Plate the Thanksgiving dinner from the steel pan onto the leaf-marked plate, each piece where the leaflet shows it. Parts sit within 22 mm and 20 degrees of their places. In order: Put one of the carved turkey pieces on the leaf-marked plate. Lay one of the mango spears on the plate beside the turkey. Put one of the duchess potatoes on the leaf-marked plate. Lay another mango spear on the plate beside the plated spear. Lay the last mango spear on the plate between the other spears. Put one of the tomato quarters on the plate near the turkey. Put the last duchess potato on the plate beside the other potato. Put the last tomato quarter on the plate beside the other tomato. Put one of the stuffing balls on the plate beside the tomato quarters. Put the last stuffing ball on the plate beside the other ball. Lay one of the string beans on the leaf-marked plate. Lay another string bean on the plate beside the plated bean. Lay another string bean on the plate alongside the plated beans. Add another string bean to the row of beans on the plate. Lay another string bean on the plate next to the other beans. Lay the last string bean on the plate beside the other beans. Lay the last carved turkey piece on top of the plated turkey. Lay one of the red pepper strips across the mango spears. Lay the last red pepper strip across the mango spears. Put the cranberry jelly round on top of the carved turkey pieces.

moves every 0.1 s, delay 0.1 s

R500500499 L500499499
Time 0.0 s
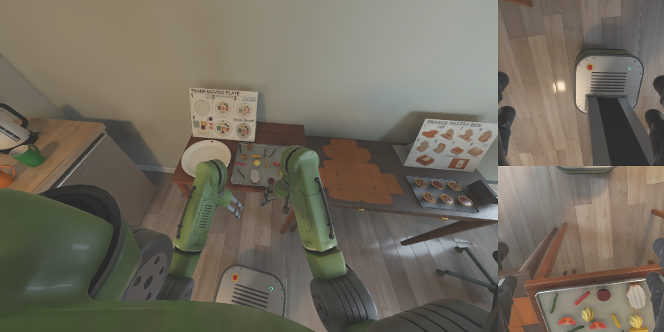C554 R530647314500600500403500524126t518426647i518574647m482574647r482426647e546612244 L471664317500600500597500476126t518574647i518426647m482426647r482574647e451623246

B502503504
B509510515
R499499500 B517520529
L497502503 B525530543
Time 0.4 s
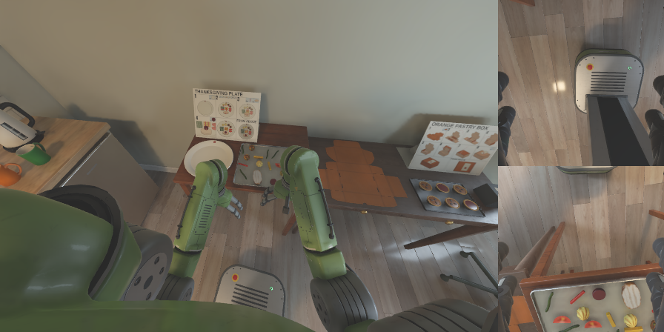C554 R530647315500600500403499524126t518426647i518574647m482574647r482426647e546612245 L470663318500600500597500476126t518574647i518426647m482426647r482574647e450623247

B532539554
B537546563
B540550569
B540552572
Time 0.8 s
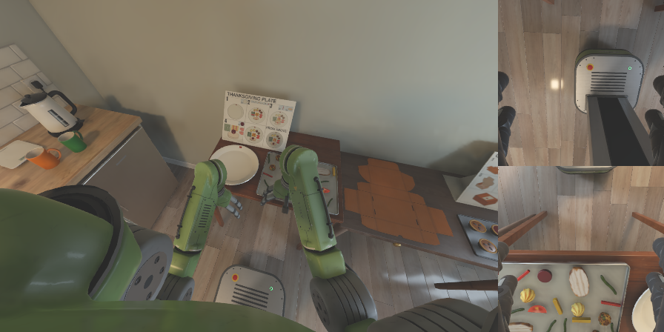C554 R530647314500600500403500524126t518426647i518574647m482574647r482426647e548612240 L470664317500600500597500476126t518574647i518426647m482426647r482574647e453623244

B539551570
B536547566
B532540558
B527533547
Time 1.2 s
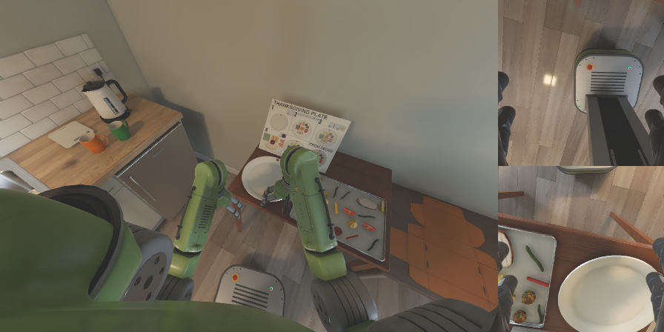C554 R531647313500600500403500524126t518426647i518574647m482574647r482426647e549612239 L471664316500600500597499476126t518574647i518426647m482426647r482574647e454622243

B520524534
B512514520
hold
hold
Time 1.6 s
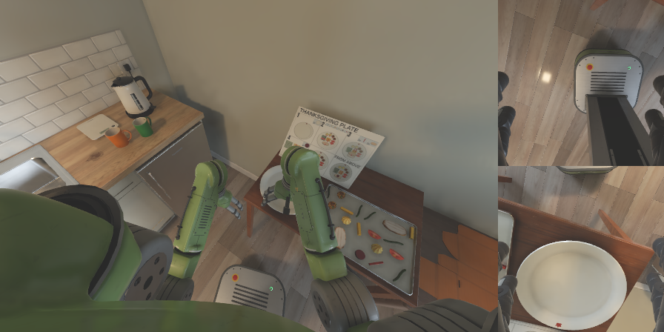C554 R531647313500600499403501524126t518426647i518574647m482574647r482426647e548612241 L472664316501600499597499476126t518574647i518426647m482426647r482574647e453622243

hold
hold
hold
hold
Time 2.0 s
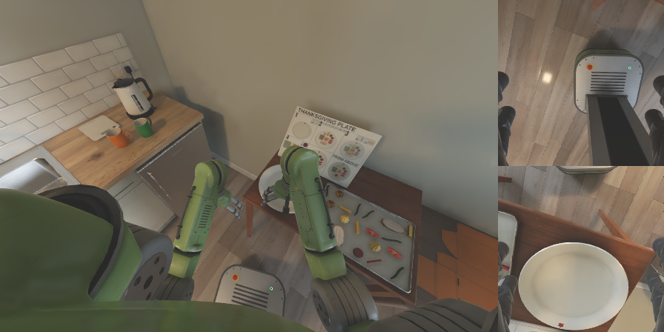C554 R530647315500600500403500524126t518426647i518574647m482574647r482426647e545612245 L471664317500600500597500476126t518574647i518426647m482426647r482574647e450623247

hold
hold
hold
hold
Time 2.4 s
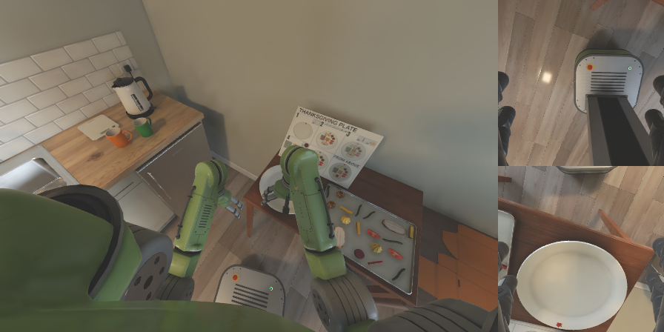C554 R531647314500600500403500524126t518426647i518574647m482574647r482426647e547612244 L471664317500600500597500476126t518574647i518426647m482426647r482574647e451623245

R501501498 L501501498
R500508500e500508500 L500508500e500508500
R499516500e500517500 L499516500e500516500
R499523500e500523500 L499523500e500522500
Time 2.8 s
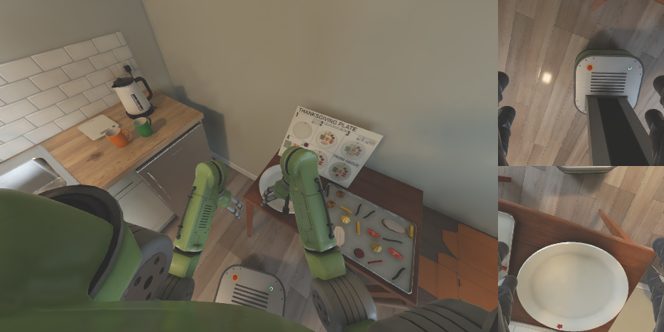C554 R530648315500600500403500524126t518426647i518574647m482574647r482426647e546612245 L471664317500600500597500476126t518574647i518426647m482426647r482574647e451622246

R500524499e500524500 L500525499e500524500
R500522499e500523500 L500522499e500523500
R500516498e500517500 L500515499e500519500
L500507499
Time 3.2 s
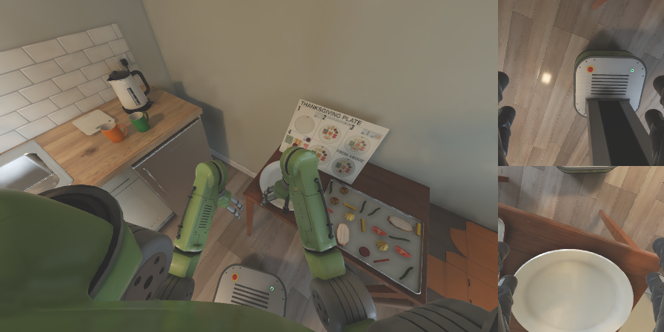C554 R530648314500600500403500524126t518426647i518574647m482574647r482426647e546612244 L471665317500600500597500476126t518574647i518426647m482426647r482574647e451622246

R500501499
hold
hold
hold
R512501498500497500500t500503500i500498500m500497500r500503500
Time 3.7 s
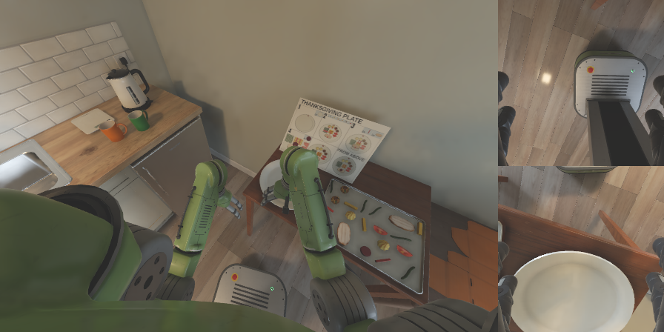C554 R530647314500600500403500524126t518426647i518574647m482574647r482426647e546612244 L471664317500600500597500476126t518574647i518426647m482426647r482574647e451623246

R525503497500493500500t500508500i500492500m500492500r500508500
R537504497500490500500t500512500i500488500m500488500r500512500
R544504497500488500500t500511500i500489500m500489500r500511500
R549505497500487500500t500508500i500489500m500489500r500511500e507504496
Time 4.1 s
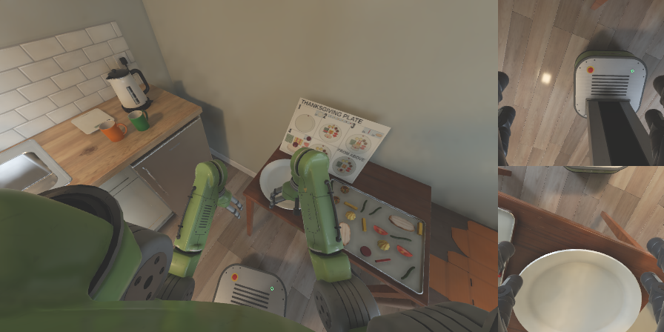C554 R539649314500600500401500516116t518434647i518566647m482566647r482434647e548613242 L471664317500600500597500476126t518574647i518426647m482426647r482574647e451623246

R552506496500486499500t500506500i500489500m500489500r500511500e506507498
R555506496500485499500t500505500i500489500m500489500r500511500e507508501
R556506496500485499500t500505500i500489500m500489500r500511500
R555506497500485499500t500507500i500489500m500489500r500511500
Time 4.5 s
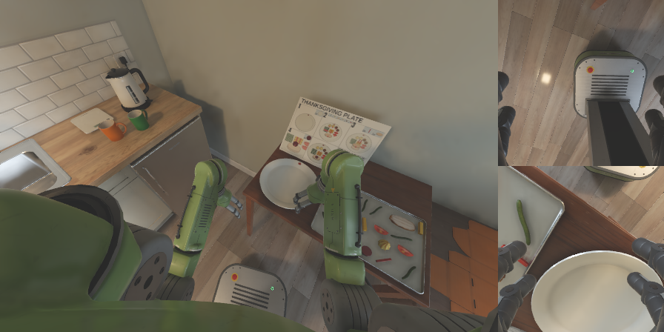C554 R561650313499600500400499495093t518443647i518553647m482553647r482447647e551613241 L471663317500600500597500476126t518574647i518426647m482426647r482574647e451622246

R555506497500485499500t500508500i500489500m500489500r500511500
R556506497501485499500t500509500i500489500m500489500r500511500 L500500499
R556506496501485499500t500509500i500490500m500495500r500505500
R556506496500485498500t500509500i500495500m500495500r500505500
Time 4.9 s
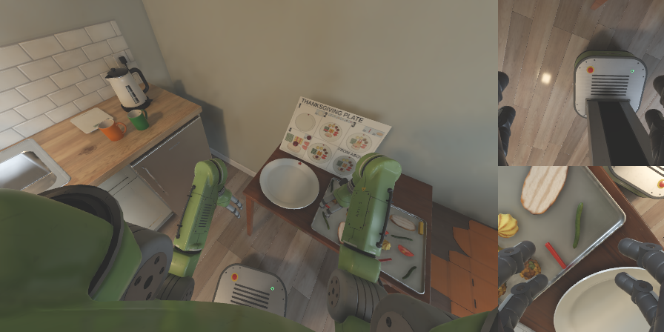C554 R584652312499600500404499474072t518452647i518540647m482540647r482460647e555613245 L471663317500600500597500476126t518574647i518426647m482426647r482574647e451622246

R556505496500485498500t500508500i500496500m500496500r500504500
R555505497501485499500t500500499i500497499m500497499r500503499
R555505497501485499500t500509499i500484497m500484497r500516497
R556506496500484498500t500502500i500499500m500499500r500501500
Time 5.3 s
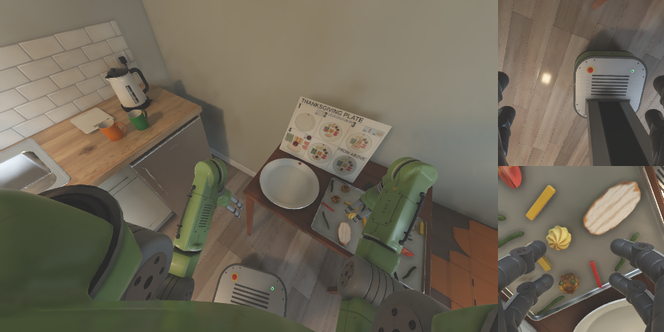C554 R608655310499600500412499453057t518461647i518534647m482535647r482465647e564611250 L471663317500600500597500476126t518574647i518426647m482426647r482574647e451622246

R556506496500484498500t500505500i500503500
R555505497501485499500
R555504497501485499500
R555505497501485498500
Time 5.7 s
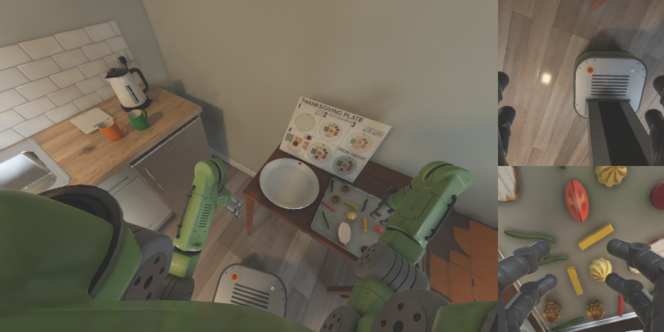C554 R631658309499600499425499434051t518465647i518533646m482533647r482467647e577609257 L471663317500600500597500476126t518574647i518426647m482426647r482574647e451622246

R553505497501485498500
R548504497501487499500
R542502497501489499500
R532502498500491498500
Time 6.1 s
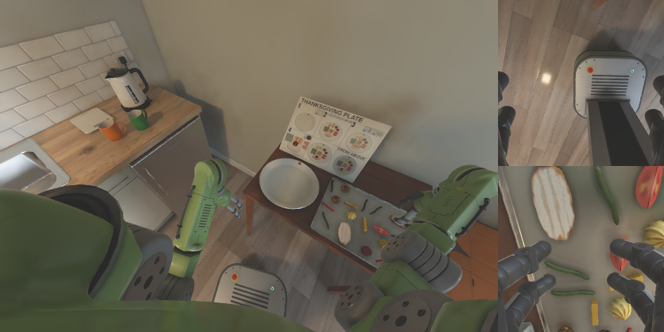C554 R653660308498600500440499420052t518466646i518534646m482534647r482466647e592604262 L471663317500600500597500476126t518574647i518426647m482426647r482574647e450622246

R522501499500493498500
R511500500
R503498500
hold
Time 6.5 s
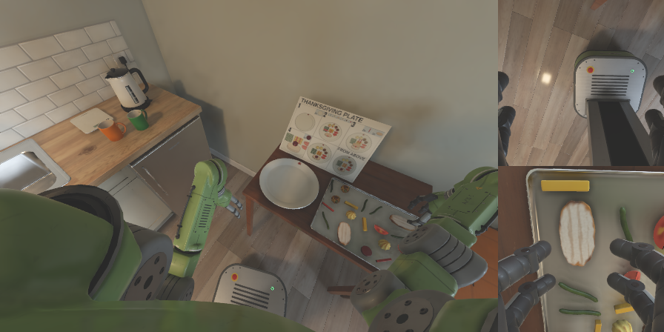C554 R663661307499600499448499414052t518466646i518534646m482534647r482466647e600600265 L471663317500600500597500476126t518574647i518426647m482426647r482574647e450622246

hold
hold
hold
hold
R498498499
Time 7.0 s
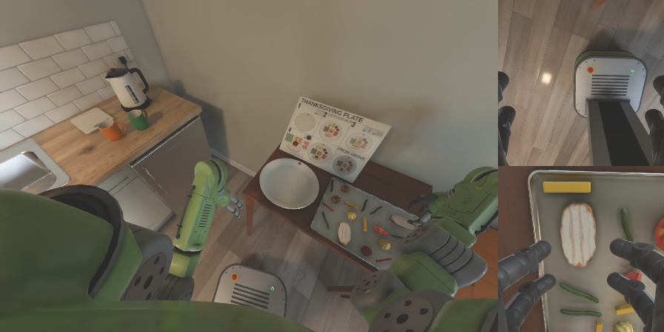C554 R664661307500600500448499415052t518466646i518534646m482534647r482466647e600601264 L471663317500600500597500476126t518574647i518426647m482426647r482574647e450622246

hold
hold
hold
R500509500
R501520501501499500500
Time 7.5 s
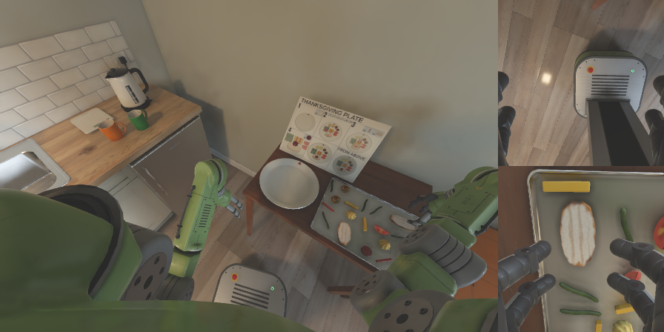C554 R663661307500600500448500415052t518466646i518534646m482534647r482466647e599601264 L471663317500600500597500476126t518574647i518426647m482426647r482574647e451622246

R501527501
R501527500501500499500
R499525499
R498521499
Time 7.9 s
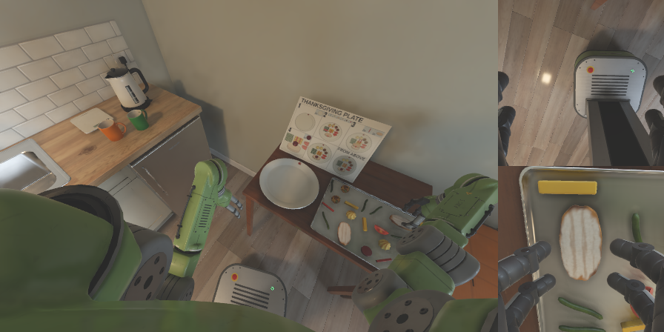C554 R664671308499600500449500414052t518466646i518534646m482534647r482466647e600605265 L471663317500600500597500476126t518574647i518426647m482426647r482574647e450622246

R499514499
R499510500
R499506500
R499504499
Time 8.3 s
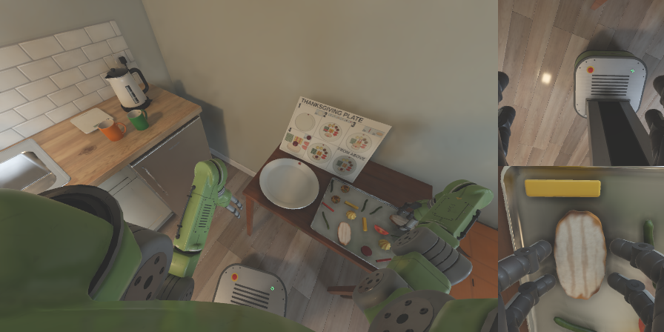C554 R664679308500600500448500414052t518466646i518534646m482534647r482466647e600608265 L471663317500600500597500476126t518574647i518426647m482426647r482574647e450622246

hold
hold
R499503499
Ri500500501
hold
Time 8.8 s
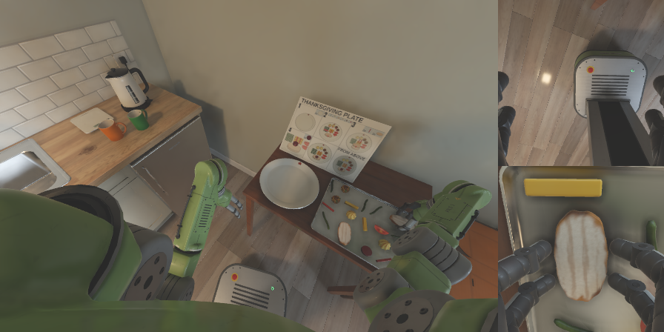C554 R665679308500600501448500414052t518466646i518534646m482534646r482466647e601608265 L471663317500600500597500476126t518574647i518426647m482426647r482574647e451622246

R499501499
R499500499t500503500i500497500m500497500r500503500
Rt500505500i500495500m500495500r500505500
Rr500505500
Rt500505500i500495500m500495500r500505500
Rt500499500i500501500m500499500r500505500
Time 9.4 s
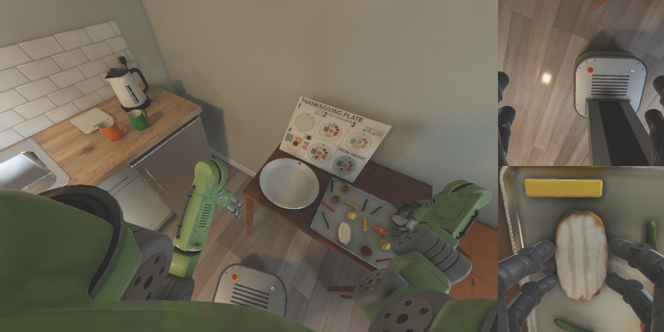C554 R664679308500600500448500414047t518469647i518532647m482531647r482469647e600608265 L471663317500600500597500476126t518574647i518426647m482426647r482574647e451622246

R499500499t500501500i500498500m500498500r500502500
Rt500505498i500492498m500492498r500507498
Rt500507498i500490498m500490498r500509497
R499499499t500506499
R499496499r500508498
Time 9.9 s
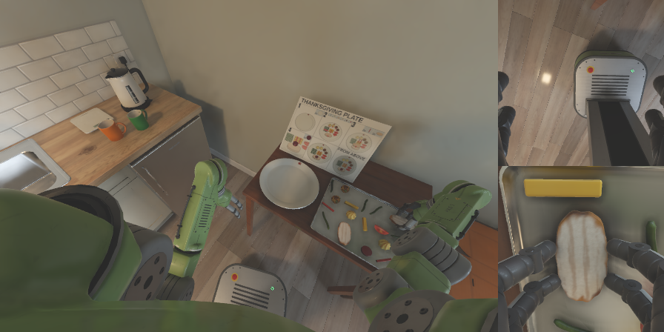C554 R664679308500600501448500414044t518471646i518531646m482530646r482472646e600608265 L471663317500600500597500476126t518574647i518426647m482426647r482574647e451622246

R499492499
R499485499
R498479499
R498476499
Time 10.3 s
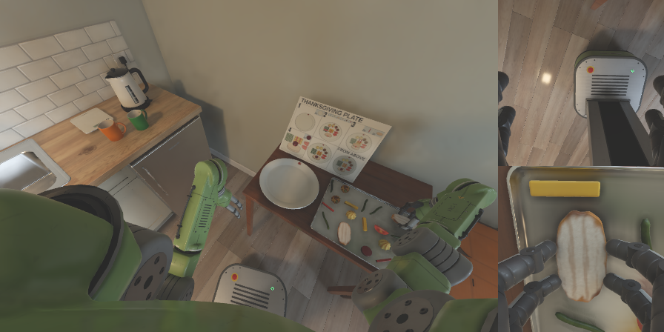C554 R664675308500600501448501414043t518471646i518530646m482529646r482472646e600607264 L471663317500600500597500476126t518574647i518426647m482426647r482574647e450622246

R499476499
R499481500
R499488500
hold
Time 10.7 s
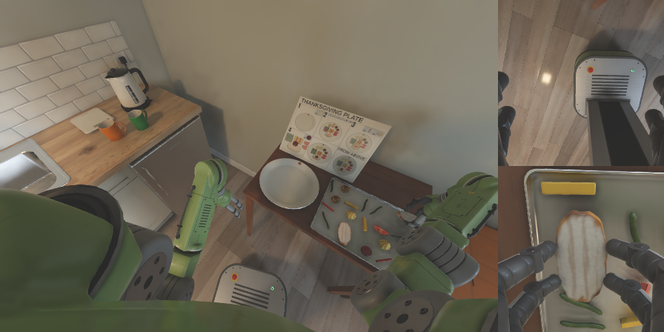C554 R664667308500600501449501414043t518471646i518530646m482529646r482472646e600604264 L471663317500600500597500476126t518574647i518426647m482426647r482574647e451622246

R499497499
hold
R499498499
hold
hold
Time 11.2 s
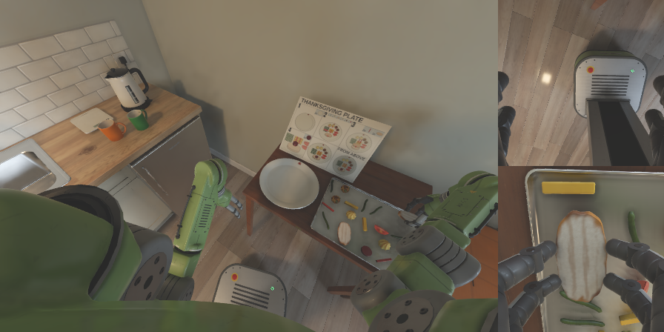C554 R664666308500600501449501414043t518471646i518530646m482529646r482472646e600603264 L471663317500600500597500476126t518574647i518426647m482426647r482574647e450622246

R488496503
R475494506
R462495509
R454497512
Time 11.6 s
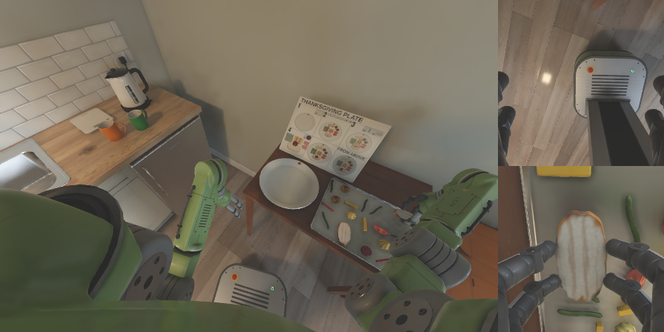C554 R658665309500600501449501414043t518471646i518530646m482529646r482472646e596605264 L471663317500600500597500476126t518574647i518426647m482426647r482574647e450622246

R448498514499501500500
R445499515
R444500515500501501500
R443500515
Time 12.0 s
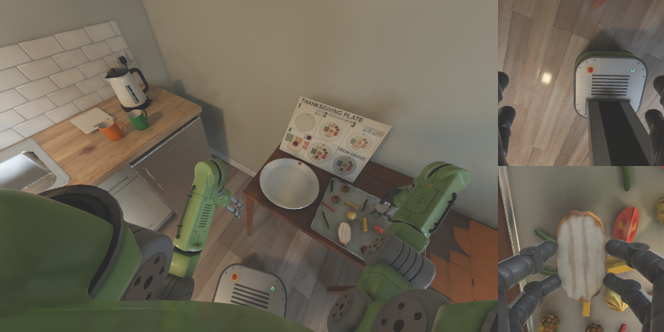C554 R637664315501600500448501415043t518471646i518530646m482529646r482472646e583610262 L471663317500600500597500476126t518574647i518426647m482426647r482574647e451622246

R442500515
R443500515
R443500515
R442500516500501501500
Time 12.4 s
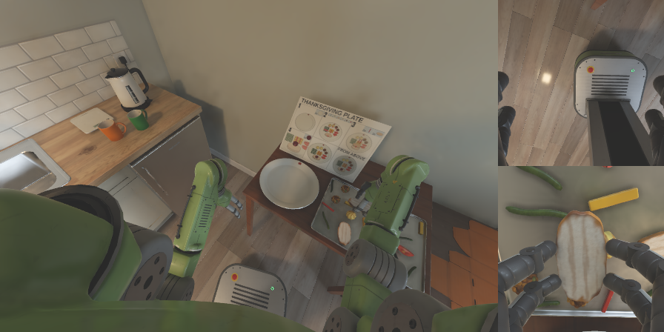C554 R613665322501600501447501415043t518471646i518530646m482529646r482472646e570614259 L471663317500600500597500476126t518574647i518426647m482426647r482574647e451622246

R443500516
R443500515
R444499515e483499501
R443499515500501501500
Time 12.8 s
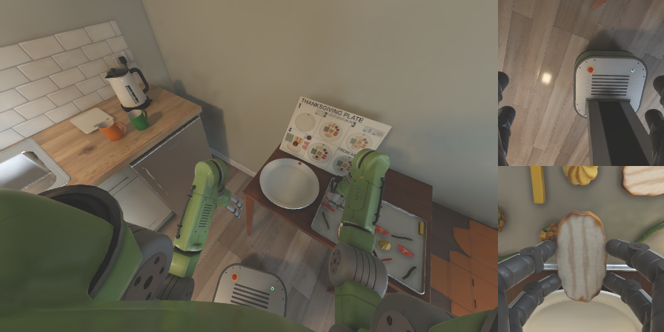C554 R590665329501600501447501416043t518471646i518530646m482529646r482472646e561617258 L471663317500600500597500476126t518574647i518426647m482426647r482574647e451622246

R443499515
R444500514
R445500515
R445500515500501501500
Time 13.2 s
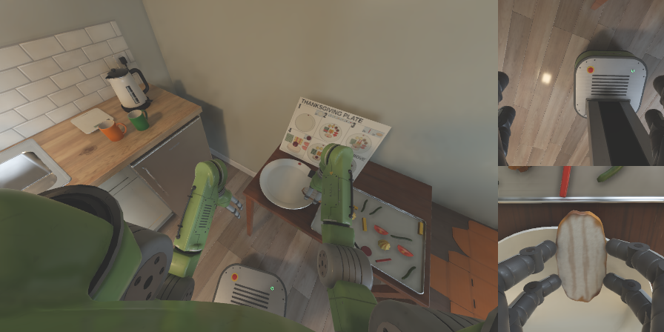C554 R566665335501600500446501416043t518471646i518530646m482529646r482472646e555617260 L471664317500600500597500476126t518574647i518426647m482426647r482574647e451623246

R446500514
R450501513
R458508511
R467516509
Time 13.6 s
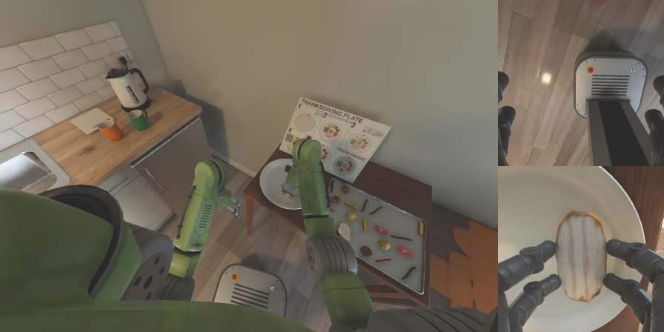C554 R544666341501600500445500416043t518471646i518530646m482529646r482472646e548618265 L471664317500600500597500476126t518574647i518426647m482426647r482574647e451623246

R481521505
R492522501
R499519499
R501514499
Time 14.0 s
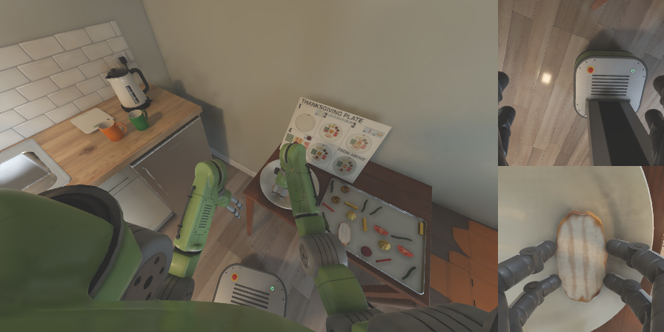C554 R537675343501600500445500416043t518471646i518530646m482529646r482472646e545621267 L471664317500600500597500476126t518574647i518426647m482426647r482574647e451623246

R501509499
R501506499t500504499i500494499m500494499r500505499
Rt500501500i500498500m500498500r500502500
Rt500499500i500501500m500501500r500499500
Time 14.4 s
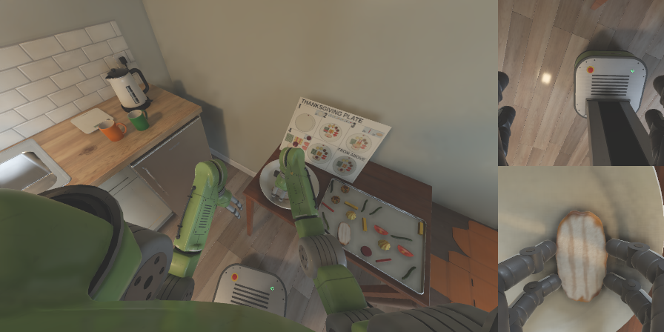C554 R537679344500600500445500416043t518471646i518530646m482529646r482472646e545623267 L471664317500600500597500476126t518574647i518426647m482426647r482574647e451623246

R500499499t500499500i500501500m500501500r500499500
Rt500498500i500502500m500502500r500498500
hold
hold
Rt500499500m500502500
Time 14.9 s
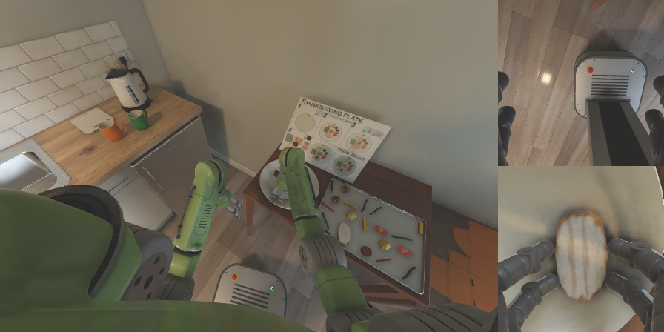C554 R537679344500600500445500416049t518468647i518533646m482532646r482469646e545623267 L471664317500600500597500476126t518574647i518426647m482426647r482574647e451623246

Ri500499500
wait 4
R501500498m500502500
hold
hold
hold
R500492499
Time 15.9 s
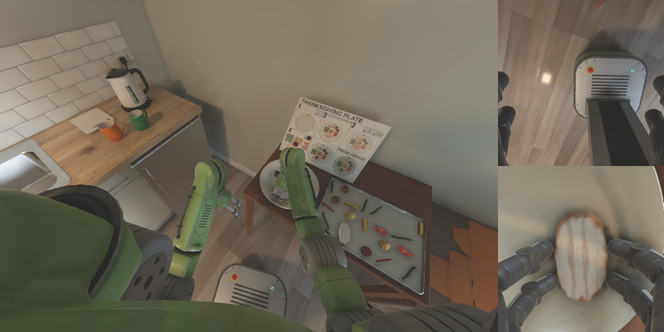C554 R538679343500600500445500417049t518467647i518532646m482532646r482469646e545624267 L471664317500600500597500476126t518574647i518426647m482426647r482574647e451623246

R501484498m500503500
R504475497500502500500m500501500r500499500
R509473495500504500500t500503500i500497500m500498500r500503500
R521475490500510500500t500508500i500492500m500491500r500508500
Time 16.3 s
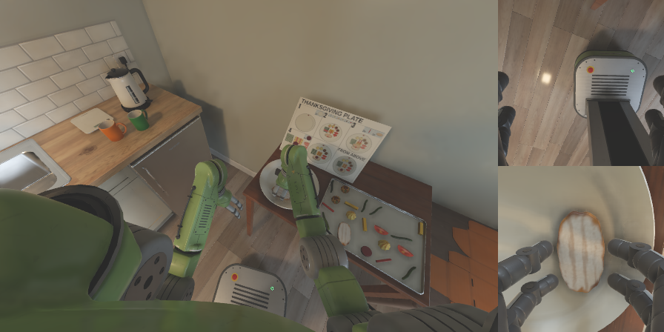C554 R538673343500600500444500417048t518467647i518532646m482534646r482469646e546622267 L471664317500600500597500476126t518574647i518426647m482426647r482574647e451623246

R535482484500515500500t500512500i500488500m500488500r500512500
R545490480500519500500t500512500i500488500m500488500r500511500
R550497478499522500500t500505500i500495500m500490500r500505500
R551500477499523500500t500504500i500496500m500496500r500504500
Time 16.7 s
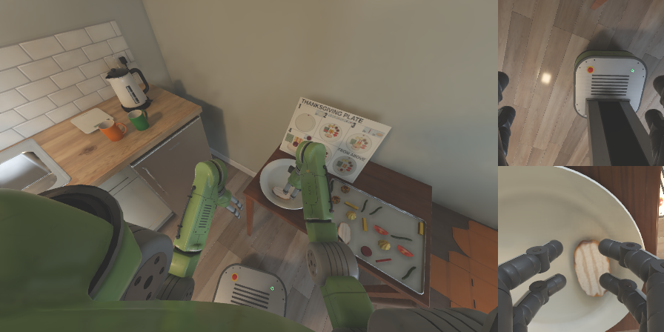C554 R551665337500600501429501429027t518478647i518522647m482524646r482479647e550620261 L471664317500600500597500476126t518574647i518426647m482426647r482574647e451623246

R551500477499523499500t500501500i500499500m500499500r500501500
R551500477499522499500t500505498i500494498m500496498r500506498
R551499477499523500500t500501500i500498500m500498500r500501500e511499489
R552500477500523500500t500502499i500497499m500497499r500503499e511499491
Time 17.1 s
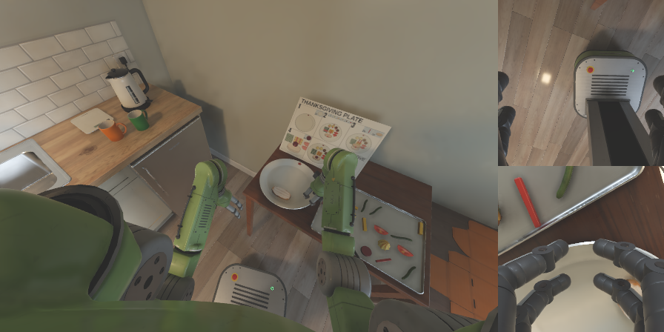C554 R572665328500600501410500456020t518482646i518518646m482519646r482482646e555622255 L471664317500600500597500476126t518574647i518426647m482426647r482574647e451623246

R552500477500523499500t500504499i500494498m500494498r500506498e511500493
R551500477499522499500t500499501i500501501m500500501r500499501e512500496
R551499477499522499500t500498501
R550500477499522499500
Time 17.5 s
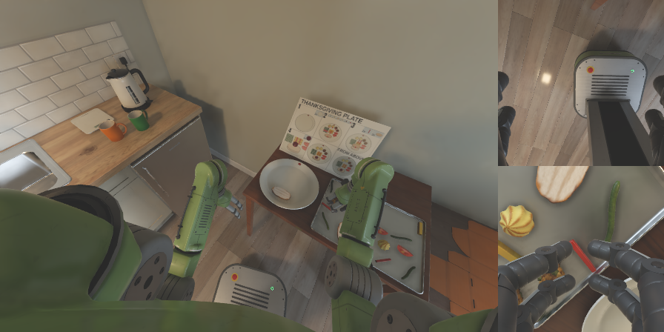C554 R594666319500600501401500488012t518486645i518513645m482514645r482487645e560622252 L471664317500600500597500476126t518574647i518426647m482426647r482574647e451623246

R548500478500522499500
R544499480500520499500r500499500
R538500482500517499500
R529500486500513499500
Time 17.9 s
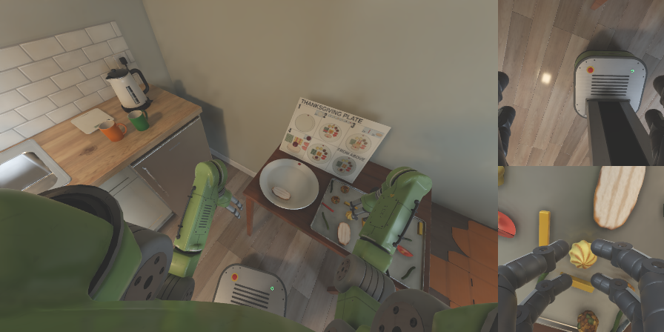C554 R614666310500600500402499519018t518482647i518517647m482517647r482483647e567622252 L471664317500600500597500476126t518574647i518426647m482426647r482574647e451623246

R519501490500509499500
R510500495499505499500
hold
hold
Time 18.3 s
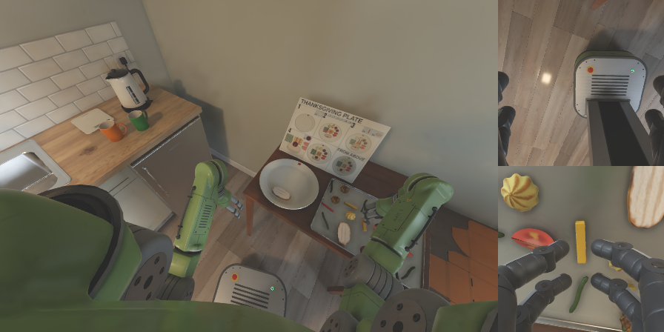C554 R623666306500600500406500533019t518482647i518517647m482517647r482483647e570622253 L471664317500600500597500476126t518574647i518426647m482426647r482574647e451623246

hold
hold
R499499499
hold
R498499500
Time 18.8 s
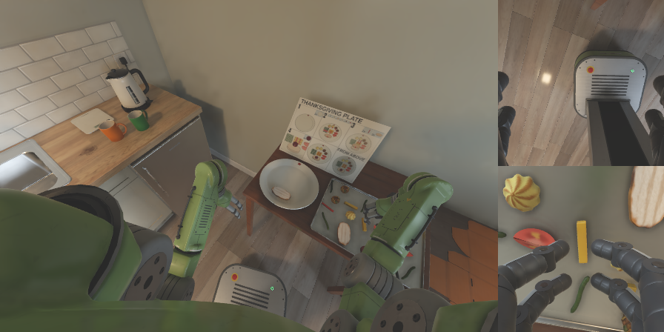C554 R623666306500600499406501533019t518482647i518517647m482517647r482483647e571622253 L471664317500600500597500476126t518574647i518426647m482426647r482574647e451623246

hold
hold
hold
R499509499501499500500
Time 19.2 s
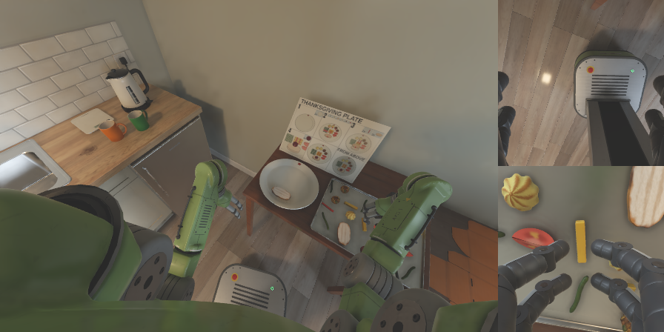C554 R623666306500600499406501533019t518482647i518517647m482517647r482483647e570622253 L471664317500600500597500476126t518574647i518426647m482426647r482574647e451623246

R499519498501498500500
R499524498
R500523499
R499519499
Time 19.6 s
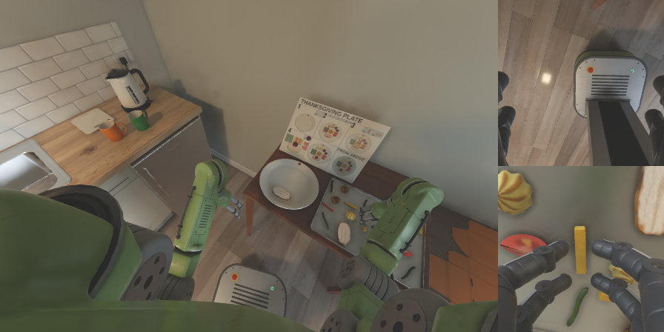C554 R623674306500600500405500531019t518482647i518517647m482517647r482483647e570625252 L471664317500600500597500476126t518574647i518426647m482426647r482574647e451623246

R499513499
R499507500
R500504499
R500502499
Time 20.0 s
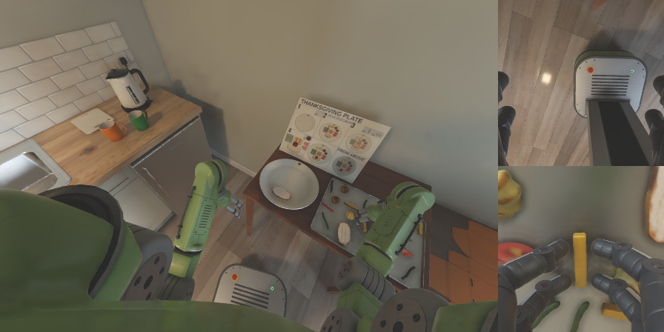C554 R623679306500600500405500531019t518482647i518517647m482517647r482483647e569628251 L471664317500600500597500476126t518574647i518426647m482426647r482574647e451623246

hold
hold
Rt500503500i500497500m500497500r500503500
Rt500505500i500495500m500495500r500505500
Rt500505500i500494500m500495500r500505500
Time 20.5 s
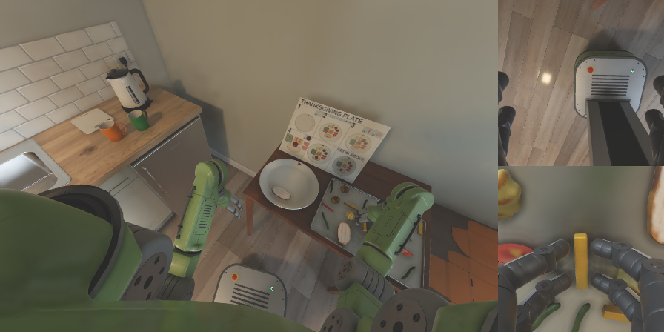C554 R623680306500600500405500531016t518484647i518516647m482516647r482484647e569628251 L471664317500600500597500476126t518574647i518426647m482426647r482574647e451623246

Rt500505500i500494500m500495500r500505500
Rt500505500i500494500m500495500r500505500
Rt500502500i500496499m500497499r500503499
Rt500505497i500492496m500493496r500507496
Rr500507496
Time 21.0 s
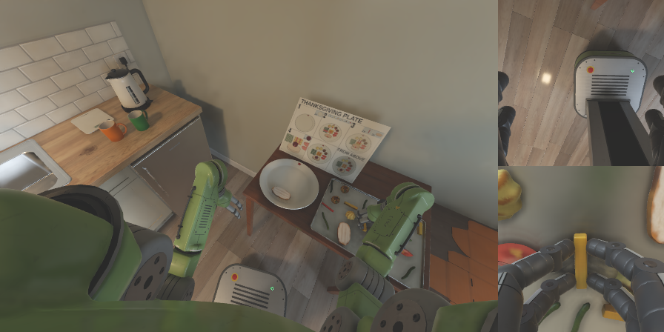C554 R623680306500600500405500531009t518488648i518512648m482512647r482487647e569628251 L471664317500600500597500476126t518574647i518426647m482426647r482574647e451623246

R499499499m500493497r500507497
R499496499t500504498m500494498r500506498
R499491499
R499485499
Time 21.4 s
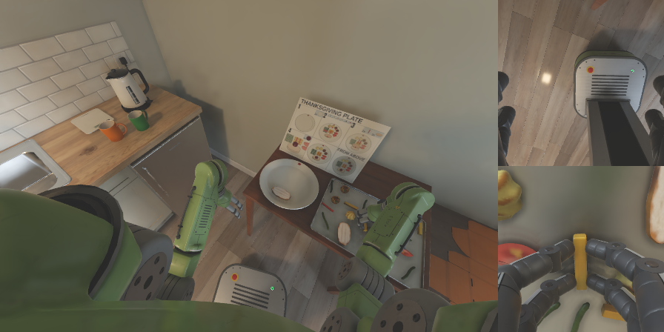C554 R623679306500600500405500531008t518488646i518511647m482512646r482488646e569628251 L471664317500600500597500476126t518574647i518426647m482426647r482574647e451623246

R500481499
R499478500
R499477500
R499482499
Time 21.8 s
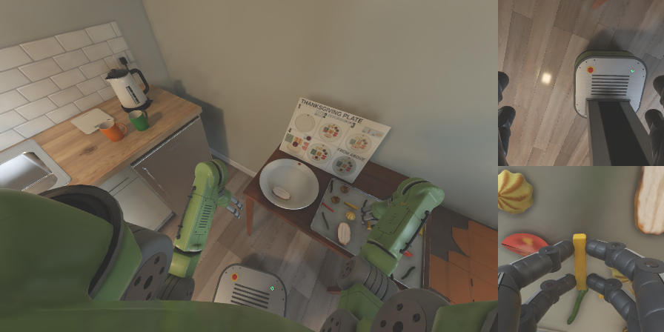C554 R623671306501600501405500531008t518487646i518511646m482512646r482488646e570625252 L471664317500600500597500476126t518574647i518426647m482426647r482574647e451623246

R500488499
hold
R500497500
hold
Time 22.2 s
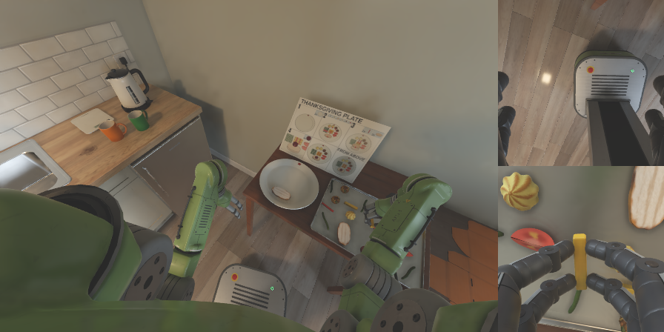C554 R623667306500600500405500531008t518487646i518511646m482512646r482488646e570623252 L471664317500600500597500476126t518574647i518426647m482426647r482574647e451623246

R499499499
R497499500500499500500
R490497505500495500500
R481495511500491500500
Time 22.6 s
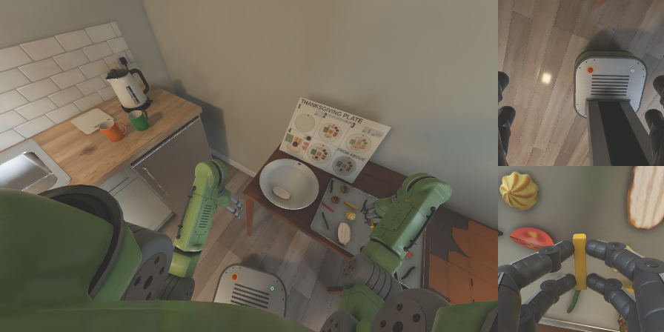C554 R622667306500600500405500530008t518487646i518511646m482512646r482488646e570623252 L471664317500600500597500476126t518574647i518426647m482426647r482574647e451623246

R471495517500486500500
R463497522500482500500
R457499525500479500500
R454499527500478500500
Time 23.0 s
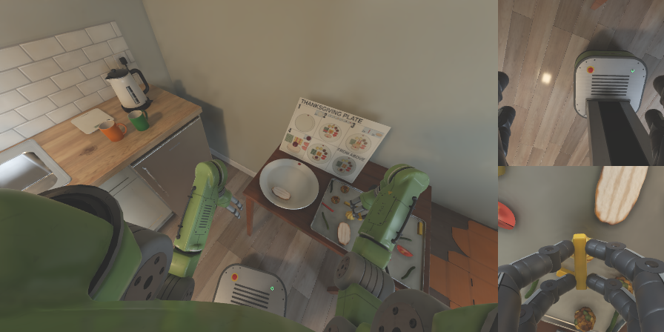C554 R610665314501600500400501508008t518487646i518511646m482512646r482488646e566622254 L471664317500600500597500476126t518574647i518426647m482426647r482574647e451623246

R453499528500477501500
R453499529500477501500e489495511
R453499529501477501500e489495512
R453500529501477501500e489496514
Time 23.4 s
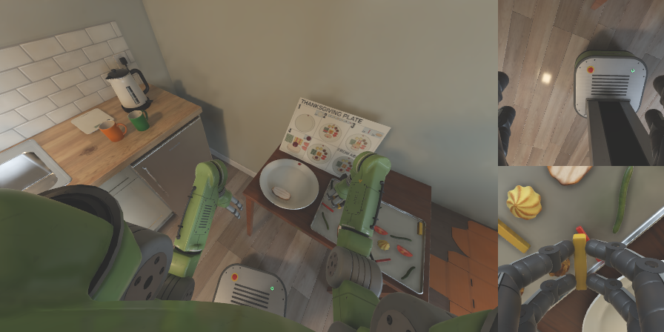C554 R590666327501600499403501475008t518487646i518511646m482512646r482488646e561622257 L471664317500600500597500476126t518574647i518426647m482426647r482574647e451623246

R453500529501477500500
R453499529501477500500
R453499528501477501500
R454499528500477501500
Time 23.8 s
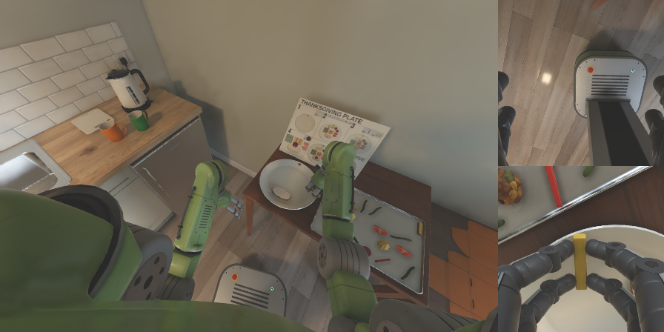C554 R570666339501600500417501444008t518487646i518511646m482512646r482488646e556620264 L471665317500600500597500476126t518574647i518426647m482426647r482574647e451623246

R456500527501478501500
R460502525501480500500
R468510519501484500500
R477518514501489501500
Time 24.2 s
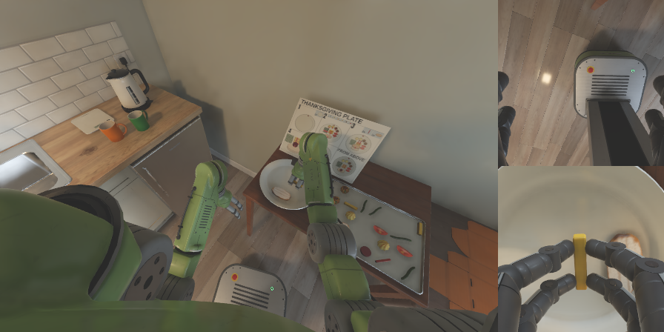C554 R552667350501600499438500422008t518487646i518511646m482512646r482488646e551617273 L471665317500600500597500476126t518574647i518426647m482426647r482574647e451623245

R487523507501494501500
R495521502
R501517499
R502512499
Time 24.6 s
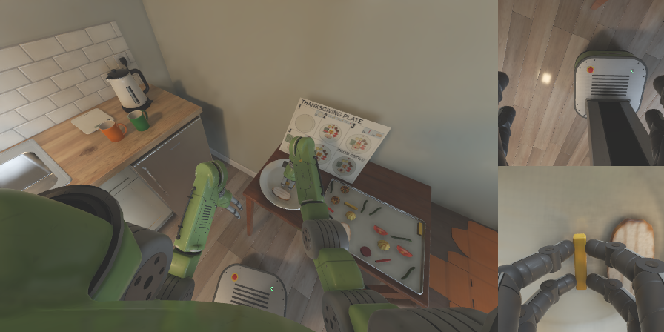C554 R547676353500600500445500417008t518487646i518511646m482512646r482488646e548619276 L471665317500600500597500476126t518574647i518426647m482426647r482574647e451623245

R501508499
R500505500t500504499i500495499m500496499r500505499
Rt500501500i500498500m500499500r500502500
R501500499500499500500t500499500i500501500m500501500r500499500
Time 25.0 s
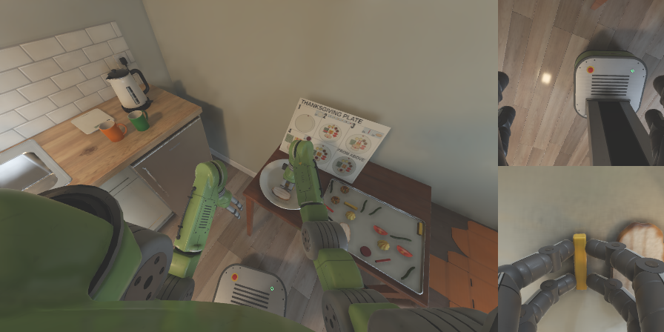C554 R547680353500600500444500417008t518487646i518512647m482512646r482488647e549621276 L471665317500600500597500476126t518574647i518426647m482426647r482574647e451623245

Rt500498500
Ri500502499m500502499r500498499
Rt500498500
hold
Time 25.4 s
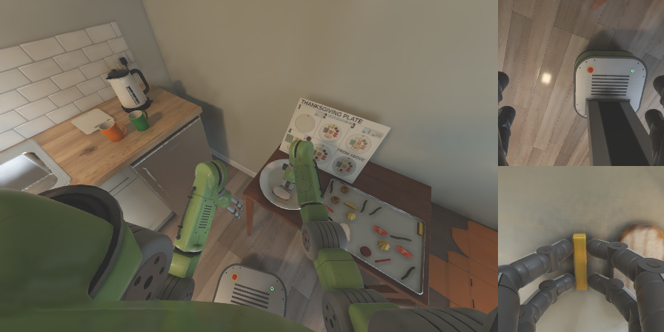C554 R548680353500600500445500416012t518485647i518513646m482514646r482486646e549621276 L471665317500600500597500476126t518574647i518426647m482426647r482574647e451623245

Ri500502500m500501500r500499500
Rm500501501
Rr500499501
Ri500501500
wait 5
R501500499
hold
hold
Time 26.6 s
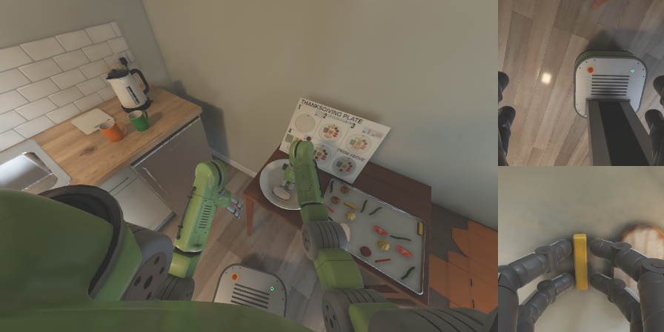C554 R548680353500600500445500417015t518484647i518516646m482516647r482484647e549621276 L471665317500600500597500476126t518574647i518426647m482426647r482574647e451623245

hold
R500492499
R500484499
R503476497500501500500
R507473494500503500500t500497500i500503500m500503500r500497500
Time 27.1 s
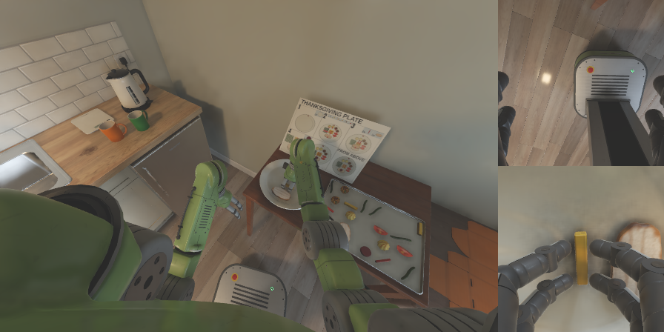C554 R548677353500600500445500417015t518484647i518516646m482516647r482484647e549620276 L471665317500600500597500476126t518574647i518426647m482426647r482574647e451623245

R518476488500508500500t500492500i500508500m500508500r500492500
R529481482500512500500t500492500i500508500m500509500r500491500
R539489477500516500500
R543496474499517500500i500503500
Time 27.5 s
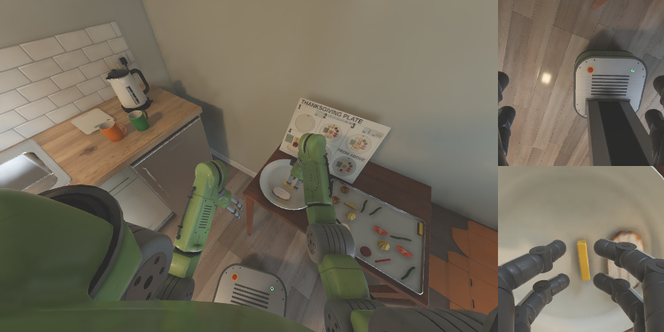C554 R555667349500600501437501423027t518478647i518521646m482521647r482479647e551618272 L471665317500600500597500476126t518574647i518426647m482426647r482574647e451623245

R544500473499518500500
R544500474499518500500
R544500474499518500500
R543500473499518499500
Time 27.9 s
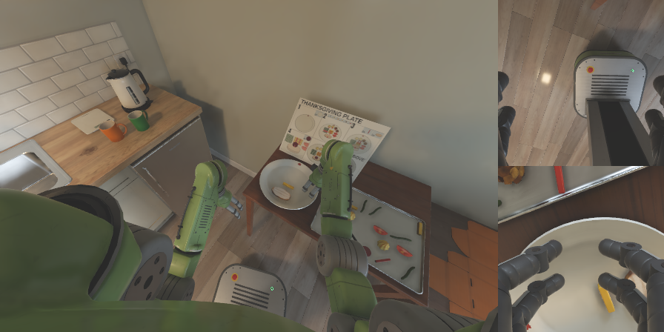C554 R573666339500600501419500441032t518476647i518524646m482525647r482475647e557620265 L471665317500600500597500476126t518574647i518426647m482426647r482574647e451623246

R543501473499518499500
R544500473500518499500
R543500474500518500500
R541499475499517500500
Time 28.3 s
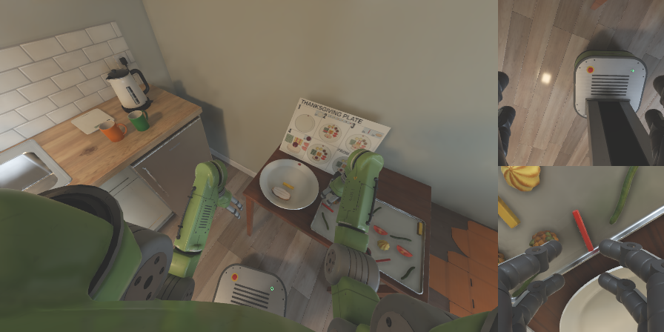C554 R591666328500600501407500465032t518476647i518524646m482525647r482475647e561622259 L471665317500600500597500476126t518574647i518426647m482426647r482574647e451623246

R537500477499516499500
R532500480500514499500
R524501485500510499500
R517500489499507499500
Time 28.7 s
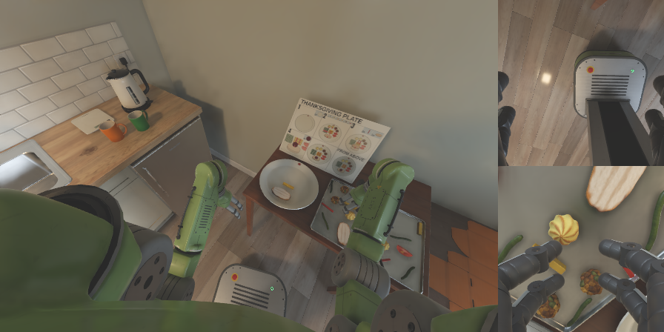C554 R607666318500600501401500487032t518476647i518524646m482525647r482475647e566622256 L471665317500600500597500476126t518574647i518426647m482426647r482574647e451623246

R508500494
R502500498500501500500
hold
hold
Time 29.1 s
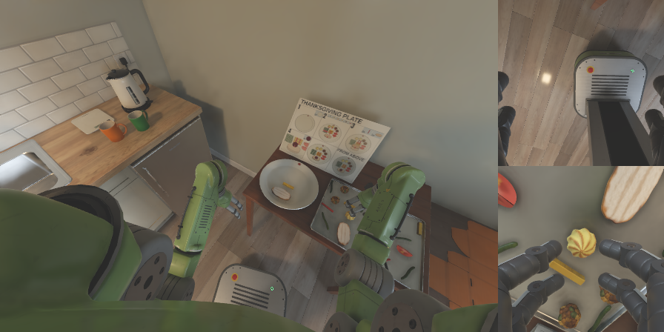C554 R612667316500600500400500493032t518476647i518524646m482525647r482475647e567622255 L471665317500600500597500476126t518574647i518426647m482426647r482574647e451623246

R499499499
hold
R499499499
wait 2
R499510499e498501498 Le500501500
R499521499
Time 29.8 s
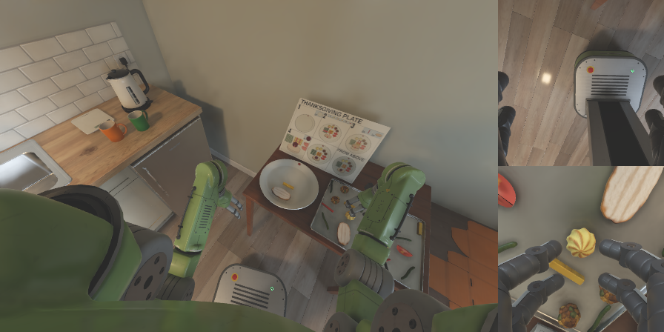C554 R612667316500600500400500493032t518476647i518524646m482525647r482475647e567622255 L471665317500600500597500476126t518574647i518426647m482426647r482574647e451623246

R499526499
R500522500
R499517499
R499512499
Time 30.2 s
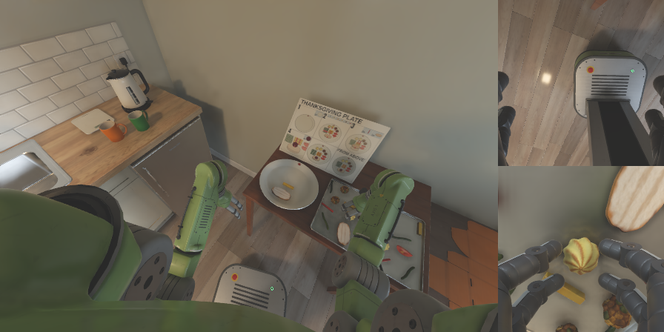C554 R612677316500600500400500493032t518476647i518524646m482525647r482475647e567626255 L471665317500600500597500476126t518574647i518426647m482426647r482574647e451624246

R499507499
R499504499
hold
hold
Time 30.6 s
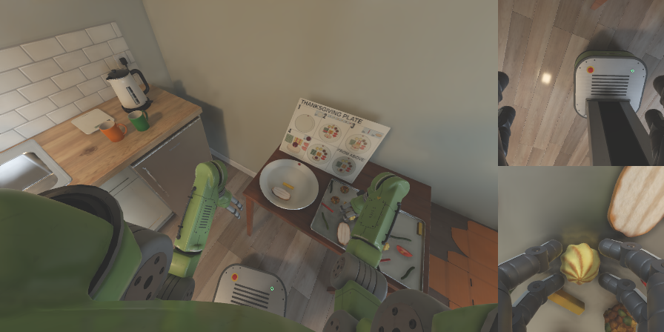C554 R611681316500600500400500493032t518476647i518524646m482525647r482475647e566627254 L471665317500600500597500476126t518574647i518426647m482426647r482574647e451624246

hold
Rt500505500i500495500m500494500r500506500
hold
Rt500505500r500506500
Rt500505500i500495500m500494500r500506500
Rt500505500i500495500m500494500r500506500
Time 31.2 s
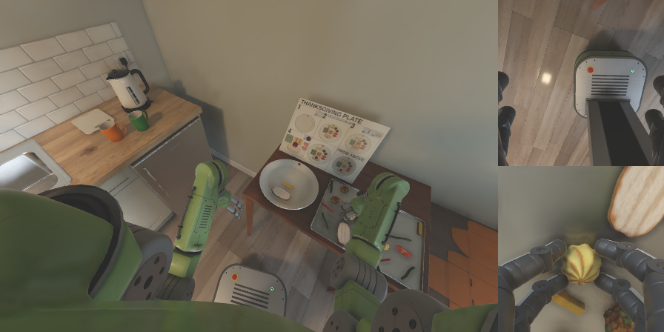C554 R611681316500600500400500493024t518480647i518520646m482520647r482480647e566628254 L471665317500600500597500476126t518574647i518426647m482426647r482574647e451624246

Rt500501500m500499500r500503500
Rt500502499i500497499m500495498r500505498
Rt500505497i500493497m500491496r500508496
R500498499t500506498i500494498
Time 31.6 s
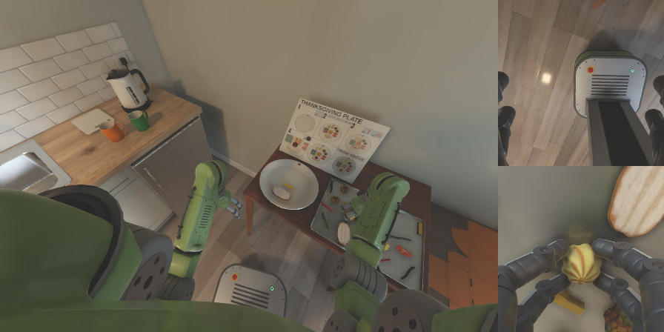C554 R611680316500600500400500493020t519482647i518518647m482519647r482482648e566628254 L471665317500600500597500476126t518574647i518426647m482426647r482574647e451624246

R500495499i500494498
R500489499m500494498r500507498
R499483499t500503499
R499478499
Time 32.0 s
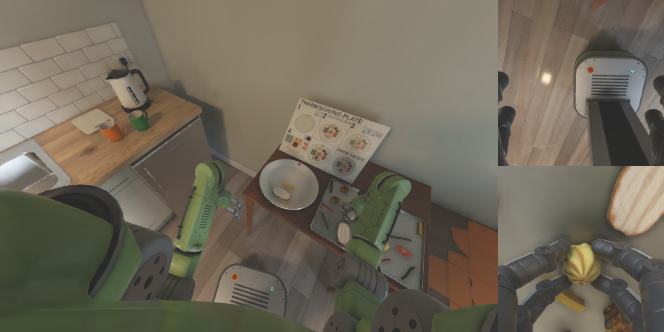C554 R612678316500600500400500493017t519484646i518517646m482517646r482484646e566627254 L471665317500600500597500476126t518574647i518426647m482426647r482574647e451624246

R499476500
R500479500
R500485500
R500491499
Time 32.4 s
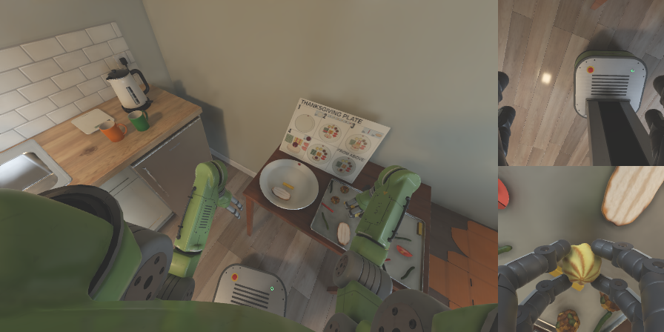C554 R612670316500600500400500493017t519484646i518517646m482517646r482484647e567623255 L471665317500600500597500476126t518574647i518426647m482426647r482574647e451624246

hold
R499499499
hold
hold
R492496507
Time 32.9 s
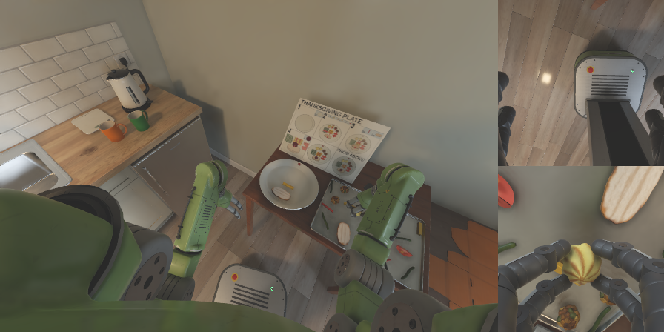C554 R611668316500600500400500493017t519484646i518517646m482517646r482484647e567622255 L471665317500600500597500476126t518574647i518426647m482426647r482574647e451624246

R483494516
R474495525
R469498530
R464499534
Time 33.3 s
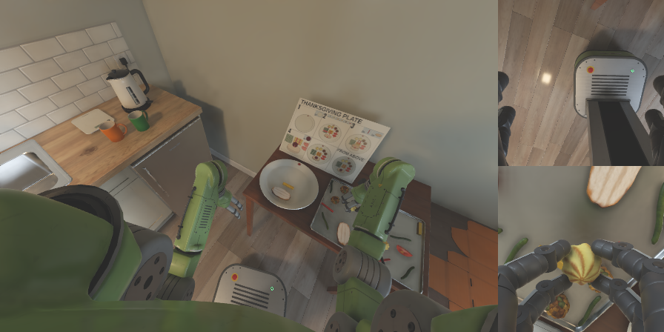C554 R605666322500600500400500493017t519484646i518517646m482517646r482484647e566622258 L471665317500600500597500476126t518574647i518426647m482426647r482574647e451624246

R462499536
R461499538
R461499539
R460499539
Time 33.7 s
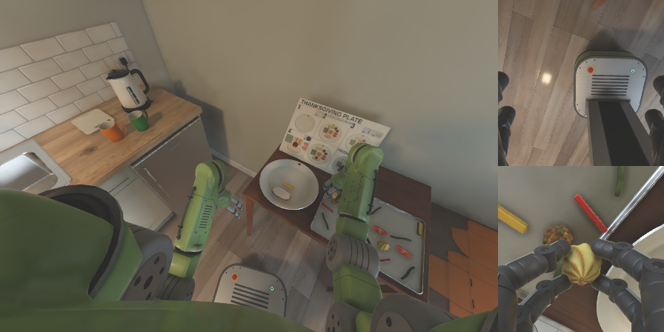C554 R590666337501600499400501493017t519484646i518517646m482517646r482484647e563621267 L471665317500600500597500476126t518574647i518426647m482426647r482574647e451624246

R460498538
R460499538t499503499i501493498m501495499r501507498
R460499538
R460499539
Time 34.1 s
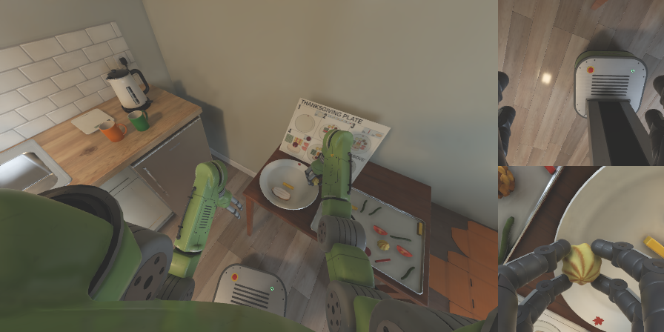C554 R574666354501600499400500493017t519484646i518517646m482517646r482484647e559618280 L471665317500600500597500476126t518574647i518426647m482426647r482574647e451624245

R461498538
R463499536
R466502533
R472510527
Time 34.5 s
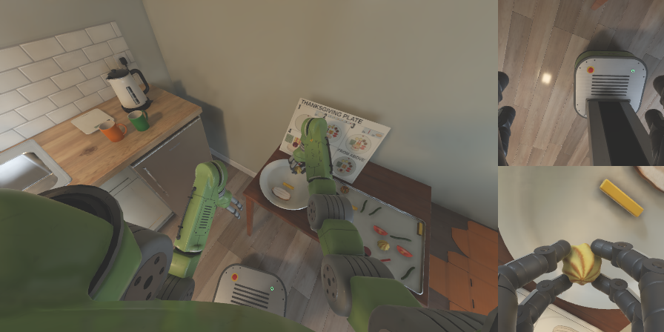C554 R557666370501600499400501493017t518484646i518517646m482517647r482484647e553611294 L471665317500600500597500476126t518574647i518426647m482426647r482574647e451624245

R480517520
R489522511
R496521504
R501518499
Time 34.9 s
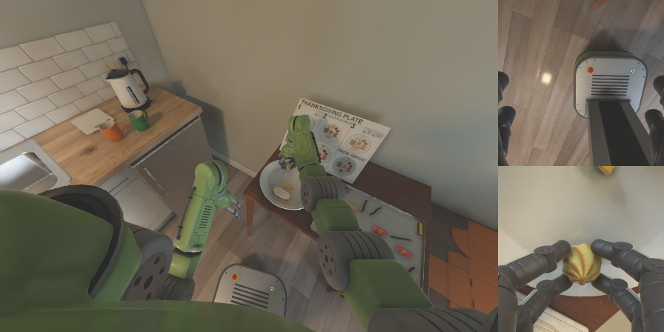C554 R548673379501600499400501493017t518484646i518517646m482517647r482484647e549604302 L471665316500600500597500476126t518574647i518426647m482426647r482574647e451624245

R502513499
R501509499
R501504499i501495498m501495499r501505498
R500502498t500501500i500498500m500498500r500502500
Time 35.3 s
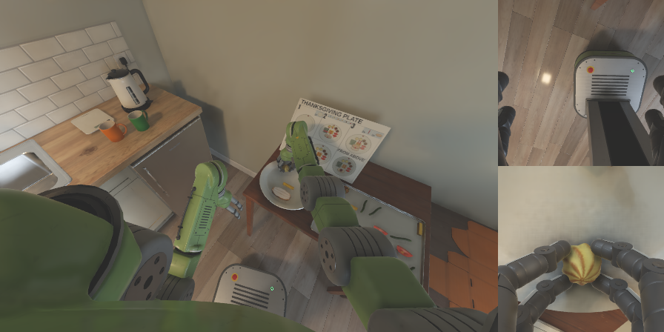C554 R548679379500600500400500493017t518484646i518517646m482517647r482484647e548605303 L471665317500600500597500476126t518574647i518426647m482426647r482574647e451624245

Rt500499500i500501500m500501500r500499500
Rt500498500i500501500m500501500r500498500
R501500499t500498500i500502500m500502500r500498500
Rt500497500i500503500m500503500r500497500
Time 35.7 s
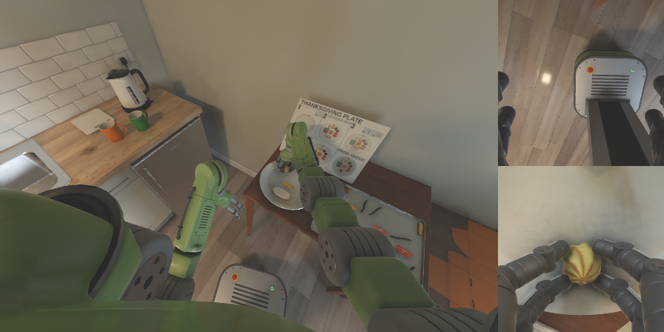C554 R548680379500600500400500493020t519482646i518518647m482518647r482483647e549605303 L471665317500600500597500476126t518574647i518426647m482426647r482574647e451624245

Rt500495500i500505500m500506500r500493500
Ri500505500r500492500
Rm500506500r500491501
Ri500501500m500505500
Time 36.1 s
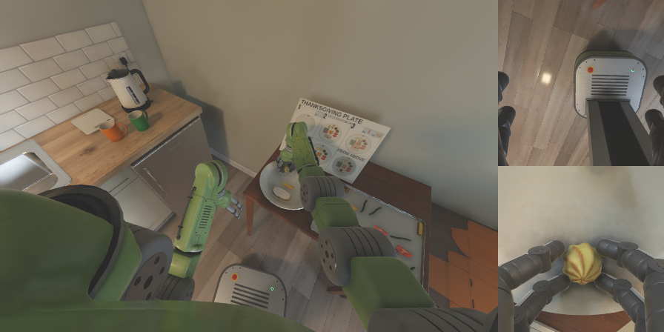C554 R548680379500600500400500493029t519478646i518522647m482522647r482480646e549605303 L471665317500600500597500476126t518574647i518426647m482426647r482574647e451624245

Rr500494501
Rr500494501
hold
hold
R501492499m500499500
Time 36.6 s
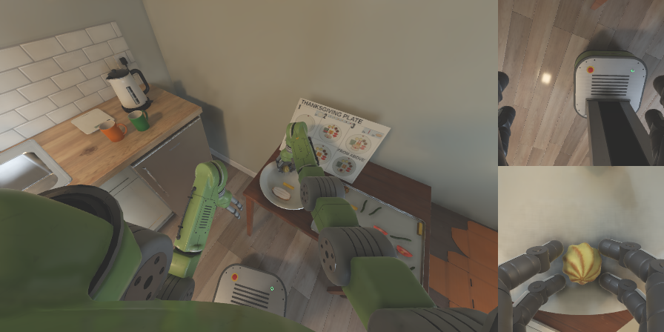C554 R548680379500600500400500493031t519477646i518524647m482526646r482476646e549605303 L471665317500600500597500476126t518574647i518426647m482426647r482574647e451624246

R501483499
R504475496500498500500m500498500r500500501
R509472490500496500500t500502500i500497500m500498500r500503500
R521475481500492500500t500505500i500494500m500495500r500506500
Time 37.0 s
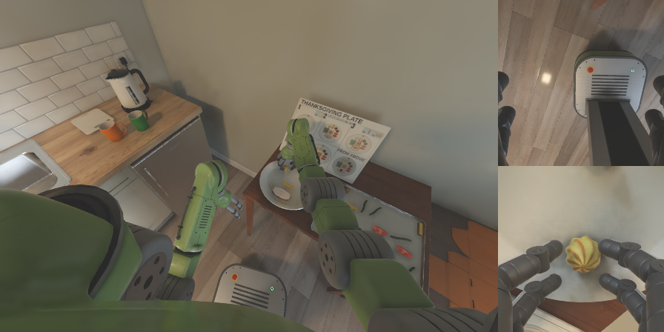C554 R549674379500600500400500492031t519477646i518524647m482525646r482472647e549606301 L471665316500600500597500476126t518574647i518426647m482426647r482574647e451624245

R533482473499488500500r500506499
R542492467499485500500t500504500m500495500r500506499
R546497465499483500500m500496500r500506500
R547500464499482500500t500503499i500494498m500495499r500505499
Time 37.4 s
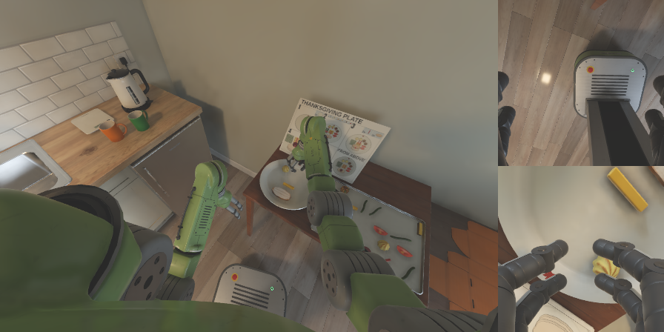C554 R561666370500600501403500477021t519482646i518518647m482520646r482478647e554612292 L471665317500600500597500476126t518574647i518426647m482426647r482574647e451624245

R547500464499482499500t500500501i500499500m500499500r500501500
R546501463499483499500t500500501r500501500
R546500463499483500500t500499501i500502501m500501501
R546500464499483500500
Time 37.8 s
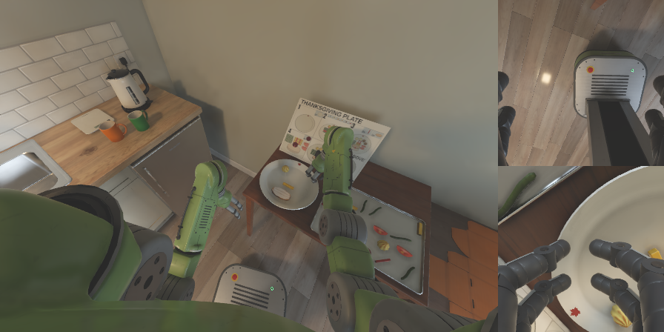C554 R580666355500600501412501453017t519483647i518516646m482517646r482482646e561617280 L471665317500600500597500476126t518574647i518426647m482426647r482574647e451624245

R547500464499482499500i500501500
R546500464499482499500
R544500465499483500500
R540500468499485500500
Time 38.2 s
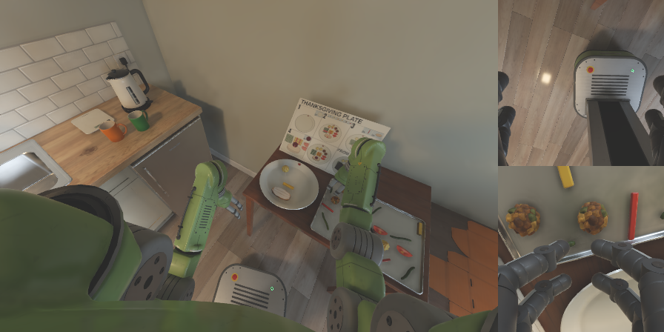C554 R599666340500600501426501432018t519483647i518517647m482518647r482482646e568618271 L471665317500600500597500476126t518574647i518426647m482426647r482574647e451624246

R535500472499487499500
R527501479500490499500
R518502485500493499500
R508501492
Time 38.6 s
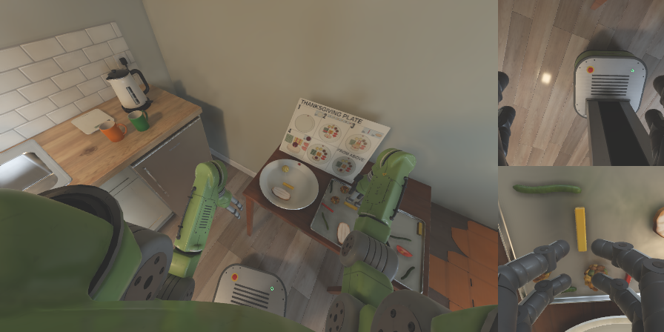C554 R614667329500600501441500419019t519483647i518517647m482518647r482482646e572618265 L471665317500600500597500476126t518574647i518426647m482426647r482574647e451624246

R502500497
hold
hold
R499510500
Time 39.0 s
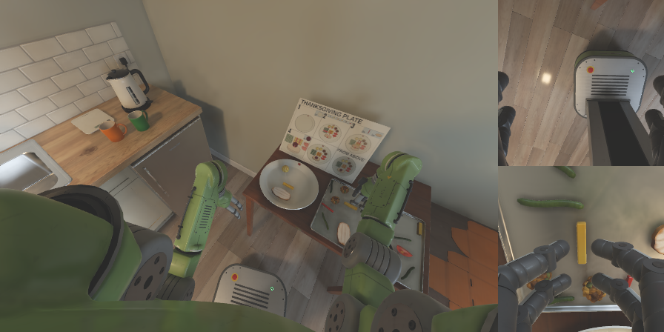C554 R617667327500600501443501418019t519483647i518517647m482518647r482482646e573618264 L471665317500600500597500476126t518574647i518426647m482426647r482574647e451624246

R499521500
R499525499
R499522499500500500500
R499517499
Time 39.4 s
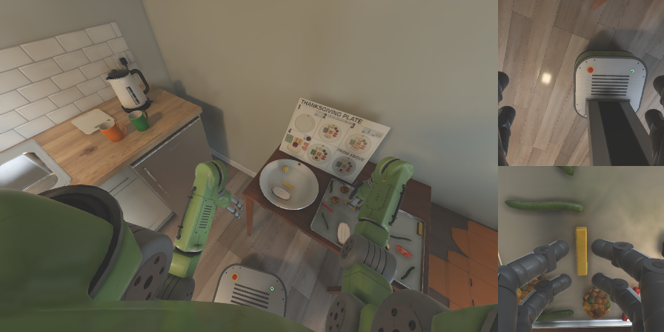C554 R616675327500600500443500418019t519483647i518517647m482518647r482482646e572621264 L471665317500600500597500476126t518574647i518426647m482426647r482574647e451624246

R499512499
R499507499
R499504499
hold
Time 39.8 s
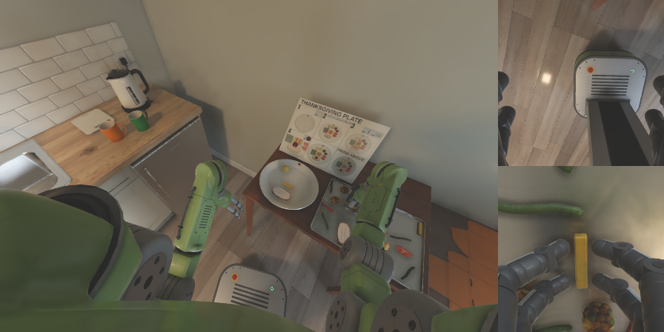C554 R616680327500600500443500418019t519483647i518517647m482518647r482482646e572623264 L471665317500600500597500476126t518574647i518426647m482426647r482574647e451624246

hold
Rt500504500i500497500m500496500r500503500
Rt500506500i500495500m500494500r500505500
Rt500506500i500495500
Rt500506500i500495500m500494500r500505500
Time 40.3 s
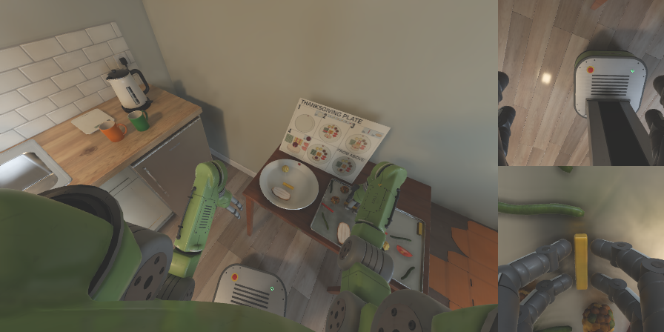C554 R616681327500600500443500418014t519486647i518515647m482516647r482484647e572623264 L471665317500600500597500476126t518574647i518426647m482426647r482574647e451624246

Rt500502500i500499500m500494500r500505500
Rt500502499i500498499m500498499r500501500
Rt500505497i500493497m500493497r500505498
Rt500507497i500491497m500492496r500507497
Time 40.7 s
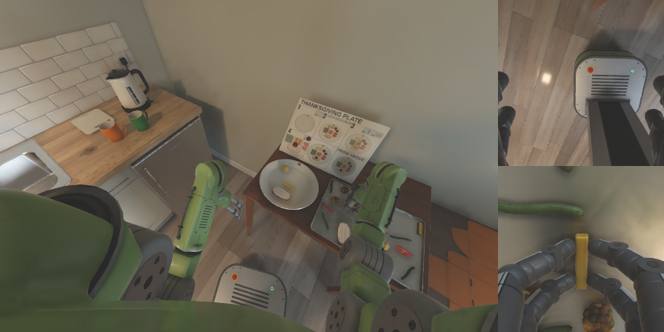C554 R616680327500600500443500418010t519488648i518514647m482512648r482487647e572623264 L471665317500600500597500476126t518574647i518426647m482426647r482574647e451624246

Rr500507497
R500496500i500492497
R499492499
R499485499t500505498
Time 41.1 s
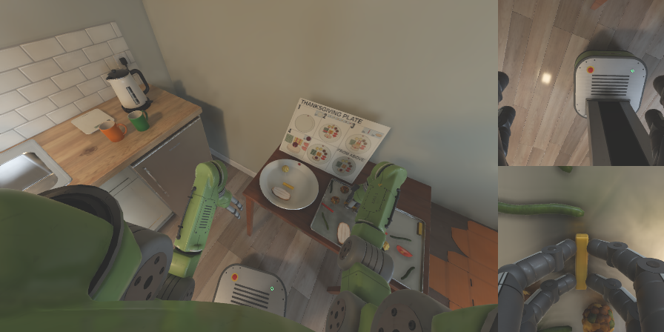C554 R616680327500600500443500418007t519489647i518513647m482512647r482488647e572623264 L471665317500600500597500476126t518574647i518426647m482426647r482574647e451624246

R499481499
R500477500
R499477499
R499482499
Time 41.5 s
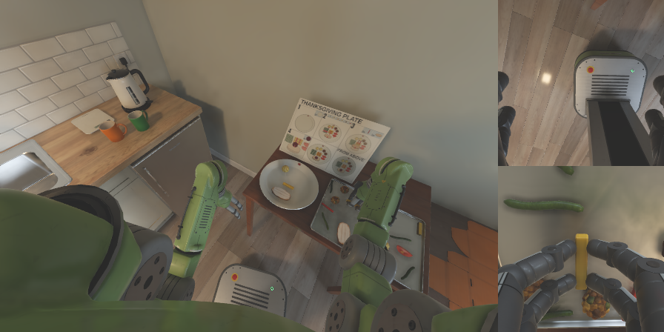C554 R616673327500600501443501418007t519489647i518513647m482512647r482488647e572621264 L471665317500600500597500476126t518574647i518426647m482426647r482574647e451624246

R499489499
R500494500
hold
hold
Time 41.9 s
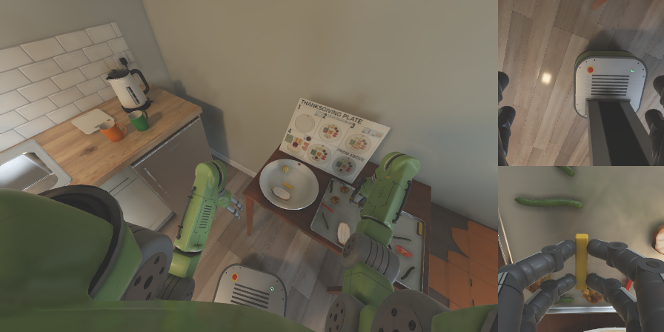C554 R616668327500600500443500418007t519489647i518513647m482512647r482488647e573618265 L471665317500600500597500476126t518574647i518426647m482426647r482574647e451624246

hold
R489496504
R477494511
R466495517
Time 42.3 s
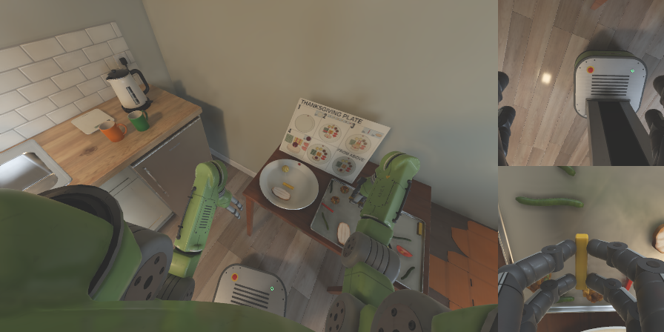C554 R615667328500600500443500418007t519489647i518513647m482512647r482488647e572618265 L471665317500600500597500476126t518574647i518426647m482426647r482574647e451624246

R459497521
R453499524500499500500
R450499526
R448499527
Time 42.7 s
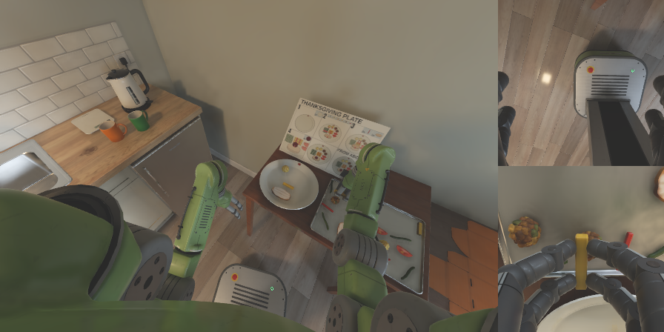C554 R599666337501600500444500417007t519489647i518513647m482511647r482488647e567618268 L471665317500600500597500476126t518574647i518426647m482426647r482574647e451624246

R448499527
R448499526
R449500526501499501500
R451500525
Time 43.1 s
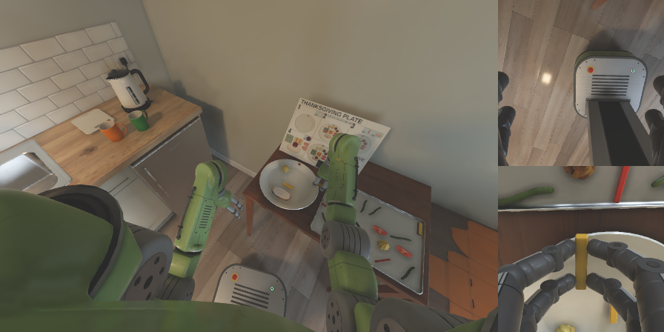C554 R577666349501600500444500417007t519489647i518513647m482511647r482488647e559618275 L471665317500600500597500476126t518574647i518426647m482426647r482574647e451624246

R454501524
R460508520
R469516516
R482521509
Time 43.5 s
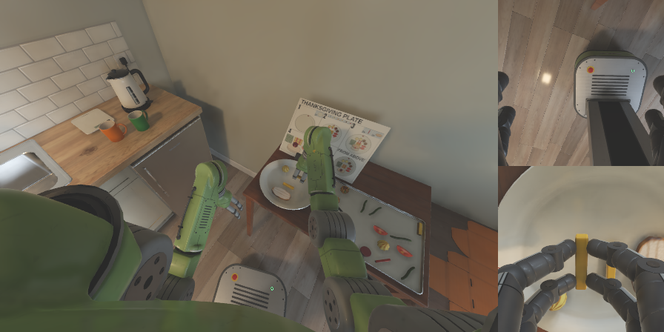C554 R558668359501600500445500417007t519489647i518513647m482511647r482488647e553617283 L471665317500600500597500476126t518574647i518426647m482426647r482574647e451624245

R493522503
R499520500
R501515499
R501509498
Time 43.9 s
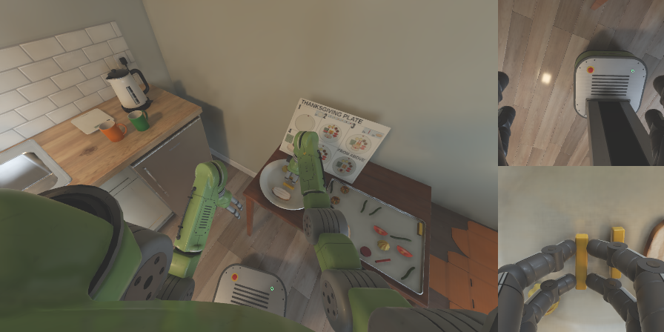C554 R553677361500600500445500417007t519489647i518513647m482511647r482488647e551619284 L471665317500600500597500476126t518574647i518426647m482426647r482574647e451624245

R500505498t500504499i500494498m500495498r500505498
R500502499t500501499i500498499m500498499r500502499
Rt500499500i500501500m500501500r500499500
Rt500499500m500501500r500499500
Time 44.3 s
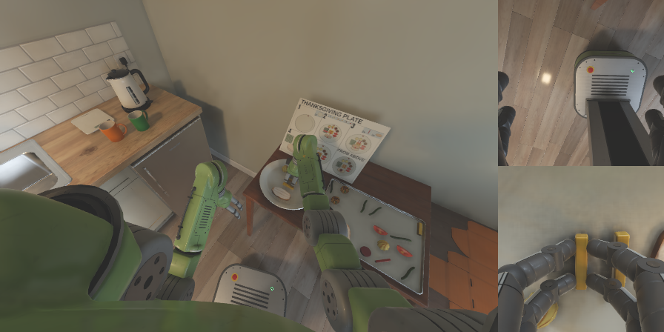C554 R553680361500600500444500417008t519489647i518513647m482512647r482487647e551620284 L471665317500600500597500476126t518574647i518426647m482426647r482574647e451624245

Rt500498500i500502500m500502500r500498500
Rt500498500i500502500m500502500r500497500
Rt500497500i500503500m500503500r500497500
Rt500497500i500502500r500498500
Ri500501500
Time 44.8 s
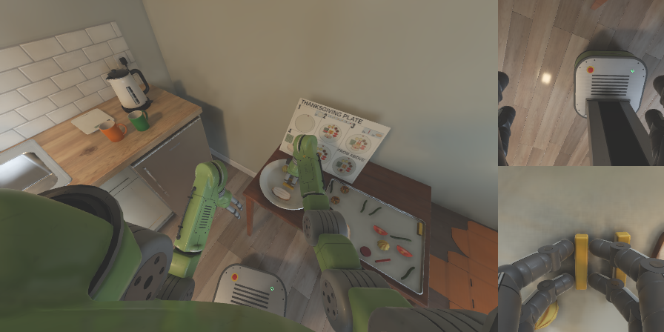C554 R553680361500600501445500417014t519486647i518516647m482515647r482484647e551620284 L471665317500600500597500476126t518574647i518426647m482426647r482574647e451624245

Ri500499500
Rr500501500
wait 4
R501499499
hold
hold
hold
R500492499
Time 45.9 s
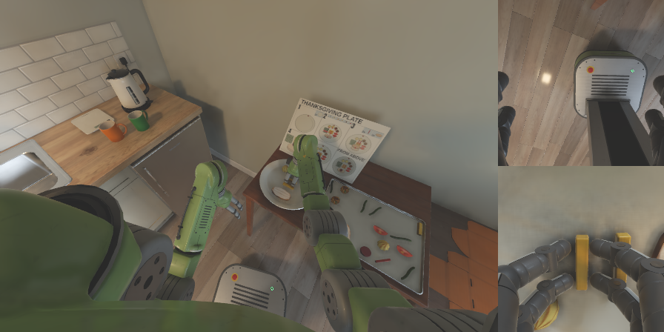C554 R553680361500600501445500417016t519484647i518516647m482516647r482484647e551620284 L471665317500600500597500476126t518574647i518426647m482426647r482574647e451624245

R501483499
R503475498500501500500
R507472495500502500500t500501500m500499500
R519473490500506500500
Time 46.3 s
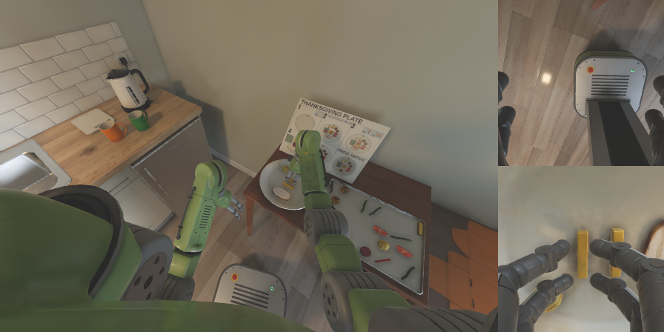C554 R554672361500600501444501417016t519484647i518516647m482516647r482484647e551619284 L471665317500600500597500476126t518574647i518426647m482426647r482574647e451624245

R533478484500511500500
R543487479500514500500
R549495476500515499500
R551500475499516499500
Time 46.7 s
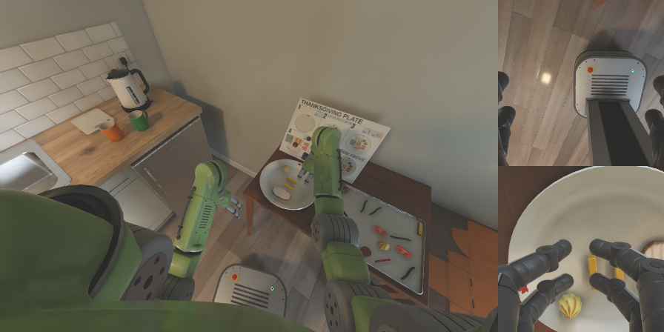C554 R568665354500600502431502427015t519485647i518516647m482515647r482484647e556618280 L471665317500600500597500476126t518574647i518426647m482426647r482574647e451624245

R550500475499517499500
R550500475500517499500
R550500476500516499500
R551499476500516499500
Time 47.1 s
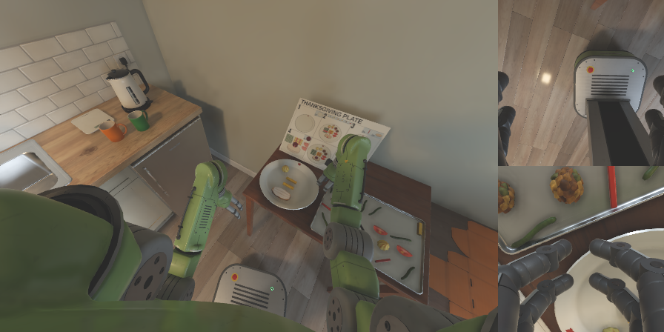C554 R589665344501600502416502446015t519485647i518516647m482515647r482484647e563620273 L471665317500600500597500476126t518574647i518426647m482426647r482574647e451624245

R550499475500516499500
R550500475500516498500
R550500475500516498500
R550499476500517499500
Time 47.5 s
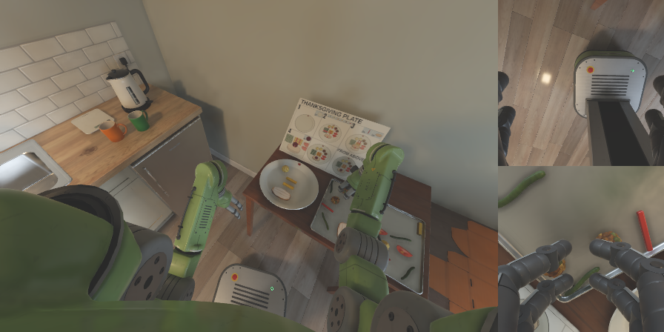C554 R611665334503600502406503467015t519485647i518516647m482515647r482484647e570621269 L471665317500600500597500476126t518574647i518426647m482426647r482574647e451624246

R549499476500517499500
R549499476500516498500
R549499476500516498500
R549499475500516499500
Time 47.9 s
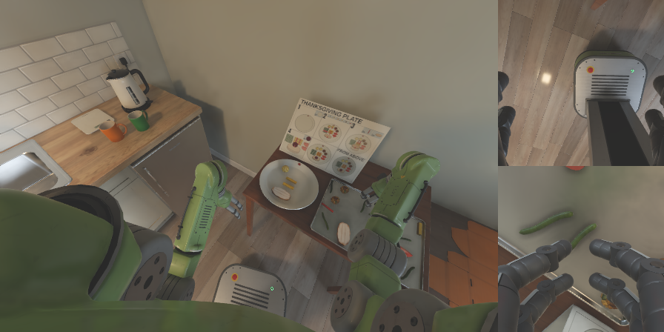C554 R632665325504600501401504490015t519485647i518516647m482515647r482484647e579620267 L471665317500600500597500476126t518574647i518426647m482426647r482574647e451624246

R549499475500516499500
R549499476499516498500
R549499476499516498500
R548498476500516498500
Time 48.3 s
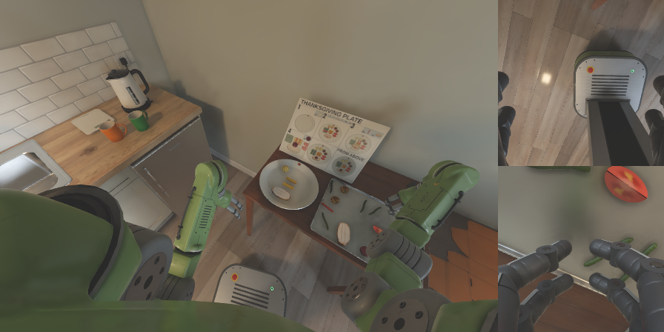C554 R653665315505600499401505514015t519485647i518516647m482515647r482484647e590617266 L471665317500600500597500476126t518574647i518426647m482426647r482574647e451624246

R547498477500516498500
R542498480500514498500
R536498482500512498500
R528498486500510499500
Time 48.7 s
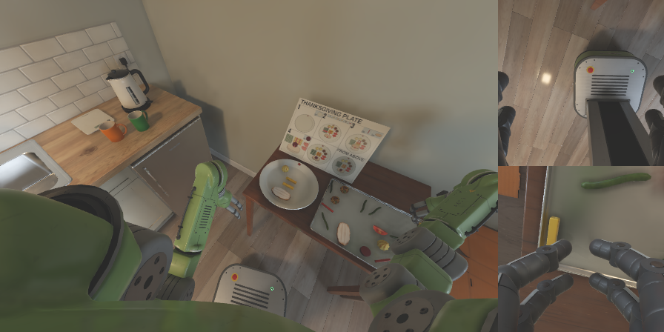C554 R672665305506600497406506535015t519485647i518516647m482515647r482484647e602611266 L471665317500600500597500476126t518574647i518426647m482426647r482574647e450624246

R520498490500507499500
R510498494
R502499498
hold
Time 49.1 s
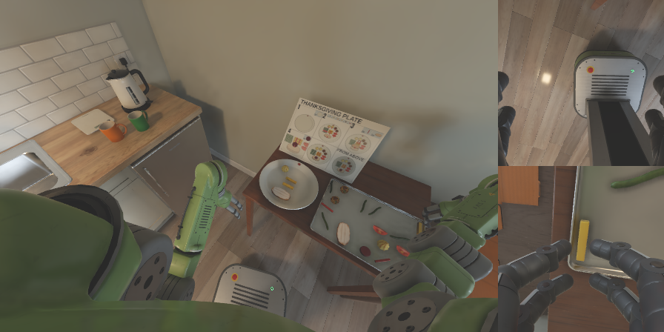C554 R680665302506600496410507543015t519485647i518516647m482515647r482484647e609606265 L471665317500600500597500476126t518574647i518426647m482426647r482574647e450624246

hold
hold
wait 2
R498498500
hold
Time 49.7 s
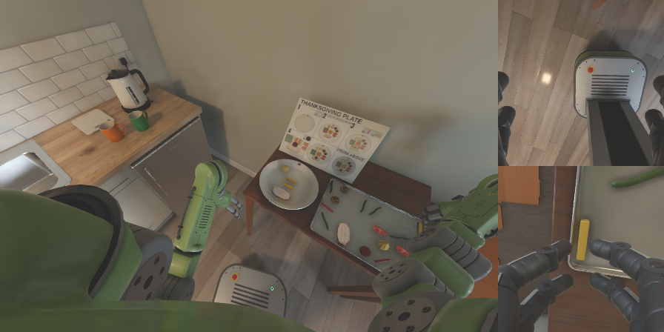C554 R680665302506600497410507542015t519485647i518516647m482515647r482484647e609606265 L471665317500600500597500476126t518574647i518426647m482426647r482574647e450624246

hold
R498499499
hold
R499499499500497500500
R500499499499490500500
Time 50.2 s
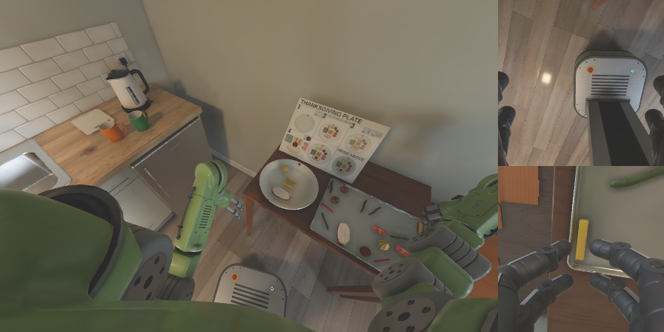C554 R680665302506600497410507542015t519485647i518516647m482515647r482484647e609606265 L471665317500600500597500476126t518574647i518426647m482426647r482574647e450624246

R502499500498482500500
R503499500497476501500
R504498500497472501500
R504498500497468500500
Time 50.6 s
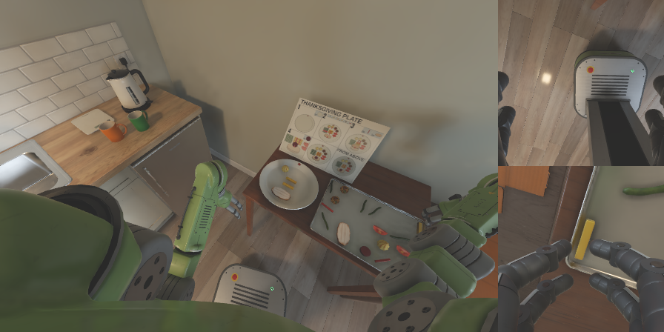C554 R681665302507600495402507520015t519485647i518516647m482515647r482484647e610604266 L471665317500600500597500476126t518574647i518426647m482426647r482574647e450624246

R504499500496466499500
R503499500496466499500
R504499500496466499500
R504500500497466498500
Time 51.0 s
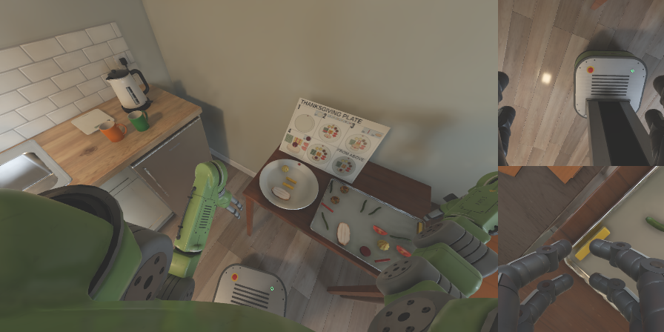C554 R683665302509599494404507473015t519485647i518516647m482515647r482484647e610602267 L471665317500600500597500476126t518574647i518426647m482426647r482574647e450624246

R503502500497468497500
R503504500497470497500
R503507500498472498500
R502513499498476498500
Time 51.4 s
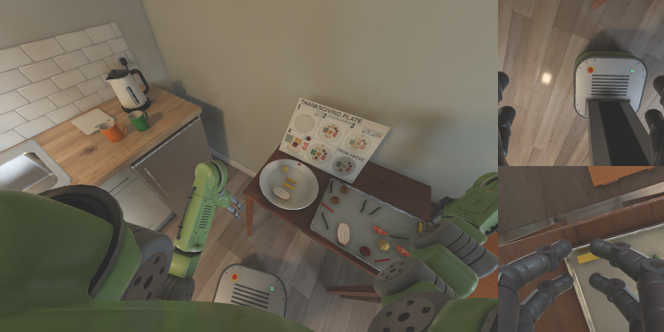C554 R685666303515599494427507432015t519485647i518516647m482515647r482484647e609603267 L471665317500600500597500476126t518574647i518426647m482426647r482574647e450624246

R501516499499482498500
R500518500500490498500
R499518500
R499514499
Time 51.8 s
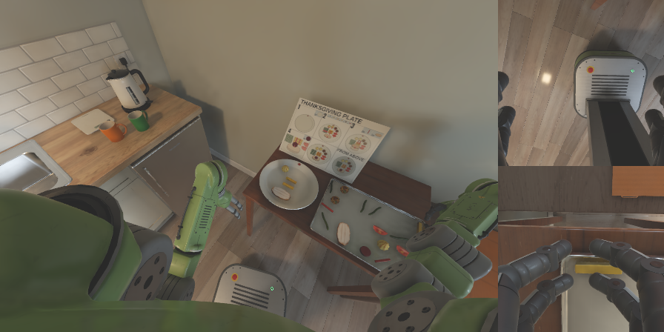C554 R686673303518598497449507415015t519485647i518516647m482515647r482484647e608606266 L471665317500600500597500476126t518574647i518426647m482426647r482574647e450624246

R499508499
R499504499
R498505499
R498504498m500503501
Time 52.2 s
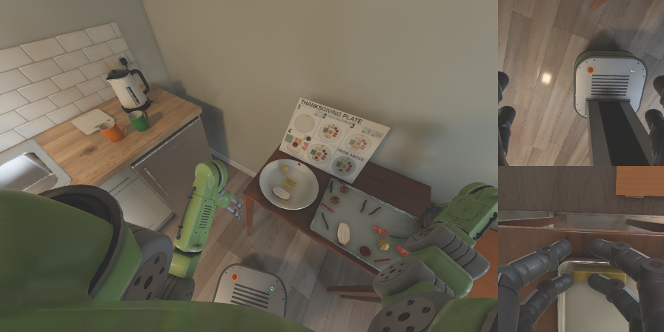C554 R687677303519598497449507414015t519485647i518516647m482514646r482484647e609607266 L471665317500600500597500476126t518574647i518426647m482426647r482574647e451624246

R498504498
R497504496m500505502
R496503495
R495503493m500507503
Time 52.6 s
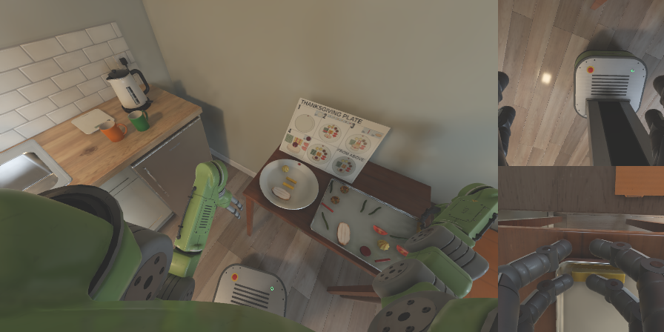C554 R687677303519598498449508414015t519485647i518516647m482511645r482484647e609607266 L471665317500600500597500476126t518574647i518426647m482426647r482574647e451624246

R495498494m500509504
R496491495m500511504
R498483497499500500500t500495500i500505500m500515504r500496500
R498476498t500490500i500510500m500513500r500490500
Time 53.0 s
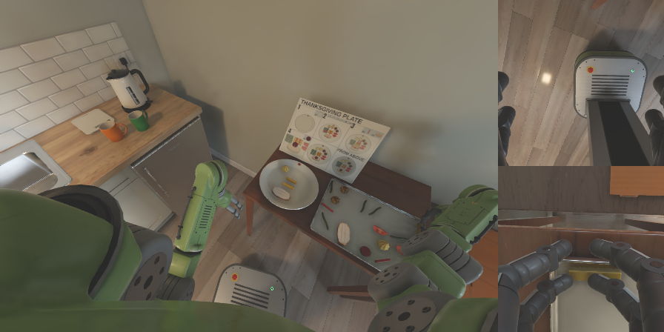C554 R685676301519598498449508414015t519485647i518516647m482517647r482484647e607609264 L471665317500600500597500476126t518574647i518426647m482426647r482574647e450624246

R498475498499500500500t500485500i500515500m500512499r500485500
R497481498498501499500t500483499i500518500m500513498r500482500
R497488497497501499500t500483500i500517500m500514499r500483500
R497493496497500499500t500489499m500510499
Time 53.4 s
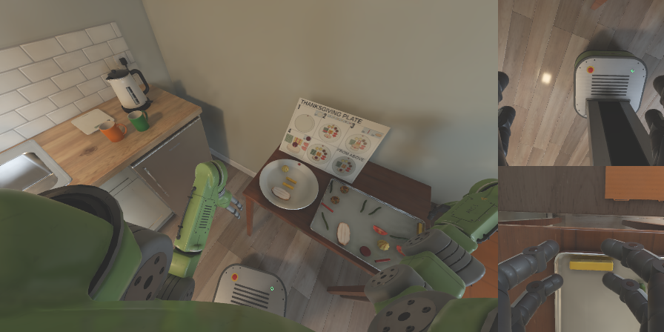C554 R685668300519598496449507414043t519470647i518529647m482531647r482471647e606607264 L471665317500600500597500476126t518574647i518426647m482426647r482574647e450624246

R497495497497500499500t500494500
R496498497497500499500
R496498497497501499500
R496499496
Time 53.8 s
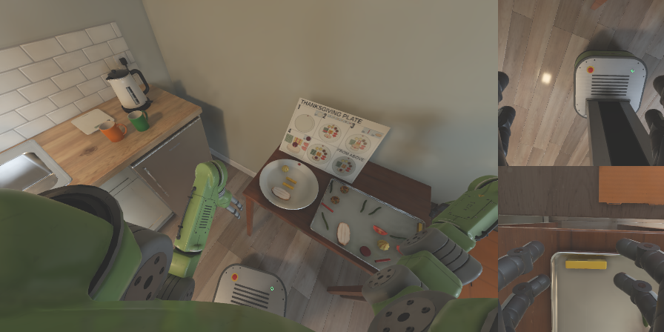C554 R684666299521597492449504414065t519459647i518540647m482540646r482460647e605608264 L471665317500600500597500476126t518574647i518426647m482426647r482574647e450624246

R497499496498500499500
R497499496497500499500
hold
R498499498
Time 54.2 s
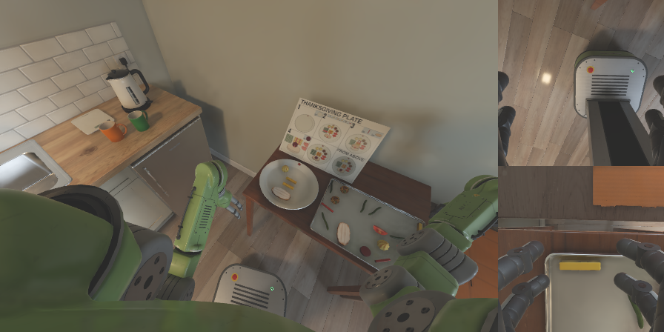C554 R683666298522597488448501415065t519459647i518540647m482541646r482460647e604608265 L471665317500600500597500476126t518574647i518426647m482426647r482574647e450624246

R498499498499500500500
hold
hold
hold
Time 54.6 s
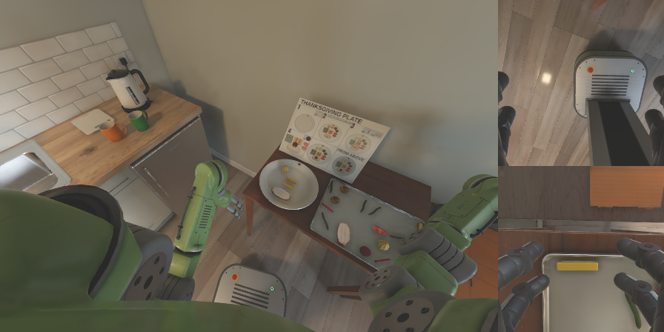C554 R683666297522597487448500415065t519459647i518540647m482541646r482460647e603608265 L471665317500600500597500476126t518574647i518426647m482426647r482574647e450624246

R499508501500502500500
R500518503500503500500
R500523502
R499522501
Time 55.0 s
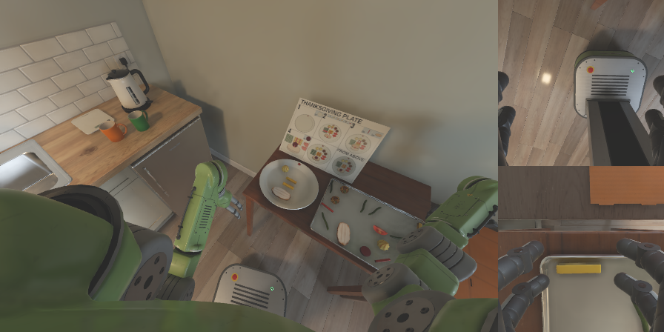C554 R683671298521597486446499416065t519459647i518540647m482541646r482460647e604608266 L471665317500600500597500476126t518574647i518426647m482426647r482574647e450624246

R498518499
R498513499
R499507499
R499504499
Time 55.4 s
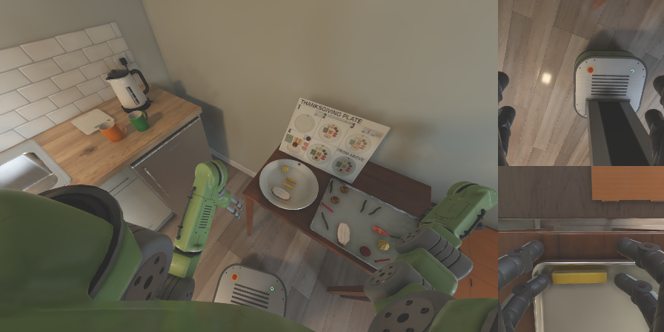C554 R683678298521597486446500416065t519459647i518540647m482541646r482460647e604610266 L471665317500600500597500476126t518574647i518426647m482426647r482574647e450624246

R499502499
Rr500499500
R499500500r500498500
Rt500503500i500497500m500497500r500502500
Rt500505500i500495500m500495500r500505500
Rt500505500
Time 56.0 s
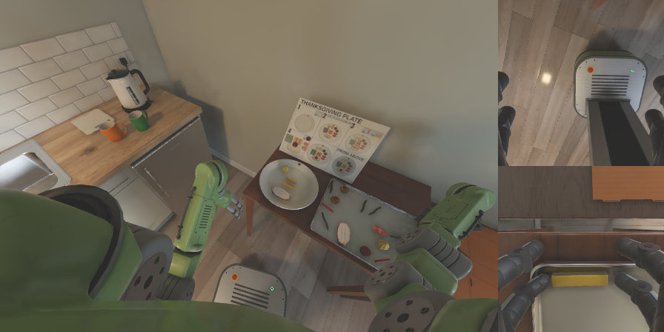C554 R683679298522597486446500416065t519459647i518540647m482541646r482461647e605611266 L471665317500600500597500476126t518574647i518426647m482426647r482574647e451624246

Rt500505500i500496500m500495500
Rt500504499i500494499m500494499r500506499
Rt500506499i500491499m500491499r500510499
hold
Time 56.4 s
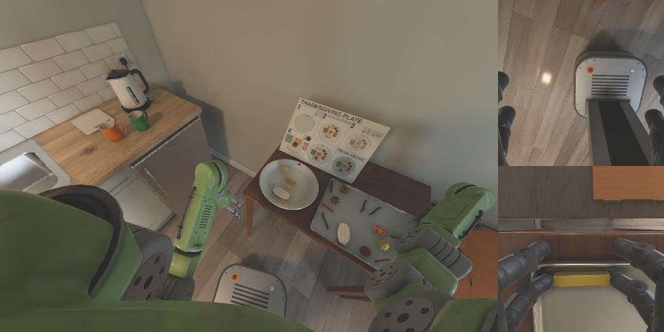C554 R683680298521597486446500416053t519465647i518535647m482536646r482464647e604611266 L471665317500600500597500476126t518574647i518426647m482426647r482574647e450624246

R499495499t500499500i500502500m500498500r500501500
R499491499t500497501r500501500
R499485500
R498480499
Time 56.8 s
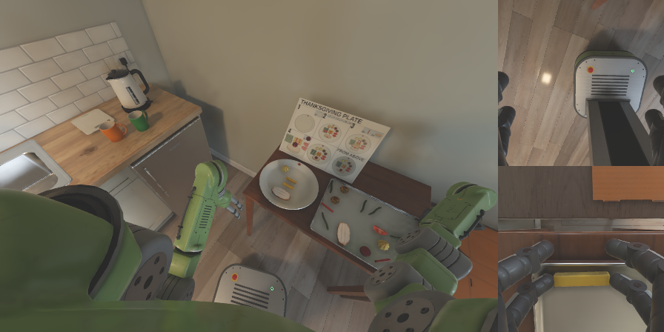C554 R683678298521597486446500416048t519467646i518531646m482535646r482464647e604610266 L471665317500600500597500476126t518574647i518426647m482426647r482574647e450624246

R498476499m500497500r500503500
R499477499
R499481499
R499488499r500504499
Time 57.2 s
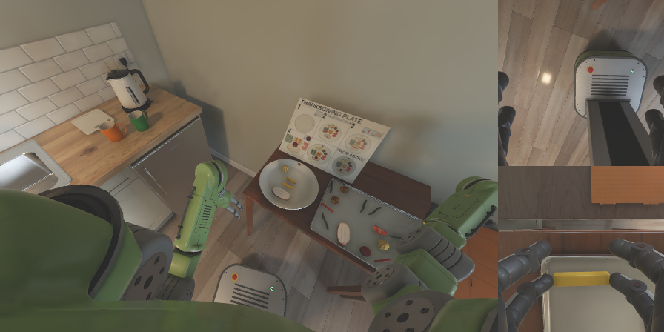C554 R683669298522597486446500416052t519466647i518534646m482535647r482464647e604609266 L471665317500600500597500476126t518574647i518426647m482426647r482574647e450624246

R499494499m500496500
hold
hold
R488496505500497500500m500495500r500504500
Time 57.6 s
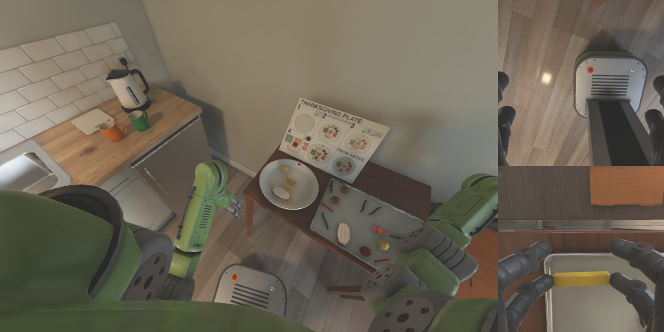C554 R683667298521597486446500416052t519466647i518534646m482536647r482465646e604608266 L471665317500600500597500476126t518574647i518426647m482426647r482574647e450624246

R476494510500493500500r500505500
R464495515500489500500m500495500
R457497518500486500500
R451499522500484500500m500494499
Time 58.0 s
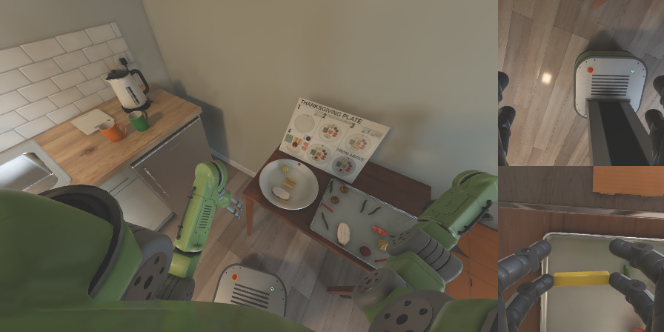C554 R675665302523597488454500411052t519466647i518534646m482535647r482465647e597612265 L471665317500600500597500476126t518574647i518426647m482426647r482574647e450624246

R449499523500483500500r500506499
R447500524500482500500
R447500524500482501500
R447500524500482501500
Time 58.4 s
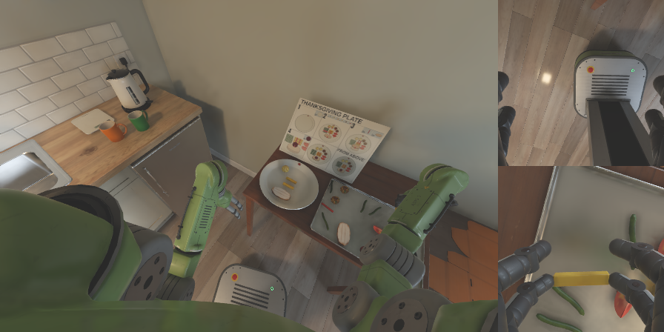C554 R654665312526596495477501403052t519466647i518534646m482535647r482465647e583618263 L471665317500600500597500476126t518574647i518426647m482426647r482574647e451624246

R446499524500482501500m500494499
R446499524500481501500
R446500525500481501500m500493498r500507499
R447500525500482501500
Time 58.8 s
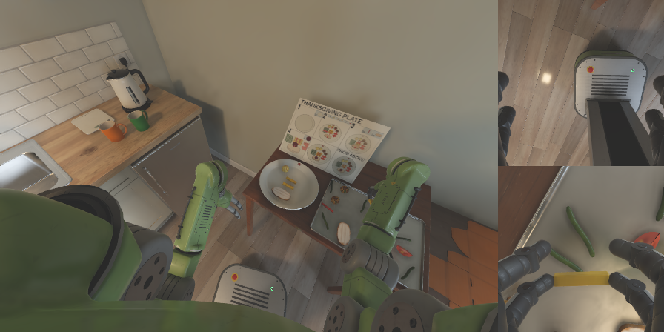C554 R632665323526596501503501400052t519466647i518534646m482535647r482465647e571622261 L471665317500600500597500476126t518574647i518426647m482426647r482574647e451624246

R447500524500482500500
R447500524500482500500
R447499524500482501500
R448499524500482501500
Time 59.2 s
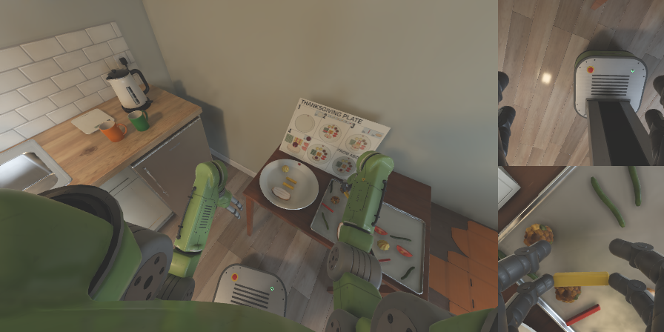C554 R610665333526596508529500404052t519466647i518534646m482535646r482465647e563623260 L471665317500600500597500476126t518574647i518426647m482426647r482574647e451624246

R448500524500482501500
R447500524500482501500m500493499r500508498
R448499523500482501500
R448499523501482501500
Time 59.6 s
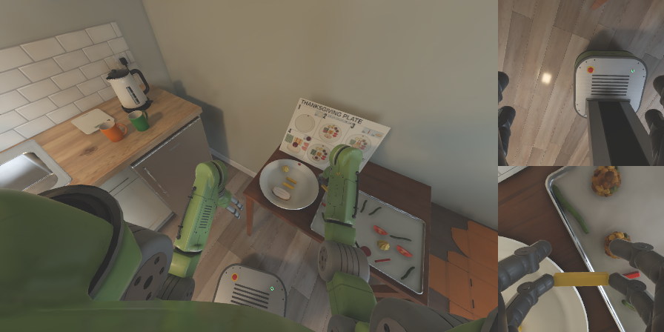C554 R588665344522597513553499415052t519466647i518534646m482535646r482465647e557623263 L471665317500600500597500476126t518574647i518426647m482426647r482574647e451624246

R449499523501482501500r500508499
R450500523501483501500
R453502522500484500500m500492499
R460508518500486500500
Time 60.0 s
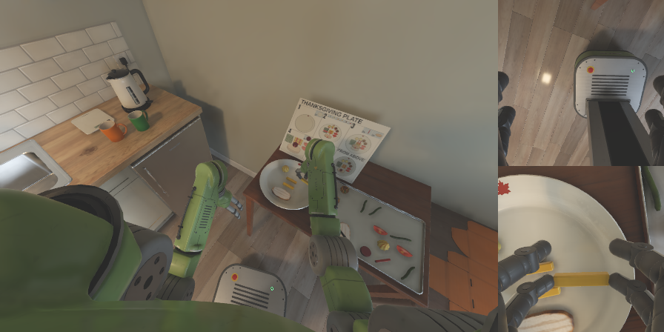C554 R566665354518597519573500432052t519466647i518534646m482535646r482465646e551622268 L471665317500600500597500476126t518574647i518426647m482426647r482574647e451624246

R470516513501489501500r500509499
R482522507501494501500
R493522503501497501500
R500519500m500492500
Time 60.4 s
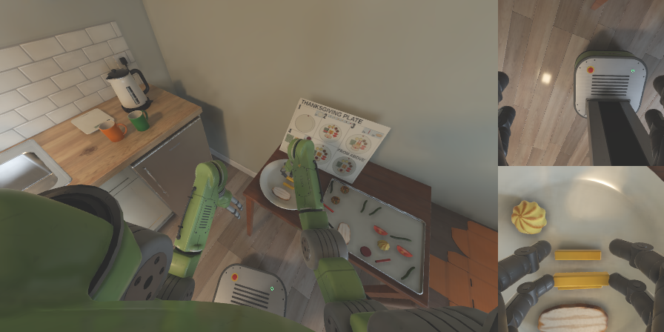C554 R553671360515597521583499444052t519466647i518534646m482535646r482465646e547623271 L471665317500600500597500476126t518574647i518426647m482426647r482574647e451624245

R501514499
R501509499
R500505499t500497499i500503500m500494499r500506499
R501502499t500493500i500507500m500499499r500501500
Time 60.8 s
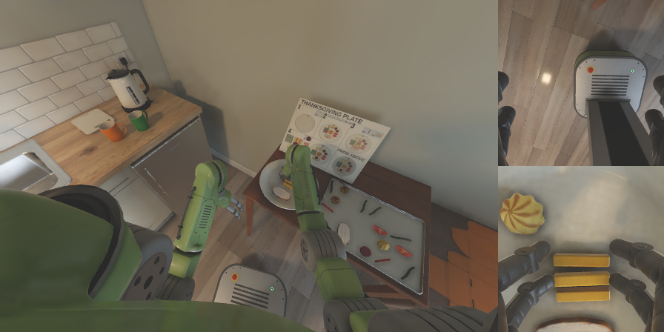C554 R552678361514597521584500445052t519466647i518534646m482535647r482466646e547625271 L471665317500600500597500476126t518574647i518426647m482426647r482574647e451624246

Rm500500499r500499500
Rm500501499r500498500
R500499499m500501500r500497500
Rm500502500r500497500
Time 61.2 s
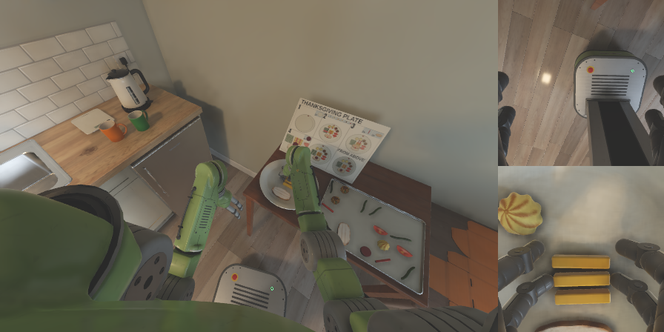C554 R553679361514597521584500445064t519459647i518540646m482536646r482464647e547625271 L471665317500600500597500476126t518574647i518426647m482426647r482574647e451624246

Rm500503500r500496500
Rm500504500
Rr500497500
hold
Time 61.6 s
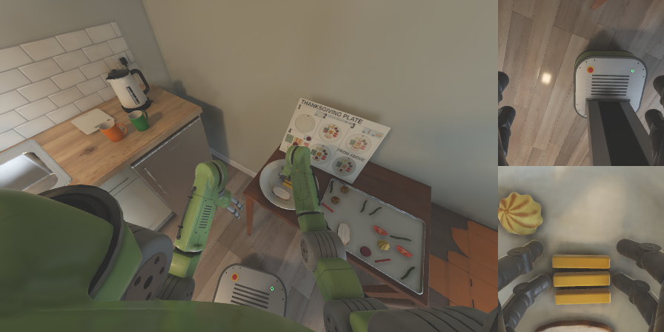C554 R552679361514597522584500445065t519459647i518540646m482539646r482461647e547625271 L471665317500600500597500476126t518574647i518426647m482426647r482574647e451624246

R500499499
hold
hold
hold
R501499499
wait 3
R500492499
R501484498
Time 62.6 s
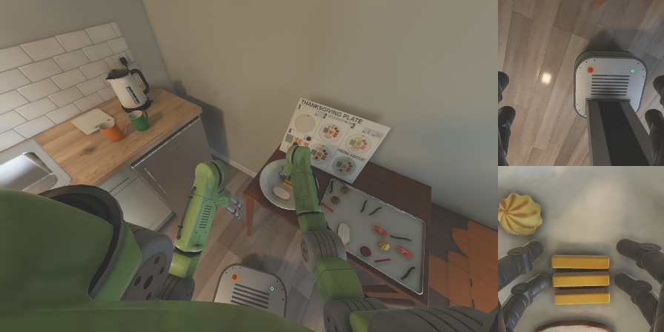C554 R553679361514597522584500445065t519459647i518540646m482541646r482459647e547625271 L471665317500600500597500476126t518574647i518426647m482426647r482574647e451624246

R503476496500502500500
R507473493499504500500t500503500i500497500m500497500r500503500
R518476485499509501500t500508500i500491500m500492500r500508500e505490494 Le500501501
R529482476498514501500t500512500i500488500m500488500r500512500
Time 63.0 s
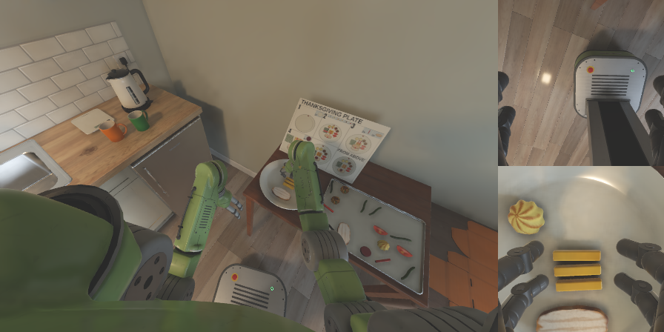C554 R554670359514597521582500443065t519459647i518540646m482541646r482459647e548623270 L471665317500600500597500476126t518574647i518426647m482426647r482574647e451624246

R537490469497519502500t500512500i500488500m500488500r500512500
R541497466497521502500i500493500m500492500
R543500465497521502500t500505499i500494499m500494499r500506499
R543500464497521502500t500503500i500499500m500498500r500502500
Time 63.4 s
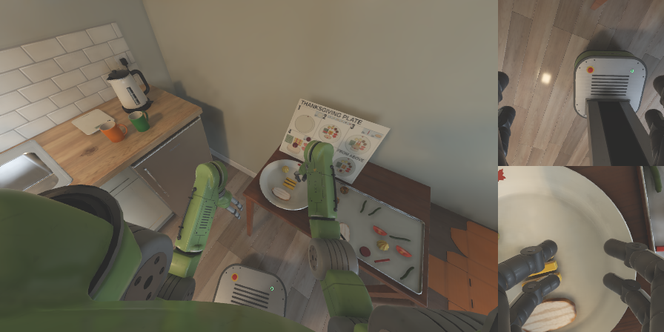C554 R568666348516598515566501425039t519472647i518528646m482528647r482471647e552623264 L471666317500600500597500476126t518574647i518426647m482426647r482574647e451625246

R542500465498522503500t500502500i500499500m500499500r500501500
R542501464498522503500t500505499i500495499m500494499r500506499
R543501464498522503500t500501500i500499500m500498500r500502500
R543500465498522502500t500502500i500498500m500498500r500502500
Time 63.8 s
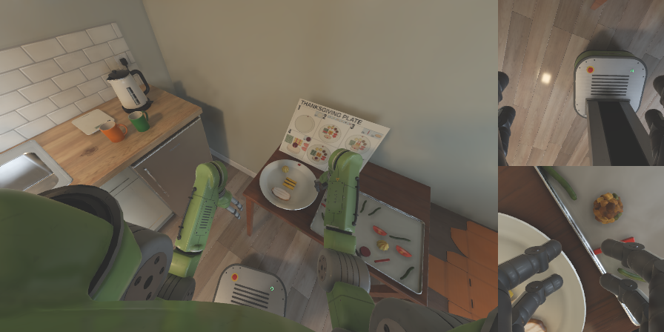C554 R586666333515599508539501408034t519476647i518525646m482526646r482474646e556624257 L471666317500600500597500476126t518574647i518426647m482426647r482574647e451625246

R543500464498522502500t500505499i500494499m500494499r500506499
R543500464498521503500t500500501i500500501m500500501r500500501
R543500464499521503500t500498501
R543499465499521503500t500496501m500503501r500497501
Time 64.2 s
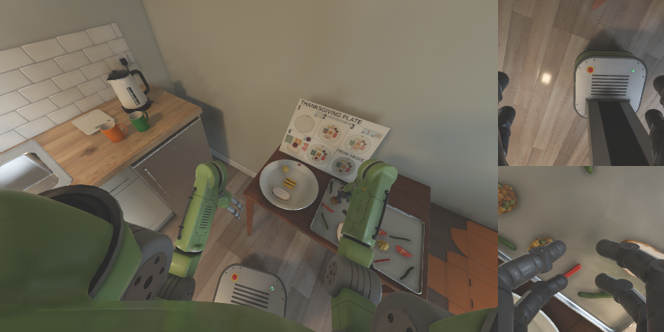C554 R604666319512599502509501400025t519480646i518521645m482521646r482479646e561624252 L471666317500600500597500476126t518574647i518426647m482426647r482574647e451625246

R542499465500522503500
R543500464500522502500
R542500464500521502500
R542499465500521503500
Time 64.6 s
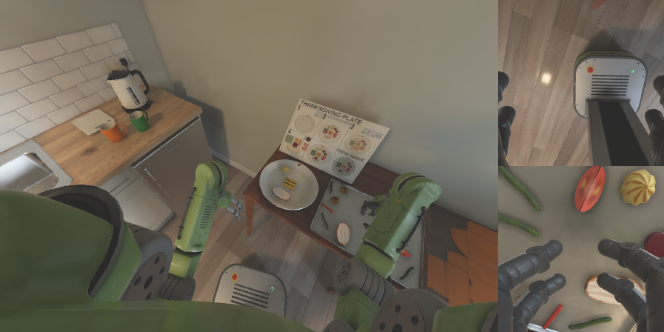C554 R622666304507600499477501403031t519476647i518524647m482523647r482476647e567623250 L471666317500600500597500476126t518574647i518426647m482426647r482574647e451625246

R542499465501521503500
R540499466501520502500
R536500469501518501500
R531501473501516501500
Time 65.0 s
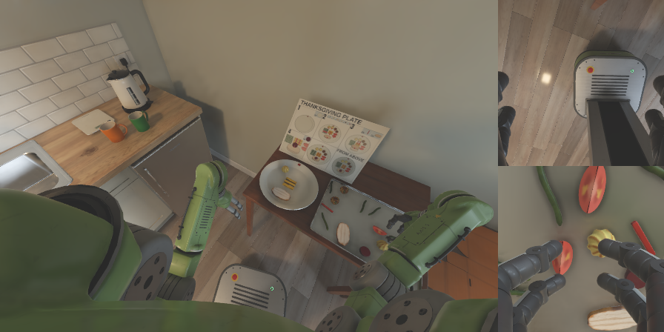C554 R639666290502600499449500414031t519476647i518524647m482524647r482476647e576622249 L471666317500600500597500476126t518574647i518426647m482426647r482574647e451625246

R523503479501512501500
R515504485500508500500
R507503492500504499500
hold
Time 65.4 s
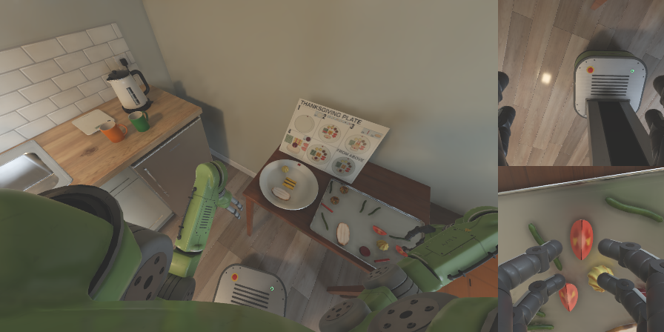C554 R650668281499600500434500425031t519476647i518524647m482524647r482476647e582621247 L471666317500600500597500476126t518574647i518426647m482426647r482574647e450625246

hold
hold
hold
hold
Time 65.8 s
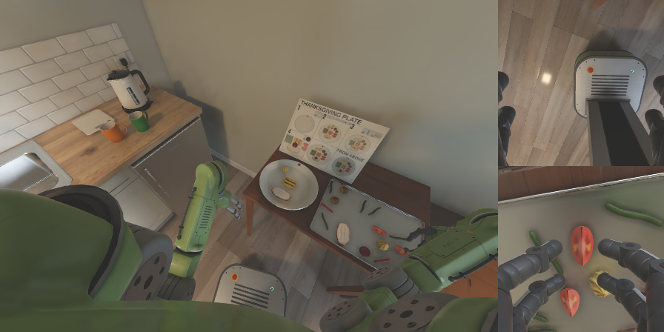C554 R651668280500600500433501425031t519476647i518524647m482524647r482476647e583622247 L471666317500600500597500476126t518574647i518426647m482426647r482574647e451625246

hold
R498499500
hold
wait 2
R499510499
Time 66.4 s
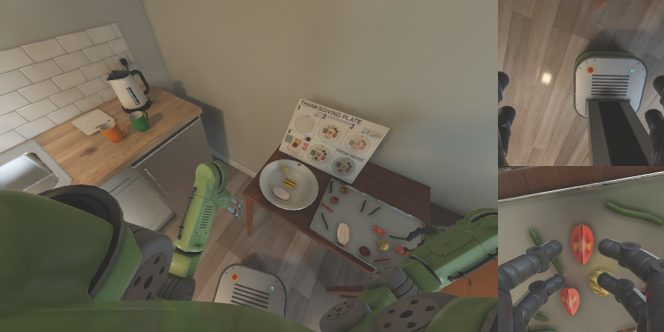C554 R650668280500600500434501425031t519476647i518524647m482524647r482476647e582622247 L471666317500600500597500476126t518574647i518426647m482426647r482574647e451625246

R499521498
R499525498
R500521499
R499517500
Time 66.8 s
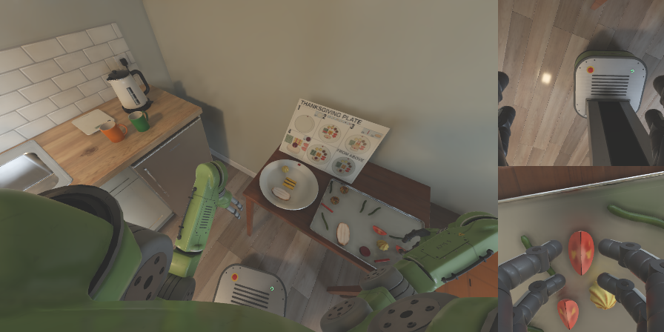C554 R650675280500600500434500425031t519476647i518524647m482524647r482476647e582625247 L471666317500600500597500476126t518574647i518426647m482426647r482574647e451625246

R498512499
R499507499
R499504499
hold
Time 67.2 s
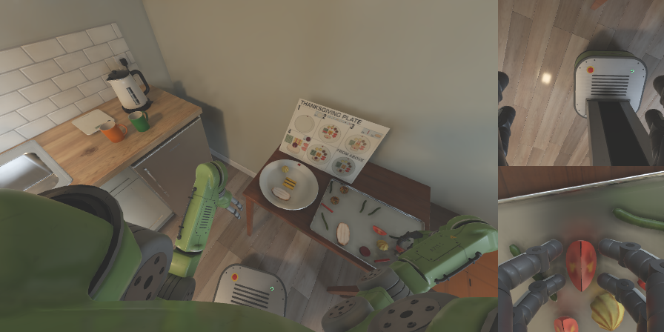C554 R650681280500600500434500425031t519476647i518524647m482524647r482476647e581627246 L471666317500600500597500476126t518574647i518426647m482426647r482574647e451625246

hold
hold
Rt500506500i500495500m500495500r500506500
hold
Rt500506500i500495500m500495500
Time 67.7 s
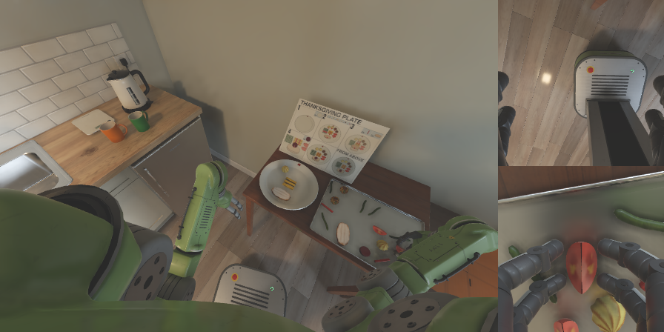C554 R650682280500600500434501425027t519479647i518522647m482522647r482478647e581627246 L471666317500600500597500476126t518574647i518426647m482426647r482574647e451625246

Rt500506500i500495500m500495500r500506500
Rt500506500i500495500m500494500r500506500
Rt500503499i500496499m500496499r500504499
Rt500503497i500494497m500494497r500505497
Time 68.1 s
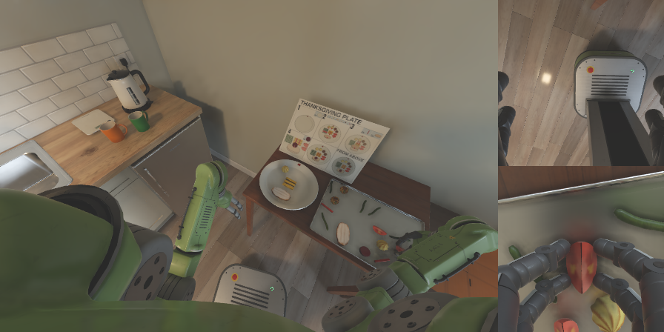C554 R651682280500600500434501425019t519484648i518519648m482519648r482483648e581627246 L471666317500600500597500476126t518574647i518426647m482426647r482574647e451625246

Rt500503498r500505497
R499498499m500495498
R499494499i500496499
R499488499
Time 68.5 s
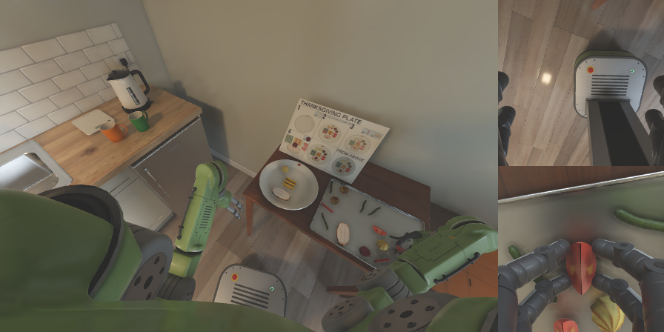C554 R650681280500600500434501425018t519483647i518518646m482518646r482483646e581627246 L471666317500600500597500476126t518574647i518426647m482426647r482574647e451625246

R499482500
R499478499
R499476499
R499479499
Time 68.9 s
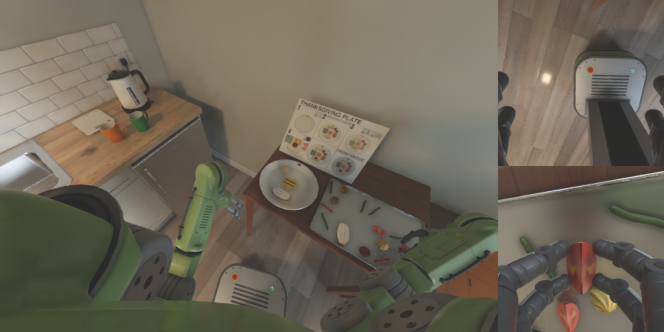C554 R650674280501600501434501425018t519484647i518518646m482518646r482483646e582625247 L471666317500600500597500476126t518574647i518426647m482426647r482574647e451625246

R499485500
R499492500
hold
hold
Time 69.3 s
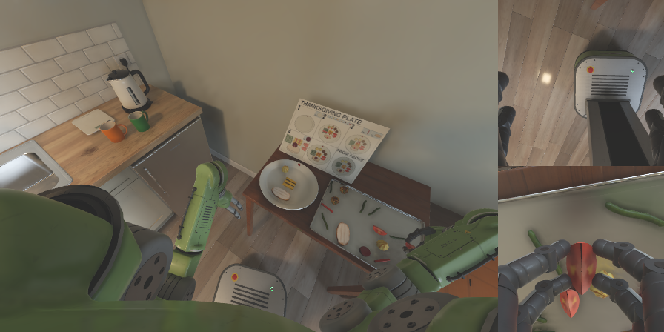C554 R650669280500600501434501425018t519484647i518518646m482518646r482483646e582622247 L471666317500600500597500476126t518574647i518426647m482426647r482574647e451625246

hold
R490496505
R480493511
R470494518500499500500
R464497522500498500500
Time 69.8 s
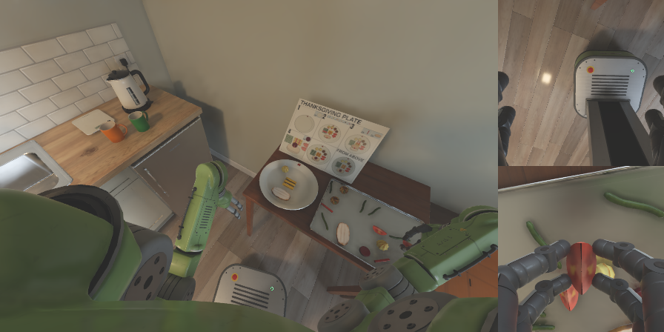C554 R647668283500600501433501425018t519484647i518518646m482518646r482483646e580622247 L471666317500600500597500476126t518574647i518426647m482426647r482574647e450625246

R458499526500498501500
R455499528500498501500
R454500528500498501500
R454500529500498500500
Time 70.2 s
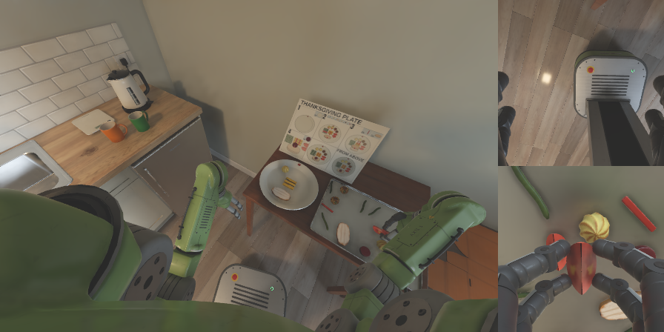C554 R631667293501600500436500423018t519484647i518518646m482518646r482483646e571624248 L471666317500600500597500476126t518574647i518426647m482426647r482574647e451625246

R454500529500498500500
R453500529500498501500
R454499529501498501500
R454499529501498501500
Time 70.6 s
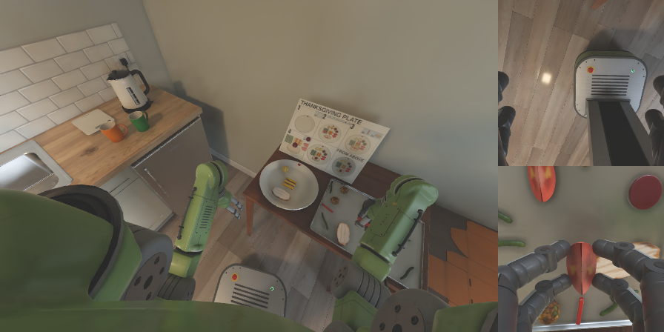C554 R611667306501600500438500422018t519484647i518518646m482518646r482483646e564626249 L471666317500600500597500476126t518574647i518426647m482426647r482574647e451625246

R454500529501498501500
R454499529500498501500
R454499529500498501500
R454499530501498501500
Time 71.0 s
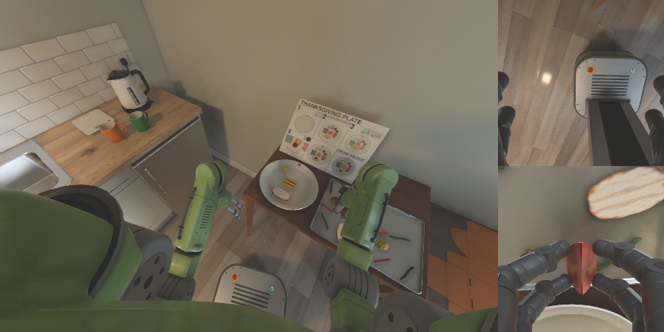C554 R592667318501600500440500420018t519484647i518518646m482518646r482483646e559627252 L471666317500600500597500476126t518574647i518426647m482426647r482574647e451625246

R454499529501498501500
R455499528501497501500
R457501526
R461504524501498501500
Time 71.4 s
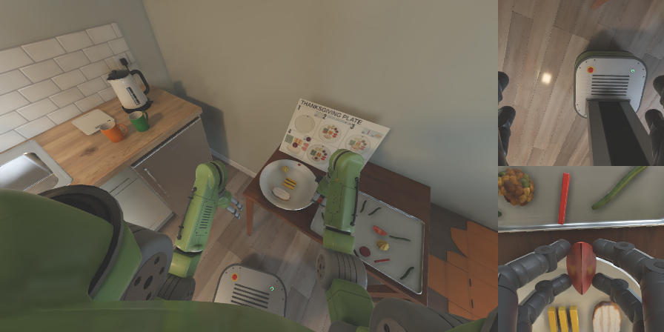C554 R573667331501600500443500418018t519484647i518518646m482518646r482483646e556627259 L471666317500600500597500476126t518574647i518426647m482426647r482574647e451625246

R469511520
R478518514
R488521507
R496521502501499500500
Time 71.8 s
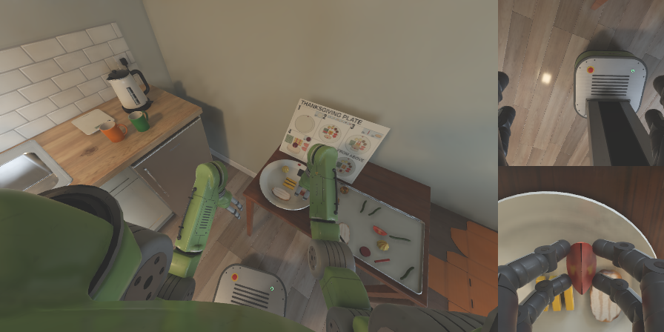C554 R559672340500600500444500417018t519484647i518518646m482518646r482483646e553629265 L471666317500600500597500476126t518574647i518426647m482426647r482574647e451625246

R500517500
R501512499
R501507499
R501505499t500502499i500496499m500496499r500503499
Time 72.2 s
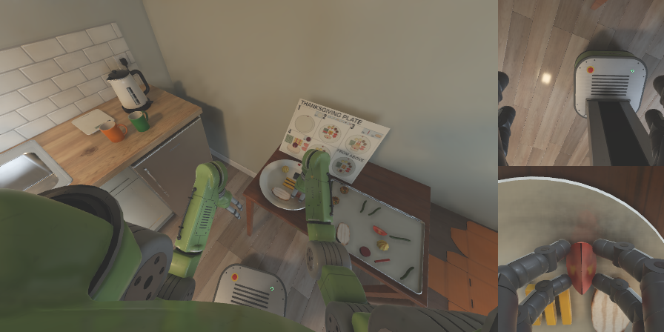C554 R558679341500600500445500416018t519484647i518518646m482518646r482483646e552632265 L471666317500600500597500476126t518574647i518426647m482426647r482574647e451625246

Rt500501500i500499500m500499500r500501500
R500500499t500499500i500501500m500501500r500499500
Rt500499500i500502500m500501500r500499500
Rt500498500i500502500m500502500r500498500
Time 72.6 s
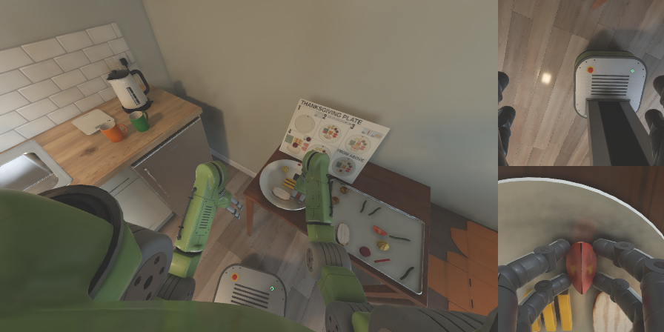C554 R558681341500600501445501416020t519483647i518519647m482519647r482482647e552632265 L471666317500600500597500476126t518574647i518426647m482426647r482574647e451625246

Rt500498500i500503500m500502500r500498500
Rt500498500m500502500r500498500
Ri500503500m500501500r500499500
hold
hold
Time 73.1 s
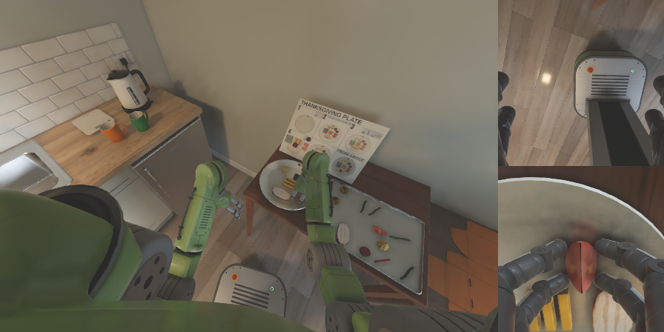C554 R558681340500600501445501416025t519480647i518521646m482521647r482480647e552632265 L471666317500600500597500476126t518574647i518426647m482426647r482574647e451625246

hold
Ri500502501
R501500498
Ri500503501
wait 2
R501493498
R501484498
R503476497t500499500i500501500
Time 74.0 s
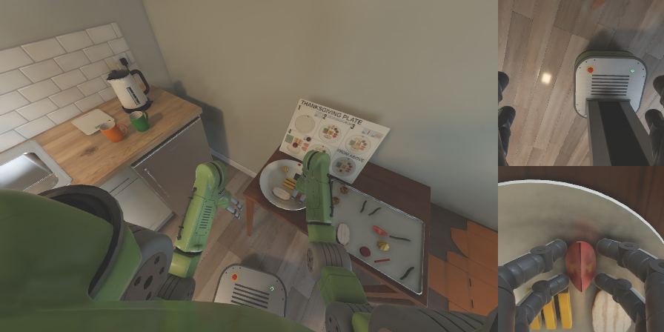C554 R559679340500600501445501416027t519480647i518523647m482521647r482480647e552632264 L471666317500600500597500476126t518574647i518426647m482426647r482574647e451625246

R508473493t500497500m500502500r500498500
R519476485t500496500i500501500m500503500r500496500
R531482477499499500500i500501500m500503500
R539490471499498500500
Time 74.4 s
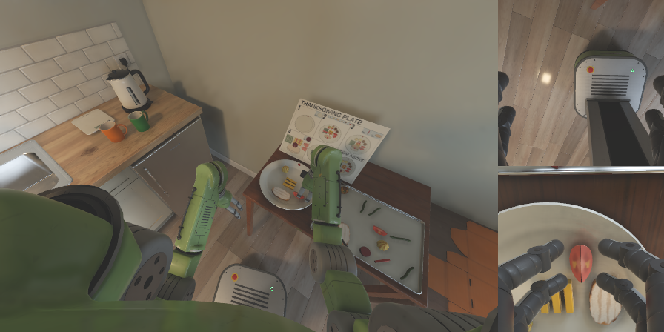C554 R564669336500600501445501416031t519477647i518524647m482523647r482478647e553629263 L471666317500600500597500476126t518574647i518426647m482426647r482574647e451625246

R543496468499497500500
R545500467
R545500467500498500500
R545500467500498499500
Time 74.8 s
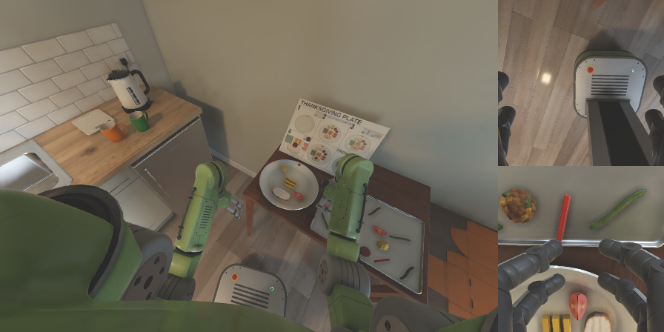C554 R582667323500600501448500415032t519476647i518524647m482524647r482476647e557628255 L471666317500600500597500476126t518574647i518426647m482426647r482574647e451625246

R545500466499497499500
R545500466
R545500466499498499500
R545500467500498499500
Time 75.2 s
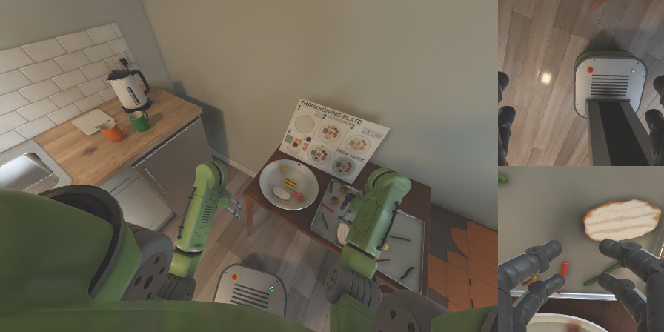C554 R601667310500600501451500413032t519476647i518524647m482524647r482476647e560627248 L471666317500600500597500476126t518574647i518426647m482426647r482574647e451625246

R545500467500498500500
R544500467499498499500
R543500468499497499500
R539499471
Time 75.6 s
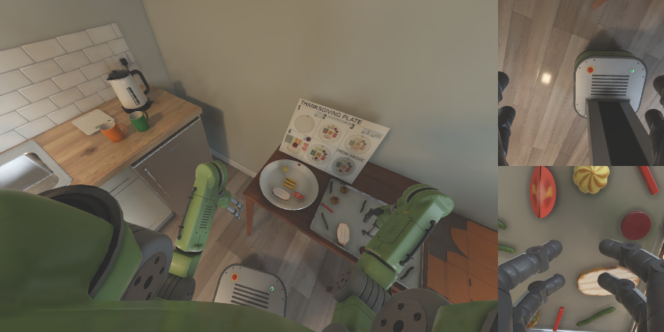C554 R620668296499600501454500411032t519476647i518524647m482524647r482476647e564625246 L471666317500600500597500476126t518574647i518426647m482426647r482574647e451625246

R534499474500499499500
R525500480500499499500
R517501487
R509500493
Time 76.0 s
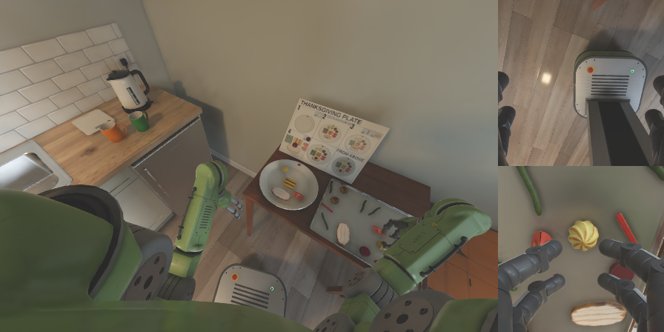C554 R633668287499600501455500410032t519476647i518524647m482524647r482476647e570624245 L471666317500600500597500476126t518574647i518426647m482426647r482574647e451625246

hold
hold
hold
hold
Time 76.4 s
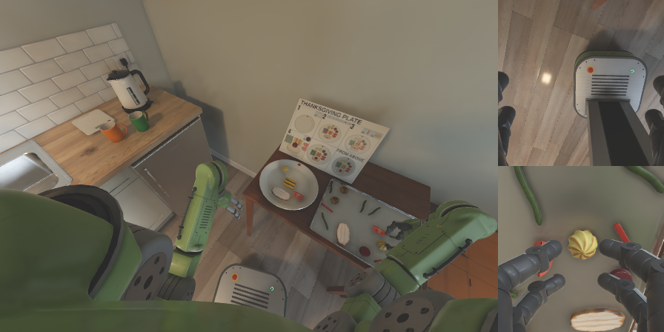C554 R634668285500600501455500410032t519476647i518524647m482524647r482476647e571624245 L471666317500600500597500476126t518574647i518426647m482426647r482574647e451625246

hold
R498499500
hold
hold
hold
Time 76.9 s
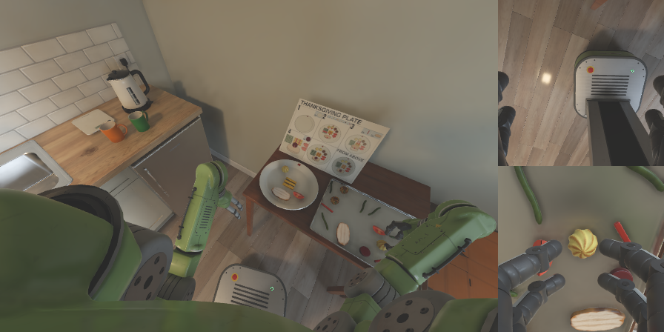C554 R634668286500600500455500410032t519476647i518524647m482524647r482476647e571624245 L471666317500600500597500476126t518574647i518426647m482426647r482574647e451625246

R499510498
R498521498
R498525498
R499522499
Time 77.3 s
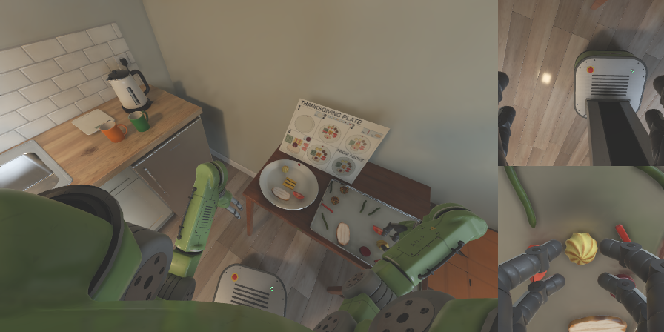C554 R634674285500600500455500410032t519476647i518524647m482524647r482476647e571626245 L471666317500600500597500476126t518574647i518426647m482426647r482574647e451625246

R500517499
R499512500
R499507499
R499504499
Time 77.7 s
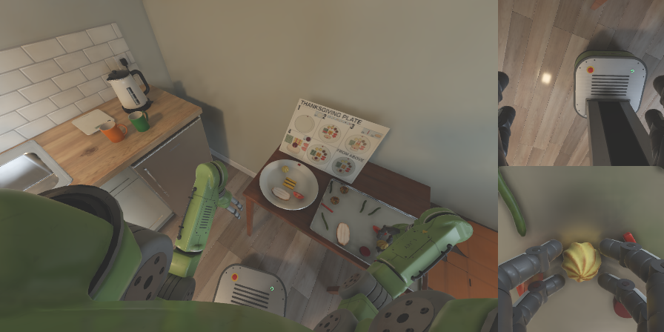C554 R634681285500600500455500410032t519476647i518524647m482524647r482476647e570629244 L471666317500600500597500476126t518574647i518426647m482426647r482574647e451625246

hold
hold
hold
Rt500506500i500494500m500494500r500505500
hold
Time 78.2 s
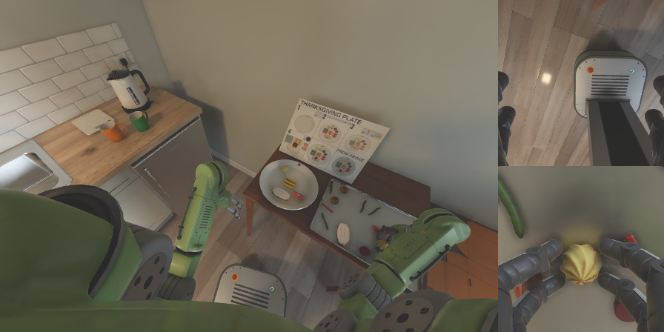C554 R634682285500600500455500410032t519476647i518524647m482524647r482476647e569630244 L471666317500600500597500476126t518574647i518426647m482426647r482574647e451625246

Rt500506500r500505500
Rt500506500i500494500m500494500r500505500
Rt500501500i500494500m500499500r500505500
Ri500499499r500505500
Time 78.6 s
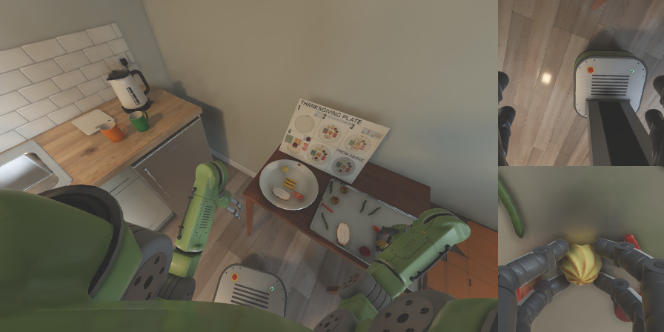C554 R634681285500600500455500410020t519482647i518518647m482519647r482482647e569630244 L471666317500600500597500476126t518574647i518426647m482426647r482574647e451625246

Ri500500499r500502500
Rt500507498i500494498m500492498r500505498
Rt500508498i500492498m500491497
Rt500506498
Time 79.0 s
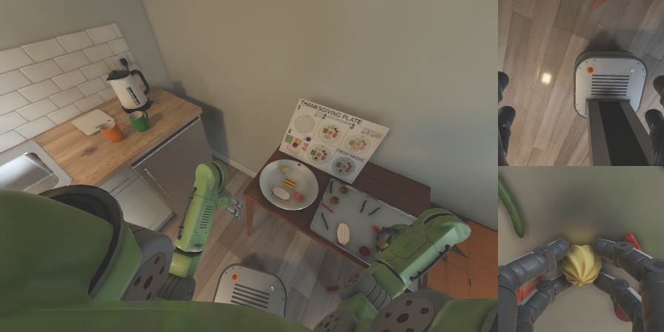C554 R634681285500600500455500410018t519483647i518517647m482518647r482484647e569630244 L471666317500600500597500476126t518574647i518426647m482426647r482574647e451625246

R500498499
R500494499i500495498m500494498r500505498
R499489499
R499483499
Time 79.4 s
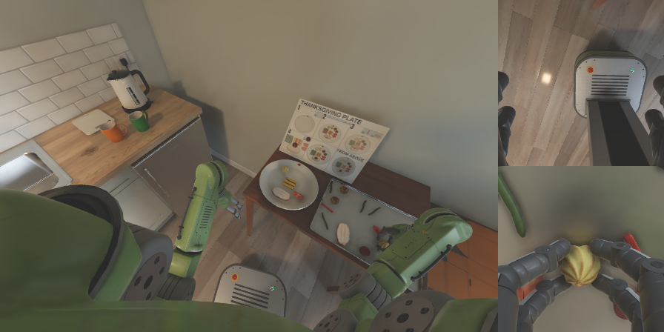C554 R634680285500600501455500411016t519484647i518516646m482517647r482483646e570629244 L471666317500600500597500476126t518574647i518426647m482426647r482574647e451625246

R499478500
R499476500
R499479499
R500485499
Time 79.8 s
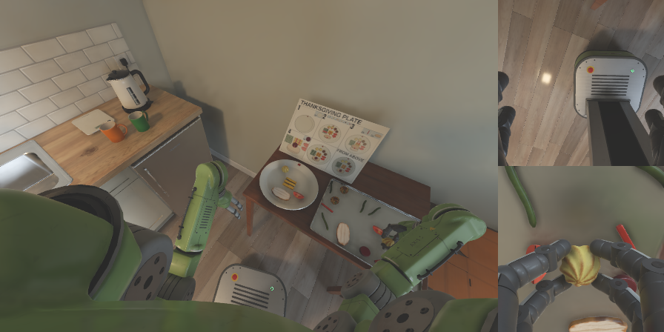C554 R634671285500600501455501410016t519484647i518516646m482517647r482484646e570626244 L471666317500600500597500476126t518574647i518426647m482426647r482574647e451625246

R500492499
hold
hold
hold
R491496508
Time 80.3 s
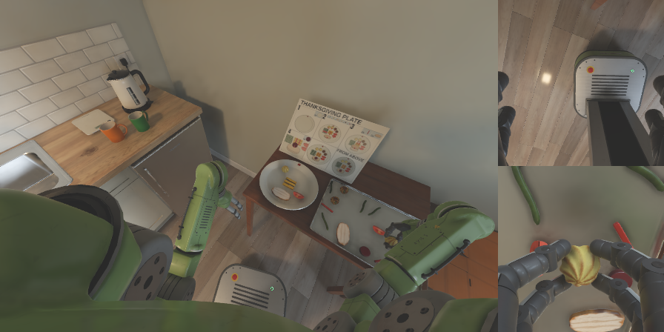C554 R634669285500600500455500410016t519484647i518516646m482517647r482484646e571624245 L471666317500600500597500476126t518574647i518426647m482426647r482574647e451625246

R483494518
R476495527
R471497533
R467499539
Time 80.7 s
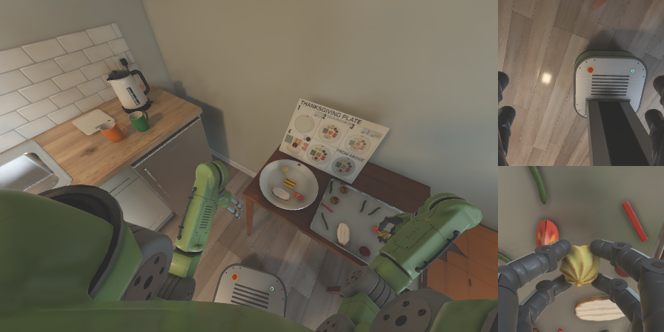C554 R628667292500600500455500410016t519484647i518516646m482517647r482484646e569624247 L471666317500600500597500476126t518574647i518426647m482426647r482574647e451625246

R464499542
R463499543t499505499m500493498r500507498
R463499543i500494499m500492498
R463499543t499505498
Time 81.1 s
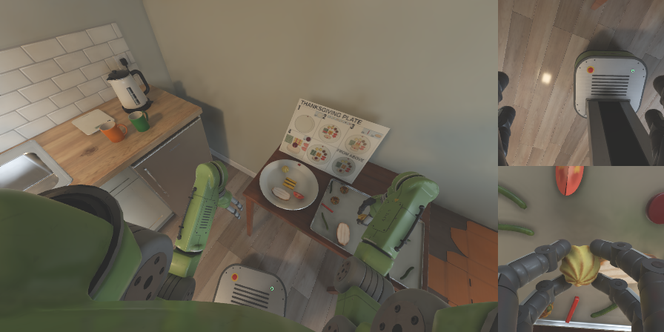C554 R614667310500600500455500410016t519484647i518516646m482517647r482484646e566625252 L471666317500600500597500476126t518574647i518426647m482426647r482574647e451625246

R463499543
R463499543
R463499543
R463499543
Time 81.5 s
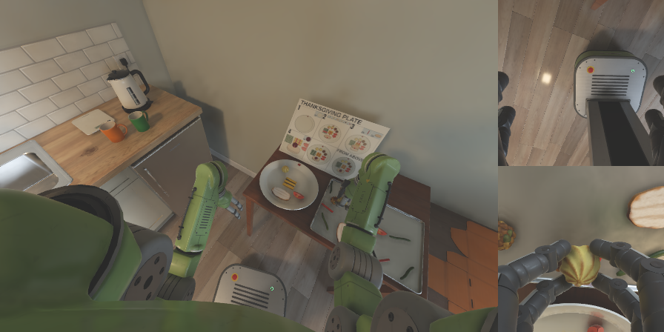C554 R598667328500600500455500410016t519484647i518516647m482517647r482484646e565624262 L471666317500600500597500476126t518574647i518426647m482426647r482574647e451625246

R463499543501499500500
R463499543
R464498543
R464498543
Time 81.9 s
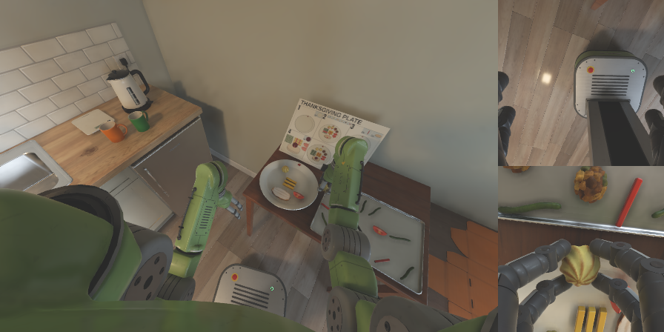C554 R583667346500600499456500410016t519484647i518516647m482517647r482484646e562622274 L471666317500600500597500476126t518574647i518426647m482426647r482574647e451625246

R464499542
R465500541
R468501538
R474508532
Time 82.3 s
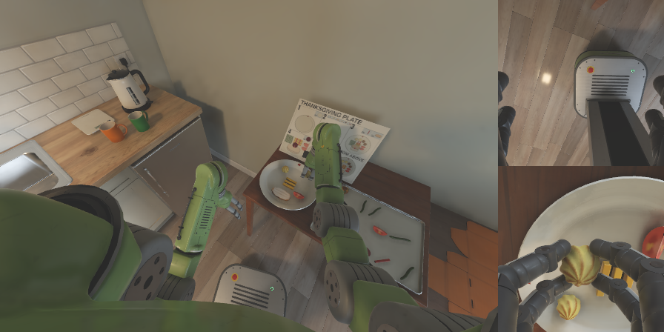C554 R568667364501600499456499410016t519484647i518516647m482517647r482484646e557616289 L471666317500600500597500476126t518574647i518426647m482426647r482574647e451625245

R480516524
R489521513
R496522505
R500519500
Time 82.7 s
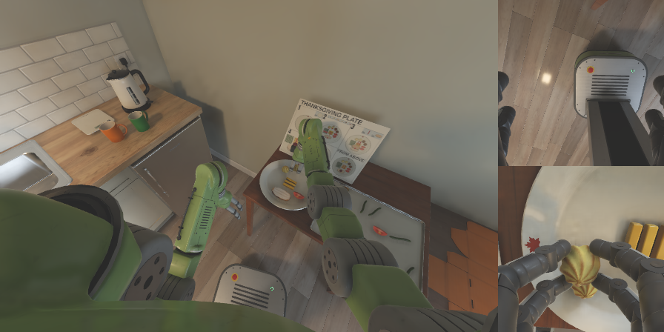C554 R559673375501600499456500410016t519484647i518516647m482517647r482484646e554610298 L471666316500600500597500476126t518574647i518426647m482426647r482574647e451625245

R502513499
R502508499t499504499i501495499m501493498
R501506499t500503499i500497499m500495498r500504498
Rt500501500i500499500m500498500r500501500
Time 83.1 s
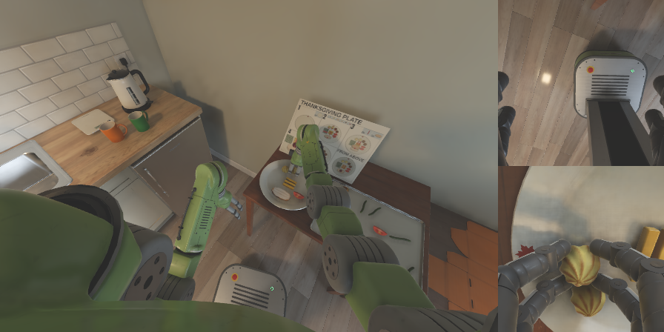C554 R559680376500600500456500410016t519484647i518516647m482517647r482484646e553611299 L471666317500600500597500476126t518574647i518426647m482426647r482574647e451625245

Rt500499500i500501500m500501500r500499500
R500499498i500501500m500501500r500499500
Rt500498500i500502500m500502500r500498500
Rt500498500i500503500m500502500r500497500
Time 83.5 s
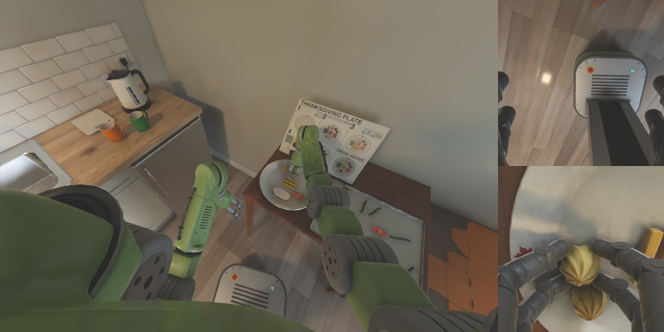C554 R559681376500600500456501410018t519482647i518517647m482519647r482483646e554611298 L471666317500600500597500476126t518574647i518426647m482426647r482574647e451625245

Rt500494499i500507499m500506499r500494500
Rt499494499m500505499r500493500
Ri500504499m500503499r500496500
Rt500499500m500501500
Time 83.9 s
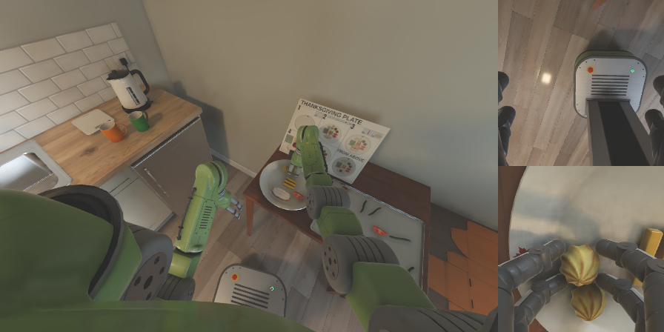C554 R559681376500600500456500410028t519478646i518522647m482523647r482478646e554611298 L471666317500600500597500476126t518574647i518426647m482426647r482574647e451625245

hold
hold
Rt500499501
hold
R501499498
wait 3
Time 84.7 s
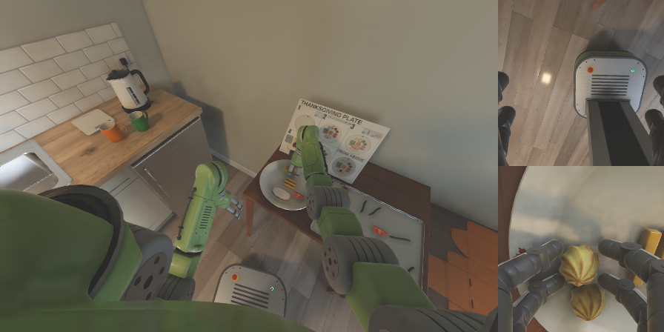C554 R559680375500600500456501410031t519477647i518524646m482524647r482476647e554611298 L471666317500600500597500476126t518574647i518426647m482426647r482574647e451625245

R501492499
R501483498
R504475496
R508471491500501500500
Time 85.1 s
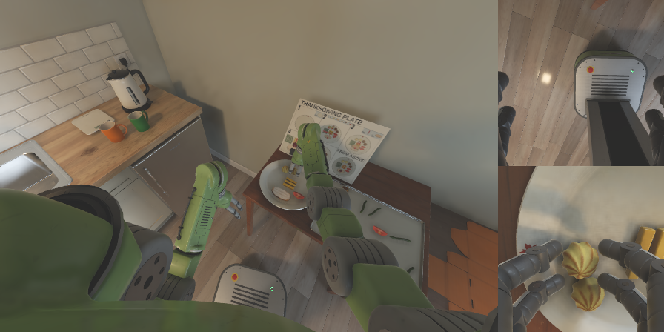C554 R559676375500600501456501410031t519476647i518524646m482524647r482476647e554611298 L471666317500600500597500476126t518574647i518426647m482426647r482574647e451625245

R518475480500502500500t500501499
R529483470499502500500
R537492463499503501500
R540497460499503501500
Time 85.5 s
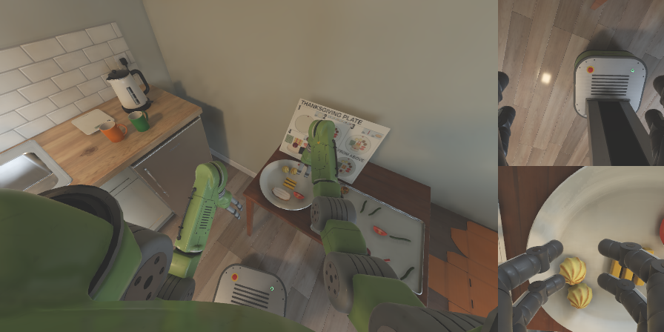C554 R568667366500600501454501411031t519477646i518524646m482524647r482476647e557615291 L471666317500600500597500476126t518574647i518426647m482426647r482574647e451625245

R541500459499503500500
R541500459499503500500
R541500459499503500500
R541501459499503499500
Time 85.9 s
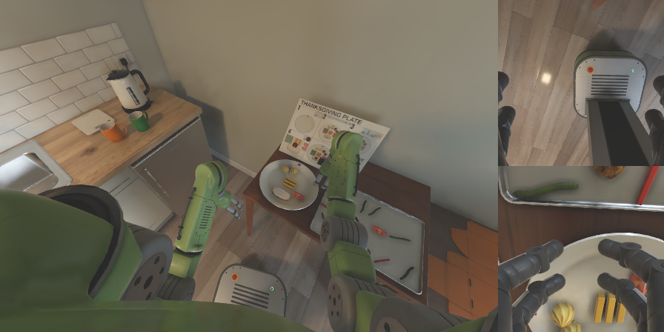C554 R585667350500600502450501413030t519477646i518524646m482524647r482476647e563621279 L471666317500600500597500476126t518574647i518426647m482426647r482574647e451625246

R541500459499503499500
R542500458499504500500
R542500459499504500500
R541500459499503500500
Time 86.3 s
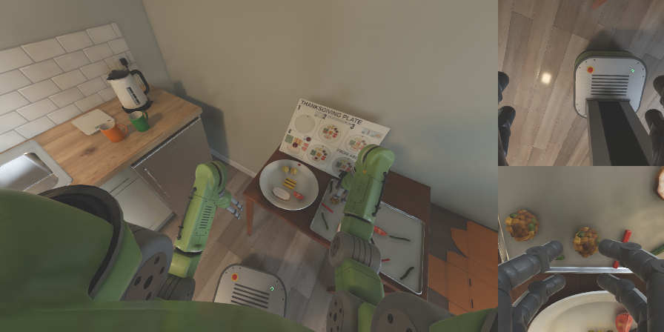C554 R602667333500600502446501416030t519477646i518524646m482524647r482476647e567624267 L471666317500600500597500476126t518574647i518426647m482426647r482574647e451625246

R540500459499503500500
R540500459499503500500
R540500460499503499500
R539500461499503499500
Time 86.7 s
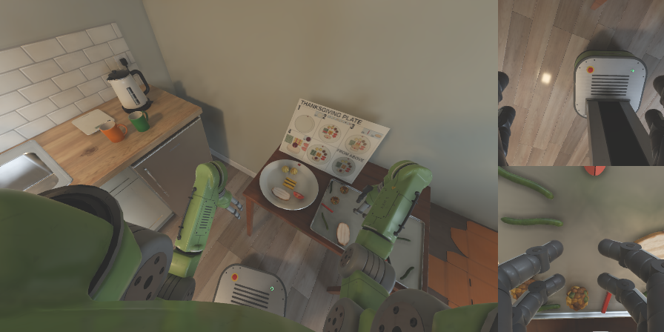C554 R619667316499600501442501419030t519477646i518524646m482524647r482476647e572625259 L471666317500600500597500476126t518574647i518426647m482426647r482574647e451625246

R535499464499503499500
R530500469499502500500
R522501477499502500500
R515502484
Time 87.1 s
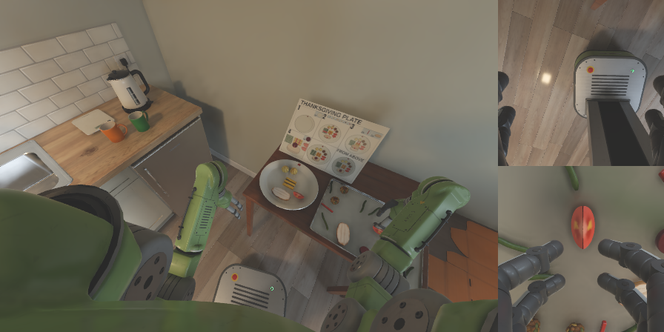C554 R634667302499600501439500421030t519477646i518524646m482524647r482476647e576624254 L471666317500600500597500476126t518574647i518426647m482426647r482574647e451625246

R507501492
R502500497500500499500
hold
hold
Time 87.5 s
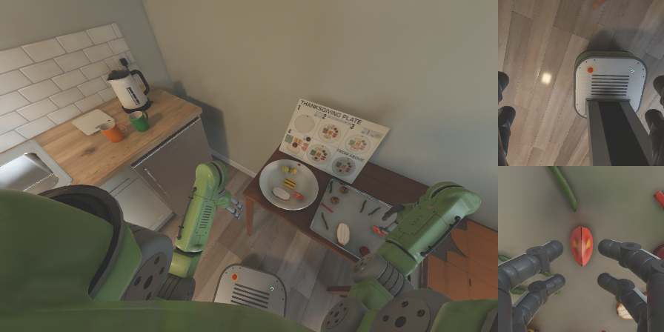C554 R637668300500600500439500421030t519477646i518524646m482524647r482476647e578624253 L471666317500600500597500476126t518574647i518426647m482426647r482574647e451625246

hold
hold
R498499500
hold
hold
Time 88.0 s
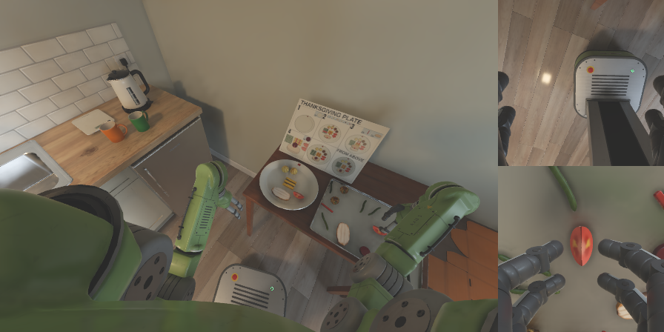C554 R636668300500600500439500421030t519477646i518524646m482524647r482476647e578624253 L471666317500600500597500476126t518574647i518426647m482426647r482574647e451625246

hold
R499509499
R499520499
R499525500500499500500
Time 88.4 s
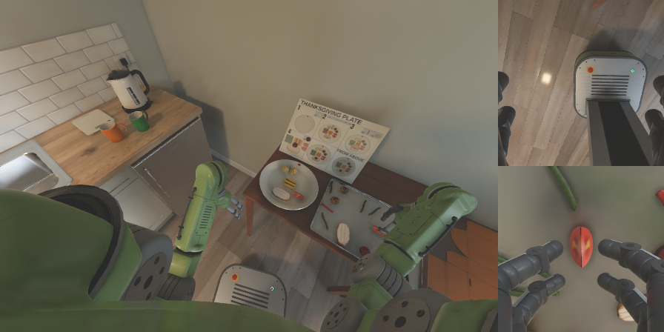C554 R636671300500600500438500421030t519477646i518524646m482524647r482476647e578625253 L471666317500600500597500476126t518574647i518426647m482426647r482574647e451625246

R499522500
R499518499
R499512499
R499507499
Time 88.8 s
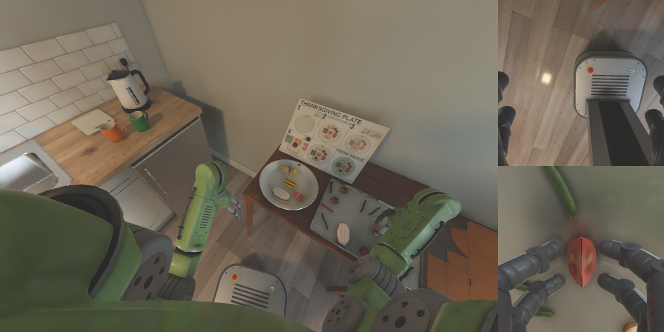C554 R636680300500600500439500421030t519477646i518524646m482524647r482476647e577629253 L471666317500600500597500476126t518574647i518426647m482426647r482574647e451625246

R499504499
hold
hold
hold
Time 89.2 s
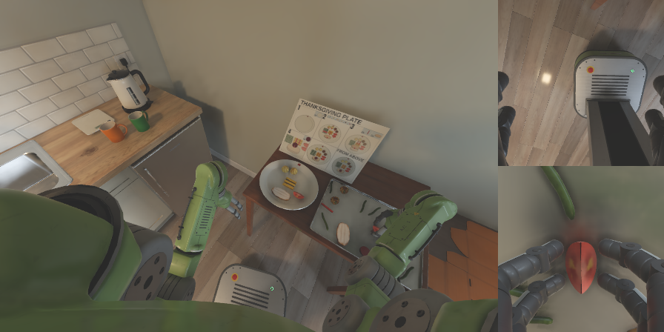C554 R636682300500600500439500421030t519477646i518524646m482524647r482476647e576630252 L471666317500600500597500476126t518574647i518426647m482426647r482574647e451625246

Rt500504500i500496500m500495500r500505500
hold
Rm500495500
Rt500504501i500496501m500495500r500505500
Ri500496500m500495500r500505500
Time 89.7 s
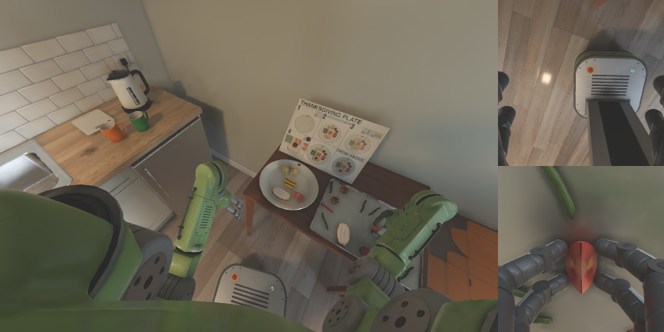C554 R636682300500600500439500421023t519481646i518520646m482519647r482480646e576630252 L471666317500600500597500476126t518574647i518426647m482426647r482574647e451625246

Rt500501500i500496500m500495500r500505500
Rt500502499i500497499m500496499r500503499
Rt500504498i500495498m500494498r500505498
R500498499
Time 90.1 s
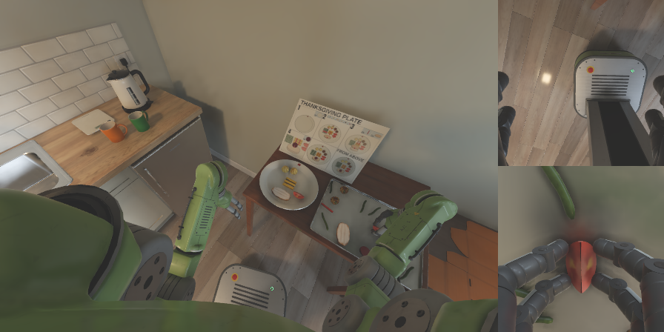C554 R636681300500600500439500421021t519482647i518519647m482517647r482482647e576630252 L471666317500600500597500476126t518574647i518426647m482426647r482574647e451625246

R500494499m500495498
R499488500
R499483499
R499479499m500496498
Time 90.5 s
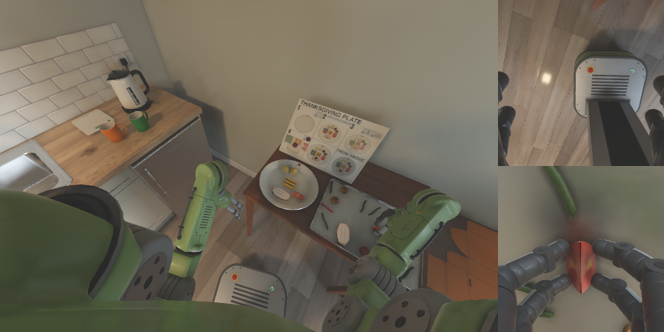C554 R636678300500600500439500421020t519482646i518518646m482516647r482483647e576629252 L471666317500600500597500476126t518574647i518426647m482426647r482574647e451625246

R499477499
R499479500
R499485500
R499492499
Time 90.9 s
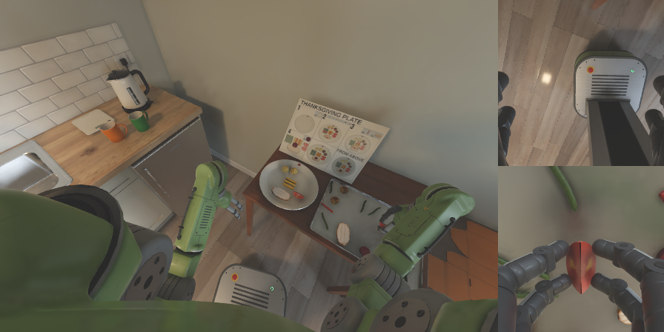C554 R636670300500600500439500421020t519482646i518518646m482517646r482483647e577626253 L471666317500600500597500476126t518574647i518426647m482426647r482574647e451625246

R500496499
hold
hold
hold
R490496505
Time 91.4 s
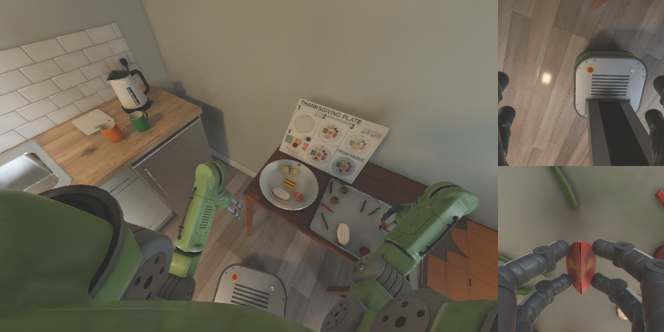C554 R636669300500600500439500421020t519482646i518518646m482517646r482483647e578624253 L471666317500600500597500476126t518574647i518426647m482426647r482574647e451625246

R480494512
R470495519500499500500
R464498523
R459498526500499500500
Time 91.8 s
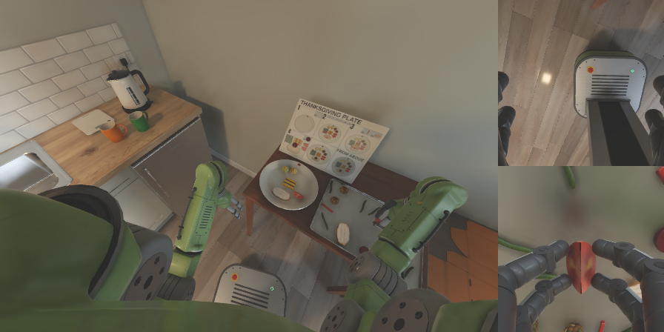C554 R629667305500600500440500420019t519482646i518518646m482517646r482483647e574625254 L471666317500600500597500476126t518574647i518426647m482426647r482574647e451625246

R456499529
R455499530500499500500
R455500530500498501500
R454500530501498501500
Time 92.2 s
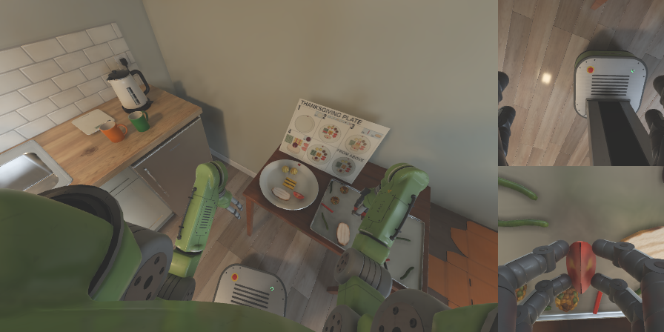C554 R612667317501600500440500420019t519482646i518518646m482517646r482483647e568626257 L471666317500600500597500476126t518574647i518426647m482426647r482574647e451625246

R454499530
R454499529501499500500
R454499530
R455499529500498501500
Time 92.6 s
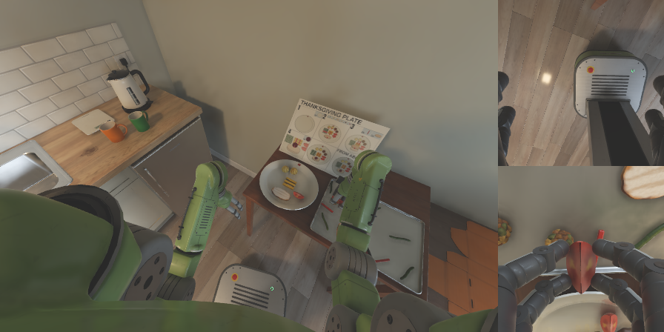C554 R593667330501600500442500418019t519482646i518518646m482517646r482483647e563626262 L471666317500600500597500476126t518574647i518426647m482426647r482574647e451625246

R456499529
R458501528
R461504525501499500500
R470511519
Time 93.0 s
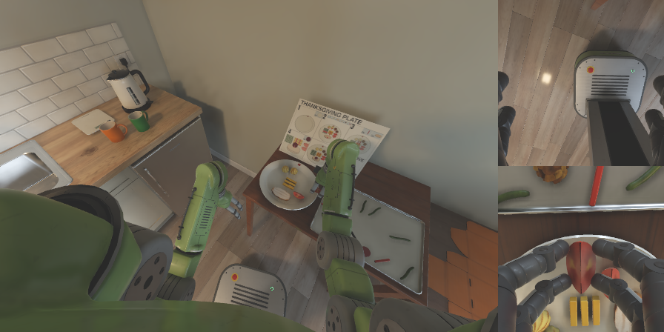C554 R574667342500600499444500417019t519482646i518518646m482517646r482483647e558625270 L471666317500600500597500476126t518574647i518426647m482426647r482574647e451625246

R478518514501499501500
R488521507
R496521502
R500517499
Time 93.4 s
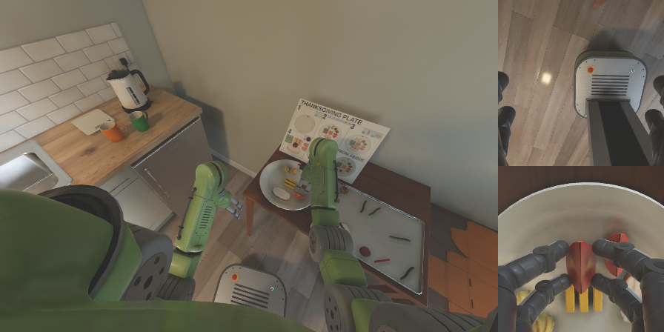C554 R564674349500600499445500417019t519482646i518518646m482517646r482483647e555627274 L471666317500600500597500476126t518574647i518426647m482426647r482574647e451625245

R501512498
R501507499
R500505499t500502499i500497499m500497499
R500502499t500501500i500499500m500499500r500501500
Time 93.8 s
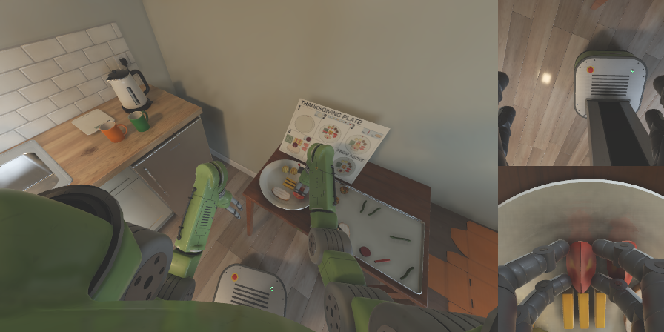C554 R564680349500600500445500417019t519482646i518518646m482517646r482483647e555629273 L471666317500600500597500476126t518574647i518426647m482426647r482574647e451625246

Rt500499500i500501500m500501500r500499500
Rt500499500i500501500m500501500r500498500
Rt500498500i500502500m500502500r500498500
Rt500498500
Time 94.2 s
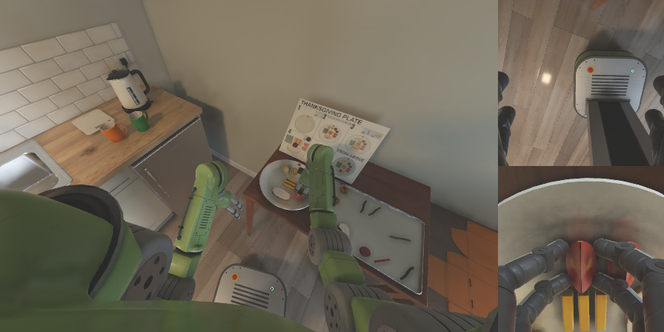C554 R564681349500600500445500417022t519481647i518519646m482518647r482482647e555630273 L471666317500600500597500476126t518574647i518426647m482426647r482574647e451625246

Rr500499500
hold
Rm500501500r500499500
hold
hold
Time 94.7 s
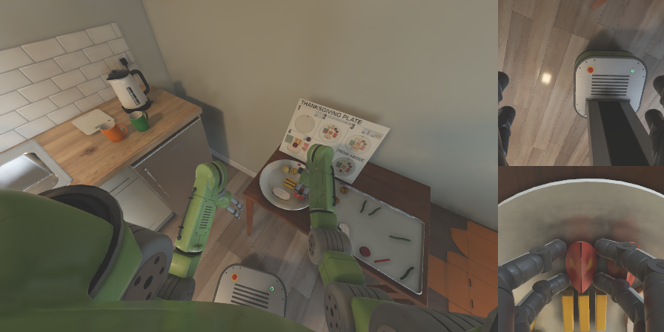C554 R564681349500600500445500417025t519479647i518521647m482519647r482480647e555630273 L471666317500600500597500476126t518574647i518426647m482426647r482574647e451625246

hold
hold
R501500499
hold
hold
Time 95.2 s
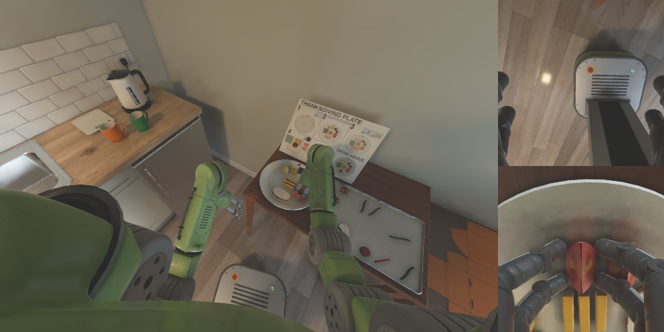C554 R565681349500600500445500417025t519479647i518521647m482520647r482480647e555630273 L471666317500600500597500476126t518574647i518426647m482426647r482574647e451625246

hold
R500491499
R500482498
R503473497m500501500
R509470495500499500500t500498500i500502500m500503500r500497500
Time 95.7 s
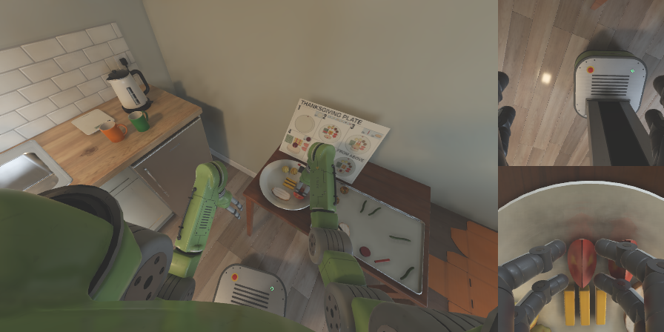C554 R565677349500600500445500417025t519479647i518521647m482520647r482479647e555629273 L471666317500600500597500476126t518574647i518426647m482426647r482574647e451625245

R523472489500497500500t500497500i500503500
R537480483499496500500m500503500
R547489479499496500500
R550496477500495500500
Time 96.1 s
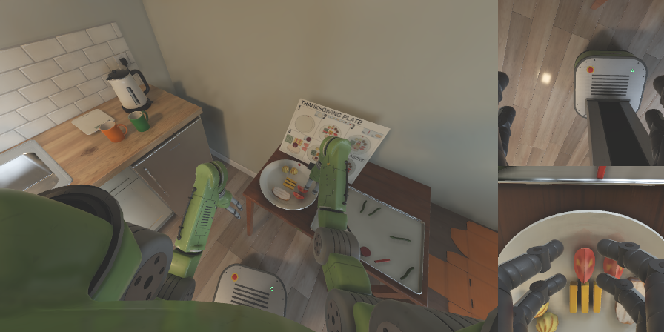C554 R574667345500600501448501415030t519477647i518523647m482523647r482477647e558625272 L471666317500600500597500476126t518574647i518426647m482426647r482574647e451625246

R547499478500495500500
R542499480500495499500
R533499485499496499500
R523500489
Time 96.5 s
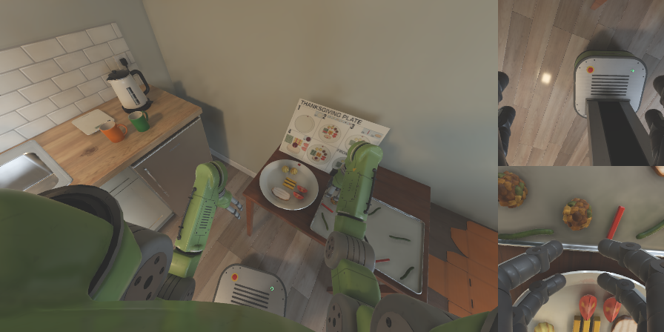C554 R593665336499600501454501411031t519476647i518523647m482524647r482477647e564624267 L471666317500600500597500476126t518574647i518426647m482426647r482574647e451625246

R512499494500499499500
hold
hold
hold
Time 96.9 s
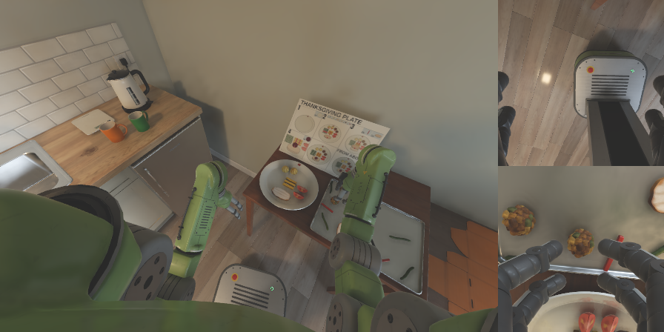C554 R600666333500600501456501410031t519476647i518523647m482524647r482477647e567624266 L471666317500600500597500476126t518574647i518426647m482426647r482574647e451625246

hold
R500511499
R501522500
R501525499
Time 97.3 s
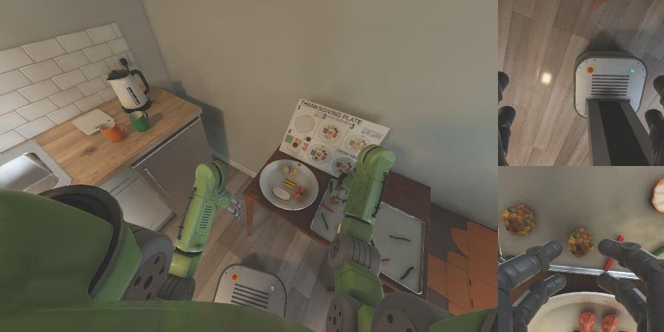C554 R600667333500600501456501410031t519476647i518523647m482524647r482477647e567625266 L471666317500600500597500476126t518574647i518426647m482426647r482574647e451625246

R501521499
R500517499
R499513499
R499508499
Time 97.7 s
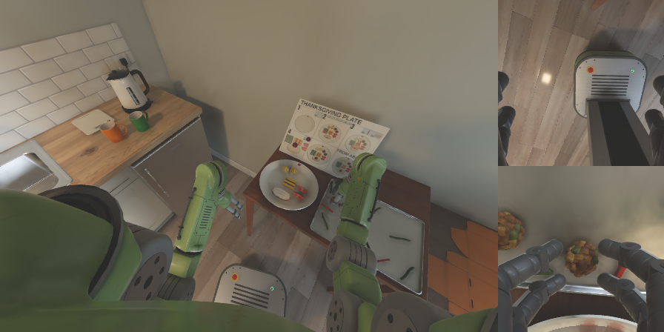C554 R600677333500600500456500410031t519476647i518524647m482524647r482477647e566629265 L471666317500600500597500476126t518574647i518426647m482426647r482574647e451625246

R499504499
R500501499
hold
hold
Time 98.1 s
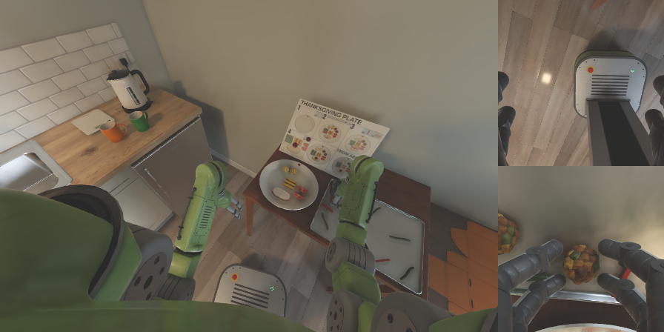C554 R600679333500600500456501410031t519476647i518524647m482524647r482477647e566630265 L471666317500600500597500476126t518574647i518426647m482426647r482574647e451625246

Rt500503500i500497500m500497500r500503500
Rt500505500i500495500m500495500r500506500
Rt500505500m500495500
Rt500505500i500495500m500495500r500506500
Rt500505500i500495500m500495500r500506500
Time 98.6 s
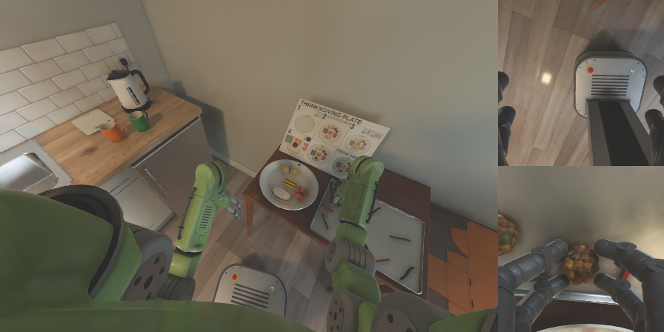C554 R600679333500600501456501410022t519481647i518519647m482519647r482481647e566630265 L471666317500600500597500476126t518574647i518426647m482426647r482574647e451625246

Rt500505500i500495500m500495500r500506500
Rt500503500i500498500m500499500r500501500
Rt500503499i500495498m500494498r500506498
Rt500504498i500493497m500492497r500508496
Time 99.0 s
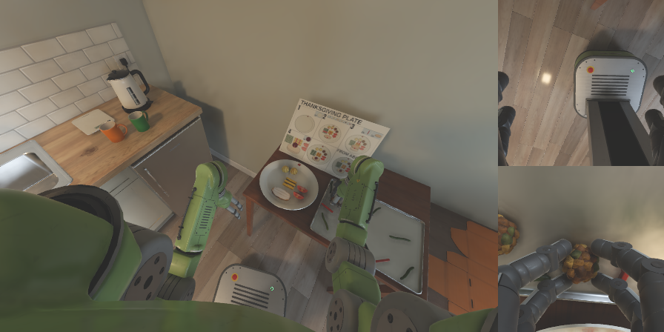C554 R600679333500600501456501410016t519485647i518517647m482518647r482484648e566630265 L471666317500600500597500476126t518574647i518426647m482426647r482574647e451625246

R499496500
R499492500i500495498
R500486499r500506498
R500480499
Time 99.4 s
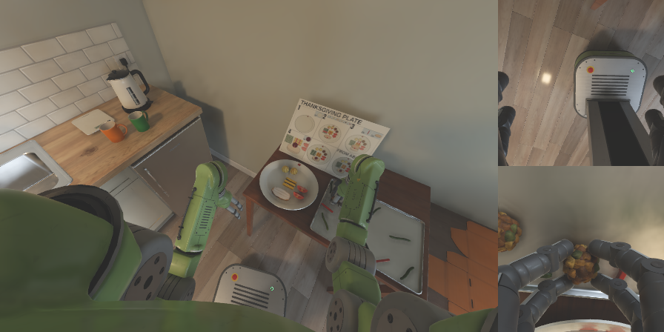C554 R600677333500600501456501410012t519486646i518515646m482517647r482486646e566629265 L471666317500600500597500476126t518574647i518426647m482426647r482574647e451625246

R500477499
R499477499
R500482499
R500488499
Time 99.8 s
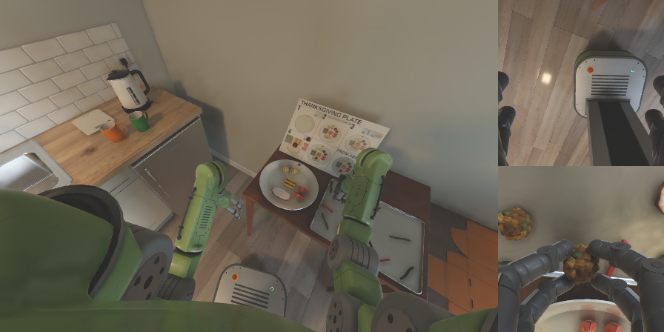C554 R600668333501600501456501410012t519486646i518515646m482517647r482485646e566626266 L471666317500600500597500476126t518574647i518426647m482426647r482574647e451625246

hold
hold
R499499499
hold
R498499500
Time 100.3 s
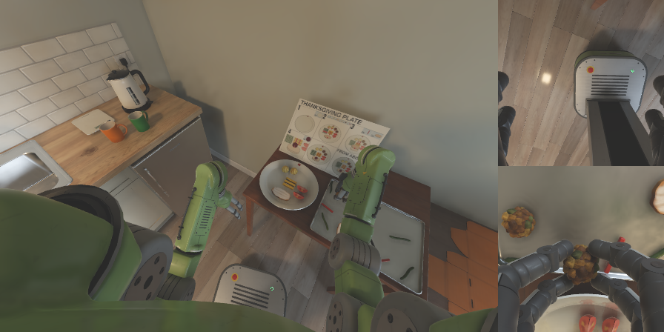C554 R600666333500600501456501410012t519486646i518515646m482517647r482485646e567624266 L471666317500600500597500476126t518574647i518426647m482426647r482574647e451625246

R491497506500501500500
R483494513500502500500
R475495519500503500500
R469497524500504500500
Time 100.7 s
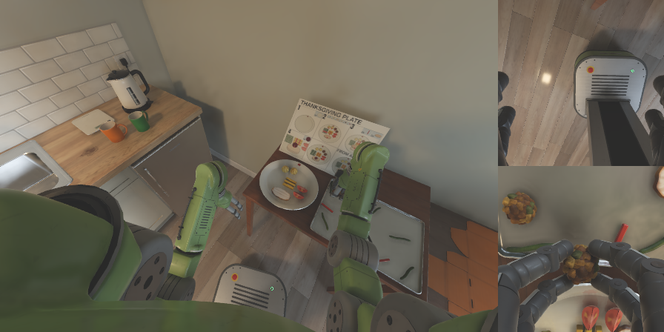C554 R595665337500600500454501411012t519486646i518515646m482517647r482485646e566624268 L471666317500600500597500476126t518574647i518426647m482426647r482574647e451625246

R464499527500505500500
R462499529500505501500i500497499m500492497
R462501528501504501500
R466504526501504500500
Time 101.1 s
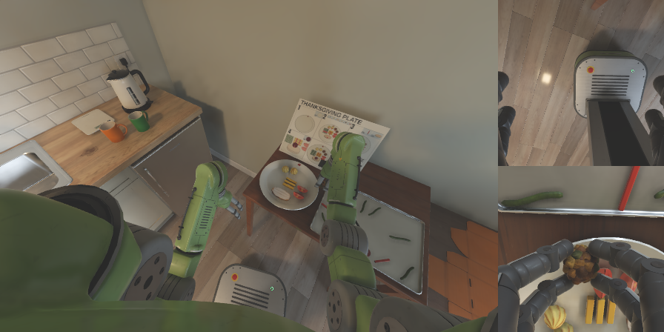C554 R580665349500600499448499414012t519486646i518515646m482517647r482485646e562622276 L471666317500600500597500476126t518574647i518426647m482426647r482574647e451625246

R474512519501503500500
R482519513501502500500
R490522506
R497520501
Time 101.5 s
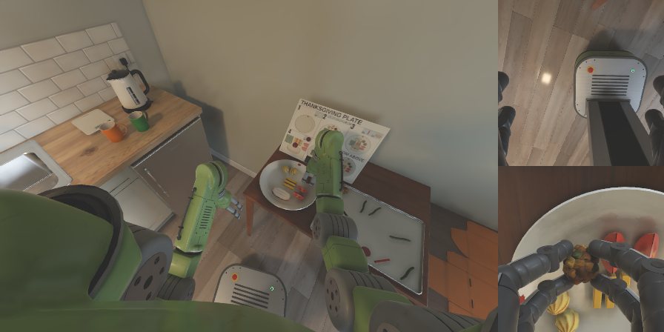C554 R570671357501600500445500416012t519486646i518515646m482516647r482485646e558622282 L471666317500600500597500476126t518574647i518426647m482426647r482574647e451625245

R500516498
R501511498
R501506499
R500504499t500501500m500494498r500505499
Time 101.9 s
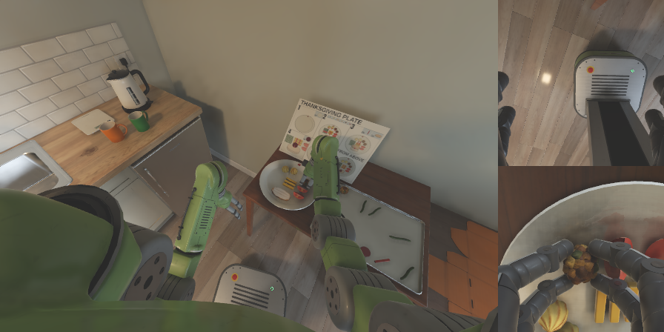C554 R570678357500600500445500416012t519486646i518515646m482516647r482485646e557625281 L471666317500600500597500476126t518574647i518426647m482426647r482574647e451625245

Ri500499500m500498500r500502500
R500500499t500499500i500501500m500501500r500499500
Rt500499500i500502500m500502500
Rt500498500i500502500m500502500r500498500
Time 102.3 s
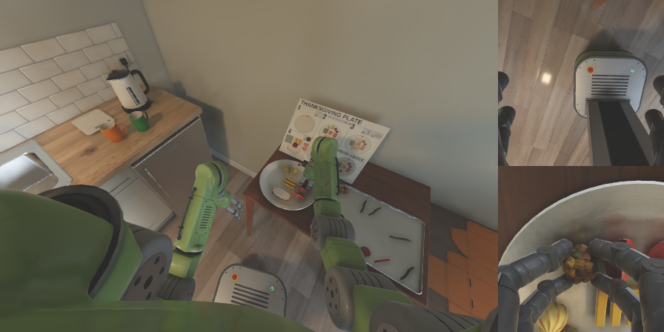C554 R570679357500600500445500417014t519485646i518515646m482517647r482484647e558625281 L471666317500600500597500476126t518574647i518426647m482426647r482574647e451625245

Rt500497500i500503500m500502500r500498500
Rt500494500i500506500m500505500r500494500
Ri500506501m500504500
Rt500496500i500504501
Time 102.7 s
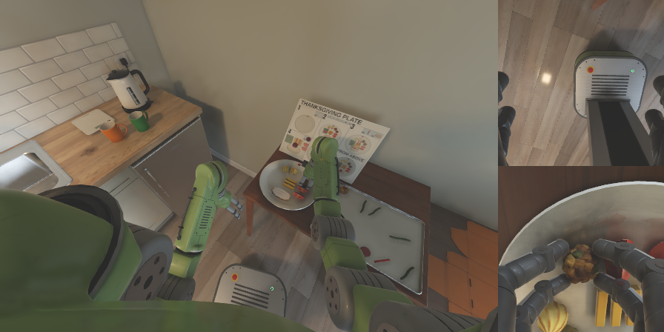C554 R570679357500600500445500416023t519481646i518520646m482521647r482481647e557625281 L471666317500600500597500476126t518574647i518426647m482426647r482574647e451625245

hold
hold
hold
R500492499
R501484499
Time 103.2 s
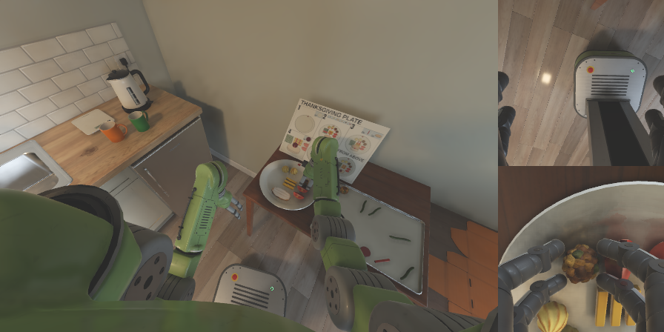C554 R570678357500600500445500416028t519478646i518522647m482523647r482478647e558625281 L471666317500600500597500476126t518574647i518426647m482426647r482574647e451625245

R504476498500501500500
R509473497500503500500t500498500i500501500m500501500r500499500
R522475494500506500500
R536481491499509500500
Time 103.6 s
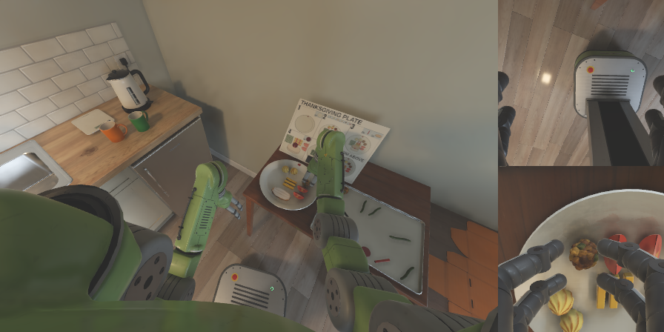C554 R573669356500600501443501418029t519477646i518523647m482523647r482477647e558623281 L471666317500600500597500476126t518574647i518426647m482426647r482574647e451625245

R547490489499512501500
R551497488500513501500
R553499487500513500500
R551499487500513499500
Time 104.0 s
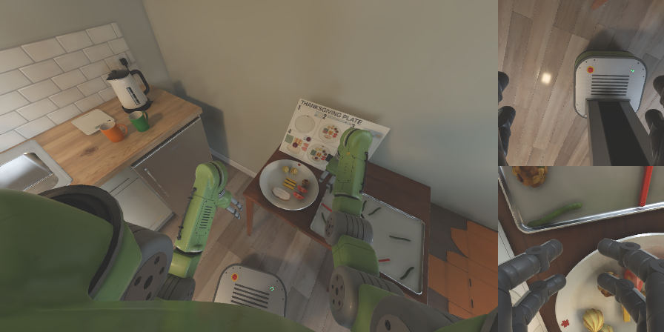C554 R593665352499600501429500429031t519476647i518523647m482524647r482477647e566620281 L471666317500600500597500476126t518574647i518426647m482426647r482574647e451625245

R546499488500512499500
R539500490500510499500
R529500492500507499500
R520501495500505500500
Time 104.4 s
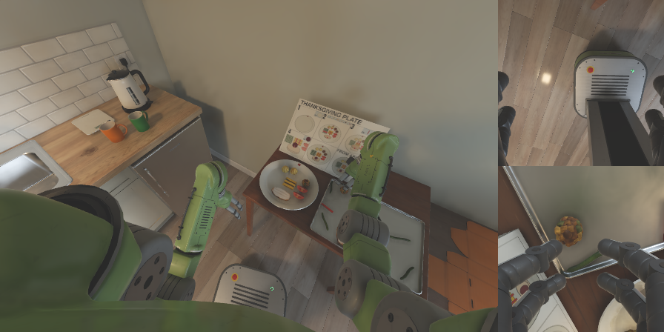C554 R611665348500600500419500441031t519476647i518523647m482524647r482477647e575619281 L471666317500600500597500476126t518574647i518426647m482426647r482574647e451625246

R510501497
R503500498500501499500
hold
hold
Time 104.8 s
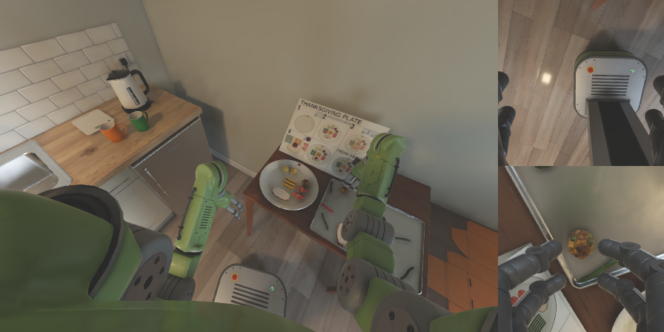C554 R615666347500600500417500444031t519476647i518523647m482524647r482477647e578618281 L471666317500600500597500476126t518574647i518426647m482426647r482574647e451625245

hold
hold
R499510500
R500521500
R500525499
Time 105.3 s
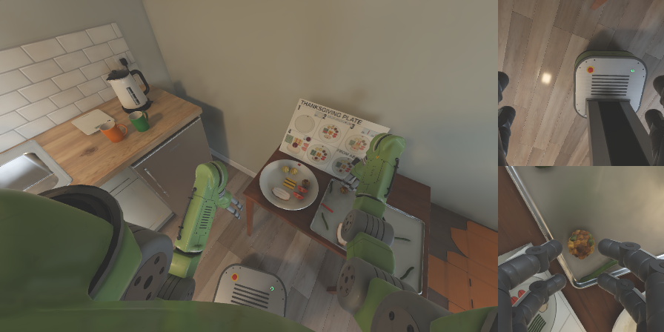C554 R615667347501600500417501444031t519476647i518523647m482524647r482477647e578618281 L471666317500600500597500476126t518574647i518426647m482426647r482574647e451625246

R499522499
R499517499
R499512499
R500507499
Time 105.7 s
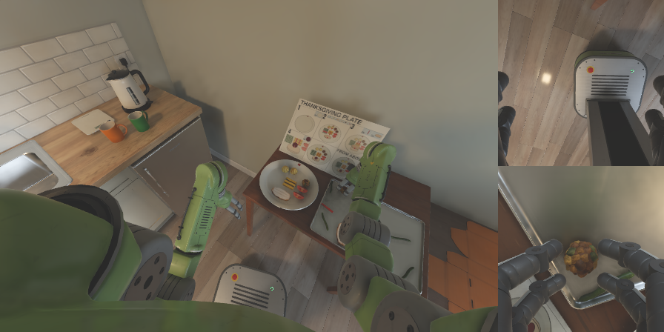C554 R615677347500600500417500444031t519476647i518523647m482524647r482477647e577621280 L471666317500600500597500476126t518574647i518426647m482426647r482574647e451625245

R499504499
R499501499
hold
hold
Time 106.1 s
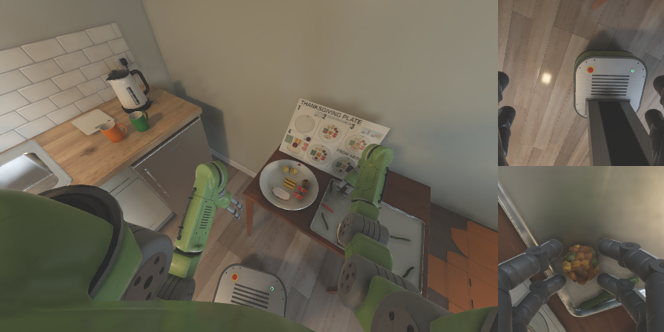C554 R615679347500600500417500444031t519476647i518523647m482524647r482477647e577622280 L471666317500600500597500476126t518574647i518426647m482426647r482574647e451625245

Rt500503500i500496500m500496500r500504500
R500499499t500505500i500494500m500494500r500506500
hold
Rt500505500i500494500m500494500r500506500
Rt500505500i500494500m500494500r500506500
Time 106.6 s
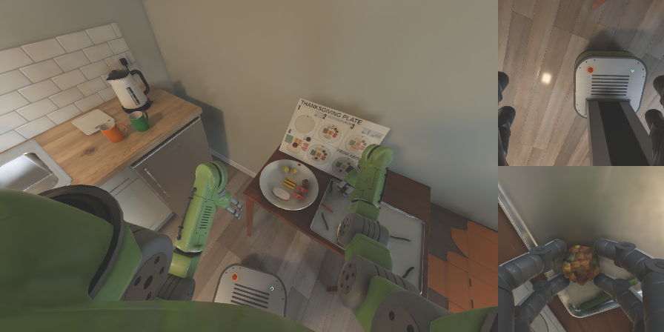C554 R615679347500600500417501444022t519480646i518519647m482519647r482481647e577622280 L471666317500600500597500476126t518574647i518426647m482426647r482574647e451625245

Rt500505500i500494500m500494500r500506500
Rt499501500i500497499m500497499r500503499
Rt499504498i500492497m500492497r500507497
R499499499i500492496
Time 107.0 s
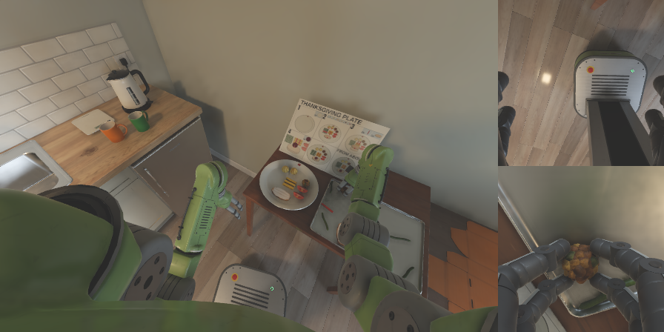C554 R615679347500600500417501444017t519483647i518516648m482516648r482485648e577622280 L471666317500600500597500476126t518574647i518426647m482426647r482574647e451625246

R499496499t500505498m500494497
R499491499
R500485499
R500481499m500497499r500505498
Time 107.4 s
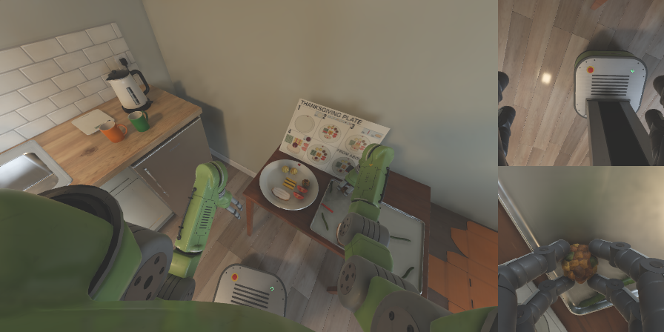C554 R615678347501600500417501444016t519483646i518515646m482513646r482486646e577622280 L471666317500600500597500476126t518574647i518426647m482426647r482574647e451625245

R499477499
R499477499
R499481500
R500488500
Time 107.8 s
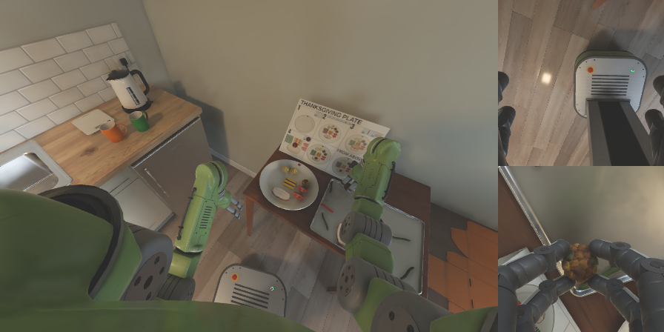C554 R615669347501600501417501444016t519483646i518515646m482513646r482486646e577619280 L471666317500600500597500476126t518574647i518426647m482426647r482574647e451625245

R500494499
hold
R499499499
hold
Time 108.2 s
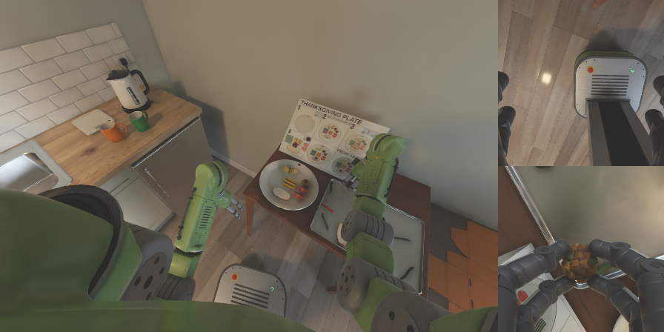C554 R615666347500600500417501444016t519483646i518515646m482513646r482486646e578618281 L471666317500600500597500476126t518574647i518426647m482426647r482574647e451625245

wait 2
R489497503500501500500
R478494508500502500500
R468495513500502500500
R461497516500503500500
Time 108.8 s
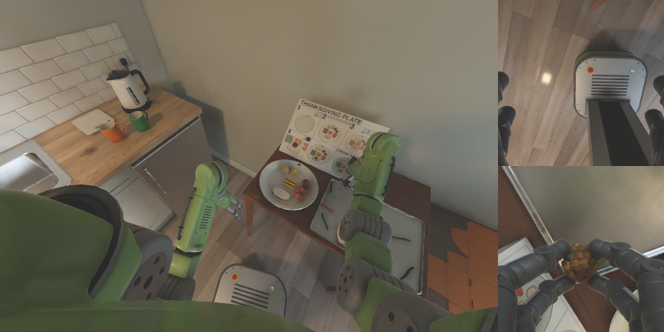C554 R611665349500600500416500445016t519483646i518515646m482513646r482486646e575618282 L471666317500600500597500476126t518574647i518426647m482426647r482574647e450625246

R455498519500503500500
R452498520500504500500
R450499520500504501500
R450500520501504501500
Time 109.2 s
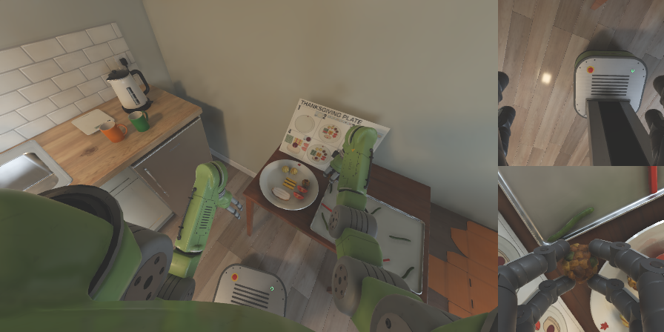C554 R594665357501600500414501449016t519483646i518515646m482513646r482486646e568618285 L471666317500600500597500476126t518574647i518426647m482426647r482574647e451625245

R453501519501503500500
R458503517500503500500t500505498m500498500r500504499
R466511513
R476518509501502501500
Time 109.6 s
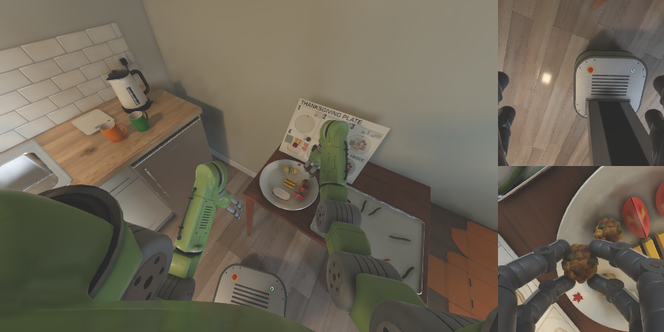C554 R574666365501600500411501454016t519483646i518515646m482513646r482486646e560617290 L471666317500600500597500476126t518574647i518426647m482426647r482574647e451625245

R487522504
R496521501
R500517499
R500512499
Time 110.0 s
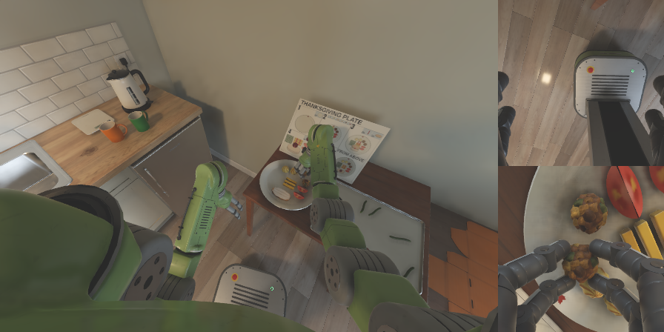C554 R567674368500600500410500456016t519484646i518515646m482514647r482487646e557618291 L471666317500600500597500476126t518574647i518426647m482426647r482574647e451625245

R500507499i500494498r500502499
R500504499t500502499i500496499m500499499r500501499
Rt500501500i500499500m500499500r500501500
Rt500499500i500501500m500501500r500499500
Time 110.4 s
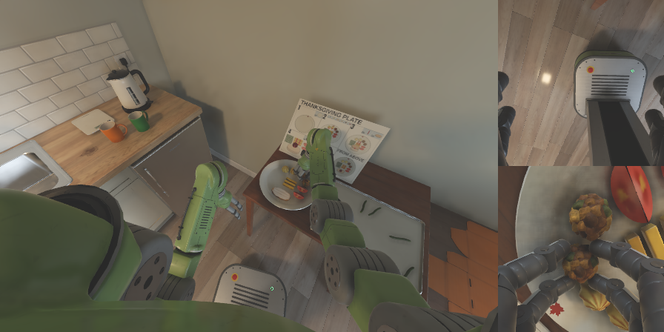C554 R567678368500600500410500456016t519483646i518516647m482514647r482487646e557619291 L471666317500600500597500476126t518574647i518426647m482426647r482574647e451625245

Rt500499500i500501500m500502500r500499500
Rt500498500i500502500m500502500r500498500
Rt500498500i500502500m500503500r500497500
Rt500495500i500505500m500507500r500493500
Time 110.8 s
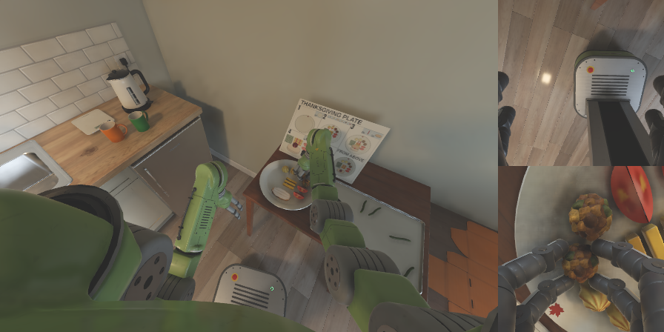C554 R567678368500600500410500456020t519482646i518517647m482515646r482485646e557619291 L471666317500600500597500476126t518574647i518426647m482426647r482574647e451625245

Rt500495500r500493500
Rt500497500
Rt499500500
R500498499
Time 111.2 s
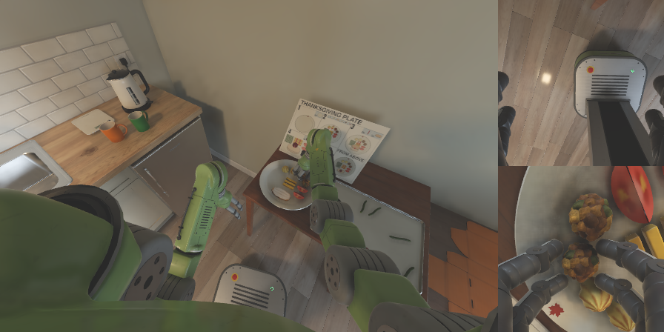C554 R567678368500600500410500455029t519477646i518522647m482522646r482479646e557619291 L471666317500600500597500476126t518574647i518426647m482426647r482574647e451625245

R500493499
R500485499
R500475499
R500469498
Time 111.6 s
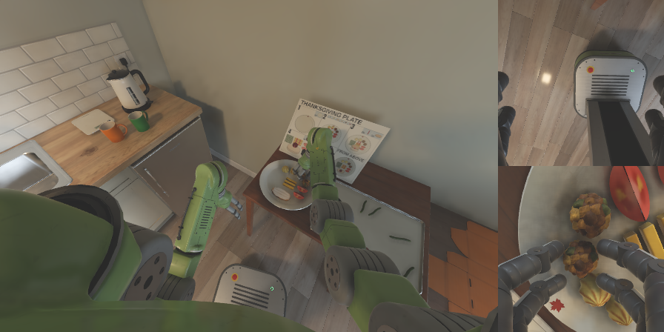C554 R567676368500600501410500455029t518478646i518522647m482522646r482478646e557619291 L471666317500600500597500476126t518574647i518426647m482426647r482574647e451625245

R500470499
R500476499
R500486499
hold
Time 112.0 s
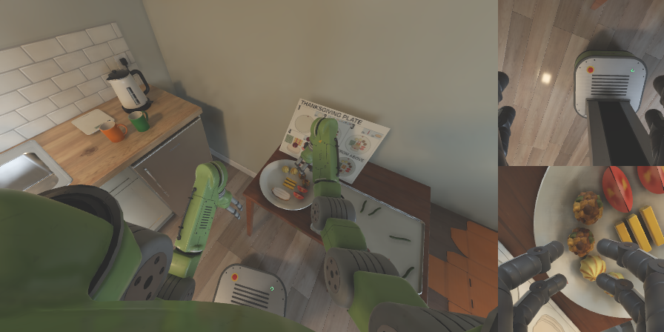C554 R567664368500600501410500455029t518478646i518522647m482522646r482478646e557616292 L471666317500600500597500476126t518574647i518426647m482426647r482574647e451625245

hold
hold
Rt500492503i500508502m500508503r500493503
Rt500476505i500524504m500524505r500476505
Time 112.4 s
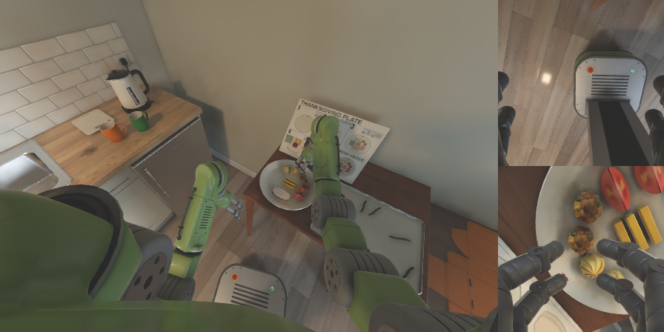C554 R567663368500600501410500455029t518477646i518522647m482522647r482477646e557615292 L471666317500600500597500476126t518574647i518426647m482426647r482574647e451625245

Rt500459502i500541502m500541502r500459502
Rt500459498i500544498m500543498r500456498
Rm500531495r500469495
Rt500484496i500516496r500484496
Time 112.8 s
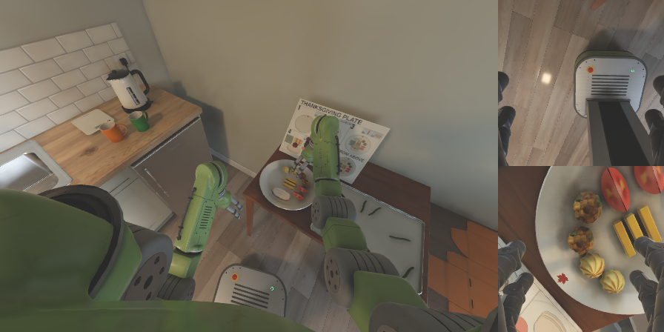C554 R567663368500600500410500455113t518435649i518564650m482564650r482436650e557615292 L471666317500600500597500476126t518574647i518426647m482426647r482574647e451625245

hold
hold
Rt501500500
R500499498t501507500i500498500m500497500r500502500
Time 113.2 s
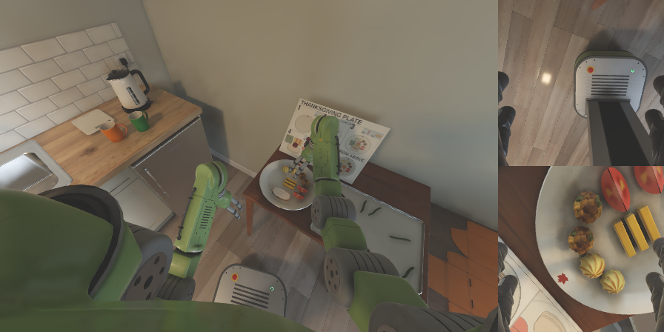C554 R567663368500600500410500455126t518425646i518574647m482573647r482426647e557615292 L471666317500600500597500476126t518574647i518426647m482426647r482574647e451625245

R501500495t500513500i500492500m500491500r500508500
R502500492500501500500t500512500i500489500m500488500r500511500
R503501488500502500500t500510500i500489500m500489500r500511500
R504501486500503500500t500507500i500490499m500489500r500510499
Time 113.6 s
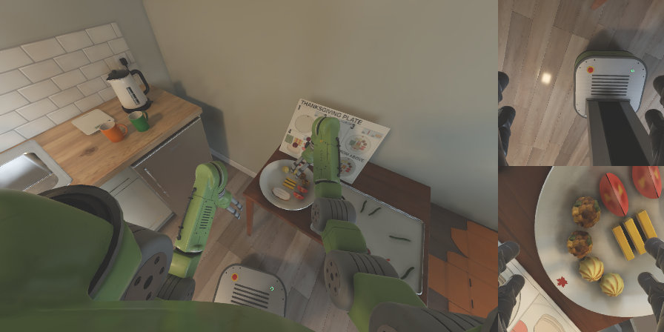C554 R568663366500600501410500456111t518437647i518565647m482563647r482436647e557616291 L471666317500600500597500476126t518574647i518426647m482426647r482574647e451625245

R504502484499503500500t500505500i500490500m500489500r500510500
R504501484499502500500t500504500i500490500m500489500r500511500
R504502483499502501500t500505500i500489500m500489500r500511500
R504502483500503501500t500507500i500489499m500489496r500511499
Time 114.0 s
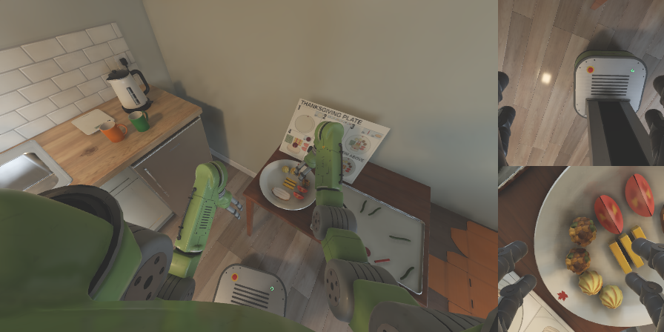C554 R569664360500600500409500460092t518444647i518553647m482551647r482448647e558620286 L471666317500600500597500476126t518574647i518426647m482426647r482574647e451625245

R504502483500503501500t500508500i500489495m500488492r500511494
R504501483499503500500t500508500i500488489m500488486r500512488
R504502483499503500500t500508497i500487485m500489487r500512485
R504502483499503501500t500508494i500489488m500490491r500511489
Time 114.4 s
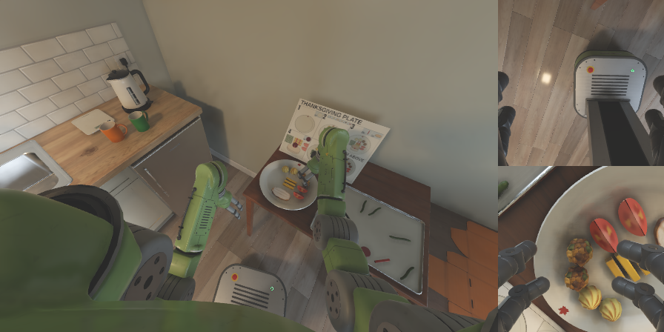C554 R571665353499600500407499464068t518454647i518537640m482535637r482463639e558623281 L471666317500600500597500476126t518574647i518426647m482426647r482574647e451625246

R504502483500503501500t500509490i500490493m500490496r500510494
R504502483500502500500t500510487i500490498m500490499r500510498
R504502483499502500500t500511490i500488500m500488500r500511500
R504502483499503501500t500509494i500489500m500495500r500511500
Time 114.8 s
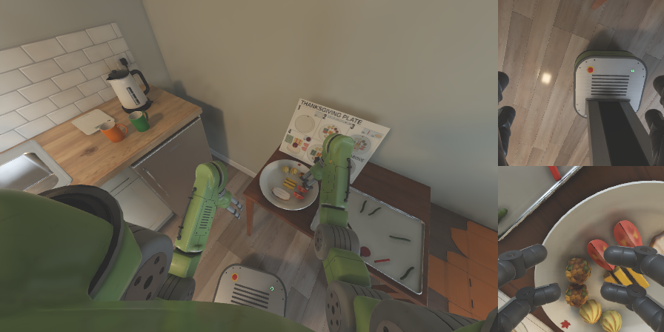C554 R573666346498600500406498467043t518466635i518525631m482523631r482475631e558626275 L471666317500600500597500476126t518574647i518426647m482426647r482574647e451625246

R504502483499503501500t500507498i500495500m500495500r500505500
R504502483500503500500t500507499i500496500m500496500r500504500
R504502483500503500500t500509500i500498500
R504502483499503501500t500503499i500498499m500499499r500502499
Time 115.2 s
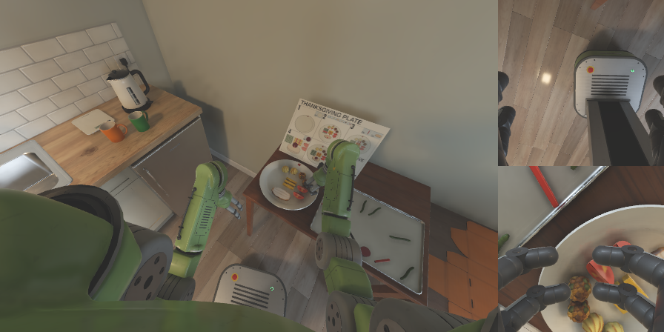C554 R575667339497600500404498472025t518476631i518517631m482517631r482483631e559628269 L471666317500600500597500476126t518574647i518426647m482426647r482574647e451625246

R504502483499503501500t500502499i500495498m500495498r500505498
R504502483t500502500i500499500m500499500r500501500
R504502483500502500500t500502500
R504502483500503500500t500504499i500498499m500498499r500502499
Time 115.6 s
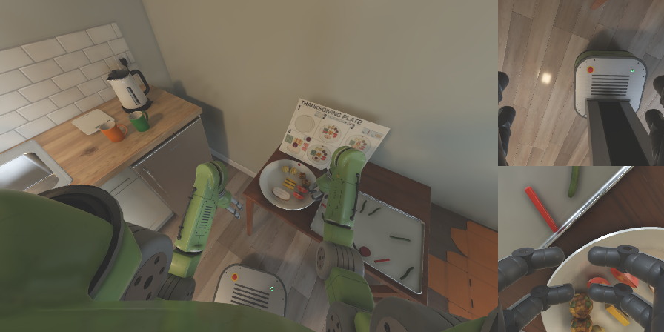C554 R576668332496600500403496475018t518480631i518514630m482514630r482486630e558630263 L471666317500600500597500476126t518574647i518426647m482426647r482574647e451625246

R504502483499503501500t500503500i500502500m500501500r500499500
R504502483499503501500t500503500
R504502483499503501500m500502501r500498501
R504502483500503500500t500501500i500501501
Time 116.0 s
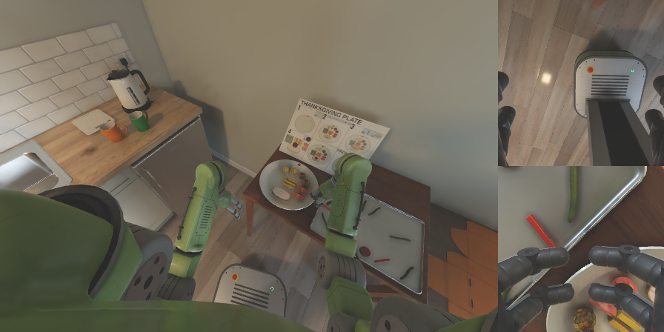C554 R578669326495600499402495479015t518484630i518515630m482514630r482485630e558631258 L471666317500600500597500476126t518574647i518426647m482426647r482574647e451625246

R504502483500503500500
R504502483500503500500
R504502483499503501500
R504502483499502501500
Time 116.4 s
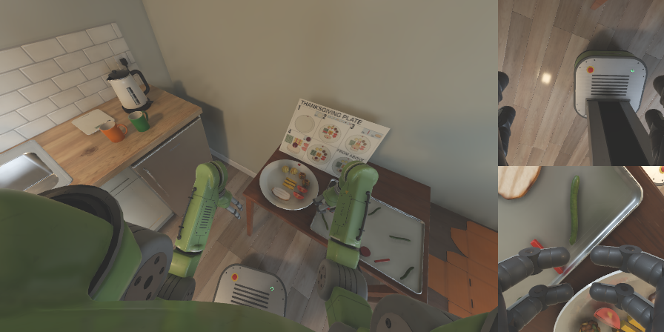C554 R580670319495600500401495484015t518484630i518516631m482515630r482485631e557633252 L471666317500600500597500476126t518574647i518426647m482426647r482574647e451625246

R504502483500502501500
R504502484500503500500
R503502485500503500500
R502502487
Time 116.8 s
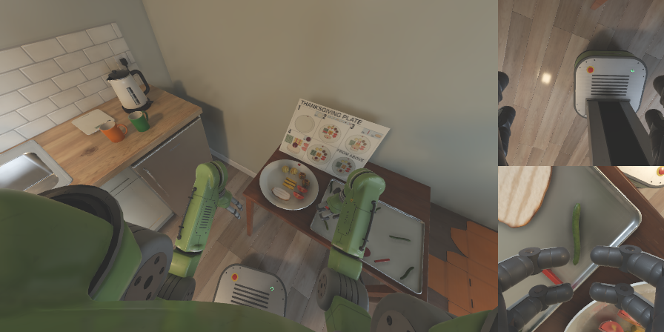C554 R582671312494600500401494488015t518484630i518516631m482515630r482485631e556633246 L471666317500600500597500476126t518574647i518426647m482426647r482574647e451625246

R502501490500501500500
R502501492499501500500
R501500495
hold
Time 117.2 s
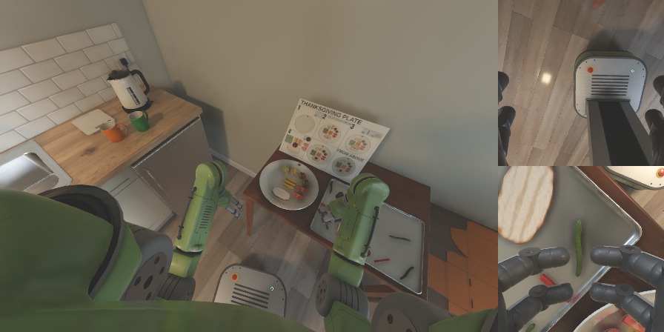C554 R583672309494600499401494489015t518484630i518516631m482515630r482485631e555634243 L471666317500600500597500476126t518574647i518426647m482426647r482574647e451625246

hold
hold
R500510499
R500521499e498509496
R500525499
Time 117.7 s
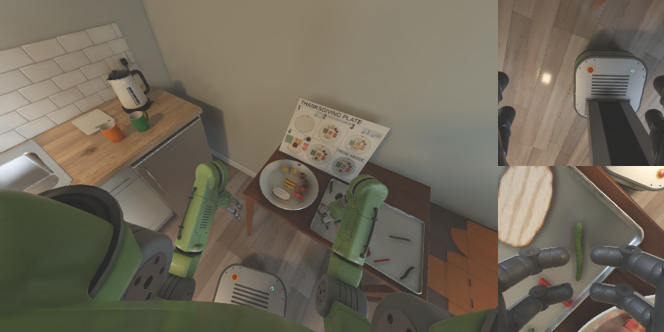C554 R583675308494600499401494489015t518484630i518516631m482515630r482485631e555635243 L471666317500600500597500476126t518574647i518426647m482426647r482574647e451625246

R499523499
R499518499
R500512499501500500500
R500508499
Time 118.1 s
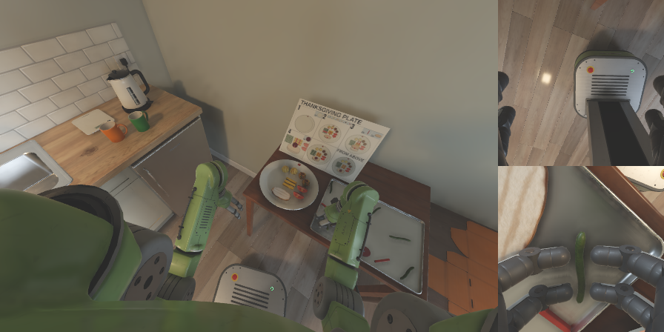C554 R583684308494600499401493489015t518484630i518516631m482515630r482485631e554638242 L471666317500600500597500476126t518574647i518426647m482426647r482574647e451625246

R500504499
R500502499
hold
hold
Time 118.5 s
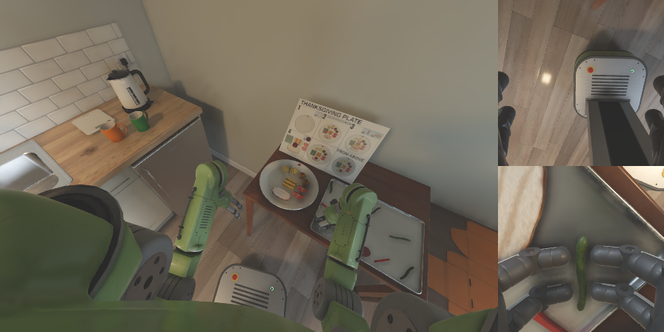C554 R583686308493600499401493489015t518484630i518516631m482515630r482485631e554640241 L471666317500600500597500476126t518574647i518426647m482426647r482574647e451625246

Rt500503500i500497500m500497500r500503500
Rt500505500i500495500m500495500r500505500
Rt500505500i500495500
Rt500504500i500495500m500495500r500505500
Rt500503500i500495500m500495500r500505500
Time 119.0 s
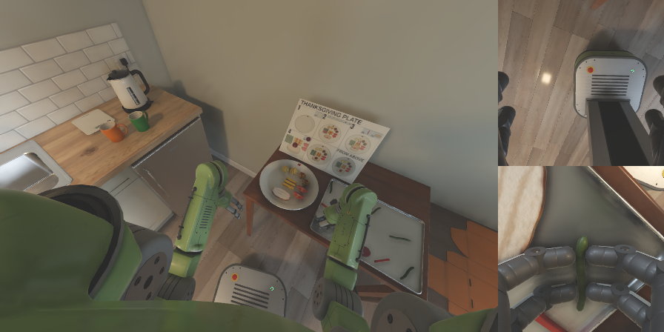C554 R583686308493600499401493489006t518489630i518511631m482511630r482489631e554640241 L471666317500600500597500476126t518574647i518426647m482426647r482574647e451625246

Rt500503500i500495500m500495500r500505500
Rt500500499i500498498m500498498r500502498
Rt500502498i500495496m500495496r500505496
R499499499
R500496499
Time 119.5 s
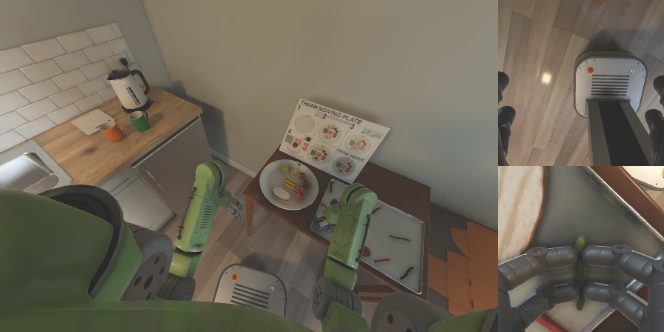C554 R583686308493600499401493489004t518489630i518509631m482509631r482490631e554640241 L471666317500600500597500476126t518574647i518426647m482426647r482574647e451625246

R500492499
R500486499
R499480499
R499477499
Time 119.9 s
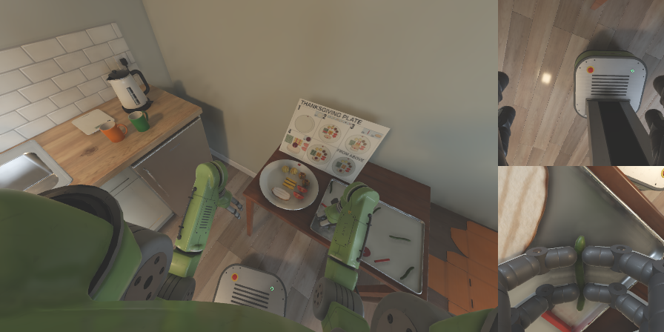C554 R583683308493600500401493489003t518490630i518509630m482509630r482490631e554639241 L471666317500600500597500476126t518574647i518426647m482426647r482574647e451625246

R500478500
R500483499
R500488499
Re500490499 Le500501500
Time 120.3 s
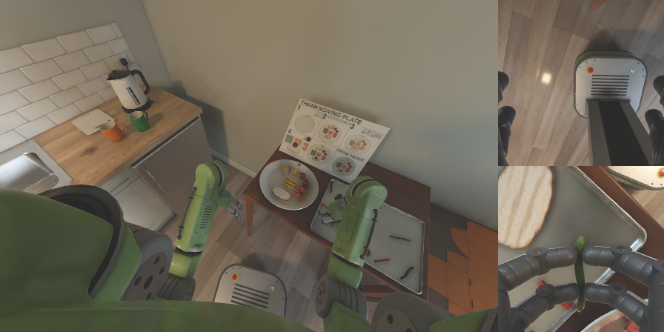C554 R583674308493600500401494489003t518490630i518509630m482509630r482490630e555635242 L471666317500600500597500476126t518574647i518426647m482426647r482574647e451625246

hold
hold
hold
R492496508500502500500
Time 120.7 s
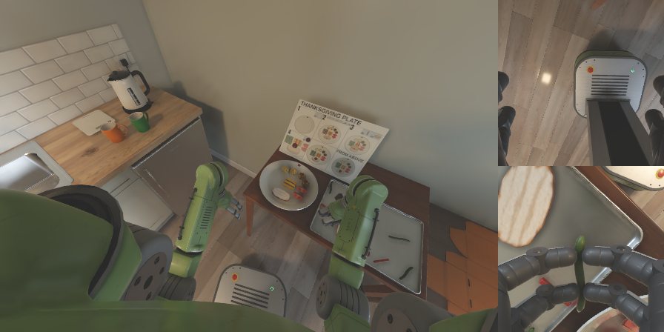C554 R583674308493600499401493489003t518490630i518509630m482509630r482490630e555633242 L471667317500600500597500476126t518574647i518426647m482426647r482574647e451626246

R483494518500505501500
R475495527500508502500
R470497533500510502500
R466499538500511503500t500502498i500497498
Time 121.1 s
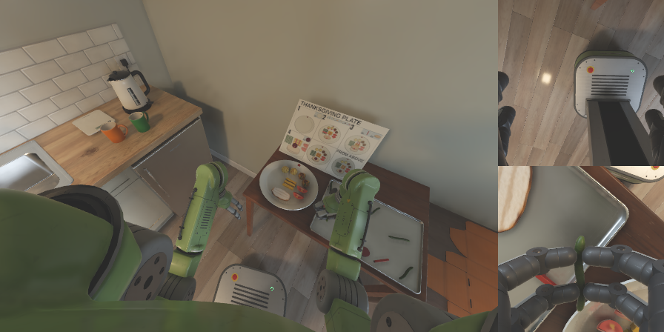C554 R577672315492600500400492496003t518490630i518509630m482509630r482490630e555633247 L471667317500600500597500476126t518574647i518426647m482426647r482574647e451626246

R463499541501512503500
R462499542501512503500
R462499542502513503500
R462499541502513503500
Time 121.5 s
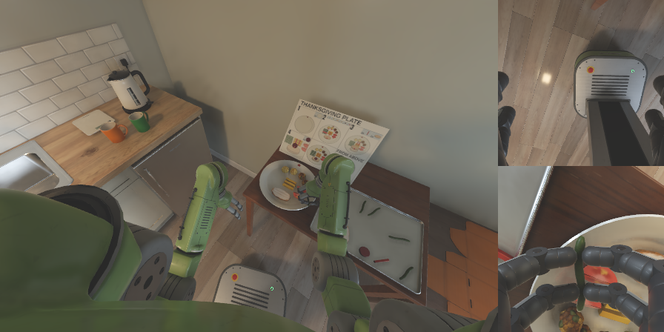C554 R562672332489599500401489513003t518489630i518509630m482509630r482491630e555634260 L471667317500600500597500476126t518574647i518426647m482426647r482574647e451626246

R461498542502513504500
R461498542502513503500
R462499541502513503500
R464500540502512503500
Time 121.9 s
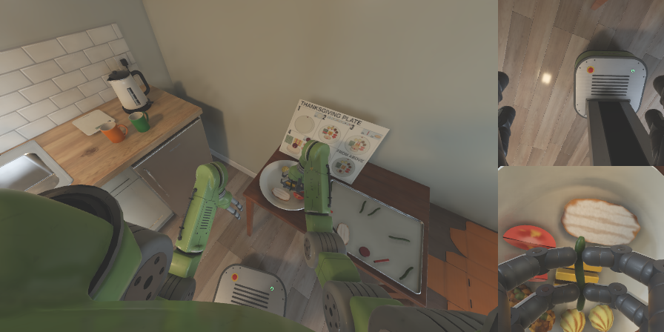C554 R546672350486599504406485531003t518490630i518509630m482509630r482491630e551632274 L471667317500600500597500476126t518574647i518426647m482426647r482574647e451626246

R466501538503511503500
R471507532503510503500
R477514524503508502500
R487520514502505501500
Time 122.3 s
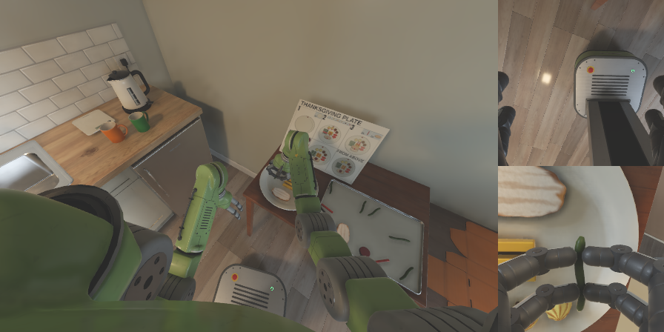C554 R531674366483598507413482545003t518490630i518509630m482509630r482491630e546626285 L471667317500600500597500476126t518574647i518426647m482426647r482574647e451626245

R495522505502502501500
R500519501
R501514499
R501509499
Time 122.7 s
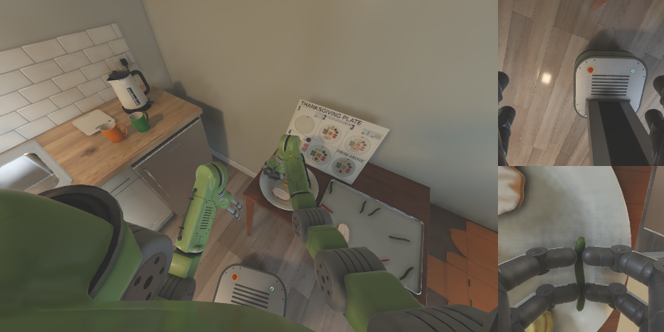C554 R528682370483598509415480548003t518489630i518509630m482509630r482491630e545625287 L471667317500600500597500476126t518574647i518426647m482426647r482574647e451626245

R501506499i500498499m500496498r500504498
R501502499t500501500i500499500m500499500r500501500
Rt500499500i500501500m500501500r500499500
Rt500498500
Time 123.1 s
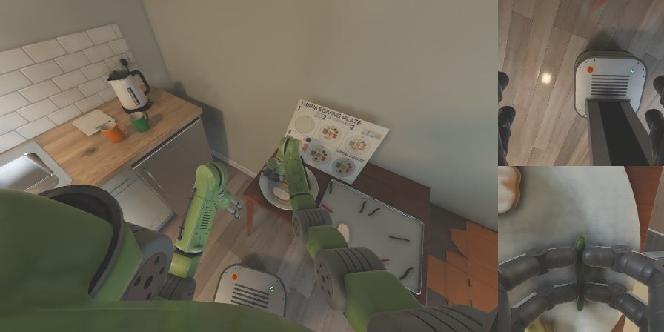C554 R528685370482598510415480548004t518489630i518509630m482509630r482490630e545626287 L471667317500600500597500476126t518574647i518426647m482426647r482574647e451626245

Rt500497500i500502500m500502500r500498500
Rt500497500i500504500m500504500r500496500
Ri500504500
Rm500503500
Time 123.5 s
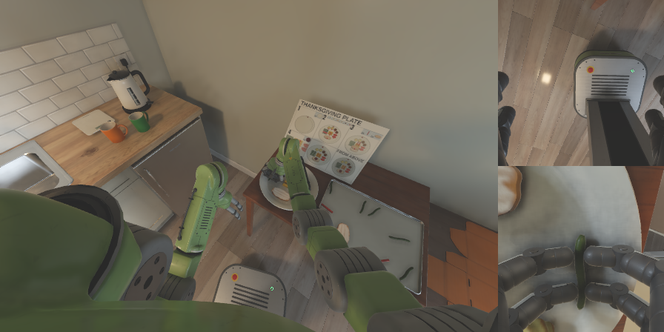C554 R528685370482598510415480548008t518487630i518511630m482511631r482489631e545626286 L471667317500600500597500476126t518574647i518426647m482426647r482574647e451626245

hold
Rt500500501
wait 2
R500491499
R501482498
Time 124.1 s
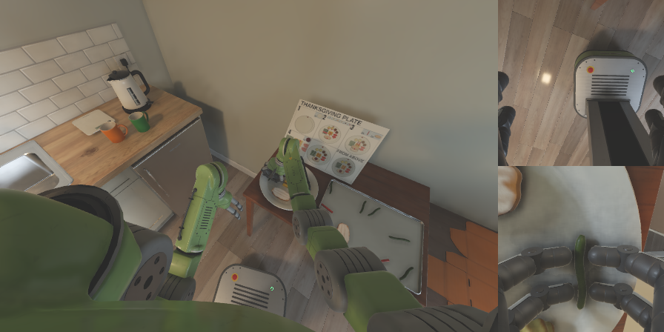C554 R528685370482598510415480548012t518486631i518514630m482514631r482486631e545626286 L471667317500600500597500476126t518574647i518426647m482426647r482574647e451626245

R504474496500501500500
R509471491499502499500t500499500i500502500m500501500r500498500
R520475481499502498500
R531484470498503497500
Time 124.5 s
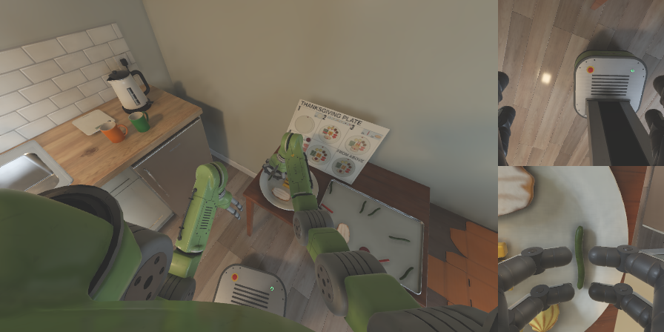C554 R530676368483598510415480550012t518486631i518514630m482514631r482486631e546626285 L471667317500600500597500476126t518574647i518426647m482426647r482574647e451626245

R539493463497504497500m500501500
R543497461497505497500
R544500460497505497500
R543500460497505496500
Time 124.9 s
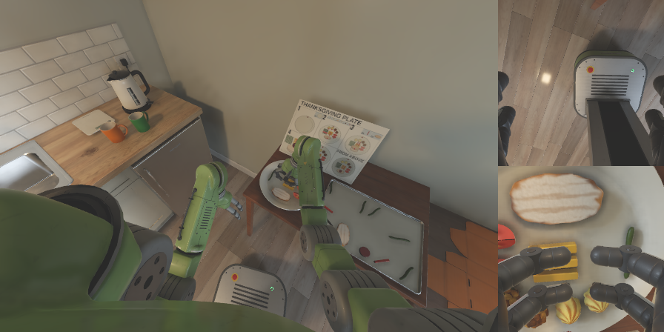C554 R545672355487599509418484555015t518485631i518516630m482515631r482484631e551632275 L471667317500600500597500476126t518574647i518426647m482426647r482574647e451626246

R543500460496505496500
R543500460496505496500
R543501460496505496500
R543501460496505496500
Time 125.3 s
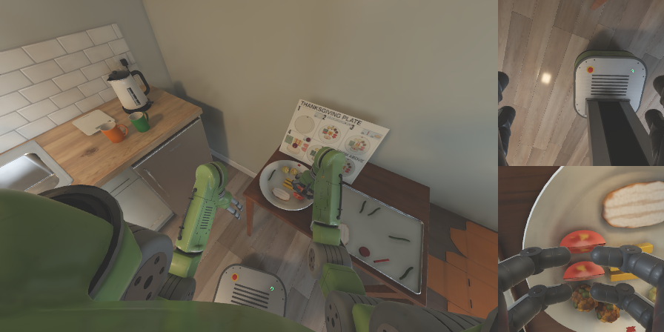C554 R563671338492599507421490561015t518485631i518516630m482516631r482484631e555636263 L471667317500600500597500476126t518574647i518426647m482426647r482574647e451626246

R543501460496505497500
R543500460496505497500
R543500459496505496500
R543500459496504496500
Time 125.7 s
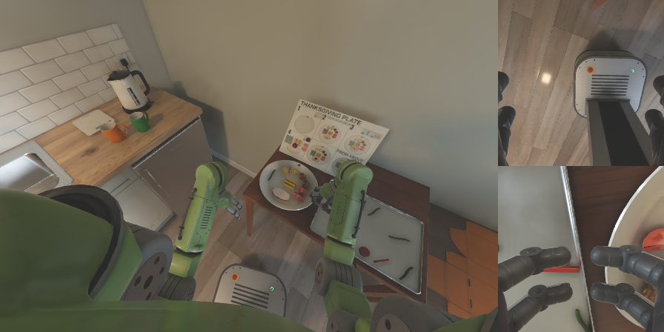C554 R581672322497600503426495567015t518485631i518516630m482516631r482484631e557636253 L471667317500600500597500476126t518574647i518426647m482426647r482574647e451626246

R543501460496505496500
R543501460496505497500
R544500460496505497500
R544500460497505496500
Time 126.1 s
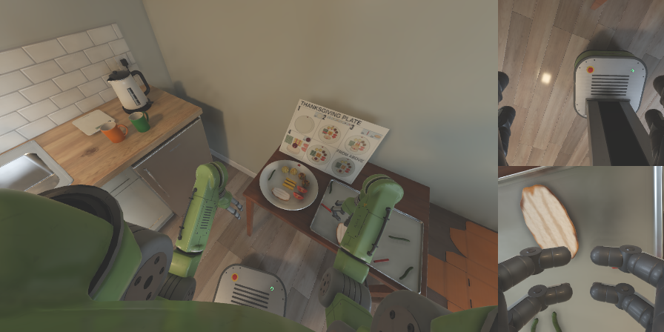C554 R599672306501600499430502572015t518485631i518516630m482516631r482484631e559635246 L471667317500600500597500476126t518574647i518426647m482426647r482574647e451626246

R543500459496505496500
R543500459496505496500
R543500459496505497500
R543500459496505497500
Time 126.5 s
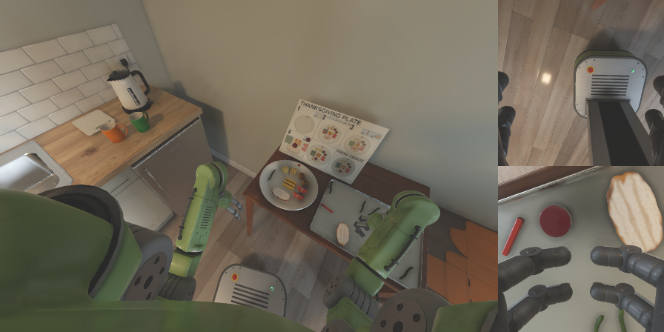C554 R617672289505600494436507576015t518485631i518516630m482516631r482484631e561634242 L471667317500600500597500476126t518574647i518426647m482426647r482574647e451626246

R543499460496505497500
R542500461496504496500
R538500464496504497500
R533500468497504497500
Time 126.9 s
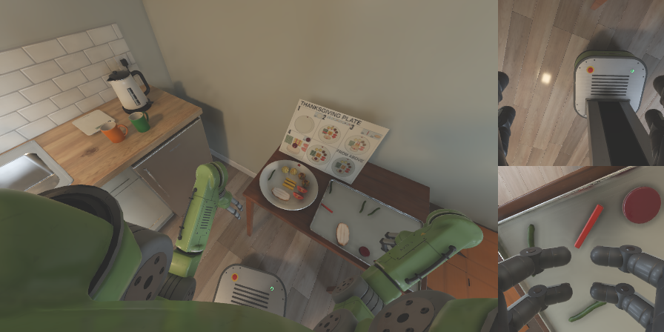C554 R635672273507599489442513580015t518485631i518516630m482516631r482484631e567634242 L471667317500600500597500476126t518574647i518426647m482426647r482574647e451626246

R525500476497503498500
R516501484498502498500
R508501491
hold
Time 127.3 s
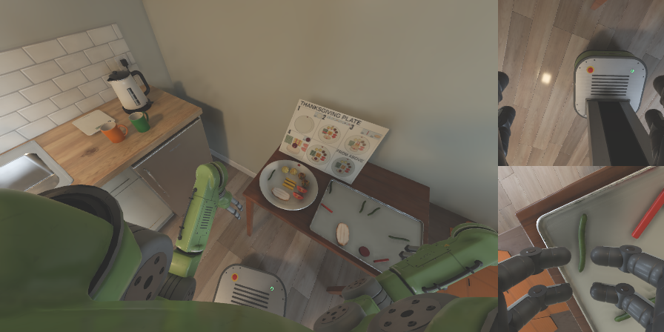C554 R646672263509599486446517582015t518485631i518516630m482516631r482484631e573633242 L471667317500600500597500476126t518574647i518426647m482426647r482574647e451626246

hold
hold
hold
hold
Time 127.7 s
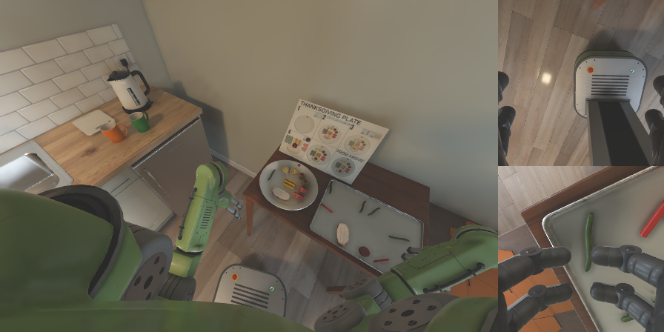C554 R647672262510598485446518582015t518485631i518516630m482516631r482484631e573634241 L471667317500600500597500476126t518574647i518426647m482426647r482574647e451626246

R498500500
hold
hold
hold
R499510499
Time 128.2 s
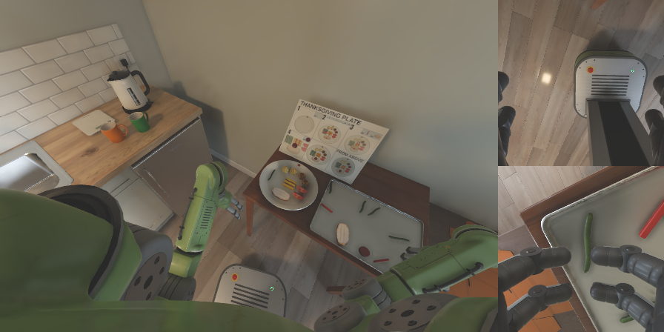C554 R646673262510598485446518582015t518485631i518516630m482516631r482484631e573634241 L471667317500600500597500476126t518574647i518426647m482426647r482574647e451626246

R499521499500499500500
R499526498
R500522499
R499517499
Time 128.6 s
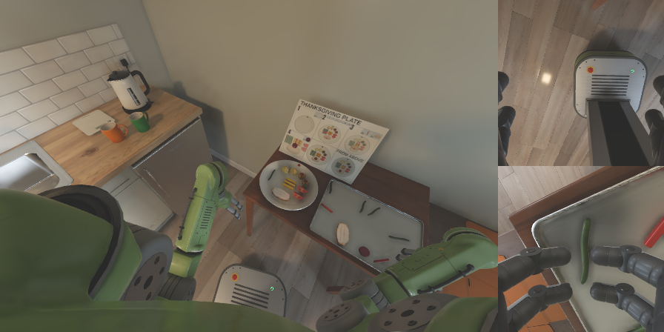C554 R646680262509598485445518582015t518485631i518516630m482516631r482484631e572637241 L471667317500600500597500476126t518574647i518426647m482426647r482574647e451626246

R498513500
R498508500
R499504499
hold
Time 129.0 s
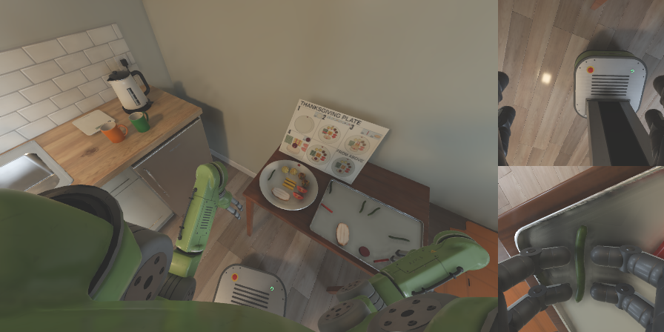C554 R646686262510598485445518582015t518485631i518516630m482516631r482484631e571638241 L471667317500600500597500476126t518574647i518426647m482426647r482574647e451626246

hold
Rt500503500i500497500m500497500r500503500
R499500500t500505500i500495500m500495500r500505500
Rt500505500
Rt500504500i500495500m500495500r500505500
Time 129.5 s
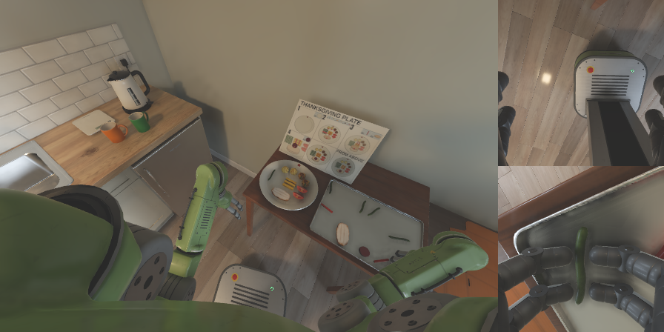C554 R646687262510598485445518582010t518487631i518514630m482513630r482486631e571639240 L471667317500600500597500476126t518574647i518426647m482426647r482574647e451626246

Rt500503500i500495500m500495500r500505500
Rt500503500i500495500m500495500r500505500
Rt500500499i500499499m500499499r500502499
Rt500502497i500496497m500496497r500505496
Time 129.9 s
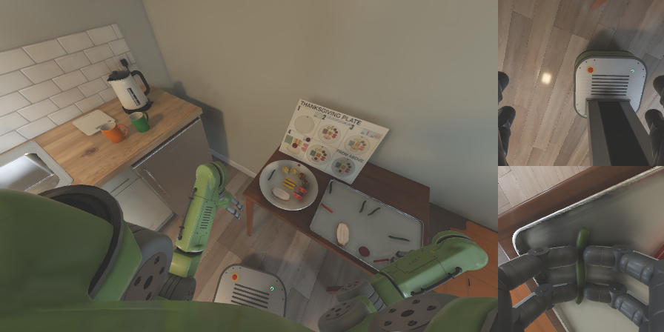C554 R646687262510598485445518582003t518491632i518510631m482509631r482490632e571639240 L471667317500600500597500476126t518574647i518426647m482426647r482574647e451626246

Ri500495496m500495496
R500496499i500496497m500495497
R500491499
R499485499
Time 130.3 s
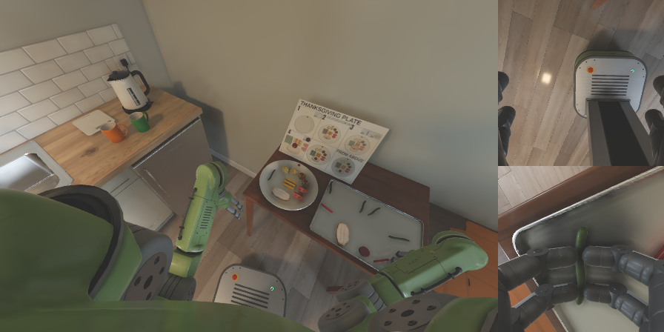C554 R646686262510598485445518582003t518490630i518509630m482509630r482490631e571638240 L471667317500600500597500476126t518574647i518426647m482426647r482574647e451626246

R499481499
R499477500t500502499
R499477500
R499482499
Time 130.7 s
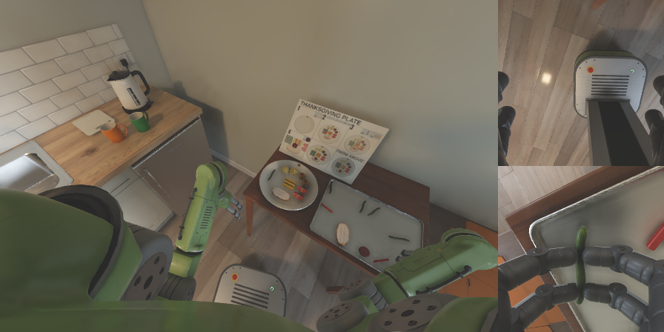C554 R646679262510598486445518582003t518490630i518509630m482509630r482490631e572637241 L471667317500600500597500476126t518574647i518426647m482426647r482574647e451626246

R499488499
hold
hold
hold
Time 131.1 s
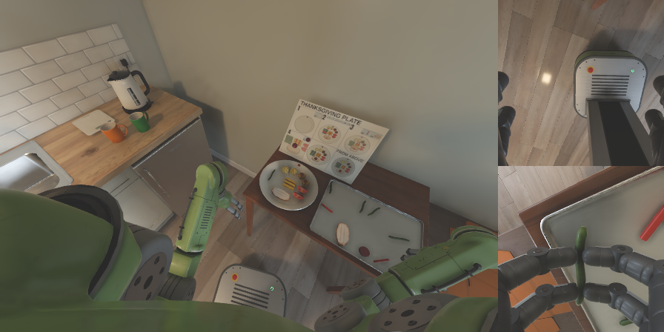C554 R646674262510598486445518582003t518490630i518509630m482509630r482490631e573635241 L471667317500600500597500476126t518574647i518426647m482426647r482574647e451626246

hold
R491495507500499500500
R482492516500498500500
R473493524501497501500
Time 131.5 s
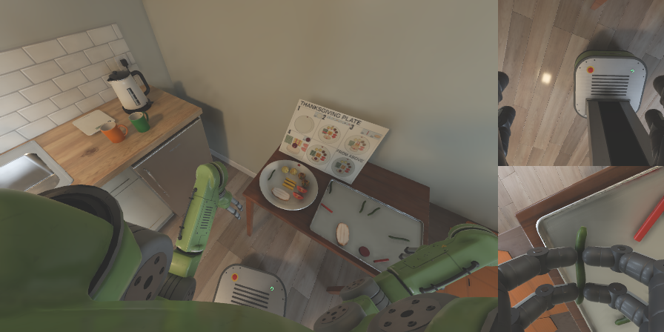C554 R644673264510598485444518581003t518490630i518509630m482509630r482490631e572634241 L471667317500600500597500476126t518574647i518426647m482426647r482574647e450626246

R466497530501496501500
R461499535502495501500
R459499537502495501500e483496501 Le500501500
R458499538502495502500
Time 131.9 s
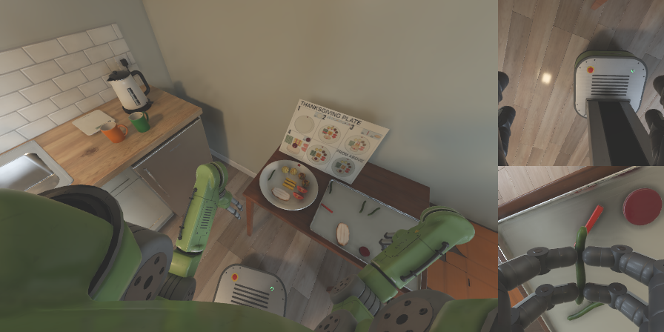C554 R630672277510599488439516578003t518490630i518509630m482509630r482490631e566635242 L471667317500600500597500476126t518574647i518426647m482426647r482574647e451626246

R457499539502495502500
R457500540502495502500
R457500540502495502500
R457500539502494502500
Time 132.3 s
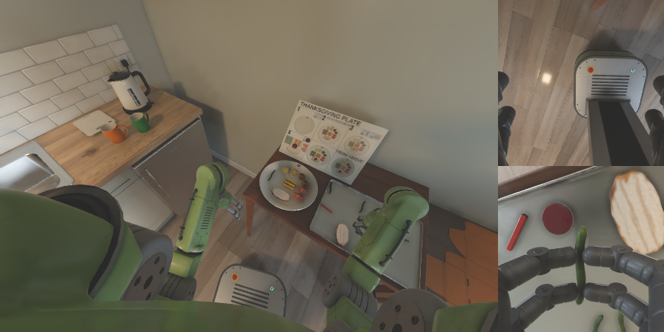C554 R612672294509599490434514574003t518490630i518509630m482509630r482490631e560634244 L471668317500600500597500476126t518574647i518426647m482426647r482574647e451627246

R457499539502494502500
R457499539502495502500
R457500539502495503500
R457499540502495503500
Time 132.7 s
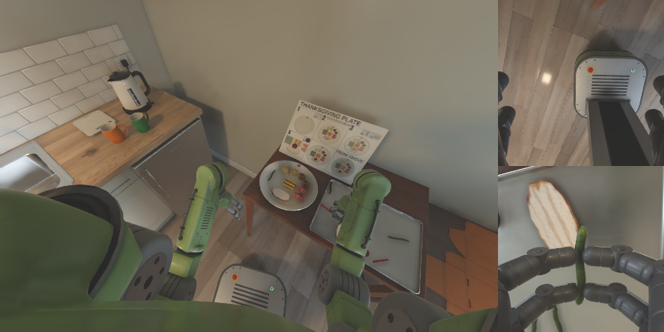C554 R594673311508599492428511568003t518490630i518509630m482509630r482490631e558634248 L471668317500600500597500476126t518574647i518426647m482426647r482574647e451627246

R457499540502495502500t500501500r500506496
R457499540502495502500
R457499539502494502500
R457499539503494502500
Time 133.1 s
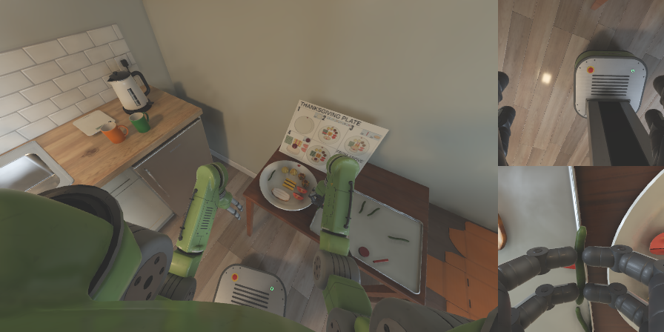C554 R576673328506600494423509563003t518490631i518509630m482509630r482490631e556634258 L471668317500600500597500476126t518574647i518426647m482426647r482574647e451627246

R457499539503495502500
R458498540502495503500
R458498540502495503500
R458498540502495502500
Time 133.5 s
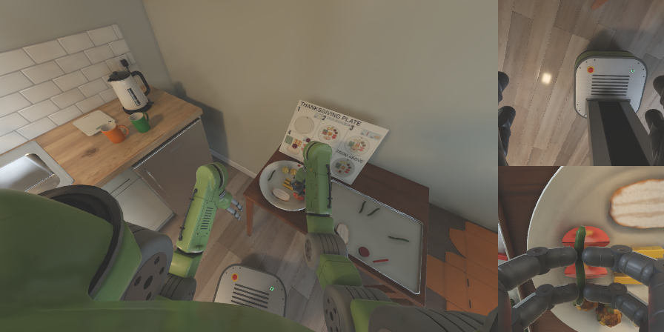C554 R558673344504600496418505557003t518490631i518509630m482509630r482490630e552632271 L471668317500600500597500476126t518574647i518426647m482426647r482574647e451627246

R458499539502494502500
R460499538503495502500
R462500535503495502500
R467505531502496502500t500502499i500498499m500495497
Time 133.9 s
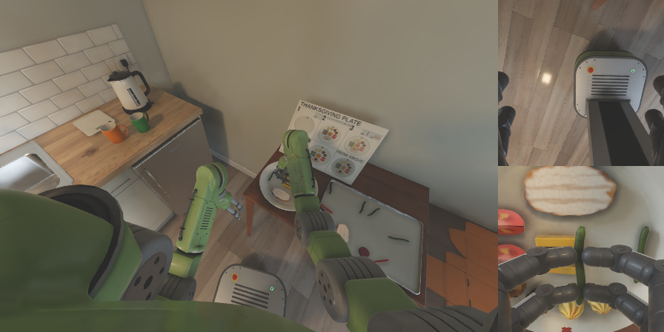C554 R541673361502600498414503550003t518490631i518509629m482509630r482490630e546626285 L471668317500600500597500476126t518574647i518426647m482426647r482574647e451627245

R473511525502497502500
R484518515502498502500
R493521507
R499519501i500498499
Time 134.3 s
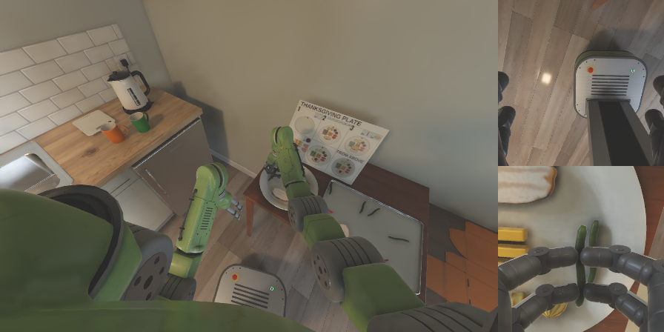C554 R532679369501600498412501547001t518491630i518507629m482509630r482490630e541618293 L471668317500600500597500476126t518574647i518426647m482426647r482574647e451627245

R501514500
R502509499
R501505499501500500500m500496498r500504498
Rm500499499r500502499
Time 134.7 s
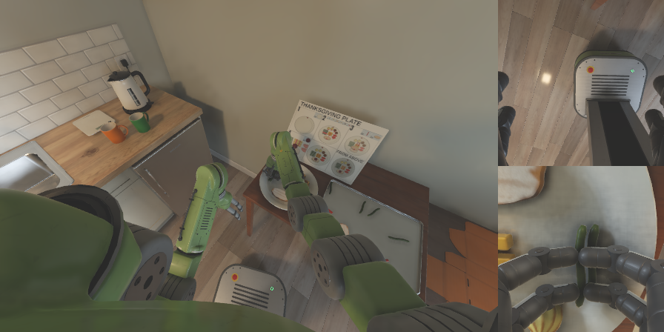C554 R531684370500600499412500547000t518491630i518506628m482510630r482490630e541618294 L471668317500600500597500476126t518574647i518426647m482426647r482574647e451627245

Rt500499500i500501500m500501500r500499500
Rt500498500i500502500
Rt500497500i500503500m500502500r500497500
Rt500496500i500506501m500504500r500496500
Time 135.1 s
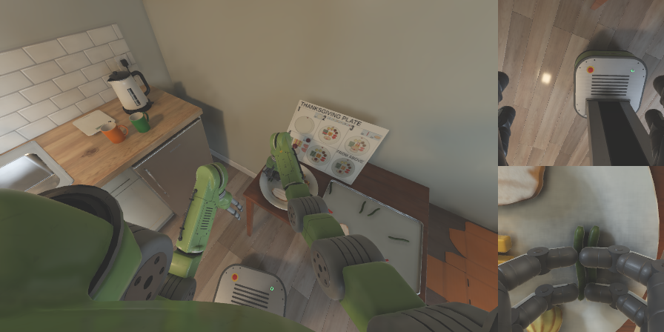C554 R531685370500600500412500547001t518490630i518507628m482510630r482490630e541619293 L471668317500600500597500476126t518574647i518426647m482426647r482574647e451627245

hold
Ri500505502
hold
hold
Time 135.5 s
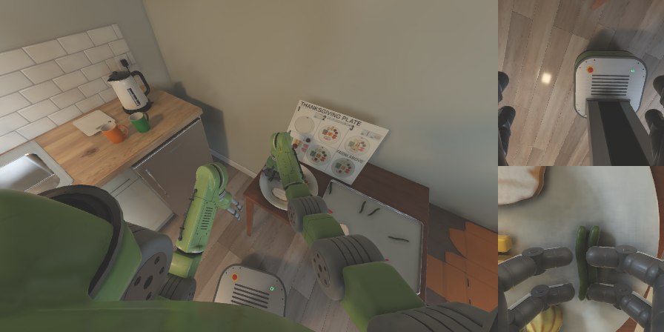C554 R531685370500600500411500547010t518486630i518513630m482514630r482486630e541619293 L471668317500600500597500476126t518574647i518426647m482426647r482574647e451627245

hold
hold
R501499499
hold
hold
R501499498
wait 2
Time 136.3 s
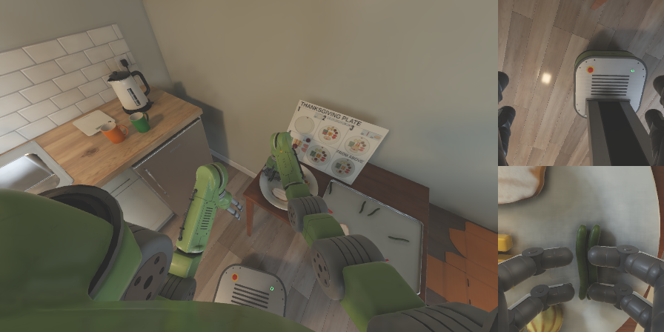C554 R531685370500600500411500547011t518486630i518514630m482514630r482486630e541619293 L471668317500600500597500476126t518574647i518426647m482426647r482574647e451627245

R500491499
R501483499
R505474497
R511472494500501500500t500498500i500502500m500502500r500498500
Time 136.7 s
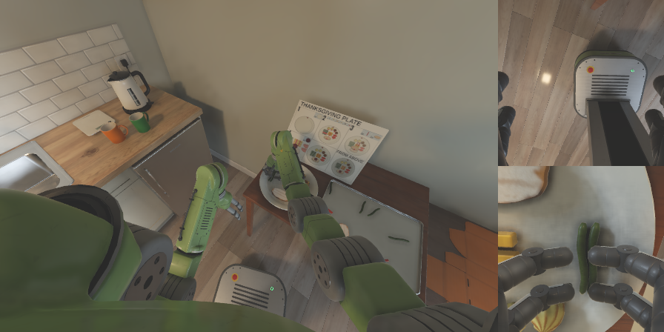C554 R532682370500600500411500547011t518486630i518514630m482514630r482486630e541619293 L471668317500600500597500476126t518574647i518426647m482426647r482574647e451627245

R524475488500504500500
R538483482500506501500
R549492478500507501500
R553498477500507501500
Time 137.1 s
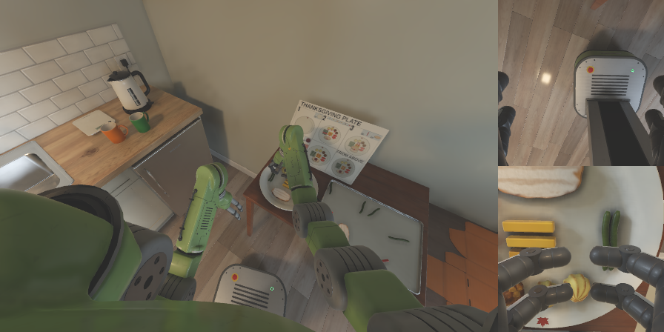C554 R541672366500600501414499551014t518485630i518515630m482516630r482484630e546622289 L471668317500600500597500476126t518574647i518426647m482426647r482574647e451627245

R554500476499507500500
R554500476499507500500
R553500476500508500500
R553500475500508500500
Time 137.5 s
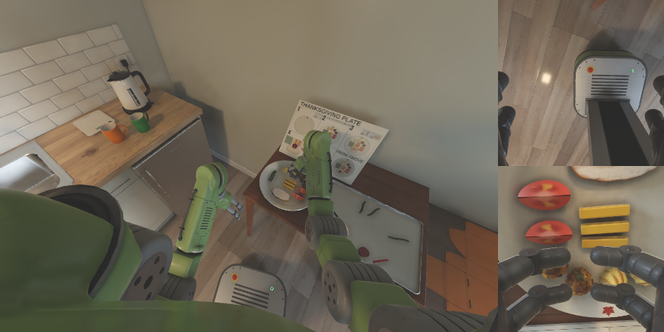C554 R562671356499600501419498559015t518485630i518516630m482516630r482484630e555628281 L471668317500600500597500476126t518574647i518426647m482426647r482574647e451627246

R553500475500507500500
R553499476500507501500
R553500477500507501500
R553500477500508500500
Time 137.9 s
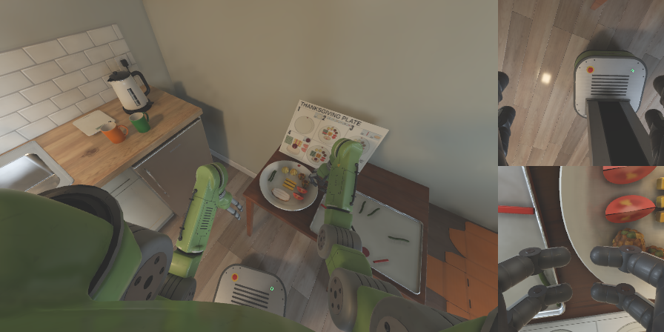C554 R585671347497600503426496567015t518485630i518516630m482516630r482484630e564630275 L471668317500600500597500476126t518574647i518426647m482426647r482574647e451627246

R552500476500508500500
R552499476500507500500
R552499476500507500500
R552499476501508500500
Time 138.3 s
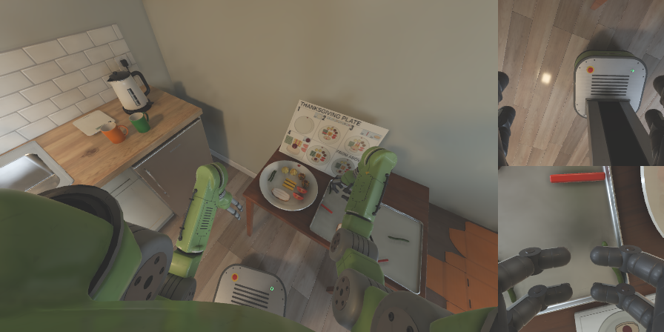C554 R607671337496600503434495575015t518485630i518516630m482516630r482484630e572630271 L471668317500600500597500476126t518574647i518426647m482426647r482574647e451627246

R551499476501508499500
R550499477500507499500
R545500479500506500500
R539501481501506500500
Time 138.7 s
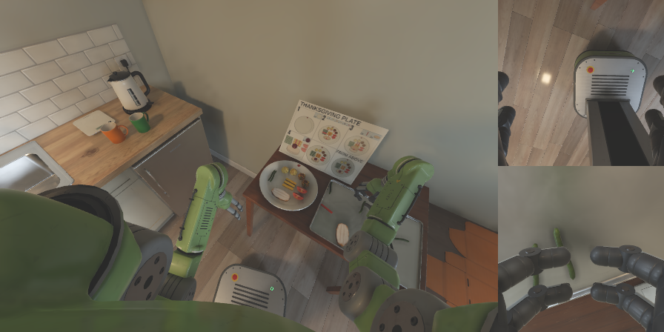C554 R629672328496600505443494582015t518485630i518516630m482516630r482484630e582628268 L471668317500600500597500476126t518574647i518426647m482426647r482574647e451627246

R529503486501504499500
R519505490500503499500
R509504495
R502501498
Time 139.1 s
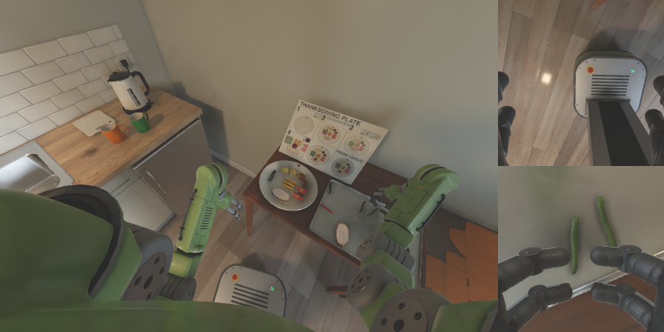C554 R642673322496600505448493585015t518485630i518516630m482516630r482484630e588626267 L471667317500600500597500476126t518574647i518426647m482426647r482574647e450627246

hold
hold
hold
hold
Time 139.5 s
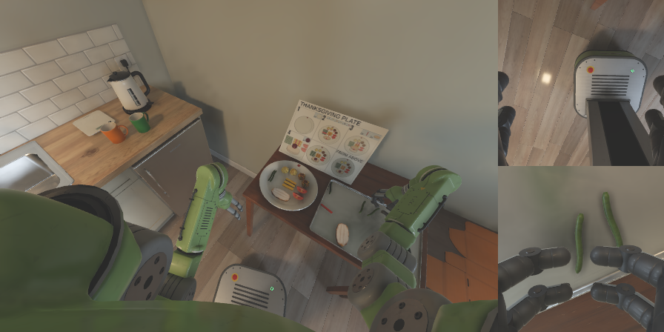C554 R643674321497600505449494586015t518485630i518516630m482516630r482484630e589626267 L471668317500600500597500476126t518574647i518426647m482426647r482574647e451627246

hold
R498499500
hold
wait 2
R498510499
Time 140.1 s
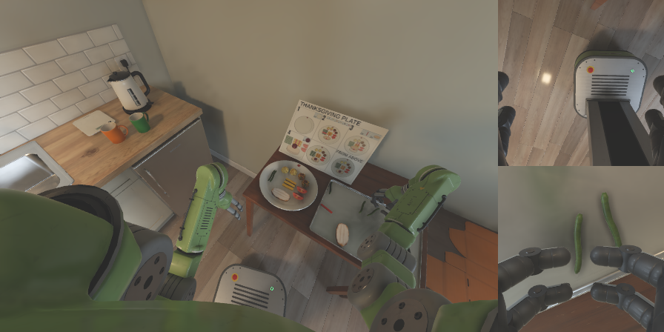C554 R643674321497600505449494586015t518485630i518516630m482516630r482484630e589626267 L471668317500600500597500476126t518574647i518426647m482426647r482574647e451627246

R498521499
R498525499
R499521499
R499516499
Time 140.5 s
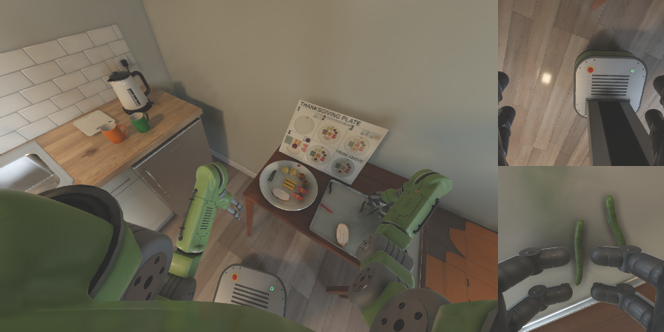C554 R642681321496600505449494586015t518485630i518516630m482516630r482484630e588627266 L471668317500600500597500476126t518574647i518426647m482426647r482574647e451627246

R499512499
R499508499
R499505499
hold
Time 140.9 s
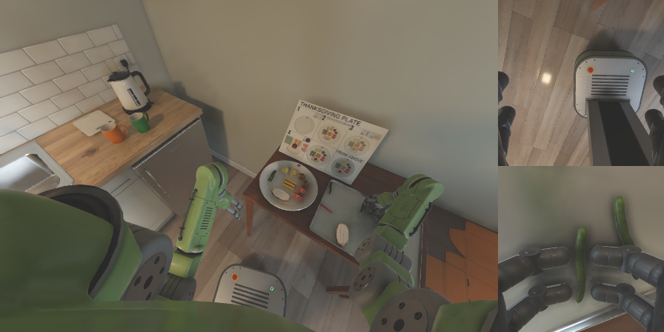C554 R642687321496600505449494585015t518485630i518516630m482516630r482484630e588628266 L471668317500600500597500476126t518574647i518426647m482426647r482574647e451627246

hold
hold
Rt500505500i500495500m500495500r500505500
hold
hold
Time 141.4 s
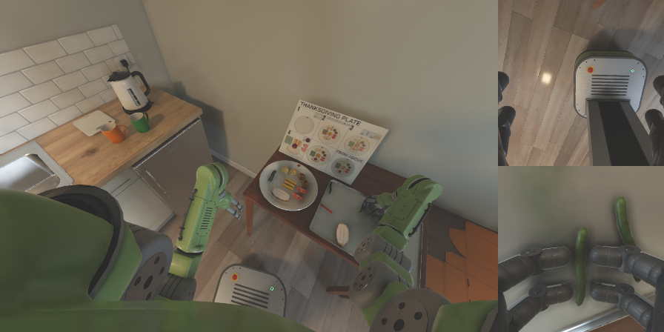C554 R642688321497600505449494586011t518487630i518514630m482514630r482486631e588629266 L471668317500600500597500476126t518574647i518426647m482426647r482574647e451627246

Rt500503500i500495500m500495500r500505500
Rt500503500i500495500m500495500r500505500
Ri500495500m500495500r500505500
Rt500499500i500499499m500499499r500502499
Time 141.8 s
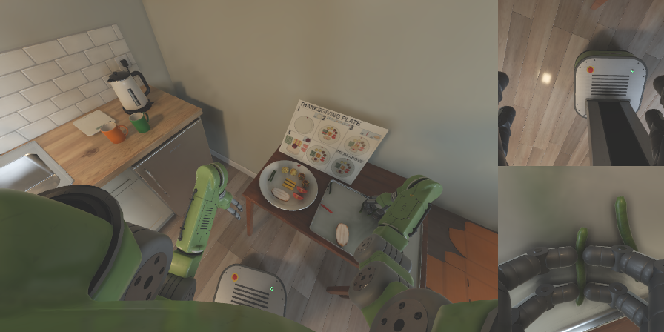C554 R642688321497600505449494586003t518490631i518510631m482510631r482490631e588629266 L471668317500600500597500476126t518574647i518426647m482426647r482574647e451627246

Rt500501498i500496497m500496497r500505497
R499498499t500502498i500495496m500495496r500505496
R499494499i500496497
R499488499
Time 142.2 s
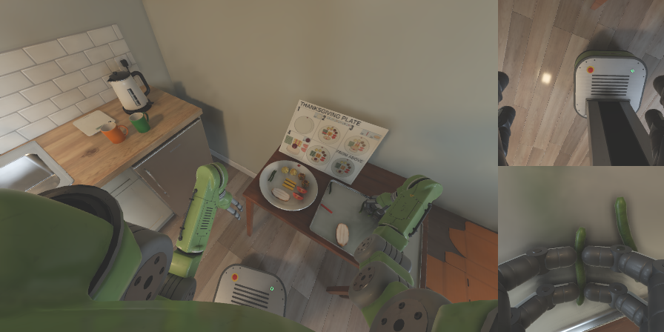C554 R642687321497600505449494586003t518490630i518509630m482510631r482491631e587629266 L471668317500600500597500476126t518574647i518426647m482426647r482574647e451627246

R499483500
R499479500
R499476500
R499478499
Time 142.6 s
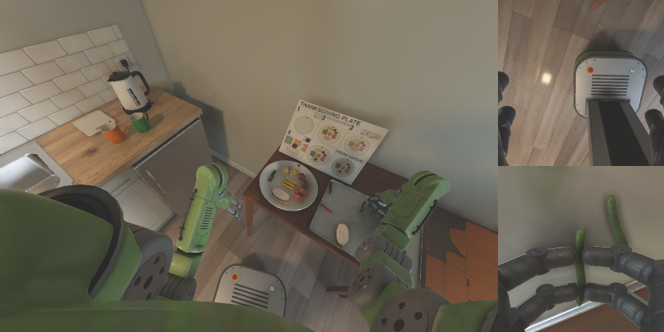C554 R642680321497600506449494586003t518490630i518509630m482510630r482491631e588628266 L471668317500600500597500476126t518574647i518426647m482426647r482574647e451627246

R499484499
R499492499
R499497499
hold
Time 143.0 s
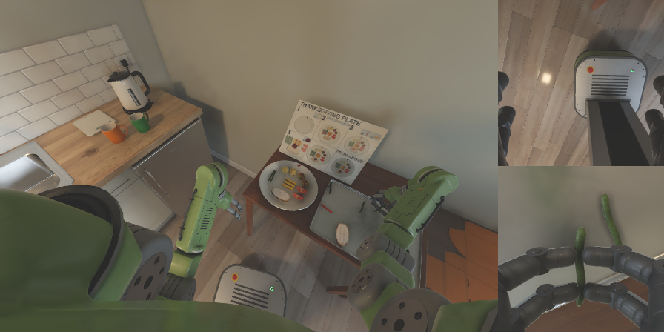C554 R642675321497600505449494586003t518490630i518509630m482510630r482491631e588626267 L471668317500600500597500476126t518574647i518426647m482426647r482574647e451627246

hold
R489496504501499500500
R477493509501497500500
R465494514501495501500
R457497517501494501500
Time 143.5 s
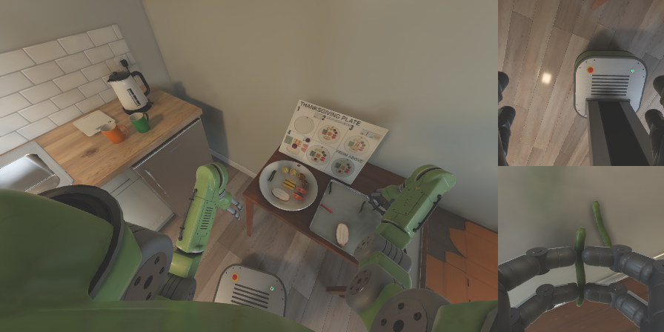C554 R638674323497600506447493585003t518490630i518509630m482510630r482491631e586627267 L471667317500600500597500476126t518574647i518426647m482426647r482574647e450627246

R452498520501494501500
R449499521501493502500
R448499522502493502500
R447500521502493502500
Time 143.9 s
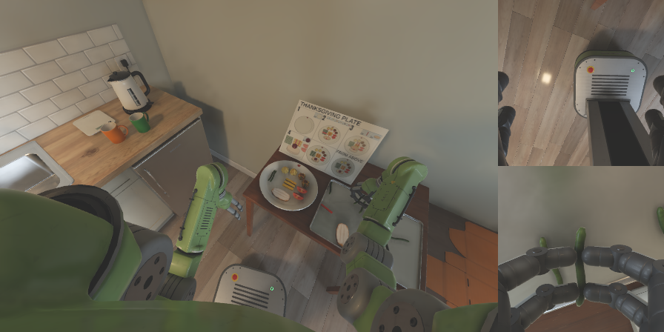C554 R619673331495600507440491579003t518490630i518509630m482510630r482491631e577630268 L471668317500600500597500476126t518574647i518426647m482426647r482574647e451627246

R447499521502492502500
R447499522502492502500
R447499522502493502500
R447499522501493502500
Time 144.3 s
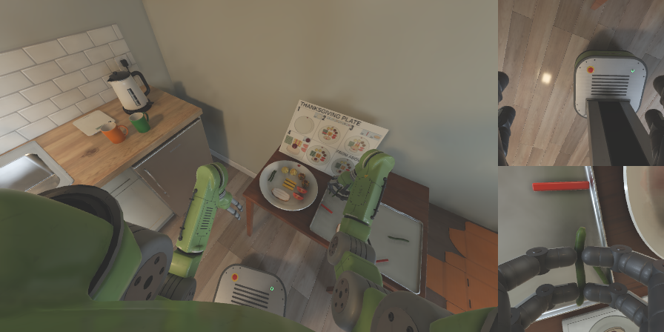C554 R597673341492599509431488572003t518490630i518509630m482510630r482491631e569632269 L471668317500600500597500476126t518574647i518426647m482426647r482574647e451627246

R447499522501492502500
R447500522502492502500
R448499522502493502500
R448499521502493502500
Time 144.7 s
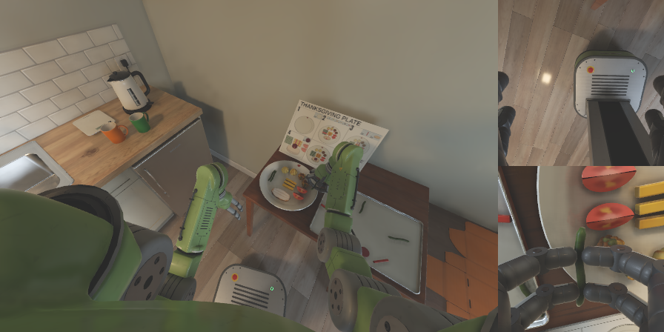C554 R575673351489599509424486564003t518490630i518509630m482510630r482491631e561632274 L471668317500600500597500476126t518574647i518426647m482426647r482574647e451627246

R448498521502493502500
R448499521502493502500
R450499521502493502500
R453501519502493502500
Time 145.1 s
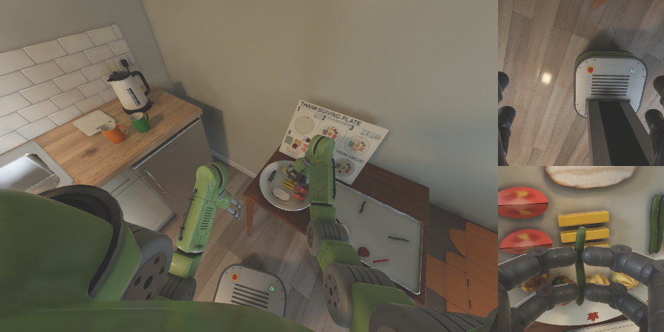C554 R553673360486599510419483555003t518490630i518509630m482510630r482491631e554630280 L471668317500600500597500476126t518574647i518426647m482426647r482574647e451627246

R460507516501494502500
R469513513501496502500
R482519508
R493521503501499501500
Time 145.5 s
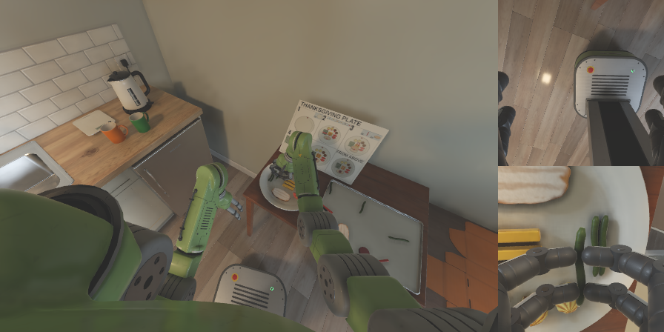C554 R535676367483598509414481548003t518490630i518509630m482510630r482491631e548626285 L471668317500600500597500476126t518574647i518426647m482426647r482574647e451627245

R499518499
R501514498
R501509499i500497498m500496498r500506496
R501505499501500500500t500502499i500497499r500504497
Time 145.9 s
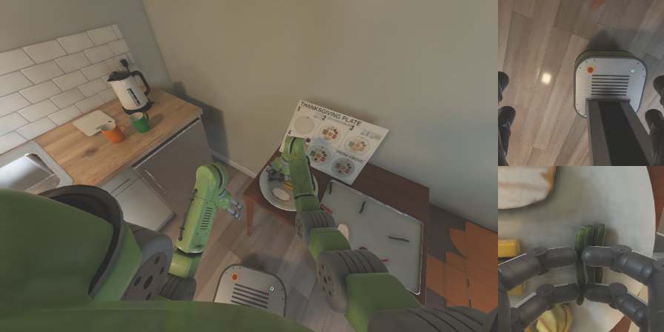C554 R533684368482598509414480547003t518490630i518509630m482510630r482491631e547627285 L471668317500600500597500476126t518574647i518426647m482426647r482574647e451627245

Rt500501500i500499500m500499500r500502499
Rt500499500i500501500m500501500r500499500
Rt500498500r500498500
Rt500497500i500502500m500502500r500497500
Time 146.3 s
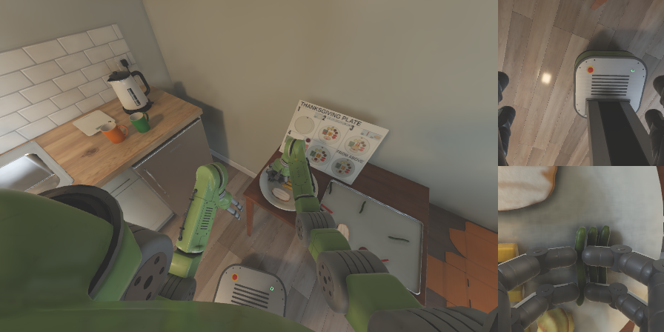C554 R533685368482598510414480547003t518490630i518509631m482510631r482490631e547627285 L471668317500600500597500476126t518574647i518426647m482426647r482574647e451627245

Rt500497500i500505500m500504500r500496500
hold
R500500499
hold
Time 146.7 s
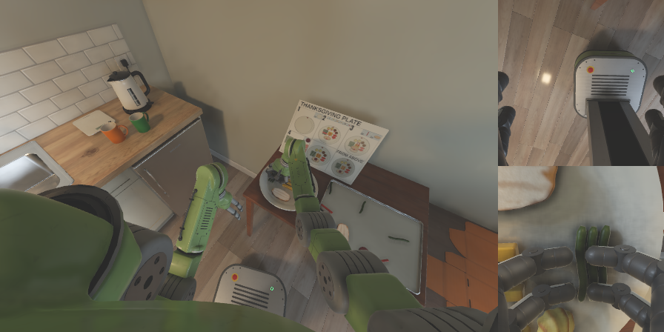C554 R533685368482598510414480547010t518486630i518513631m482513630r482487631e547627285 L471668317500600500597500476126t518574647i518426647m482426647r482574647e451627246

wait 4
R501499499
hold
R501499499
hold
hold
R500492499
R501484498
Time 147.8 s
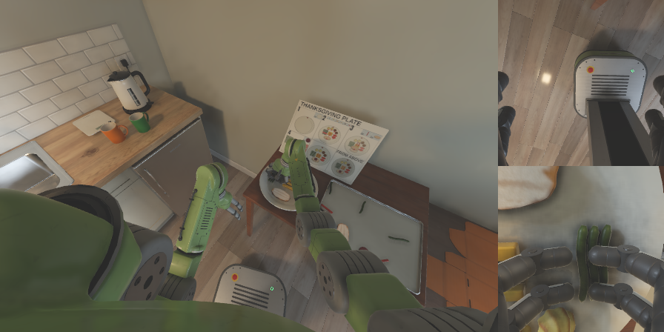C554 R534685368482598510414480547012t518486630i518514631m482514631r482486631e547627285 L471668317500600500597500476126t518574647i518426647m482426647r482574647e451627246

R502475498
R506471497t500497500i500502500m500502500r500497500
R517469495499499498500t500492501i500508500m500508500r500492500
R530473491498498497500t500487501i500513500m500513500r500486500
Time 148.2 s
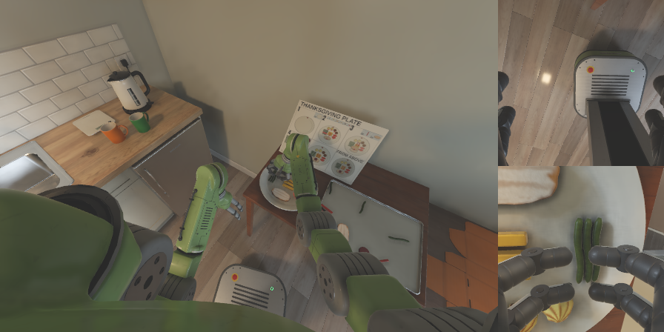C554 R535676368482598510414480547013t518486630i518514631m482514631r482486631e548626285 L471668317500600500597500476126t518574647i518426647m482426647r482574647e451627245

R542482488497498496500t500484502i500517502m500517502r500483502
R549492486497498495500t500484506i500519509m500519509r500481509
R552499485497498494500t500486510i500515510m500515510r500485510
R553500485497498494500i500509508m500509508r500491508
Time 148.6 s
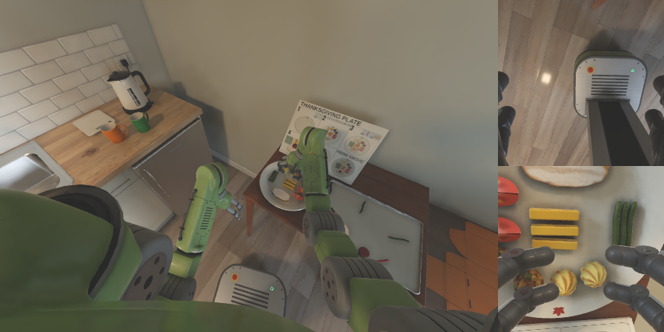C554 R551669364487599507412486545046t518469633i518531633m482531633r482469634e553626284 L471668317500600500597500476126t518574647i518426647m482426647r482574647e451627246

R553500484496498494500
R553499485496498494500
R553500484497498494500
R553500484497498494500
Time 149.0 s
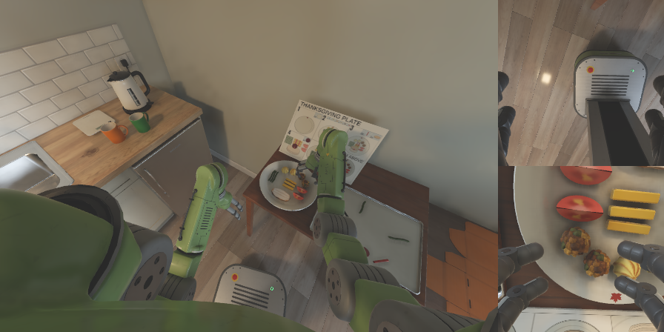C554 R573669358495600503410494543064t519460641i518540641m482540641r482460641e560625283 L471668317500600500597500476126t518574647i518426647m482426647r482574647e451627246

R552499485497498494500
R550499486497498494500
R545499487498498495500
R538499488498499495500
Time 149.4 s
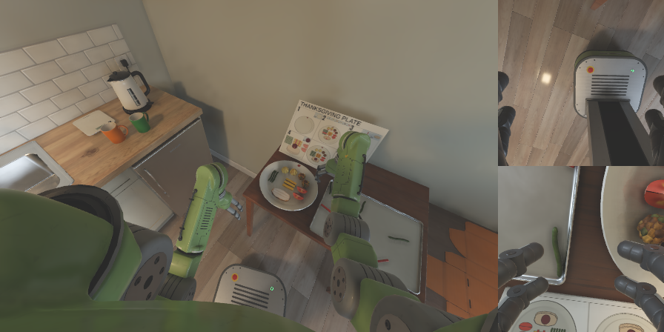C554 R595669352503600499408503540064t519460641i518540641m482540641r482460641e568624282 L471668317500600500597500476126t518574647i518426647m482426647r482574647e451627246

R530499490499499496500
R522499493499499497500
R512499496
hold
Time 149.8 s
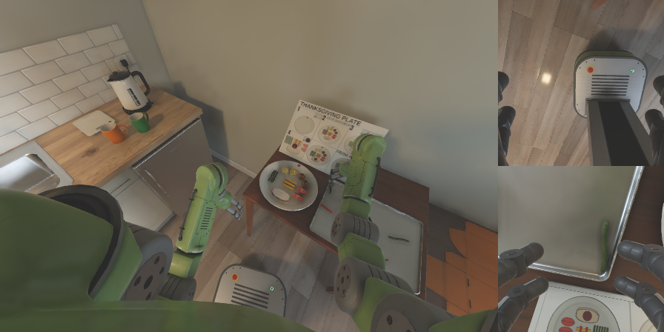C554 R608669348507600497408508538064t519460641i518540641m482540641r482460641e572623281 L471668317500600500597500476126t518574647i518426647m482426647r482574647e451627246

hold
hold
hold
hold
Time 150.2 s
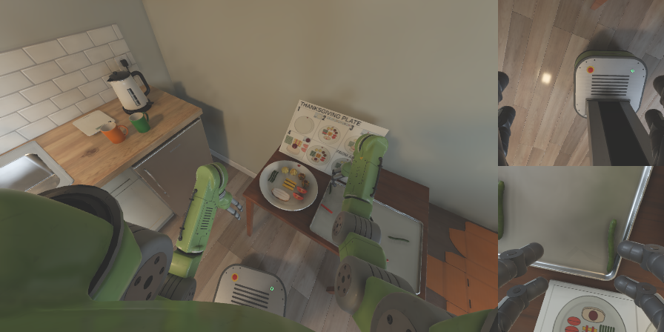C554 R610669347508600496408509538064t519460641i518540641m482540641r482460641e573622281 L471668317500600500597500476126t518574647i518426647m482426647r482574647e451627246

R498499499
hold
hold
hold
R499510498
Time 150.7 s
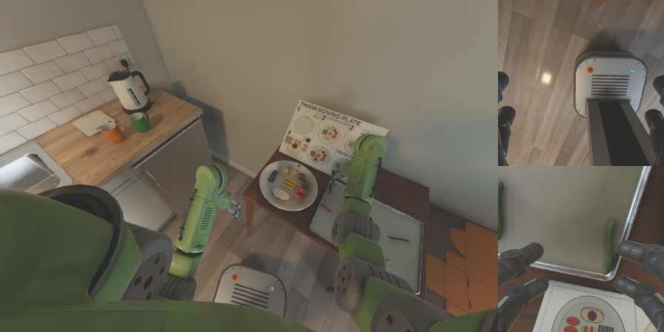C554 R609669347508600496408509538064t519460641i518540641m482540641r482460641e572623281 L471668317500600500597500476126t518574647i518426647m482426647r482574647e451627246

R499521498500501500500
R499525498
R499522499
R499518498
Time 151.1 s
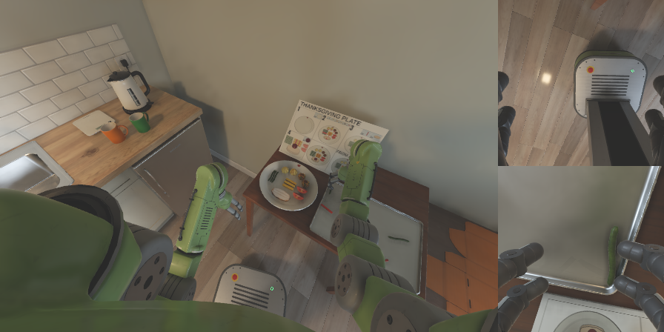C554 R609677347508600496408509539064t519460641i518540641m482540641r482460641e572625280 L471668317500600500597500476126t518574647i518426647m482426647r482574647e451627246

R499513499
R500508499
R500505499
R500502499
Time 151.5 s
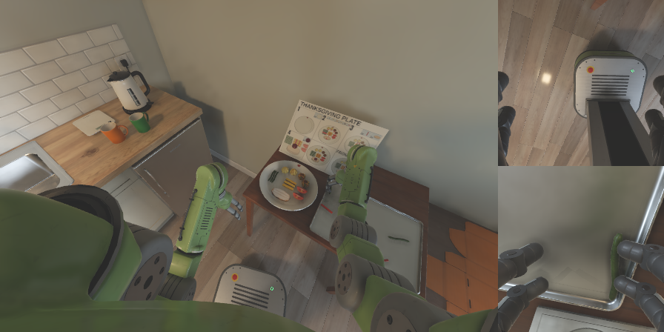C554 R609683347508600496408509539064t519460641i518540641m482540641r482460641e572626280 L471668317500600500597500476126t518574647i518426647m482426647r482574647e451627246

R500501498
R502501498
R503500497m500502500
R505500497
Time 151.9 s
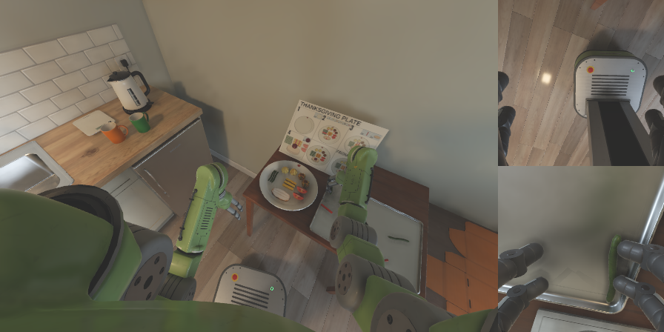C554 R610683347508600496408509539064t519460641i518540641m482539641r482460641e572626279 L471668317500600500597500476126t518574647i518426647m482426647r482574647e451627246

R506500496
R507500495
R508500495
R508500495
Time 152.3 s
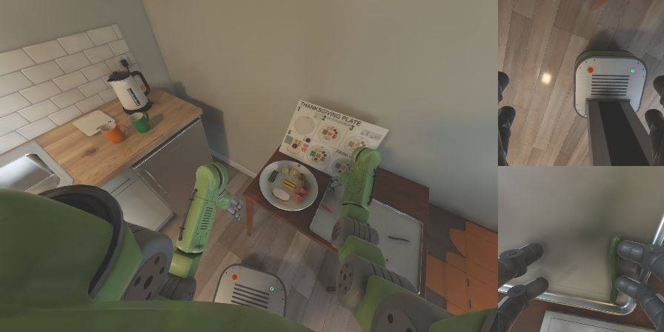C554 R612683345508600496408509539064t519460641i518540641m482541641r482460641e573626279 L471668317500600500597500476126t518574647i518426647m482426647r482574647e451627246

R507499496
R507499496
R507500495m500499501
R507500495
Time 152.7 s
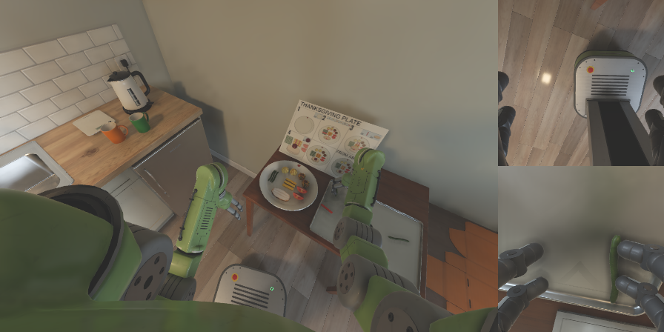C554 R616683344508600496408509539064t519460641i518540641m482541641r482460641e574626278 L471668317500600500597500476126t518574647i518426647m482426647r482574647e451627246

R507499496
R506499497m500499500
R504498497
R502492498
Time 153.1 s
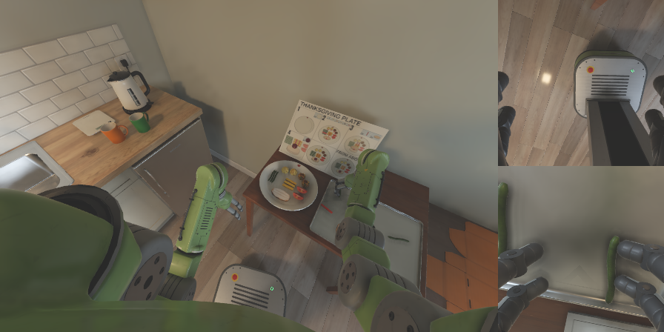C554 R618684343508600496408509539064t519460641i518540641m482540642r482460641e575626278 L471668317500600500597500476126t518574647i518426647m482426647r482574647e451627246

R500485499t500502497i500497496m500498496r500503496
R498481500t500506493i500492489m500492489r500509489
R496481501500500501500t500512490i500488490m500489490r500512490
R496484502501499501500i500489493m500489493r500511493
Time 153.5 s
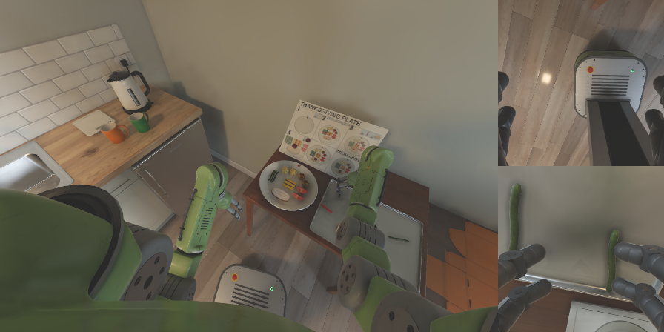C554 R619678343508600497408509539054t518464637i518534635m482534635r482466635e576625278 L471668317500600500597500476126t518574647i518426647m482426647r482574647e451627246

R495490503501499502500i500490498m500490498r500510498
R494494504500499502500t500503498i500489499m500490499r500511499
R494496505500498502500t500503499i500489499m500489499r500511499
R494498504501498502500t500505500i500495500m500494500r500505500
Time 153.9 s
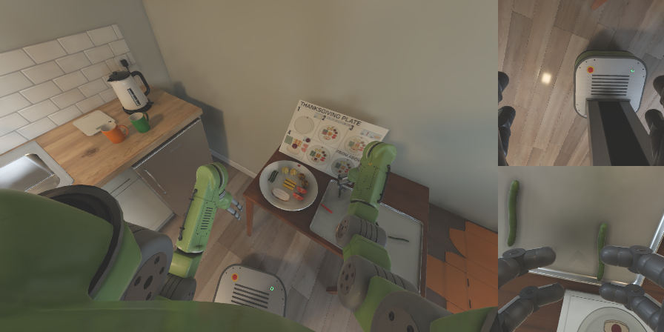C554 R617674344506600498408506538033t519473631i518522631m482522631r482479631e576624279 L471668317500600500597500476126t518574647i518426647m482426647r482574647e451627246

R494499504501499502500t500508500i500496500m500495500r500504500
R494499504501499502500t500500499i500499500m500499500r500501500
R494499505501498502500t500501499i500495498m500495498r500505498
R494499504501498502500t500503500i500499500m500499500r500501500
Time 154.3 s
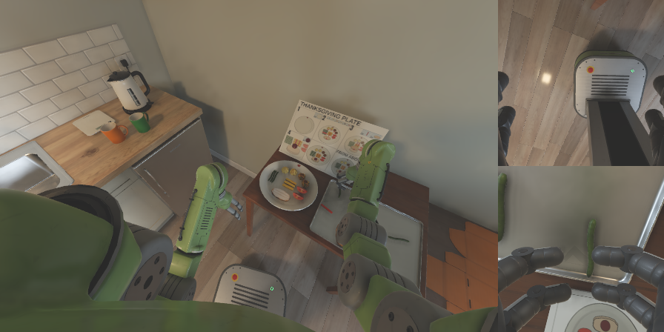C554 R614674347503600499407503536023t519478630i518517630m482517631r482483631e576623280 L471668317500600500597500476126t518574647i518426647m482426647r482574647e451627246

R495499503t500506501m500499500
R496499502501499501500t500506501
R497499501t500502499i500498499m500497499r500502499
Rt500502500i500500501m500501500r500500501
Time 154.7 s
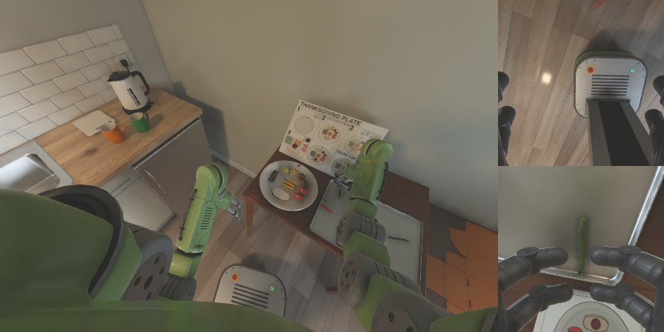C554 R612674348501600500406501534016t519483631i518515630m482515630r482485630e576623281 L471668317500600500597500476126t518574647i518426647m482426647r482574647e451627246

Rm500501500
Ri500501501r500499501
hold
R500501499
R500509500500501500500
R500519500
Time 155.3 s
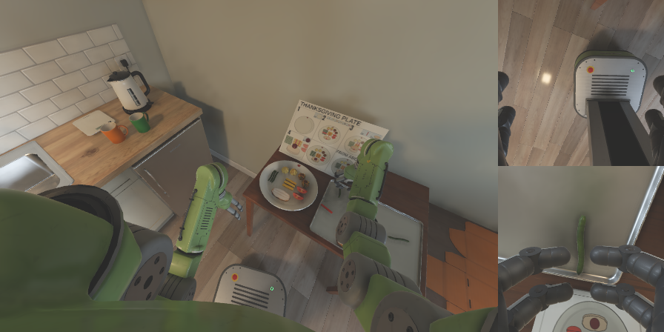C554 R612674348501600500406501534015t519484631i518515631m482516630r482485631e576623281 L471668317500600500597500476126t518574647i518426647m482426647r482574647e451627246

R500524499500501500500
R499523498
R499517499
R499512499
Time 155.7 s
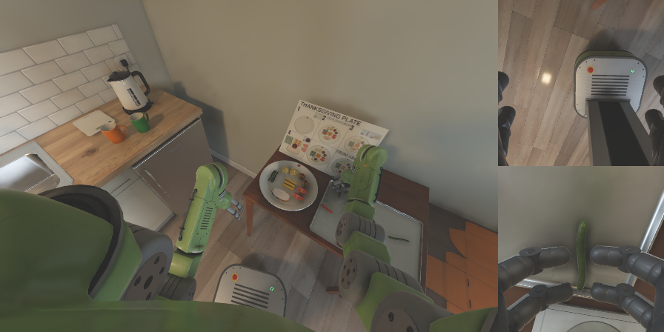C554 R613683348500600499406501535015t519484631i518515631m482516630r482485631e576624281 L471668317500600500597500476126t518574647i518426647m482426647r482574647e451627246

R500508499
R500505499
hold
hold
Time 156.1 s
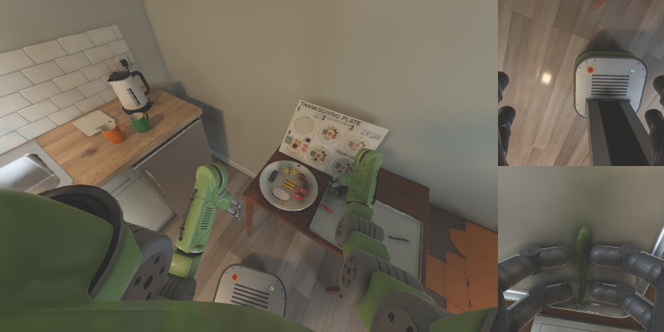C554 R613687348501600500406501535015t519484631i518515631m482516630r482485631e576625280 L471668317500600500597500476126t518574647i518426647m482426647r482574647e451627246

hold
Rt500505500i500495500m500495501r500506500
hold
Rt500505500i500495500m500495500
Rt500504500i500494500m500494500r500506500
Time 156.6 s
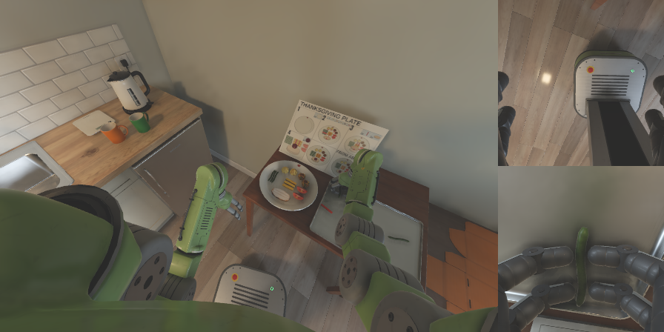C554 R613688348501600500406501535009t519488631i518512631m482513631r482488631e576625280 L471668317500600500597500476126t518574647i518426647m482426647r482574647e451627246

Rt500503500i500495500m500494500r500506500
Rt500499499i500499499m500499499r500501499
Rt500501498i500497497m500497497r500504497
Rt500502498i500495496m500495496r500506495
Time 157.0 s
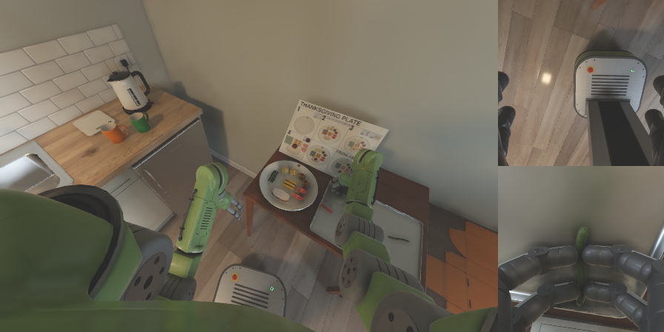C554 R613687348501600500406501535003t519490631i518509632m482510632r482491632e576625280 L471668317500600500597500476126t518574647i518426647m482426647r482574647e451627246

R500498499
R499494499
R499489499
R499483499
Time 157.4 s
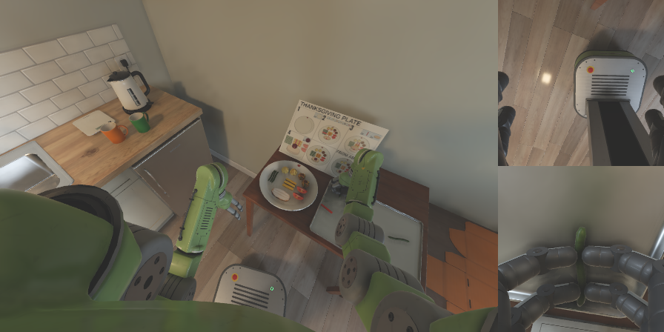C554 R613687348501600500406501535003t519490630i518509630m482510631r482491631e576625280 L471668317500600500597500476126t518574647i518426647m482426647r482574647e451627246

R500478499
R500476500
R499479500
R499485499
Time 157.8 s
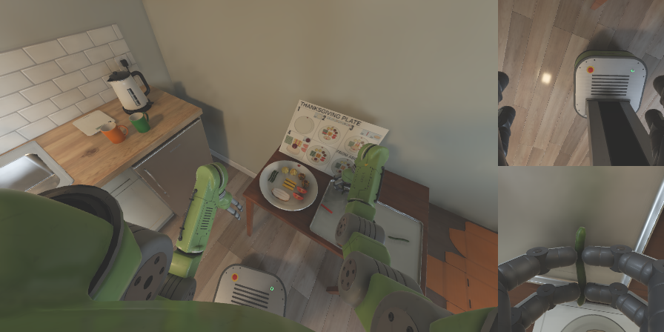C554 R613679348501600500406501535003t519490630i518509630m482510631r482491631e576624281 L471668317500600500597500476126t518574647i518426647m482426647r482574647e451627246

R499492499
hold
R500498499
hold
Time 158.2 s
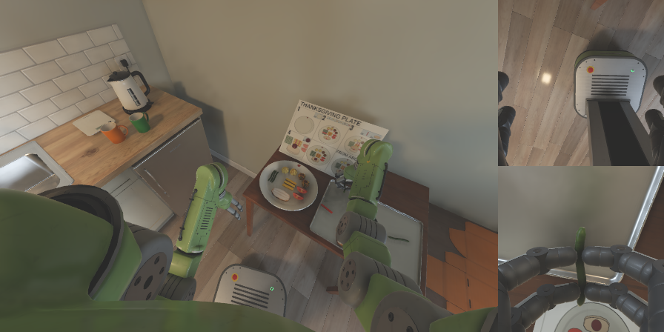C554 R613675348501600500406501535003t519490630i518509630m482510631r482491631e576623281 L471668317500600500597500476126t518574647i518426647m482426647r482574647e451627246

hold
R489496502500501500500
R477492504
R465493507500502500500
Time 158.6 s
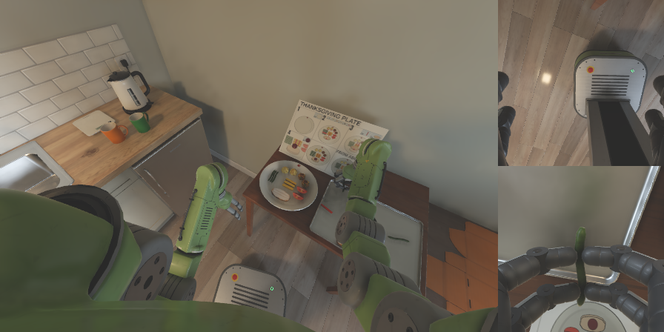C554 R610674349501600500407501536003t519490630i518509630m482510631r482491631e575623281 L471668317500600500597500476126t518574647i518426647m482426647r482574647e450627246

R457496509500502500500
R451499511500503500500
R448499512500503501500
R446499512500503501500
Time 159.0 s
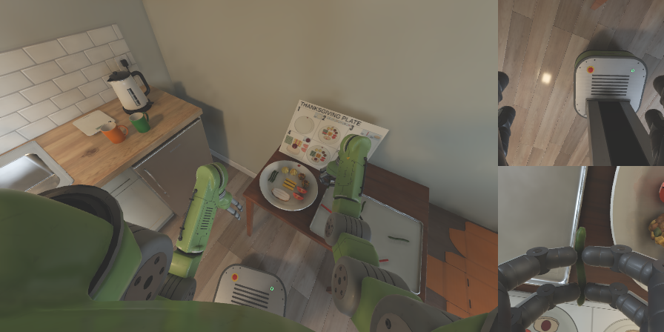C554 R592673353501600500408501539003t519490630i518509630m482510631r482491631e568625282 L471668317500600500597500476126t518574647i518426647m482426647r482574647e451627246

R446499512500503500500
R445500512500503500500
R446499512500503501500
R446499511500503501500
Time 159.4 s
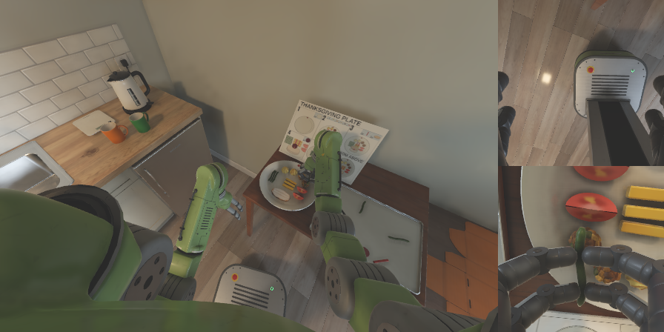C554 R569673359501600500410501543003t519490630i518509630m482510631r482491631e558625284 L471668317500600500597500476126t518574647i518426647m482426647r482574647e451627246

R447499511500503501500
R449500511501503501500
R453502510501503500500
R461508508
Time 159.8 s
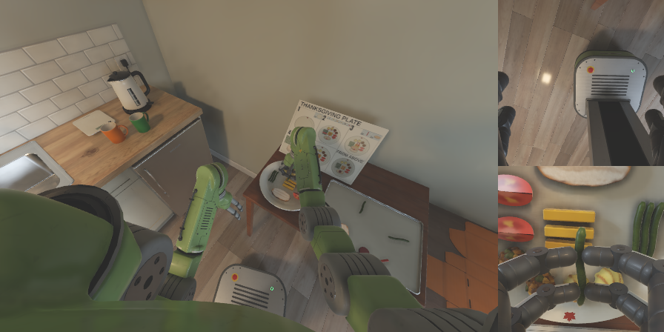C554 R547673364501600500412501547003t519490630i518509630m482510631r482491631e549623288 L471668317500600500597500476126t518574647i518426647m482426647r482574647e451627245

R470514506500501501500
R482519503500501501500
R493520501
R499517499
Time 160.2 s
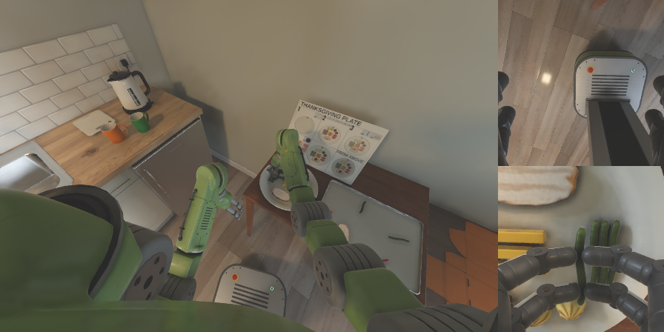C554 R536679367501600499413501549003t519490630i518509630m482510631r482491631e544621290 L471668317500600500597500476126t518574647i518426647m482426647r482574647e451627245

R501513499
R501508499t500502499i500496498m500494497r500506496
R501505498501500500500i500497499m500496498r500505497
Rt500501500i500499500m500498499r500502499
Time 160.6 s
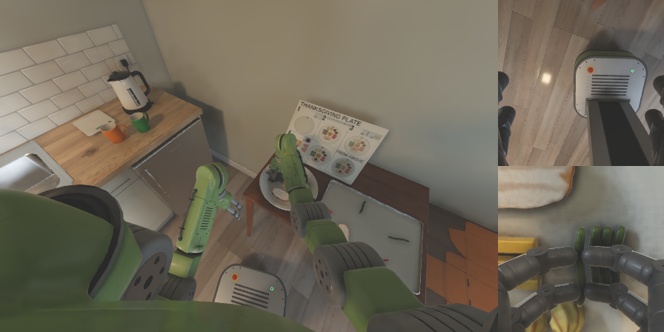C554 R536685367501600499413501549003t519490630i518509630m482510631r482491631e543622290 L471668317500600500597500476126t518574647i518426647m482426647r482574647e451627245

Rt500499500i500501500m500501500r500499500
Rt500498500i500502500r500498500
Rt500497500i500503500m500502500r500497500
Rt500496500i500505500m500504500r500495500
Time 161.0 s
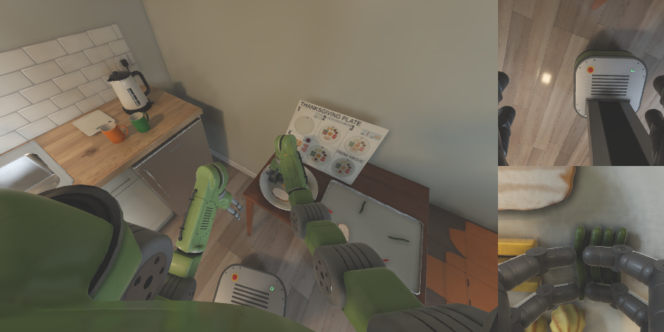C554 R536685367501600500413501549005t519489630i518510631m482511631r482490631e543622290 L471668317500600500597500476126t518574647i518426647m482426647r482574647e451627245

Rt500498500
hold
Rm500501500
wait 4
R501499499
hold
hold
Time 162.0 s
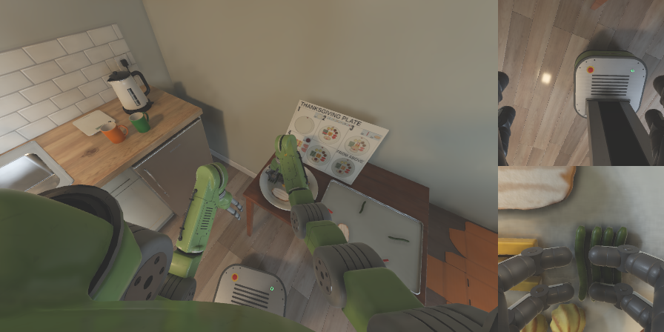C554 R536685367501600500413501549012t519486630i518514631m482514631r482486631e543622290 L471668317500600500597500476126t518574647i518426647m482426647r482574647e451627245

hold
R501492499
R501484498
R504476497
R509473495t500499500i500501500m500501500r500499500
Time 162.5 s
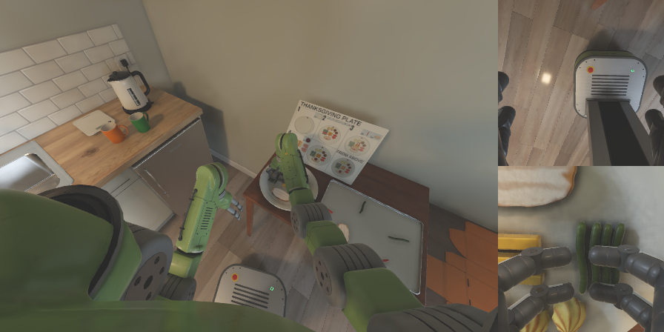C554 R536682367501600500413501549012t519486630i518514631m482514631r482486631e544622290 L471668317500600500597500476126t518574647i518426647m482426647r482574647e451627245

R522476490500501500500
R536482485500502500500
R546490481499503500500
R550496479
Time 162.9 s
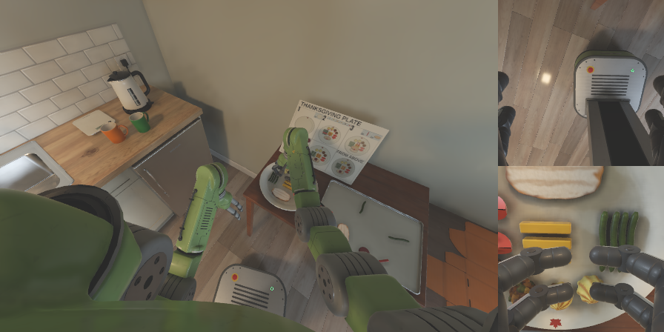C554 R545672363500600501413500550014t519485630i518515631m482515631r482485631e548624287 L471668317500600500597500476126t518574647i518426647m482426647r482574647e451627245

R552500478499502500500
R552500478499503500500
R552500478499503499500
R551500478500502499500
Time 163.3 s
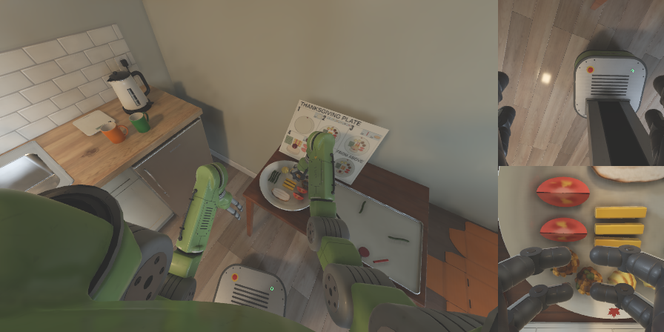C554 R566671355500600500415500553014t519485630i518515631m482515631r482485631e556627280 L471668317500600500597500476126t518574647i518426647m482426647r482574647e451627246

R551500478500502500500
R551499479499503500500
R552500478499503499500
R551500479500502499500
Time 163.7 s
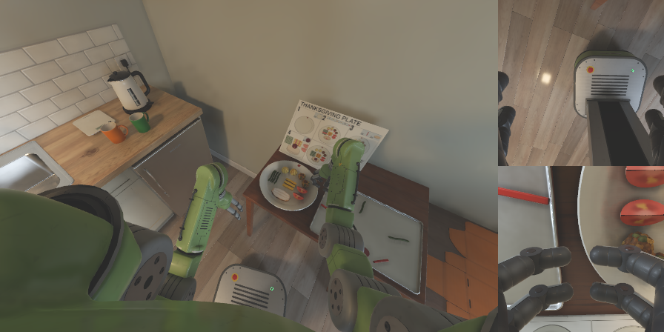C554 R587671346499600500417499556014t519485630i518515631m482515631r482485631e564629275 L471668317500600500597500476126t518574647i518426647m482426647r482574647e451627246

R551499479500502499500
R550499479500503499500
R549499478500503499500
R548500479
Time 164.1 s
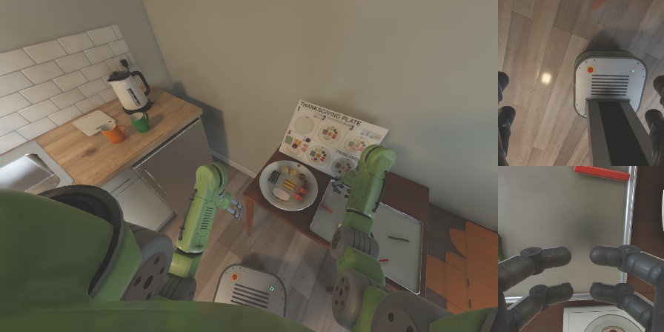C554 R609671337500600500419500559014t519485630i518515631m482515631r482485631e572628272 L471668317500600500597500476126t518574647i518426647m482426647r482574647e451627246

R544500481500502500500
R538501484
R527503488500502499500
R518505491
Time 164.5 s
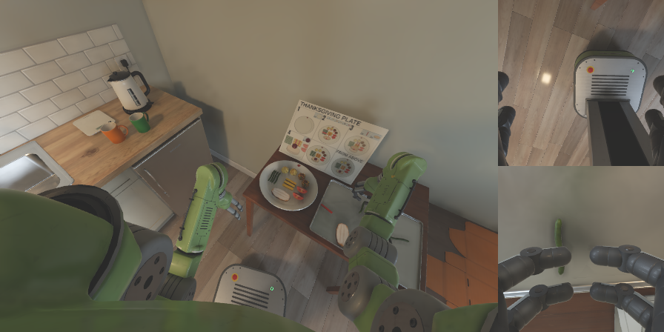C554 R628672330499600500421499561014t519485630i518515631m482515631r482485631e581626271 L471668317500600500597500476126t518574647i518426647m482426647r482574647e451627246

R509503495
hold
hold
hold
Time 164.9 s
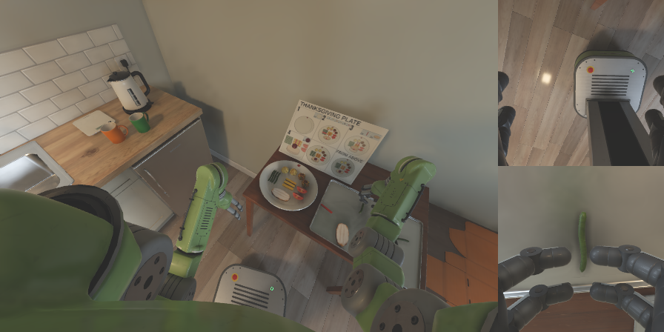C554 R633674327500600500422500562014t519485630i518515631m482515631r482485631e583626270 L471668317500600500597500476126t518574647i518426647m482426647r482574647e451627246

hold
hold
R498499500
hold
hold
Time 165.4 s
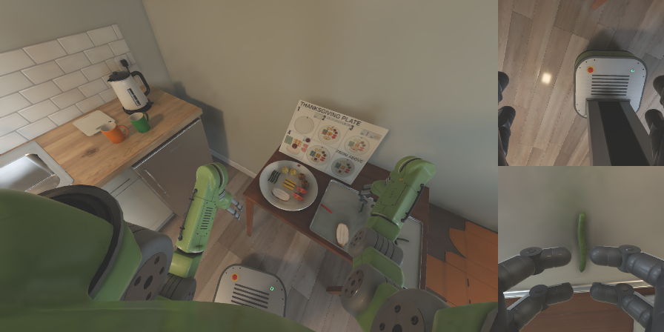C554 R633674328500600500422500562014t519485630i518515631m482515631r482485631e583626270 L471668317500600500597500476126t518574647i518426647m482426647r482574647e451627246

hold
R498509498500498500500
R498518498500497500500
R498524498
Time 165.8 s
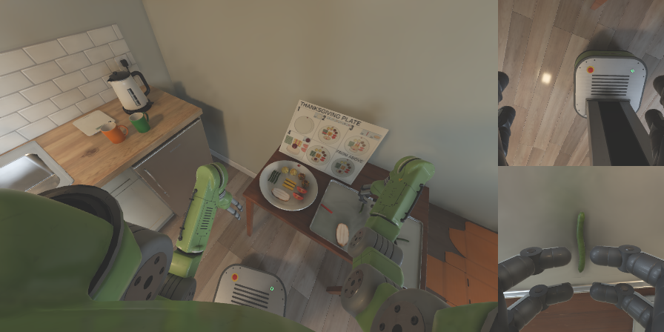C554 R632675328500600500421500561014t519485630i518515631m482515631r482485631e583626270 L471668317500600500597500476126t518574647i518426647m482426647r482574647e451627246

R499523499500499500500
R499520499
R499513500
R499508499
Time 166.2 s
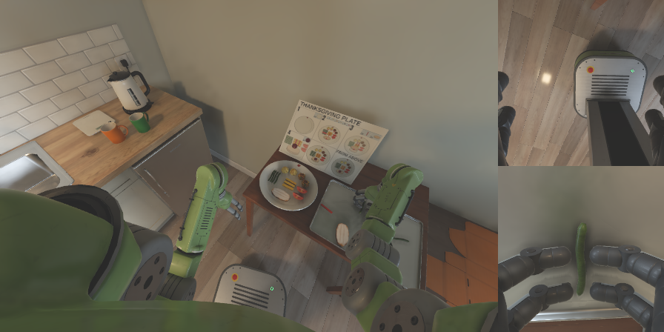C554 R632685327500600499420500560014t519485630i518515631m482515631r482485631e582628269 L471668317500600500597500476126t518574647i518426647m482426647r482574647e451627246

R499505499
hold
hold
hold
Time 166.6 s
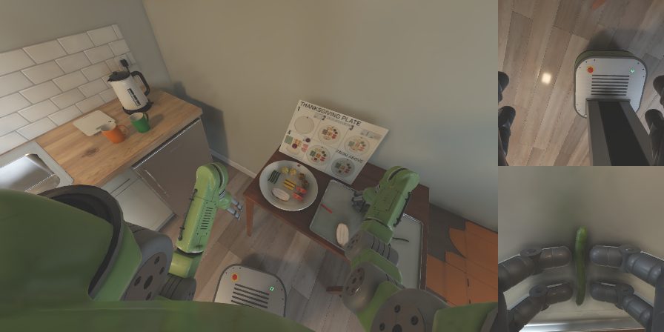C554 R632688327500600500420500560014t519485630i518515631m482515631r482485631e582629269 L471668317500600500597500476126t518574647i518426647m482426647r482574647e451627246

Rt500505501i500495500m500495500r500506500
Rt500505501
Rt500505500i500495500m500495500
Rt500504500i500495500m500495500r500506500
Rt500504500i500495500m500495500r500506500
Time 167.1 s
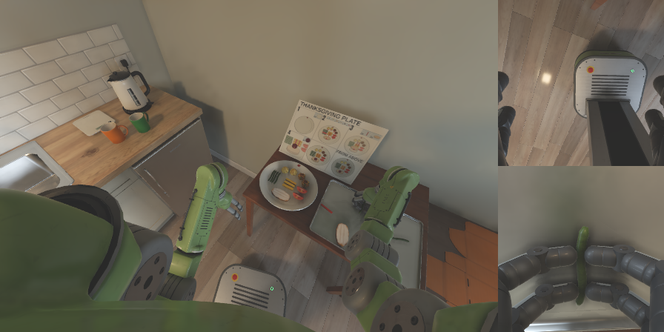C554 R632688327500600500420500560005t519490631i518511631m482511631r482490631e582629269 L471668317500600500597500476126t518574647i518426647m482426647r482574647e451627246

Rt500499499i500498499m500498499r500502499
Rt500501497i500495496m500495496r500505496
Rt500502497r500506495
R499498499r500506496
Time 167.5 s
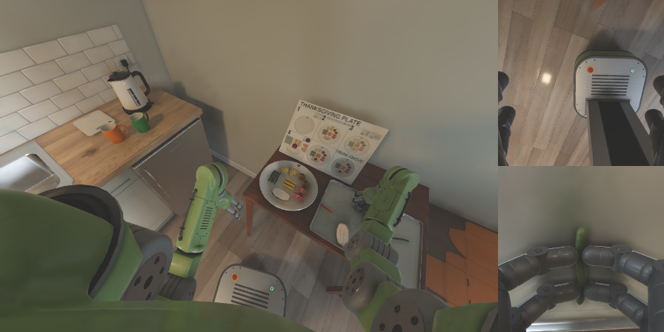C554 R632688327500600500420500560003t519490630i518509631m482510631r482491631e582629269 L471668317500600500597500476126t518574647i518426647m482426647r482574647e451627246

R499494499r500505496
R499488499i500496498
R500482499
R500478500t500502499
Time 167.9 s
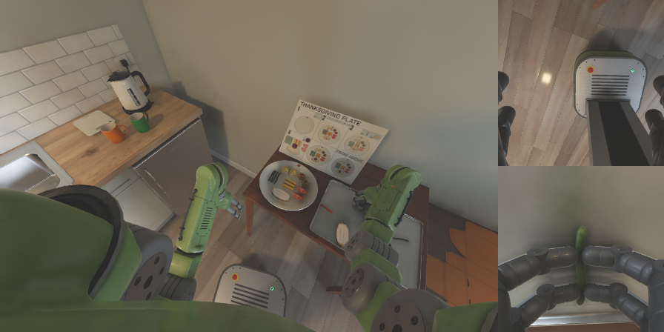C554 R632685327500600500420500560003t519490630i518509630m482510630r482491631e582629269 L471668317500600500597500476126t518574647i518426647m482426647r482574647e451627246

R499476500
R499479499
R499486499
R499492499
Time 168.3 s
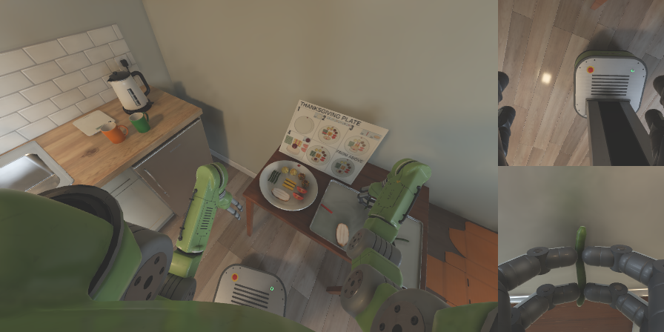C554 R632676327500600500420500560003t519490630i518509630m482510630r482491631e582627269 L471668317500600500597500476126t518574647i518426647m482426647r482574647e451627246

R499496499
hold
hold
hold
R489495503
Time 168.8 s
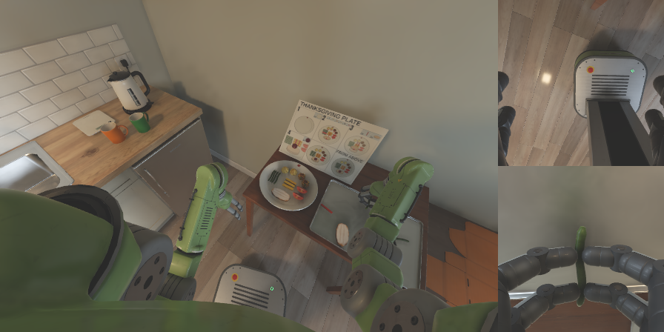C554 R632675327500600500420500560003t519490630i518509630m482510630r482491631e583626270 L471668317500600500597500476126t518574647i518426647m482426647r482574647e451627246

R478492508500499500500
R468493512
R460496515500498500500
R454498518500498500500
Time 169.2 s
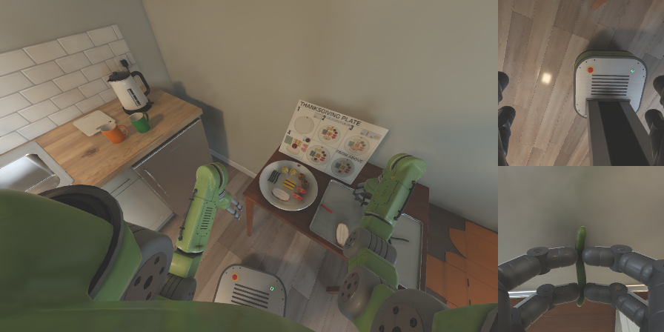C554 R624673330500600500419500559003t519490630i518509630m482510630r482491631e579627270 L471668317500600500597500476126t518574647i518426647m482426647r482574647e450627246

R450499519500498500500
R448499520500498500500
R448500520500497501500
R449500520
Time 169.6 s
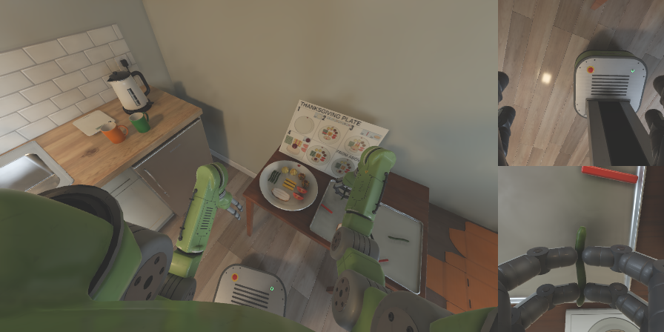C554 R605672338501600500418501557003t519490630i518509630m482510630r482491631e570629272 L471668317500600500597500476126t518574647i518426647m482426647r482574647e451627246

R448499519500498501500
R448499520500498500500
R449499520501497500500
R449499520
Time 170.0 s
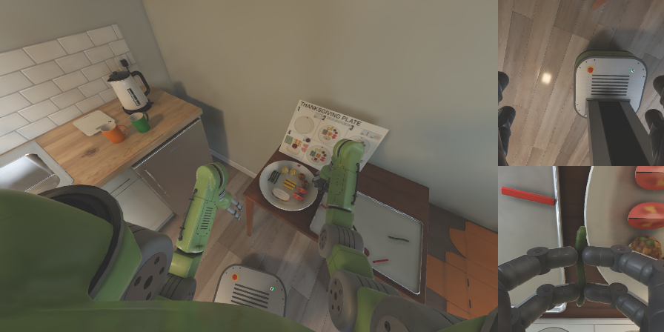C554 R583672347501600499416501554003t519490630i518509630m482510630r482491631e562629276 L471668317500600500597500476126t518574647i518426647m482426647r482574647e451627246

R448499519500498501500
R449499519500498501500
R450499519501497501500
R452500519
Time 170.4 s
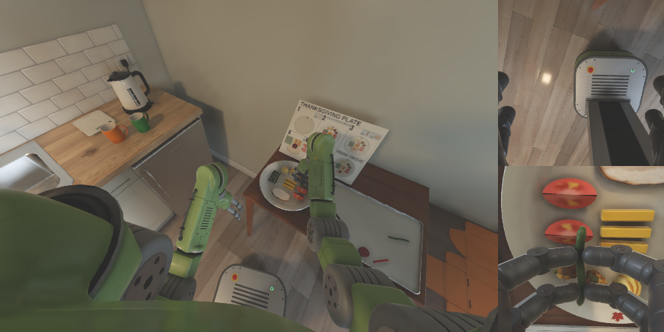C554 R561673356501600499414501551003t519490630i518509630m482510630r482491631e554627282 L471668317500600500597500476126t518574647i518426647m482426647r482574647e451627246

R455502517500498500500
R463508514500498500500
R472514510
R485519505
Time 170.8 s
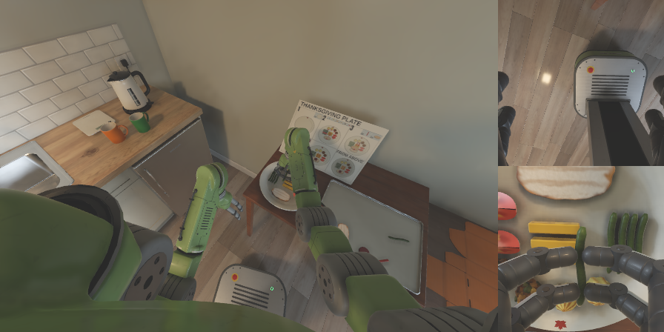C554 R543674363501600499413502548003t519490630i518509631m482510630r482491631e546623288 L471668317500600500597500476126t518574647i518426647m482426647r482574647e451627245

R495520501
R500518499
R501512499
R501508499
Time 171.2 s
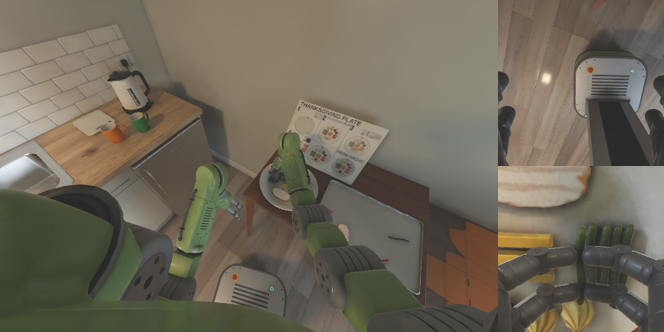C554 R538682365501600499412501548003t519490630i518509631m482510630r482491631e544623289 L471668317500600500597500476126t518574647i518426647m482426647r482574647e451627245

R501504499i500497498m500496499r500504498
R501502499t500500499i500499499m500499499r500502499
Rt500499500i500501500m500501500r500499500
Rt500498500i500502500
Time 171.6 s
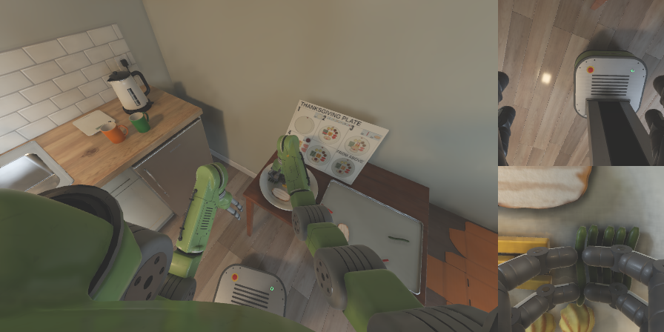C554 R538685365501600499412501548003t519490630i518509631m482510631r482491631e544624289 L471668317500600500597500476126t518574647i518426647m482426647r482574647e451627245

Rt500498500i500503500m500502500r500497500
Rt500497500i500505500m500503500r500495500
Rm500503500
hold
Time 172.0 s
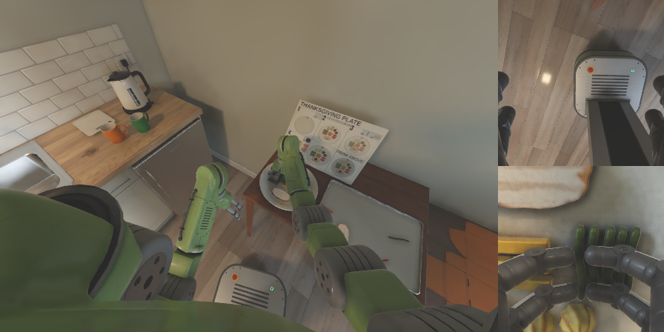C554 R538685365501600499412501548008t519488630i518512630m482512630r482489631e544624289 L471668317500600500597500476126t518574647i518426647m482426647r482574647e451627246

hold
Rm500501500
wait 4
R501499498
hold
hold
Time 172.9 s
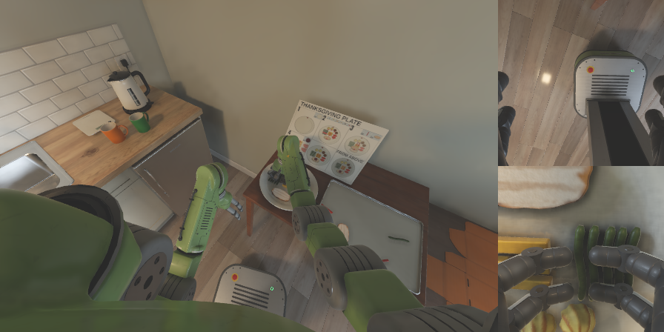C554 R539685365501600499412501548012t519486630i518514630m482514630r482486631e545624288 L471668317500600500597500476126t518574647i518426647m482426647r482574647e451627245

hold
R501491499
R501482499
R505474496501501500500
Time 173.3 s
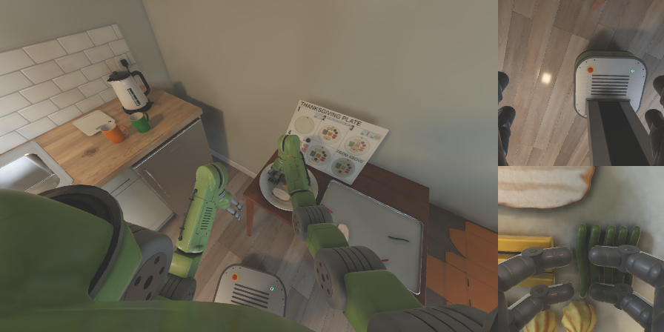C554 R539683365501600500412501548012t519486630i518514630m482514630r482486631e545624288 L471668317500600500597500476126t518574647i518426647m482426647r482574647e451627245

R511471491500503500500t500498501i500501500m500501500r500499500
R525476484500507500500
R537484476499511500500
R546493470499514500500
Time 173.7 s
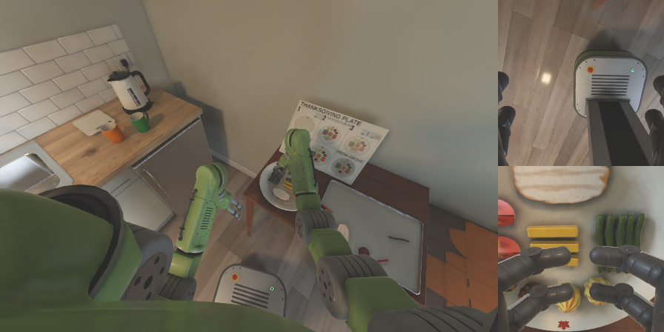C554 R546672361501600501416500554014t519485631i518515631m482515631r482485631e547625286 L471668317500600500597500476126t518574647i518426647m482426647r482574647e451627245

R549498469499515500500
R551500468499515500500
R551500467499515500500
R551500467499516500500
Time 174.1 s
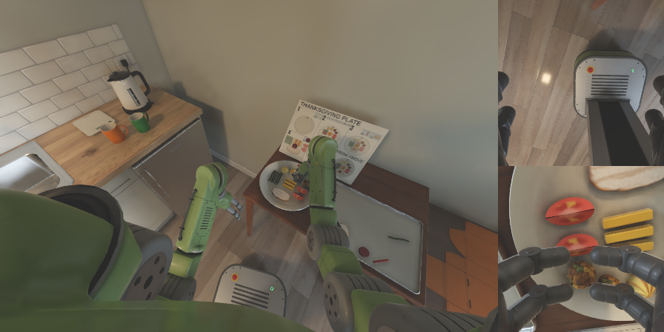C554 R566671348500600501429500571015t519484631i518515631m482515631r482485631e554630276 L471668317500600500597500476126t518574647i518426647m482426647r482574647e451627246

R550501467499516499500
R550501468499515499500
R550500468499515500500
R551500468499515500500e515498485
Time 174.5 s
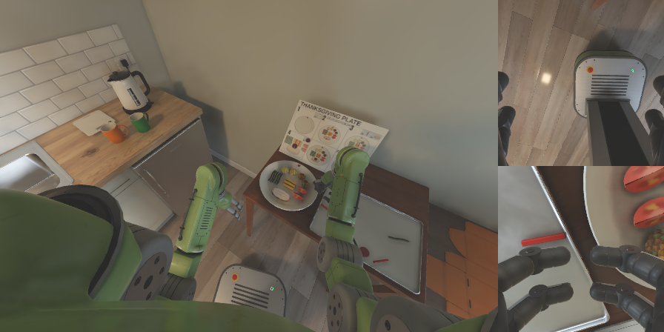C554 R587671335500600500447500585015t519484631i518515631m482515631r482485631e561633267 L471668317500600500597500476126t518574647i518426647m482426647r482574647e451627246

R550500468499515499500
R550500468499515499500
R550500467500515499500
R550499468500515499500
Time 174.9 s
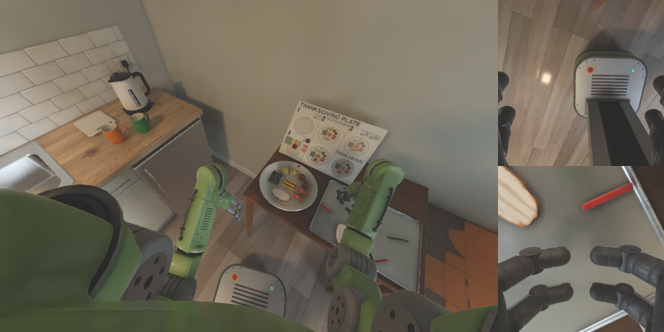C554 R608672322500600500466500594015t519484631i518515631m482515631r482485631e568634261 L471669317500600500597500476126t518574647i518426647m482426647r482574647e451628246

R549499468499515499500
R549499468499516499500
R549499468500515500500
R548499469500515500500
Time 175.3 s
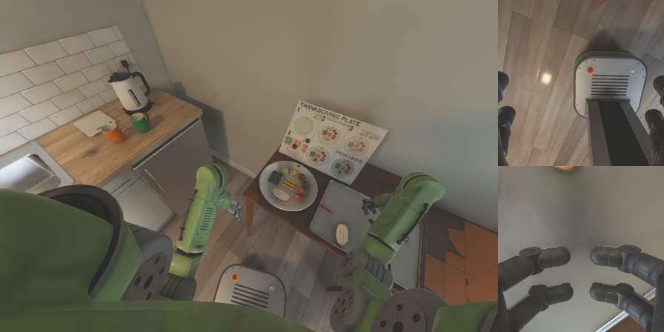C554 R629673309500600500488500599015t519484631i518515631m482515631r482485631e576633258 L471669317500600500597500476126t518574647i518426647m482426647r482574647e451628246

R547499469500515499500
R543500472500513499500
R538501475500511499500
R528504481499509499500
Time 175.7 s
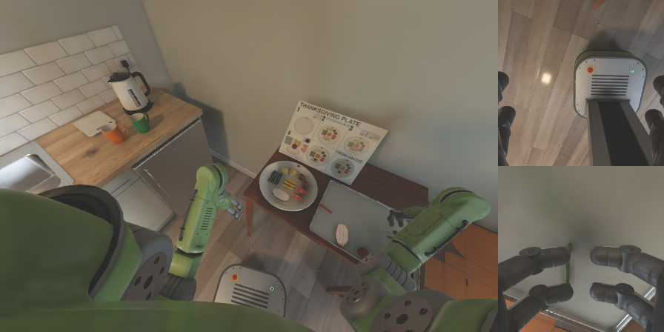C554 R649673297499600500508500600015t519484631i518515631m482515631r482485631e586631256 L471669317500600500597500476126t518574647i518426647m482426647r482574647e450628246

R518505487499506499500
R508504493500503499500
R502500498
hold
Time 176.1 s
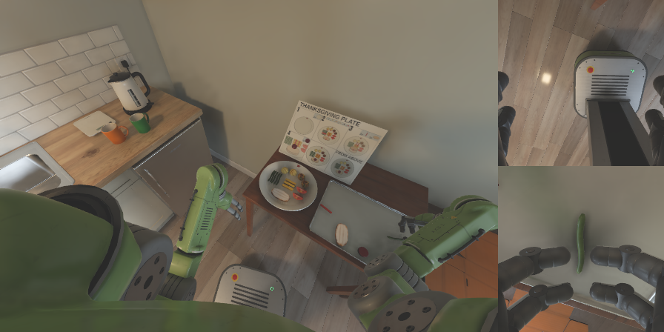C554 R656675292499600500516501599015t519484631i518515631m482515631r482485631e591630255 L471669317500600500597500476126t518574647i518426647m482426647r482574647e450628246

hold
hold
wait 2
R498499500
hold
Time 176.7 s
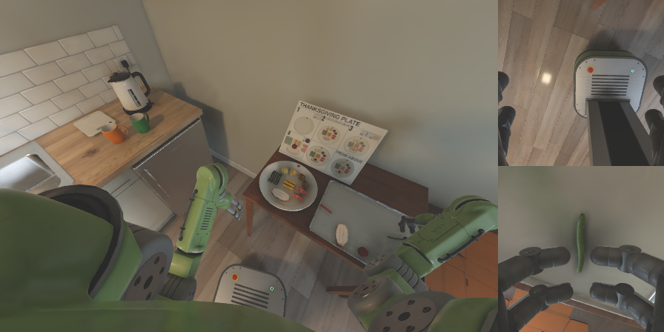C554 R656675292500600500516500599015t519484631i518515631m482515631r482485631e591630255 L471669317500600500597500476126t518574647i518426647m482426647r482574647e450628246

hold
hold
R498510499
R498521499
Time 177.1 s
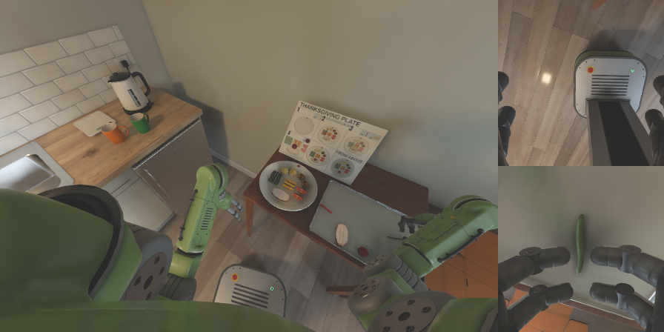C554 R656675292500600500516500599015t519484631i518515631m482515631r482485631e591630255 L471669317500600500597500476126t518574647i518426647m482426647r482574647e451628246

R498525499
R499522499
R499517499
R499512499
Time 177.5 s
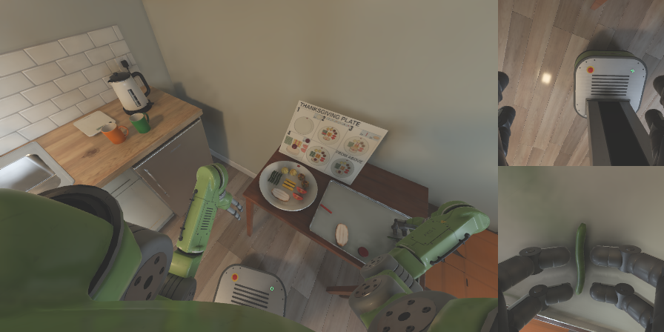C554 R655686292499600499516501599015t519484631i518515631m482515631r482485631e589632254 L471669317500600500597500476126t518574647i518426647m482426647r482574647e450628246

R499507499
R499504499
hold
hold
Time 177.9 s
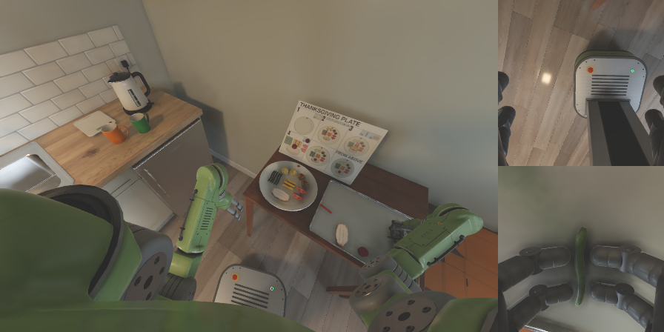C554 R655689292500600500516500599015t519484631i518515631m482515631r482485631e589633254 L471669317500600500597500476126t518574647i518426647m482426647r482574647e451628246

hold
Rt500506500i500495500m500495500r500505500
hold
Ri500495500m500495500r500505500
Rt500504500i500495500m500495500r500505500
Rt500504500i500495500m500495500r500505500
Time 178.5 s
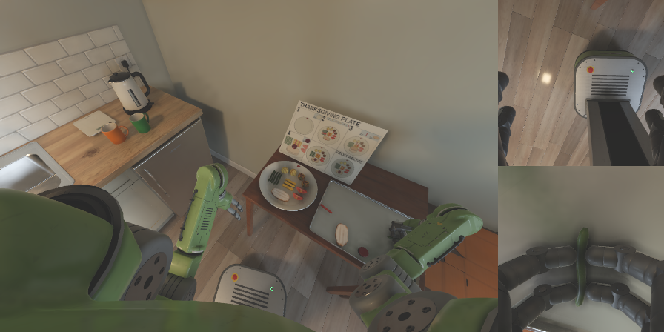C554 R655689292500600500516500599005t519490631i518511631m482511631r482489631e589633254 L471669317500600500597500476126t518574647i518426647m482426647r482574647e451628246

Rt500499499i500499499m500499499r500501499
Rt500501498i500496497m500497497r500504497
Rt500502497i500495496m500495496r500506496
R499498500r500505497
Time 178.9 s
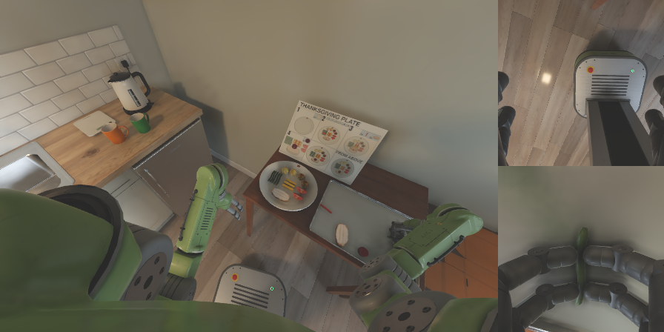C554 R655689292500600500516500599003t519490631i518510631m482510631r482490631e589633254 L471669317500600500597500476126t518574647i518426647m482426647r482574647e451628246

R499494500
R499488499
R499482499
R499478500
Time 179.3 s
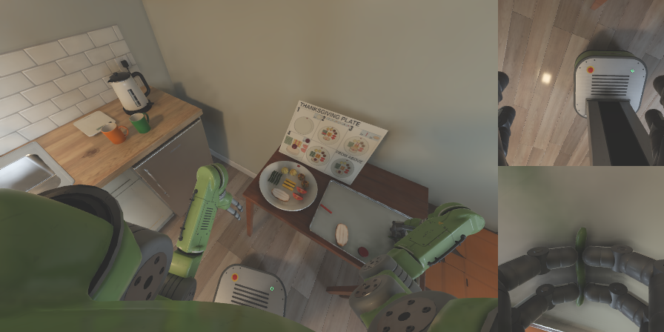C554 R655687292500600500516500599003t519490630i518509630m482510630r482491631e589633254 L471669317500600500597500476126t518574647i518426647m482426647r482574647e450628246

R499476500
R499479499
R499485499
R499491499
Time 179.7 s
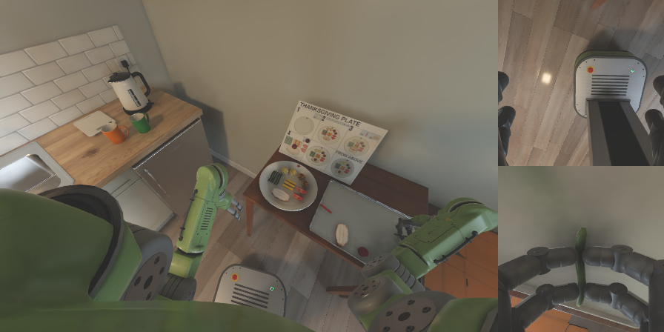C554 R655678292500600500516500599003t519490630i518509630m482510630r482491631e590631254 L471669317500600500597500476126t518574647i518426647m482426647r482574647e451628246

hold
hold
R499499500
hold
R494496503500498500500
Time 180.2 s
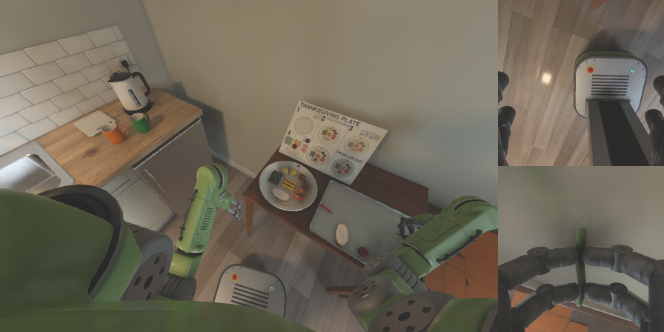C554 R655676292500600500516500599003t519490630i518509630m482510630r482491631e590630255 L471669317500600500597500476126t518574647i518426647m482426647r482574647e450628246

R485492508499496500500
R474491515499493500500
R464494521499489500500
R456497526499487500500
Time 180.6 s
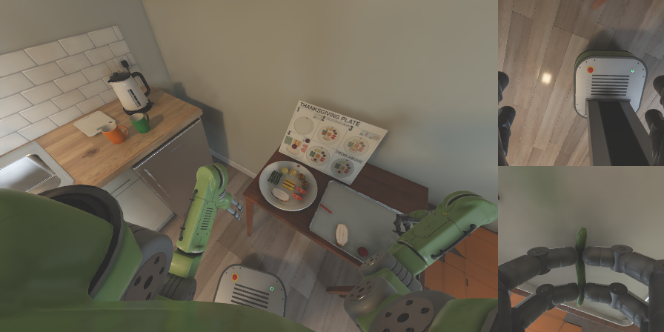C554 R650674296500600499511501599003t519490630i518509630m482510630r482491631e587631256 L471669317500600500597500476126t518574647i518426647m482426647r482574647e450628246

R452499529498486500500
R450500530498485500500
R449500530498484501500
R449499530498484501500
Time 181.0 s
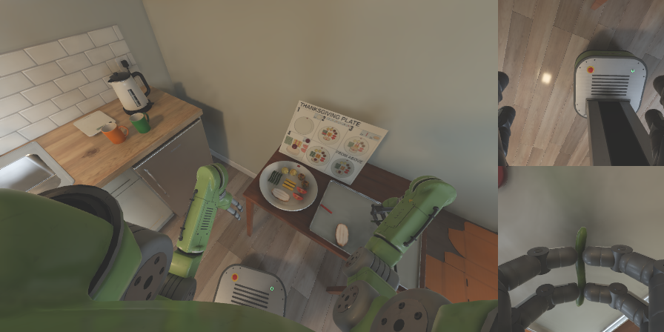C554 R631673307501600496490504599003t519490630i518509630m482510630r482491631e577633258 L471669317500600500597500476126t518574647i518426647m482426647r482574647e451628246

R450499531499485500500
R450499531499485500500
R449500530499484500500
R449500530499484500500
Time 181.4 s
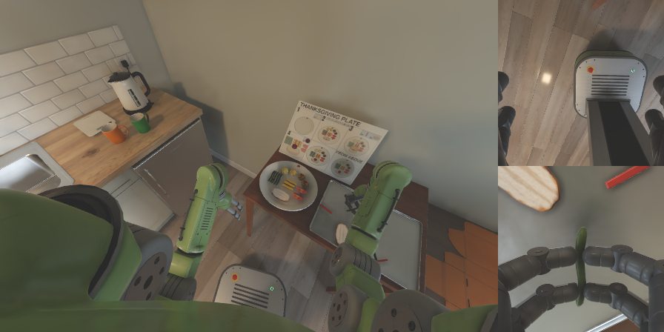C554 R610673321503600494468506595003t519490630i518509630m482510630r482491631e569633262 L471669317500600500597500476126t518574647i518426647m482426647r482574647e451628246

R449499530499485500500
R450499530499485500500t500502499r500505496
R450499530499485500500
R450499530499485500500
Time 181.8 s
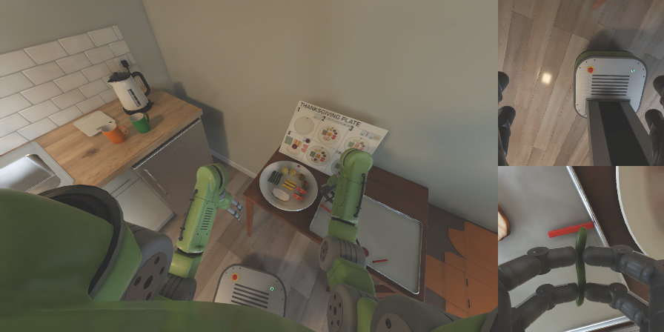C554 R589673333505600493447509585003t519490630i518509630m482510630r482491631e562632268 L471669317500600500597500476126t518574647i518426647m482426647r482574647e451628246

R450499530499484500500
R449499530499484499500
R450499530500485499500
R451499530500485499500
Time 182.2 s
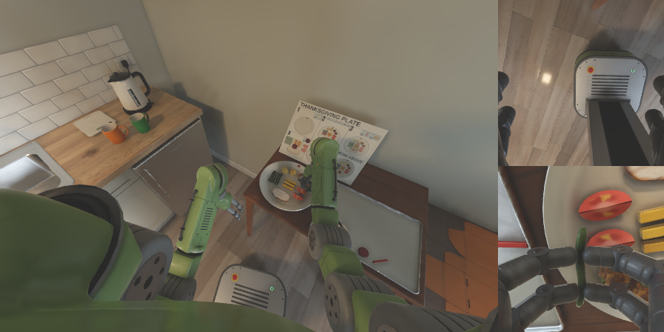C554 R568673347508599491430512570003t519490630i518509630m482510630r482491630e554629277 L471669317500600500597500476126t518574647i518426647m482426647r482574647e451628246

R453499529500485499500
R457502525500487500500
R464508521500489500500
R475515515501492500500
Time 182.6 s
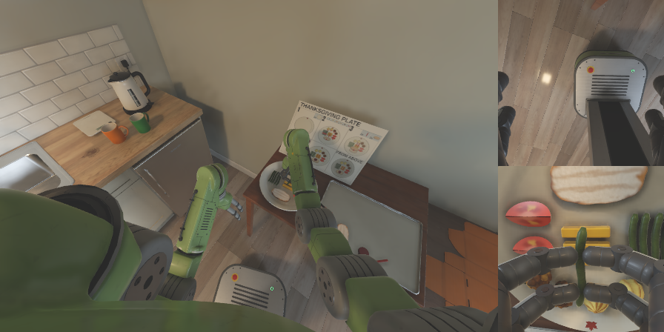C554 R548674359512599492417515554003t519490630i518509630m482510630r482491630e546623288 L471669317500600500597500476126t518574647i518426647m482426647r482574647e451628245

R487521508
R496521502501499501500
R500517500
R502512499
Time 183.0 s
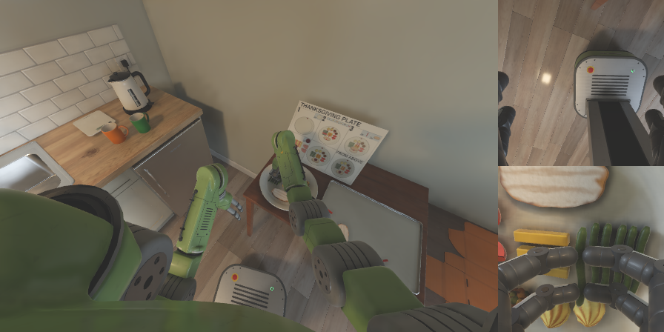C554 R541682363513599492413515547003t519490630i518509630m482510630r482491630e542621291 L471669317500600500597500476126t518574647i518426647m482426647r482574647e451628245

R502507499501500500500
R501504498t500501500i500498499m500497499r500503499
Rt500500501i500499500m500499500r500501500
Rt500499500i500501500m500501500r500499500
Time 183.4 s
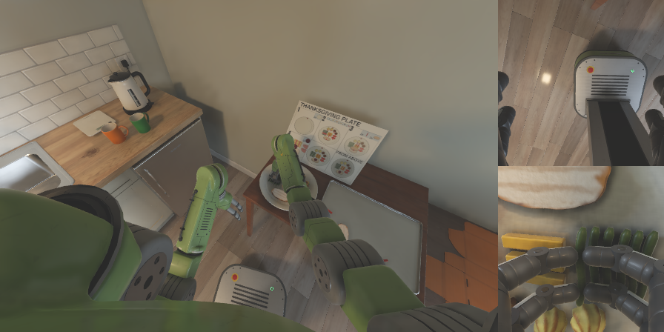C554 R541685363513599493413515547003t519490630i518509630m482510630r482491630e542621291 L471669317500600500597500476126t518574647i518426647m482426647r482574647e451628245

Rt500498500i500502500m500502500r500498500
R501499499t500497500i500503500m500503500r500497500
Rt500497500i500504500m500504500r500496500
hold
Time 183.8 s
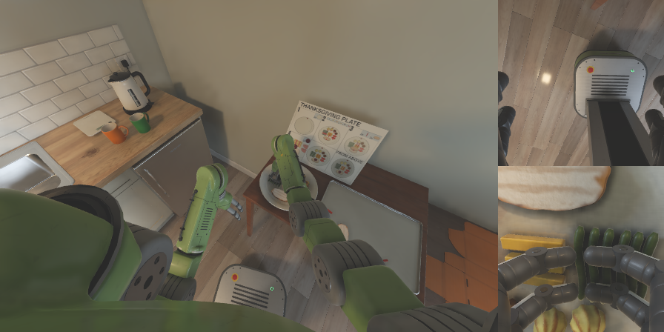C554 R541686363513599493413515547006t519488631i518511630m482511630r482489630e542621291 L471669317500600500597500476126t518574647i518426647m482426647r482574647e451628245

Rt500498500
Rt500499500
hold
R500495499
R500489499
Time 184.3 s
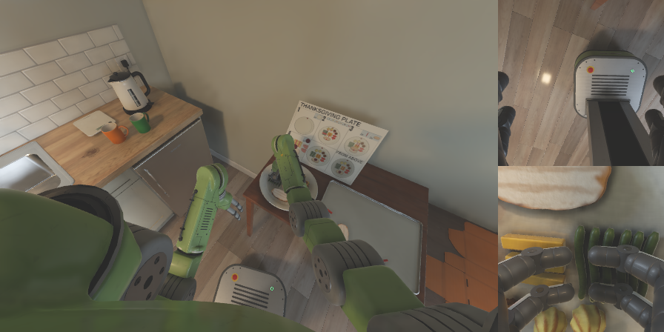C554 R541685363513599493413515547012t519486631i518514630m482514630r482486630e542621291 L471669317500600500597500476126t518574647i518426647m482426647r482574647e451628245

R500480499
R501471499
R501469499
R501473499
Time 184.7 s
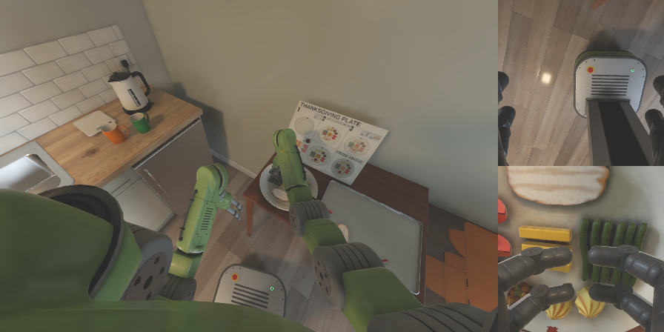C554 R541676363513599493413514547012t519486631i518514630m482514630r482486630e542621291 L471669317500600500597500476126t518574647i518426647m482426647r482574647e451628245

R500481499
hold
hold
R501499498
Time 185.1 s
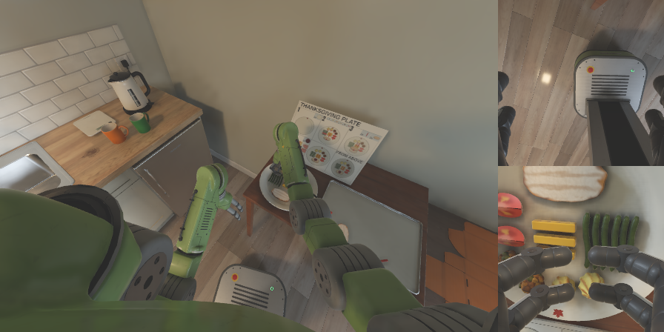C554 R541670364513599493413514547012t519486631i518514630m482514630r482486630e542619292 L471669317500600500597500476126t518574647i518426647m482426647r482574647e451628245

hold
hold
Rt500498502i500503502m500502502r500497502
R500500499t500485512i500515512m500515512r500485512
Rt500464518i500537518m500536518r500464518
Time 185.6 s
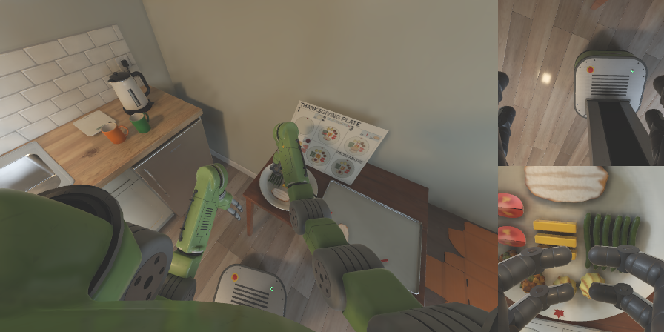C554 R541670363513599493413515547014t519485632i518515631m482515631r482485631e542619292 L471669317500600500597500476126t518574647i518426647m482426647r482574647e451628245

Rt500452514i500549515m500549515r500451515
Rt500459505i500545505m500545505r500455505
Rt500472498i500529498m500529498r500471498
hold
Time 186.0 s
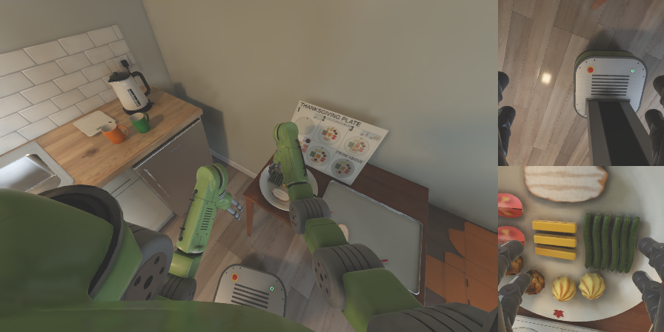C554 R541670363513599493413515547114t519435648i518566649m482565649r482434649e542619292 L471669317500600500597500476126t518574647i518426647m482426647r482574647e451628245

hold
hold
Rm500501500
R503499496500496500500t500510500i500494500m500494500r500506500
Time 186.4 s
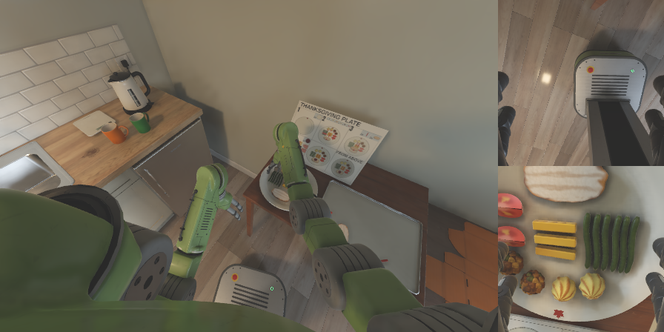C554 R541670363513599493413515547126t519426646i518574646m482573646r482427646e542619292 L471669317500600500597500476126t518574647i518426647m482426647r482574647e451628245

R507499490501488501500t500513500i500488500m500488500r500512500
R512500484501481501500t500512500i500488500m500488500r500512500
R517499480500475501500t500508500i500489500m500489500r500511500
R519499477500470501500t500506500i500489500m500488500r500511500
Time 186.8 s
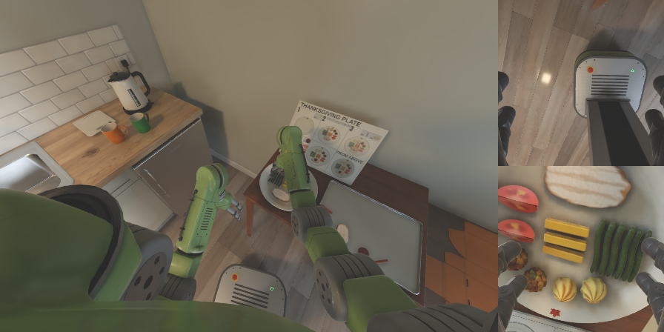C554 R545670359513599496405513529107t519439647i518562647m482562647r482438647e544622287 L471669317500600500597500476126t518574647i518426647m482426647r482574647e451628245

R521500476500467501500t500505500i500488500m500488500r500512500
R522501474500466501500t500505500i500489500m500488500r500511500
R522500474499465501500t500506500i500489500m500488500r500511500
R522500474499464501500t500507500i500488500m500488500r500512500
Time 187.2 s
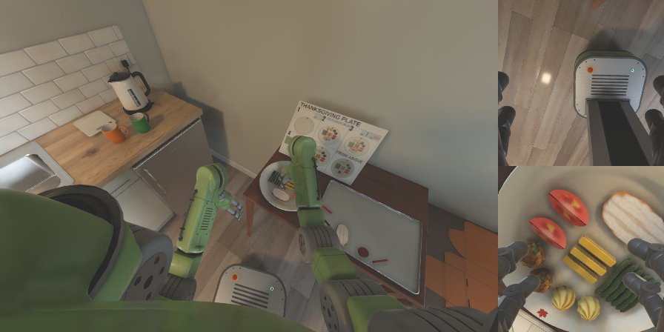C554 R553670349511599503402511482087t519445647i518549647m482548647r482451647e548629275 L471669317500600500597500476126t518574647i518426647m482426647r482574647e451628246

R523500474499464501500t500508500i500488500m500488500r500512500
R523501474498464501500t500509500i500490500m500495500r500510500
R522500474498464501500t500509500i500495500m500495500r500505500
R522500474499464501500t500509500i500497500m500497500r500503500
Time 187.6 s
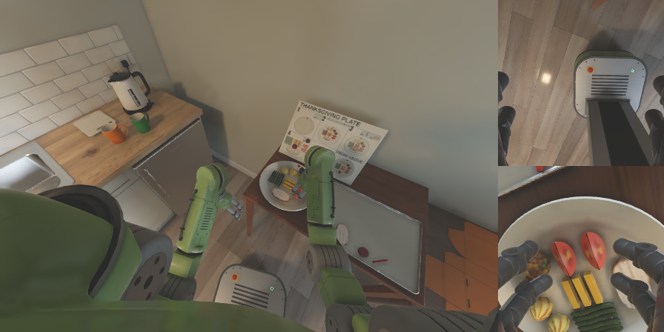C554 R562670339506600506425509435065t519455647i518536647m482537647r482464647e552632264 L471669317500600500597500476126t518574647i518426647m482426647r482574647e451628246

R522500474499465500500t500505500m500499500
R523500474498465500500t500503499i500492499m500493499r500507499
R522500474498464500500t500502500i500499500m500499500r500501500
R522501474498464500500t500502500i500498500m500498500r500502500
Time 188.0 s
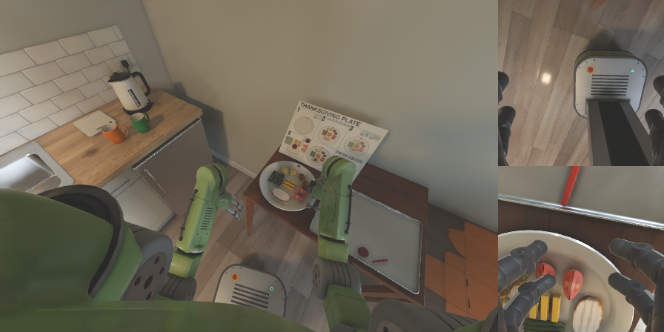C554 R572670328502600507467507406054t519462646i518532646m482533646r482468646e554632254 L471669317500600500597500476126t518574647i518426647m482426647r482574647e451628246

R522501474498464500500t500506499i500495499m500494499r500505499
R522500474498464499500t500503500i500502500m500501500r500498500
R522500475498464499500
R522500475498464499500
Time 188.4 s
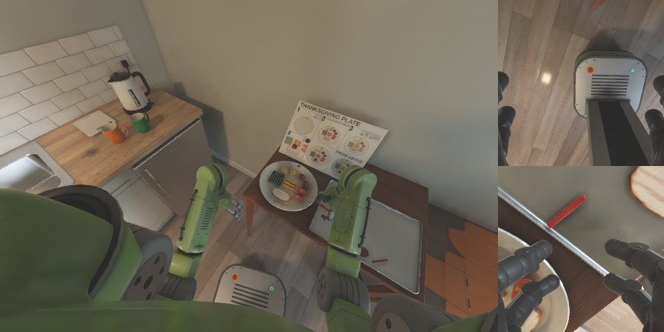C554 R581671318499600505519505402048t519467646i518531646m482531646r482469646e555630247 L471669317500600500597500476126t518574647i518426647m482426647r482574647e451628246

R522500474498464499500
R521500474499465499500
R521500474499465499500
R520500476499467498500
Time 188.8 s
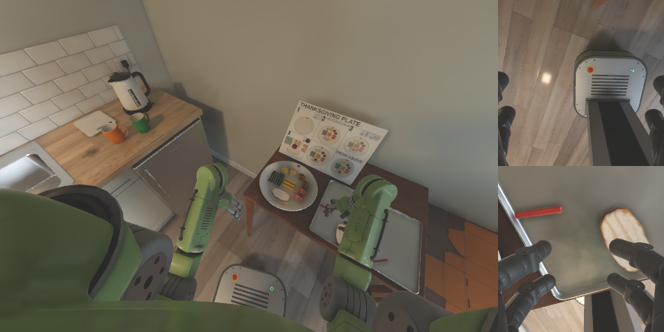C554 R590671307498600502565503424051t519466647i518534647m482534646r482466647e555627241 L471669317500600500597500476126t518574647i518426647m482426647r482574647e451628246

R518500479499470498500
R514499483499475499500
R511499487499481499500
R507500491499488499500
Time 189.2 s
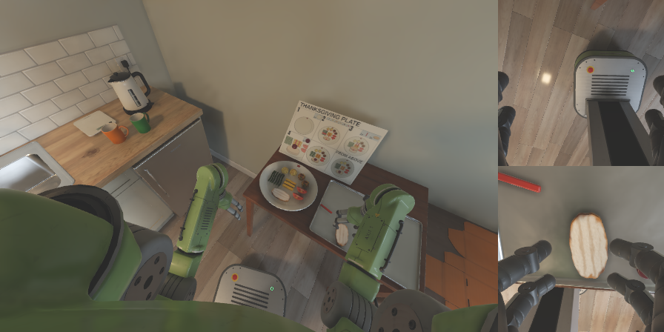C554 R598671299499600501590502456052t519466647i518534647m482534646r482466647e554624238 L471669317500600500597500476126t518574647i518426647m482426647r482574647e451628246

hold
hold
hold
R498509498500501500500
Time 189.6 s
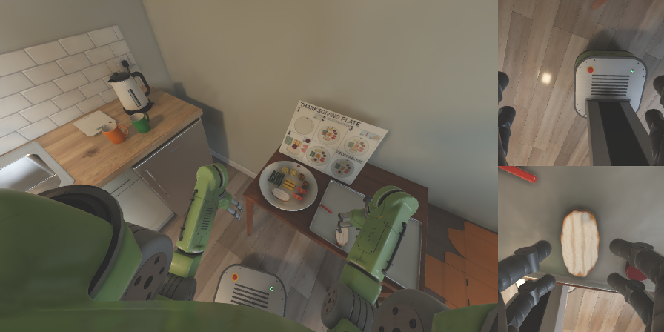C554 R599671298499600500593501463052t519466647i518534647m482534646r482466647e554623237 L471669317500600500597500476126t518574647i518426647m482426647r482574647e451628246

R497519496500502500500
R498525497
R499523499
R500519499
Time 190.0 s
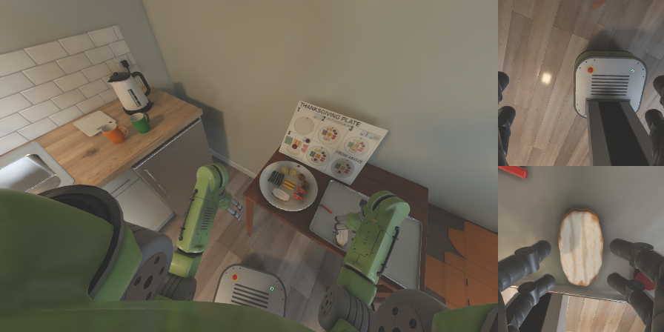C554 R598679297499600499592501461052t519466647i518534647m482534646r482466647e553626236 L471669317500600500597500476126t518574647i518426647m482426647r482574647e451628246

R500513499
R500509499
R499505499
hold
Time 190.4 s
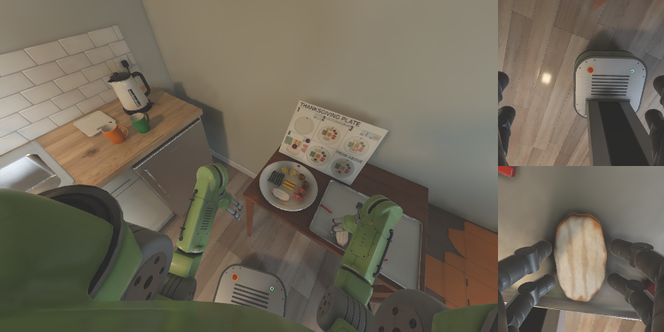C554 R598685297499600500592501461052t519466647i518534647m482534646r482466647e553628236 L471669317500600500597500476126t518574647i518426647m482426647r482574647e451628246

hold
hold
Rt500505500i500495500m500495500r500505500
hold
Rt500505500r500505500
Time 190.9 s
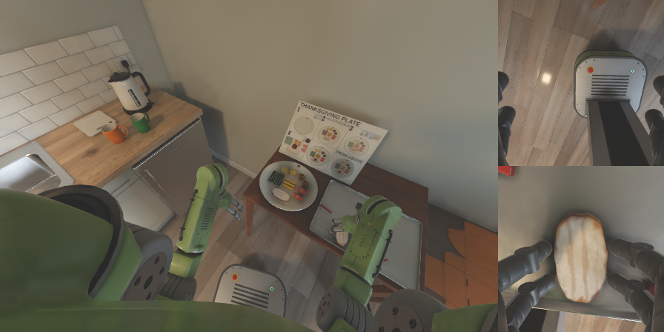C554 R598685297499600500592500461050t519467647i518534647m482533646r482467647e553629235 L471669317500600500597500476126t518574647i518426647m482426647r482574647e451628246

R500500499t499500500i500499500m500501500r500505500
Rt500503499i500495499m500495499r500504499
Rt500507498i500491498m500490498r500508498
R500498499
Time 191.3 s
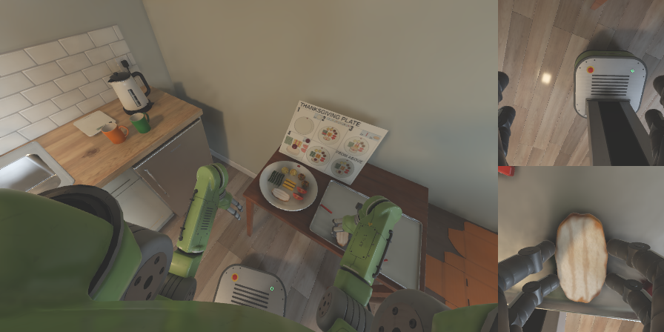C554 R598685297499600500592500461046t518469647i518531647m482531647r482470647e553629235 L471669317500600500597500476126t518574647i518426647m482426647r482574647e451628246

R500494500t500506499
R500489500
R500483500m500492498
R500479499
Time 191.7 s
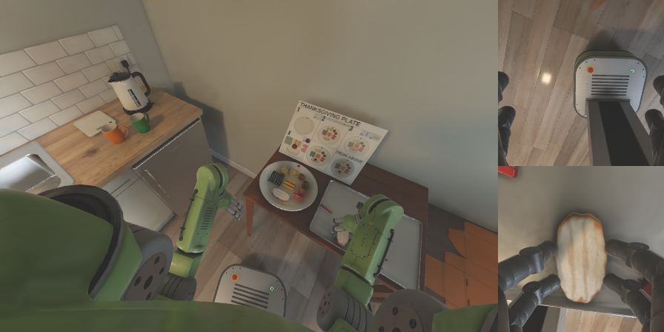C554 R598683297499600500592501461043t518471646i518530646m482529646r482471646e553628236 L471669317500600500597500476126t518574647i518426647m482426647r482574647e451628246

R500476500
R501479501
R501485501
R500492500
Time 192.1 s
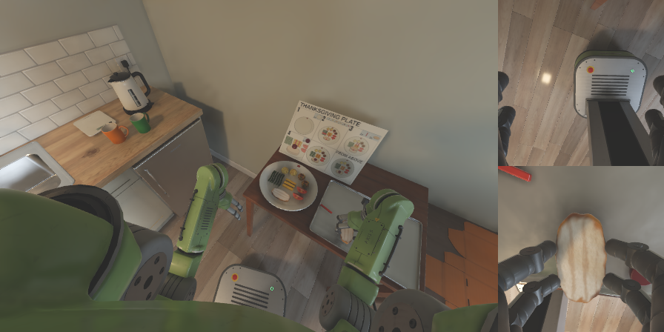C554 R599674297500600500592500461043t518471646i518530646m482529646r482471646e553624237 L471669317500600500597500476126t518574647i518426647m482426647r482574647e451628246

hold
hold
hold
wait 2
R492495506500507500500
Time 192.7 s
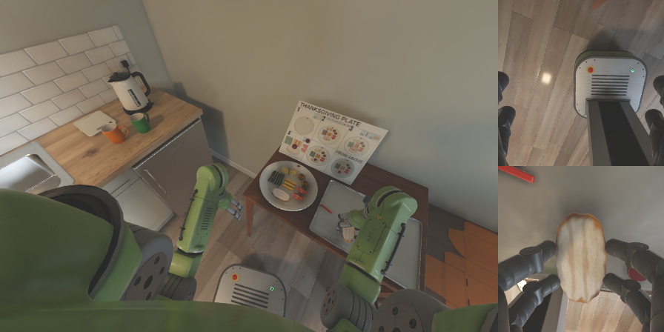C554 R599672297499600500592501461043t518471646i518530646m482529646r482471646e554623237 L471669317500600500597500476126t518574647i518426647m482426647r482574647e451628246

R483491513500514500500
R474492520500522500500
R467496524500527500500
R461498528500531500500
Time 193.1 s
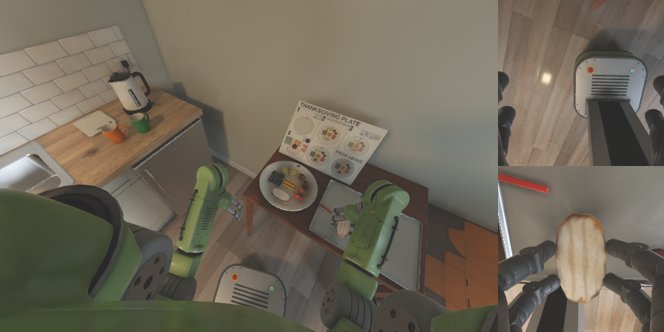C554 R593670303499600500583500445043t518471646i518530646m482529646r482471646e554624239 L471669317500600500597500476126t518574647i518426647m482426647r482574647e451628246

R458499531501534500500
R457499532501535500500
R457499532501536500500
R456499533501536501500
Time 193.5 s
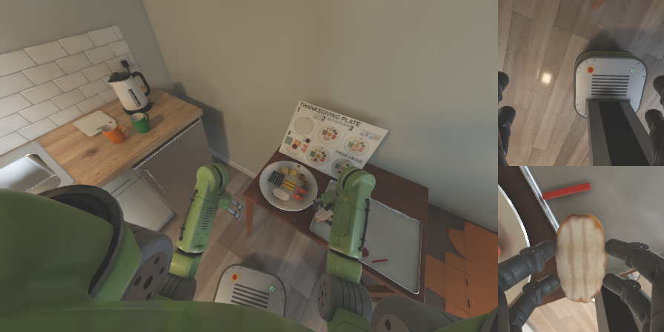C554 R576669315500600500548500412043t518471646i518530646m482529646r482471646e553627245 L471669317500600500597500476126t518574647i518426647m482426647r482574647e451628246

R456499533501536501500
R457499532500536501500
R458499531501535501500
R459499530501533501500
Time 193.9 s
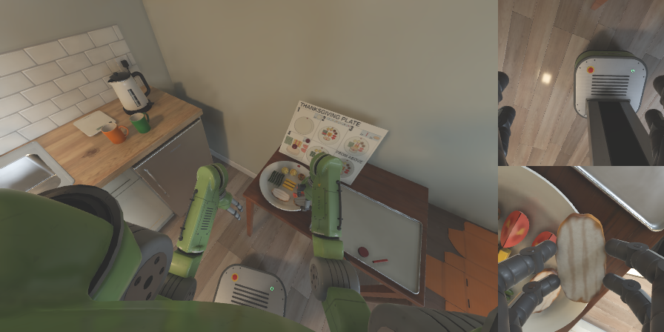C554 R557669329500600500498500400043t518471646i518530646m482529646r482471646e551629256 L471669317500600500597500476126t518574647i518426647m482426647r482574647e451628246

R463501528501531500500
R469508524501527500500
R476515518501521501500
R486519510501512501500
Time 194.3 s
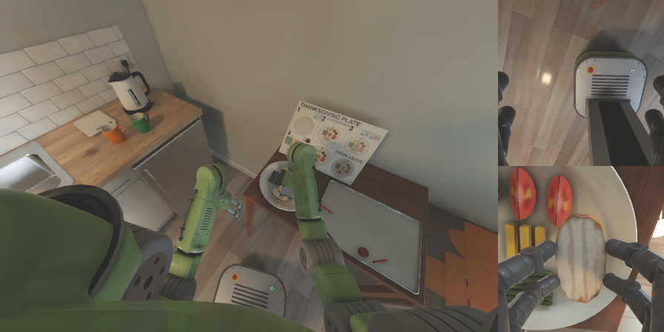C554 R542671341501600500455500411043t518471646i518530646m482529646r482471646e547630268 L471669317500600500597500476126t518574647i518426647m482426647r482574647e451628246

R495520503501505501500
R499518499
R501513499
R501508499
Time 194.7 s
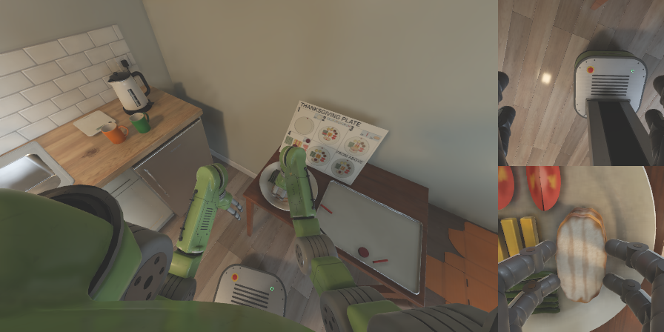C554 R538679344500600500445500417043t518471646i518530646m482529646r482471646e545633269 L471669317500600500597500476126t518574647i518426647m482426647r482574647e451628245

R501504499t500504499i500495499m500495499r500505499
R500502499t500501500i500498500m500498500r500502500
Rt500499500i500501500m500501500r500499500
Rt500499500i500501500m500501500r500499500
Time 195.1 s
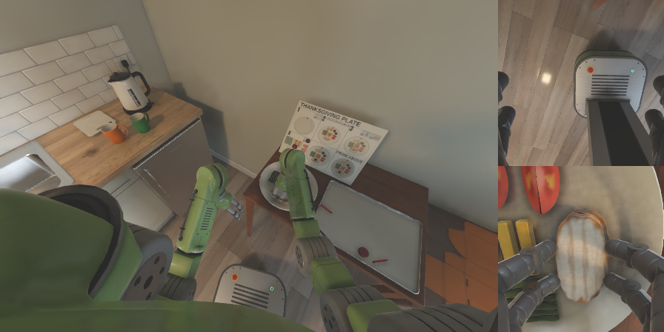C554 R538682344500600500445500416043t518471646i518530646m482530646r482471646e546634269 L471669317500600500597500476126t518574647i518426647m482426647r482574647e451628246

Rt500498500i500502500m500502500r500498500
Rr500498500
hold
Rt500499500
hold
Ri500501500m500501500
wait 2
Rr500499500
R501499499
R502500499
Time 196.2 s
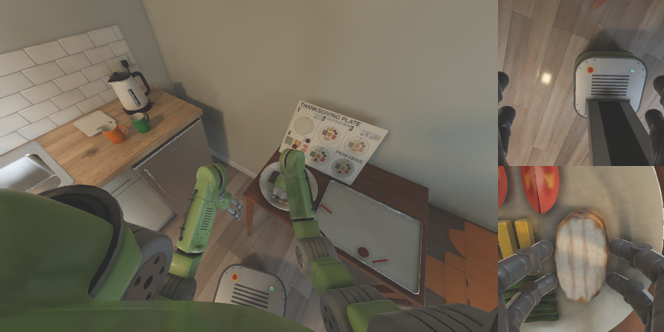C554 R538682344500600500445500416049t518468647i518533646m482533646r482467647e545634269 L471669317500600500597500476126t518574647i518426647m482426647r482574647e451628246

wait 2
R500499499
hold
R500495499
R500489499
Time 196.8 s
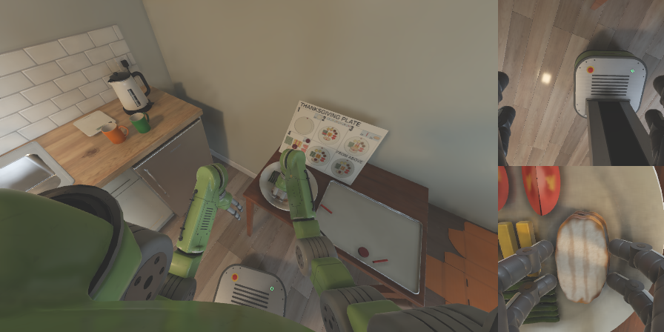C554 R538682344500600500445500416049t518468647i518533646m482533646r482467647e546634269 L471669317500600500597500476126t518574647i518426647m482426647r482574647e451628246

R502481498
R505475497500501500500
R514474494500502500500t500506500i500495500m500495500r500505500
R527478489500504500500t500511500i500489500m500489500r500511500
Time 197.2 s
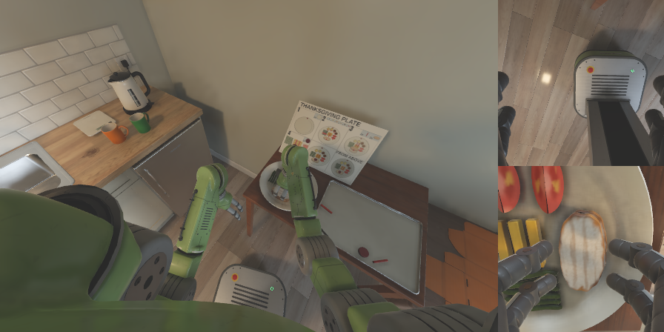C554 R539675344500600501445501417049t518467647i518533646m482533646r482467647e546632269 L471669317500600500597500476126t518574647i518426647m482426647r482574647e451628246

R538485485499505500500t500512500i500488500m500488500r500512500
R546493483499506499500t500512500i500488500m500488500r500512500e514494487 Le500501501
R550498482499506499500t500505500i500495500m500495500r500505500
R551500481500506500500t500505500i500495500m500495500r500505500
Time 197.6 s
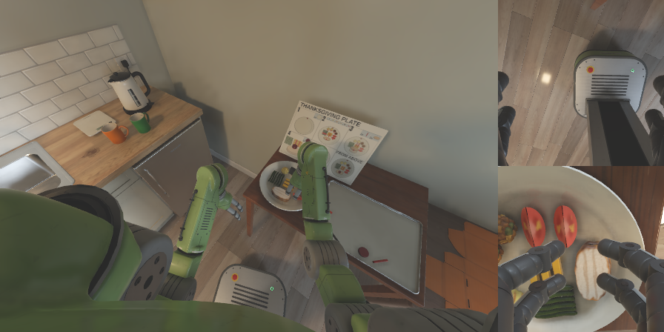C554 R553669339500600501439501421026t518480647i518522646m482522647r482478647e551630265 L471669317500600500597500476126t518574647i518426647m482426647r482574647e451628246

R550500481500506500500t500502499i500498499m500498499r500503499
R549500482499507499500t500506498i500493498m500492498r500508498
R546500483499506499500t500501500i500500501m500499500r500501500
R541501485500505499500t500503499i500496499m500496499r500504499
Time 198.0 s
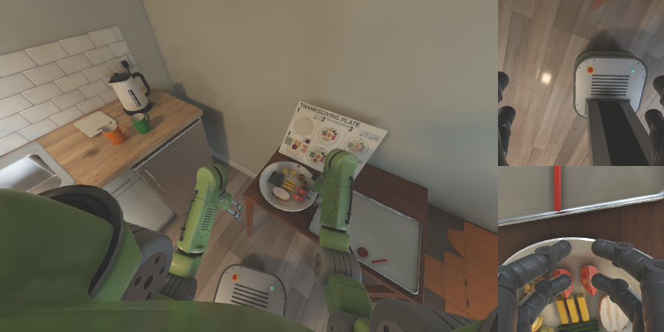C554 R574669331499600501432500427016t518485646i518517646m482517646r482484646e557631260 L471670317500600500597500476126t518574647i518426647m482426647r482574647e451629246

R532504488500504499500t500498501i500501501m500501501r500499501
R522508491500503499500
R512507495i500501501
R505504497
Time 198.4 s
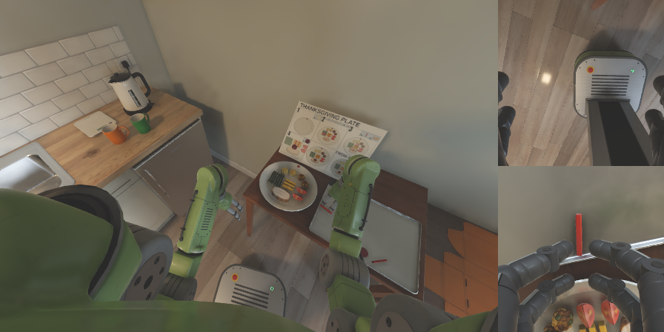C554 R588671326500600501428500431014t518486646i518515646m482515646r482485646e560631258 L471670317500600500597500476126t518574647i518426647m482426647r482574647e451629246

hold
hold
hold
hold
R499510499
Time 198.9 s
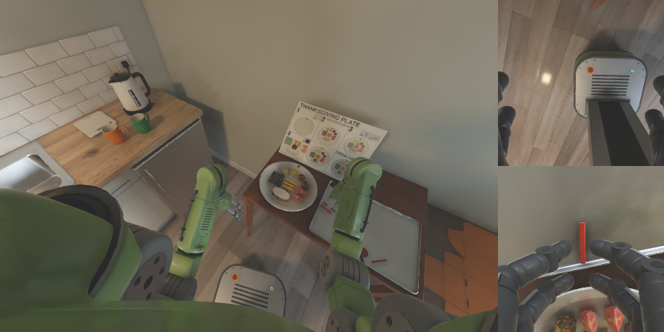C554 R590672326500600501428501431015t518485646i518516647m482515646r482485646e561632257 L471670317500600500597500476126t518574647i518426647m482426647r482574647e451629246

R499521499
R499525499
R500522500
R499517499
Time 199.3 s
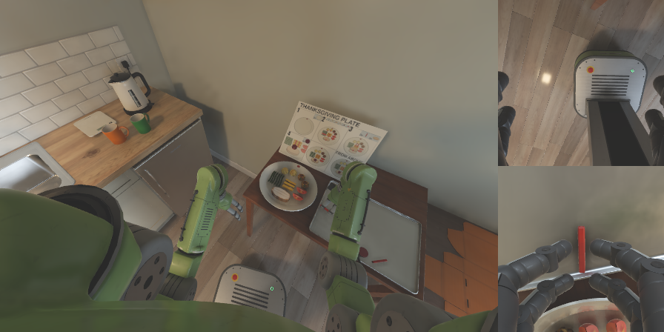C554 R590679326500600500428500431015t518485646i518516647m482515646r482485646e560635257 L471670317500600500597500476126t518574647i518426647m482426647r482574647e451629246

R499512499
R500507499
R500504499
hold
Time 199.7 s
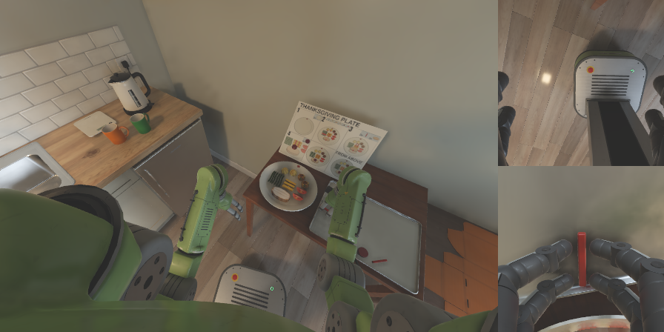C554 R590685326500600500428500431015t518485646i518516647m482515646r482485646e560637256 L471670317500600500597500476126t518574647i518426647m482426647r482574647e451629246

hold
R500500499t500502500i500497500m500498500r500502500
Rt500504500i500495500m500496500r500504500
Rt500504500i500495500m500496500r500504500
Rt500504500i500495500m500496500r500505500
Rt500504500i500495500m500496500r500505500
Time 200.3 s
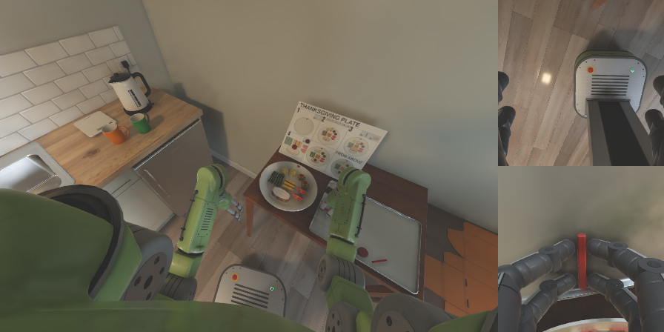C554 R590686326500600501428501431008t518488646i518512647m482513646r482487646e560637256 L471670317500600500597500476126t518574647i518426647m482426647r482574647e451629246

Rt500504500i500495500m500496500r500505500
Rt500501499i500498499m500498499r500502499
Rt500504498i500493497m500493497r500507497
hold
R499497499i500493497r500506497
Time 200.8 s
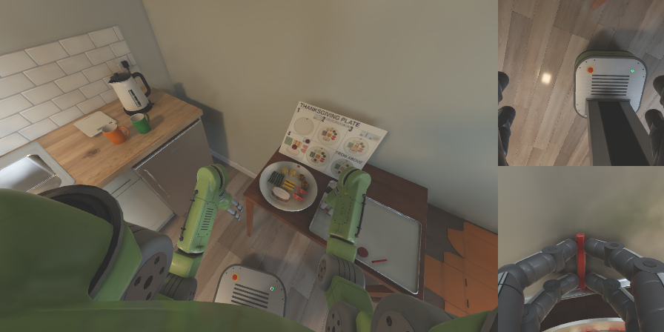C554 R590686326500600500428501431004t518490646i518510647m482510647r482490647e560637256 L471670317500600500597500476126t518574647i518426647m482426647r482574647e451629246

R499492499
R500485500
R500480500m500494498
R500478499
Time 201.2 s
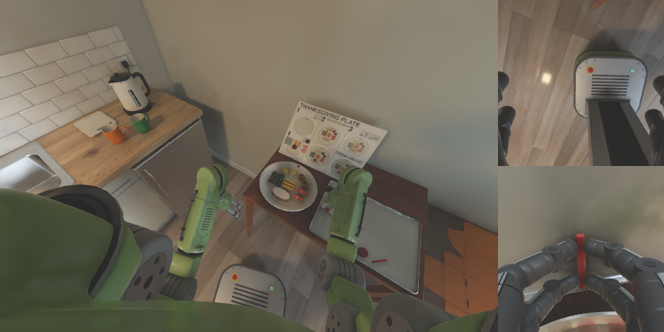C554 R589683326500600501428501431004t518490646i518510646m482510646r482490646e560636256 L471670317500600500597500476126t518574647i518426647m482426647r482574647e451629246

R499478499
R500482499
R500488499
hold
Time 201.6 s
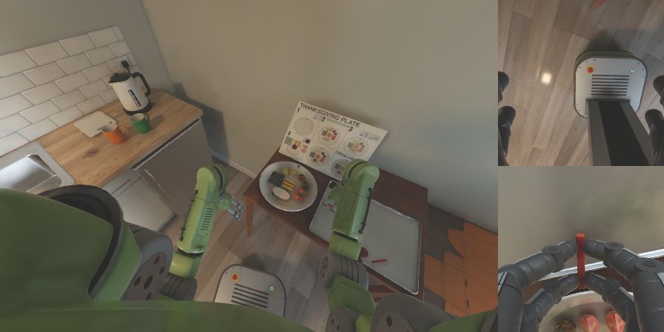C554 R590674326501600501428501431004t518490646i518510646m482510646r482490646e560633257 L471670317500600500597500476126t518574647i518426647m482426647r482574647e451629246

R499498499
hold
hold
R492493505500507500500
R484488512500515500500
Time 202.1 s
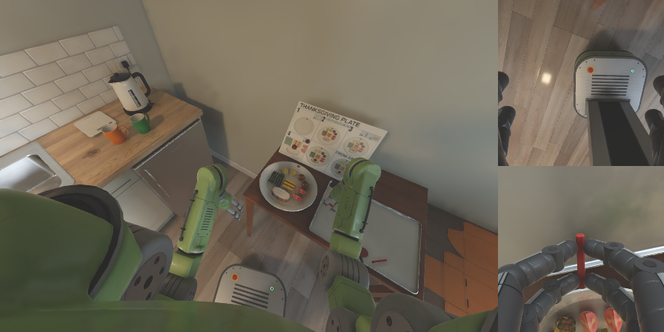C554 R589673326500600501428501431004t518490646i518510646m482510646r482490646e560632257 L471670317500600500597500476126t518574647i518426647m482426647r482574647e451629246

R476490520500523500500
R469495525500528500500
R463498529500533500500
R460499530500536501500
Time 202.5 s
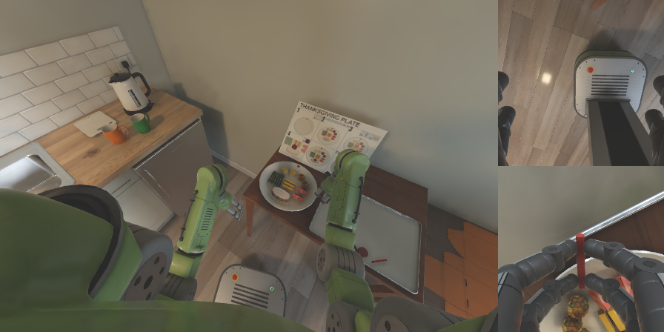C554 R580670334501600500410501456004t518490646i518510646m482510646r482490646e559631263 L471669317500600500597500476126t518574647i518426647m482426647r482574647e451629246

R459499531500537501500
R459498531501537500500
R461499530501536500500
R463501528501534501500
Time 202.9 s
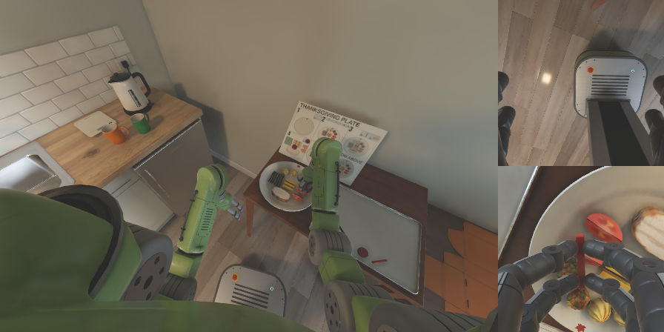C554 R563669347501600499400501507004t518490646i518510646m482510646r482490646e554631274 L471670317500600500597500476126t518574647i518426647m482426647r482574647e451629246

R467506525501530501500
R473512521501525500500
R483518513501516500500
R493521505501508501500
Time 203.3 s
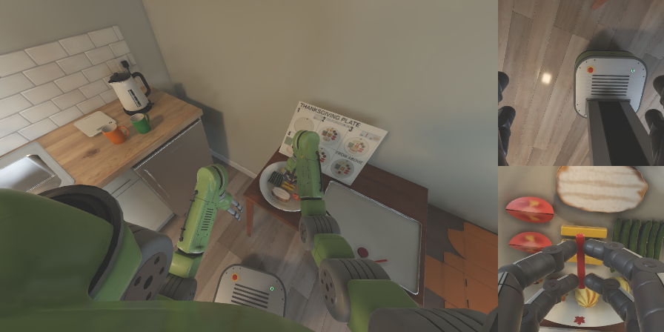C554 R549672358501600499413501549004t518490646i518510646m482510646r482490646e549628283 L471670317500600500597500476126t518574647i518426647m482426647r482574647e451629245

R499519500
R501514499
R501509499
R501505499501500500500i500496498m500496498r500504498
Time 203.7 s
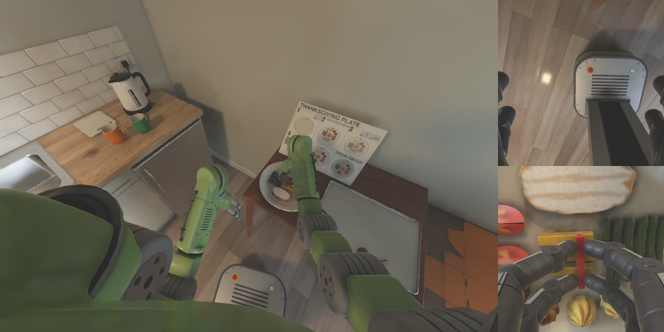C554 R547680359500600499417501555004t518490646i518510646m482510646r482490646e548629283 L471670317500600500597500476126t518574647i518426647m482426647r482574647e451629245

Rt500501499i500499499m500499499r500501499
R500501499t500499500i500501500m500501500r500499500
Rt500498500i500501500m500501500r500499500
Rt500498500i500502500m500502500r500498500
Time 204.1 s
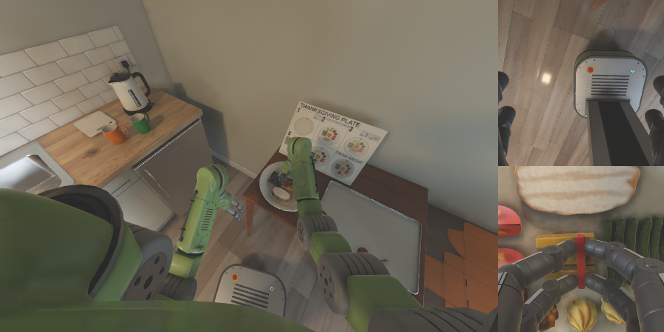C554 R547682359500600500417500555005t518490646i518511646m482511646r482489646e549629283 L471670317500600500597500476126t518574647i518426647m482426647r482574647e451629245

Rt500498500i500502500m500502500r500498500
Rm500502500
Rt500499500
Rt500499500i500501500r500499500
Rm500501500
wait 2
R500491499
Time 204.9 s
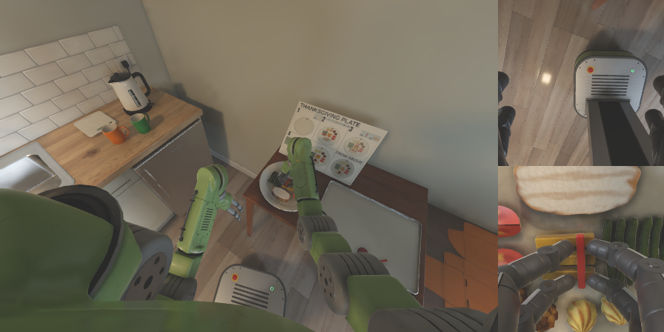C554 R547682359500600500417500555011t518486646i518514647m482514646r482487646e549629283 L471670317500600500597500476126t518574647i518426647m482426647r482574647e451629245

R501483498
R503475495500501500500
R508472490500502500500t500498500i500502500m500502500r500498500
R517475481500505500500
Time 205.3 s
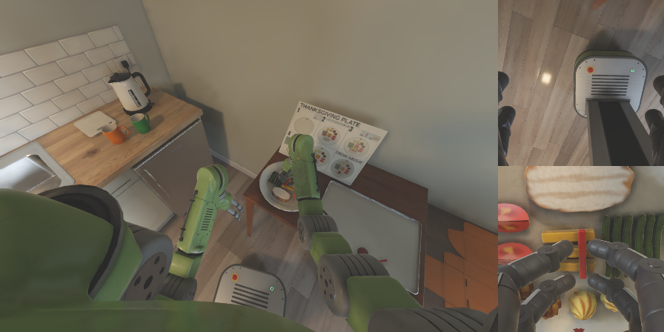C554 R548676359500600500417500556011t518486646i518514647m482514646r482487646e549629283 L471670317500600500597500476126t518574647i518426647m482426647r482574647e451629245

R527483470499508500500m500501500
R534491462499511500500
R538497459499512500500
R539500457499512500500
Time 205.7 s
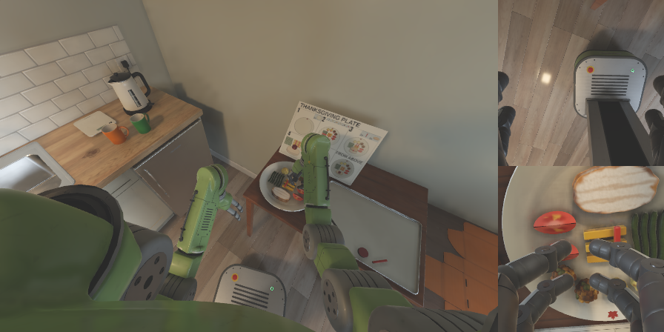C554 R558668348500600501423500564015t518484646i518515647m482516646r482485646e553632275 L471670317500600500597500476126t518574647i518426647m482426647r482574647e451629245

R539500457499512499500
R538500457499512499500
R538500457499512500500
R539501457499512500500
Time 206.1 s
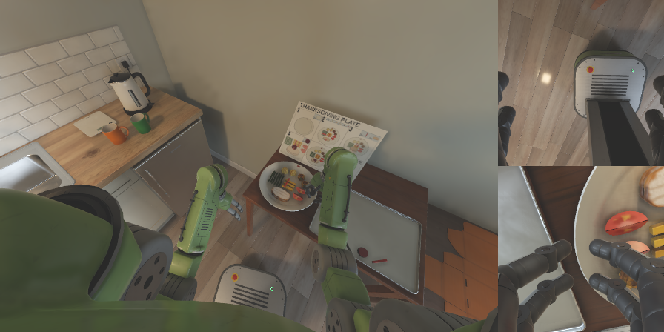C554 R574668331500600501436500576015t518484646i518516647m482515646r482485646e556634261 L471670317500600500597500476126t518574647i518426647m482426647r482574647e451629246

R539501458499512499500
R539500458499512499500
R539500457499512500500
R538500457499512500500
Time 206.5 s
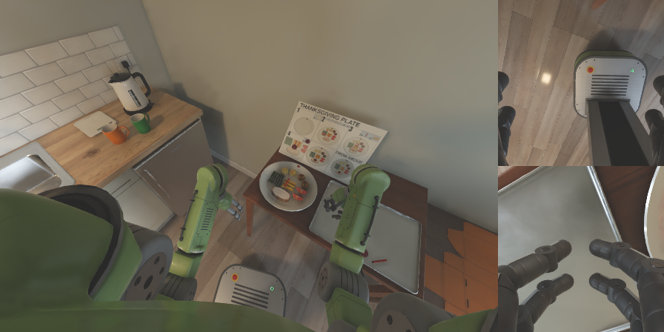C554 R590668313500600501450499586015t518484646i518516647m482515646r482485646e558634249 L471670317500600500597500476126t518574647i518426647m482426647r482574647e451629246

R538500456499512499500
R538500456499512499500
R539500457499512499500
R539500458499512499500
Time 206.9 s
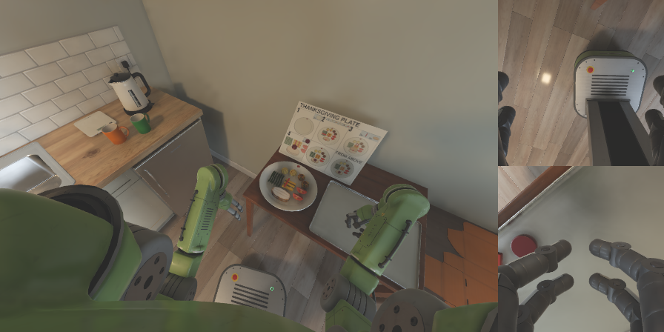C554 R606668296500600501465499594015t518484646i518516647m482515646r482485646e559634242 L471670317500600500597500476126t518574647i518426647m482426647r482574647e451629246

R537501458499511500500
R533502462499510500500
R529503467499509499500
R521507476499507499500
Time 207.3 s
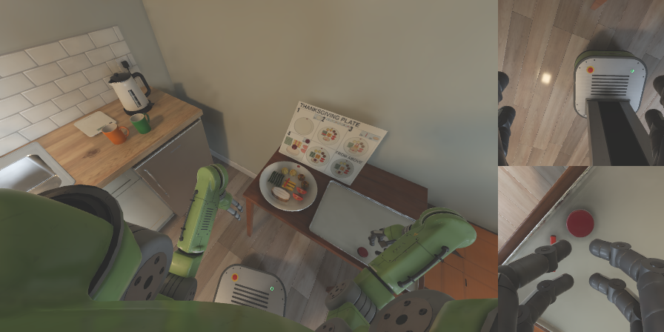C554 R621669279499600501481499598015t518484646i518516647m482515646r482485646e562633239 L471670317500600500597500476126t518574647i518426647m482426647r482574647e451629246

R513511484499504499500
R506508493
R502502497
R499499499
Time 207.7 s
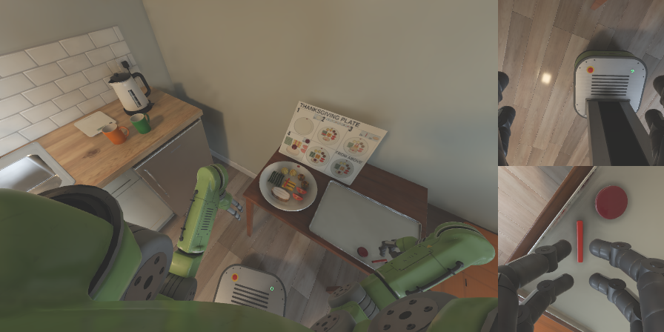C554 R628672272500600500487500599015t518484646i518516647m482515646r482485646e564636239 L471669317500600500597500476126t518574647i518426647m482426647r482574647e451629246

hold
hold
hold
hold
R499500500
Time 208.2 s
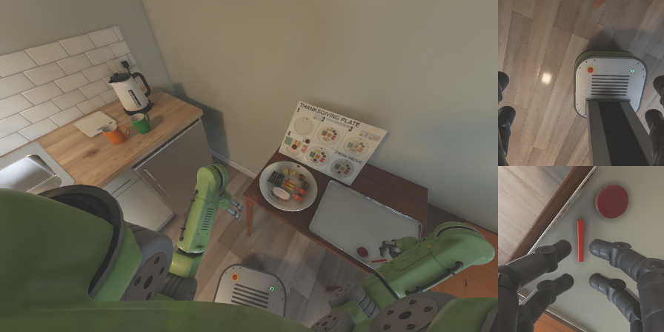C554 R628672272500600500487501599015t518484646i518516647m482515646r482485646e564636239 L471670317500600500597500476126t518574647i518426647m482426647r482574647e451629246

hold
hold
R499499499500501500500
hold
R499505499
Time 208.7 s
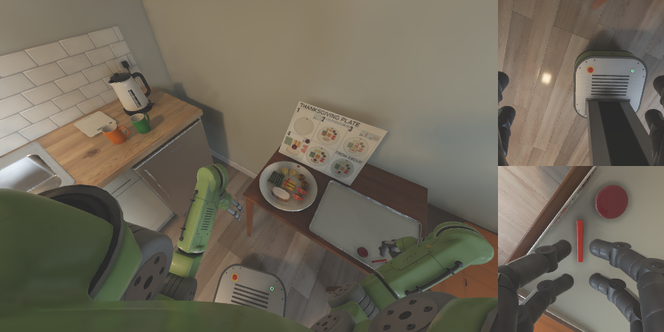C554 R628672272500600499488501599015t518484646i518516647m482515646r482485646e564636239 L471670317500600500597500476126t518574647i518426647m482426647r482574647e451629246

R499515499
R500522499e496508497
R500523499
R499521499500501500500
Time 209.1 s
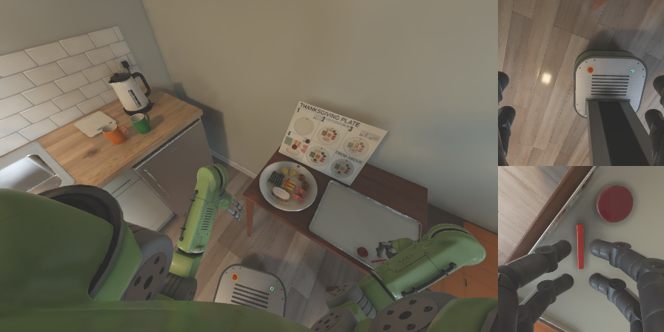C554 R628678272500600499488501599015t518484646i518516647m482515646r482485646e563638238 L471670317500600500597500476126t518574647i518426647m482426647r482574647e451629246

R499515499
R499510500
R499506499
hold
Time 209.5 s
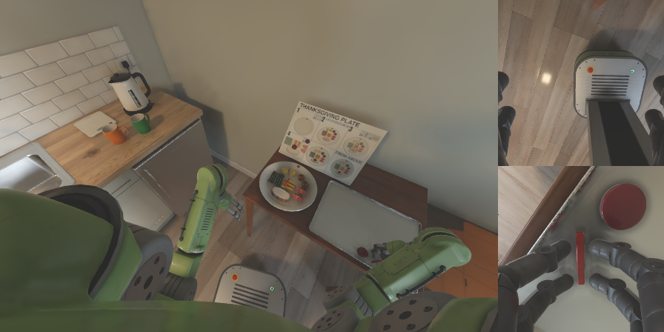C554 R628685272500600499489501599015t518484646i518516647m482515646r482485646e562641238 L471670317500600500597500476126t518574647i518426647m482426647r482574647e451629246

R499500499
hold
Rt500505500i500495500m500495500r500504500
hold
Ri500495500r500504500
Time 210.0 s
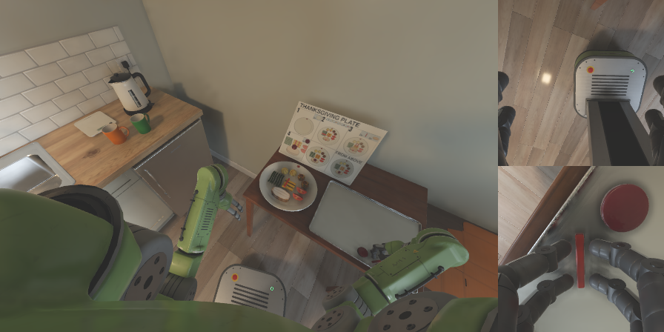C554 R628686272500600499489501599014t518485646i518515647m482515646r482485646e561641237 L471670317500600500597500476126t518574647i518426647m482426647r482574647e451629246

Rt500505500i500495500m500495500r500505500
Rt500505500i500495500m500495500
R500500499t500499500i500500499m500498500r500500501
Rt500503498i500494497m500495497r500505497
Rt500504497i500492496m500493496r500507496
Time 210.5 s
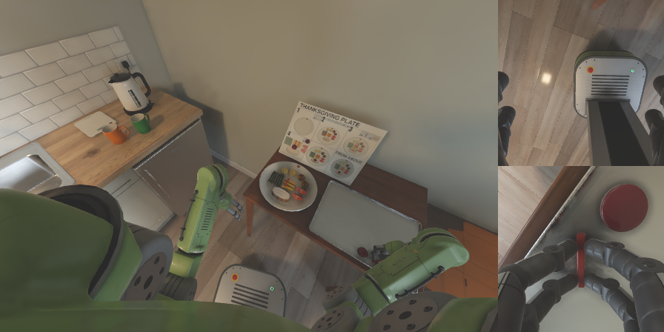C554 R628686272500600499489501599005t518490647i518511647m482510647r482489647e562641237 L471670317500600500597500476126t518574647i518426647m482426647r482574647e451629246

R500498500i500493498m500494497r500507497
R500494500i500494498r500506498
R499489499
R499483499
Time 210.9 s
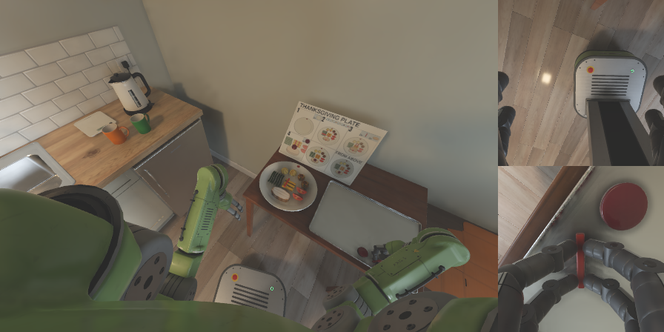C554 R628685272500600499489501599004t518490646i518510646m482509646r482490646e562641238 L471670317500600500597500476126t518574647i518426647m482426647r482574647e451629246

R499479499
R499477500
R499479500
R500485500
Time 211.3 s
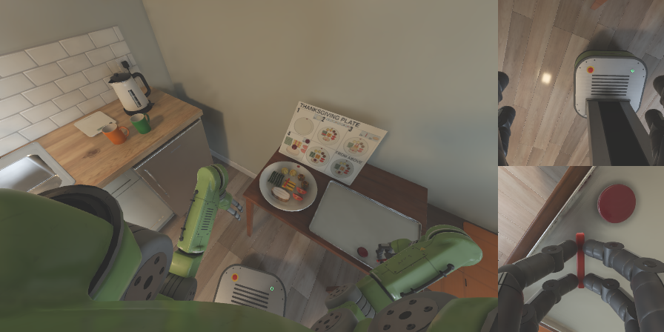C554 R628677272500600499489501599004t518490646i518510646m482509646r482490646e563638238 L471670317500600500597500476126t518574647i518426647m482426647r482574647e451629246

R500492499
R499497499
hold
hold
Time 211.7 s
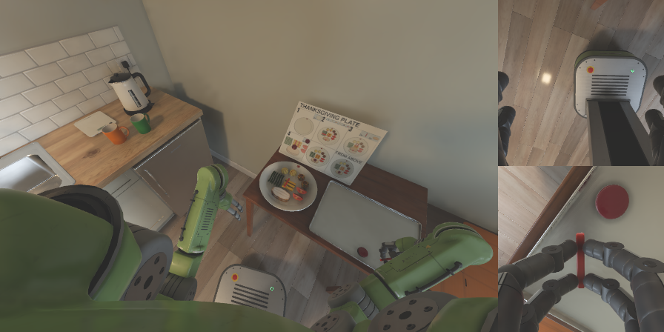C554 R628673272500600499489501599004t518490646i518510646m482509646r482490646e563636238 L471670317500600500597500476126t518574647i518426647m482426647r482574647e451629246

hold
R493493506500498500500
R486488514500495500500
R478490523500493500500
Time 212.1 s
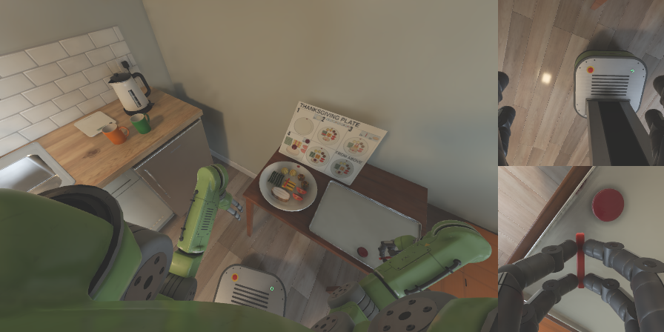C554 R626671274500600499487501599004t518490646i518510646m482509646r482490646e563635239 L471670317500600500597500476126t518574647i518426647m482426647r482574647e451629246

R472495530500491500500
R467498536501489500500
R464499539501488500500
R463500540501488500500
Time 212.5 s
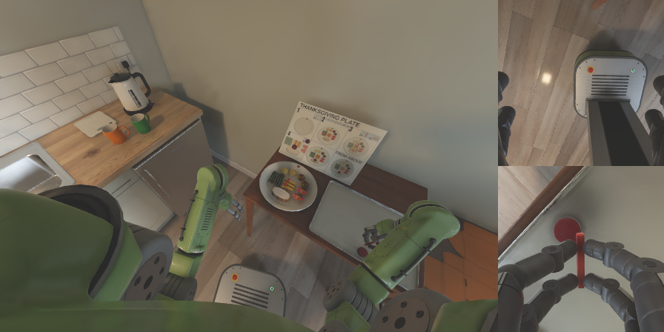C554 R614669287501600499473501596004t518490646i518510646m482509646r482490646e560634240 L471670317500600500597500476126t518574647i518426647m482426647r482574647e451629246

R463499540500488501500
R463499541500488501500
R463499541501487501500
R463499541501487501500
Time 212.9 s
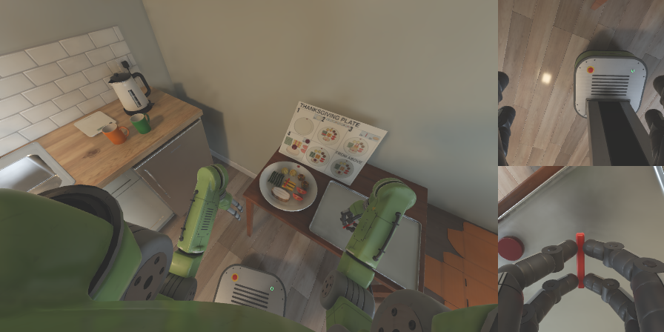C554 R599670305501600498456502590004t518490646i518510646m482509646r482490646e559634245 L471670317500600500597500476126t518574647i518426647m482426647r482574647e451629246

R462499541501488501500
R462499541501488500500
R463499541501487500500
R463499540501487501500
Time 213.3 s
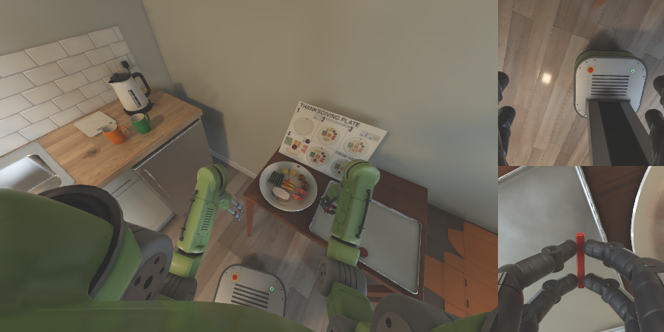C554 R583670322501600499441502581004t518490646i518510646m482509646r482490646e558634254 L471670317500600500597500476126t518574647i518426647m482426647r482574647e451629246

R463499541501488501500
R463499541501488501500
R464499540501488501500
R466499538502488500500
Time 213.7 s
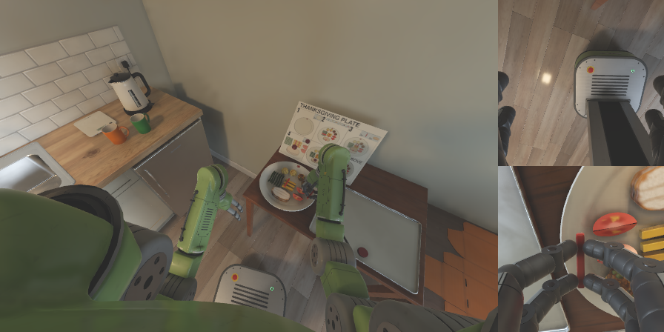C554 R568670339501600498427502569004t518490646i518510646m482509646r482490646e556632267 L471670317500600500597500476126t518574647i518426647m482426647r482574647e451629246

R468501535502489500500
R473507529501491501500
R480514522501493501500
R489519513
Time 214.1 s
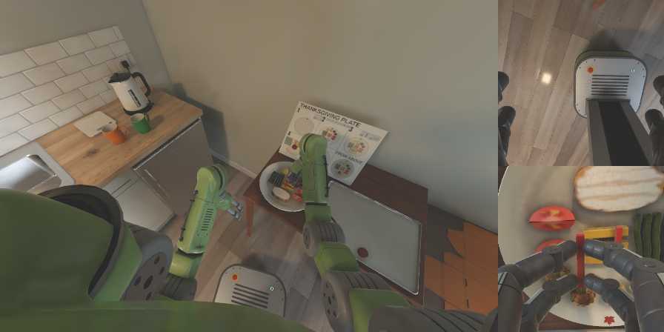C554 R555672353501600498418502557004t518490646i518510646m482509646r482490646e552629278 L471670317500600500597500476126t518574647i518426647m482426647r482574647e451629245

R496520505
R500517500
R501512499501499500500
R501508499
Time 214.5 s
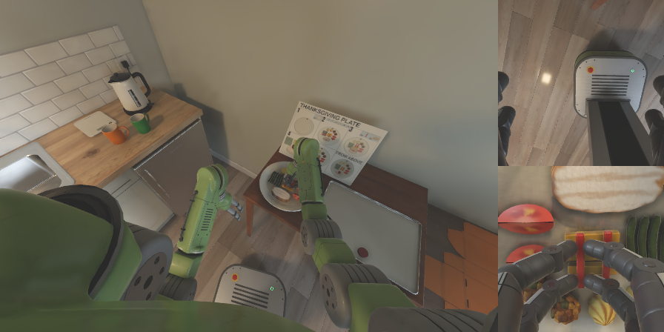C554 R553680356500600499417501556004t518490646i518510646m482509646r482490646e551629280 L471670317500600500597500476126t518574647i518426647m482426647r482574647e451629245

R500505499501500500500t500503499i500495498m500496499r500505498
R500502499t500501500i500498500m500499500r500502500
Rt500499500i500501500m500501500r500499500
Rt500499500i500502500r500498500
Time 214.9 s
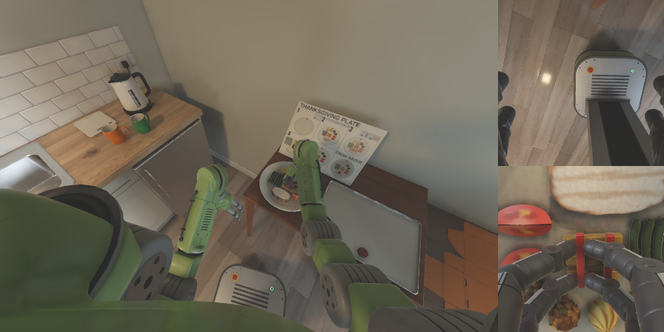C554 R553682356501600500417501555005t518489647i518510647m482510647r482489647e551630279 L471670317500600500597500476126t518574647i518426647m482426647r482574647e451629245

Rt500498500i500502500m500502500r500498500
Ri500502500r500498500
hold
Rt500499500i500502500m500502500
hold
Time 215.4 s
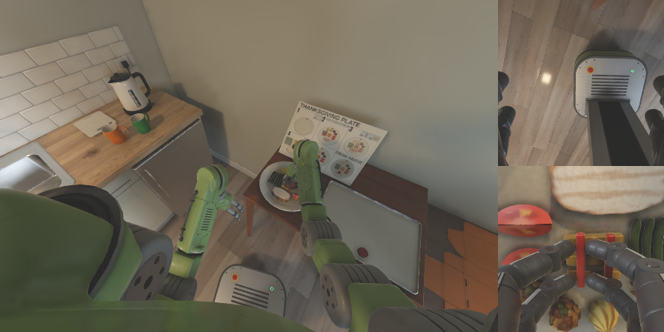C554 R553682356500600500417500555010t518487647i518513647m482513647r482487647e551630279 L471670317500600500597500476126t518574647i518426647m482426647r482574647e451629246

Rt500499500
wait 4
R501499499
hold
hold
hold
R500492499
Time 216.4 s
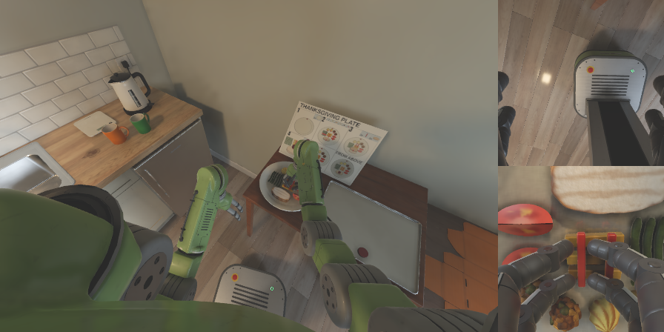C554 R553682356500600500417500555011t518486647i518514647m482513647r482487647e551630279 L471670317500600500597500476126t518574647i518426647m482426647r482574647e451629246

R501483499
R504475499
R510472498t500497500i500502500m500503500r500497500
R524475496500499500500t500492500i500508500m500508500r500492500
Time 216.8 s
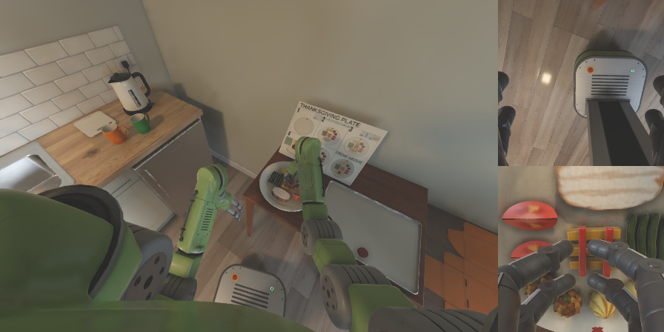C554 R554676355500600500417500555011t518486647i518514647m482514647r482486647e551629280 L471670317500600500597500476126t518574647i518426647m482426647r482574647e451629245

R538483492499498500500t500491500i500509500m500510500r500490500
R547492486499498500500t500493500i500508500
R550496481500498500500
R549499474500498500500
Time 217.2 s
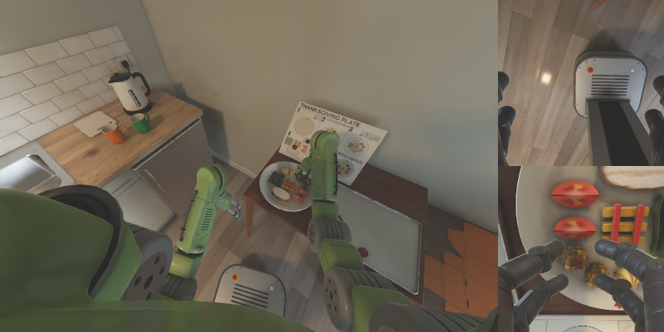C554 R568668353500600500416500554028t518478647i518522647m482522647r482478647e557627279 L471670317500600500597500476126t518574647i518426647m482426647r482574647e451629246

R546499468500497500500
R542500462
R537500459499498499500
R533500456499498499500
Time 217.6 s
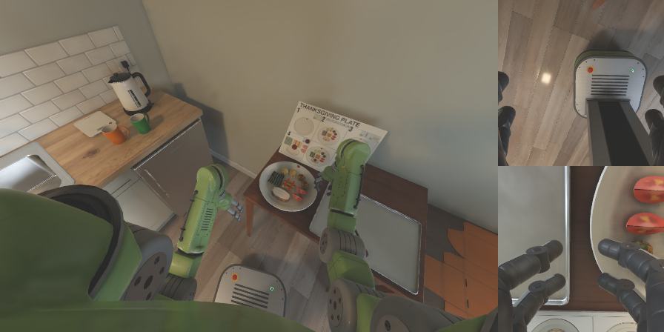C554 R587668340500600501414499551031t518477647i518524647m482524647r482476647e563630270 L471670317500600500597500476126t518574647i518426647m482426647r482574647e451629246

R530500453499498499500
R527500451499498500500
R525500449499498500500
R522500448
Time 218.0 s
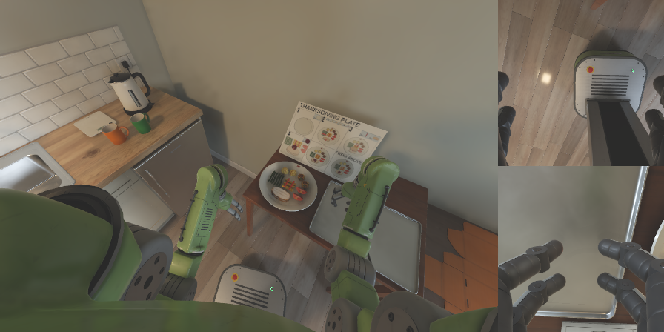C554 R601668321500600501412500548031t518477647i518524647m482524647r482476647e565632258 L471670317500600500597500476126t518574647i518426647m482426647r482574647e451629246

R519500447499498499500
R517500447
R515501448499499500500
R512502453499499500500
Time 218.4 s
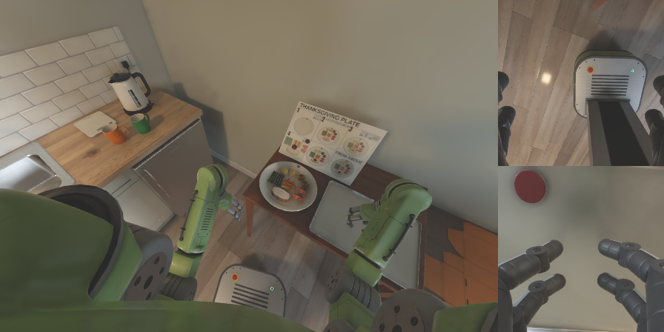C554 R609668299500600501411500546031t518477647i518524647m482524647r482476647e561632245 L471670317500600500597500476126t518574647i518426647m482426647r482574647e451629246

R510504459
R507508469499499499500
R504510480
R501507490
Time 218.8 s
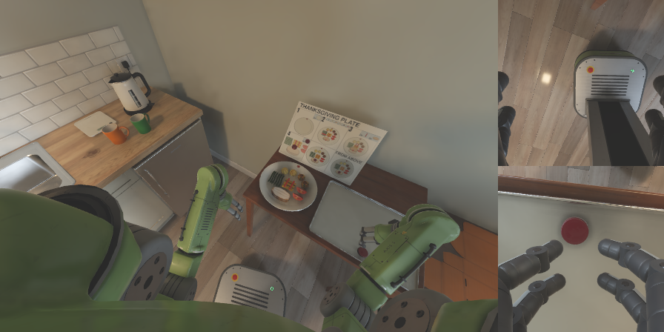C554 R614670283500600501410500544031t518477647i518524647m482524647r482476647e557633237 L471670317500600500597500476126t518574647i518426647m482426647r482574647e451629246

R500502496499500500500
hold
hold
hold
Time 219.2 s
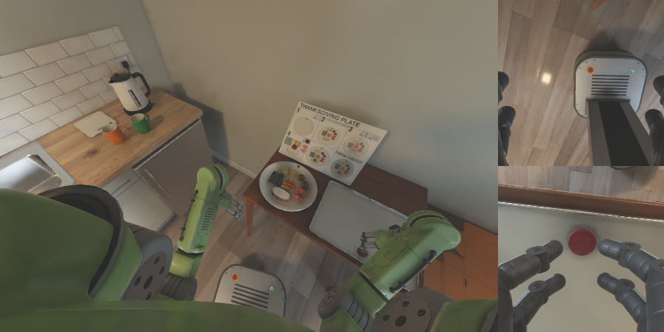C554 R614672280500600500410500544031t518477647i518524647m482524647r482476647e556634236 L471670317500600500597500476126t518574647i518426647m482426647r482574647e451629246

hold
R499511500
R499522500e496507497
R499525500
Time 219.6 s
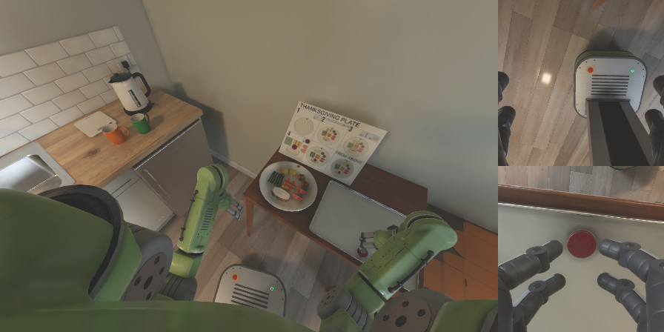C554 R614675280500600500410500544031t518477647i518524647m482524647r482476647e556635236 L471670317500600500597500476126t518574647i518426647m482426647r482574647e451629246

R499522499
R500517499
R500512499
R499508499
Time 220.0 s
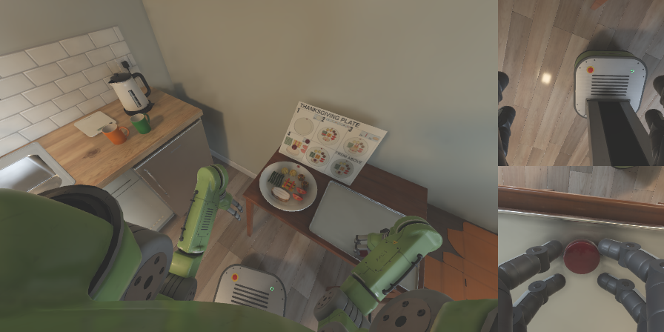C554 R614684280500600500410500544031t518477647i518524647m482524647r482476647e554638235 L471670317500600500597500476126t518574647i518426647m482426647r482574647e451629246

R499505499
hold
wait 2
Rt500505500i500495500m500495500r500505500
hold
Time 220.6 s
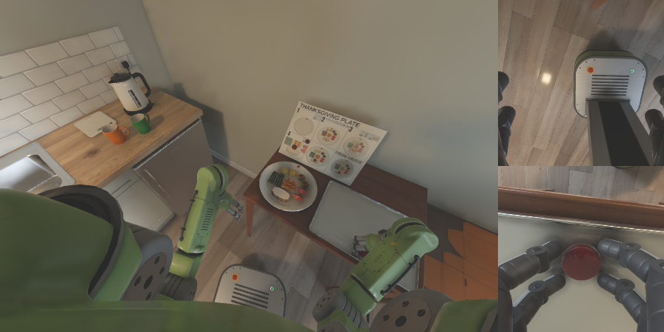C554 R614686280500600500410500544031t518477647i518524647m482524647r482476647e554639235 L471670317500600500597500476126t518574647i518426647m482426647r482574647e451629246

Rt500505500i500495500m500495500r500505500
Rt500505500i500495500m500495500r500505500
Rt500505500i500495500m500495500r500505500
Rt500501500i500498500m500499500r500505500
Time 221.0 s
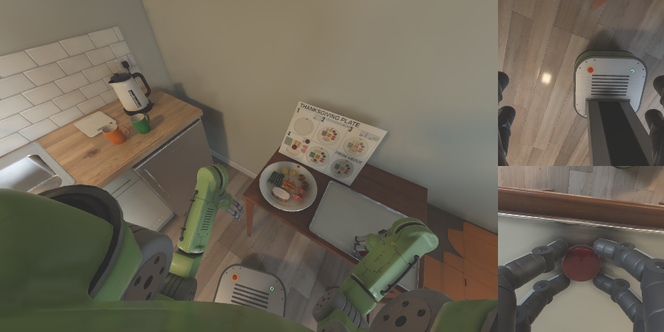C554 R614686280500600500410500544021t518482647i518519647m482519647r482481647e554639235 L471670317500600500597500476126t518574647i518426647m482426647r482574647e451629246

Rt500503498i500495498m500495498r500504498
Rt500505498i500492497m500492497r500507497
R500498499r500506497
R500494500i500494498m500494498
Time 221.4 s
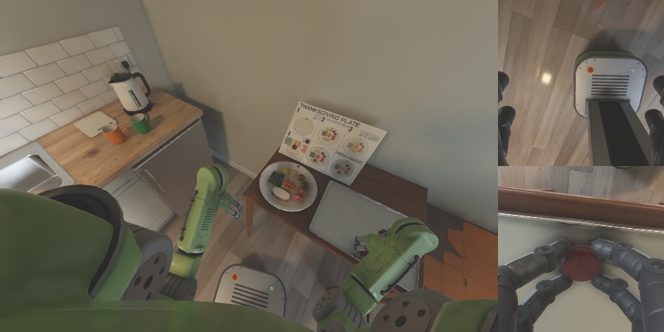C554 R614686280500600500410500544017t519484646i518517647m482517646r482484646e554639235 L471670317500600500597500476126t518574647i518426647m482426647r482574647e451629246

R499489500
R499483499
R500479499
R500477499
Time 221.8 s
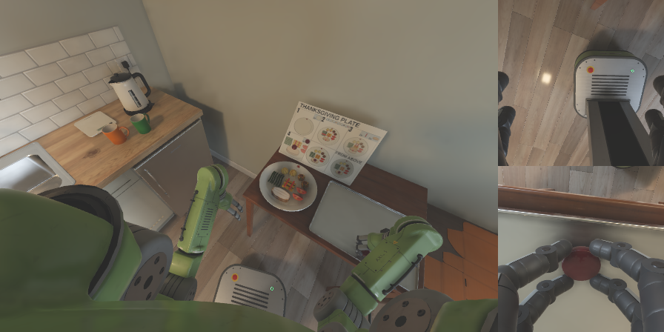C554 R614682280501600500410501544015t519485646i518516646m482516646r482485646e554638235 L471670317500600500597500476126t518574647i518426647m482426647r482574647e451629246

R499479500
R499485499
R500492499
R500497499
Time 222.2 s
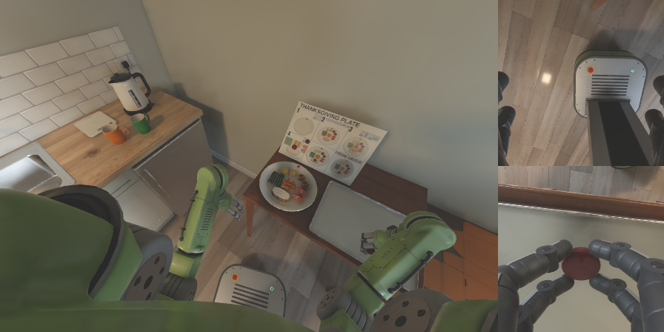C554 R614674280501600500410501544013t519485646i518515646m482516646r482485646e555634236 L471670317500600500597500476126t518574647i518426647m482426647r482574647e451629246

hold
hold
R497492508
R493486517
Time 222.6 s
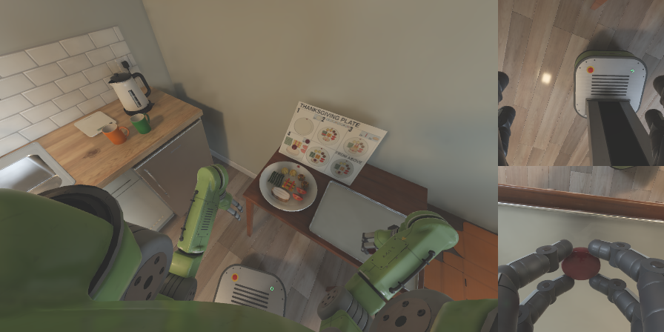C554 R614673280500600500410501544013t519485646i518515646m482515646r482485646e556634236 L471670317500600500597500476126t518574647i518426647m482426647r482574647e451629246

R489487528
R486492537
R482495544
R479498547
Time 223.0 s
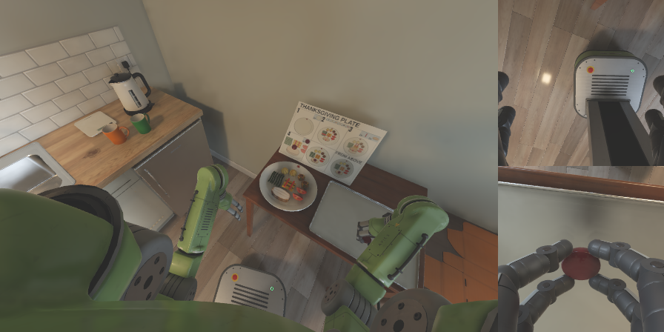C554 R610668291501600499410501544013t519486646i518514646m482515646r482485645e559632240 L471670317500600500597500476126t518574647i518426647m482426647r482574647e451629246

R476499548
R474499548
R471499547
R468499545
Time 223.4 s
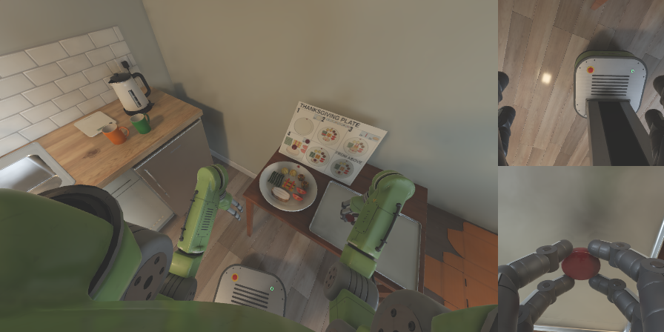C554 R601668311501600499410501544013t519486646i518514646m482515646r482486645e561631251 L471670317500600500597500476126t518574647i518426647m482426647r482574647e451629246

R466499542
R463499539
R459499536
R456499533
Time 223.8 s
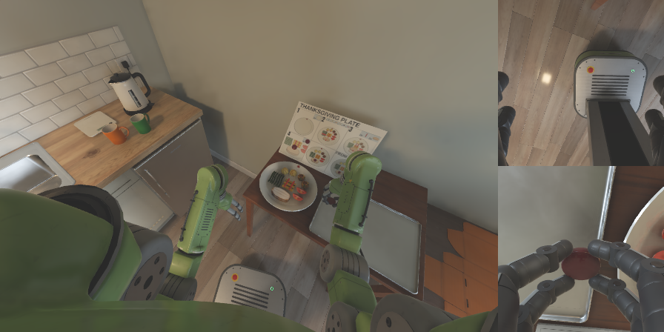C554 R587668329501600499410501544013t519486646i518514646m482515646r482486645e561631262 L471670317500600500597500476126t518574647i518426647m482426647r482574647e451629246

R453499528
R450499522
R448499515
R448499510
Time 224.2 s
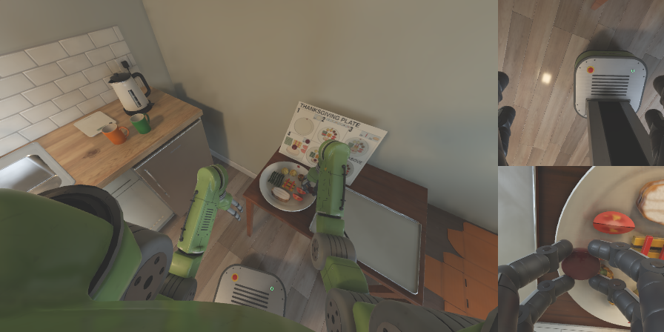C554 R567668342501600499410501544013t519486646i518514646m482515646r482486645e555630270 L471670317500600500597500476126t518574647i518426647m482426647r482574647e451629246

R450500504
R453502499
R461508497
R471515496
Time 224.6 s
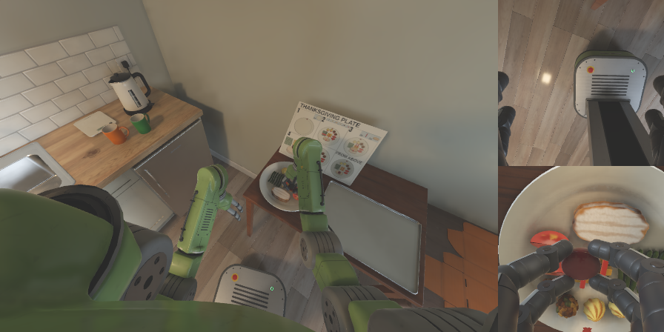C554 R546669345501600500410501544013t519486646i518514646m482515646r482486645e548631272 L471670317500600500597500476126t518574647i518426647m482426647r482574647e451629246

R484520496
R494520497
R499517499
R500512499
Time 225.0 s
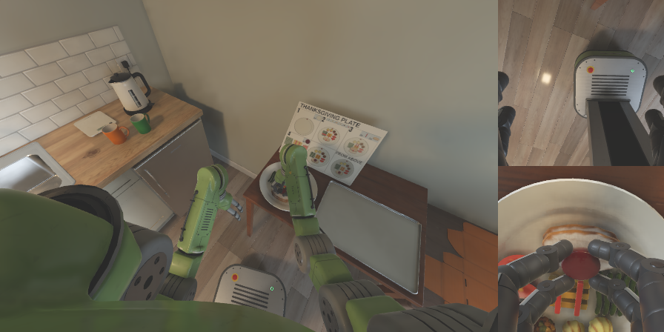C554 R538676344501600499410501544013t519486646i518514646m482515646r482486645e545634270 L471670317500600500597500476126t518574647i518426647m482426647r482574647e451629246

R500507499
R500504499t500502499
Rt500500499i500499499m500499499r500501499
Rt500495500i500504500m500504500r500496500
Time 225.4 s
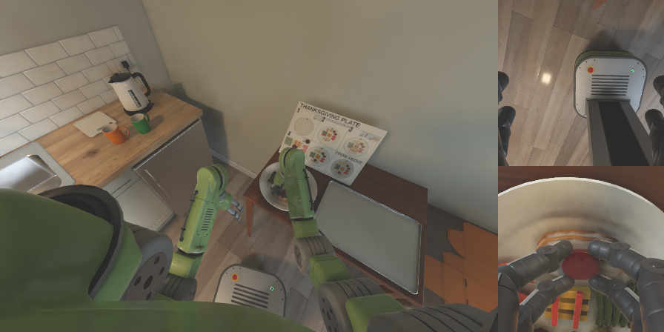C554 R538680344501600500410501544013t519486646i518514646m482515646r482486645e545636269 L471670317500600500597500476126t518574647i518426647m482426647r482574647e451629246

R501499499t500492501i500508501m500507501r500492501
Ri500508501m500507501r500492501
Ri500506501r500494501
Rr500498501
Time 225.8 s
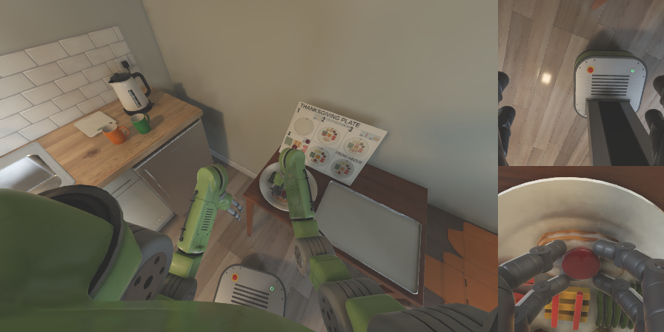C554 R538681344500600500410501544025t519479647i518520646m482520646r482480646e545636269 L471670317500600500597500476126t518574647i518426647m482426647r482574647e451629246

Ri500501500
hold
hold
R500492499
R500484499
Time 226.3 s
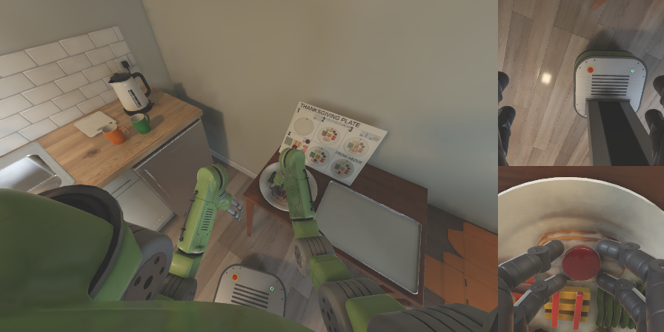C554 R538680344501600500410501544029t519478647i518523646m482522646r482478647e545636269 L471670317500600500597500476126t518574647i518426647m482426647r482574647e451629246

R500477499
R501471498500499500500t500498500i500502500m500502500r500498500
R504464497t500492500i500508500m500508500r500492500
R509459495t500487500i500513500m500513500r500487500
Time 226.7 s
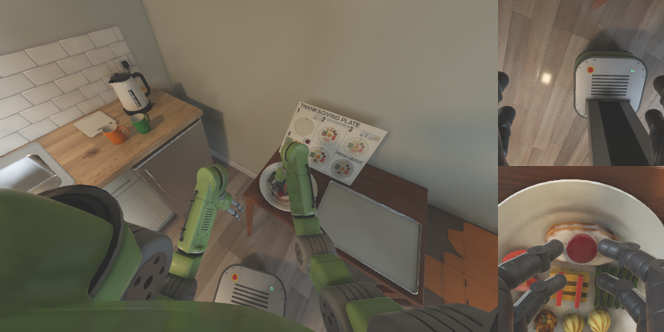C554 R538670343500600500410500544031t519477647i518523646m482523647r482477647e545633270 L471670317500600500597500476126t518574647i518426647m482426647r482574647e451629246

R519461489t500487500i500513500m500514500r500486500
R530467483
R540481477i500505500m500505500
R546493474
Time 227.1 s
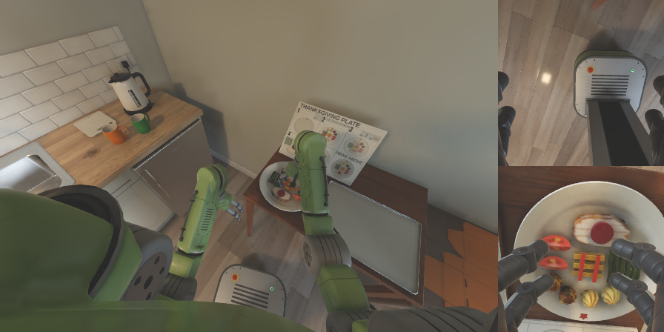C554 R548655339500600501410500544057t519463647i518536647m482537647r482463647e548622268 L471670317500600500597500476126t518574647i518426647m482426647r482574647e451629246

R548500474
R548500475
R547500475
R545500475
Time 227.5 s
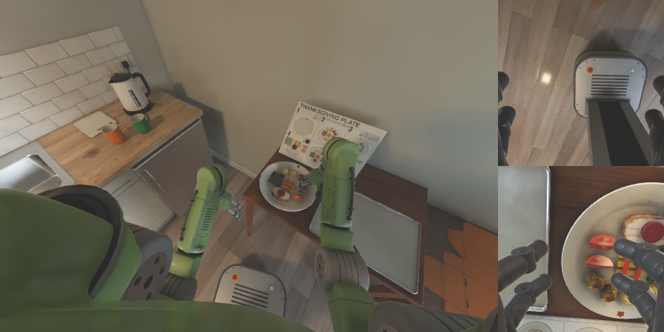C554 R567654328500600501410499544059t519462647i518538647m482538647r482462647e553620259 L471670317500600500597500476126t518574647i518426647m482426647r482574647e451629246

R541500477
R536500480
R528501484
R520500488
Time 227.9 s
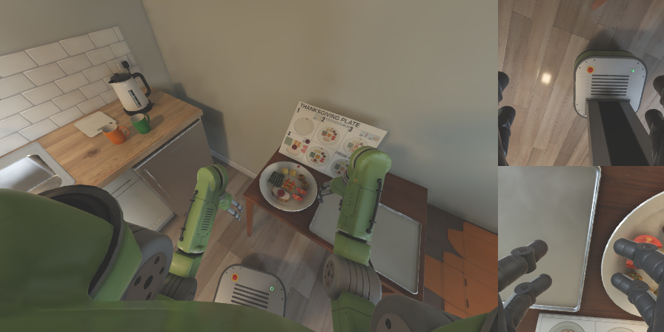C554 R583654320500600500410500544059t519462647i518538647m482538647r482462647e557619253 L471670317500600500597500476126t518574647i518426647m482426647r482574647e451629246

R510500493
R503500497
hold
hold
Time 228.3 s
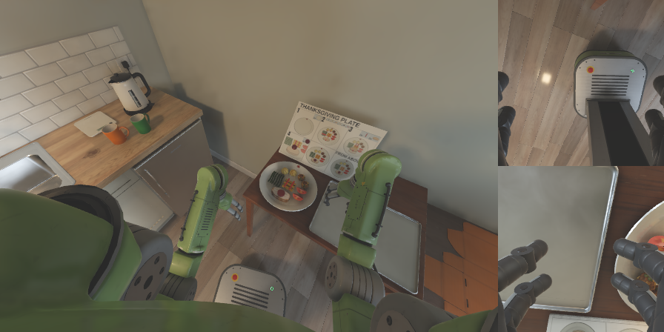C554 R587655318500600500410500544059t519462647i518538647m482538647r482462647e558619252 L471670317500600500597500476126t518574647i518426647m482426647r482574647e451629246

hold
hold
hold
hold
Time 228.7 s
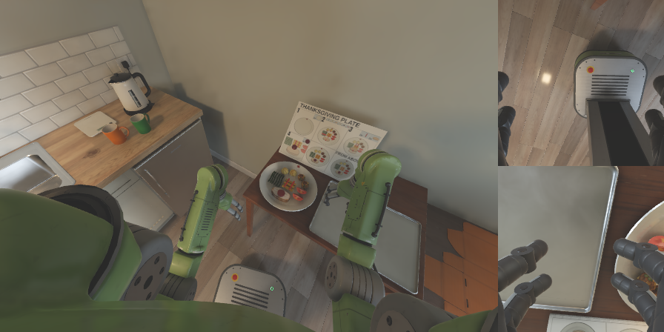C554 R587655318500600500410500544059t519462647i518538647m482538647r482462647e558619252 L471670317500600500597500476126t518574647i518426647m482426647r482574647e451629246

hold
hold
hold
hold
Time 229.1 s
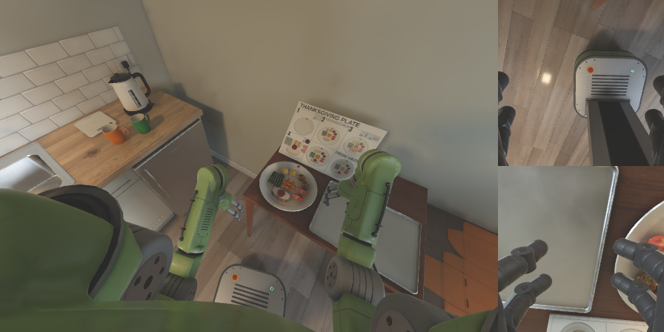C554 R587655318500600500410500544059t519462647i518538647m482538647r482462647e558619252 L471670317500600500597500476126t518574647i518426647m482426647r482574647e451629246

done
